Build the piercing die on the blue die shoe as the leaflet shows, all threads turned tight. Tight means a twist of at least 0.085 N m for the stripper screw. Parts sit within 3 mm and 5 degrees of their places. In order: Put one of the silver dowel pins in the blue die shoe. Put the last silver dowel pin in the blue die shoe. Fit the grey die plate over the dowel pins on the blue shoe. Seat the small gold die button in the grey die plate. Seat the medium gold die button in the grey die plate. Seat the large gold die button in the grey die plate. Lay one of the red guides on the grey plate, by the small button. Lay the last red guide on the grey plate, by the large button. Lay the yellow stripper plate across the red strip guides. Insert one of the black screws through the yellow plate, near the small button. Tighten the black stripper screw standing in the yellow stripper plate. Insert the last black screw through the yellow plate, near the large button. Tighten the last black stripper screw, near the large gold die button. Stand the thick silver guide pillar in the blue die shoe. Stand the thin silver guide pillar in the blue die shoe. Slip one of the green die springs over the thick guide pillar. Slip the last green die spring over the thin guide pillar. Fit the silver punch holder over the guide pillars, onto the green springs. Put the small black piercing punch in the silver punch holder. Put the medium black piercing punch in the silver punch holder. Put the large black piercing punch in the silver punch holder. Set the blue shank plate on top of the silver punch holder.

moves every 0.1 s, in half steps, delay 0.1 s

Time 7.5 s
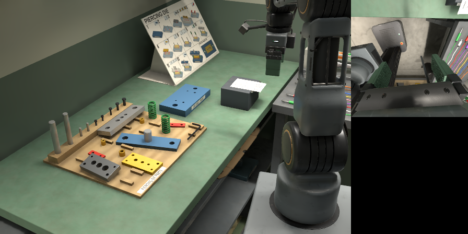C530 R570621526500600500532500595094e572550445

hold
R500494500
R500480500e500482500
R500464500e500464500
R500454500e500456500
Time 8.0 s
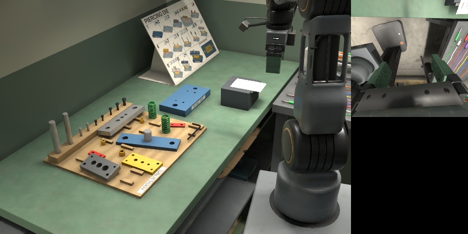C530 R570617526500600500532500595094e572547445

R500456500e500458500
R500464500e499458502
R500480500e499470502
hold
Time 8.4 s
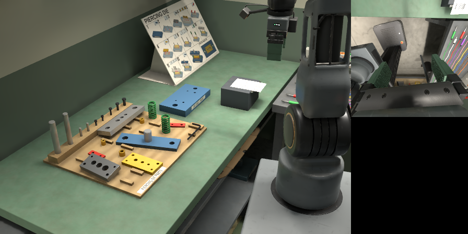C530 R570609526500600500532500595094e572540445

hold
hold
hold
hold
B495500496
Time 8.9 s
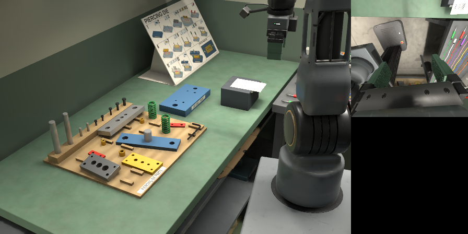C530 R570609526500600500532500595094e572538445

B482500486
B466501474
B456501466
R504498499 B457501467
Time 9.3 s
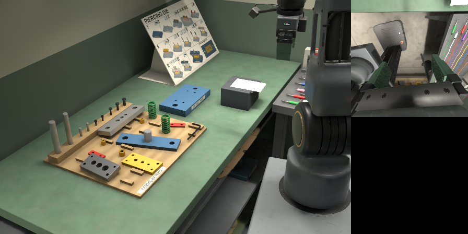C530 R580609525500600500536500593094e579538443

B467501475
B483500487
B496500493
B501500486
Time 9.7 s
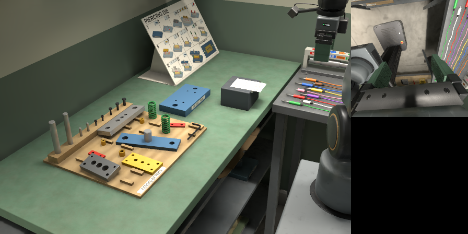C530 R602609519500600500543500590094e594538439

B501500470
B500500456
B500500445
R500500500 B501500436
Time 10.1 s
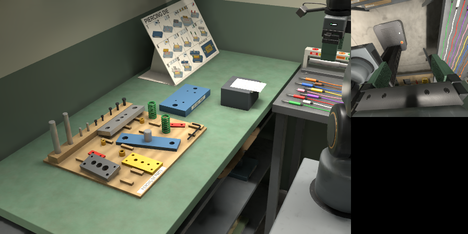C530 R610609520500600500551500586094e596538440

B501500430
B500500426
B500500425
B500500426
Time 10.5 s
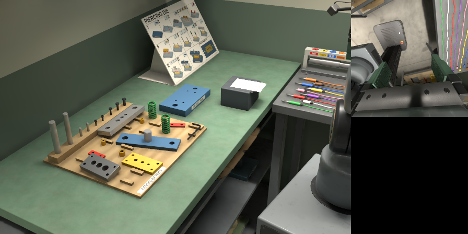C530 R628609518500600500566500575094e599538442

B500500430
B500500436
B500500446
B500500457
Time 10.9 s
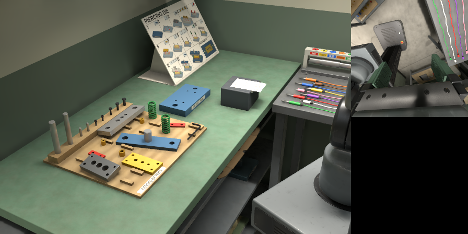C530 R648609511500600500580500559094e603538443

B500500470
B500500483
R498500501 B502500498
B508500513
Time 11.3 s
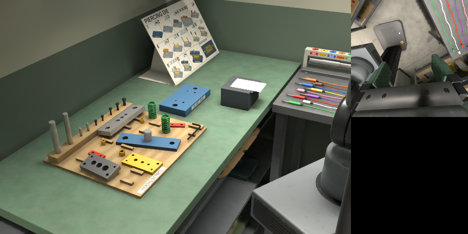C530 R657609506500600500586500551094e605538443

B518501529
R497500503 B528501544
B537502555
B543503563
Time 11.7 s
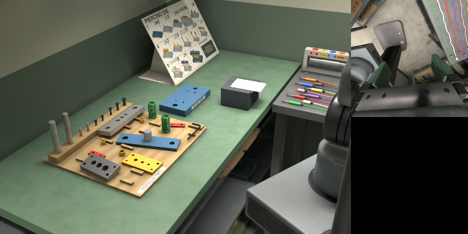C530 R643609518500600500581500559094e596538452

R498500501 B547503570
B549503571
B548503570
B545503567
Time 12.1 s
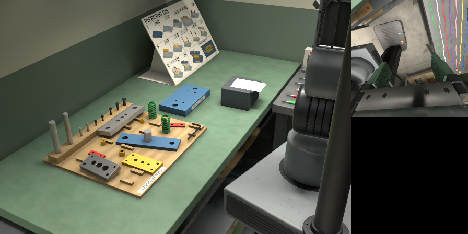C530 R609609540500600500566500575094e578538466

B540503559
B534502548
B525501534
B515501520
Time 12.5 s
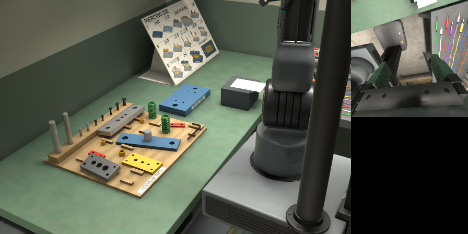C530 R582609552500600500554500584094e565538472

hold
R504500499
R504500499
hold
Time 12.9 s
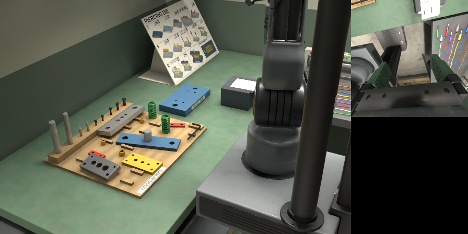C530 R575609554500600500551500586094e561538474

hold
R490480499500500500460 B500500500
R474464497500500500460
R442486493500500500460
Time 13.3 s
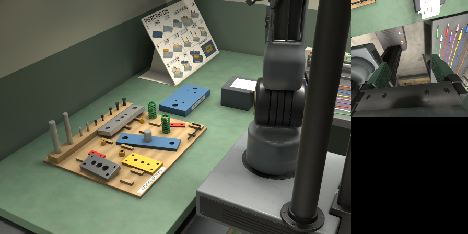C530 R575608554500600500551500586094e561538473

R412522489
R397538489500500500460
R395538488499500502460
R396538486499500502460
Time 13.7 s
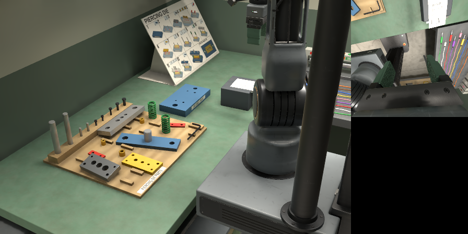C530 R559609552501600500551500586070e559538470

R396540486499500502460
R393540488499500502468
R393540488
R395540488
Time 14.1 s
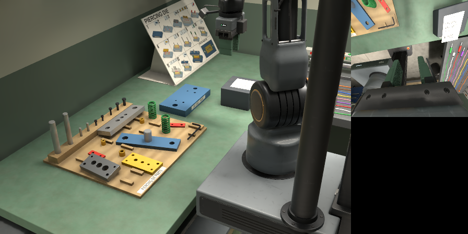C530 R536617549500600500551500586034e556538473

R396540486
R396538486
R395538488
R393540488
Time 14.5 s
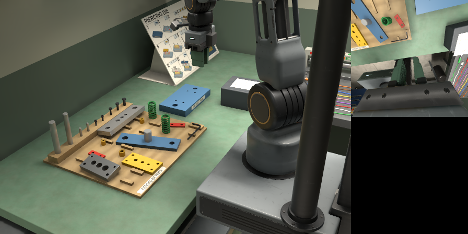C530 R511627546500600500551500586020e548541482

R393542488
R395540488
R395540488
R395540488
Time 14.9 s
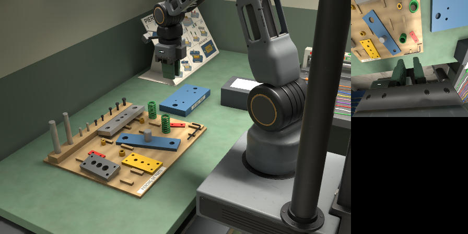C530 R488635543500600500551500586020e535546489

R395540488
R395540488
R395540488
R395540488
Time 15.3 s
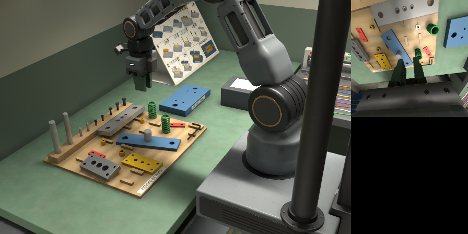C530 R469642541500600500551500586020e525552493

R395540488499498502500
R395540488
R397542489
R397542491
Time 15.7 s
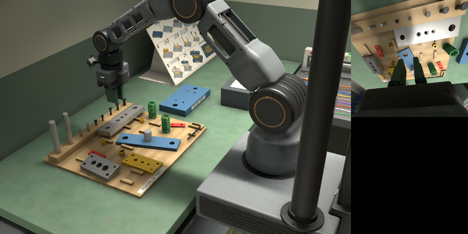C530 R444652538500600499550501586020e506569497

R401542490
R427542493
R459542497
R485526500
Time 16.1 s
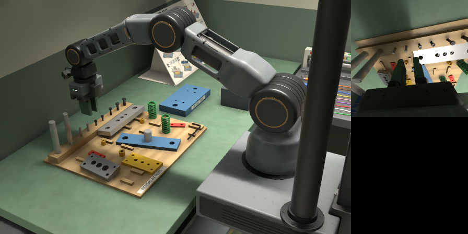C530 R427659535500600499550501586020e497583497

R496510501
hold
hold
hold
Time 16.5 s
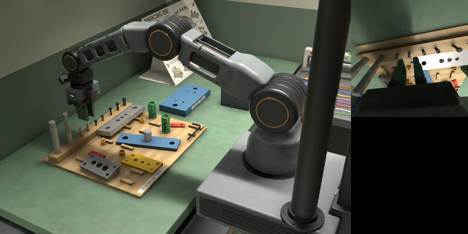C530 R425663536499600499550501586020e495586498

hold
hold
R498514501
R495526503501500498500
R496534501
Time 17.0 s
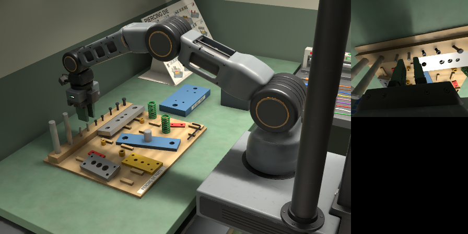C530 R424665536500600500550501586020e494589498

R498532499
R500528500
R500522500
R500514500
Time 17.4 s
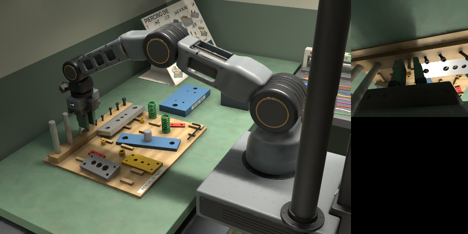C530 R424671536500600500550500586020e493592499

hold
hold
R500500500500500500480
hold
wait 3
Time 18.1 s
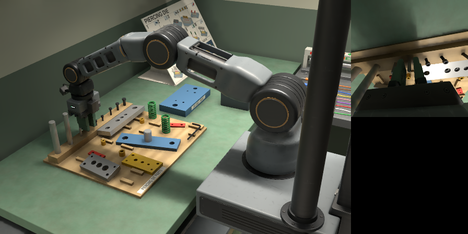C530 R424672536500600500550500586020e493593499

hold
hold
hold
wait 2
R500476500
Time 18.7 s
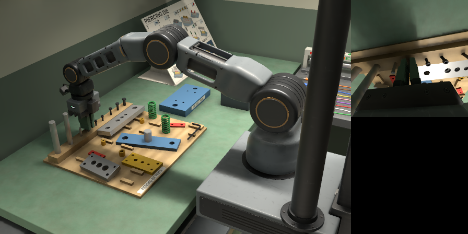C530 R424672536500600500550500586006e493593499

R499452502
R501426502
R507416506
R531428523
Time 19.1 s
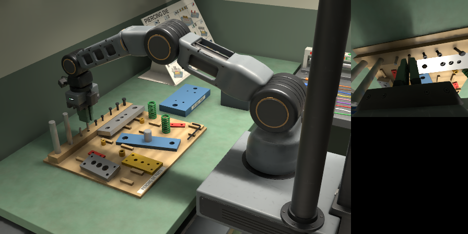C530 R424661536500600500550500586006e496586498

R557452542
R576480558
R583498562
R587506563
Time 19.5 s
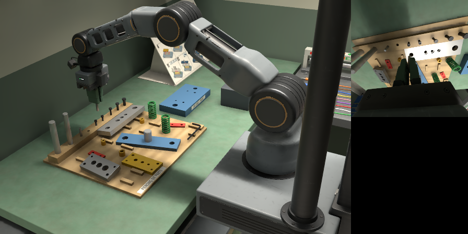C530 R435652544500600500550501586006e502577500

R587504563
R584504564
R584506564
R585506562
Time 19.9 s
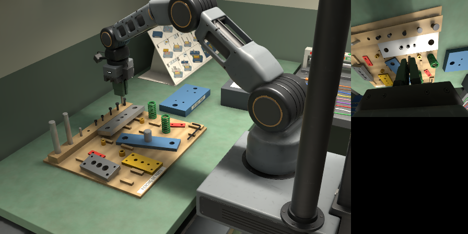C530 R453653558500600500550501586006e511571506

R585504562
R585506562
R584506564
R586506565
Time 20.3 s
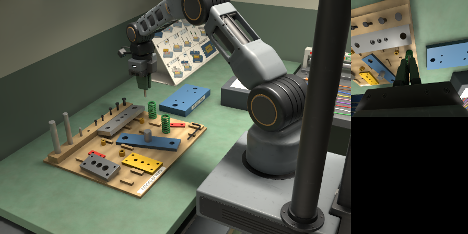C530 R474655573500600499550501586006e522570514

R587504563
R585506562
R585506562
R585506562
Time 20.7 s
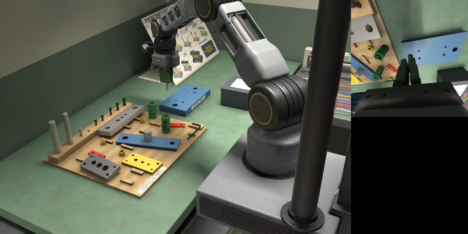C530 R490656585500600500550501587006e528571519

R585508562
R579518559
R570530554
R546542535
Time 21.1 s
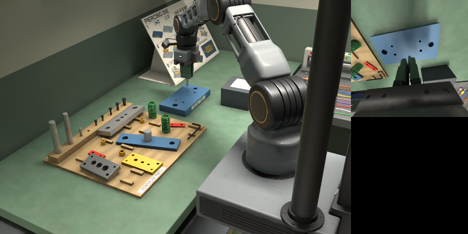C530 R508658599500600499550501587006e536576526

R521544514
R504528501
hold
hold
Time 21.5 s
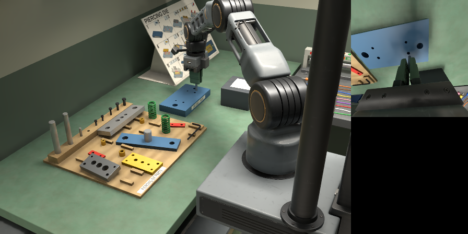C530 R515666603500600500550500586006e538582530

hold
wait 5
R494504500
R489506501
R491508502
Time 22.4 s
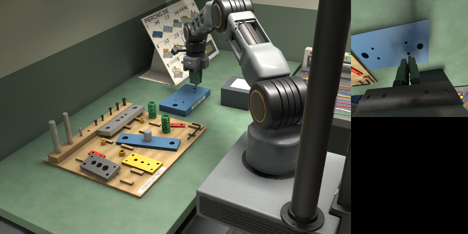C530 R514666603500600500550500586006e538582530

R498506501
R500506500
R500504500
R500504500
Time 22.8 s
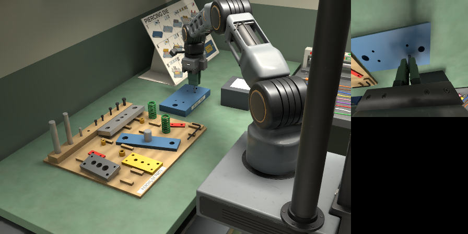C530 R513668603500600500550500586006e537584531

R500502500
R500502500
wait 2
R500510500502502501500
R500520500
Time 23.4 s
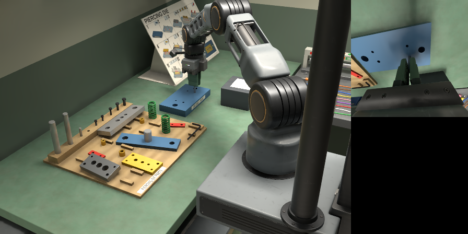C530 R513668604500600500550500586006e537584531

R500530500
R500536500
R501538498
R501546498
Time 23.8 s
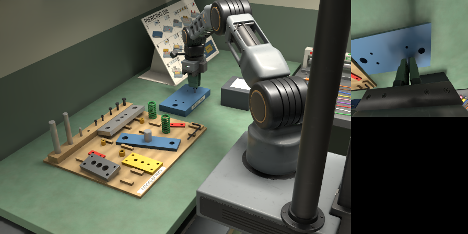C530 R513670604499600501551499586006e537585531

R501540498
hold
hold
R501534498
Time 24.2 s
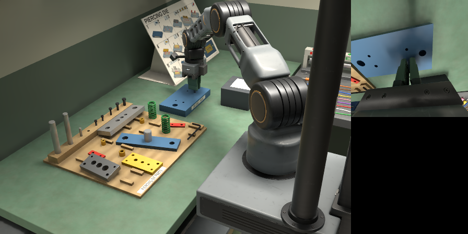C530 R513672604499600501551499586006e537586532

R501540498
R501538498
hold
hold
R502516499
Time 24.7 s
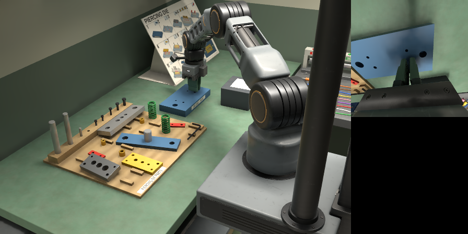C530 R513674604499600501551499586006e537587532

R502504499498500499510
R502500499498500499508
hold
hold
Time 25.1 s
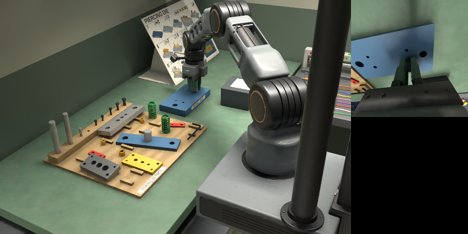C530 R513674603499600501551500586015e537586532

hold
hold
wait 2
R498474499
R498446499
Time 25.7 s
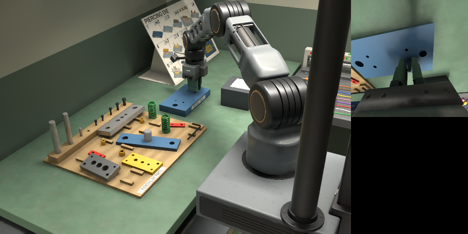C530 R513674603500600500551500586014e537586532

R495418497500502500500
R489412489500506500500
R463434469500520500500
R439468450500534500505
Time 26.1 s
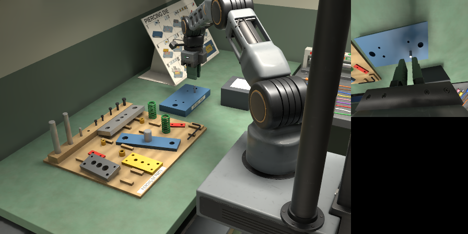C530 R511656602499600501554500584014e536575526

R424492442500542500500
R425502440498542499500
R425504438498542499500
R424504438499542502500
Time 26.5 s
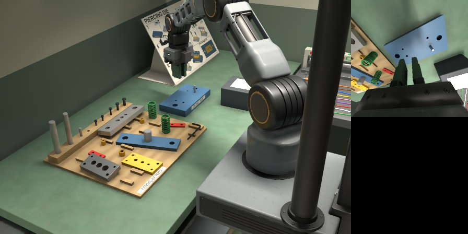C530 R497654591500600501574500567014e531571521

R424504438499542502500
R425504440500544500500
R425504440500544500500
R423504440498542499500
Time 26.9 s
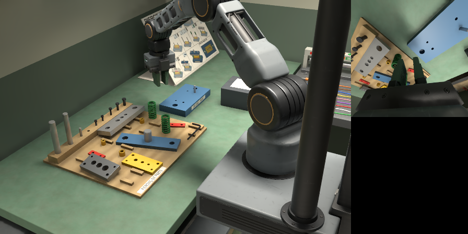C530 R481655577500600501592500540019e524569515

R423504440498542501500
R425504440499542502500
R425504438500544500500
R425504438500544500500
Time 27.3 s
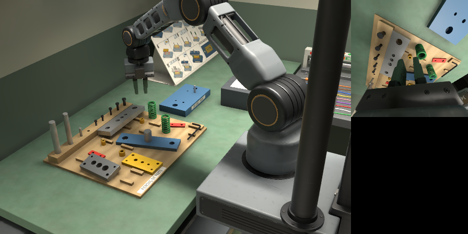C530 R462656563500600500600500505019e514570508

R425506440500542500500
R425504440499542502500
R423504440499542502500
R424504438498542499500
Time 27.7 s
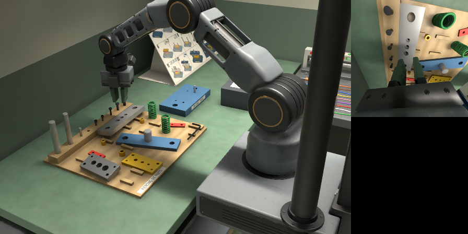C530 R446657549500600500596500473019e506574502

R425504438498542499500
R425504440499544502500
R425504440499544502500
R428506443500540500500
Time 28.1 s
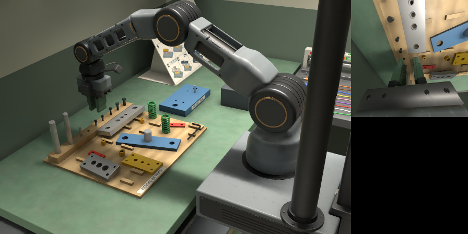C530 R431658538500600500585500448019e500579498

R447518459500528500500
R471528476500518500500
R488520491
hold
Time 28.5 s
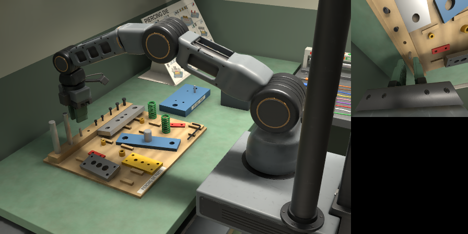C530 R420662528500600500571500429019e493588494

R500500500
hold
hold
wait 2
R500514500499500502500
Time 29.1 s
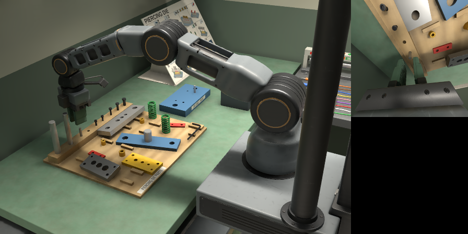C530 R419662528500600500571500429019e493588494

R501528498
R502536499
R500534500
R500530500
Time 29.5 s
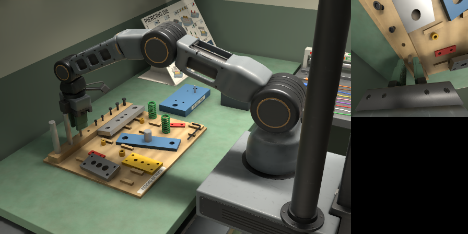C530 R420668528499600499571500429019e492590495

R500524500
R500514500
hold
hold
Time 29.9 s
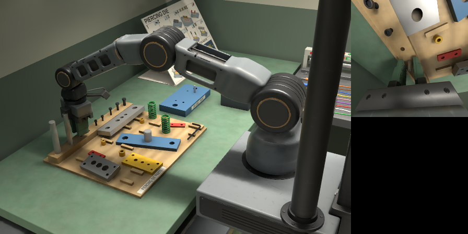C530 R419672528499600500571500429019e491593495

R500498500500500500480
hold
hold
hold
hold
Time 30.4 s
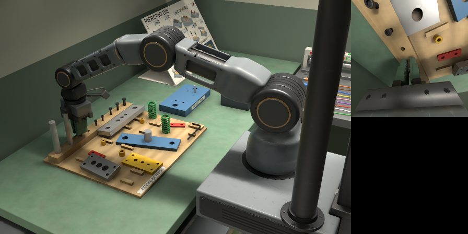C530 R419672528499600500571500429007e491593495

hold
hold
hold
R500478500
R500452500
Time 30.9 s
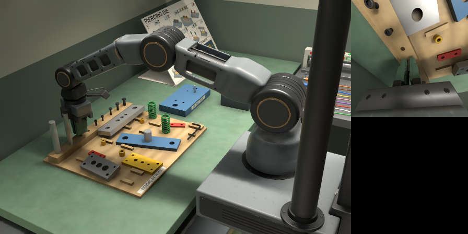C530 R420672528499600499571500429007e491593495

R501424502
R507414506
R533426523
R561450541
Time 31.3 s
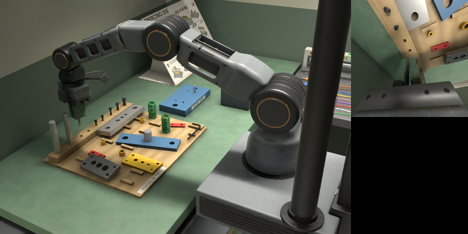C530 R422654530499600500571500429007e496582494

R580474555
R588492559
R590500559
R589500561
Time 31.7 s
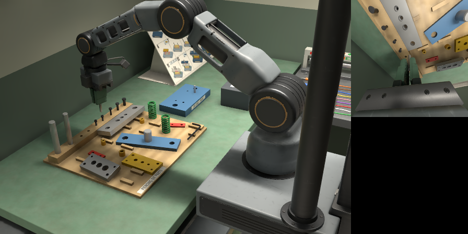C530 R438651541499600499571500429007e504573498

R589498561
R590500559
R588500559
R587500561
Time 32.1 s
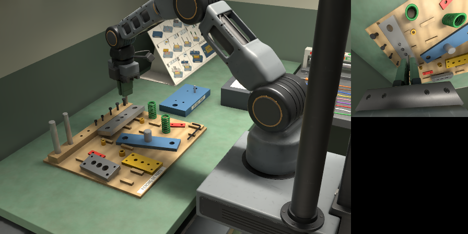C530 R458651554499600499571500429007e513566503

R589498561
R590498559
R590498559500502500500
R587500561
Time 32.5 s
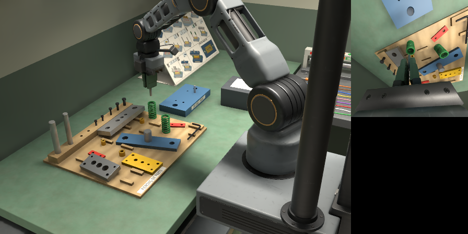C530 R479651568499600499570500429007e525563509

R587504561
R586512558
R576538549
R558562538
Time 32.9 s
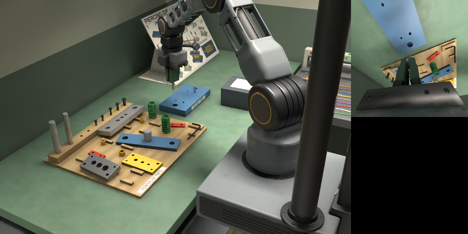C530 R496653580499600499570500429007e531563514

R532566521
R512554508
R502530501
hold
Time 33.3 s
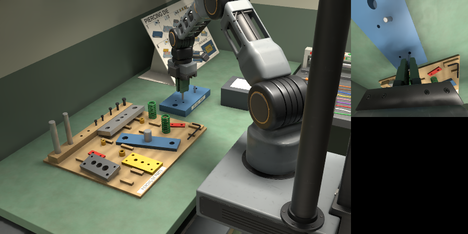C530 R502666584499600499570500429007e532570521

hold
hold
hold
R500500500
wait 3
R500504500
R500508500
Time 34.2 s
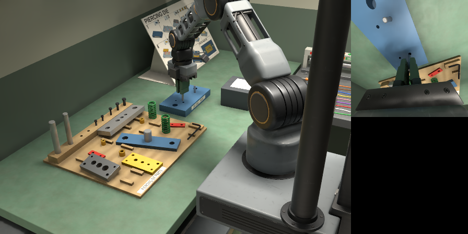C530 R502666584499600499570500429007e532570521

R502508501
R502506501
R500504500
R500504500
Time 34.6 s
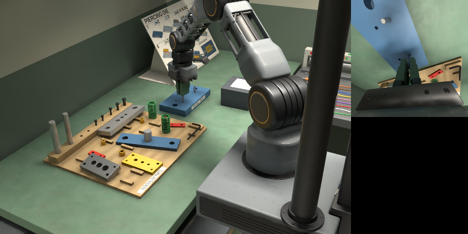C530 R502668584499600499570500429007e532571521

R500504500
R500504500
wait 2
R498512499
R498520499502500501500
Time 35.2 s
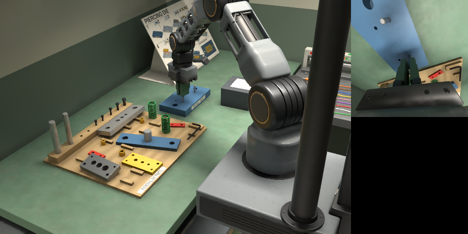C530 R502668584499600499570500429007e532571521

R500528500
R500530500
R500538500
R498540499
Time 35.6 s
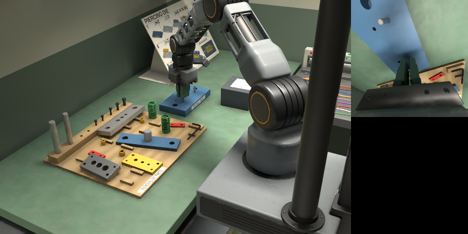C530 R502671584499600501570501429007e532573522

R498540499
R498538499
R498532499
hold
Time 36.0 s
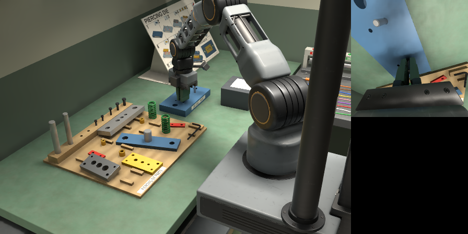C530 R502674584499600501570501429007e531574523

hold
R498514499
R498502499498500499510
R498500499498500499508
hold
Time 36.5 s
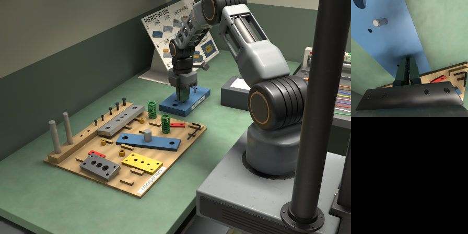C530 R502674584500600500570500429007e531574523

hold
hold
hold
hold
hold
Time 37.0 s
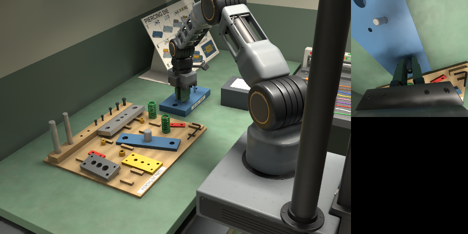C530 R502674584499600500570500429015e531574523

R500472500
R501440498
R496414493502496501500
R487410480502490501500
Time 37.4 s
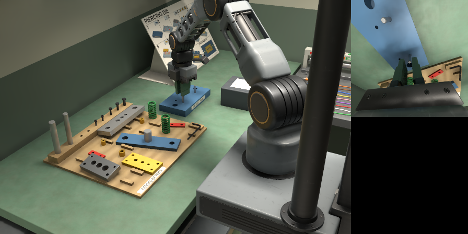C530 R502665583499600500570501429015e532571521

R469440452502476499500
R453480427503462497540
R446504415503456495540
R446510415505456495540
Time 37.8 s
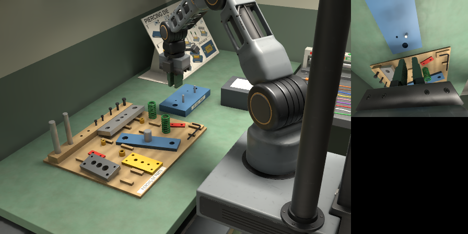C530 R494655572500600503584501445015e531561511

R446510415505456495540
R446510415503456495540
R444512415502456494540
R446512415502456494536
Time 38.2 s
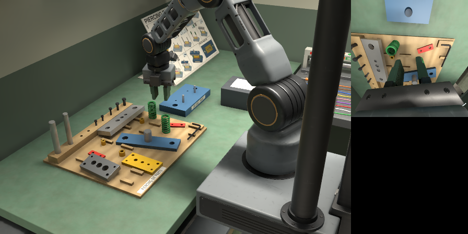C530 R483657553503600507597499476035e526556502

R447512413503458495500
R447510413504458493500
R446510415502456492500
R446510415500456492500
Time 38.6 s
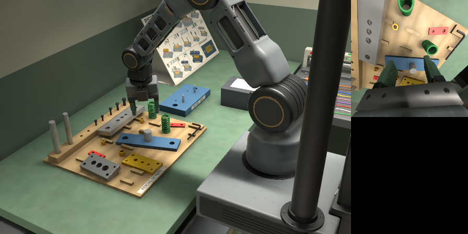C530 R470660532506599511599493513066e518555491

R446510415502456492500
R446510415502456492500
R446512415500458492500
R446512415501458490500
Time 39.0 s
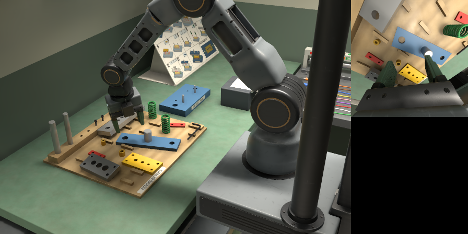C530 R459662516508599515591487540066e513556485

R446510415501458490500
R446510415501456490500
R446512415501456490500
R449514420499460489500
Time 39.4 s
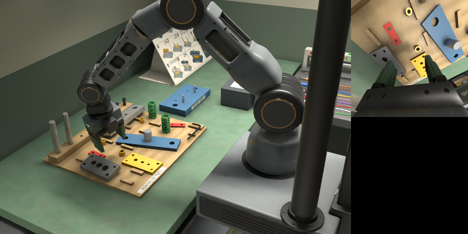C530 R448664498510598519572480567066e506560476

R462522440498470493500
R478530465499482496500
R492522485
hold
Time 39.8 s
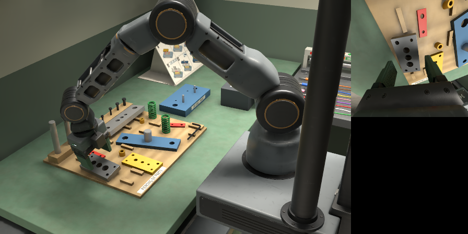C530 R441669486512597521556476579066e499566470

hold
hold
hold
hold
hold
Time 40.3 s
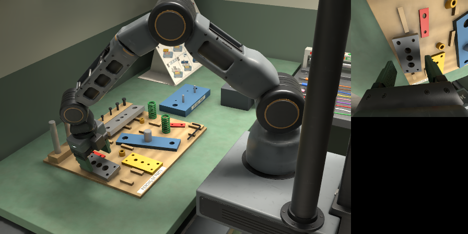C530 R441670486512597520556477579066e498567469

R501512502
R503524505
R504530507499498502500
R504530507
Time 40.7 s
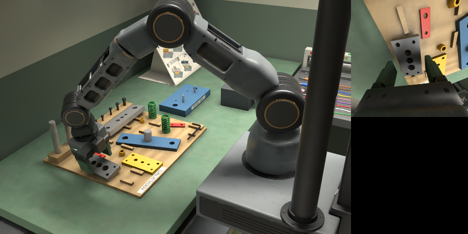C530 R441673487511597520556477579066e497568470

R504526507
R503522505
R501512502
hold
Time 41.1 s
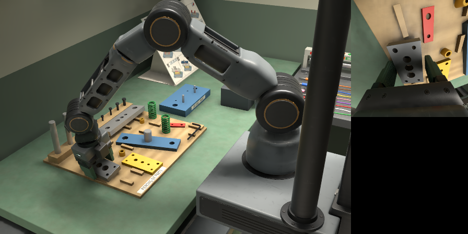C530 R442678488511597520556477580066e496570471

hold
R500500500500500500460
R500500500500500500460
R500500500500500500460
hold
R500500500500500500460
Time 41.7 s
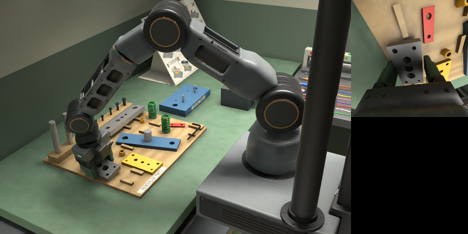C530 R442678488511597520556477580056e495571471

R500500500500500500490
R500500500500500500490
R500500500500500500490
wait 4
R501474502
R504450509498498499500
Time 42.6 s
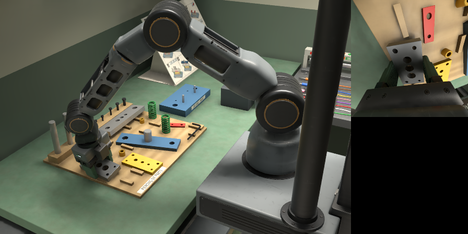C530 R442678488511597520556477580056e495571471

R519446536496486499500
R540458567495472497500
R548470583493464496500
R548476583493464496500
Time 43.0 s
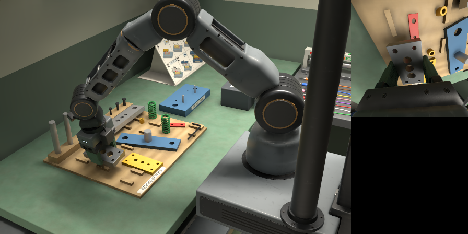C530 R446670496510598519547479586056e502564474

R550480584493464496500
R550480584493464496500
R550482584493464496500
R548482583493462496500
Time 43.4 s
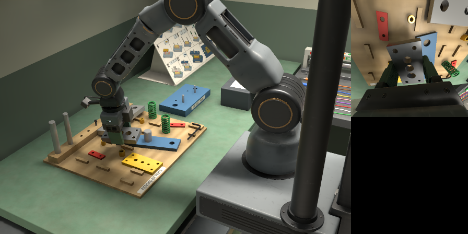C530 R458665516508599515517484597056e511558486

R547480585494462498500
R549480586494464498500
R550482584494464498500
R548482583494462498500
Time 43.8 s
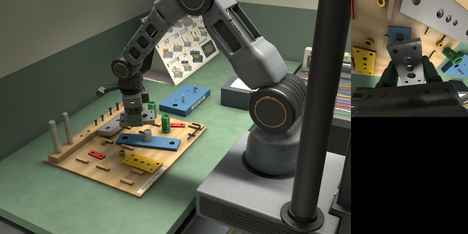C530 R469662535506599511490489599056e518557494

R548480583494462498500
R550480584494462498500
R550482584494464498500
R550482584494464498500
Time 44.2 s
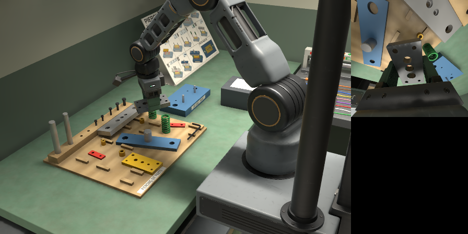C530 R478659551504600508465494594056e522557500

R550482584496462501500
R550480584496462501500
R550482584496462501500
R548482583496462501500
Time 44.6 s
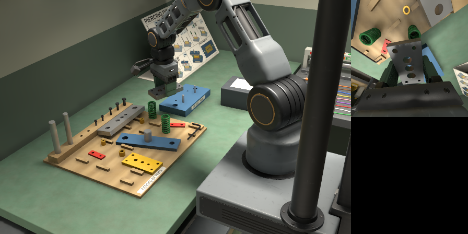C530 R490656571502600504438498579056e529562511

R548484583496462501500
R548490581496464501500
R545520572498468501500
R536550559498474501500
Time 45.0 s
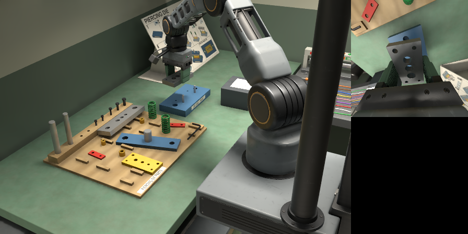C530 R499654587501600501421500561056e532568519

R520560534499484502500
R505550512
R500524500
R499504498
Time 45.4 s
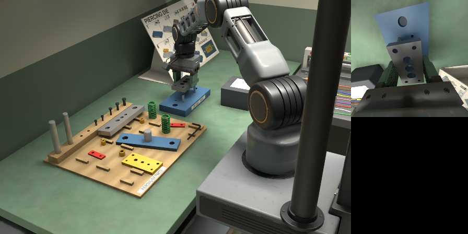C530 R504666596499600500414500550056e533578526

R499496498500500500500
hold
hold
hold
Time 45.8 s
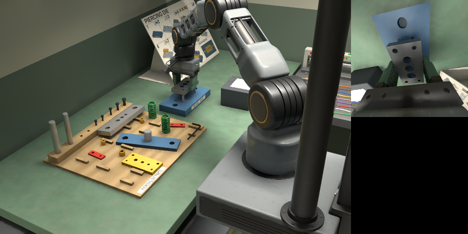C530 R504667595499600500414500550056e533578526

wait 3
R502498501
R502502501
R501502498
R501502498
R500500500
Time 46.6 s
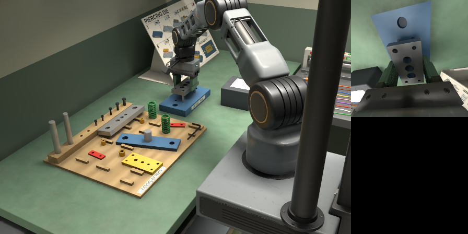C530 R504668596499600500414500550056e533579527

R500502500
R500500500
R501502498
hold
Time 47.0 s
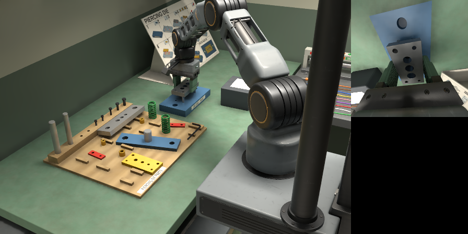C530 R504669595500600500414500550056e533579527

hold
hold
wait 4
R502508501
R502520501
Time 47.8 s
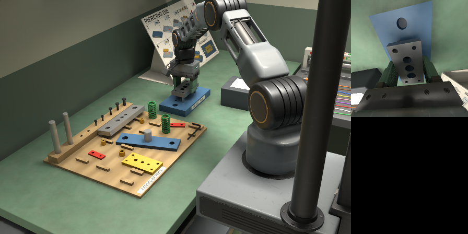C530 R504670595499600500414500550056e533580527

R501524498
R501518498
R501512498
R502508499
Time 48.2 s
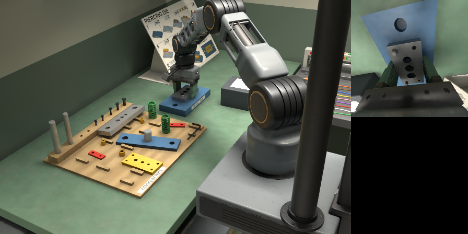C530 R504675595499600500414500550056e532582528

R502504499
hold
hold
R500496500
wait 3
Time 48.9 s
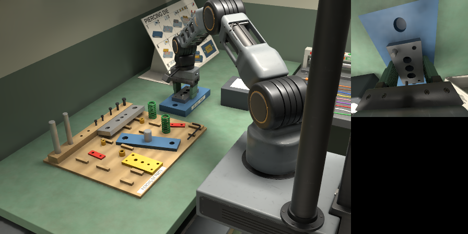C530 R504676596500600500414500550056e532583529

hold
hold
hold
hold
R500500500500500500510
R500500500500500500507
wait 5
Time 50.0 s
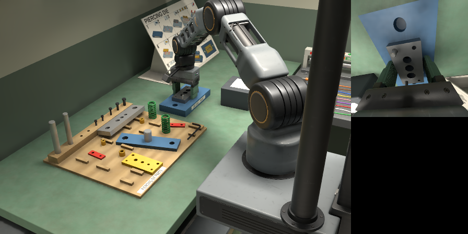C530 R504676596500600500414500550063e532583529

hold
R501474498
R499446498
R491422489
R480418476501500498464
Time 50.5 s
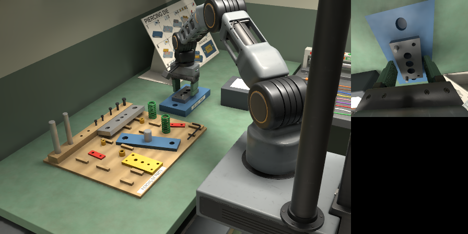C530 R504670595500600500414500550063e533580527

R457444451503500497500
R436478431505500497500
R426500422505500497500
R424504419503500497500
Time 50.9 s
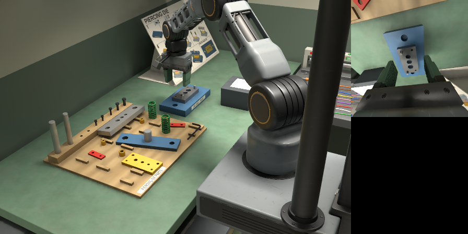C530 R493658583501600503414500550055e528568516

R427506418503500497500
R426504420504500499500
R426504420504500499500
R426504420505500497500
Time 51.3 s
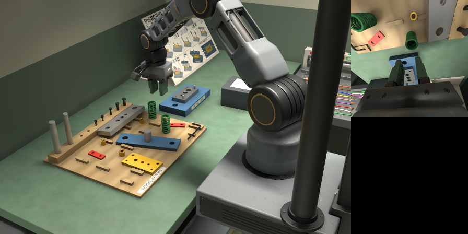C530 R479660568503600506414500551027e522565510

R426506420505500497500
R426506420
R428506421502500499500
R428504421505500497500
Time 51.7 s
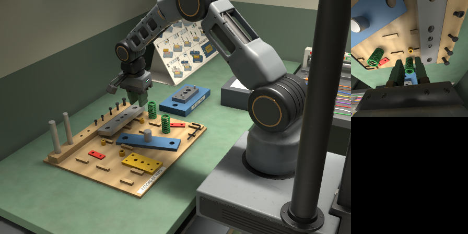C530 R461661548505599509414500551027e512565499

R426504420505498497500
R426506420505498497500
R430516423503500497500
R436528431502500499500
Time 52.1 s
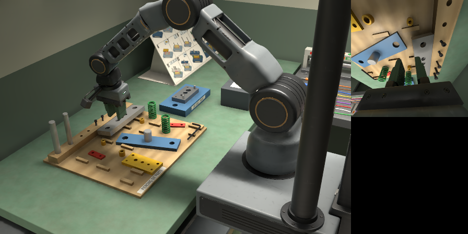C530 R448662533507599513413500550027e506567493

R458542456502500499500
R482546481
R497530495
R500510500
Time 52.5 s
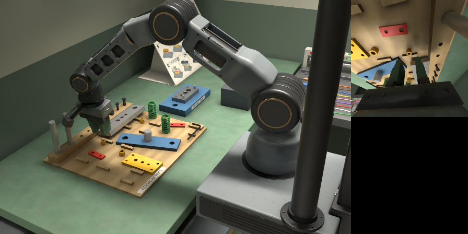C530 R438670523509598515414500550027e498574489

hold
hold
hold
hold
hold
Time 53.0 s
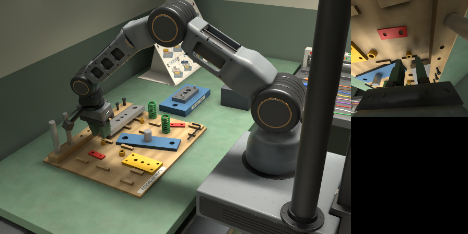C530 R438671523509599515414500550027e498574489

R500516500
R500534500
R500538500
R500530500
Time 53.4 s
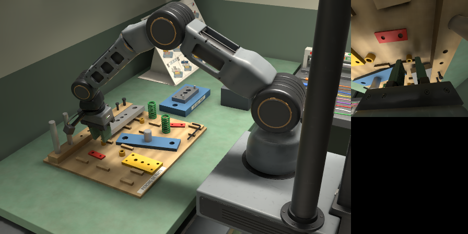C530 R438676523509599515414500550027e497576489

R500516500501500502500
hold
hold
R502500501500500500473
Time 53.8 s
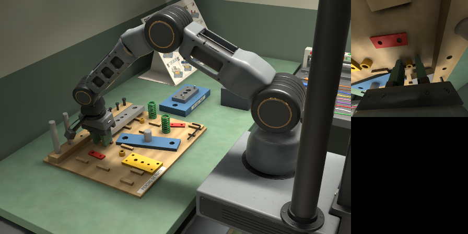C530 R438679523508599515414499550027e496578490

hold
R499500502
hold
R500500500
hold
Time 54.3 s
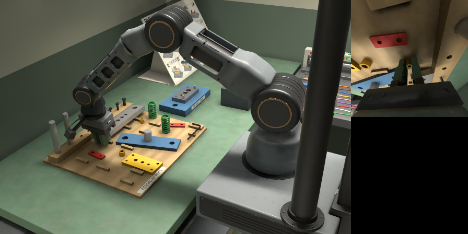C530 R438679523508599515414499550013e496578490

hold
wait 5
R499476502
R503450505
R519438522500496500500
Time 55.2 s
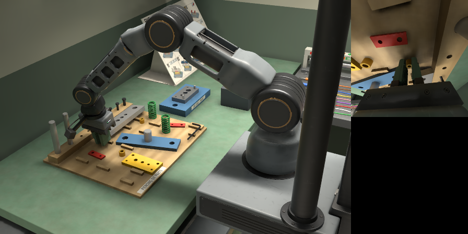C530 R438677523508599515414499550013e496577490

R540444542498490499500
R556460561498486499500
R566476570500484500500
R569484575500484500500
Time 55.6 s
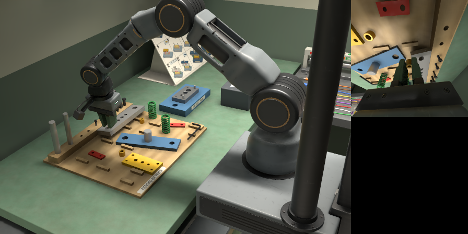C530 R447665533506599515410499543013e506567494

R571484575500484500500
R571486575500484500500
R569486575500484500500
R569486575501484498500
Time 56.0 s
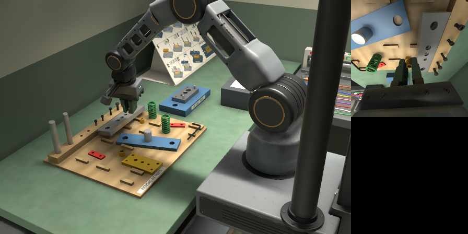C530 R461662547504599515406499533013e513564499

R569484575502484499500
R571484573502484501500
R571484573500484500500
R571484575500484500500
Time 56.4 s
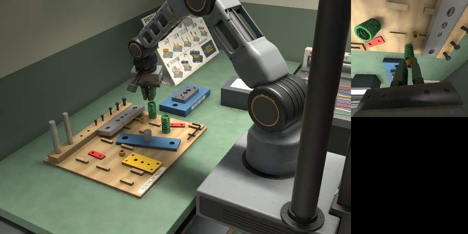C530 R476659564503599516402499521013e521562505

R569486575502482499500
R569488575502482499500
R568498572500484500500
R559526564500488500500
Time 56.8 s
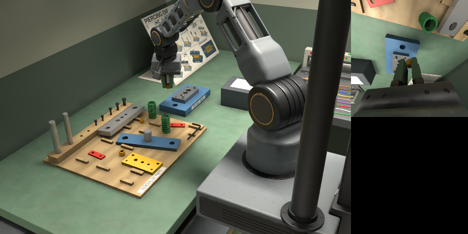C530 R491656580501599517400499508013e529562511

R547554550502490501500
R526560528502494499500
R510550509
R502530501
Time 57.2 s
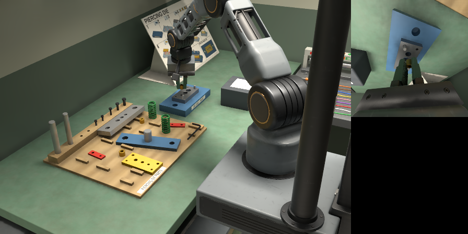C530 R502666591500599517400500501013e532570520

hold
hold
R498498499
hold
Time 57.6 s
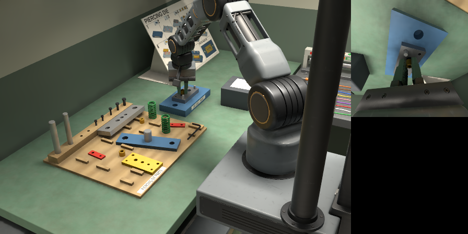C530 R502669591500598518400500501013e531571521

hold
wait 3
R500504500
R500508500
R500508500
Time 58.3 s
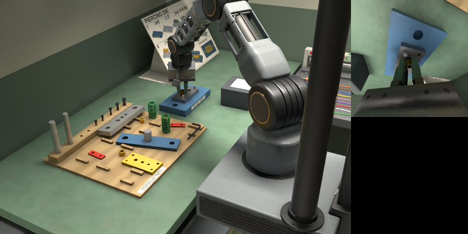C530 R501669591500598517400500501013e531571521

R499506502
R500504500
R500504500
R500506500
hold
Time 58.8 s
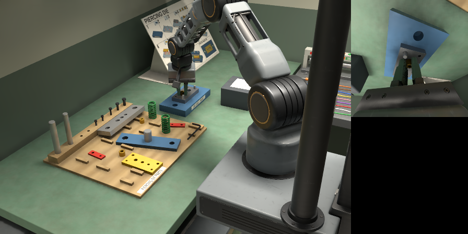C530 R501670591500598518400500501013e531571521

R500508500
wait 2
R500498500
R500488500
hold
R500494500
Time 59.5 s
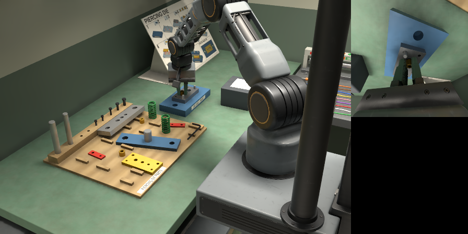C530 R501669591500598518400500501013e531571521

hold
hold
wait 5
R500502500
R500506500
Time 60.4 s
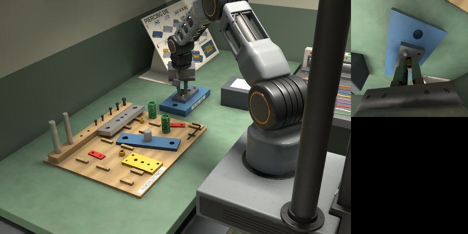C530 R501669591500598518400500501013e531571521

R500508500
R500506500
R500504500
R500504500
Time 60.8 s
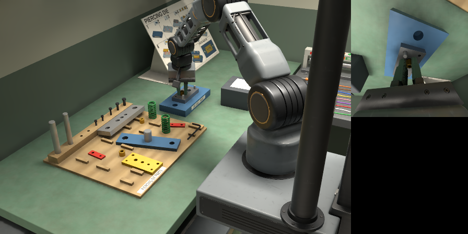C530 R501670591500598518400500501013e531571521

R500504500
R500506500
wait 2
R500496500
R500488500
R500488500
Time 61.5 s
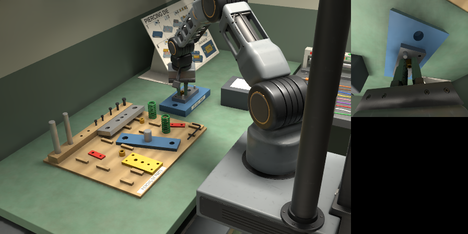C530 R501670591500598517400500501013e531571521

R500494500
hold
hold
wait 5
R500504500
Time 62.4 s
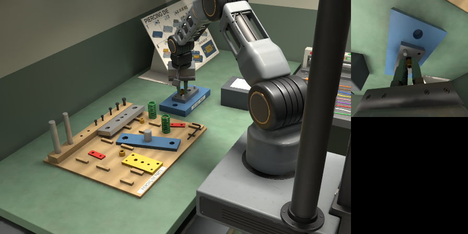C530 R501668591500598518400500501013e531571521

R500508500
R500508500
R500506500
R500504500
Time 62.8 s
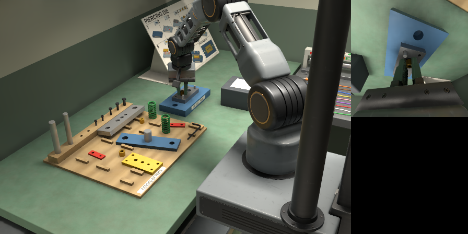C530 R501670591500598517400500501013e531571521

R500504500
R500504500
R500506500
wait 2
R500496500
R500488500
R500488500
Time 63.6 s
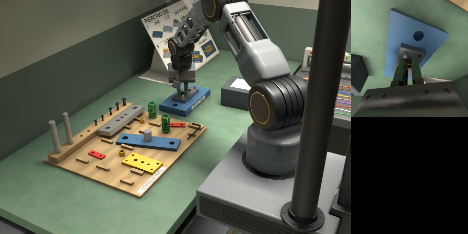C530 R502670591500598517400500501013e531571521

R500494500
hold
hold
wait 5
R501504498
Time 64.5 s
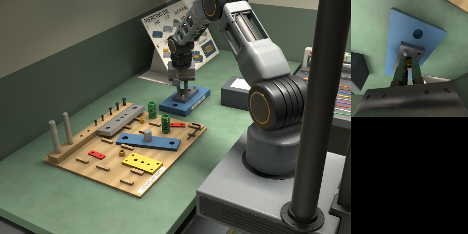C530 R501668591500598518400500501013e531571521

R501508498
R501508498
R500506500
R500506500
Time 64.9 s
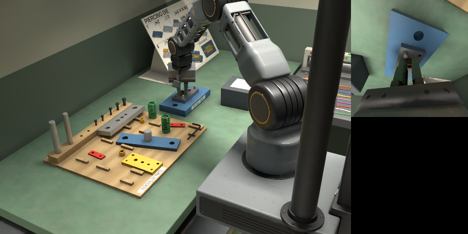C530 R502670591500598518400500501013e531571521

hold
R500506500
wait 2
R500498500
R500488500
R500486500
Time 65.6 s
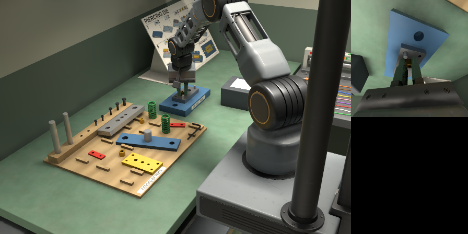C530 R502670591500598518400500501013e531571521

hold
hold
hold
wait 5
R500504500
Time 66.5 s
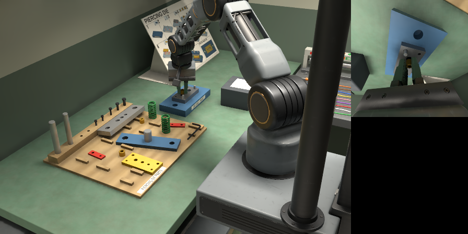C530 R502668591500598518400500501013e531570520

R499508502
R499508502
R500506500
R500506500
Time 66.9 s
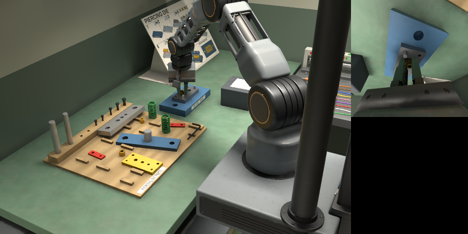C530 R502670591500598517400500501013e531571521

R500506500
R500506500
R500508500
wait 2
R502498501
R502490501
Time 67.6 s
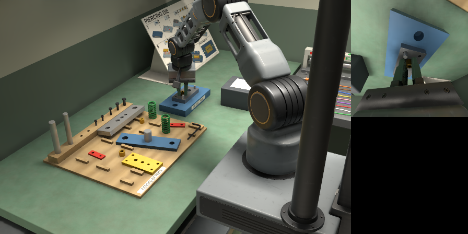C530 R502670591500598518400500501013e531571521

R500488500
R500492500
hold
hold
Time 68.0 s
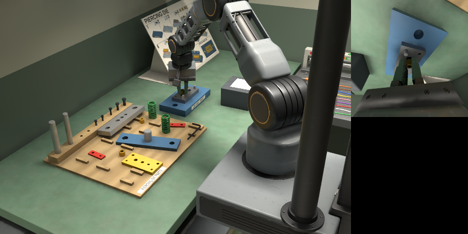C530 R502668591500598518400500501013e532571521

hold
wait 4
R498504499
R498508499
R498508501
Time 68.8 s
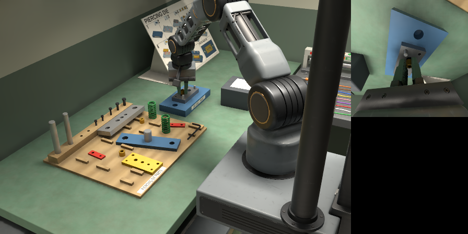C530 R502669591500598517400500501013e531571521

R499506502
R500504500
R500504500
R500504500
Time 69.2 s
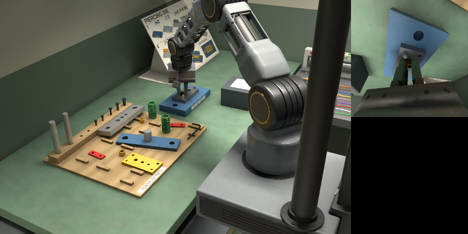C530 R501670591500598518400500501013e531572521

R500504500
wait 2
R500512500499498502500
R500520500
R500524500
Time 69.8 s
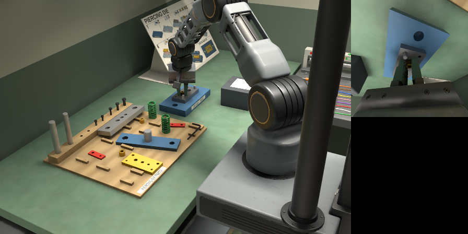C530 R501671591499598518400498500013e531572522

R501528498498500499500
hold
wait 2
R501514498
R501504498498500499510
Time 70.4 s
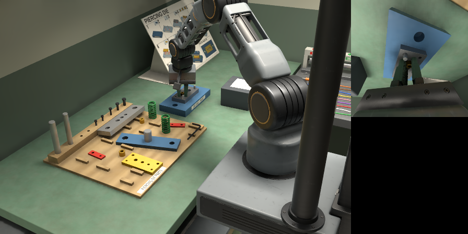C530 R501672591499598518400498500013e531572522

R501500498498500499507
hold
hold
hold
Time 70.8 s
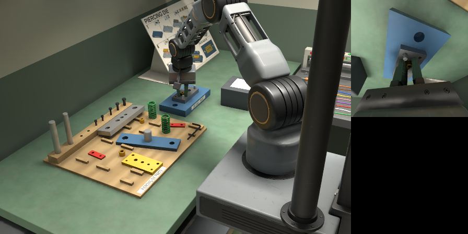C530 R501672591499598517400499500020e531572522

hold
R500498500
R500486500498500499500
R500478500494500500500
R498486499485500500500
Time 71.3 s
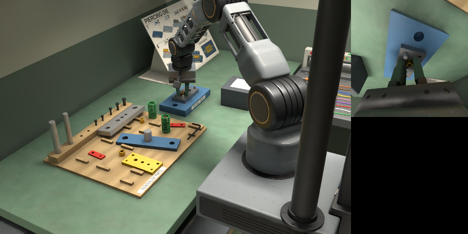C530 R501669591499599515400499500020e532572521

R499500498477500500500
R501506498478500498500
R501504498485500500500
R500502500494500500500
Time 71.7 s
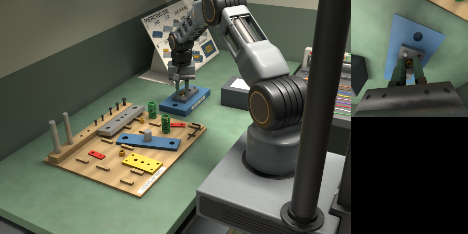C530 R501669590499600502400499500020e531575524

R500502500498500499500
hold
R500500500
R500500500500500500480
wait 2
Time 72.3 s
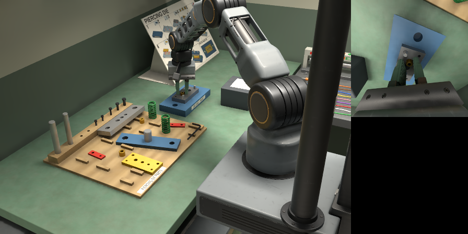C530 R501670590499600500400499500020e531577525

hold
hold
hold
hold
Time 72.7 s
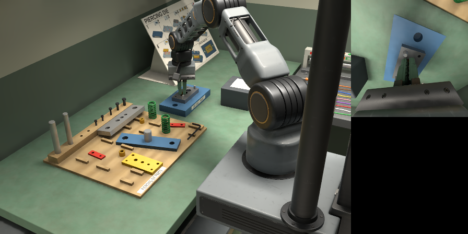C530 R501670590499600500400499500000e531577525

hold
hold
R500508500
R500518500
R500524500
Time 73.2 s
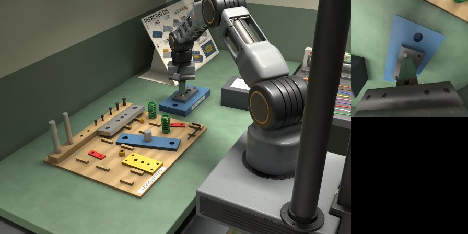C530 R501670590499600500400499500000e531577525

R500534500
R500542500
R500540500
R500534500
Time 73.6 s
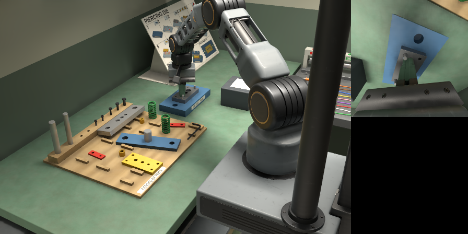C530 R501672590499600500400499500000e531579526

hold
hold
R500540500
R500544500
hold
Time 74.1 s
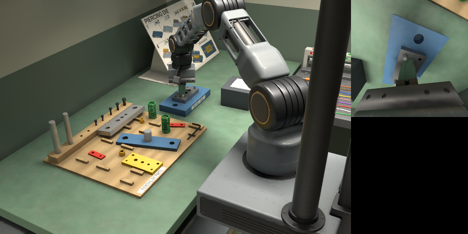C530 R501672590499600500400499500000e531579526

hold
hold
R500550500
R500554500
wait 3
R500526500
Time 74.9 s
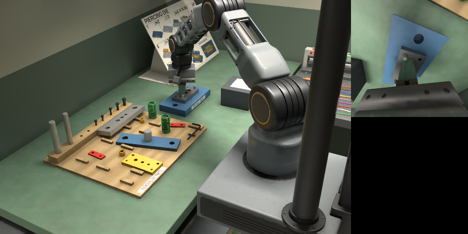C530 R501672590499600500400499500000e531579526

R500494500
R500450500500502500500
R497410495500508500500
R484416483502528501500
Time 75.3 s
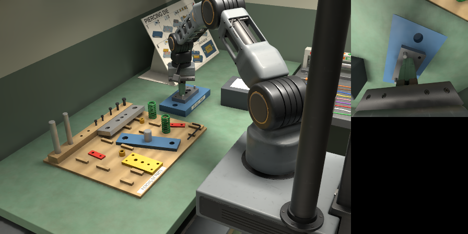C530 R501666591500600500400500502000e532573523

R472448474500550500529
R467474470500562500500
R465486468499566502500
R465490468499566502500
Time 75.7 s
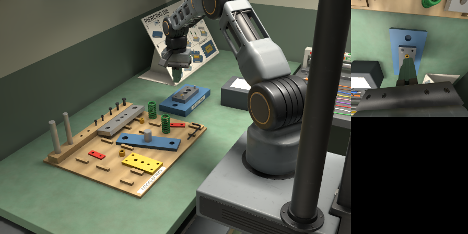C530 R496655586500600500405500532000e531568518

R466492466498566499500
R466490466500566500500
R466492466500566500500
R465490468500566500500
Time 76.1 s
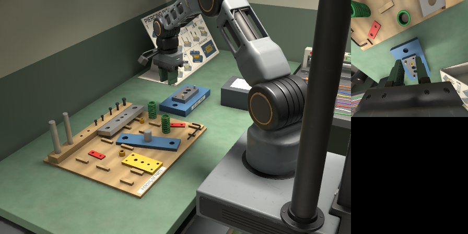C530 R488653577499600501437499577029e528565513

R468492466498566499500
R466492466498566499500
R465490468500566500500
R465490468500566500500
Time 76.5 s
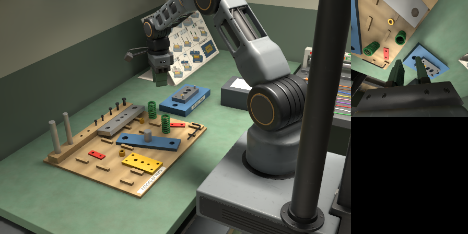C530 R481651570500600500481500598029e525563509

R466492466500566500500
R468492466500566500500
R467494468499566502500
R465506468499566502500
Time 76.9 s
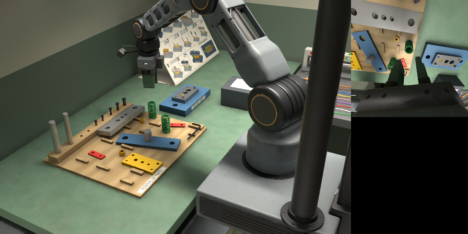C530 R473649563500600501530499595029e522561505

R467526468500564500500
R474562474498550499500
R482590483500536500500
R491586489500520500500
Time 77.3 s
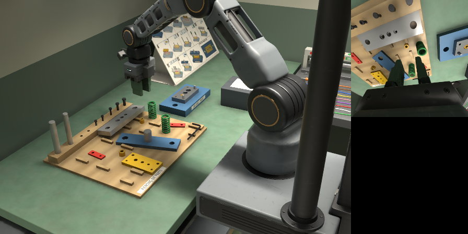C530 R467655557500600501564500577029e518564505

R497562495
R500532500
hold
R500500500
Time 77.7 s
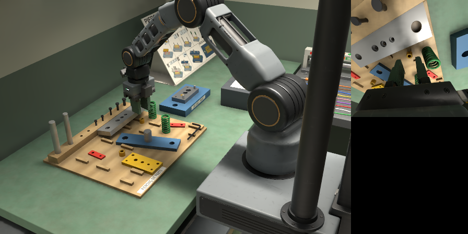C530 R466669556500600500570500571029e514570508

hold
hold
hold
hold
R500514500
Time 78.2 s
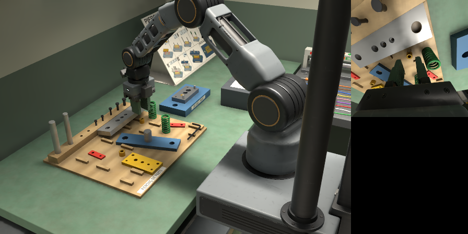C530 R466669556500600501570500571029e514570508

R500528500
R501534498
R501530498
R501528498
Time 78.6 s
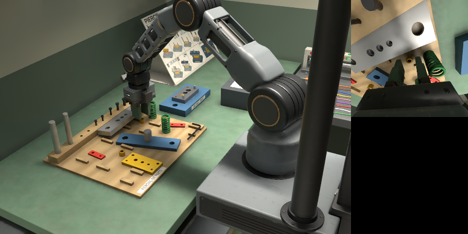C530 R466675556500600501570500571029e513572509

R500522500
R499512502
R500504500
hold
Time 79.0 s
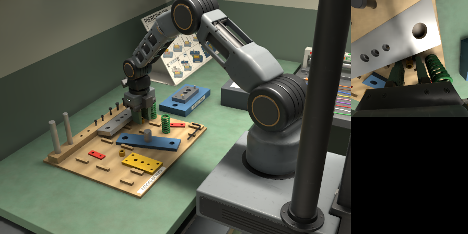C530 R466679556500600500570500571029e512575510

R500500500498502499471
hold
R500500500499500502500
hold
hold
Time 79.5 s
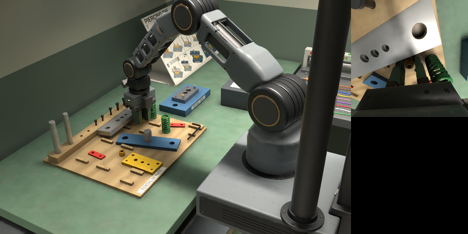C530 R466679556499600500571501571017e512575510

hold
hold
hold
R500476500
R502448501
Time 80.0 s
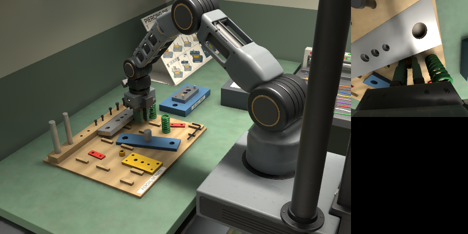C530 R466679556499600500571501571015e512575510

R503424503
R506414508
R526426528
R547450550
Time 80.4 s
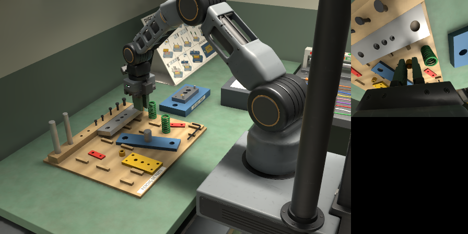C530 R467664556499600500571501571015e516567507

R561482564
R566506570
R570518571
R569518573
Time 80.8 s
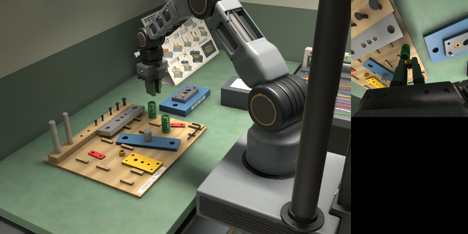C530 R481659571499600499571501571015e524567514

R569516573
R568516570
R569516568
R563518565
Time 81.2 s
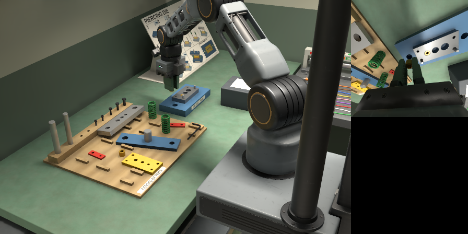C530 R494662585499600499571501571015e529572520

R545526547
R524532525
R508522508
hold
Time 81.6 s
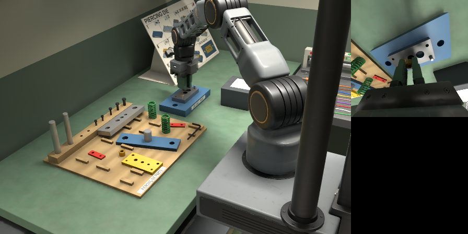C530 R504668595499600499571501571015e533578527

hold
hold
R500500500
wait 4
R500502500
R502506501
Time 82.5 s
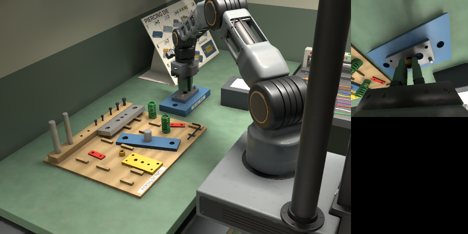C530 R504668595499600500571501571015e533579527

R502508501
R499506502
R498504501
R500504500
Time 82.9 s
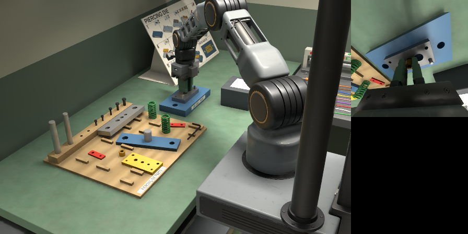C530 R504670595499600500571501571015e533580527

R500504500
R500504500
hold
hold
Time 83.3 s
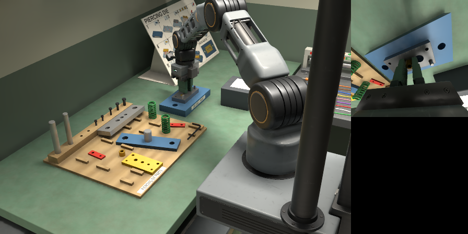C530 R504671595499600500571501571015e533580528

hold
R501508498502500501500
R501518498
R500522500
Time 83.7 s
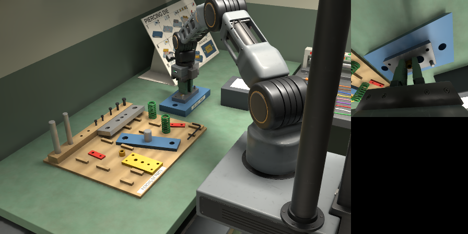C530 R504672595499600501571500571015e533580528

R500522500
R500524500
hold
hold
R500512500
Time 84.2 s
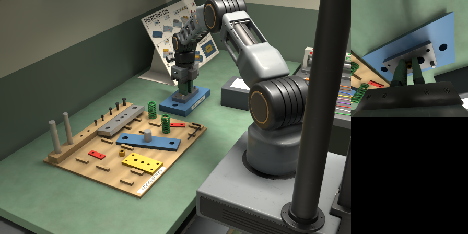C530 R504672595499600501571500571015e532581528

R500502500499500502510
R500500500499500502507
hold
hold
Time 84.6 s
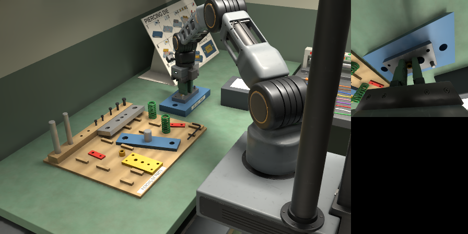C530 R504672595499600500571501571022e533581528

R500498500
R499490502
R499482502501500498500
R500484500
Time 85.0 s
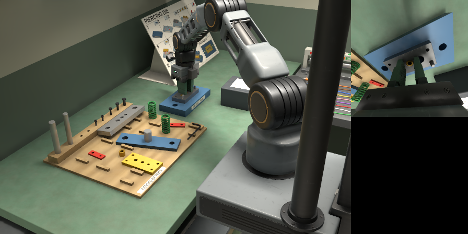C530 R504671595499600500571500571022e533580527

hold
hold
R500500500500500500478
hold
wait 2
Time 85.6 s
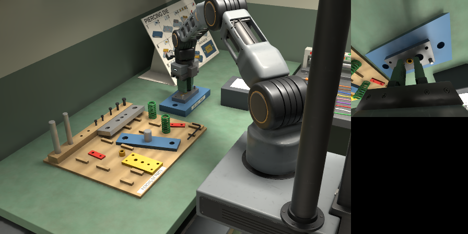C530 R504670595500600500571500571022e533579527

hold
hold
hold
hold
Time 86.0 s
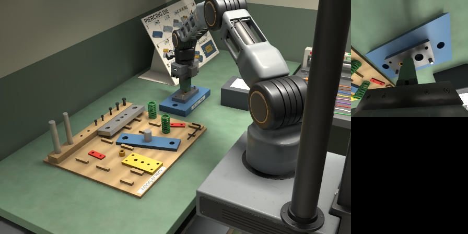C530 R504670595500600500571500571000e533579527

R500502500
R500510500
R500518500
R500522500
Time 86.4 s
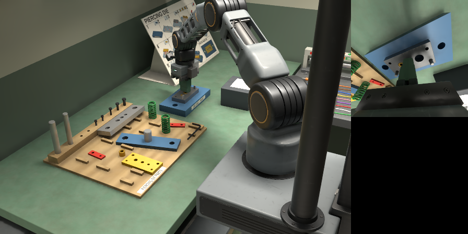C530 R504671595500600500571500571000e533580527

R500522500
R500526500
R500536500
R500544500
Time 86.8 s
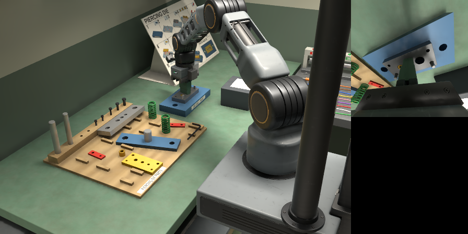C530 R504672595500600501571500571000e532581528

R498554499
hold
hold
R500556500
hold
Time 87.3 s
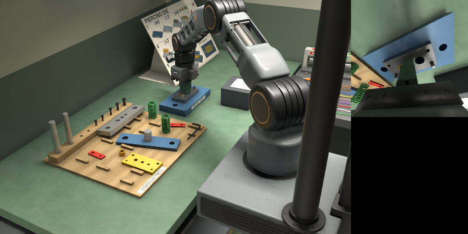C530 R504672595500600500571500571000e532582528

hold
R500530500
R498500499
R498458499
R494418492
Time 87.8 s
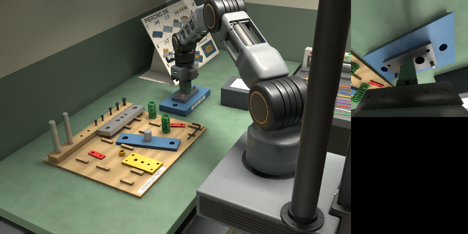C530 R504672595500600500571500571000e532581528

R480420466502498501500
R465452437500494500531
R454480419500492500500
R450496410500492500500
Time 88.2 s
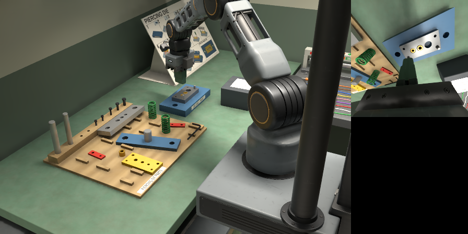C530 R499658586500600501569500573000e532570520

R448506407498492499500
R448508409498492499500
R448506409500492500500
R448506407500492500500
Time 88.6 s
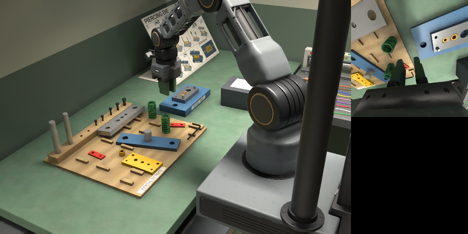C530 R486659564500600501563499577031e527560508

R448506407498492499500
R448506409498492499500
R448506409499492502500
R450506408499492502500
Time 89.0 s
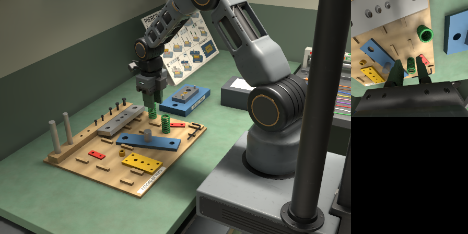C530 R476660546500600501559499580031e523558501

R450506408500492500500
R448506409498492499500
R448506409498492499500
R450510410500494500500
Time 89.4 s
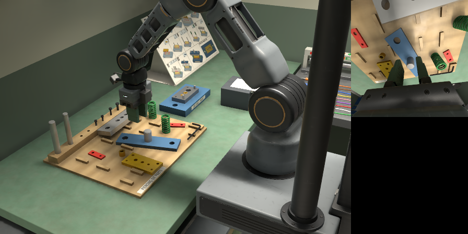C530 R464661524500600500554500584031e517556490

R451520414499494502500
R456532424498492501500
R472542451
R489544478500498500500
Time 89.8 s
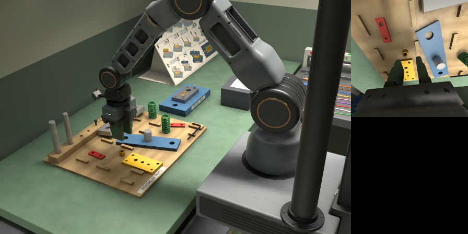C530 R455666509500600500550500587031e512557485

R497528495
R500510500
hold
hold
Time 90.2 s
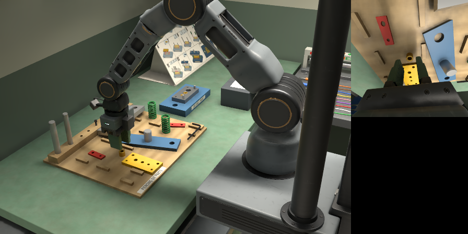C530 R455671507500600500550500587031e508561485

hold
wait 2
R500516500
R500532500
R500536500
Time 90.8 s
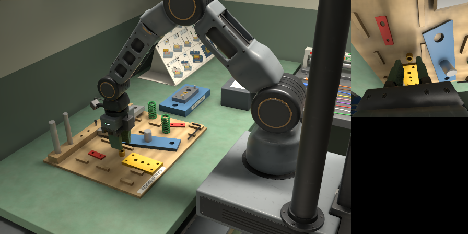C530 R455673507500600500550500587031e507561485

R500528500
R500516500
R500506500
hold
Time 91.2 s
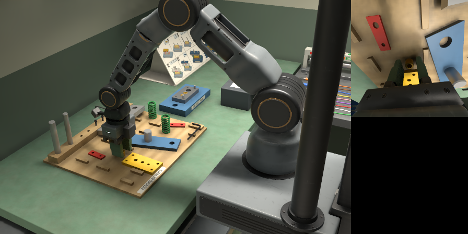C530 R455679507500600500550500587031e505565486

R500500500498500499469
R500500500
hold
hold
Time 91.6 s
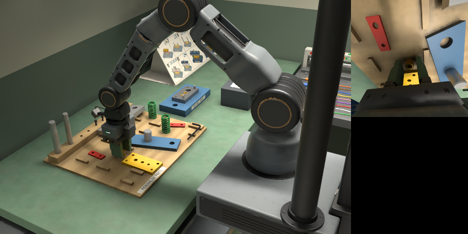C530 R455679507500600499550500587031e504565486

hold
hold
hold
hold
R500474500
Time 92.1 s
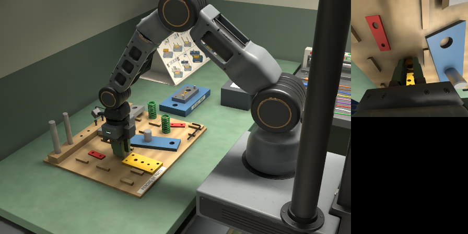C530 R455679507500600499550500587018e504565486

R501446502
R508424515500498500500
R518422532500492500500
R534446559500486500500
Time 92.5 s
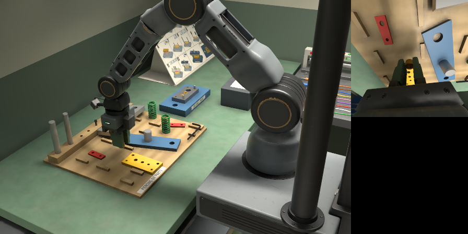C530 R455669508500600500549500587018e510559485

R545478580500482500500
R550494590500478500500
R552498593500478500500
R552498593502478499500
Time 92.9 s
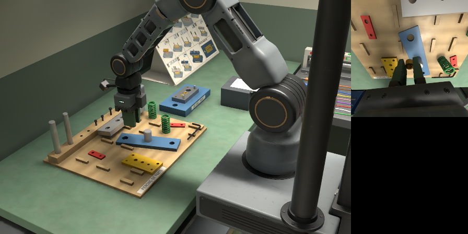C530 R464662524499600499537501593018e517556490

R552500593502478499500
R552498593500478500500
R552498591500478500500
R552498593502478499500
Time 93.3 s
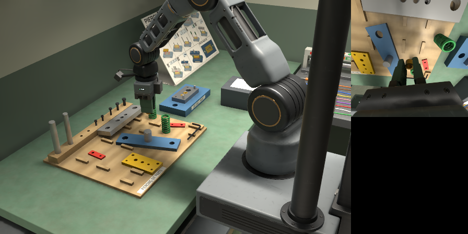C530 R476661544500600499521501598018e522557499

R552498593502478499500
R552498593500478500500
R552498591500478500500
R550498590502478501500
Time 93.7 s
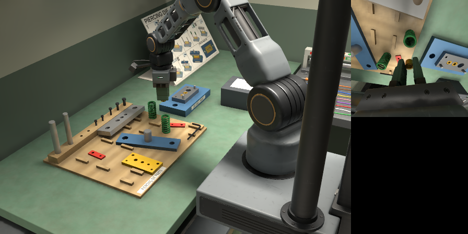C530 R487661564500600499505501600018e526562509

R550498592502478501500
R552498593501478498500
R552500591501478498500
R549512586502478501500
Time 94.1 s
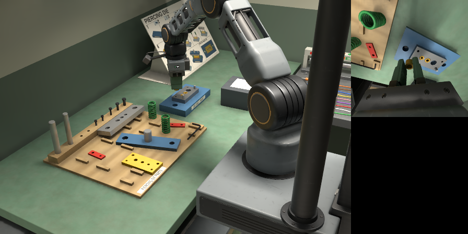C530 R498660584500600500488500599018e531569519

R543524578502482501500
R528538551500488500500
R511542522
R501528504
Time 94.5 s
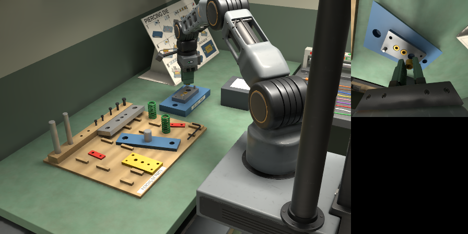C530 R507666600500600499474501597018e534582529

hold
hold
hold
hold
hold
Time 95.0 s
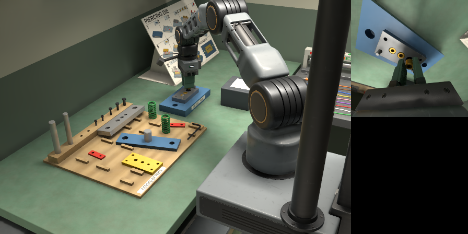C530 R507668601500600500475500597018e534583529

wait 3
R500504500
R500508500
R500510500
R500508500
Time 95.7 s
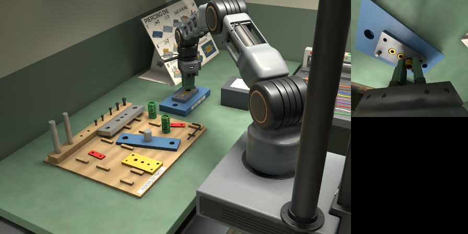C530 R507669601500600500475500597018e534583530

R500504500
R500504500
R500506500
R500508500
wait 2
R500498500
R500488500
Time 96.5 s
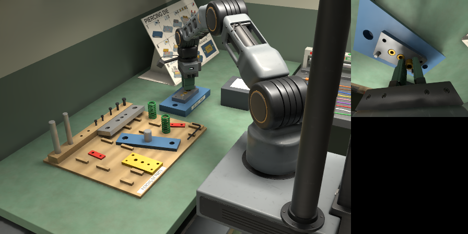C530 R507670601500600500475500597018e534584530

hold
R500494500
hold
hold
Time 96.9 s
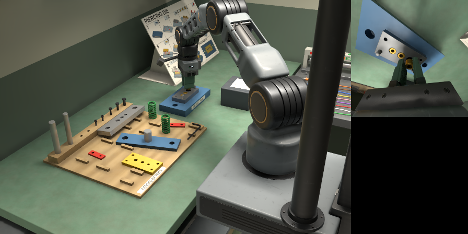C530 R507668601500600500475500597018e534583530

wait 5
R500502500
R500506500
R500508500
R500506500
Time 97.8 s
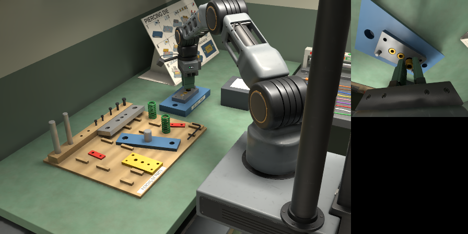C530 R507669601500600500475500597018e534584530

R500504500
R500504500
R500504500
R500504500
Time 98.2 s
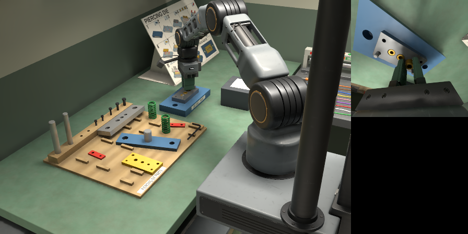C530 R507670601500600500475500597018e534584530

hold
hold
hold
R500508500
R500518500
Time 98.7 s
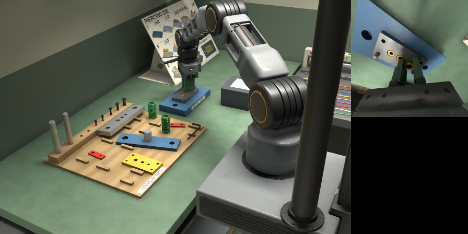C530 R507671601500600500475500597018e534584530

R500522500502500501500
R500522500
R500524500
hold
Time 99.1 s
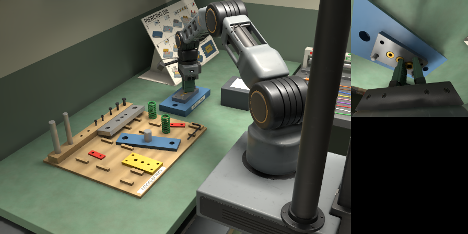C530 R507672601500600501475499597018e534585531

hold
R500512500
R500502500500500500510
R500500500500500500506
hold
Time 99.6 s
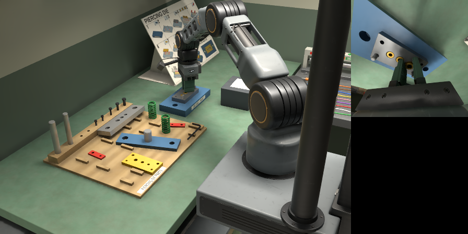C530 R507672601500600500475500597018e534585530

hold
R500498500
R500488500
R501480498
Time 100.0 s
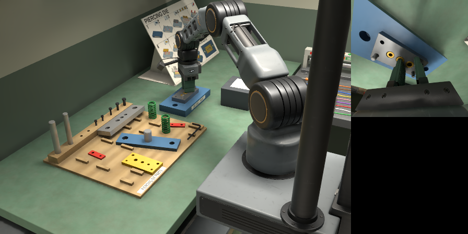C530 R507672601500600500475500597024e534584530

R501484498
R500494500
hold
hold
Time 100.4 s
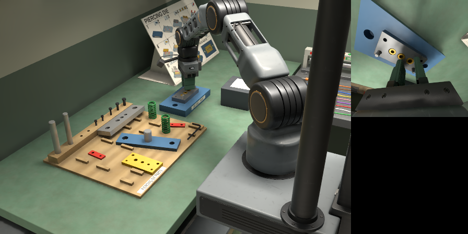C530 R507669601500600500475500597024e534583530

R500500500500500500476
hold
hold
hold
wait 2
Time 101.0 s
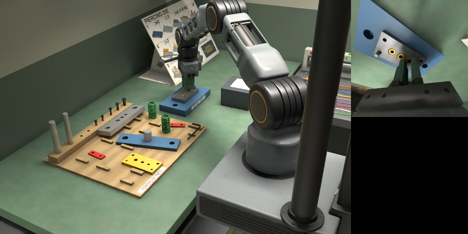C530 R507669601500600500475500597002e534583530

hold
hold
R500502500
R500510500
R500518500
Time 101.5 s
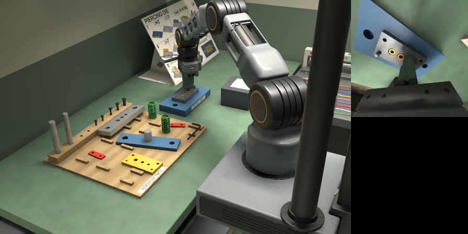C530 R507670601500600500475500597000e534583530

R500522500
R500524500
R500526500
R500536500
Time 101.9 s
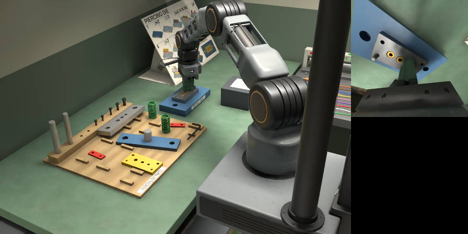C530 R507672601500600501475499597000e534585530

R500546500
R500556500
R500558500
hold
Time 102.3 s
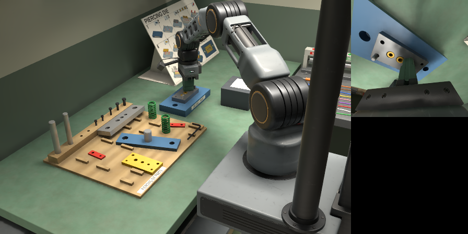C530 R507672601500600501475499597000e534586531

hold
R500534500
R500506500
R500468500
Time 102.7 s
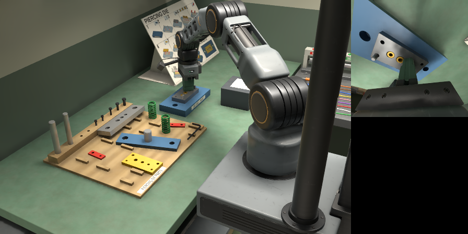C530 R507672601500600500475500597000e534586531

R500430494
R494424467502506501500
R488452439500512500531
R483488419500516500500
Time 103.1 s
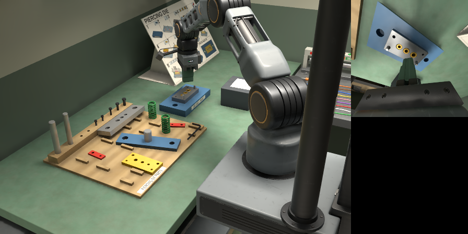C530 R506660594500600500479500598000e535573524

R483512408500518500500
R484522405498520499500
R482524404498518499500
R482524404500518500500
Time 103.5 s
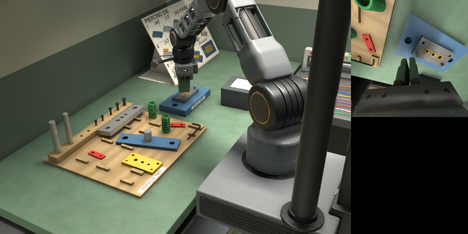C530 R502664573500600500493500600014e533563514

R482524404500520500500
R484524407498520499500
R484526413498516499500
R490530437500512500500
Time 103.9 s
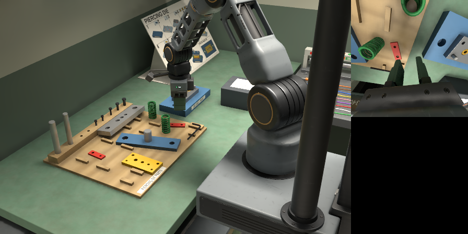C530 R499668556500600500506500600031e531558508

R495532465
R497522489
R499510498
hold
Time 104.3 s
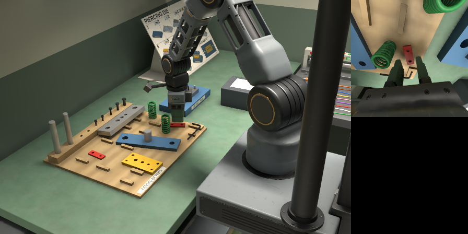C530 R498674549500600501509499600031e528558506

hold
hold
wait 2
R500516500499502502500
R500530500
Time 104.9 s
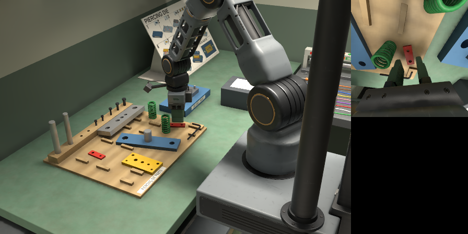C530 R498675549500600500510500600031e528559507

R499534502
R500528500
R500518500
R500506500
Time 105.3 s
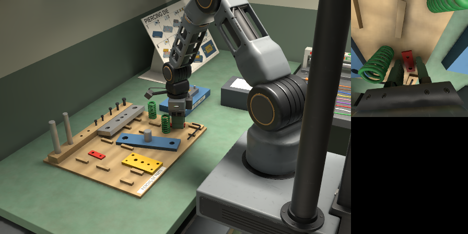C530 R498681549500600500510500599031e526562509

hold
R500500500500500500469
hold
hold
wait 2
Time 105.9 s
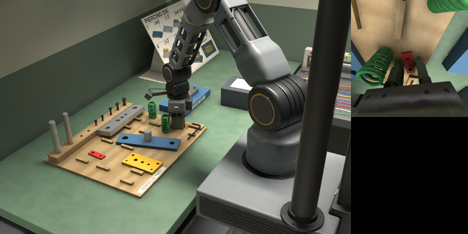C530 R498681549499600500510500599024e526562510

hold
hold
hold
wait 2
R501474502
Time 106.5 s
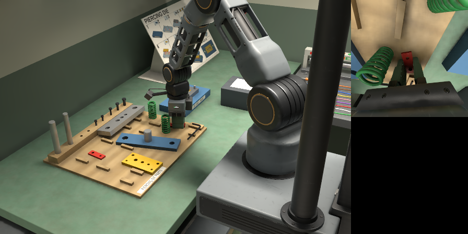C530 R498681549499600500510500599019e526562510

R502448509500502500500
R503446542500514500500
R504458578498526499500
R504468599498534499500
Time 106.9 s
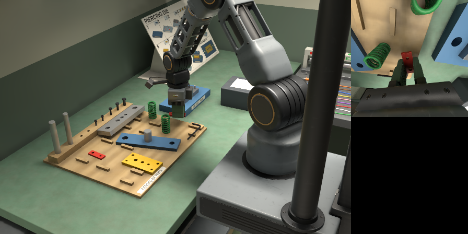C530 R498671558500600500520501598019e530560509

R506472601500536500500
R506474601502534501500
R505478597502532501500
R503496571502524501500
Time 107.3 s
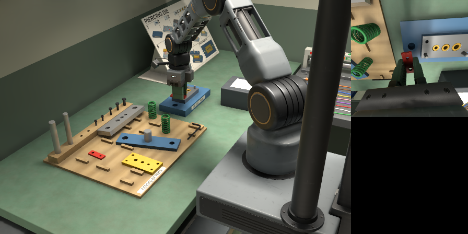C530 R500665579499600500544501590019e531568518

R503514542500514500500
R501516519500506500500
hold
hold
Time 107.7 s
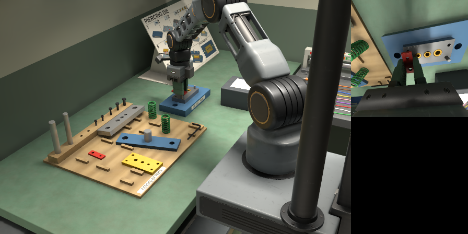C530 R500667585499600500550501586019e531572522

hold
hold
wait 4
R500502500502502501500
R500506500
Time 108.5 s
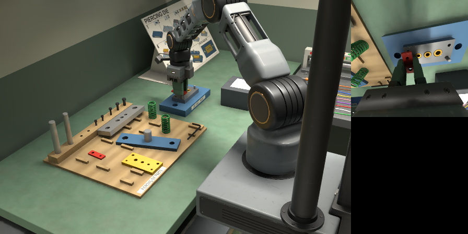C530 R500667585499600500550501587019e531572522

R500506500
R500506500501500498500
R500506500
R500506500
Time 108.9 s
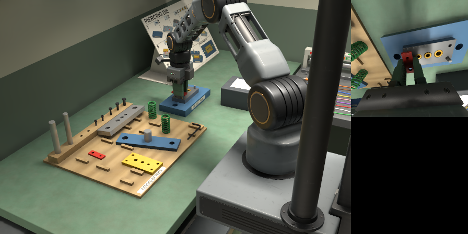C530 R500668585499600501551500586019e531572522

R500506500
R500504500
hold
R500500500
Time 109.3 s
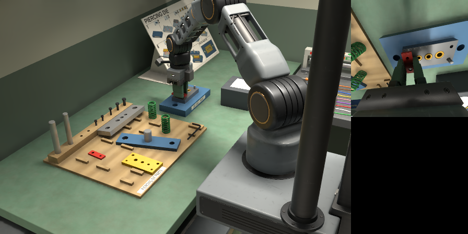C530 R500670585500600501551499586019e531573522

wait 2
R500504500
R500510500
R500514500
R500512500
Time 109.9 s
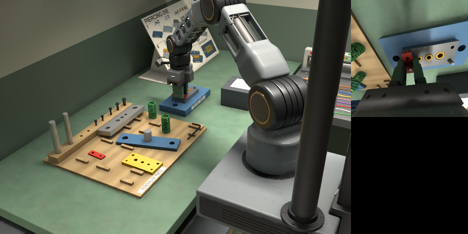C530 R500671585500600501551499586019e530574523

hold
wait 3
R501502498500500500510
R501502498500500500508
hold
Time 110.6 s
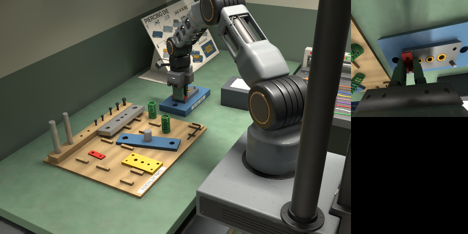C530 R500672585500600501551499586019e530574523

hold
hold
hold
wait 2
R499474502
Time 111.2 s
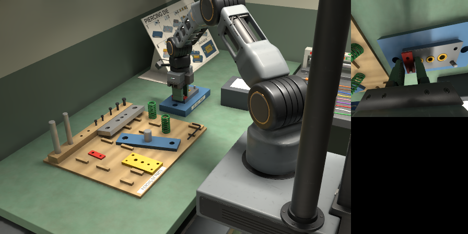C530 R500673585500600501551499586027e530574523

R498444499
R488426484
R472428466500502500504
R453460444
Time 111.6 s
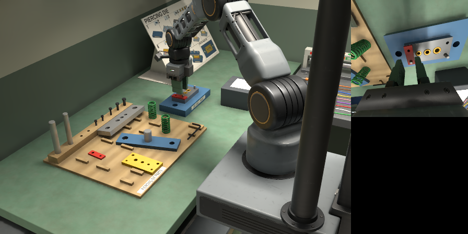C530 R499663584500600501551499586027e531569519

R437494427
R431512419498502499500
R431516417
R433516418
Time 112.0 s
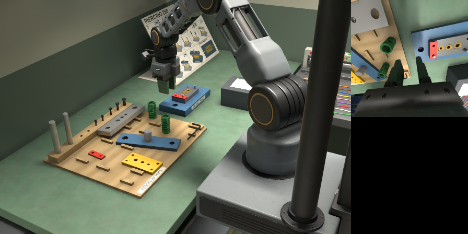C530 R485659567500600501552499585031e525563509

R431514419499502502500
R431514419
R431514417500502500500
R431514417498502499500
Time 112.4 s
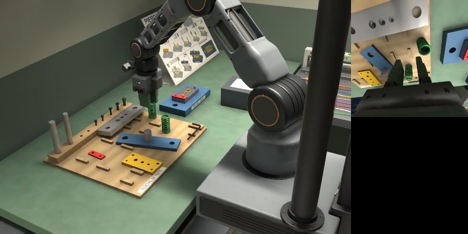C530 R472662551499600501553500585031e519562503

R433516420
R433516420500502500500
R431514417
R431514417499502502500
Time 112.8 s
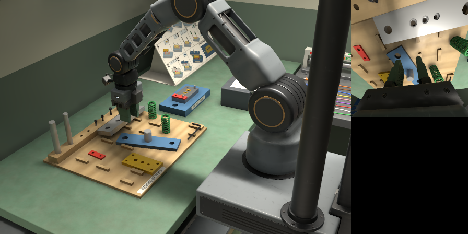C530 R457665534500600501554499584031e511563496

R433514420
R433514420498502499500
R436516423
R453526444
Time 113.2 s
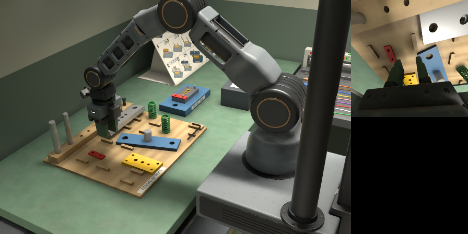C530 R440669514500600500556500583031e501569487

R473532468499500502500
R489522489
hold
hold
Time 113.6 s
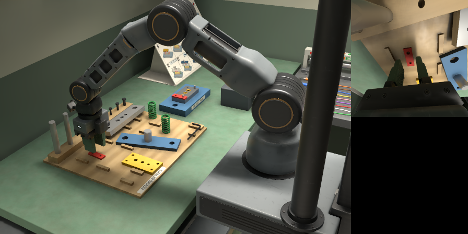C530 R435674507500600500556500583031e498572485

hold
hold
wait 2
R500516500
R500530500
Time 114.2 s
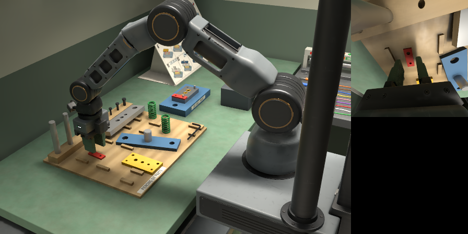C530 R435675508500600500556500583031e497573485

R500534500
R500528500
R500516500
R500506500
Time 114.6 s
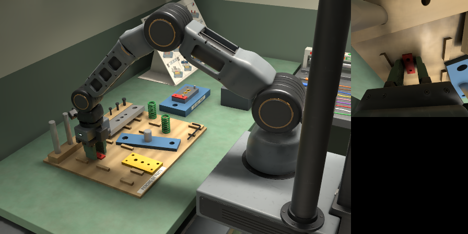C530 R435681508500600500556500583031e495576486

hold
R502500501500502500469
hold
hold
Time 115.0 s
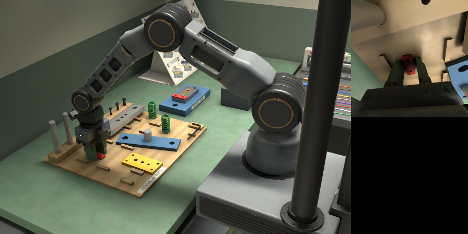C530 R435681508500600500557500582030e495576486

hold
hold
hold
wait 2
R498472499
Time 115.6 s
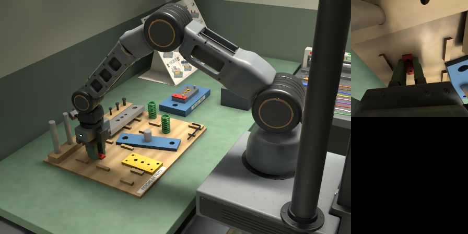C530 R435681508500600500557500582019e495576486

R501442502
R511420513500512500500
R523420529499528498500
R538446550498544499500
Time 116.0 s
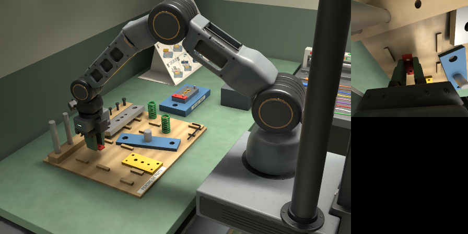C530 R436671509499600500559500580019e499570485

R551478565500558500500
R555496573501564498500
R553496572501564498500
R553496570500564500500
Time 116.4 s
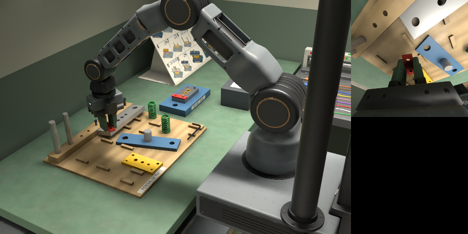C530 R446663521500600499586500551019e507565490

R555496571500566500500
R555496573500564500500
R555496573502564499500
R555496573502564499500
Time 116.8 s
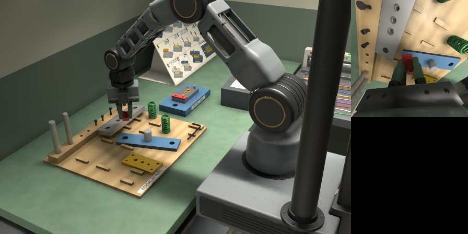C530 R458662537500600499600500504019e513563497

R555496571500564500500
R555496571500564500500
R555494573500564500500
R553494572501566498500
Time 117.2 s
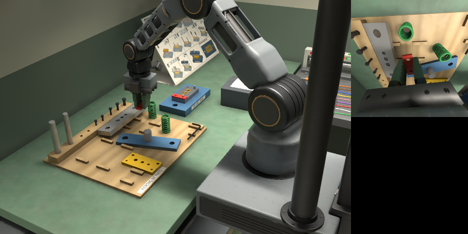C530 R470662553500600500590500457019e518563504

R555496571501566498500
R555496571500564500500
R555496571500564500500
R555496573502564501500
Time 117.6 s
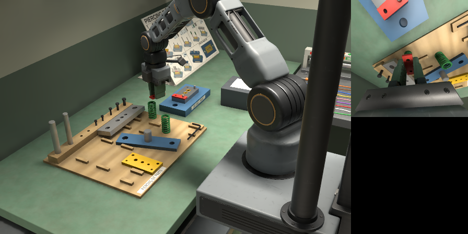C530 R482661568500600499559499419019e524566512

R553496570502564499500
R553496570501564498500
R555496571500564500500
R555496573500564500500
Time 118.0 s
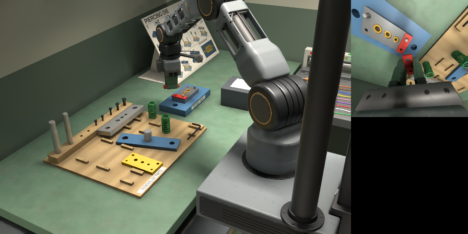C530 R495660586500600500509499400019e530572521

R555496573500564500500
R553508570500564500500
R549520565502560499500
R532536542502538499500
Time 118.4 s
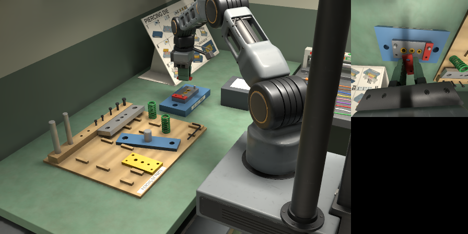C530 R505660599500600499467499406019e534579527

R514544518500516500500
R503530505500506500500
R500510500
hold
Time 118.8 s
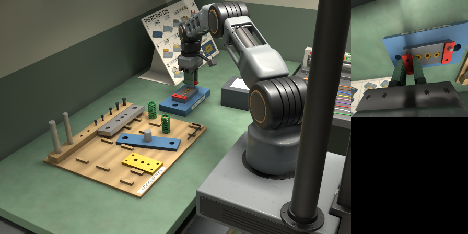C530 R510667606500600499449500414019e536587532

hold
hold
R500500500
hold
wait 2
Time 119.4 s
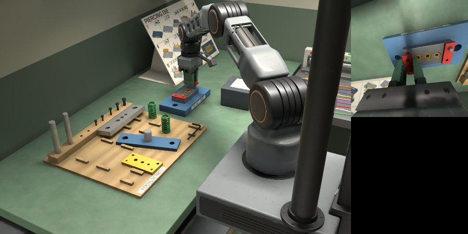C530 R510667605500600500449500414019e536586532

R500502500
R499506502502500501500
R499506502
R500506500
R500506500
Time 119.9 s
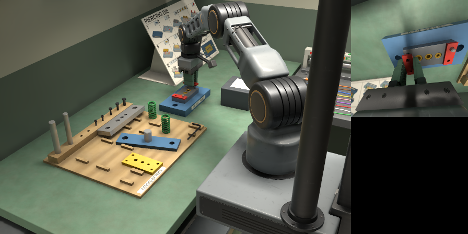C530 R510668606500600501449500414019e535587532

R500506500
R500504500
R500506500
R500506500
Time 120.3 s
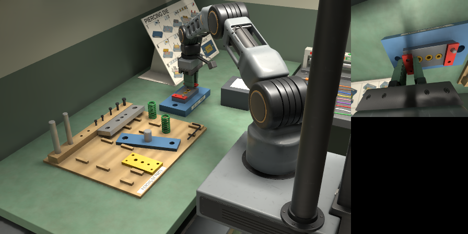C530 R510669606500600500449500414019e535587532

hold
hold
R500504500
R501510498
R501514498
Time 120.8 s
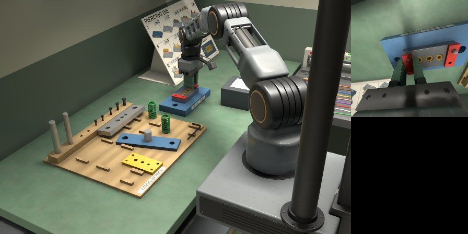C530 R510670606500600500449500414019e535588532

R500512500
hold
hold
R500502500500500500510
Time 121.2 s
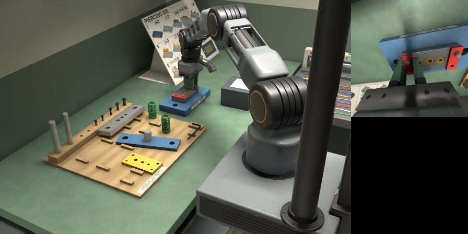C530 R510672605500600500449500414019e535589532

R500502500500500500508
hold
hold
hold
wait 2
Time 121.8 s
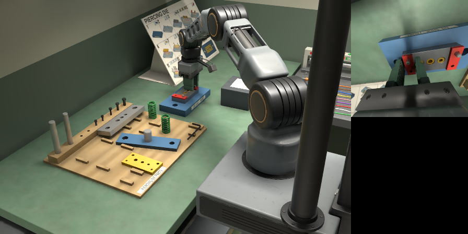C530 R510672605500600500449500414027e535589532

hold
R499474498500498500500
R496450491500492500500
R485454465500470500500
R473476439500448500540
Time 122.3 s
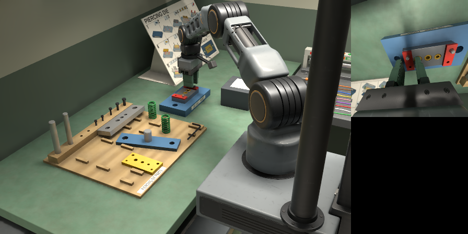C530 R509666604500600500454500411027e535582529

R466488425500438500500
R467492423500436500500
R467494423500436500500
R466496425500436500500
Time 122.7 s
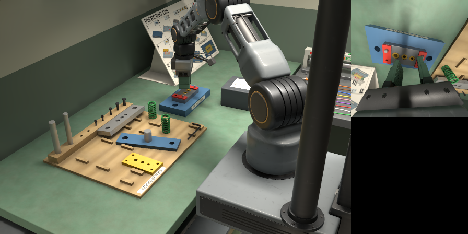C530 R503664590500600501492501400040e533572523

R466494425498436499500
R467494423498434499500
R467494423500434500500
R467496423500436500500
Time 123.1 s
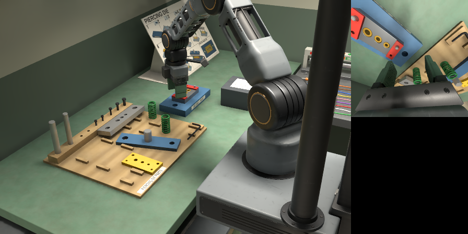C530 R495663571500600501546501411067e530562511

R468496425498436499500
R468494425498436499500
R466494425500436500500
R467494423500436500500
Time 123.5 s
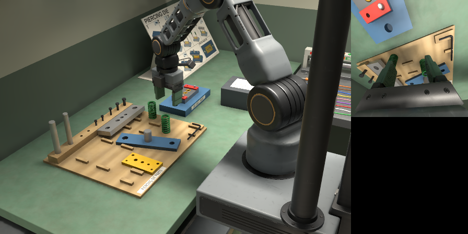C530 R488661554500600501582501443067e527556503

R467494423498436499500
R467494423498436499500
R466496425498436499500
R466496425500436500500
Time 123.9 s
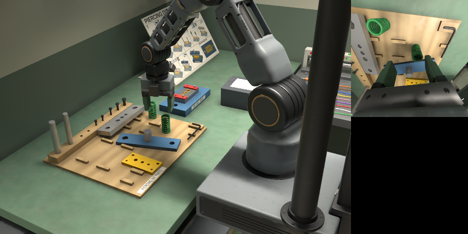C530 R482660540500600500598500482067e526553496

R466496425500436500500
R469494423498436499500
R469494423498436499500
R467494423498436501500
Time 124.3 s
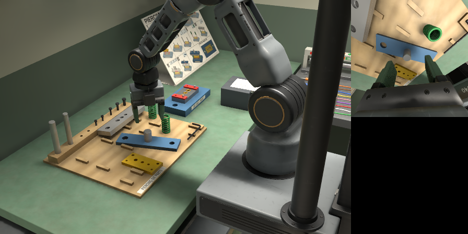C530 R474659521500600500593500536067e523550486

R466496425499436502500
R468504427500438500500
R471532432500444500500
R476560444498452499500
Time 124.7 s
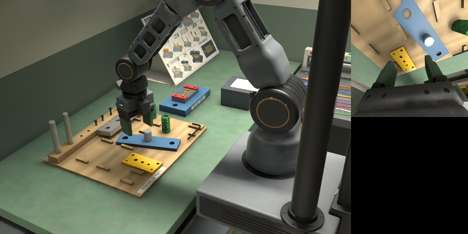C530 R467660505500600501566500575067e519551480

R486566467498472499500
R495554488500490500500
R501530498
R500510500
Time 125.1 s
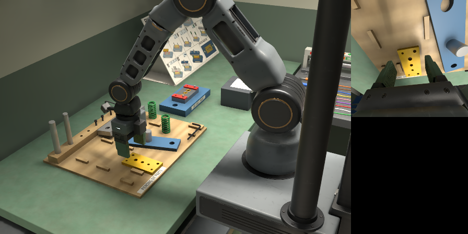C530 R464672499500600500552500586067e512555481

hold
hold
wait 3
R500518500499500502500
R500536500
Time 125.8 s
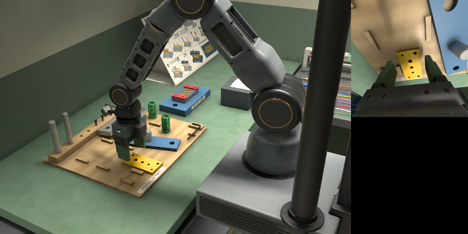C530 R464673499500600500552500585067e512556481

R500540500
R500532500
R502518501
hold
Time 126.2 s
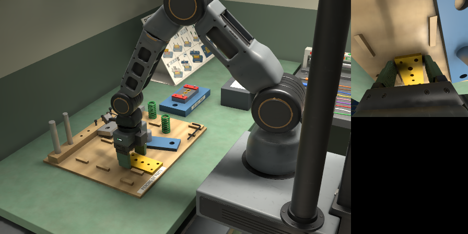C530 R464680499499600500552500585067e507560483

R500500500
R500500500500500500460
R500500500500500500460
R500500500500500500460
hold
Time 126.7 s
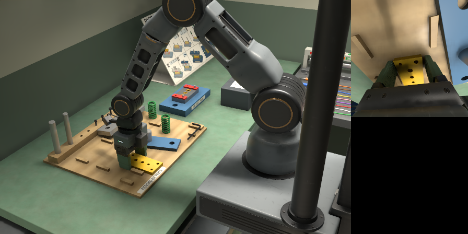C530 R464681499499600500552500585067e507561483

R500500500500500500460
R500500500500500500460
R500500500500500500490
R500500500500500500490
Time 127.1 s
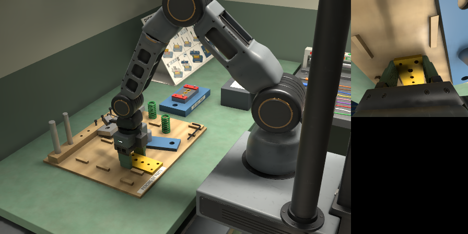C530 R464681499499600500552500585056e507561483

R500500500500500500490
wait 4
R500472500
R500442500
R503412505500502500500
R507400514498506499500
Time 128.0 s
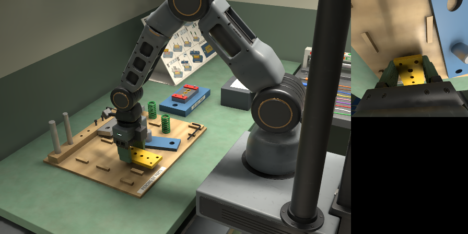C530 R465671499499600500552500585056e513555480

R517418544498518499500
R530450572500530500500
R538480591501538498500
R539496593501540498500
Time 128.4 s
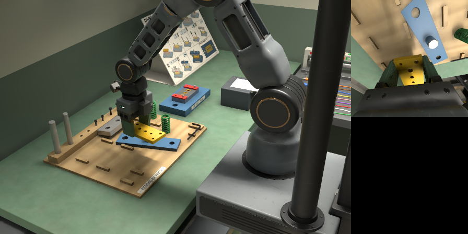C530 R470659512499600500568501573056e523550483

R539504593500540500500
R539504593500540500500
R541504594500540500500
R541504592501540498500
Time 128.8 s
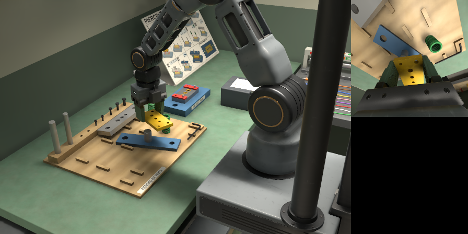C530 R477660530499600500585501553056e524551490

R540504591501540498500
R539504593500540500500
R539504593500540500500
R539504593498540499500
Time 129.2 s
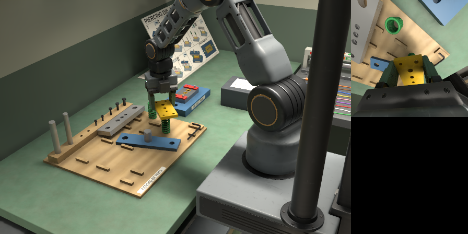C530 R487661552499600500598501522056e527556503

R539502593500540500500
R541502594500540500500
R541504592500540500500
R540504591500540500500
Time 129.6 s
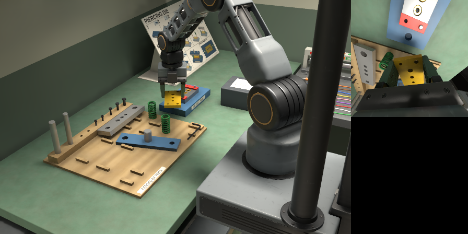C530 R495662570499600500600501496056e530561511

R538504591500540500500
R540502591500540500500
R540502591500538500500
R537504587500536500500
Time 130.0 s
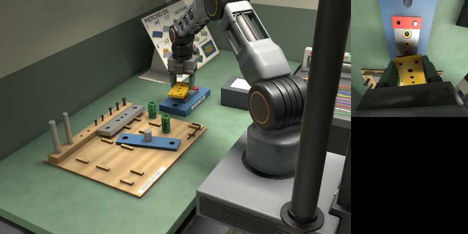C530 R504663593499600500593501463056e534574524

R526516565500528500500
R515526537500518500500
R506518516
hold
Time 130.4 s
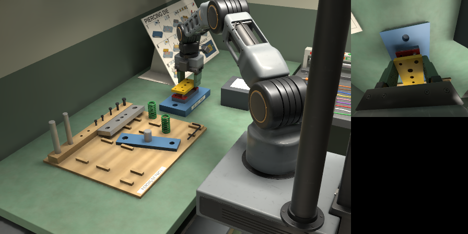C530 R508667602500600500586500450056e535583530

hold
hold
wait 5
R500500500
R500504500
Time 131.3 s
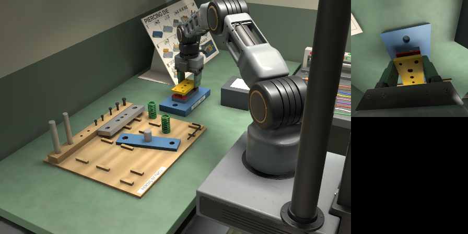C530 R508667603500600501587501450056e535583530

R500504500498500499500
R501502498
R499502498
R498502499
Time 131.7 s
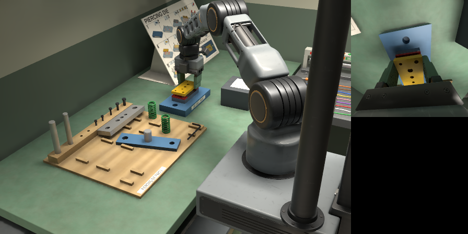C530 R508669603500600500587500450056e535584530

R500502500
R500502500
R501502498
hold
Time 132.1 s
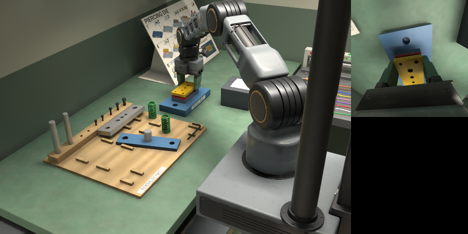C530 R508670603500600500587500450056e535585531

hold
R500496500
hold
R501502498
R501508498
hold
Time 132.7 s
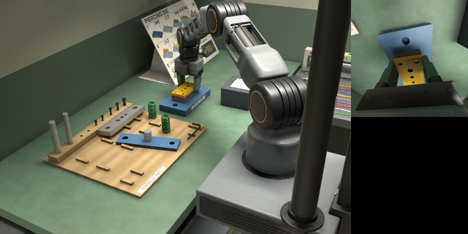C530 R508671603500600500587500450056e535585531

hold
R500498500
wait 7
R500500500500500500510
R500500500500500500507
hold
hold
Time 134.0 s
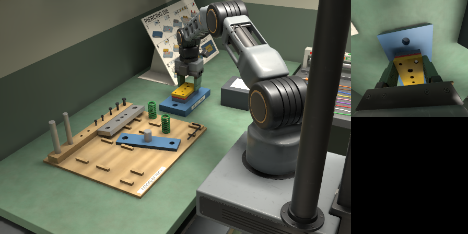C530 R508671603500600500587500450056e535586531

hold
hold
hold
hold
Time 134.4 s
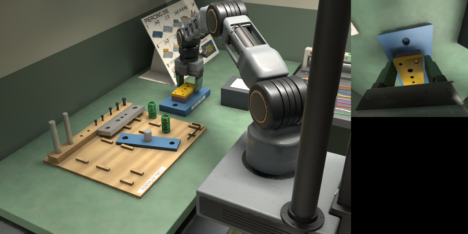C530 R508671603500600500587500450063e535586531

hold
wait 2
R499474498
R493450494500496500500
R465454476500480500500
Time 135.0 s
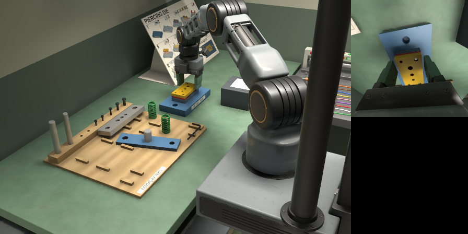C530 R508667603500600500587500450063e535584530

R435476456500462500460
R419490447500452500460
R418496445500450500460
R418498443498450499500
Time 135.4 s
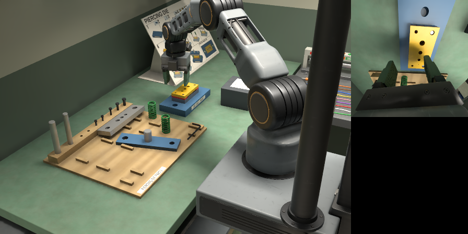C530 R492662592500600501598500481059e528578524

R416498442498450499463
R416498444499450502500
R418498445499450502500
R418498445500450500500
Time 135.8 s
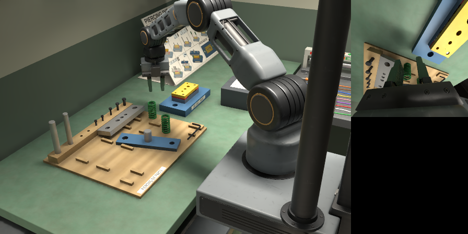C530 R476662581500600500599500514027e521577519

R418500445500450500500
R416500444500450500500
R418498445500450500500
R418498445500450500500
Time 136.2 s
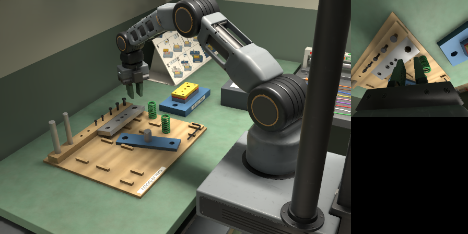C530 R456661567500600500584500554022e510579512

R418498445499450502500
R418498445498450501500
R421502446500452500500
R441514459500464500500
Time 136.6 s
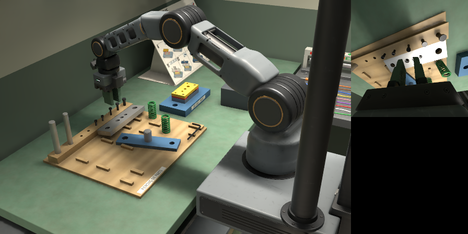C530 R440661557500600500562500579022e504583508

R465524476500480500500
R486518492499492502500
R495506497
R500500500500500500500
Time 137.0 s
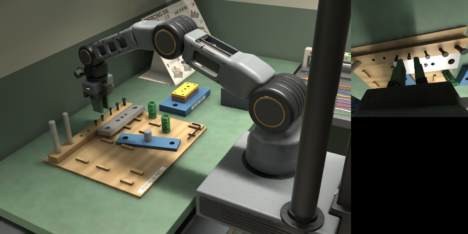C530 R433665552500600500550500587022e499589506

hold
hold
hold
hold
R500516500
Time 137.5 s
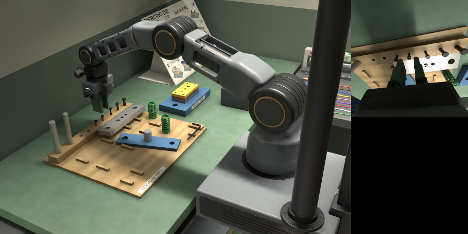C530 R433665552500600500550500587022e499589506

R499530502
R499534502
R500528500499500502500
R501516498
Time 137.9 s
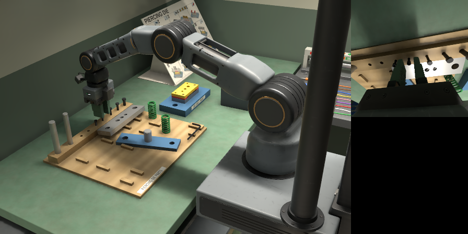C530 R433670552500600500550500587022e498592506

hold
R500500500
R500500500500500500478
hold
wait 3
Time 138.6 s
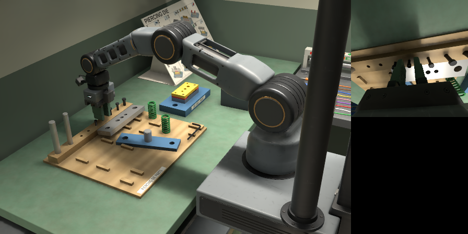C530 R433672552499600500550501587013e498593507

hold
hold
hold
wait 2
R500478500
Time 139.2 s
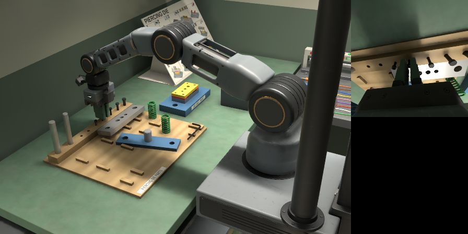C530 R433672552499600500550501587008e498593507

R500452500
R502426501
R507416504500496500500
R530428519500482500500
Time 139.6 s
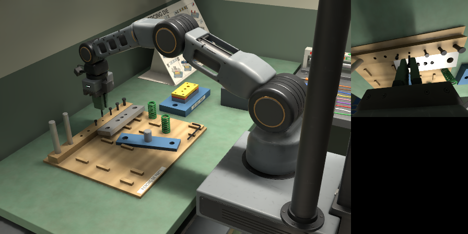C530 R434658552499600500549501587008e500585505

R555452534500466500500
R571476542500458500500
R577494546501454498500
R579504546501452498500
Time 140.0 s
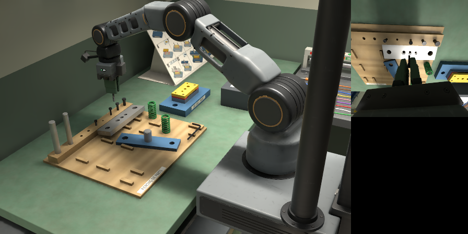C530 R446651559499600500526501597008e506578507

R581504547500450500500
R581502545500450500500
R581504545500452500500
R579504546500452500500
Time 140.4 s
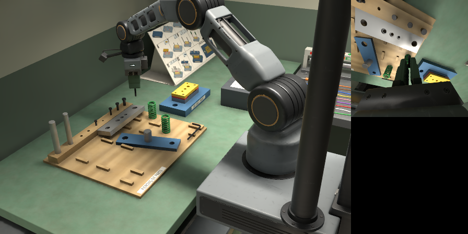C530 R466652570499600499485501599008e517571512

R578504548500452500500
R581504547501452498500
R581504545502452499500
R579502544502450501500
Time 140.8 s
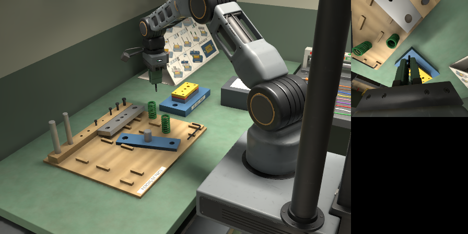C530 R481653579500600499455500589008e523570515

R573504543500454500500
R555518534500466500500
R532528519500480500500
R512520508
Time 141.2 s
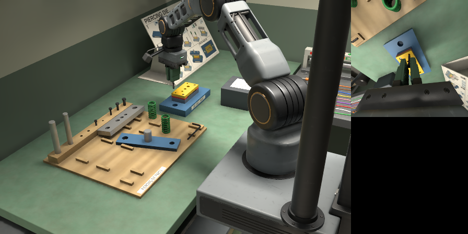C530 R495657587499600499430500572008e530571520

hold
R500500500
R500500500500498500500
hold
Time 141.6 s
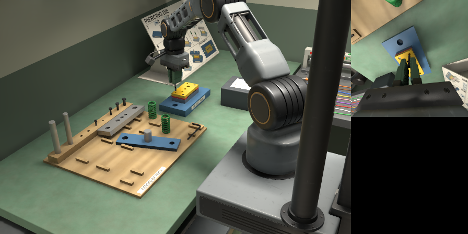C530 R495658588499600499429500571008e530571521

hold
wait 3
R500504500
R500508500
R500508500
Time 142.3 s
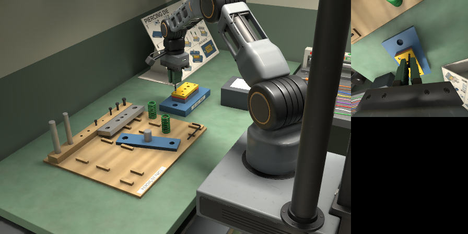C530 R495658588499600499429500571008e530572521

R500506500
R500506500
R500506500
R500506500
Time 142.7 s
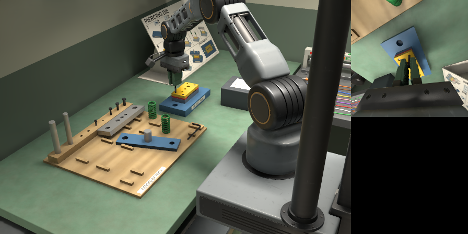C530 R495660588499600499429500571008e530572521

R500504500
R500502500
hold
hold
R500514500
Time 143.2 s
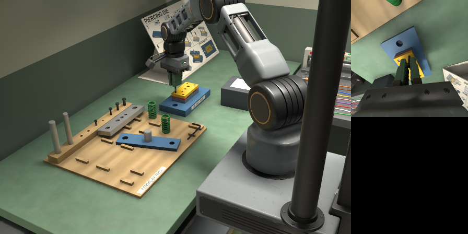C530 R495660588499600499429500571008e530573521

R501526498502500499500
R501528498
R501522498
R500518500
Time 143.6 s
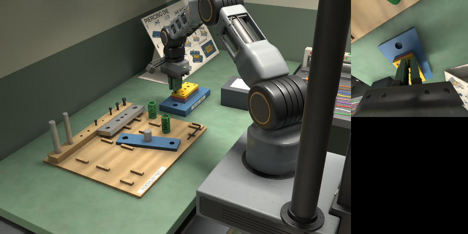C530 R495665588500600500429500571008e529574522

R500516500
hold
hold
R500502500500548500500
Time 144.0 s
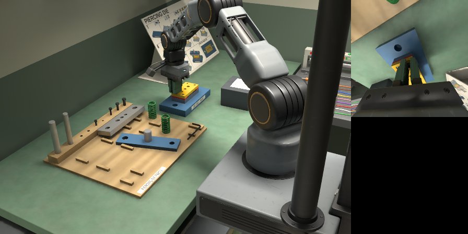C530 R495667588500600500429500571008e529576523

R500502500500596500500
R500502500500614500500
R500502500500616500500
R500502500500616500500
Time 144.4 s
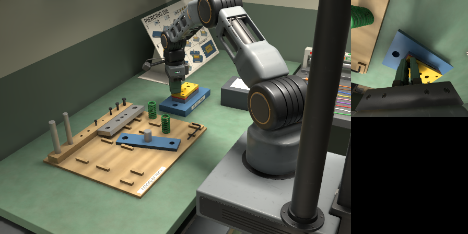C530 R495668588500600500488500599008e529576523

R500502500500616500500
R500502500500616500500
R500502500500614500500
R500502500499614502500
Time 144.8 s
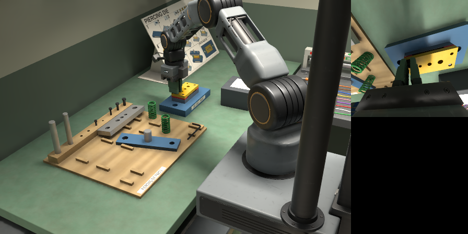C530 R495668588500600500567500574008e528576523

R500502500499616502500
R500502500500616500500
R500502500500614500500
R500502500500614500500
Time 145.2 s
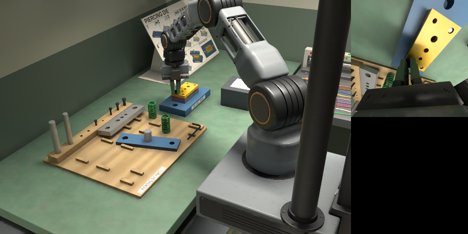C530 R495668588500600500599500487008e529576523

R500502500500614500500
R500502500499614502500
R500502500499616502500
R500502500500616500500
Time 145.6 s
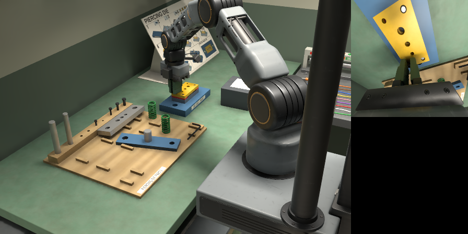C530 R495668588499600500564500423008e529576523

R500502500500614500500
R500502500500614500500
R500502500500614500500
R500502500500614500500
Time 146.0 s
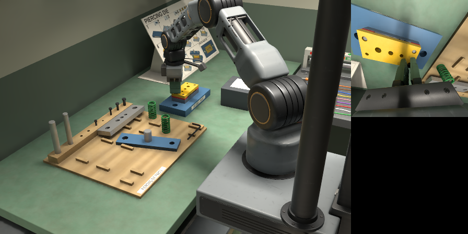C530 R495668588500600500474500404008e529576523

R500502500500606500510
R500502500500568500507
hold
hold
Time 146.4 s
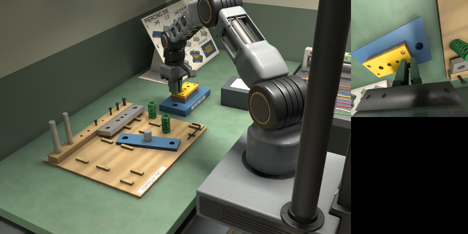C530 R495668588500600500430500429012e529576523

hold
R500498500
hold
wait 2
R500500500500452500500
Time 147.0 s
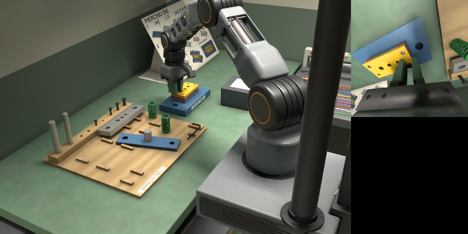C530 R495668588500600500430500429015e529576523

R500500500500404500500
R500500500500386500500
R500500500500384500500
R500500500500384500500
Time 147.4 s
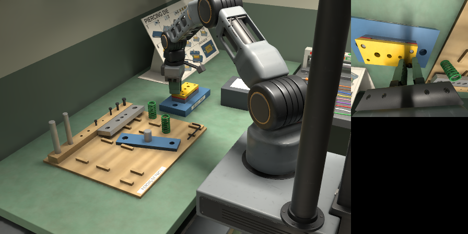C530 R495668588500600500500500400015e529576523

R500500500500384500500
R500500500500384500500
R500500500500384500500
R500500500500384500500
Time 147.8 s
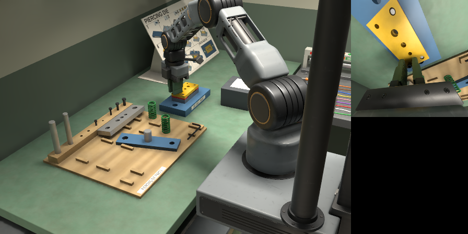C530 R495668588500600500569501427015e529576523

R500500500500384500500
R500500500500384500500
R500500500500384500500
R500500500500384500500
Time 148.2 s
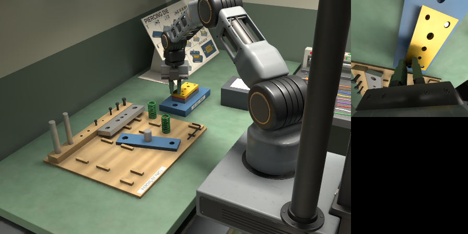C530 R495668588499600500600501505015e529576523

R500500500500384500500
R500500500501384498500
R500500500501384498500
R500500500500384500500
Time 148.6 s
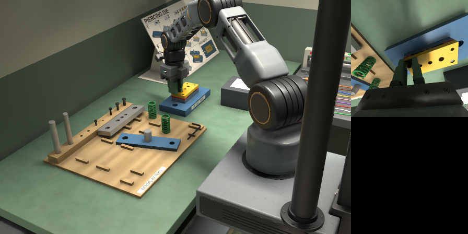C530 R495668588500600500551500586015e528576523

R500500500500384500500
R500500500500384500500
R500500500500382500500
R500500500500384500500
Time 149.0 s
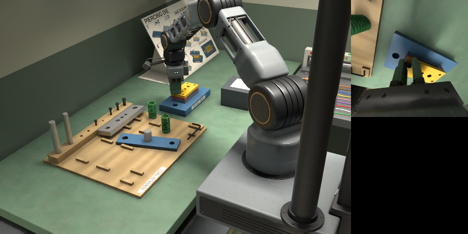C530 R495668588500600500467500595015e529576523

R501500498500384500500
R500500500500384500500
R500500500500384500500
R500500500500384500500
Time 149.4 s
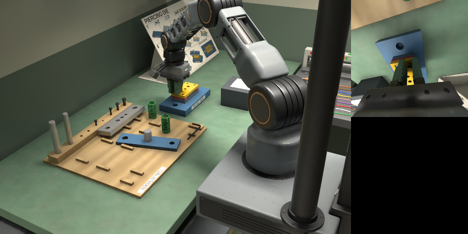C530 R495668588500600500411500546015e529576523

R500500500500392500485
R500498500500432500500
R500500500500474500500
hold
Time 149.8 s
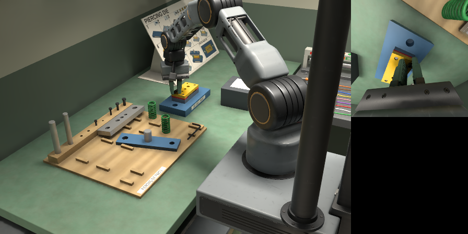C530 R495668588500600500401500486013e529576523

hold
hold
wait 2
R500500500500548500500
R500500500500598500500
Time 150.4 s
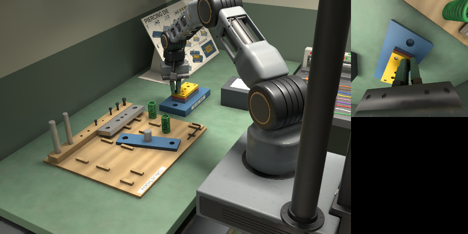C530 R495668588500600500401500489009e529576523

R500500500500616500500
R500500500500616500500
R500500500500616500500
R500500500500616500500
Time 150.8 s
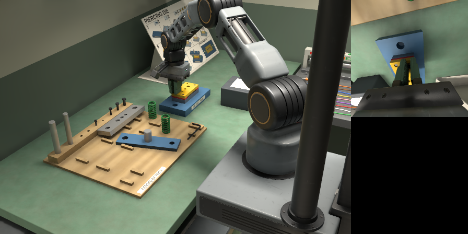C530 R495668588500600500426500568009e529576523

R500500500500616500500
R500500500500616500500
R500500500500616500500
R500500500500616500500
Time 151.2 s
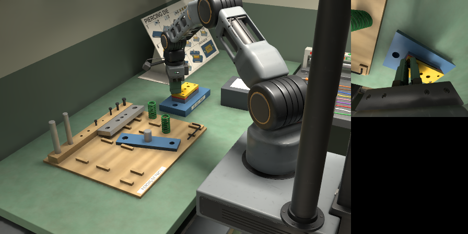C530 R495668588500600500493500600009e529576523

R500500500500616500500
R500500500500616500500
R500500500500616500500
R500500500500616500500
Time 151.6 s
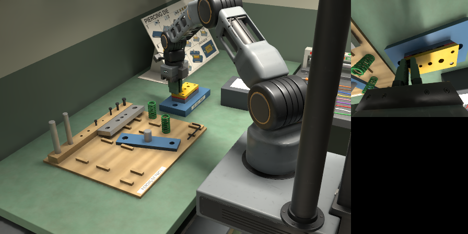C530 R495668588500600500579500562009e529576523

R500500500500616500500
R500500500500616500500
R500500500500616500500
R500500500500616500500
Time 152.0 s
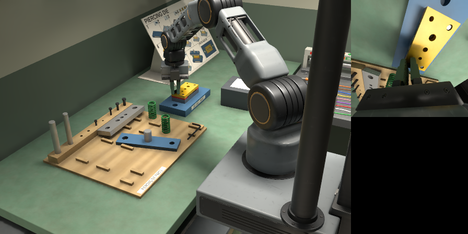C530 R495668588500600500600500491009e529576523

R500500500500616500500
R500500500500616500500
R500500500500616500500
R500498500500616500500
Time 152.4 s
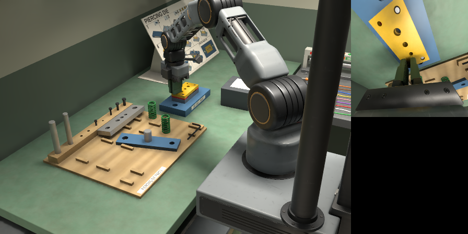C530 R495668588500600500548500412009e529576523

R500498500500616500500
R500498500500616500500
R500498500500618500500
R500498500500610500510
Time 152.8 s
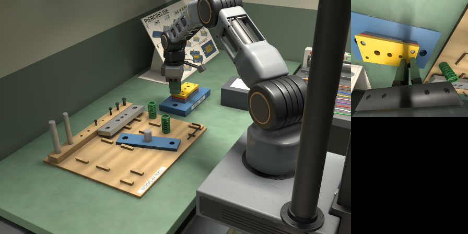C530 R495668588500600500475500403009e529576523

R500498500500568500506
R500498500500524500500
hold
hold
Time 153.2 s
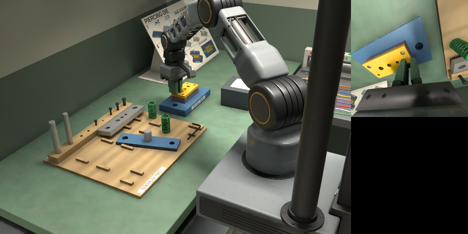C530 R495668588500600500429500429014e529576523

hold
hold
hold
R500500500500452500500
R500500500500404500500
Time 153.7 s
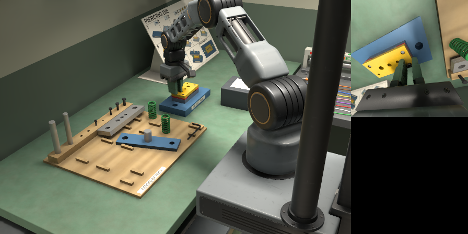C530 R495668588500600500433500426015e529576523

R500500500500386500500
R500500500500384500500
R500500500500384500500
R500500500500384500500
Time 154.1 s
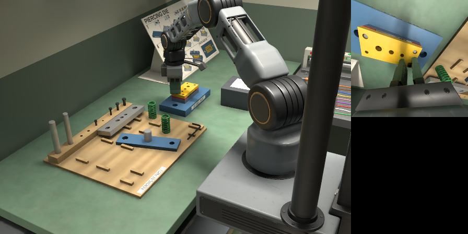C530 R495668588500600500511500401015e529576523

R500500500500384500500
R500502500500384500500
R501502498500384500500
R500500500500382500500
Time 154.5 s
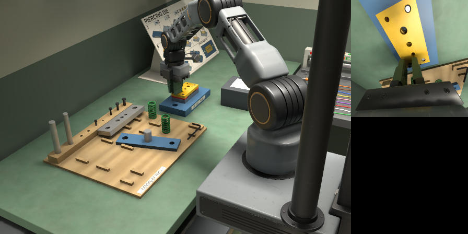C530 R495668588500600500583500444015e529576523

R500498500500384500500
R500500500500384500500
R500500500500384500500
R500500500500384500500
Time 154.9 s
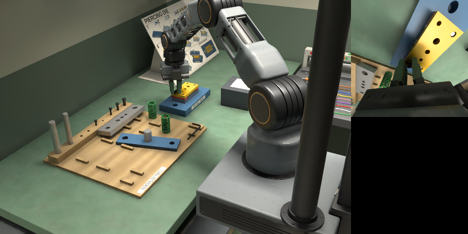C530 R495668588500600500596500527015e529576523

R500500500500384500500
R500500500500384500500
R500500500500384500500
R500500500500384500500
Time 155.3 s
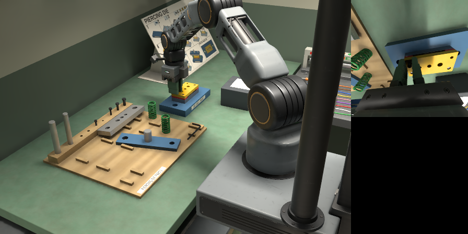C530 R495668588500600500542500591015e529576523

R500500500500384500500
R500500500502384501500
R500500500502384501500
R500500500500382500500
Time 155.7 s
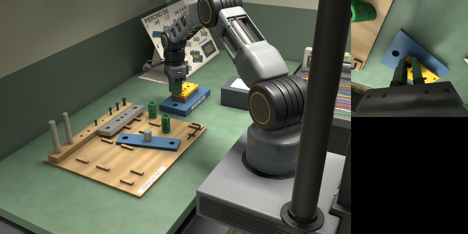C530 R495668588500600500458500591015e529576523

R500500500500384500500
R500500500500384500500
R500500500500384500500
R500500500500392500485
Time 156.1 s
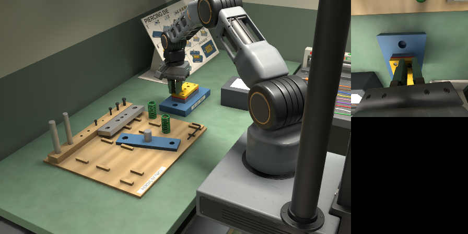C530 R495668588500600500403500526015e529576523

R500500500500432500500
R500500500502474501500
hold
hold
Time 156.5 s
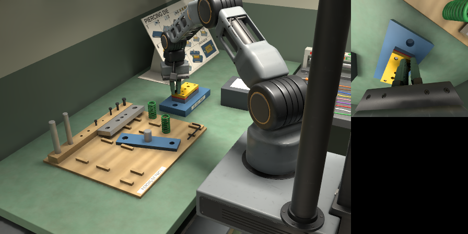C530 R495668588500600501401500485009e529576523

hold
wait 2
R500500500500548500500
R500500500500598500500
R500500500500616500500
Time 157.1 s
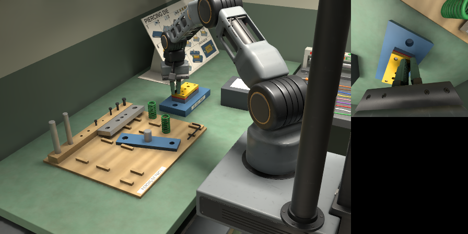C530 R495668588500600501400500499009e529576523

R500500500500616500500
R500500500500616500500
R500500500500616500500
R500498500499616502500
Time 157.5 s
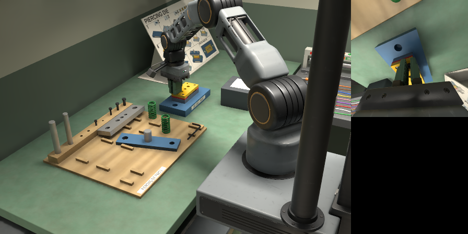C530 R495668588500600501443500582009e528576523

R500498500499616502500
R500498500500616500500
R500498500498616499500
R500498500500616500500
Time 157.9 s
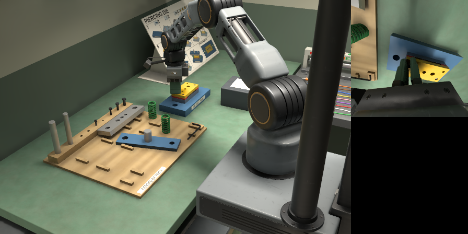C530 R495668588500600500515500599009e529576523

R500498500500616500500
R500498500500616500500
R500498500500616500500
R500498500500616500500
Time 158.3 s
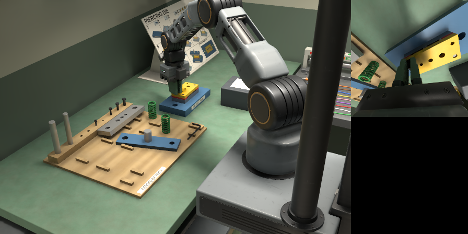C530 R495668588500600500590500543009e528576523

R500498500500616500500
R500498500500616500500
R500498500500616500500
R500498500500616500500
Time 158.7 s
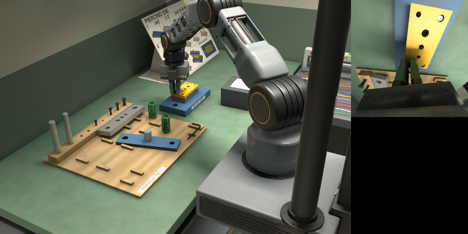C530 R495668588500600500591500459009e529576523

R500498500500616500500
R500498500500616500500
R500498500500616500500
R500498500500616500500
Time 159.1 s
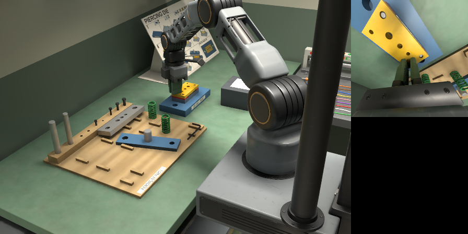C530 R495668588500600500539500408009e529576523

R500498500500616500500
R500498500500616500500
R500498500500610500510
R500498500500568500506
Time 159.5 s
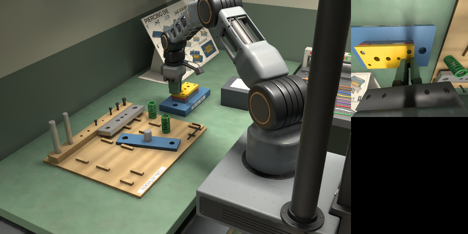C530 R495668588500600500455500411009e529576523

R500498500500524500500
R500498500500504500500
hold
hold
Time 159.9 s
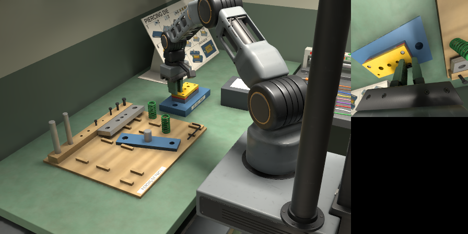C530 R495668588500600500430500429015e529576523

R501500498500452500500
R501500498500404500500
R500500500500384500500
R500500500500384500500
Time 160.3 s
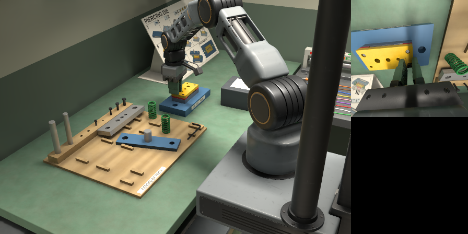C530 R495668588500600500468500405015e529576523

R500500500500384500500
R500500500500384500500
R500500500500384500500
R500500500500384500500
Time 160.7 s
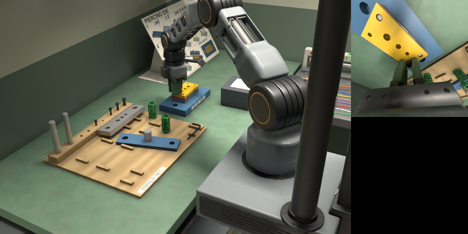C530 R495668588500600500560500420015e529576523

R500500500500384500500
R500500500500384500500
R500500500500384500500
R500500500500384500500
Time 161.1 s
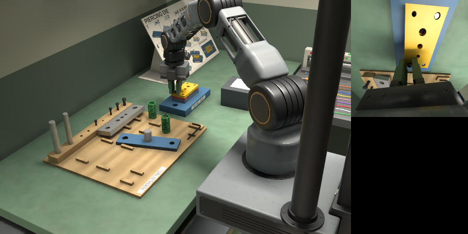C530 R495668588500600500600500495015e529576523

R500500500500384500500
R500500500500384500500
R500500500500384500500
R500500500500384500500
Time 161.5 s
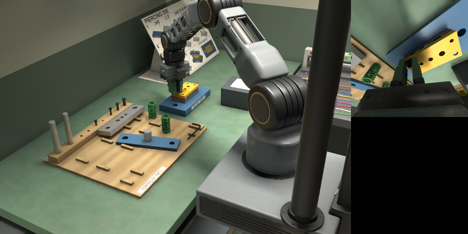C530 R495668588500600500569500573015e529576523

R500500500500382500500
R500500500500384500500
R500500500500384500500
R500500500500384500500
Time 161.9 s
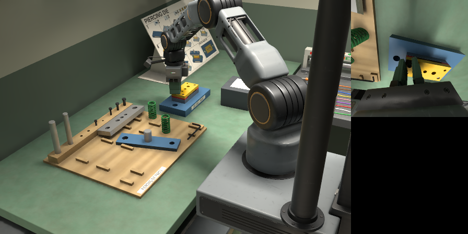C530 R495668588500600500489500599015e528576523

R500500500500384500500
R500500500502384501500
R500500500502384501500
R500500500500384500500
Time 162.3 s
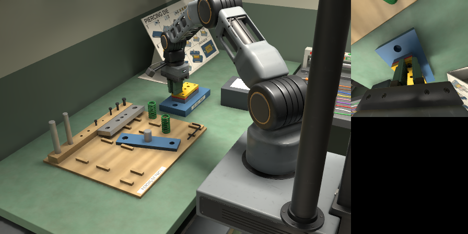C530 R495668588500600500424500565015e528576523

R500500500500384500500
R500500500500392500485
R500500500500432500500
R500500500500474500500
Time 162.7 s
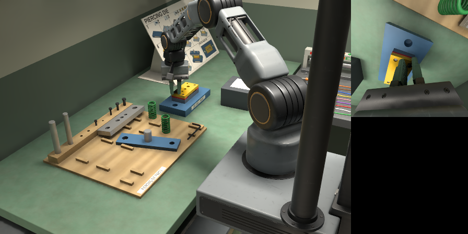C530 R495668588500600500400500490015e529576523

hold
hold
hold
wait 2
R500500500500548500500
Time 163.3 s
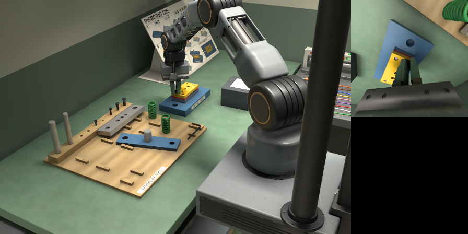C530 R495668588500600500401500485008e529576523

R500500500500596500500
R500500500500614500500
R500500500500616500500
R500500500500616500500
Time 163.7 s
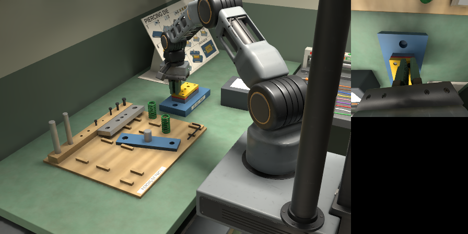C530 R495668588500600500413500550008e529576523

R500500500500616500500
R500500500500616500500
R500500500500616500500
R500500500500616500500
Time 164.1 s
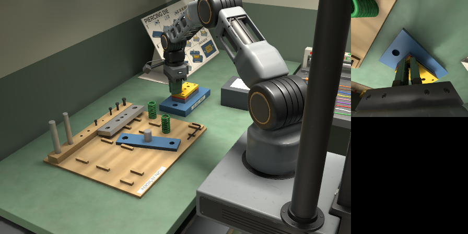C530 R495668588500600500471500596008e528576523

R500500500500616500500
R500500500500616500500
R500500500500618500500
R500500500500618500500
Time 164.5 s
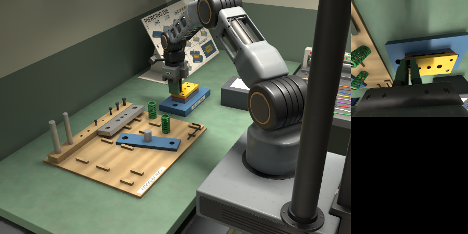C530 R495668588500600500563500577008e528576523

R500500500500616500500
R500498500500616500500
R500498500500616500500
R500498500500616500500
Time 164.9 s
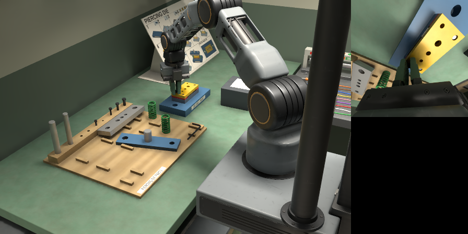C530 R495668588500600500599500512008e528576523

R500498500500616500500
R500498500500616500500
R500498500500616500500
R500498500500616500500
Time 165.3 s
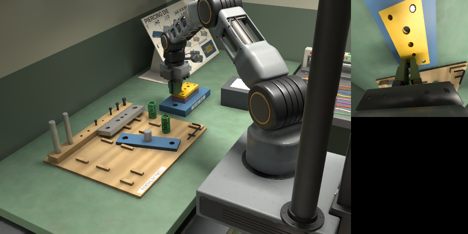C530 R495668588500600500566500425008e529576523

R500498500500616500500
R500498500500616500500
R500498500500616500500
R500498500500616500500
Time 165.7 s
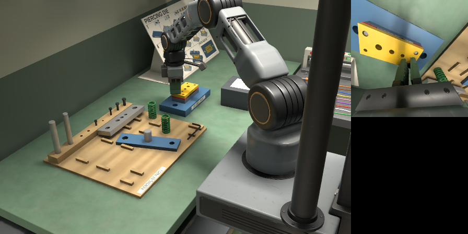C530 R495668588500600500496500400008e529576523

R500498500500608500510
R500498500500568500507
R500498500500526500500
hold
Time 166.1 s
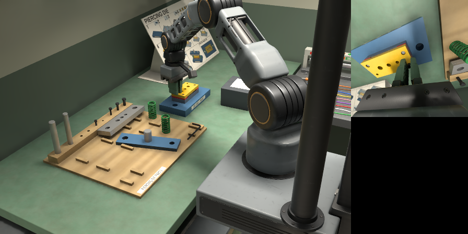C530 R495668588500600500431500428013e529576523

hold
hold
hold
hold
R500500500500452500500
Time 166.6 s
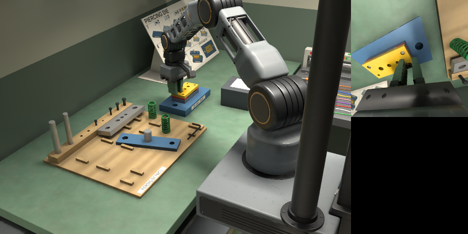C530 R495668588500600500430500429015e529576523

R500500500500402500500
R500500500500384500500
R500500500500384500500
R500500500500384500500
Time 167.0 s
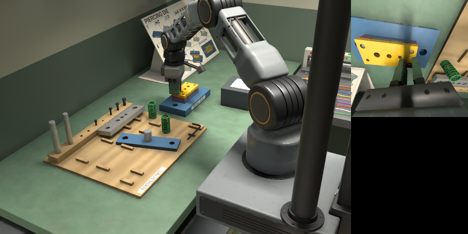C530 R495668588500600500489500401015e529576523

R500500500500382500500
R500500500500382500500
R501500498500384500500
R501500498500384500500
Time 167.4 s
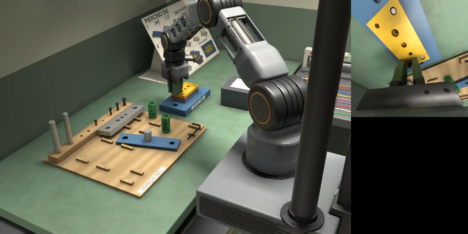C530 R495668588500600500570500428015e529576523

R500500500500384500500
R499500502500384500500
R500500500500384500500
R500500500500382500500
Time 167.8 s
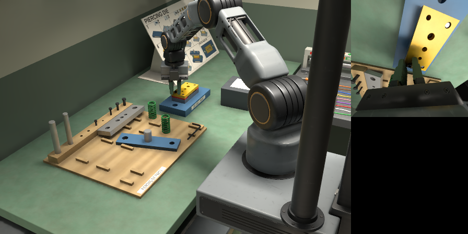C530 R495668588500600500600500506015e529576523

R500500500500382500500
R500500500500384500500
R500500500500384500500
R500500500500384500500
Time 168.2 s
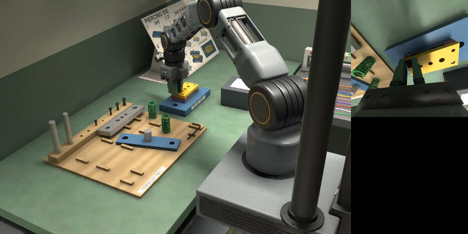C530 R495668588500600500550500587015e528576523

R500500500500384500500
R500500500500382500500
R500500500500382500500
R500500500500384500500
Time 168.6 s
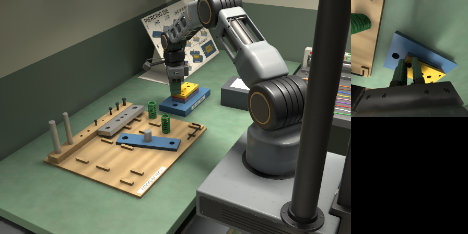C530 R495668588500600500466500594015e528576523

R500500500500384500500
R500500500500384500500
R500500500502392501485
R500500500502432501500
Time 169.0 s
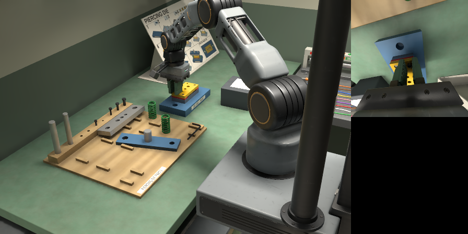C530 R495668588500600500411500545015e528576523

R500500500500474500500
hold
hold
hold
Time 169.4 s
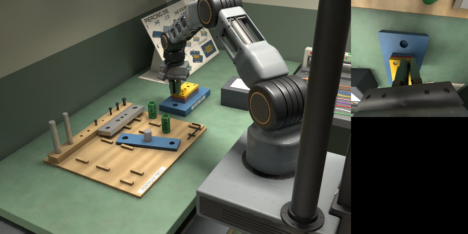C530 R495668588500600500403500526008e528576523

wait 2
R500500500500542500500
R500500500500584500500
R500500500500602500500
R500500500500602500500
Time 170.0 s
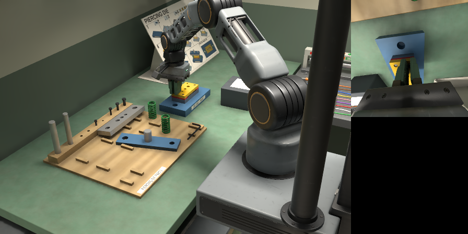C530 R495668588500600500421500562008e528576523

R500500500500602500500
R500500500500602500500
R500500500500602500500
R500500500500602500500
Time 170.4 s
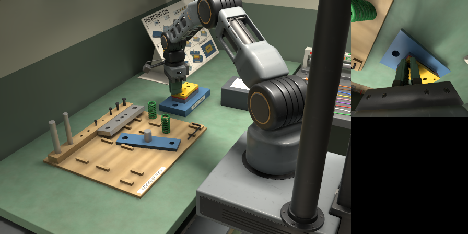C530 R495668588500600500476500597008e528576523

R500500500500602500500
R500500500500602500500
R500500500500602500500
R500500500500602500500
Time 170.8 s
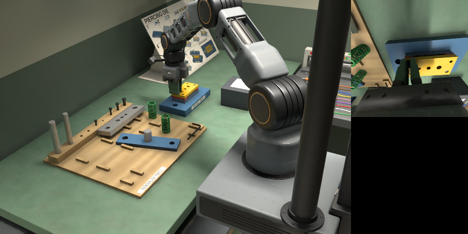C530 R495668588500600500550500587008e528576523

R500500500500602500500
R500500500500602500500
R500500500500602500500
R500500500500602500500
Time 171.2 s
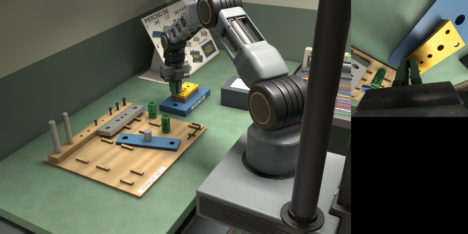C530 R495668588500600500598500519008e528576523

R500500500500602500500
R500500500500602500500
R500500500500602500500
R500500500500602500500
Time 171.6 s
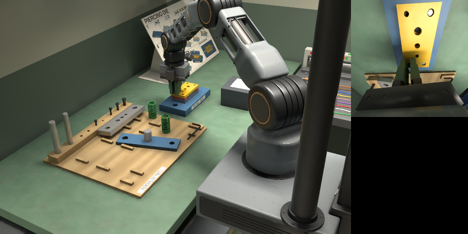C530 R495668588500600500589500454008e529576523

R500500500500602500500
R500500500500482500500
hold
hold
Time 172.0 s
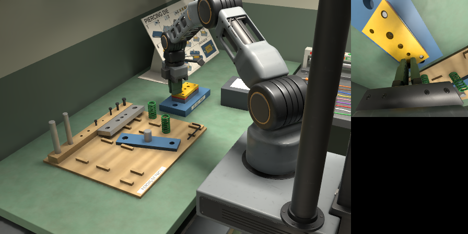C530 R495668588500600500562500422009e529576523

hold
hold
R500500500500500500510
R500500500500500500507
hold
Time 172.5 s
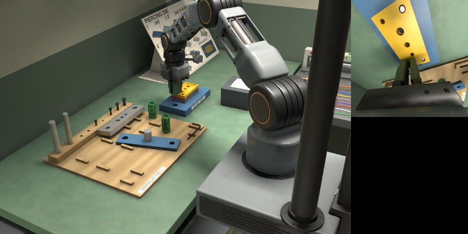C530 R495668588500600500571500430014e529576523

hold
R500500500500496500500
R500500500500468500500
R499500498500442500485
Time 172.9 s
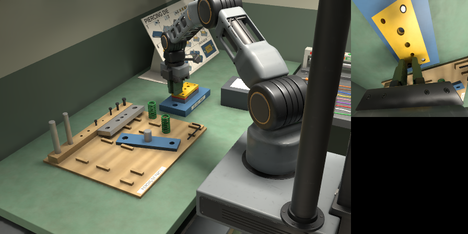C530 R495668588500600500578500437015e529576523

R499500498500454500500
hold
R500500500
hold
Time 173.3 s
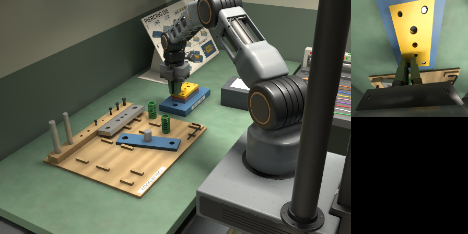C530 R495668588500600500589500454009e528576523

hold
R500500500500512500500
R500500500500522500500
R500500500500526500500
R500500500500528500500
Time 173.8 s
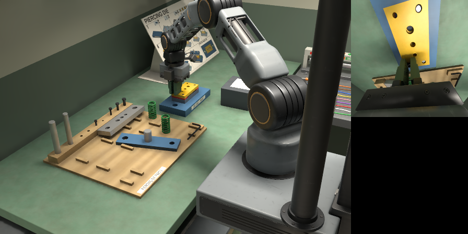C530 R495668588500600500584500445009e528576523

R500500500500528500500
R500500500500526500500
R500500500500520500500
R500500500500514500500
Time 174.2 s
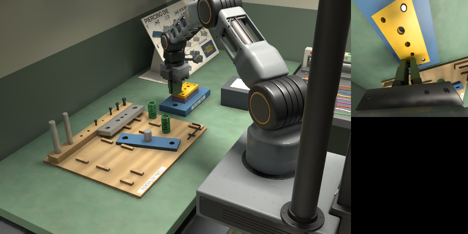C530 R495668588500600500571500430008e528576523

R500500500500498500500
R500500500500494500500
hold
hold
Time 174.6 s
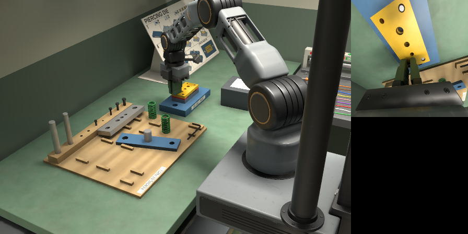C530 R495668588500600500571500429008e528576523

hold
R500500500500514500500
R500500500500530500500
R500500500500538500500
R500500500500538500500
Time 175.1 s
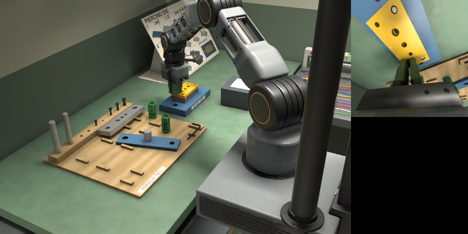C530 R495668588500600500560500420008e528576523

R500500500500538500500
R500500500500538500500
R500500500500536500500
R500500500500534500510
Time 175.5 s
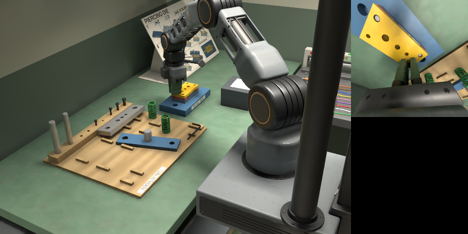C530 R495668588500600500536500407009e528576523

R500500500500522500508
hold
hold
hold
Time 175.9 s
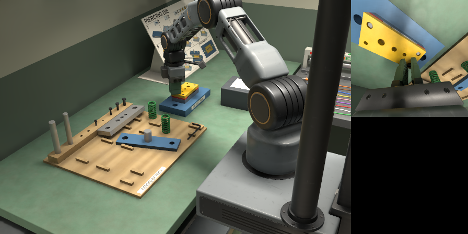C530 R495668588500600500524500403016e528576523

hold
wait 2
R499472498
R491448494500494500500
R463454476500474500500
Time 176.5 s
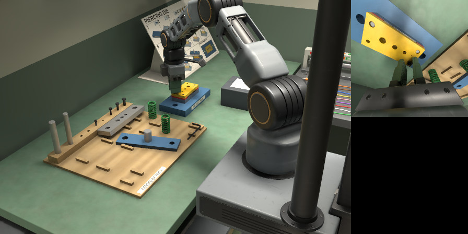C530 R495665587500600500524500403017e529575523

R433480457500454500505
R417496447500444500500
R416500444500442500500
R417500447500442500500
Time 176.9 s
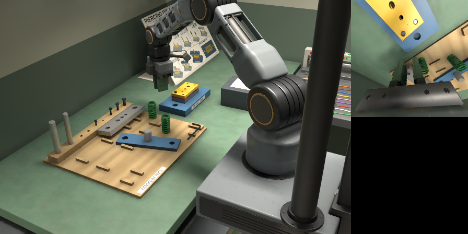C530 R481660578500600500555500417018e524572517

R417500447500442500500
R417500447500444500500
R418502445500444500500
R417502447500442500500
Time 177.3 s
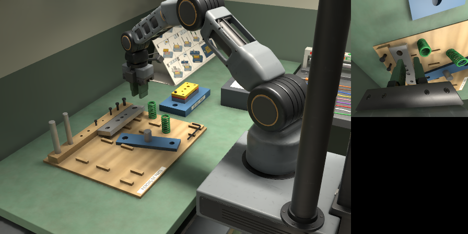C530 R463660566500600500585500448022e515573512

R417502447500442500500
R417500447499444502500
R418500445498444501500
R420500445498444499500
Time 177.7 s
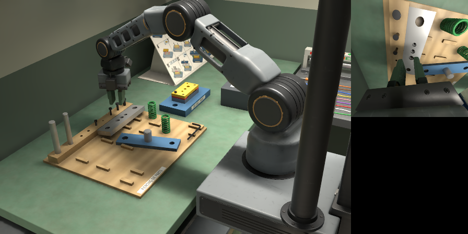C530 R445661554500600500599500489022e506578507

R423504448500446500500
R442516462500460500500
R465526478500476500500
R484520491499488502500
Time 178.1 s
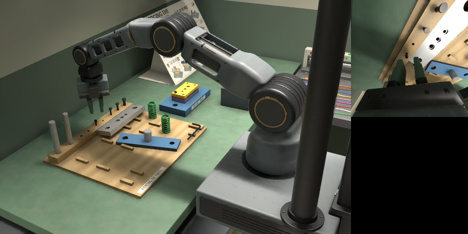C530 R430663545501600500597499523022e498586502

hold
R500500500
hold
hold
hold
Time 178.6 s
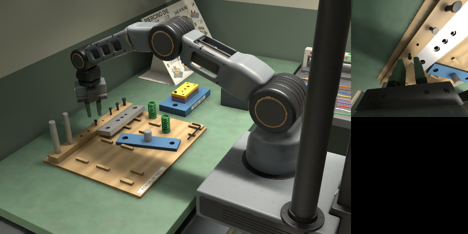C530 R429665544500600500596500526022e497589502

hold
R500516500
R500530500
R500534500
R500528500
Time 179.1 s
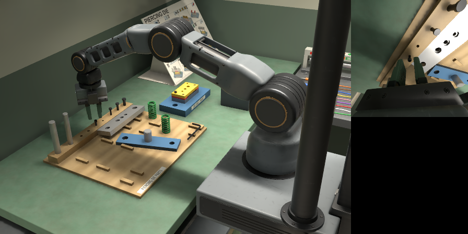C530 R429669544500600500596500526022e496591503

R500518500
hold
hold
R501498498500500500478
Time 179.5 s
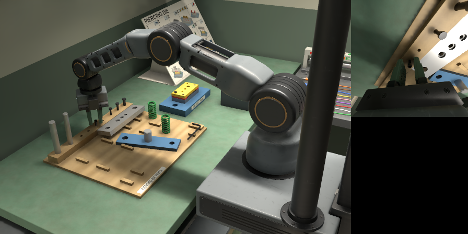C530 R429672544500600500596500526022e496592503

hold
R500500500
hold
hold
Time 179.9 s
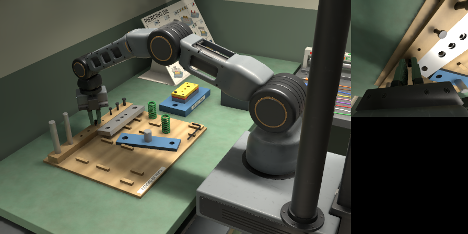C530 R429672544500600500596500526009e496592503

hold
hold
hold
R500478500
R500454500
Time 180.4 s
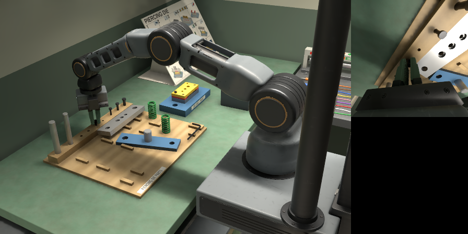C530 R429670544500600500596500526009e496591502

R502428501
R505418503500496500500
R525426521500482500500
R547444540501468498500
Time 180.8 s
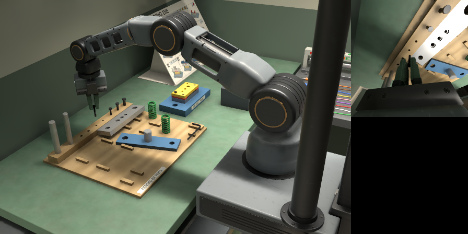C530 R430656545499600500596501529009e498585501

R564470553500458500500
R569488558500454500500
R573498559500452500500
R573498559501450498500
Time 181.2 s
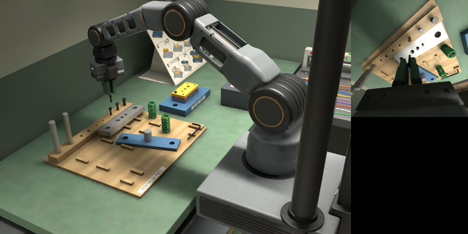C530 R444650556499600500582501557009e506577505

R573498559501450498500
R573496559500450500500
R573498559500450500500
R573498559502450501500
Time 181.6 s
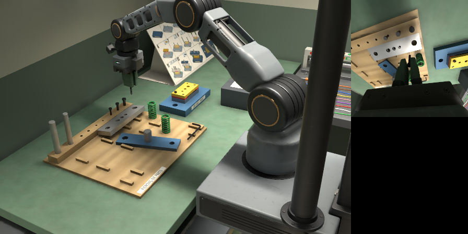C530 R460650569500600500555500583009e513573510

R573498559502450501500
R573496559500450500500
R573498559501452498500
R571498559501452498500
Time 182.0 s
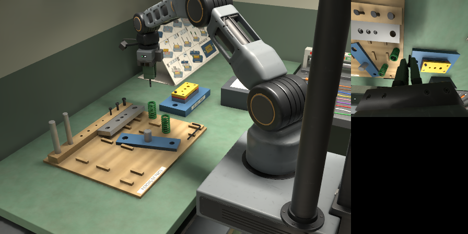C530 R478649584500600500517500599009e523573517

R571498559500450500500
R573498559500450500500
R573498559500450500500
R571500559502450501500
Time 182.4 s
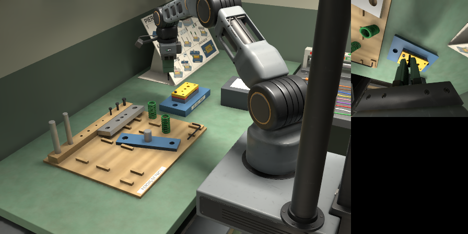C530 R491649595500600500484500599009e528575522

R570512556502452501500
R565524551501456498500
R541538534501472498500
R517542515500488500500
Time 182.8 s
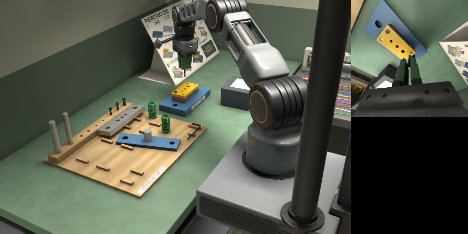C530 R506654607500600500451500587009e535584530

R501528502
hold
hold
hold
R500500500
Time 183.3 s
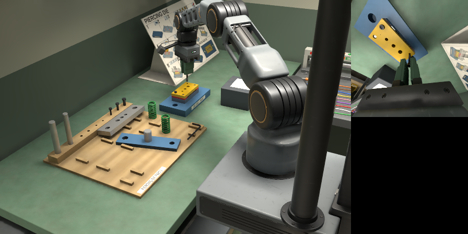C530 R506657607500600500450500587009e535585531

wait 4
R500504500499500498500
R500508500497500497500
R500510500
R499508502498500499500
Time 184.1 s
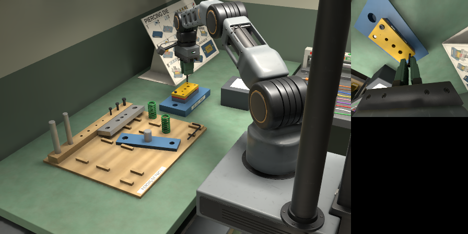C530 R507658607501600499450502587009e534587531

R500506500
R500506500
R500504500
R500504500
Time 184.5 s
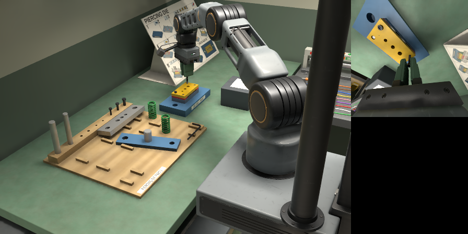C530 R507660607501600498450502587009e534589532

hold
hold
hold
R500514500502500501500
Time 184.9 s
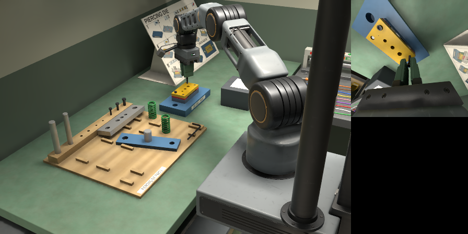C530 R507660607501600498450502587009e534589532

R500526500504500501500
R501528498503500503500
R500522500
R500518500502500501500
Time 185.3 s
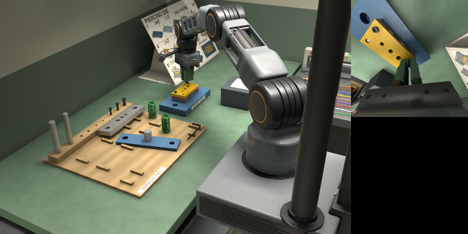C530 R507666607500600500450500587009e534589532

R500514500
R501508498
hold
hold
R500502500500546500500
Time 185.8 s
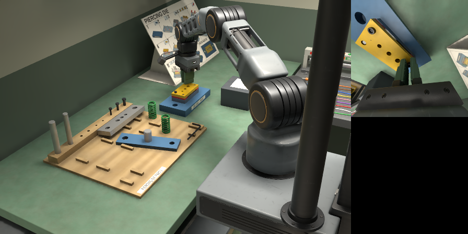C530 R507667607500600501450499587009e534590532

R500502500500592500500
R500502500500610500500
R500502500500610500500
R500502500500612500500
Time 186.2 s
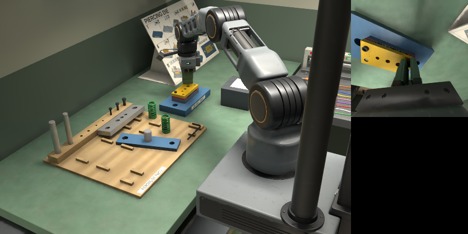C530 R507667607500600501502499600009e534590532

R500502500500612500500
R500502500499610502500
R500502500499610502500
R500502500500612500500
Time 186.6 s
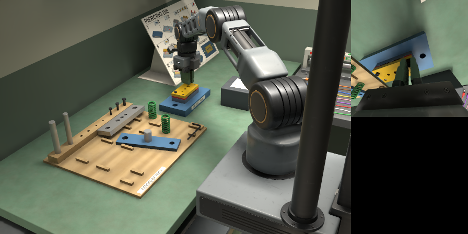C530 R507667607500600500581500558009e534590532

R500502500500612500500
R499502502500610500500
R500502500500610500500
R502502501500612500500
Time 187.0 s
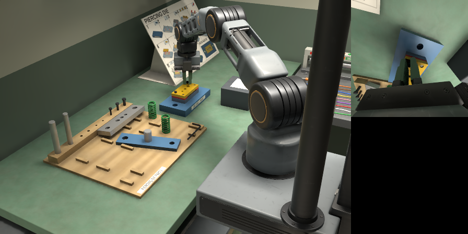C530 R506667607500600500598500480009e534590532

R502502501500612500500
R502502501500612500500
R502502501500610500500
R502502501500610500500
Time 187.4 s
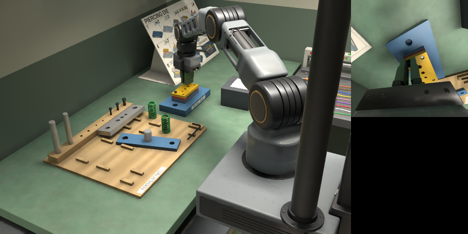C530 R506667607500600500550500414008e534590532

R502502501499612502500
R502502501499612502500
R502502501500612500500
R502502499498610499500
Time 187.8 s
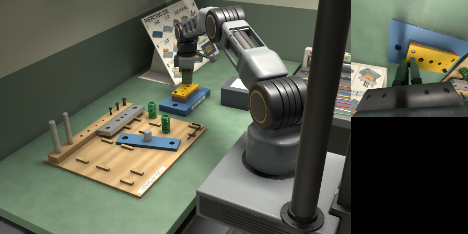C530 R506667607499600500470500405008e534590533

R502502499498602499510
R502502499498566499506
hold
hold
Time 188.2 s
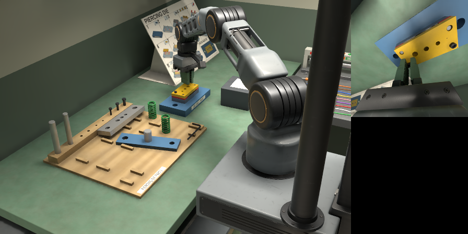C530 R506667607499600500422499438008e534590533

hold
hold
hold
hold
R500500500500452500500
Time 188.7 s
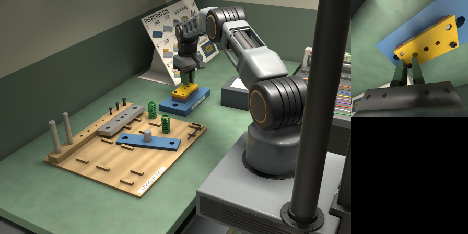C530 R507668607499600500422499438014e534590533

R500500500502404501500
R500498500502386501500
R500498500500384500500
R500500500500384500500
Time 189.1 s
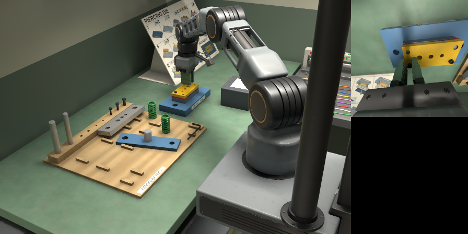C530 R507667607499600500477500403014e534590533

R500502500500384500500
R500500500500384500500
R500500500500384500500
R500500500500384500500
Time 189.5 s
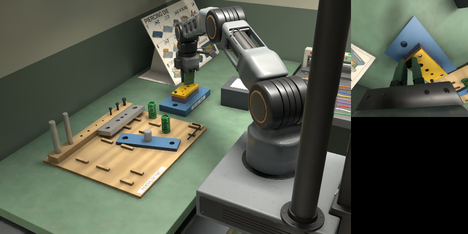C530 R507668607500600500550500414014e534590533

R500498500500384500500
R500498500500384500500
R500500500500384500500
R500500500500384500500
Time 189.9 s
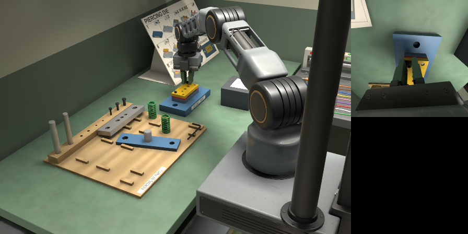C530 R507667607500600500598500483014e534590533

R498500499500384500500
R498500499500384500500
R500500500500384500500
R500500500500384500500
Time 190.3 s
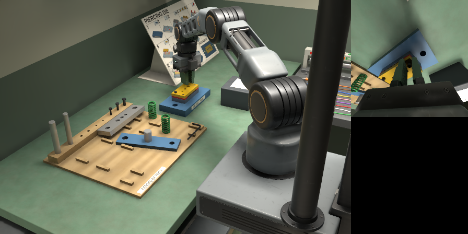C530 R506668607500600500577500564014e534590533

R500500500500382500500
R500500500500382500500
R500500500500384500500
R500500500500384500500
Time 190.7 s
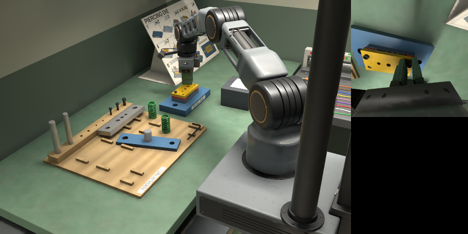C530 R507668607500600500490500599014e534590533

R500500500500384500500
R500500500500384500500
R500500500499384502500
R500500500499384502500
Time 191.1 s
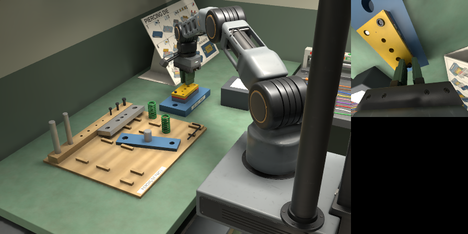C530 R507668607500600500424500565014e534590533

R500500500500392500485
R500500500500432500500
R500500500500476500500
hold
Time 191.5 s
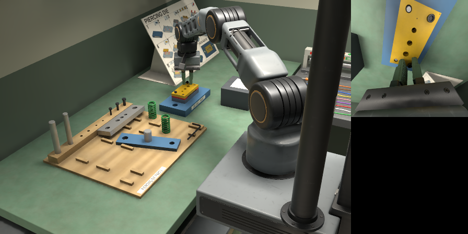C530 R506668607500600500400500499014e534590533

hold
hold
hold
hold
R500500500500548500500
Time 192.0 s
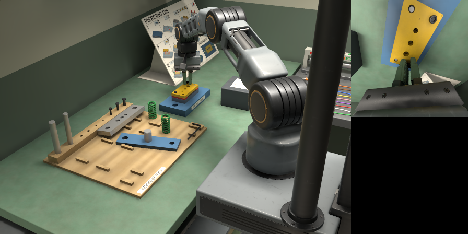C530 R506668607499600500400499498009e534590533

R500500500500596500500
R500500500500614500500
R500500500500616500500
R500498500500616500500
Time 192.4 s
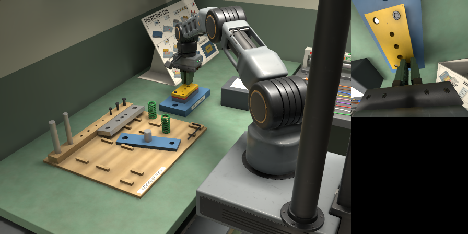C530 R506668607499600500427499569009e534590533

R500498500500616500500
R500498500500616500500
R500498500500616500500
R500498500500616500500
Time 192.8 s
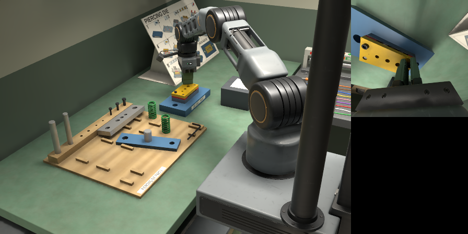C530 R506668607500600501494499600009e534590532

R500498500498616499500
R500498500498616499500
R502498501500616500500
R502498501500616500500
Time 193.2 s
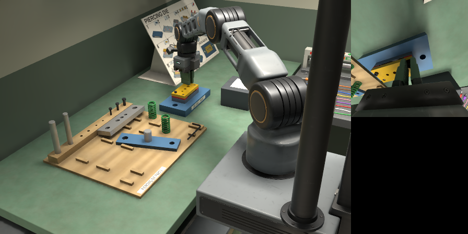C530 R506668607500600500572500569009e534590533

R502498501500616500500
R500498500500616500500
R500498500500616500500
R500498500500616500500
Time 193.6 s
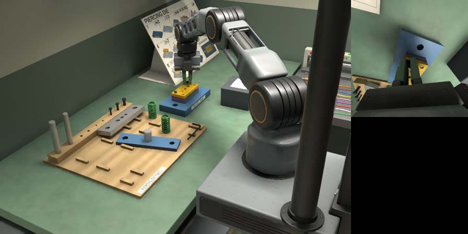C530 R506668607500600500599500490009e534590533

R500498500500616500500
R500498500500618500500
R500498500500618500500
R502498501500616500500
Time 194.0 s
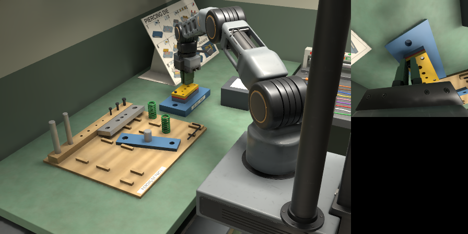C530 R506668607500600500556500417009e534590533

R502498501500616500500
R502498501500616500500
R500498500500616500500
R500498500500616500500
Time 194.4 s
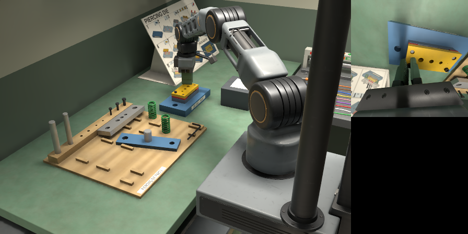C530 R506668607500600500473500404009e534590533

R500498500500608500510
R500498500500568500506
hold
R500498500500504500500
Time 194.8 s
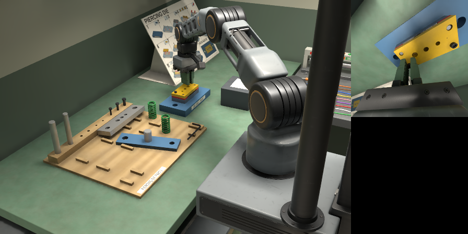C530 R506668607500600500422500438013e534590533

hold
hold
hold
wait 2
R500500500500452500500
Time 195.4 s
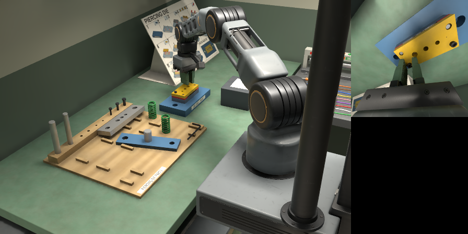C530 R506668607500600500421500438015e534590533

R500500500500404500500
R500500500500386500500
R500500500500384500500
R500500500500382500500
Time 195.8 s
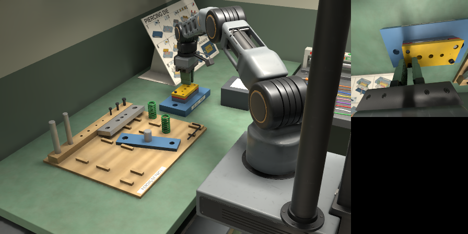C530 R506668607500600500466500406015e534590533

R500500500500384500500
R500498500500384500500
R500498500500384500500
R500500500500384500500
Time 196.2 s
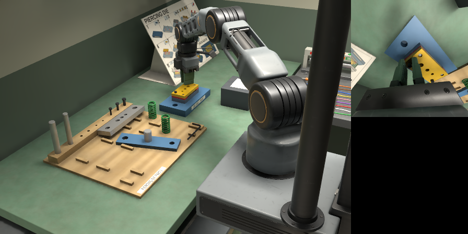C530 R506668607500600500550500414015e534590533

R500500500500384500500
R500500500500384500500
R500500500500384500500
R501500498500384500500
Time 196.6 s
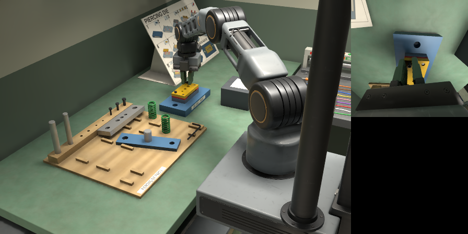C530 R506668607500600500600500493015e534591533

R500500500500384500500
R500500500500384500500
R500500500500382500500
R500500500500384500500
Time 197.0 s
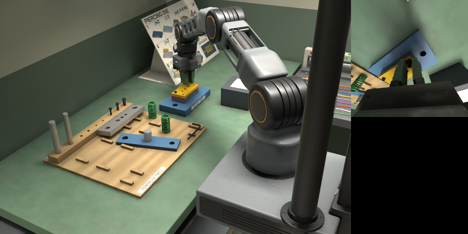C530 R506668607500600500577500564015e534591533

R500500500502384501500
R500500500500384500500
R500498500500384500500
R500500500500384500500
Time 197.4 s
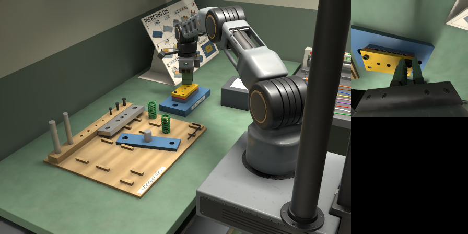C530 R507668607500600500501500600015e534590533

R500500500500384500500
R500500500500384500500
R500500500502384501500
R500500500502384501500
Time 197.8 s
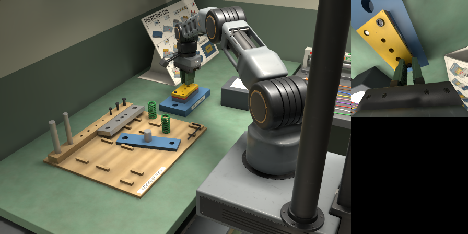C530 R507668607500600500424500565015e534590533

R500500500500392500485
R500500500500432500500
R500500500500474500500
hold
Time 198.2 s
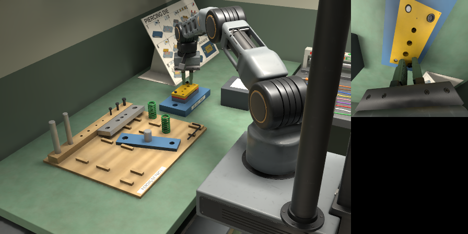C530 R506668607500600500400500499015e534590533

hold
hold
hold
hold
R500500500500548500500
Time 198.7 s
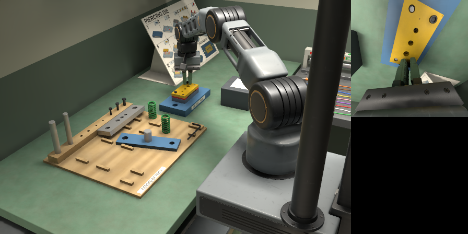C530 R506668607500600500400500497008e534590533

R500500500500598500500
R500500500500616500500
R500500500500616500500
R500500500500616500500
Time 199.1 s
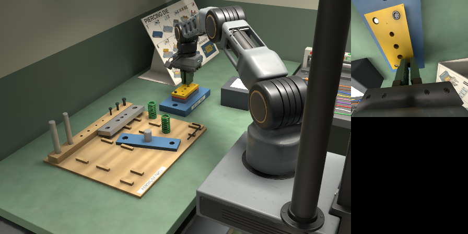C530 R506668607500600500420500560008e534590532

R500500500500616500500
R500500500500616500500
R500500500500616500500
R500500500500616500500
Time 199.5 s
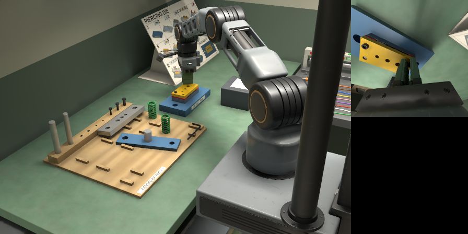C530 R506668607500600500495500600008e534590532

R500500500500616500500
R500500500500616500500
R500500500500616500500
R500500500500616500500
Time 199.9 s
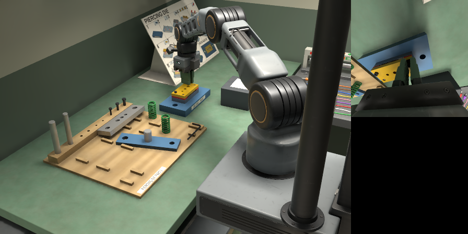C530 R506668607500600500573500569008e534590533

R500500500500616500500
R500500500500616500500
R500500500500616500500
R500500500500616500500
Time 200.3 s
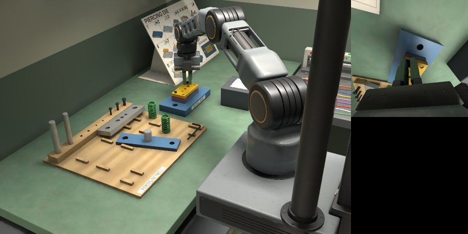C530 R506668607500600500599500489008e534590533

R502500501500616500500
R502500501500616500500
R502500501500616500500
R500500500500616500500
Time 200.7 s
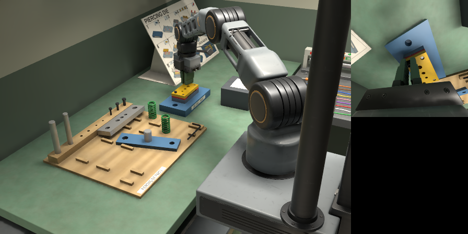C530 R506668607500600500547500412008e534591533

R500500500500616500500
R500500500500616500500
R500500500500618500500
R502500501500618500500
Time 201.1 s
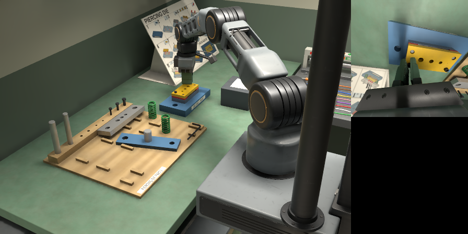C530 R506668607500600500463500407008e534590533

R502500501500608500510
R502500501500568500507
hold
hold
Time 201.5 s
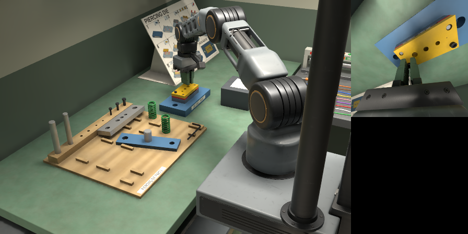C530 R506668607499600500422500438009e534590533

hold
R498500499500500500500
hold
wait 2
R500500500500452500500
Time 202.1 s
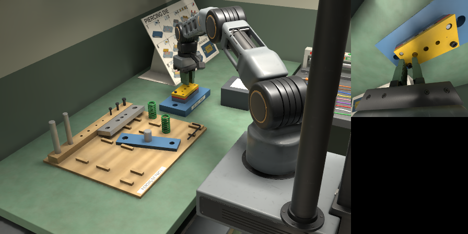C530 R507668607499600500421500438015e534590533

R500500500500404500500
R500500500500384500500
R500498500500384500500
R500498500500384500500
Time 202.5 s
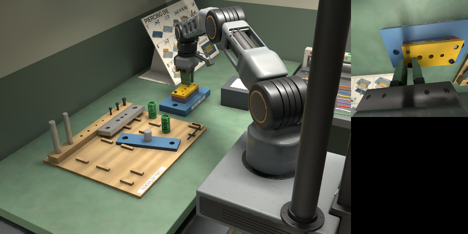C530 R507668607500600500477500403015e534591533

R500500500500384500500
R501500498500384500500
R501500498500384500500
R500500500500384500500
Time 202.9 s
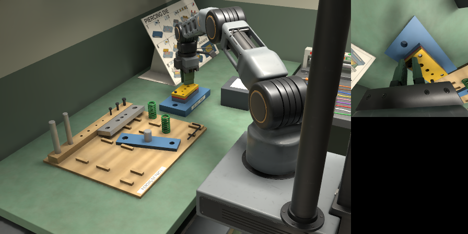C530 R507668607500600500559500420015e534590533

R500500500500384500500
R500500500500384500500
R500500500500384500500
R500500500500384500500
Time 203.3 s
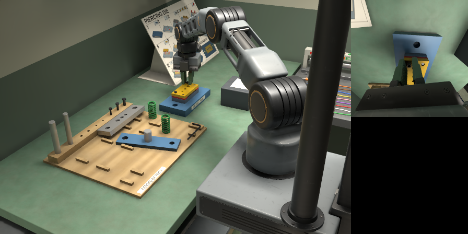C530 R507668607500600500600500493015e534590533

R500500500500384500500
R500500500500384500500
R500500500500384500500
R500500500500384500500
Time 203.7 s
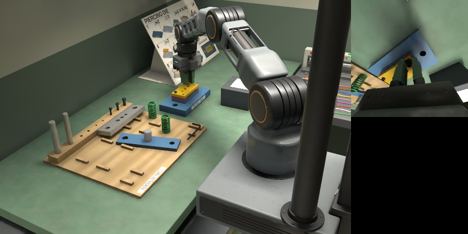C530 R507668607500600500577500564015e534590533

R500500500500384500500
R500500500500384500500
R500500500500384500500
R500500500500384500500
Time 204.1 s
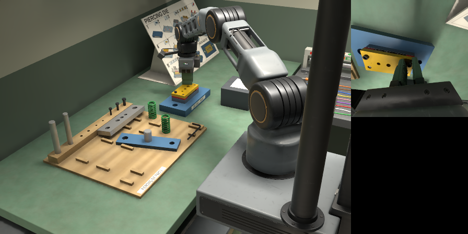C530 R507668607500600500501500600015e534590533

R500500500500384500500
R500500500500382500500
R500500500500382500500
R500500500500384500500
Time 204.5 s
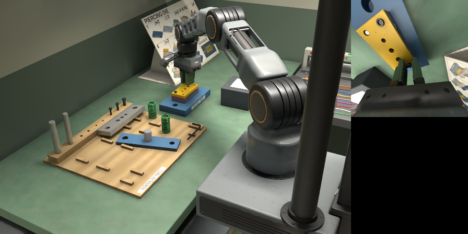C530 R507668607500600500424500565015e534590533

R500500500500392500485
R500500500500432500500
hold
hold
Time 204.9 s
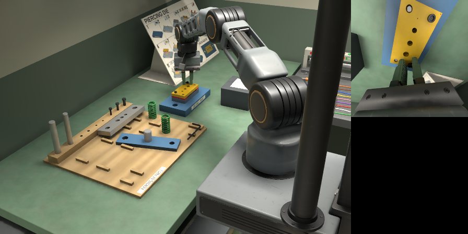C530 R507668607500600500400500499015e534590533

hold
R500500500500500500500
hold
hold
R500500500500548500500
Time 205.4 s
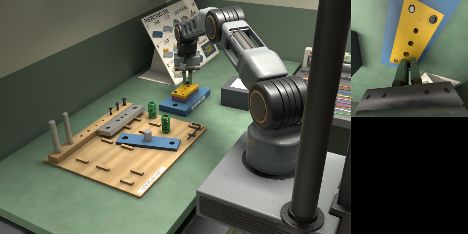C530 R506668607500600500400500497009e534590533

R500500500500596500500
R500500500500614500500
R500500500500616500500
R502500501500616500500
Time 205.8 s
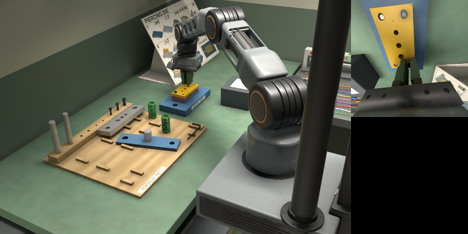C530 R506668607500600500420500560009e534590533

R502500501500616500500
R502500501500616500500
R500500500500616500500
R500500500500616500500
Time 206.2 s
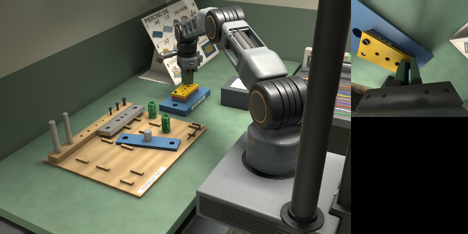C530 R506668607500600500483500599009e534590533

R500500500500616500500
R500500500500616500500
R502500501500616500500
R502500501500616500500
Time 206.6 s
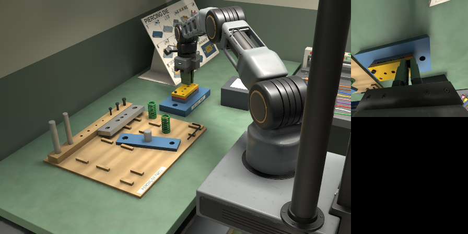C530 R506668607500600500564500577009e534590533

R502500501500618500500
R500500500500618500500
R500500500500616500500
R500500500500616500500
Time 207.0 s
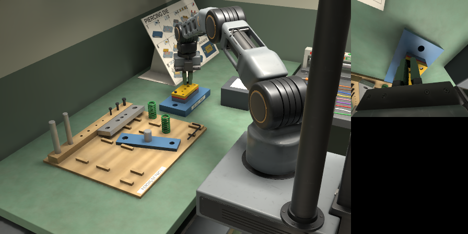C530 R506668607500600500600500500009e534590533

R500500500500616500500
R500500500500616500500
R500500500500616500500
R500498500500616500500
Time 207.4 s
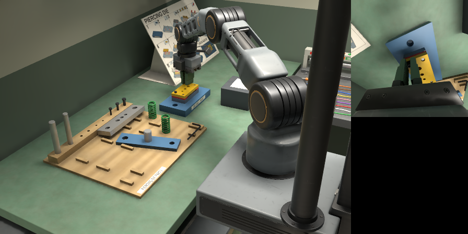C530 R506668607500600500565500424009e534590533

R500498500500616500500
R500498500499616502500
R500498500499616502500
R502498501500616500500
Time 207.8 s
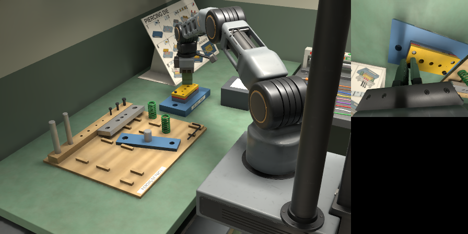C530 R506668607499600500473500404009e534590533

R502498501500608500510
R500498500500568500506
R500498500500526500500
hold
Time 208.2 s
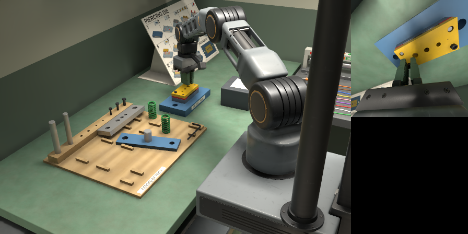C530 R506668607499600500423500437009e534590533

hold
hold
hold
hold
R500502500500454500500
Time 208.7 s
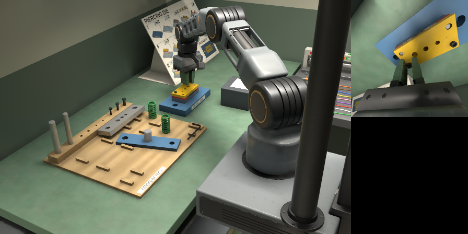C530 R506668607499600500421500438015e534590533

R500502500500408500500
R500500500500390500500
R500498500500390500500
R500500500500390500500
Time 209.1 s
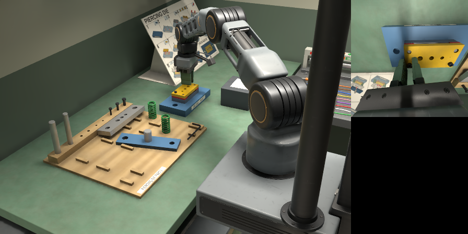C530 R506668607499600500474500403015e534590533

R500500500500388500500
R500500500500388500500
R500498500500390500500
R501500498500390500500
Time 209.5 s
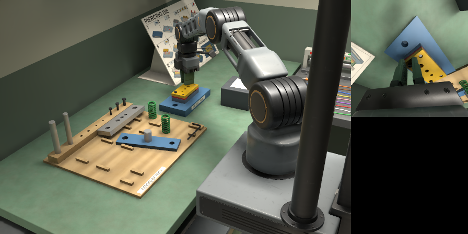C530 R507668607500600500562500421015e534591533

R500500500500390500500
R500500500500390500500
R500500500500390500500
R500500500500390500500
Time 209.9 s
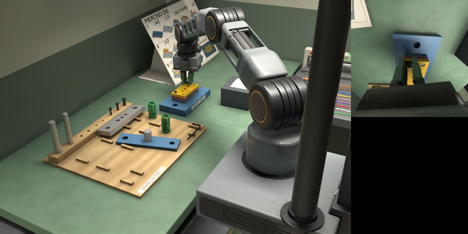C530 R507668607500600500598500482015e534591533

R500500500500390500500
R500500500500388500500
R500500500500388500500
R500500500500390500500
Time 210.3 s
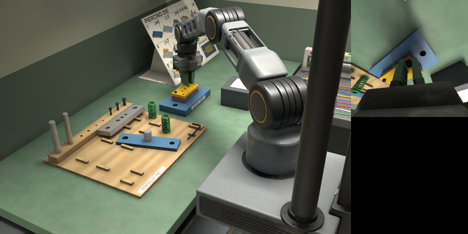C530 R507668607500600500573500568015e534591533

R500500500500390500500
R500500500500390500500
R500500500500390500500
R500500500500390500500
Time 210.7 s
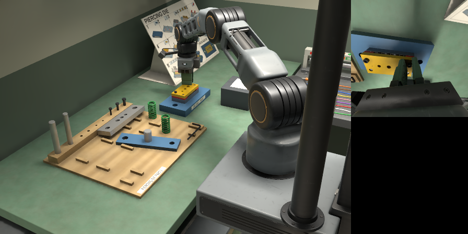C530 R507668607500600500500500600015e534591533

R500500500500390500500
R500500500500390500500
R500500500500390500500
R500500500499390502500
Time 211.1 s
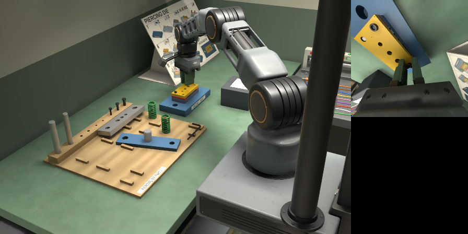C530 R507668607500600500434500575015e534591533

R500500500499396502485
R500500500500434500500
hold
hold
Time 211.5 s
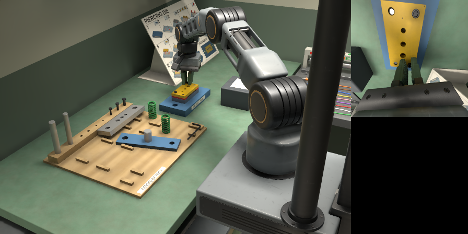C530 R506668607500600500403500525009e534591533

hold
hold
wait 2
R501500498500542500500
R501500498500586500500
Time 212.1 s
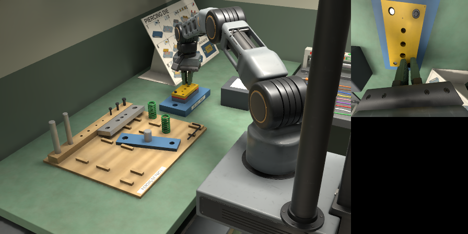C530 R506668607500600500404500528009e534591533

R501500498500604500500
R500500500500606500500
R500500500500606500500
R500500500500606500500
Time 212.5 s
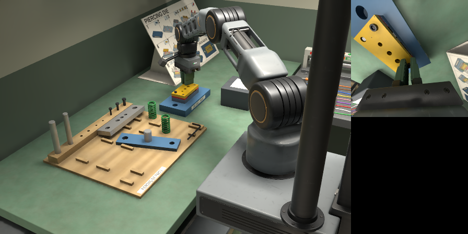C530 R507668607500600500450500587009e534590533

R500498500500606500500
R500498500500606500500
R500498500500604500500
R500498500500604500500
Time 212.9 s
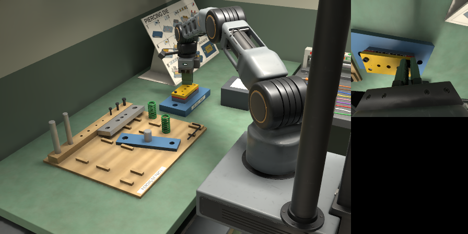C530 R507668607500600500527500596009e534590533

R500498500500606500500
R500498500500606500500
R500498500500604500500
R500498500500604500500
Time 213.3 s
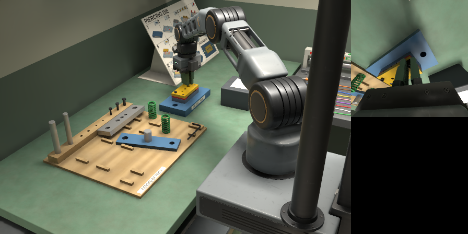C530 R506668607500600500591500541009e534590533

R500498500500606500500
R500498500500606500500
R502498501500606500500
R502498501500604500500
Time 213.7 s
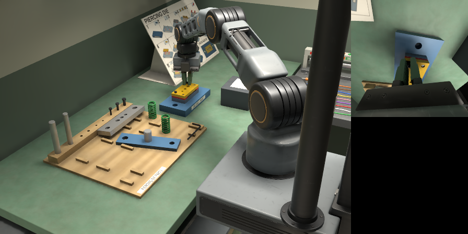C530 R506668607500600500593500464009e534591533

R502498501500604500500
R502498501500606500500
R500498500500606500500
R501498498500602500500
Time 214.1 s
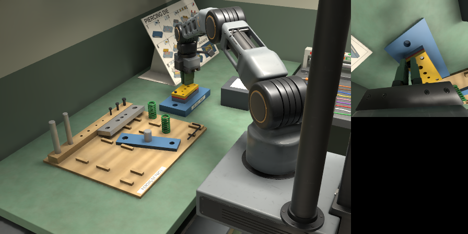C530 R507668607500600500541500409008e534591533

R500498500500576500500
R500500500500488500500
hold
hold
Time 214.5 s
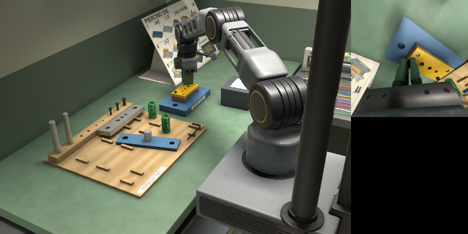C530 R507668607500600500528500404008e534591533

hold
hold
R500500500500500500510
R500500500500500500507
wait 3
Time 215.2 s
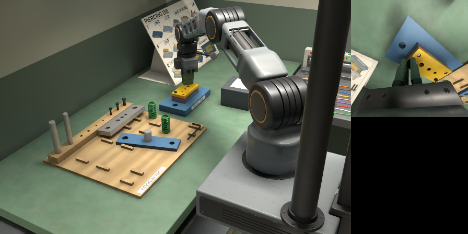C530 R507668607500600500528500404015e534591533

hold
R500500500500496500500
R500500500500468500500
R500498500500438500500
R498498499500422500500
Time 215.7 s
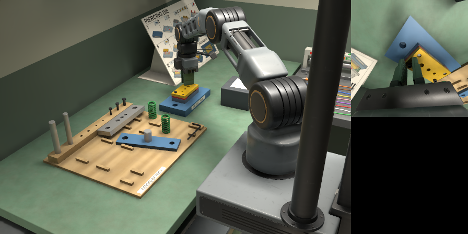C530 R507668607500600500537500407015e534591533

R498498499500422500485
R500500500500448500500
hold
hold
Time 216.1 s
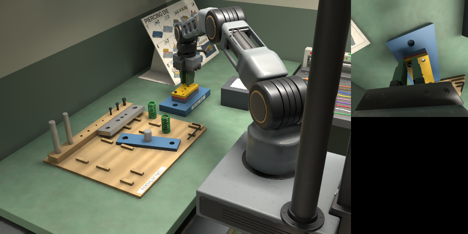C530 R506668607500600500578500438009e534591533

hold
hold
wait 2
R500500500500512500500
R500500500500524500500
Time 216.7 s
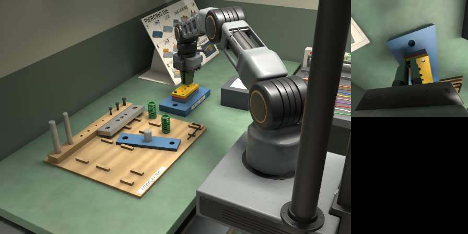C530 R506668607500600500578500437009e534591533

R500500500500528500500
R500500500500528500500
R500500500500528500500
R500500500500528500500
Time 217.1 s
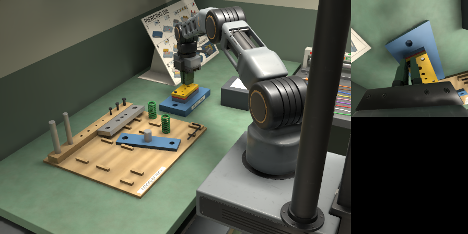C530 R507668607500600500566500424009e534591533

R500500500500528500500
R500500500500528500500
R500500500500528500500
R500500500500528500500
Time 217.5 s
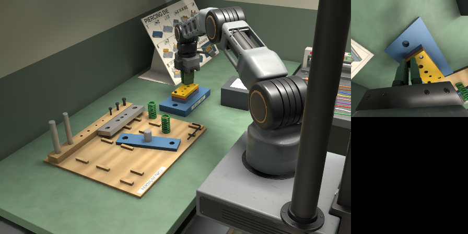C530 R507668607500600500548500412009e534591533

R500500500500528500500
R500500500500528500500
R500500500500528500500
R498500499500528500500
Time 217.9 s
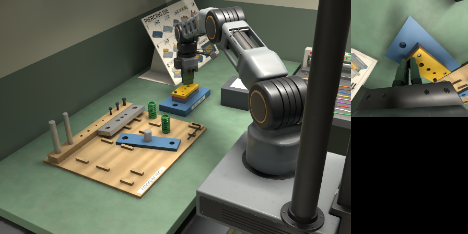C530 R507668607500600500527500404008e534591533

R500500500500528500500
R500500500500528500500
R500500500500528500500
R500500500500526500500
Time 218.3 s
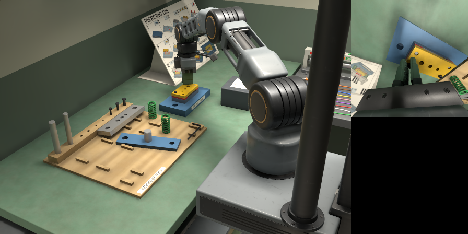C530 R507668607500600500509500400008e534591533

R500500500500520500500
R500500500500514500500
R500500500500510500500
R500500500500510500500
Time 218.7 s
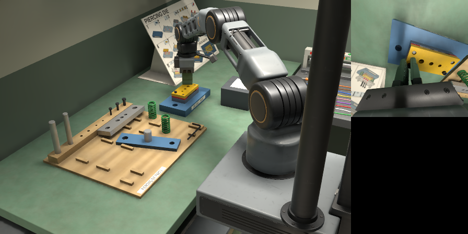C530 R507668607500600500494500400009e534591533

R500500500500510500500
R500500500500510500500
R500500500500510500500
R500500500500510500500
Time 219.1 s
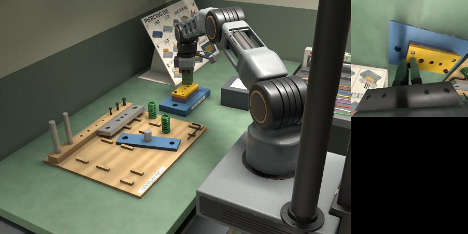C530 R507668607500600500486500401009e534591533

R500500500500510500500
R500500500500510500500
R500500500500510500500
R500500500500512500500
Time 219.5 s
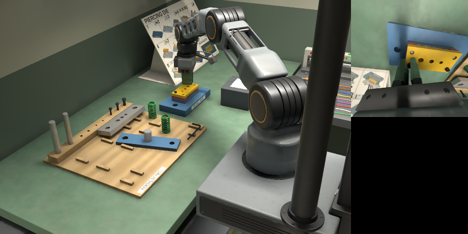C530 R507668607500600500479500402009e534591533

R500500500500518500500
R500500500500522500500
R500500500500516500500
hold
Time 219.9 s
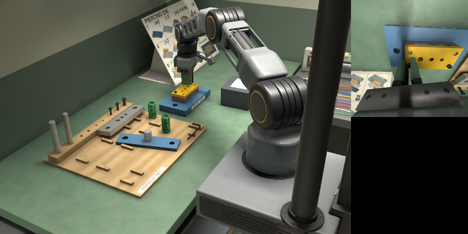C530 R507668607500600500467500406009e534591533

hold
R500500500500530500500
R500500500500562500500
R500500500500574500500
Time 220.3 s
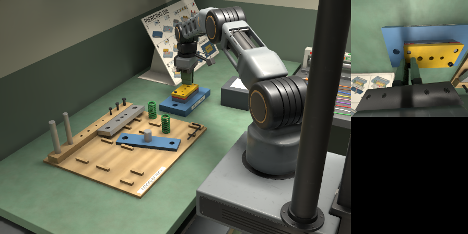C530 R507668607500600500458500409009e534591533

R500500500500568500510
R500500500500542500506
R500500500500516500500
hold
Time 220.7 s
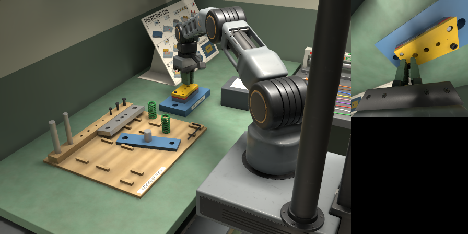C530 R507668607500600500423499437009e534591533

hold
hold
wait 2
R500500500500454500500
R500500500502406501500
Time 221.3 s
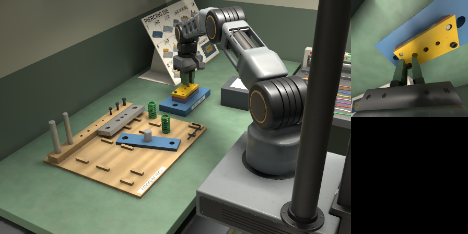C530 R507668607500600500424499435014e534591533

R500500500502388501500
R500500500500388500500
R500500500500388500500
R500500500500388500500
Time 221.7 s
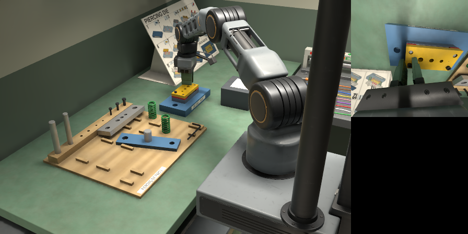C530 R507668607500600500485500401014e534590533

R500498500500388500500
R500500500500388500500
R500500500500388500500
R500500500500388500500
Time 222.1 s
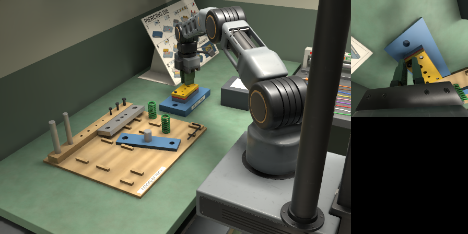C530 R507668607500600500564500423014e534590533

R500500500500388500500
R500500500500390500500
R500500500500388500500
R500500500500388500500
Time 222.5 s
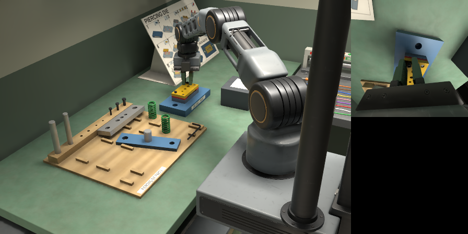C530 R507668607500600500600500495014e534591533

R500500500500388500500
R500500500500388500500
R500500500500388500500
R500500500500388500500
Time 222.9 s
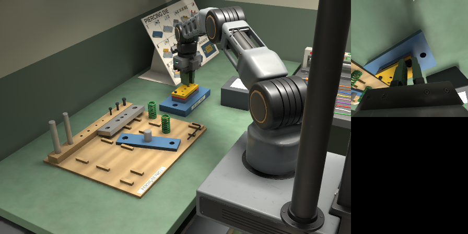C530 R507668607500600500570500571014e534591533

R500500500500388500500
R500500500500388500500
R500500500500388500500
R498500499500396500485
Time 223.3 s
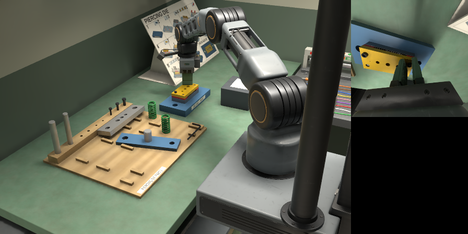C530 R507668607500600500494500600014e534591533

R498498499500434500500
R500498500
hold
hold
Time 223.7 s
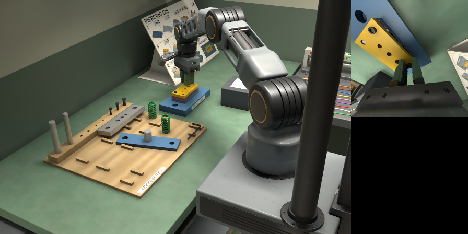C530 R506668607500600500447500585010e534591533

hold
hold
hold
R500500500500544500500
R500500500500588500500
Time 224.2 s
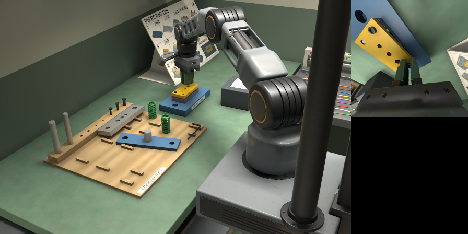C530 R506668607500600500458500591009e534591533

R500500500500604500500
R500500500500606500500
R500500500500492500500
hold
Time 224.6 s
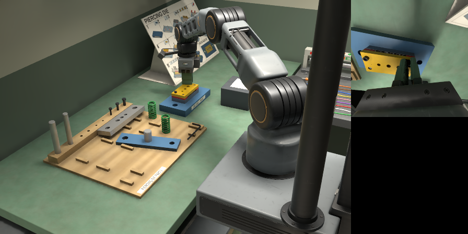C530 R507668607500600500515500599009e534591533

hold
hold
hold
R500500500500500500510
R500500500500500500507
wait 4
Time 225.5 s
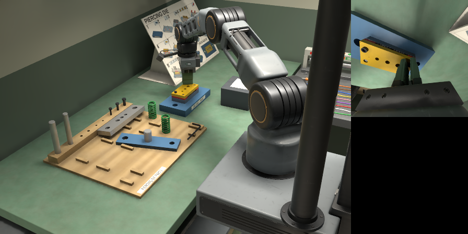C530 R507668607500600500491500600008e534591533

hold
hold
R500500500500498500500
R500500500500472500500
R500500500500444500485
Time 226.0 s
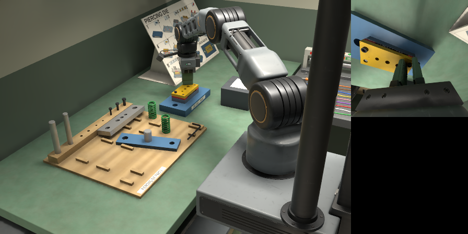C530 R507668607500600500488500599015e534591533

R500500500500452500500
R500500500500478500500
hold
hold
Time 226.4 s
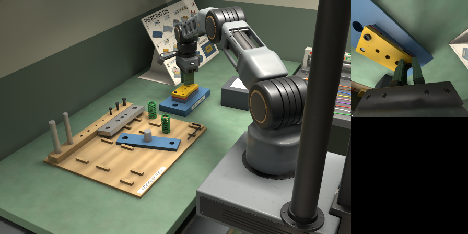C530 R507668607500600500462500593012e534591533

hold
hold
hold
R500500500500512500500
R500500500500524500500
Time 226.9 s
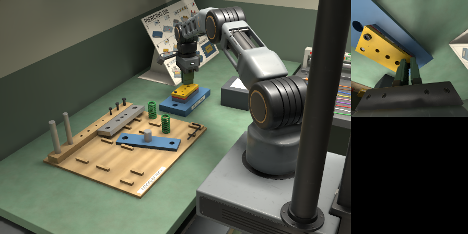C530 R507668607500600500462500593008e534591533

R500500500500530500500
R500500500502528501500
R500500500502520501500
R500500500500496500500
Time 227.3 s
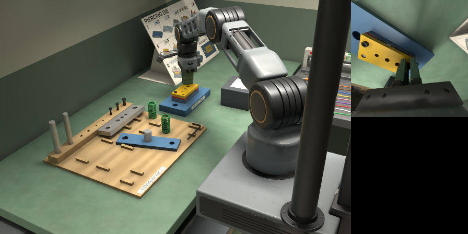C530 R507668607500600500480500598008e534590533

R500500500498490499500
hold
hold
hold
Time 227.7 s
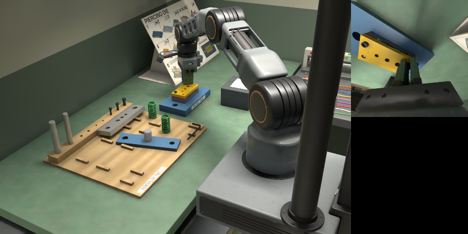C530 R507668607500600500479500598008e534591533

R500500500500514500500
R500500500500530500500
R500500500500538500500
R500500500500538500500
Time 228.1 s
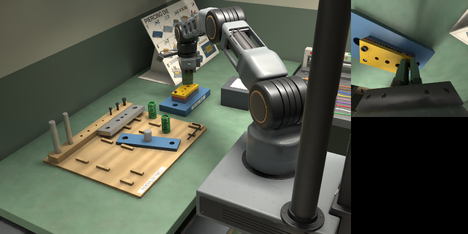C530 R507668607500600500493500600008e534591533

R500500500500538500500
R500500500500538500500
R500500500500536500500
R500500500500534500510
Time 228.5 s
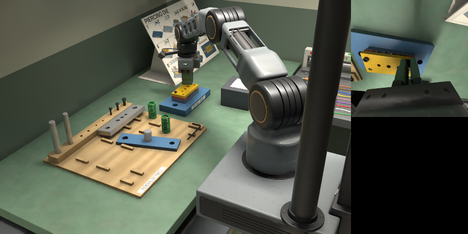C530 R507668607500600500521500598009e534591533

R500500500500522500508
hold
hold
hold
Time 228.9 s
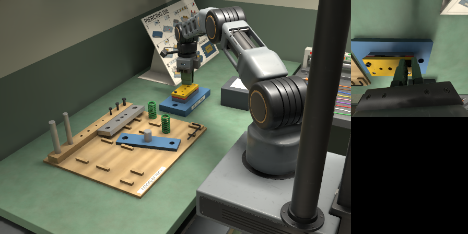C530 R507668607500600500533500594019e534591533

hold
hold
hold
R500500500500500500483
hold
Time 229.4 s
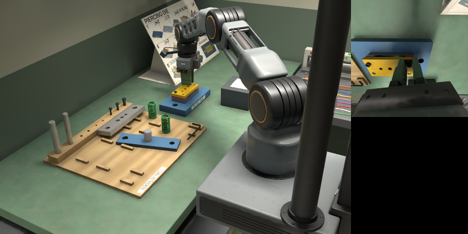C530 R507668607500600500533500594013e534591533

hold
hold
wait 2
R500500500500510500500
R500500500500520500500
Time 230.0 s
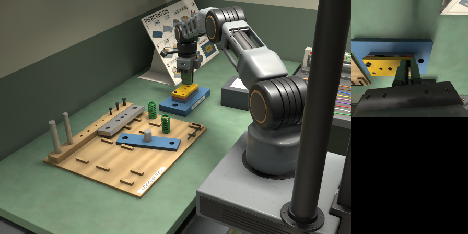C530 R507668607500600500534500594009e534591533

R500500500500524500500
R500500500500524500500
R500500500500518500500
R500500500500512500500
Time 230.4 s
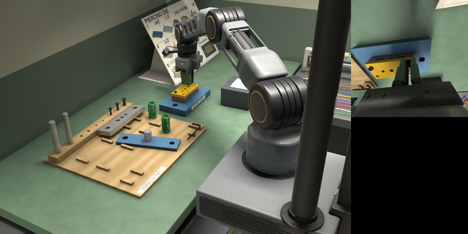C530 R507668607500600500548500588009e534591533

R500500500500508500500
R500500500500508500500
R499500502500508500500
R499500502500510500500
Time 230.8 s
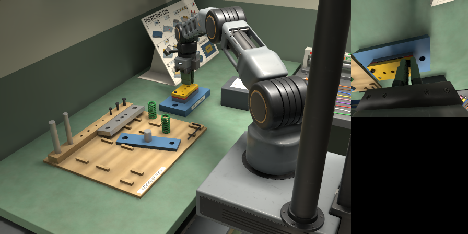C530 R507668607500600500554500584009e534591533

R499500502500514500500
R500500500500520500500
R500500500502524501500
R500500500500524500500
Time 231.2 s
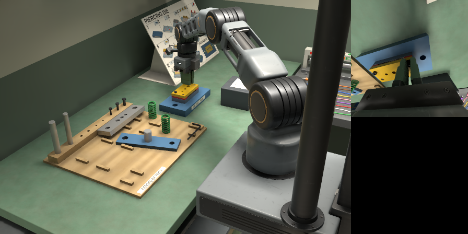C530 R507668607500600500563500578009e534591533

R500500500500518500500
R500500500500512500500
R500500500500508500500
R499500502500508500500
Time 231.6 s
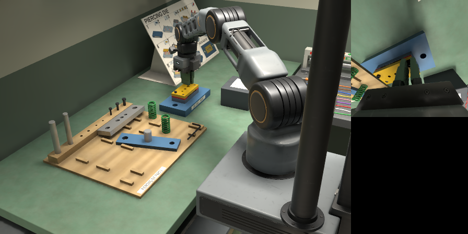C530 R507668607500600500573500569008e534590533

R499500502500508500500
R499500502500508500500
R500500500500508500500
R500500500500508500500
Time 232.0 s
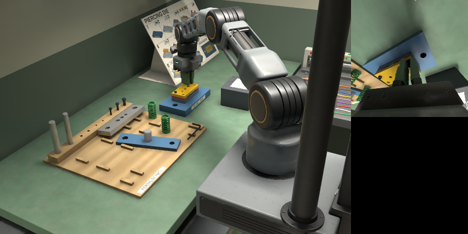C530 R507668607500600500577500564008e534591533

R500500500500510500500
R500500500500498500500
hold
hold
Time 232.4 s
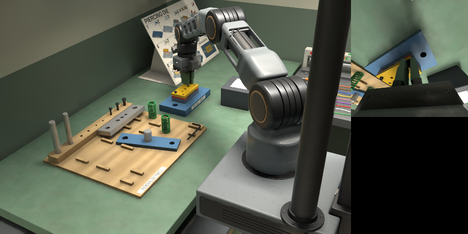C530 R506668607500600500578500563008e534591533

hold
hold
R500500500500514500500
R500500500500528500500
R500500500500534500500
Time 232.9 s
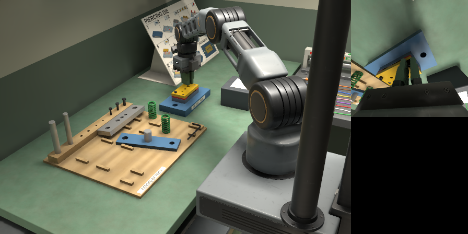C530 R506668607500600500582500558008e534591533

R500500500500534500500
R500500500500534500500
R500500500500534500500
R500500500500534500500
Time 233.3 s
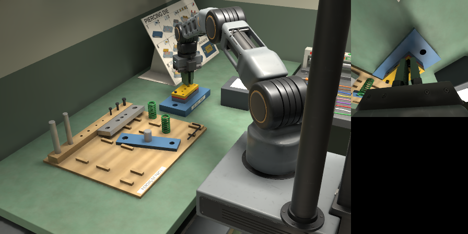C530 R506668607500600500592500539009e534591533

R500500500500532500500
R500500500500520500500
hold
hold
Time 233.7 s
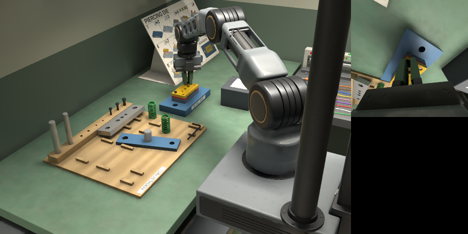C530 R506668607500600500598500519009e534591533

R500500500500500500510
R500500500500500500508
hold
hold
hold
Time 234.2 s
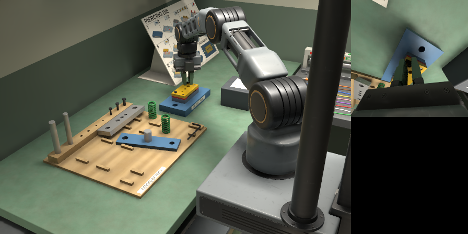C530 R506668607500600500598500518017e534591533

hold
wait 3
R498472499
R494448492
R470448467
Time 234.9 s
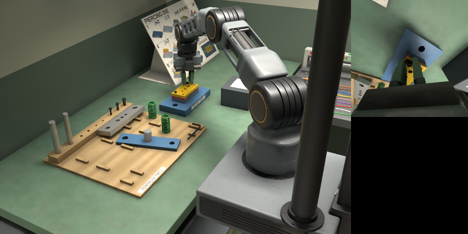C530 R506664607500600500598500518017e534587531

R441466441500500500514
R427478426500498500500
R425482424
R427484424
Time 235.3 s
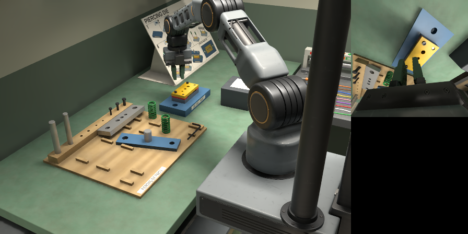C530 R496658596500600500598500519019e530578525

R425484424500498500500
R423484423
R425484424498498499500
R425484424498498499500
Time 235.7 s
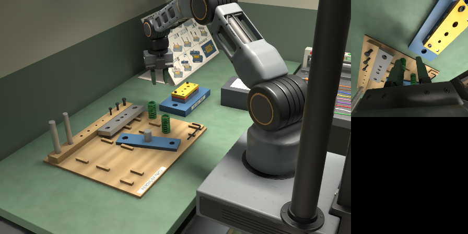C530 R480654580500600500598500520031e523571516

R425484424
R425484424500498500500
R425484424
R425484424499498502500
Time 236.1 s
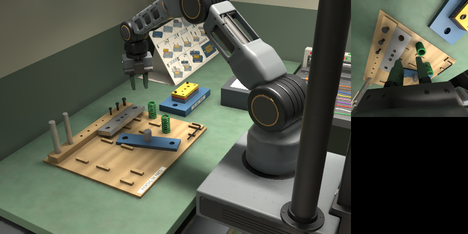C530 R464651563500600500598500521031e517567508

R425484424499498502500
R425484424
R425484424500498500500
R425484424
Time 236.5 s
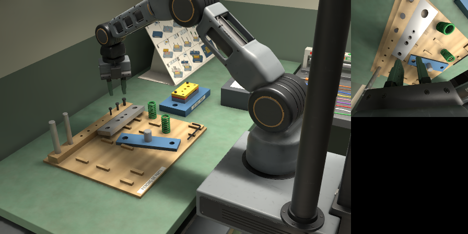C530 R447647546500600500597500522031e510567500

R425484424498498499500
R425486424
R425486424499498502500
R425484424
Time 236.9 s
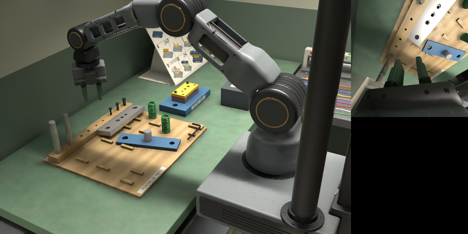C530 R429644528500600500597500524031e500572491

R425484424500498500500
R425486424
R431488427500498500500
R448504447
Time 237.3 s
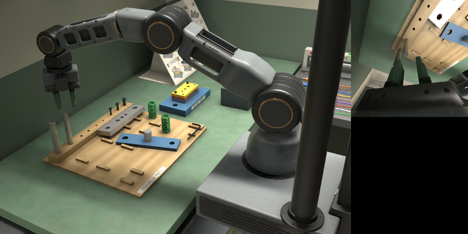C530 R415640513500600500597500525031e493580486

R469520469499498502500
R487518488
hold
hold
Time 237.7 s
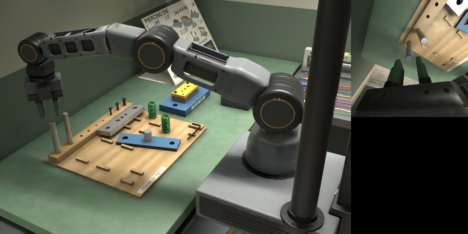C530 R407643505500600500597500526031e488589483

hold
hold
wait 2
R500514500
R500530500
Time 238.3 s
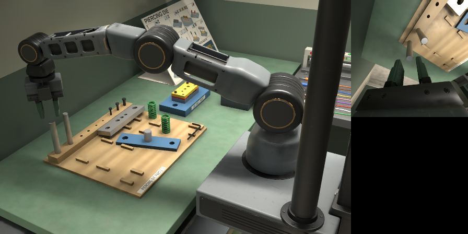C530 R407643505500600500597500526031e488588483

R500544500
R500548500
R500544500
R500538500
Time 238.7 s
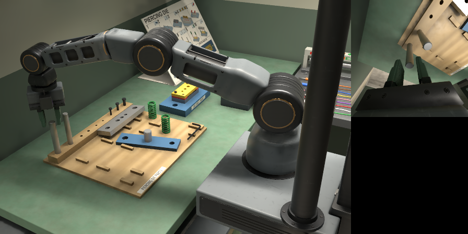C530 R407652505500600500597500526031e487591483

R500530500
R500524500
R500514500
hold
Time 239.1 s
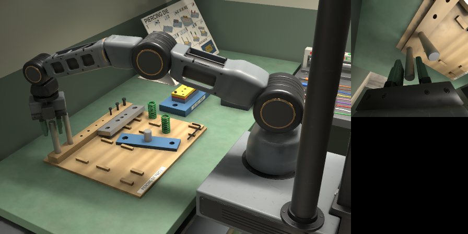C530 R407658505500600500597500526031e487593483

hold
R500498500500500500469
hold
hold
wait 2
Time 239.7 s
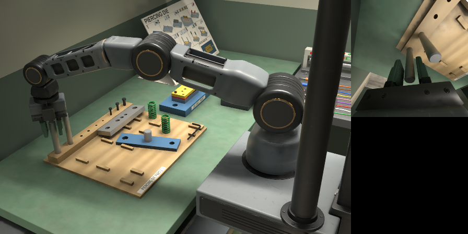C530 R407658505500600500597500526028e487593483

hold
hold
hold
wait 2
R500478500
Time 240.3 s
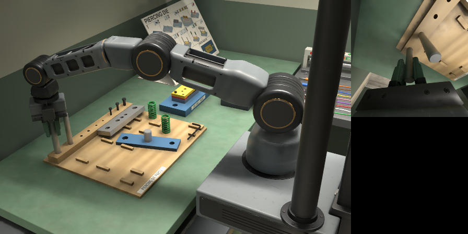C530 R407658505500600500597500526019e487593483

R500452500
R500422500
R503406503
R518404509
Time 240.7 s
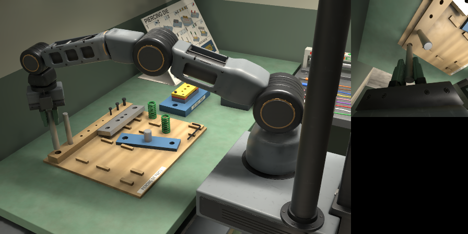C530 R407644505500600500597500526019e488588483

R539414517
R567444528
R588476536
R599498541
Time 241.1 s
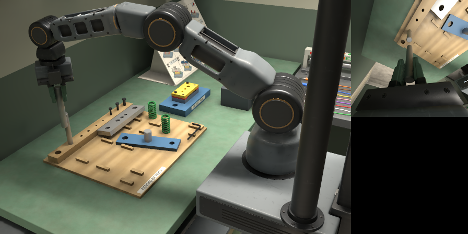C530 R420632511499600500597501526019e499570484

R600502544
R597504547
R594502552
R590502559
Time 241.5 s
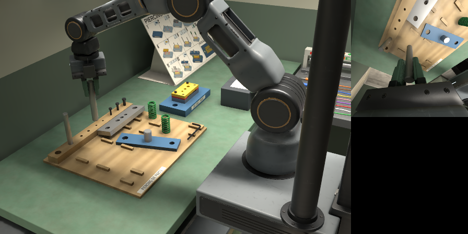C530 R439633519499600500597501526019e510559485

R584504566
R578504573
R575504576
R572502579
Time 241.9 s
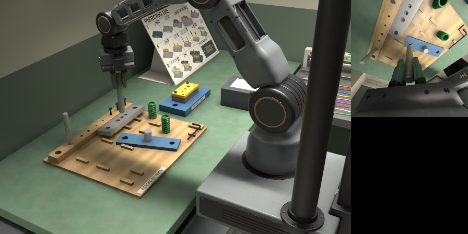C530 R456634534499600500597501526019e520553489

R572504579
R569504581
R569504581
R569504581
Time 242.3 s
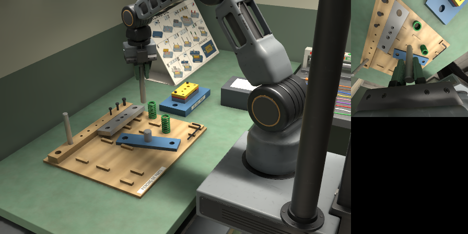C530 R472636551499600500597501526019e526553495

R569504581
R569506581
R566514578
R557540565
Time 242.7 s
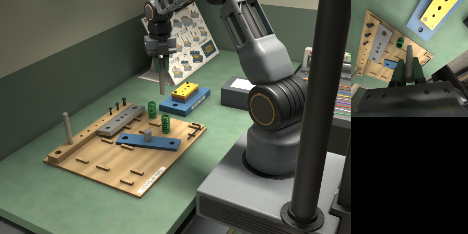C530 R489638571499600500597501526019e531557506

R545564549
R524566527501502498500
R508554510
R500530500
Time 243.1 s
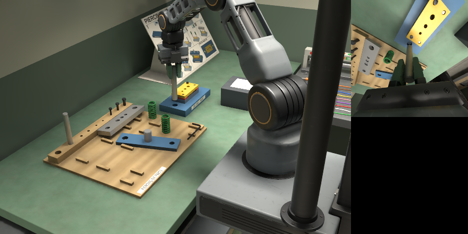C530 R495650578500600500597500525019e532562512

hold
hold
hold
hold
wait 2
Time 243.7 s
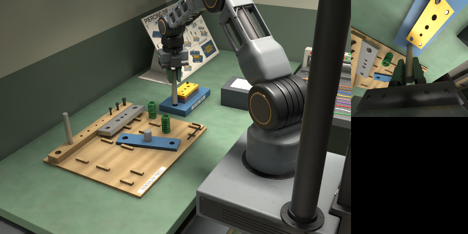C530 R495652578500600500597500525019e531563513

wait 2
R499502502
R499508504
R499508502
R500506500
hold
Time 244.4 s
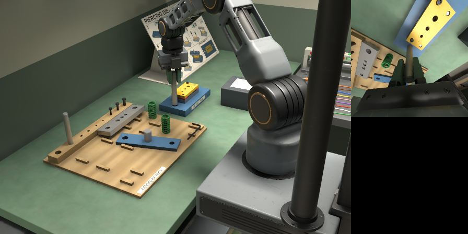C530 R494654579500600500597500525019e531564514

R500502500
R500502500
R500504500
R500502500
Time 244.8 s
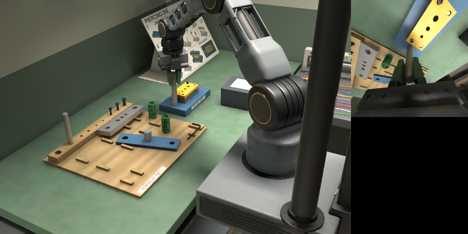C530 R495655579500600500597500525019e530564515

hold
hold
R500506500501500502500
R500514500
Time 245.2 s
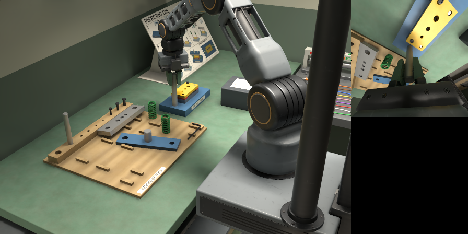C530 R495655579500600500597500525019e530565515

R500518500
R500518500
R500518500
R500518500
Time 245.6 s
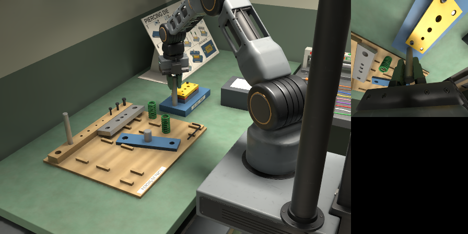C530 R495659579499600500597500525019e530566516

R500522500
R500528500
R500530500
hold
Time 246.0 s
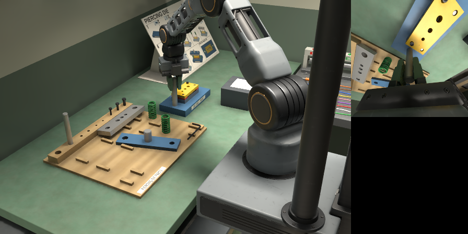C530 R495660579499600501597500525019e530566516

hold
R501514498
R501504498498498499510
R501500498498498499507
hold
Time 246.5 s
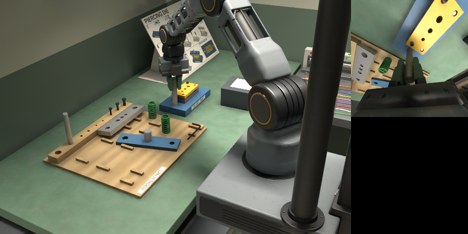C530 R495660579500600501597500526019e530566516

hold
R500500500
hold
hold
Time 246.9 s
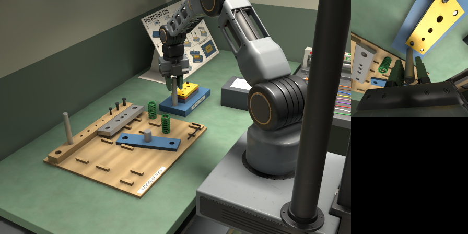C530 R495660579500600501597500526028e530566516

hold
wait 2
R500474500
R500444500
R498418499
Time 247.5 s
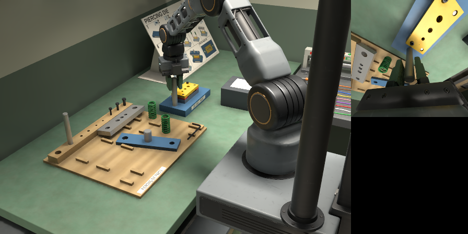C530 R495656579500600500597500526026e531564514

R493410494
R467428475
R438458454498500499503
R421480441
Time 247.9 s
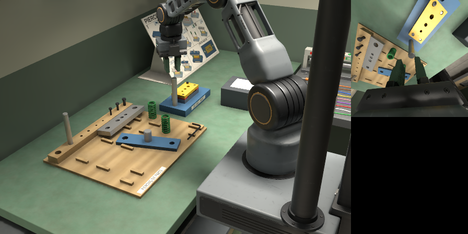C530 R492641576499600501597500526026e532559509

R417490438
R416494436
R416496436
R415498438
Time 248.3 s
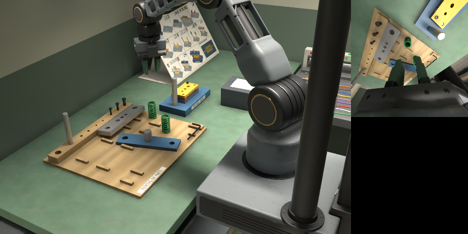C530 R472637561500600500597500526029e523558502

R417496438
R418494436
R416496436
R416496436
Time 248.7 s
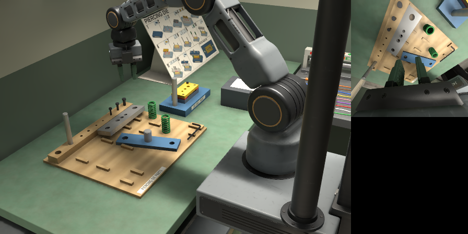C530 R456636549500600500597500526029e517560498

R415496438
R417494438
R418496436
R416496436
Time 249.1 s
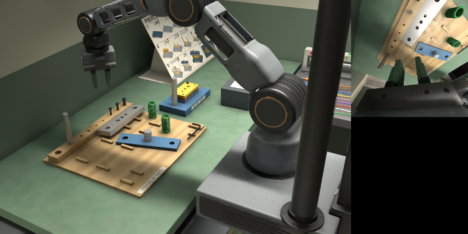C530 R438635536500600500597500526029e508565494

R415498438
R421508441
R430522446
R454536465
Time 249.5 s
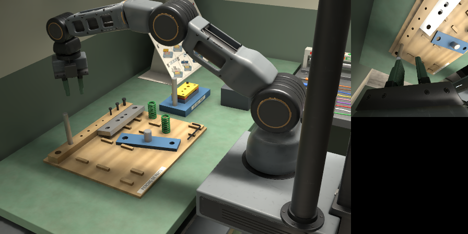C530 R420635522500600500597500526029e497576489

R479544486
R496528499
R500510500
hold
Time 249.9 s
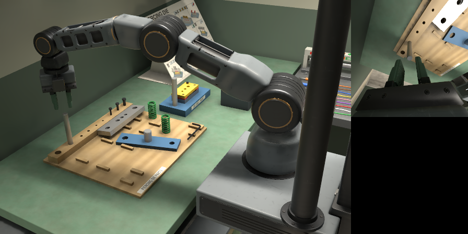C530 R414643517500600500597500526029e492584488

hold
hold
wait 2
R501514502
R501532502
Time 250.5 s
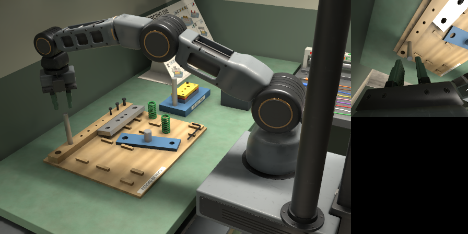C530 R414643517500600500597500526029e492584488

R500546500
R500550500502500501500
R500544500
R500536500
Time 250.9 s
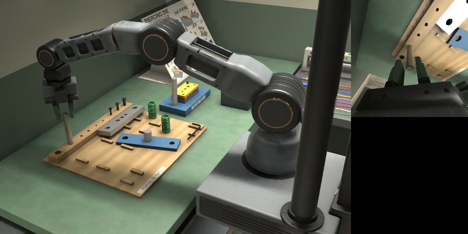C530 R414654517500600500597500526029e491586489

R500530500
R500524500
R500514500
hold
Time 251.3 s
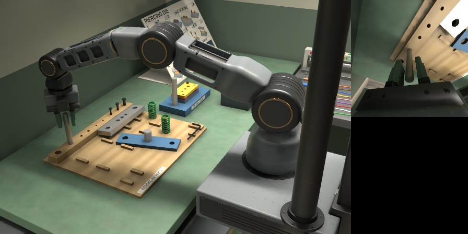C530 R414659517500600500597500526029e490588489

hold
R500500500500500500471
hold
hold
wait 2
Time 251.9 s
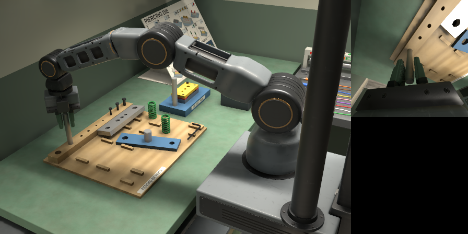C530 R413659517499600501597500526018e490588489

hold
hold
hold
R500476500
R500448500
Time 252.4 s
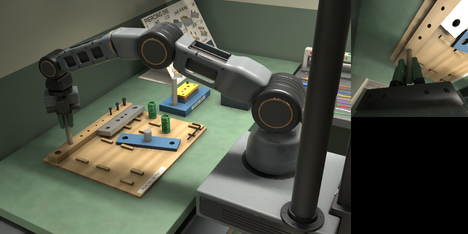C530 R414659517500600500597500526016e490588489

R500420500
R503406503
R517404515
R533414532
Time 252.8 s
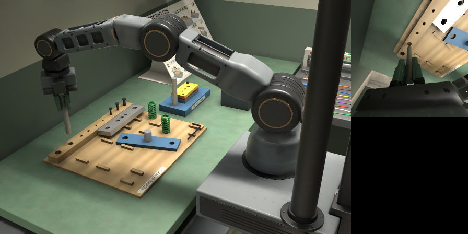C530 R414641518499600501596501526016e492583488

R554444552
R571474567
R580492573
R579496575
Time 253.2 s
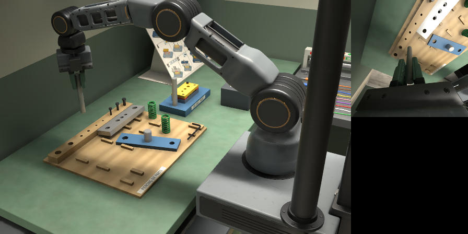C530 R427631530499600500597501526016e500572491

R579498575
R579498575
R579496575
R580496573
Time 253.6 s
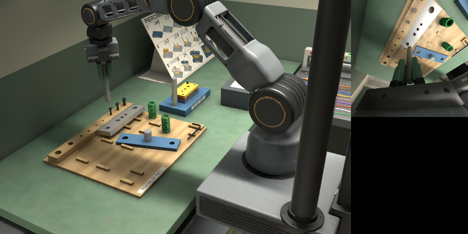C530 R446631548499600500597501526016e512564498

R580498573
R579496575
R579496575
R577496575
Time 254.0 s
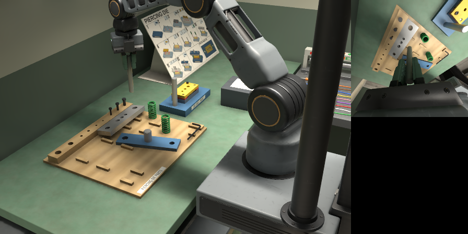C530 R461631562499600500597501526016e518562503

R577498575
R579498575
R580498573
R580496573
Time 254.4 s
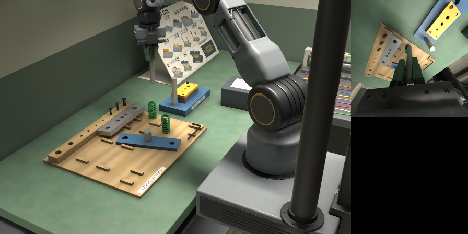C530 R478630579499600500597501526016e525563510

R580498573
R579498575
R577500575
R577504575
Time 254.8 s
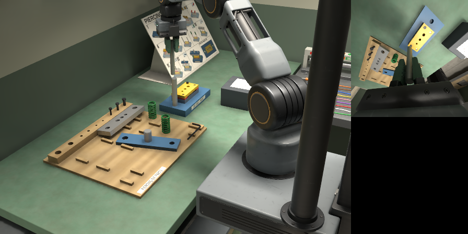C530 R496630595499600500597501526016e531568518

R574520570
R568542564
R551568549
R535586532
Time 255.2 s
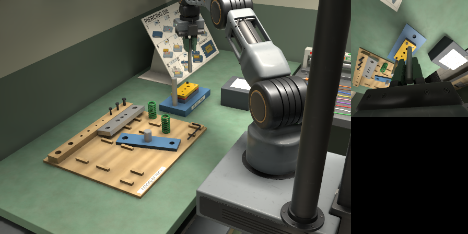C530 R512639610499600500597501526016e538582530

R517578515
R505558503
R500530500
hold
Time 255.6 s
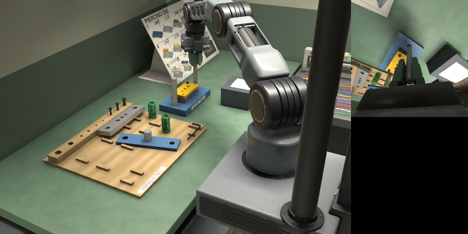C530 R514652613500600500597500526016e538587533

hold
hold
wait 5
R498504499
R498508499
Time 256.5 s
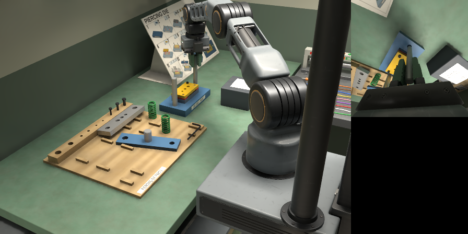C530 R514652613499600501597500526016e538587533

R498510499
R500506500
R500504500
R500502500
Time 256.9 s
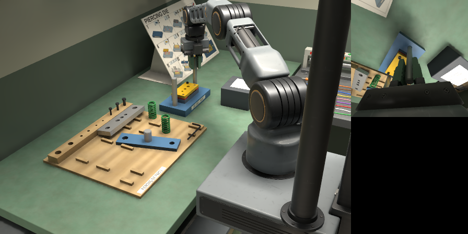C530 R514654613499600501597500526016e538588533

R500502500
R500502500
hold
hold
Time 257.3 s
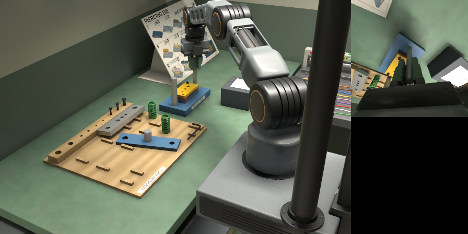C530 R514655613500600501597500526016e538589533

hold
R500506500502502501500
R501516498
R501518498
R500518500
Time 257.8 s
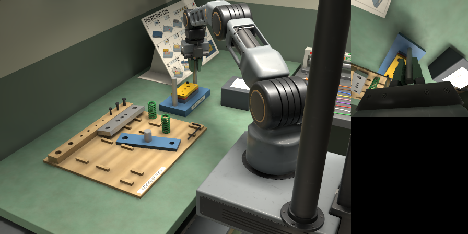C530 R514658613499600501597500525016e538589533

R500518500
R500518500
R500520500
R500526500
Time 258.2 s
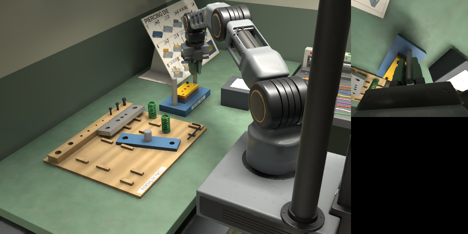C530 R514660613499600502597500525016e538590534

R500528500
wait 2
R500514500
R500504500500500500510
R500500500500500500507
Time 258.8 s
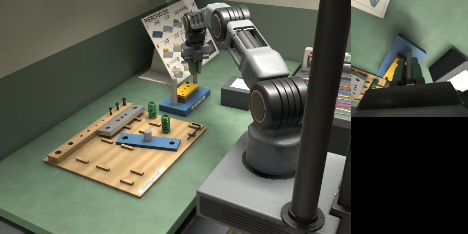C530 R514660613499600501597500525016e538590534

hold
hold
hold
hold
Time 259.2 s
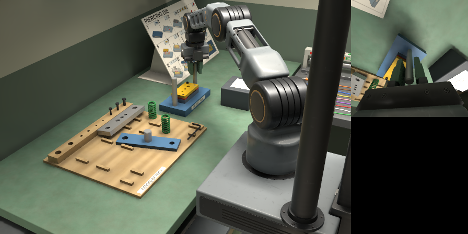C530 R514660613499600502597500525023e538590534

hold
hold
R500474500
R498446499
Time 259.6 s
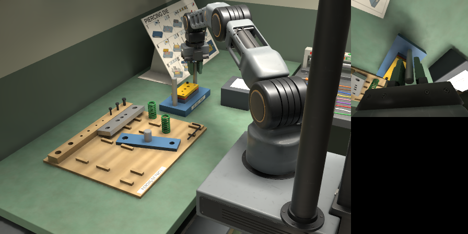C530 R514660613499600501597500525023e538590534

R499418498
R494410492
R473432468
R452468441498500499518
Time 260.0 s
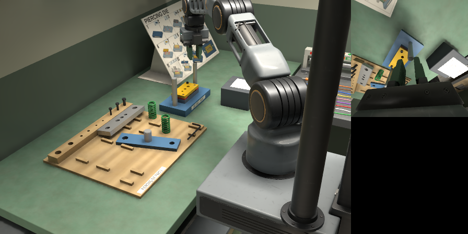C530 R513642611499600502597500525023e538584531

R439492426
R435504420
R435510418
R435510420
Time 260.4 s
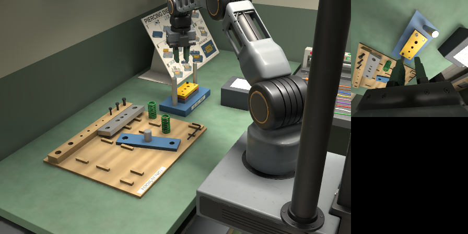C530 R498642593500600501597500525034e533568519

R435510420
R435512420
R435514420498498499500
R436522423
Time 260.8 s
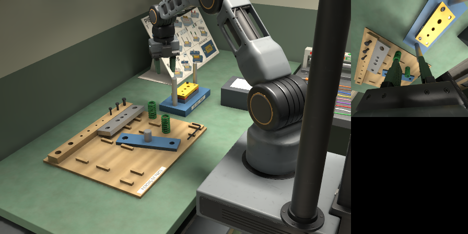C530 R484644575500600501597500526041e527562511

R447546436
R461568452
R480570474
R492554490
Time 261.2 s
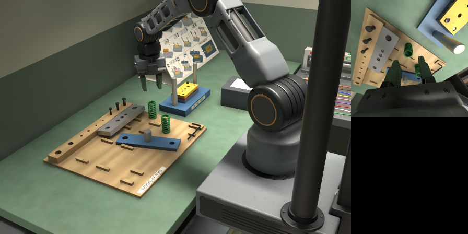C530 R475657565500600501597500526041e521565509

R499528498
R500508500
hold
hold
hold
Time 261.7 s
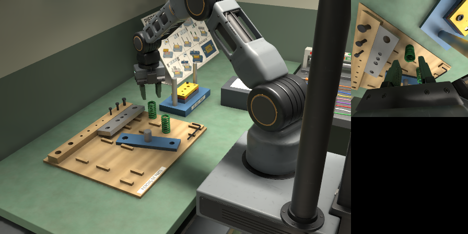C530 R475660564500600500597500526041e520566510

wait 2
R500512500
R500526500
R502532501
R502528501
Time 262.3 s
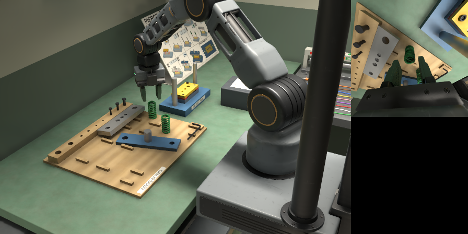C530 R475664565500600500597500526041e520568511

R500526500
R500522500
R500512500
hold
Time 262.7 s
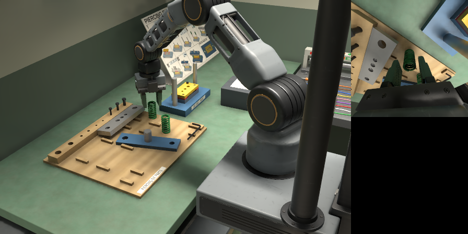C530 R475669565500600500597500526041e519570512

hold
R500500500500500500460
hold
hold
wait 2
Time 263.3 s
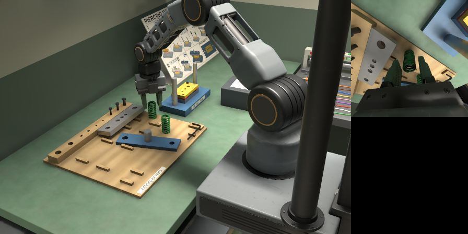C530 R475669565500600500597500526037e519570512

hold
hold
hold
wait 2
R500476500
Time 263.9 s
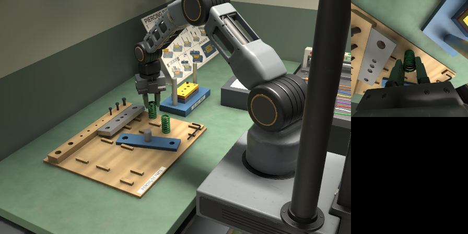C530 R475669565500600500597500526028e519570512

R500448500
R500422500
R500408500
R507402506
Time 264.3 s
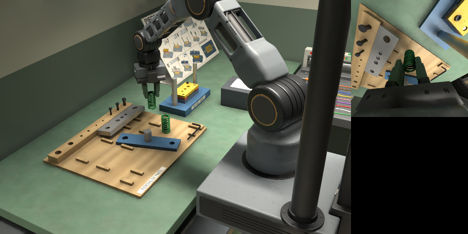C530 R475654565500600501597500526028e522563508

R517406513
R538420529
R557438540
R569456550
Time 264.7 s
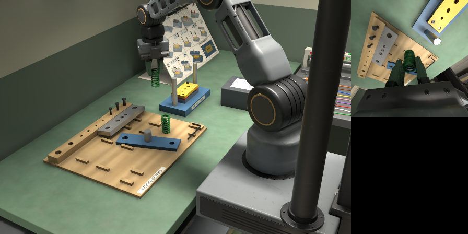C530 R481638569500600500597500526028e527559505

R571470550500502500500
R554496537
R531514523
R512516509
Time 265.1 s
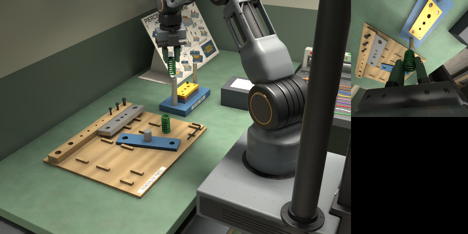C530 R494635578499600500597501525028e533558509

hold
hold
hold
R500500500
hold
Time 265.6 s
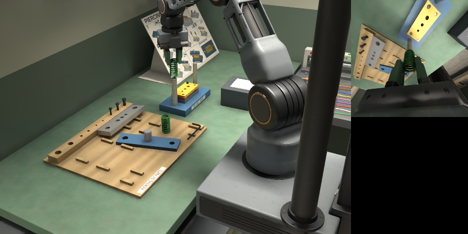C530 R495635578500600500597500525028e534558509

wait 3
R500504500
R500510500
R500510500
R500506500
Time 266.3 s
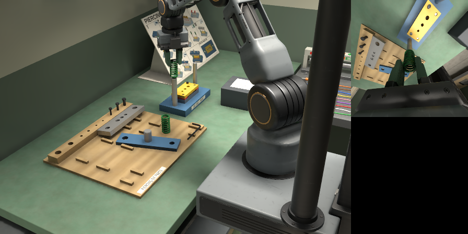C530 R495637578500600500597500525028e533558509

R502504501
R500506500
R500506500
R501504498
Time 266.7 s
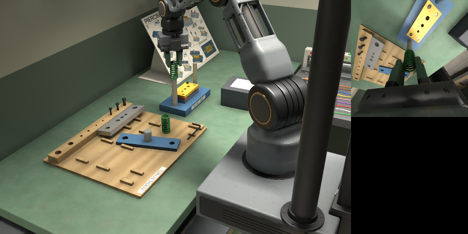C530 R495638579500600500597500525028e533559510

R501502498
R500500500
hold
hold
R500520500
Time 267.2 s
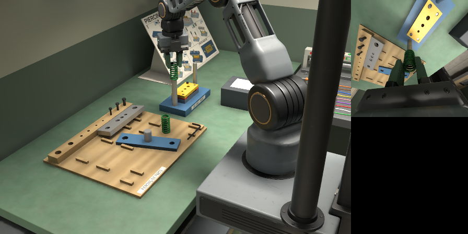C530 R495639578500600500597500525028e533559510

R500542500
R500558500
R500562500
R501566498502500501500
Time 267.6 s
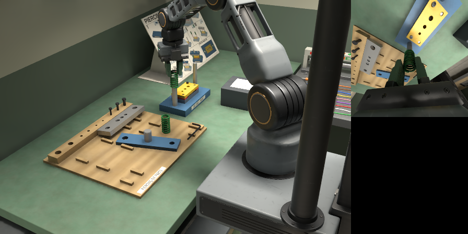C530 R495650579500600500597500525028e531562513

R500564500
R500556500
R500544500
R501530498
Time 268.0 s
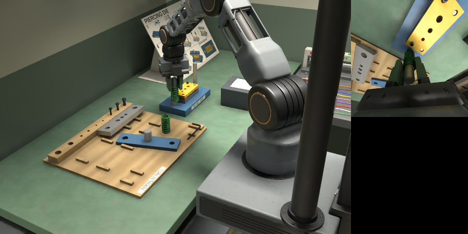C530 R495661579500600501597500525028e530566516

R501520498501500498500
hold
R500502500
R500502500
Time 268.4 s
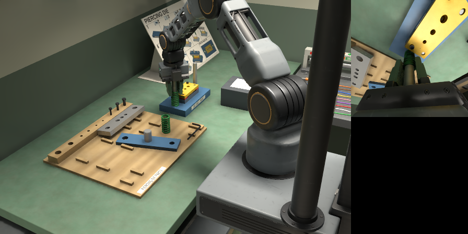C530 R495665578500600501597499525028e529568517

hold
R500502500500500500510
R500502500500500500508
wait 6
R500472500
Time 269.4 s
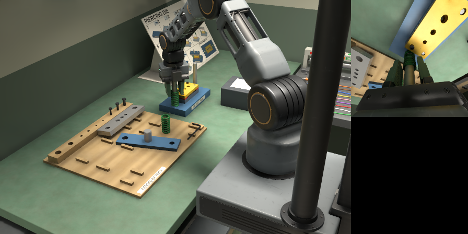C530 R495665578500600501597499525036e529568517

R500440500
R500412500
R499402498
R496406482
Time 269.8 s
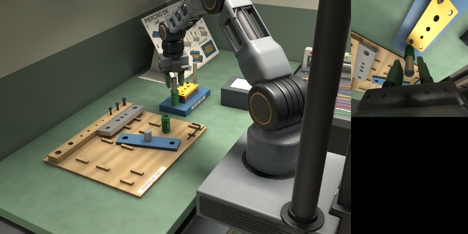C530 R495654578500600501597499525036e531563514

R492428461
R487480434
R484528415498500499505
R482552406
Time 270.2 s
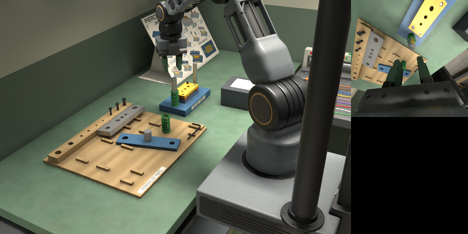C530 R493641568500600501597499525036e533554503

R482554404
R482554406498498501500
R483552410
R488550437
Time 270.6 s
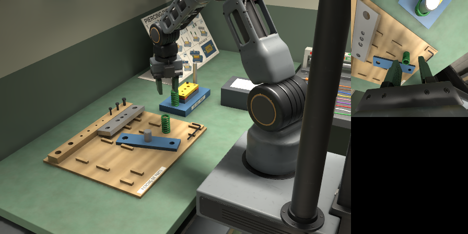C530 R489651550500600501597500526041e531551497

R493544465
R497528487
R499510496
hold
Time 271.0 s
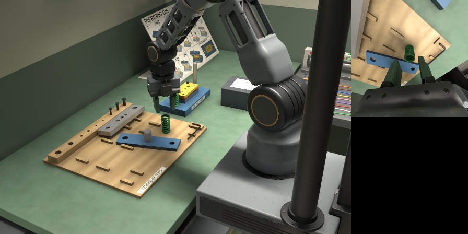C530 R487660540500600500597500526041e528552496

hold
hold
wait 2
R500512500
R500524500
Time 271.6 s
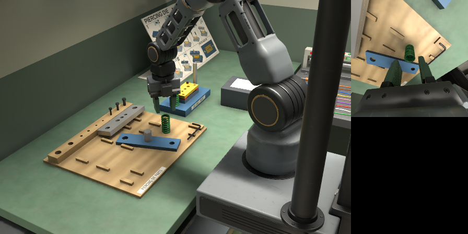C530 R487660540500600500597500526041e528552496

R500530500
R502530501
R502526501
R500520500
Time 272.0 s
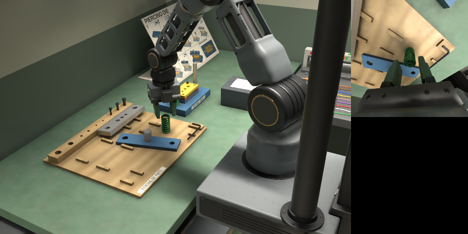C530 R488666540500600500597500526041e526554499

R500510500
R500504500
R500502500501500498500
R500500500501500498460
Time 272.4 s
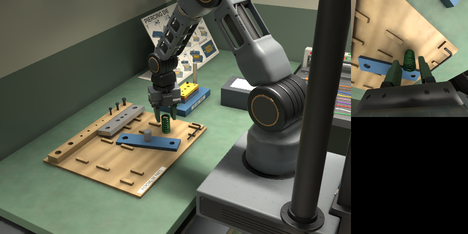C530 R488669540500600500597500526041e525556500

hold
hold
hold
hold
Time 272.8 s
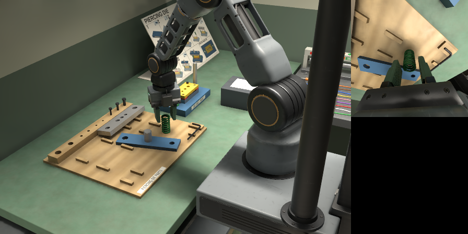C530 R488669540501600500597499526037e525556500

hold
hold
hold
R499474502
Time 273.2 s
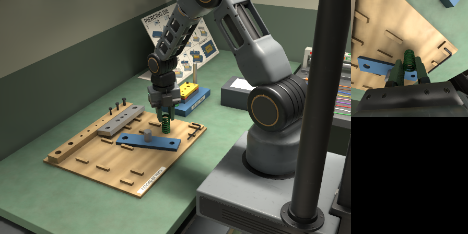C530 R488669540501600500597499526028e525556500

R504448507
R524440535
R545448564
R555456581
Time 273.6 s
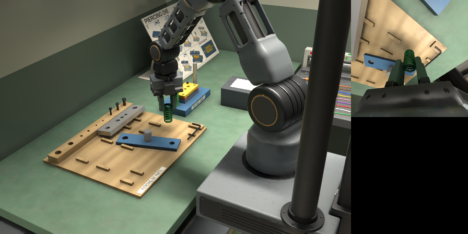C530 R491659545500600500597500526028e529552498

R556460584
R557464582
R556464584
R556462585
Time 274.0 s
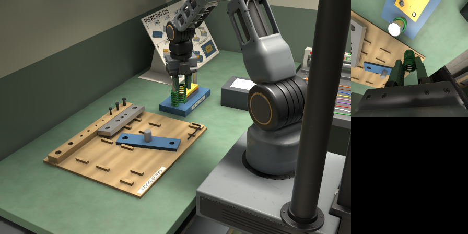C530 R505650565500600500597500526028e537553504

R551462586
R542462590
R533464594
R520464596
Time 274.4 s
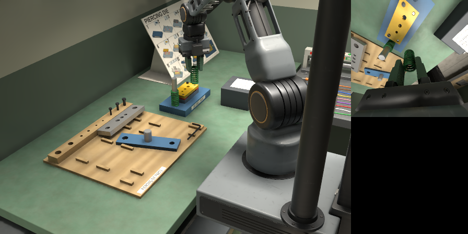C530 R513642582500600500597500526028e540556510

R509464598
R499466595
R494470590
R493484571
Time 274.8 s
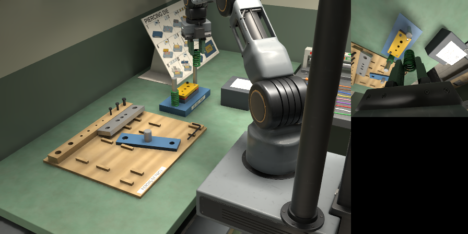C530 R515634605501600499597499526028e540573526

R495506550
R497512528501502502500
hold
R499498502
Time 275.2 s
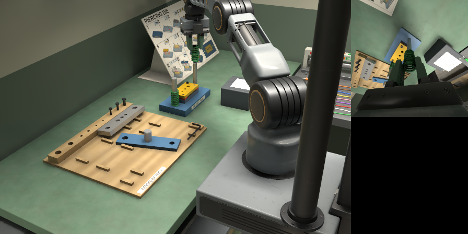C530 R514635612500600500597500525028e539584532

hold
hold
hold
hold
hold
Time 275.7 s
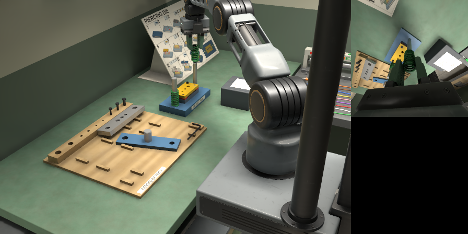C530 R514635612500600500597500525028e539584532

hold
R500506500
R500510500
R500510500
R500506500
R500504500
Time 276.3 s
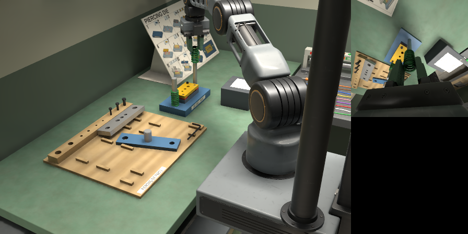C530 R514637612500600500597500525028e539584532

R500504500
R500506500
R500506500
hold
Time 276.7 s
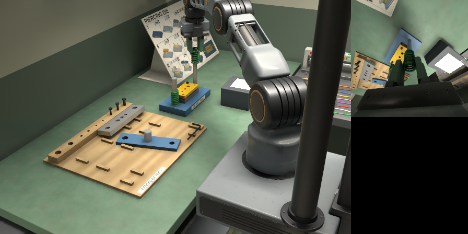C530 R514638612500600500597500525028e539585532

hold
hold
R500520500
R498540499501500498500
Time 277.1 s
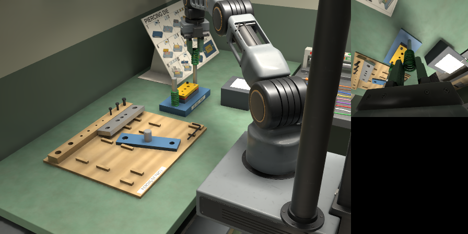C530 R514640612500600500597500525028e539585532

R498556499
R500562500
R501566498
R500566500
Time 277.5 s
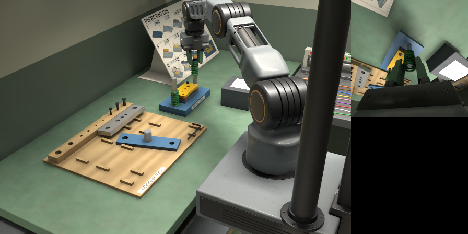C530 R514651612501600500597499525028e538587533

R500556500
R500544500502500499500
R501530498
R500518500
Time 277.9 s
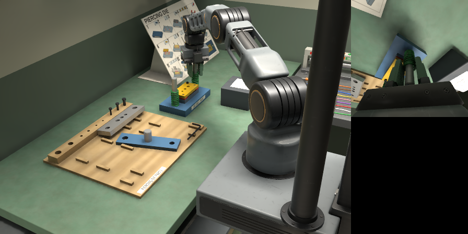C530 R514663612501600501597499525028e537591534

R500508500
hold
hold
R500504500498500499510
R500504500498500499508
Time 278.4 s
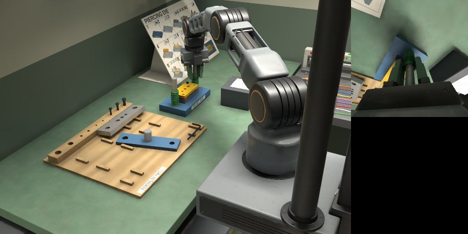C530 R514664612501600501597499525028e537592534

hold
hold
hold
hold
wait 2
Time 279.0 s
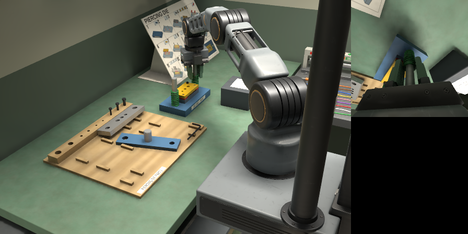C530 R514664613501600501597499525028e537593534

hold
hold
hold
hold
R500470500
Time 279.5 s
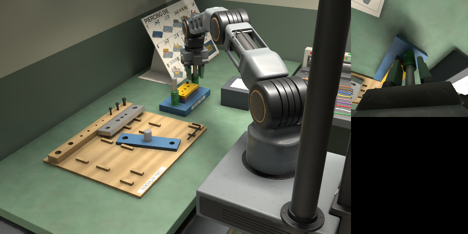C530 R514665612501600500597499525036e537593535

R500440500
R500414500
R499404498500496500500
R489416489505482497500
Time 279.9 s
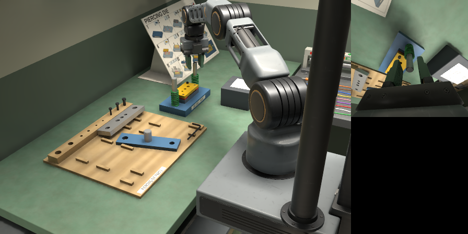C530 R514651612501600501597499526036e538588533

R477440479508464494500
R465472470508450492500
R460494464509442490531
R459504462510438486500
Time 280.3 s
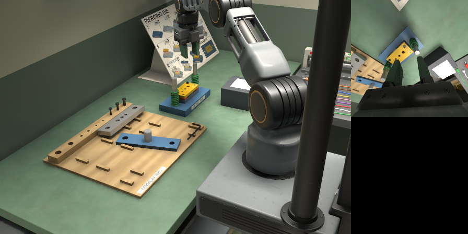C530 R508640607505600507585492552036e536577527

R459504462510438484500
R457506461509440484500
R459506462507440483500
R459506462505440481500
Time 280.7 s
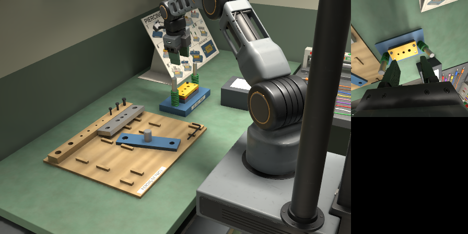C530 R498642598511598519546478586057e530568518

R459504462506440479500
R457504461506440479500
R459504462504442476500
R459504462503442474500
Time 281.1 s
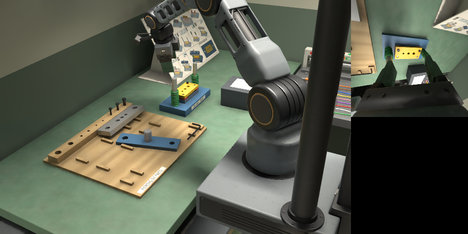C530 R489643590517594529500470595067e526564511

R459506462501442473500
R459506462502444471500
R459504462502444469500
R457504461500446469500
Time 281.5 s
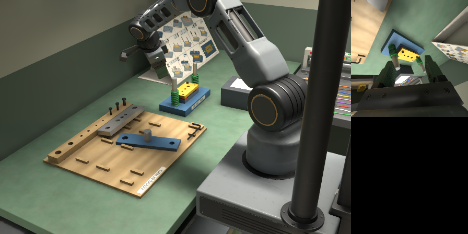C530 R480644581522589539453474585067e520563506

R459508462498446468500
R459526462497448466500
R460548464499450466500
R468576473499462475500
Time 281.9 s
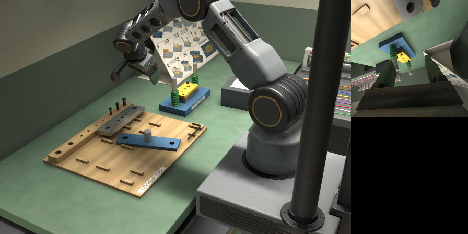C530 R472648574526585546423489563067e515564503

R480590482498476483500
R492582492498488491500
R497560497
R500532500
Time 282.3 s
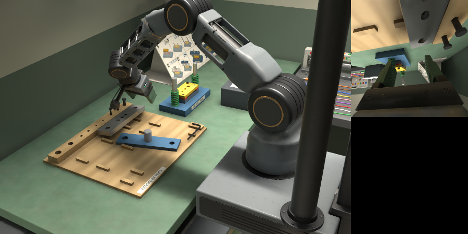C530 R468666571528582550413499550067e507575504

hold
R500500500500500500500
hold
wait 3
R502514501
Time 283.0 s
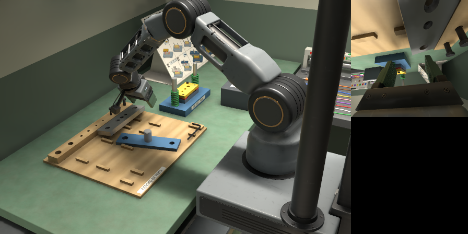C530 R468668571528582550413499550067e507575505

R502530501
R502532501
R500524500
R500512500
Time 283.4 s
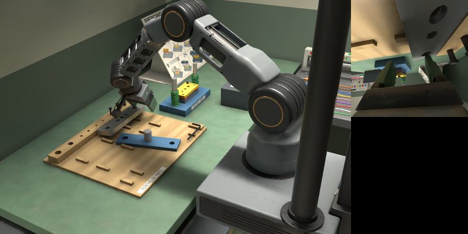C530 R468673571528582550413499550067e505579506

R502504499
R510500494
R518500488
R522500487
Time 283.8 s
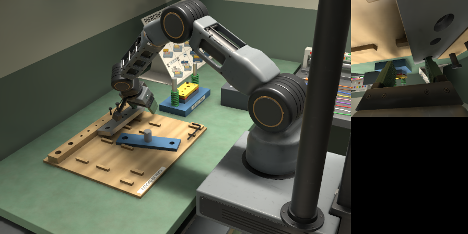C530 R470674570528582550413499550067e506577506

R525500486
R526498486
R527498485
R526500486
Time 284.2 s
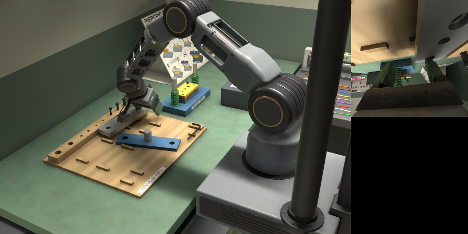C530 R475674567528582550413499550068e508574505

R525500486
R525500486
R520502487
R512502493
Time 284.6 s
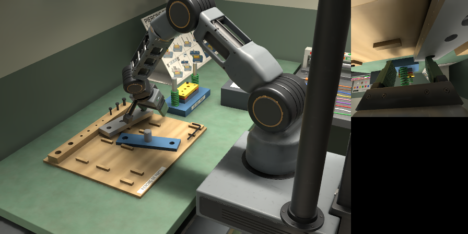C530 R479673565527582550413498550068e510571504

R507500498
R502494501
R499488502
R498482501
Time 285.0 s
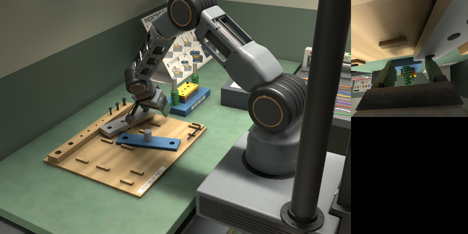C530 R480673564528582550413499550067e510570503

R498482501
R498488499
hold
hold
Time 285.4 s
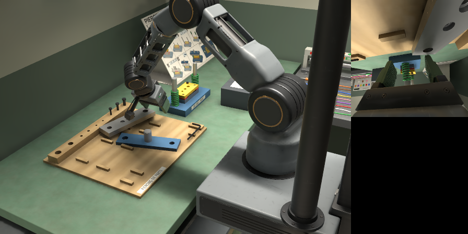C530 R480670564528582550413499550067e511568503

hold
hold
R487490494494504507500
R472482488484508514500
R450488478473516524500
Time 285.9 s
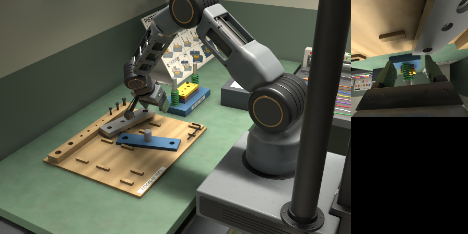C530 R479669564527583548414498551067e511568502

R433502472463522531500
R424508467455524536500
R426506468454524533500
R439504473462520527500
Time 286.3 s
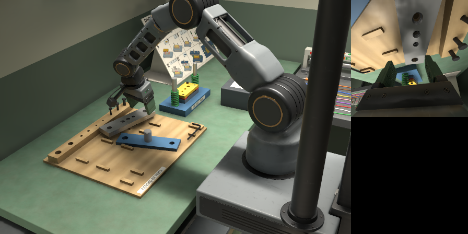C530 R464668557510598518424496565067e510571505

R456504480472514519500
R478502490
R493500496495502503500
hold
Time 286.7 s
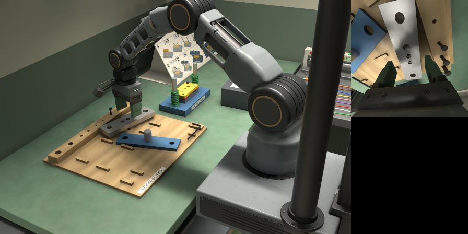C530 R456669554500600501430499572067e509574507

hold
hold
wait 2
R502514501
R502528501
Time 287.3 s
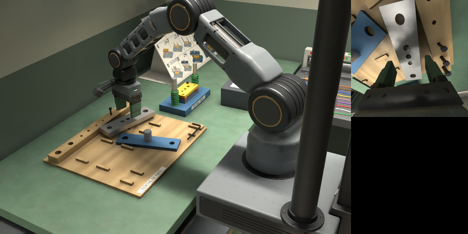C530 R456669553500600500430500572067e509574507

R502534501
R500532500
R501528498
R501524498
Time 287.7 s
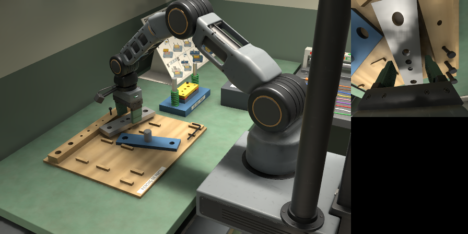C530 R456676554500600500430500572067e508578508

R500514500
hold
hold
R500498500500500500460
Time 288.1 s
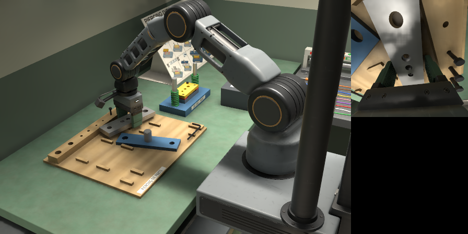C530 R456679554500600500430500572067e507579509

R500500500500500500460
R500500500500500500460
hold
R500500500500500500460
R500500500500500500460
R500500500500500500490
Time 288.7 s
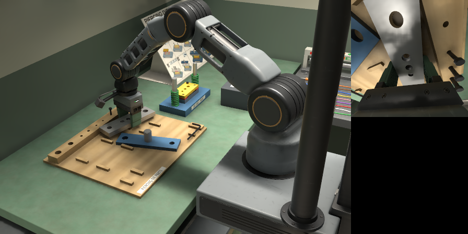C530 R456679553500600500430500572056e507579509

R500500500500500500490
R500500500500500500490
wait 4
R500472500
R500442500
R498404501
R501378502499502502500
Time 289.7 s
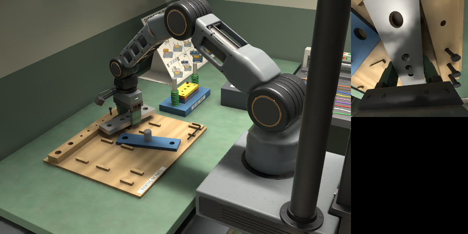C530 R456672553500600500430500572056e509574507

R508376510499516502500
R516390517500532500500
R527426524500548500500
R533460530501558502500
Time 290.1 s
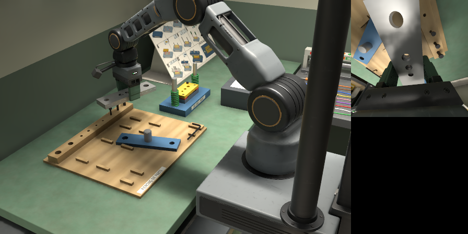C530 R458652555500600500440500580056e514566504

R539480533499562502500
R539486533500562500500
R535488530500562500500
R535488530500562500500
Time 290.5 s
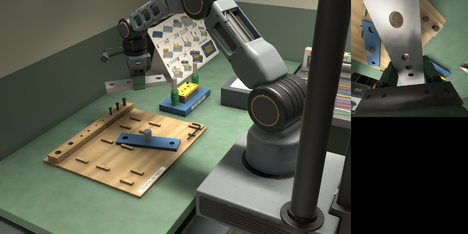C530 R466647562500600500481500598056e519564506

R537486531499564502500
R537488531501562502500
R538488529502562501500
R537488531500562500500
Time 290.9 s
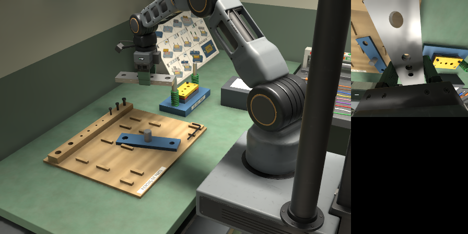C530 R474647568500600500529500596056e522564508

R537486531500562500500
R537488531500562500500
R536488528499562502500
R537488531501562502500
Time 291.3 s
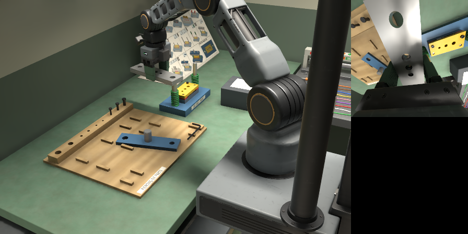C530 R483646576500600499574500567056e527564512

R537488531502562501500
R537488531500562500500
R538490529500562500500
R537488531502562501500
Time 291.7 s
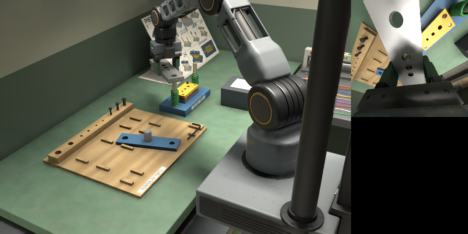C530 R491645583500600499597501525056e530565515

R537486531502562501500
R535488530500562500500
R536490528500562500500
R536492528500558500500
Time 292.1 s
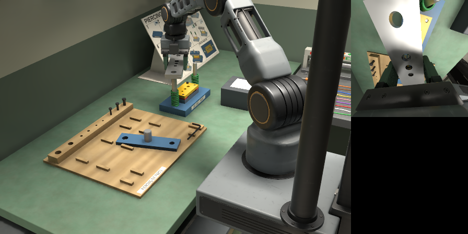C530 R498645590499600499597500477056e533567519

R527502522502544501500
R515514512502526499500
R505510503501510498500
hold
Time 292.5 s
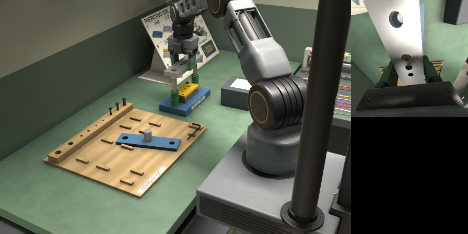C530 R503647594500600500587500451056e535569521

R502490499502500501500
hold
hold
hold
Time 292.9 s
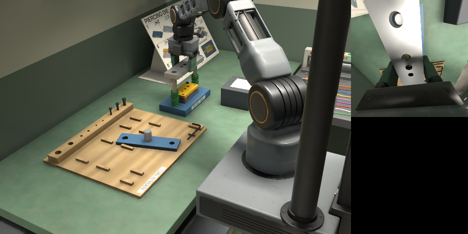C530 R504648594500600500587500450056e535569521

R501490498500502500500
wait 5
R501490498
hold
hold
R501494498502500499500
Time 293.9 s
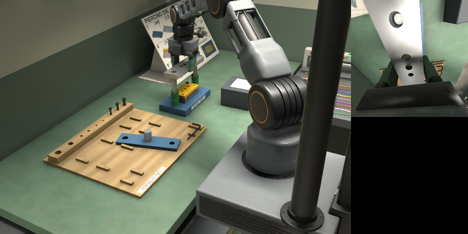C530 R503648594500600499586500450056e535569521

R501496498
R501498496502500499500
R501498496
R501496498
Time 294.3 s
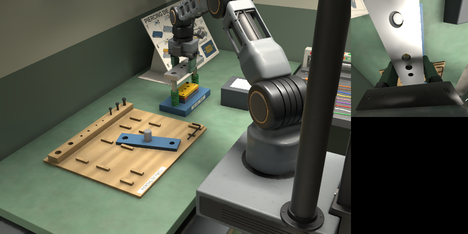C530 R504649593500600501586500450056e534569521

R500496500
R500496500
R501496498
R501494498
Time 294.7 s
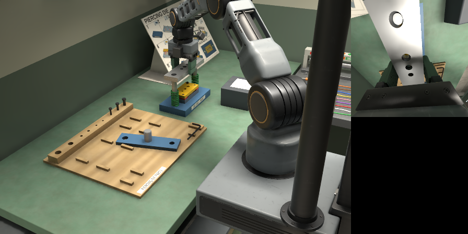C530 R503650594500600501586500450056e534570521

hold
hold
R501508498
R501524498
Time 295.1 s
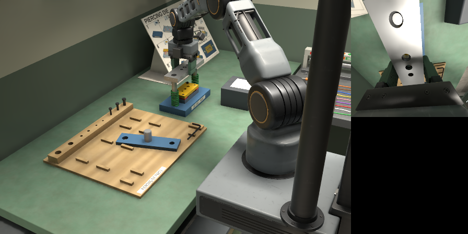C530 R503651594500600501586500450056e534570521

R501534498
R500530500
R501522498
R501512498
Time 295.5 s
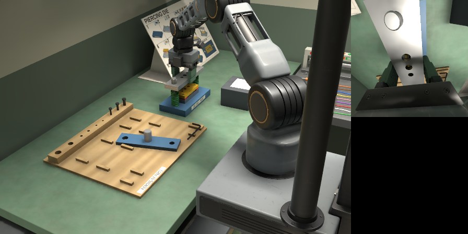C530 R503659594500600501586500450056e533573523

R501504498
R501504498
hold
hold
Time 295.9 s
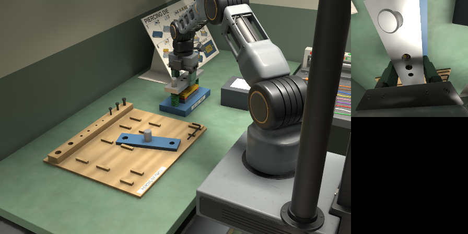C530 R503661594500600501586500450056e533574524

R500492500
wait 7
R501498498500500500510
R501498498500500500507
hold
hold
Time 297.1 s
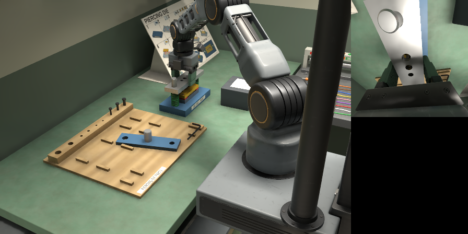C530 R503661594500600501586500450056e533574524

hold
hold
R500502500
hold
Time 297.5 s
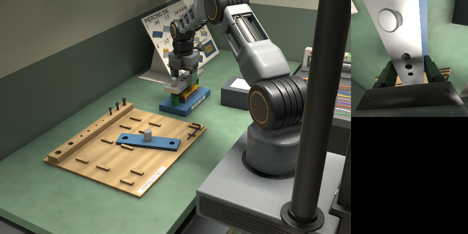C530 R503661593500600501586500450063e533574524

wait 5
R500500500
hold
hold
R499480502
R498458501
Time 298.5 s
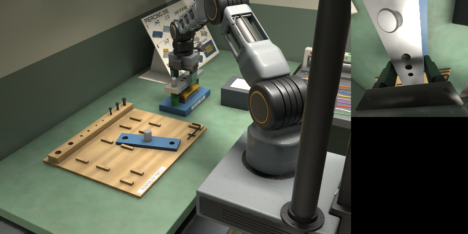C530 R503660594500600500586500450063e533574524

R477442500
R452444500
R424472498
R407500498500500500460
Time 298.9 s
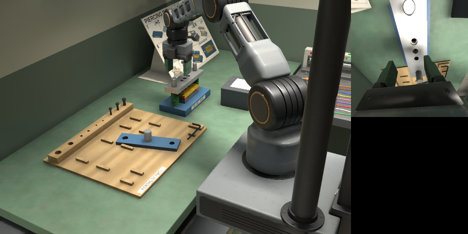C530 R494650594500600501586500450063e530574522

R399514489
R400516479
R406514466
R411514453
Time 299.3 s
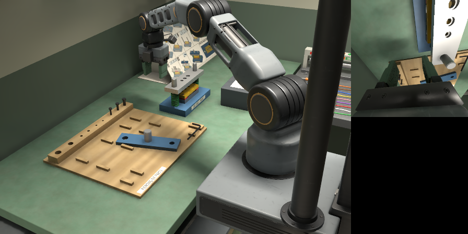C530 R473653589501600501586500450046e519583522

R416514442
R420514435
R423514432
R423514432
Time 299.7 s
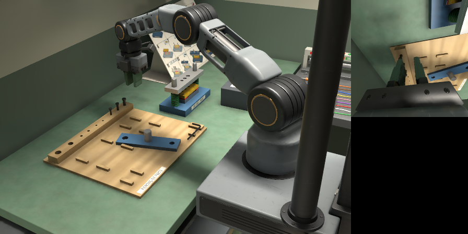C530 R455656576500600501586500450023e510585516

R423514432
R428516437
R450524455
R471530476
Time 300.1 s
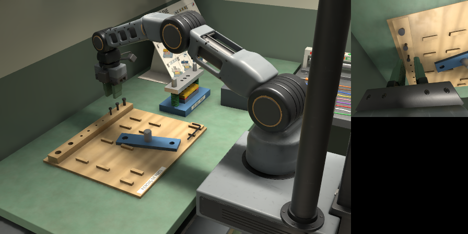C530 R440660563500600501586500450023e503589510

R490522491
R497508497
R500500500500498500500
hold
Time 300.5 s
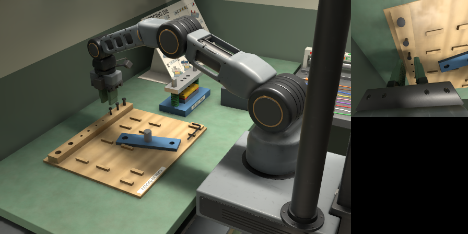C530 R439663562500600501586500450023e502590510

hold
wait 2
R500514500498500501500
R500530500
R500536500
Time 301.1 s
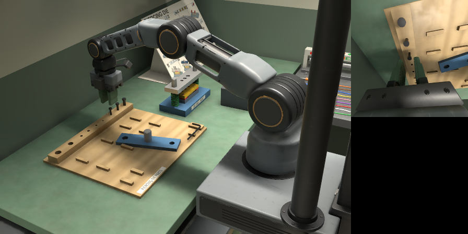C530 R439664562500600500587500450023e502591510

R500528500
R500516500
hold
hold
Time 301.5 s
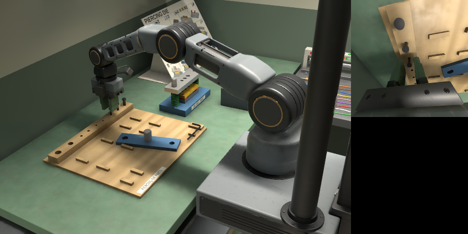C530 R439670562500600500587500450023e501594511

R500500500500500500477
hold
hold
hold
hold
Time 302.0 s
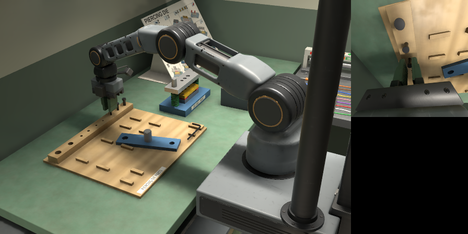C530 R439670562500600500587500450011e501595511

hold
hold
hold
R500476500
R500448500
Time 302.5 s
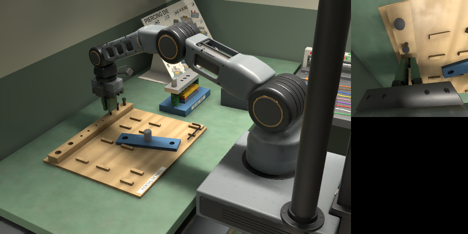C530 R439668562500600500587500450009e501594511

R500422500
R504408501
R520404510
R542414520
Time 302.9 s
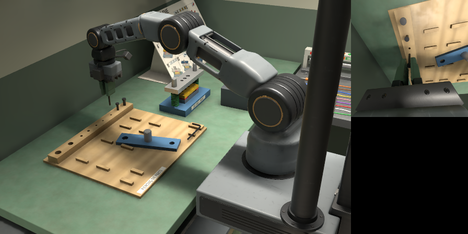C530 R439652562500600500587500450009e503587510

R570446533
R590476541
R600492546
R601496546
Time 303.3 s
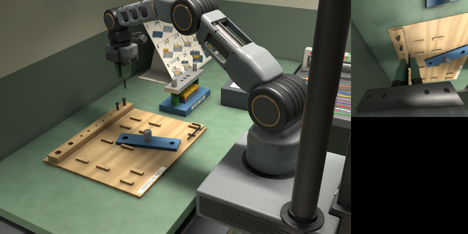C530 R458642571499600500587500450009e514573511

R600498546
R600498546
R600496546500502500500
R600496546
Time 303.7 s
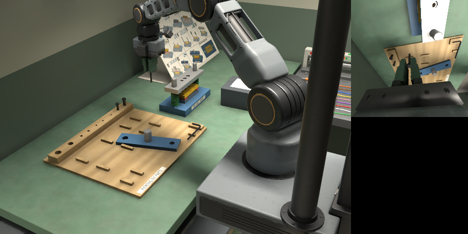C530 R477642579499600500587500450009e523568513

R600498546
R594500544
R570512533
R542524520
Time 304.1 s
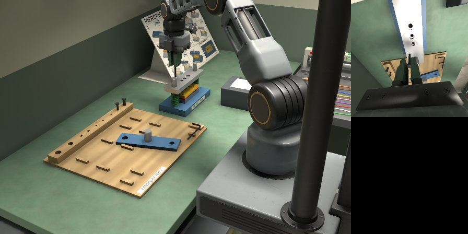C530 R498642589499600499586501450009e532566517

R517520507
hold
R500500500
hold
hold
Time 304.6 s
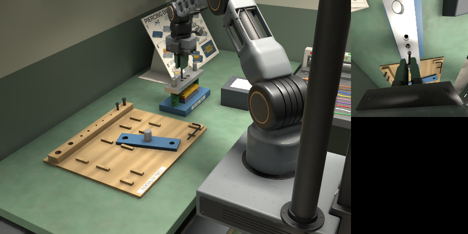C530 R502645590499600500586500450009e534566518

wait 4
R498508499
R499514498
R499514498
R500508500
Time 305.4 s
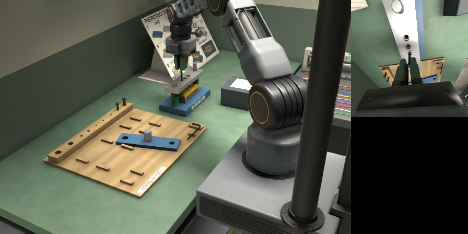C530 R501647590500600500586500450009e534567519

R500506500
R500506500
R500506500
R500506500
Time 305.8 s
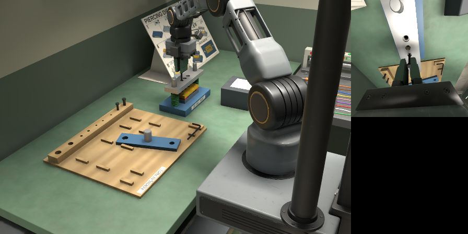C530 R501648590499600500586500450009e534567519

hold
hold
hold
R500512500502500501500
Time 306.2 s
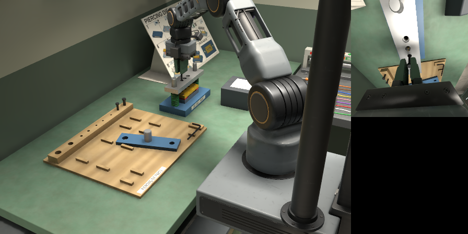C530 R501649590499600500586500450009e534568519

R500526500504500499500
R500534500504500499500
R501532498504500499500
R500524500
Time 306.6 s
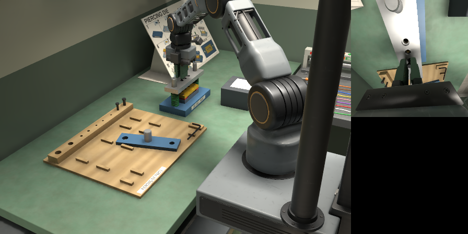C530 R501655590500600503586501450009e533569520

R500516500
R500508500
R500504500500500500510
R500500500500500500508
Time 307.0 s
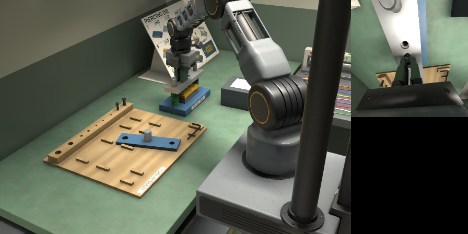C530 R501657590500600503586502450009e533570520

hold
hold
hold
hold
hold
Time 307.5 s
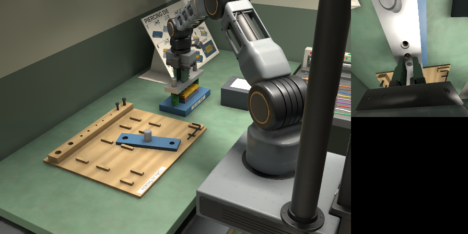C530 R501657590500600503586502450017e533570520

hold
R500476500
R496448499
R483430493
R464432486500500500507
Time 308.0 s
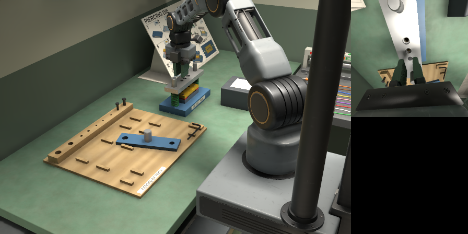C530 R501650590500600503586502450017e533568519

R437466479
R417506471498500499500
R405530468
R403532468498498501500
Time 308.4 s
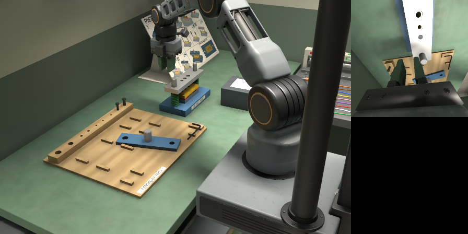C530 R486645585500600503586501450024e529567516

R405530468498498501500
R407530469
R407532469
R407530467498500501500
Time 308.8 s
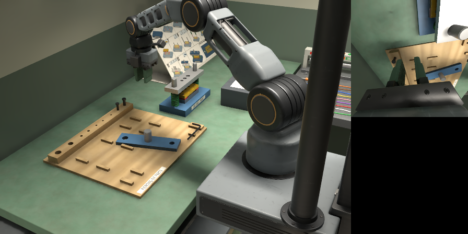C530 R466652578500600501587501450024e518575516

R407530467
R413530470
R437534479
R466536489
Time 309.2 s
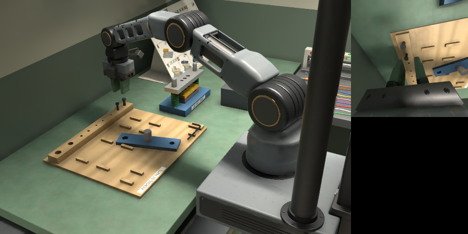C530 R445660571500600500587500450024e505591514

R488524497
R496508499
hold
R500500500498500499500
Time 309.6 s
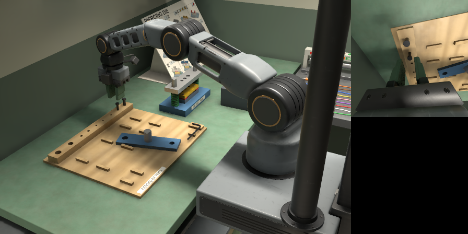C530 R444663570500600500587501450024e504594514

hold
hold
hold
R500516500
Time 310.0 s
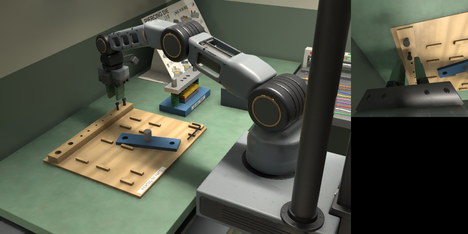C530 R444663570500600499587500450024e504595515

R500530500502500501500
R501534498
R501526498
R500516500
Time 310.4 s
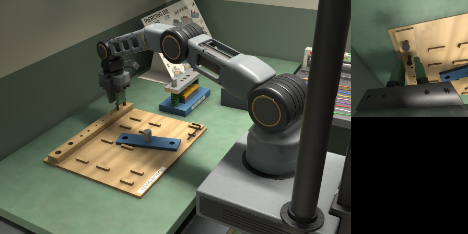C530 R444669570500600500587500450024e503597515

hold
hold
R500498500500500500475
R500500500
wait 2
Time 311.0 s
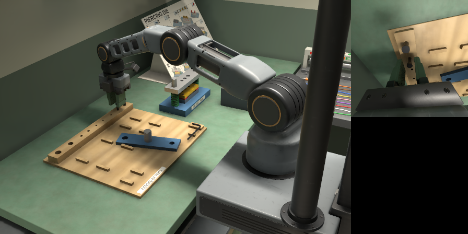C530 R444670570500600500587500450024e503598515

hold
hold
hold
hold
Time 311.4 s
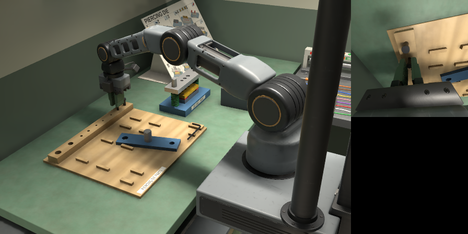C530 R444670570500600500587500450012e503598515

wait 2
R500476500
R500450500
R500426500
R504412501
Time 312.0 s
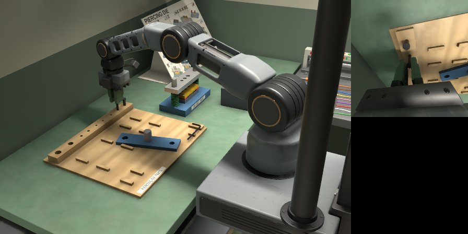C530 R444663570500600500587500450011e504593514

R517406507
R538414514
R565442528
R587472538
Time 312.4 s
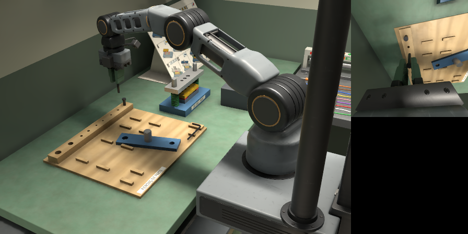C530 R448646572499600500587501450011e508585513

R597490541
R597496539
R597498539
R599498541
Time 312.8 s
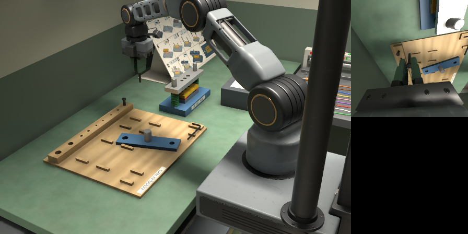C530 R467642580499600500587501450011e518574515

R599496541
R599496541
R597498539
R591500537
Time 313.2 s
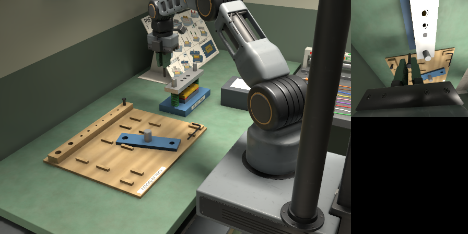C530 R491641590499600500587501450011e531569519

R567512528
R539524517
R517520507
hold
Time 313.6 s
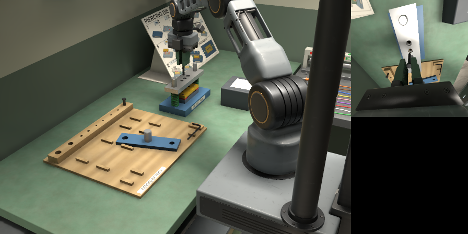C530 R504645595500600500587500450011e535569521

hold
hold
hold
hold
hold
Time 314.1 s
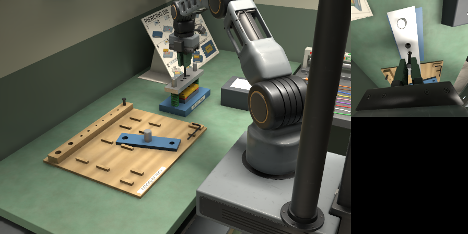C530 R504645595500600500587500450011e535569521

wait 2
R498508499
R497516497
R499516498
R500508500
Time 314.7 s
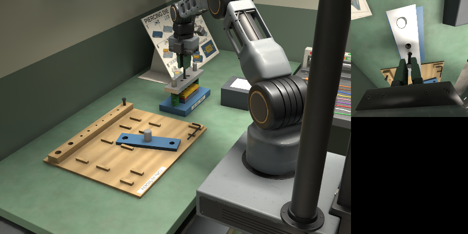C530 R504647595500600500587500450011e535570521

R500506500
R500506500
R500508500
R500506500
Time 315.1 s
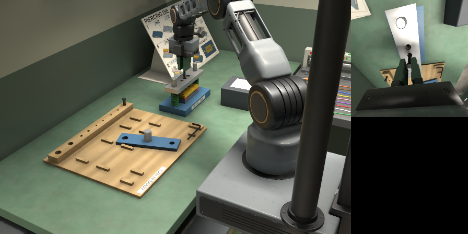C530 R504648595500600500587500450011e535570522

R500504500
hold
hold
hold
R500512500502502501500
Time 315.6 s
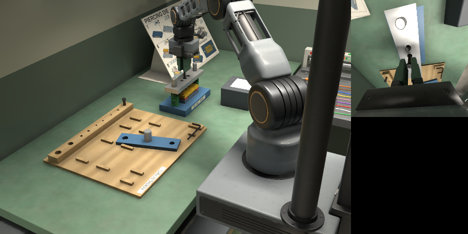C530 R504649595500600500587500450011e535571522

R501526498504502499500
R501534498504500499500
R500530500504500499500
R500524500504500499500
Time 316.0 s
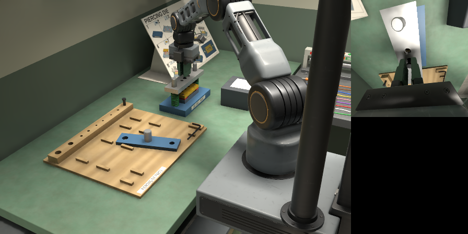C530 R504655595500600503586501450011e534571522

R500516500
R500508500
R500502500500500500510
R500504500500500500509
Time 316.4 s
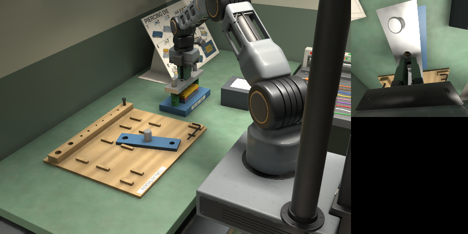C530 R504657595501600504586502450011e534572523

hold
hold
hold
hold
R501478498
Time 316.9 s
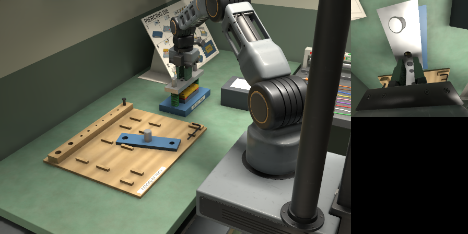C530 R504657595500600504586502450020e534572523

R499454498
R486430496
R469430492500500500506
R440462484498500501500
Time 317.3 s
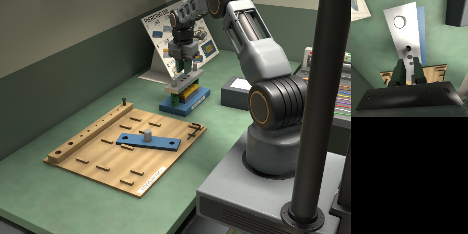C530 R503649594501600504586502450020e534569520

R417504478
R407528475
R408532473498498499500
R410530474
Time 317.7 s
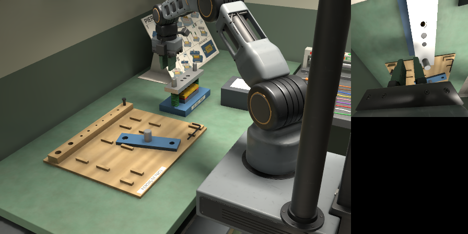C530 R485647589500600503586501450020e524573519

R409532475498500501500
R407532475
R408530473
R410530474498500499500
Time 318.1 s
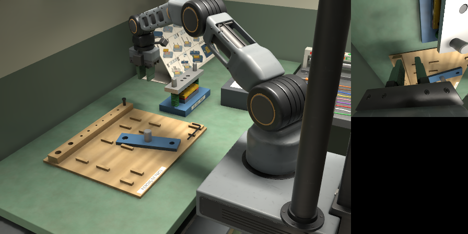C530 R467653584500600501586501450026e517581519

R416532475
R440536484
R469536492499498502500
R490522497
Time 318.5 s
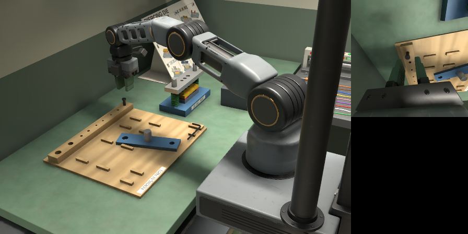C530 R450660579501600500586499450026e507597519

hold
hold
hold
hold
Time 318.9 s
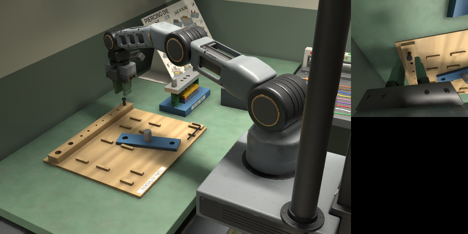C530 R449663579500600500587500450026e506600519

hold
R500500500
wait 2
R500516500
R500530500
R500534500
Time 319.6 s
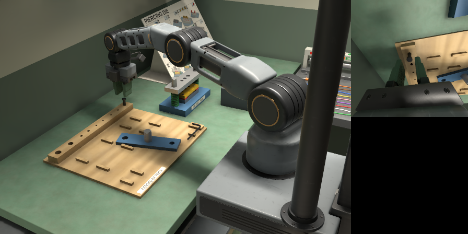C530 R449665579500600500587500450026e506600519

R500526500
R500516500
hold
hold
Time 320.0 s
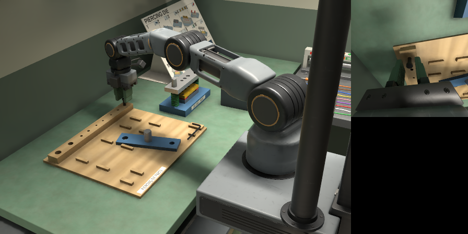C530 R449670579500600500587500450026e506603519

R501500498500500500473
hold
R500500500
hold
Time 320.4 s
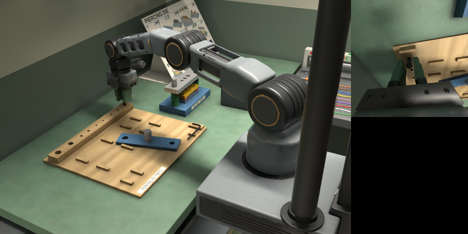C530 R449670579500600500587500450014e506603519

hold
hold
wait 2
R500478500
R500452500
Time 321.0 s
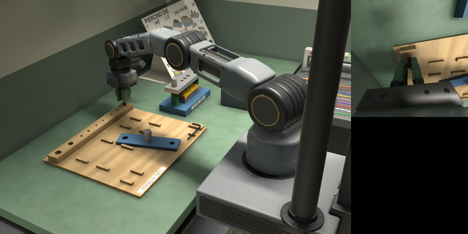C530 R449668579500600500587500450013e506602519

R500428500
R502416501
R513408506
R532412513
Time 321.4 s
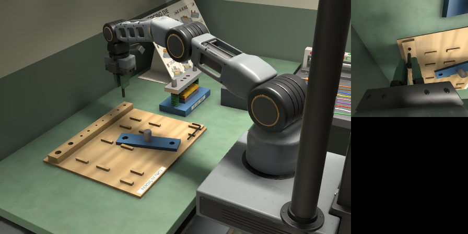C530 R450651579500600500587500450013e508594518

R560440522
R583468531
R594488534
R596494534
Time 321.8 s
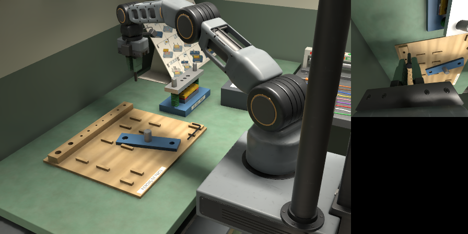C530 R466642585500600500587500450013e517581519

R596498534
R598496535500502500500
R598496537
R596498536
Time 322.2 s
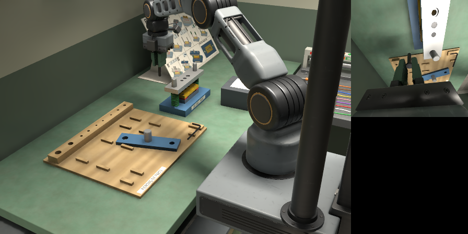C530 R487642593499600500586501450013e527574521

R596498534
R591500533
R566512524
R536524514
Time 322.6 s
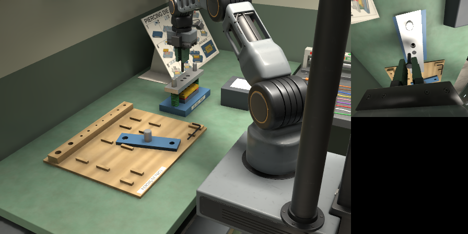C530 R504642599499600500586501450013e534572523

R513520506
hold
hold
hold
hold
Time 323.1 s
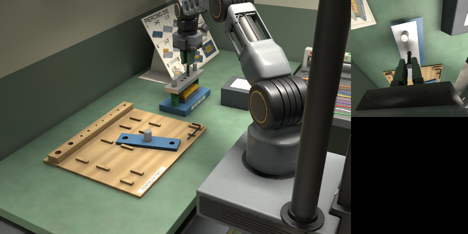C530 R507645600500600500586500450013e536573524

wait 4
R501506498
R501514496
R501514498
R500508500
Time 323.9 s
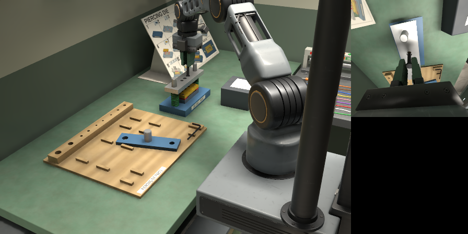C530 R507647600500600500586500450013e536573524

R500506500
R500506500
R498506499
R500506500
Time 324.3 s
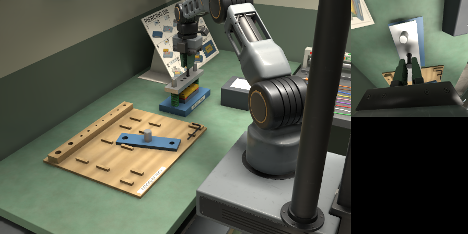C530 R507648600500600500586500450013e536574525

hold
hold
hold
R498512499501500498500
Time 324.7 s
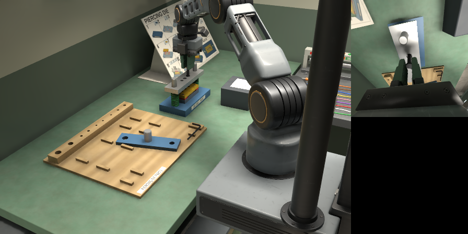C530 R507649600500600500586500450013e536574525

R498526499503500497500
R498534499505500497500
R500530500
R500522500502500499500
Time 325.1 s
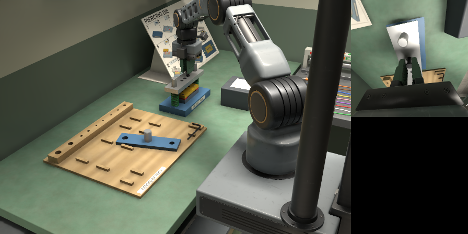C530 R507654600501600502586500450013e535575525

R500516500
R500508500
R500502500500500500510
R500500500500500500508
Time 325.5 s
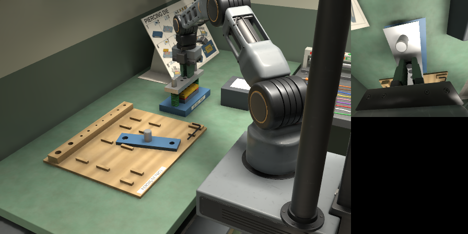C530 R507657600502600503586500450013e535576526

hold
hold
hold
hold
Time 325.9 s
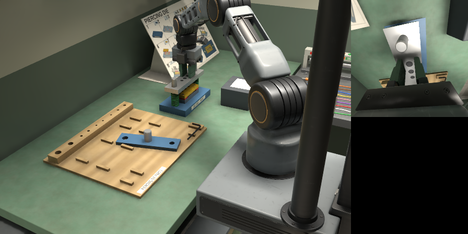C530 R507657600502600503586500450022e535576526

hold
hold
R500474500
R499444498
R491424479500498500500
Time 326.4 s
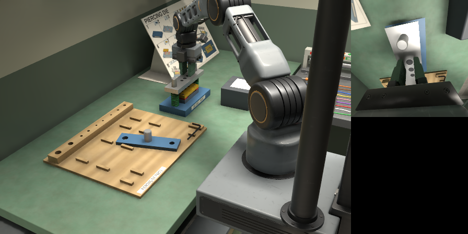C530 R507652600502600503586500450021e535574524

R482428458498496499514
R469458431498492499500
R462492411498490499500
R457510399498490499500
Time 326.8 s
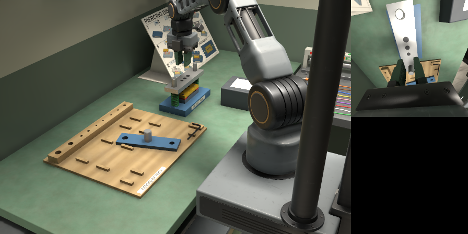C530 R501643586502600502589499454023e534562514

R457512399498490501500
R457512399498488501500
R457512399498490501500
R457512399498490499500
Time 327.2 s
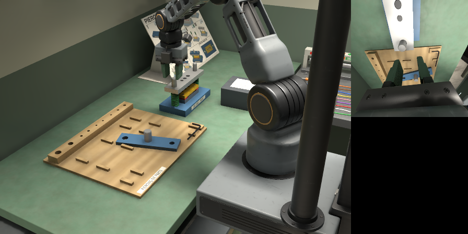C530 R492645564501600502592500462035e532554503

R459512400498490499500
R458512402498488501500
R456512401498488501500
R456514401498490501500
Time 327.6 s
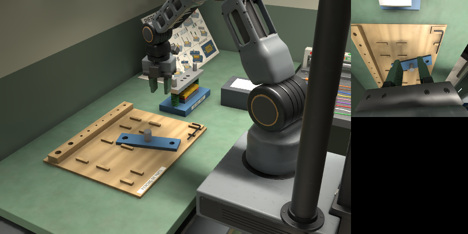C530 R484648545501600501595499468035e530551495

R460522404498490501500
R466546418499492502500
R474570437500494500500
R483572464498496499500
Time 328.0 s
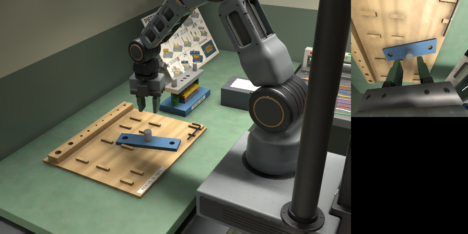C530 R475658524501600501597500475035e524550488

R493556488
R501530498
R502510501
hold
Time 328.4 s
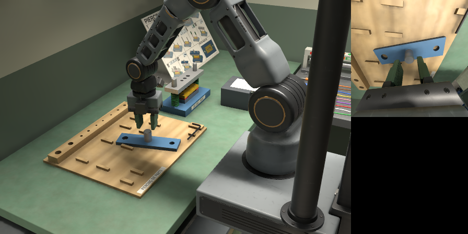C530 R474666523501600500597499476035e520554490

hold
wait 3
R498516499
R498530499501500502500
R500536500
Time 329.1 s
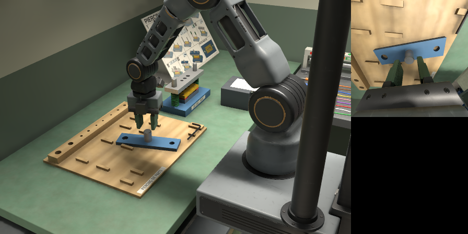C530 R474668523500600500597500476035e519555491

R500534500
R500532500
R500526500
R500514500
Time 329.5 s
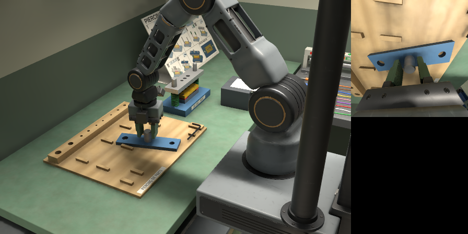C530 R474675523500600500597500476035e515559494

hold
R500500500
R500500500500500500464
hold
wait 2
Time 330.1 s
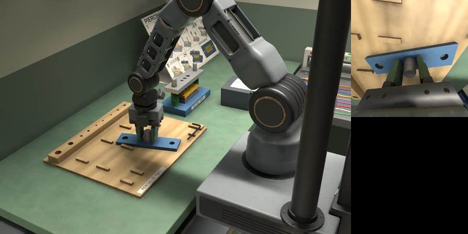C530 R474676523499600500597501476032e515559494

hold
hold
hold
hold
R500474500
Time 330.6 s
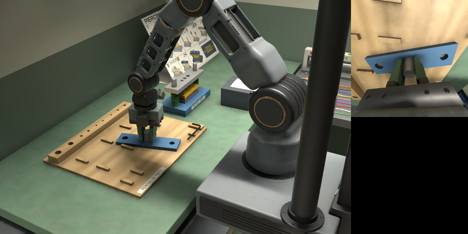C530 R474676523500600500597500476025e515559494

R500446500
R499412502
R501388502500498500500
R504384516500492500500
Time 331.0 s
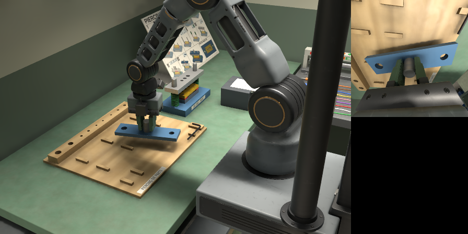C530 R474661523500600500597500477025e523551489

R511396530499486502500
R521422551501476502500
R529444570502466501500
R532464579500460500500
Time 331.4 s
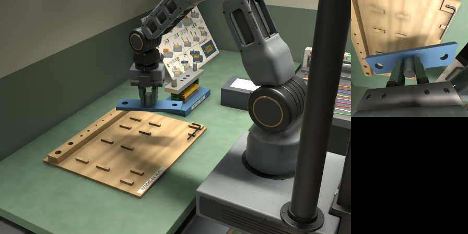C530 R478645531499600500600501490025e530547486

R534476582500460500500
R534482580500460500500
R534482580502460501500
R534480580502460501500
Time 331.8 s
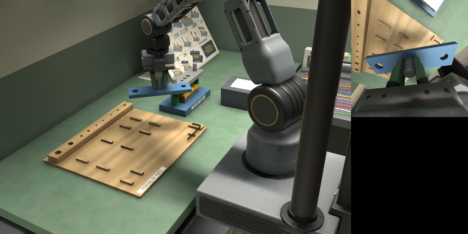C530 R485641548499600499598501521025e532549493

R534480580502460501500
R534480580500462500500
R534480580500462500500
R532480579502460501500
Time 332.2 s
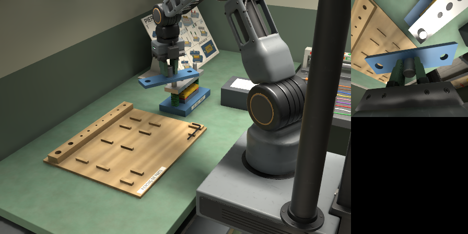C530 R493638568499600499585501552025e534554503

R533480577502460501500
R535480578502460501500
R534484580502460501500
R533494577501462498500
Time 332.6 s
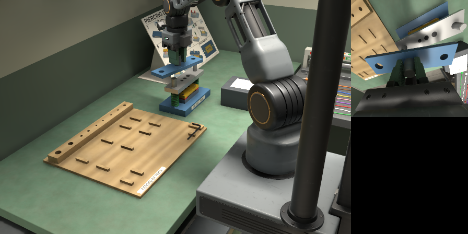C530 R499636583499600500568501573025e535558510

R529508570501466498500
R519524545502478501500
R507532519502490501500
R501518502
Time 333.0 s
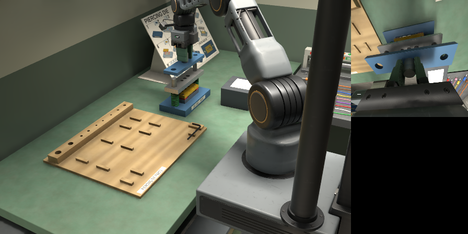C530 R505640595500600500551501586025e536567520

R499502498
hold
hold
hold
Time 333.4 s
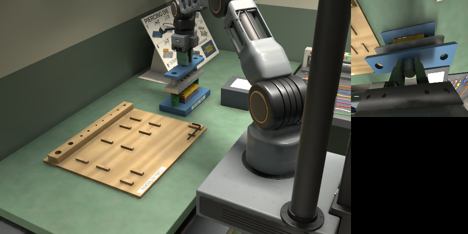C530 R505643595500600500551500586025e535569521

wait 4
R501494498
R501498498
R501498498
R501498498
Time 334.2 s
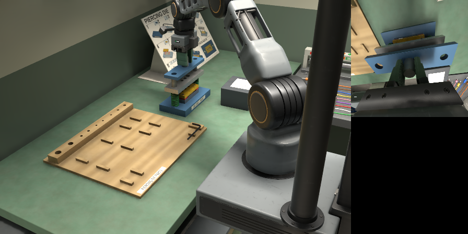C530 R504644595500600500551500586025e535569521

R501498498
R501498498
R500498500
hold
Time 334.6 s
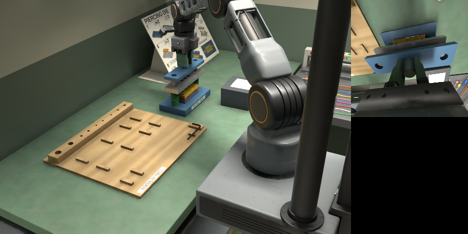C530 R504645595500600500551500586025e535569521

R502496501
hold
R502492499502500501500
hold
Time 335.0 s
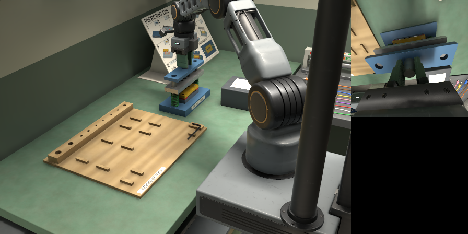C530 R504645595500600500551500586025e535569521

hold
R500508500
R500522500
R500526500
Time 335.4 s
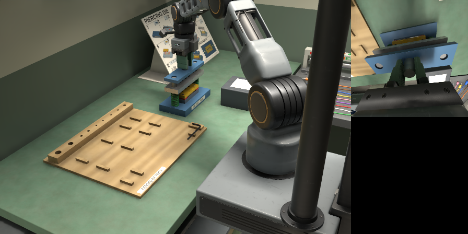C530 R504648595499600500551500586025e535570522

R500516500
R502510499
R501506498
R501502498
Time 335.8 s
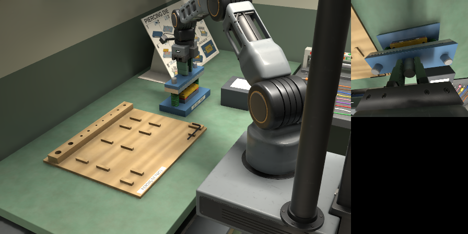C530 R504652595499600500551500586025e535572523

hold
hold
R500494500
hold
hold
hold
R500492500
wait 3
R501500498500500500510
R501500498500500500507
hold
hold
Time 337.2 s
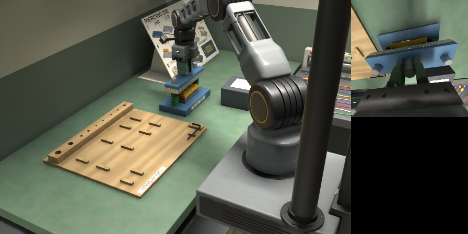C530 R504652595499600500551500586025e535572523

hold
hold
R500500500
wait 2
R500496500
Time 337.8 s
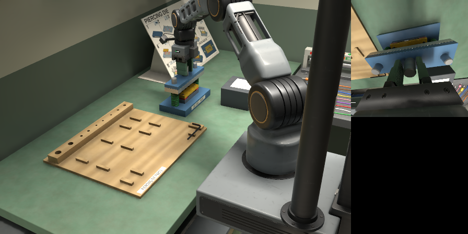C530 R504652595500600500551500586032e535572523

R500476500
R500448500
R501418498
R504402493
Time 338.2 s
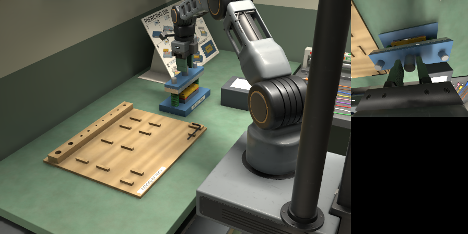C530 R504647595499600500551500586032e535570521

R514400473
R523412452500500500540
R524434449500500500540
R520458458498500499540
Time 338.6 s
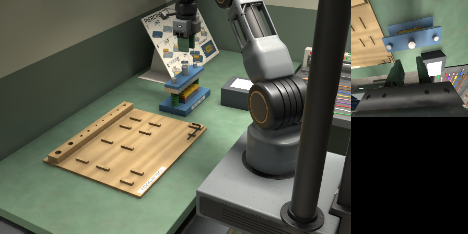C530 R507626590499600501551500586032e539559513

R513482476498500499540
R504494493500500500540
R500500500500500500540
R498500499500500500540
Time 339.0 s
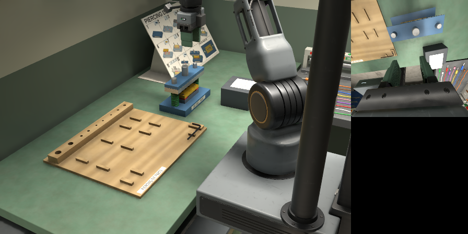C530 R510621584499600501551500586055e541554507

R500500500500500500535
R500500500
hold
hold
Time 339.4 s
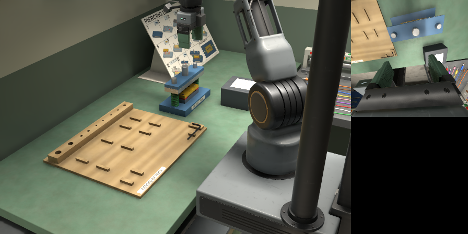C530 R510621584499600501551500586086e541554507

hold
hold
hold
hold
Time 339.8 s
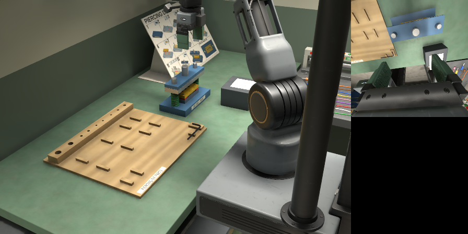C530 R510621584499600501551500586094e541554507

hold
hold
hold
hold
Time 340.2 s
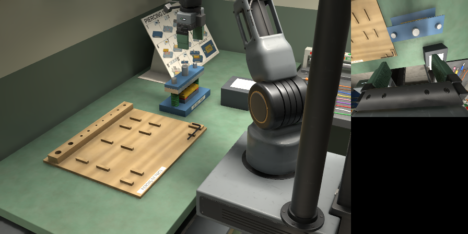C530 R510621584499600501551500586094e541554507

done
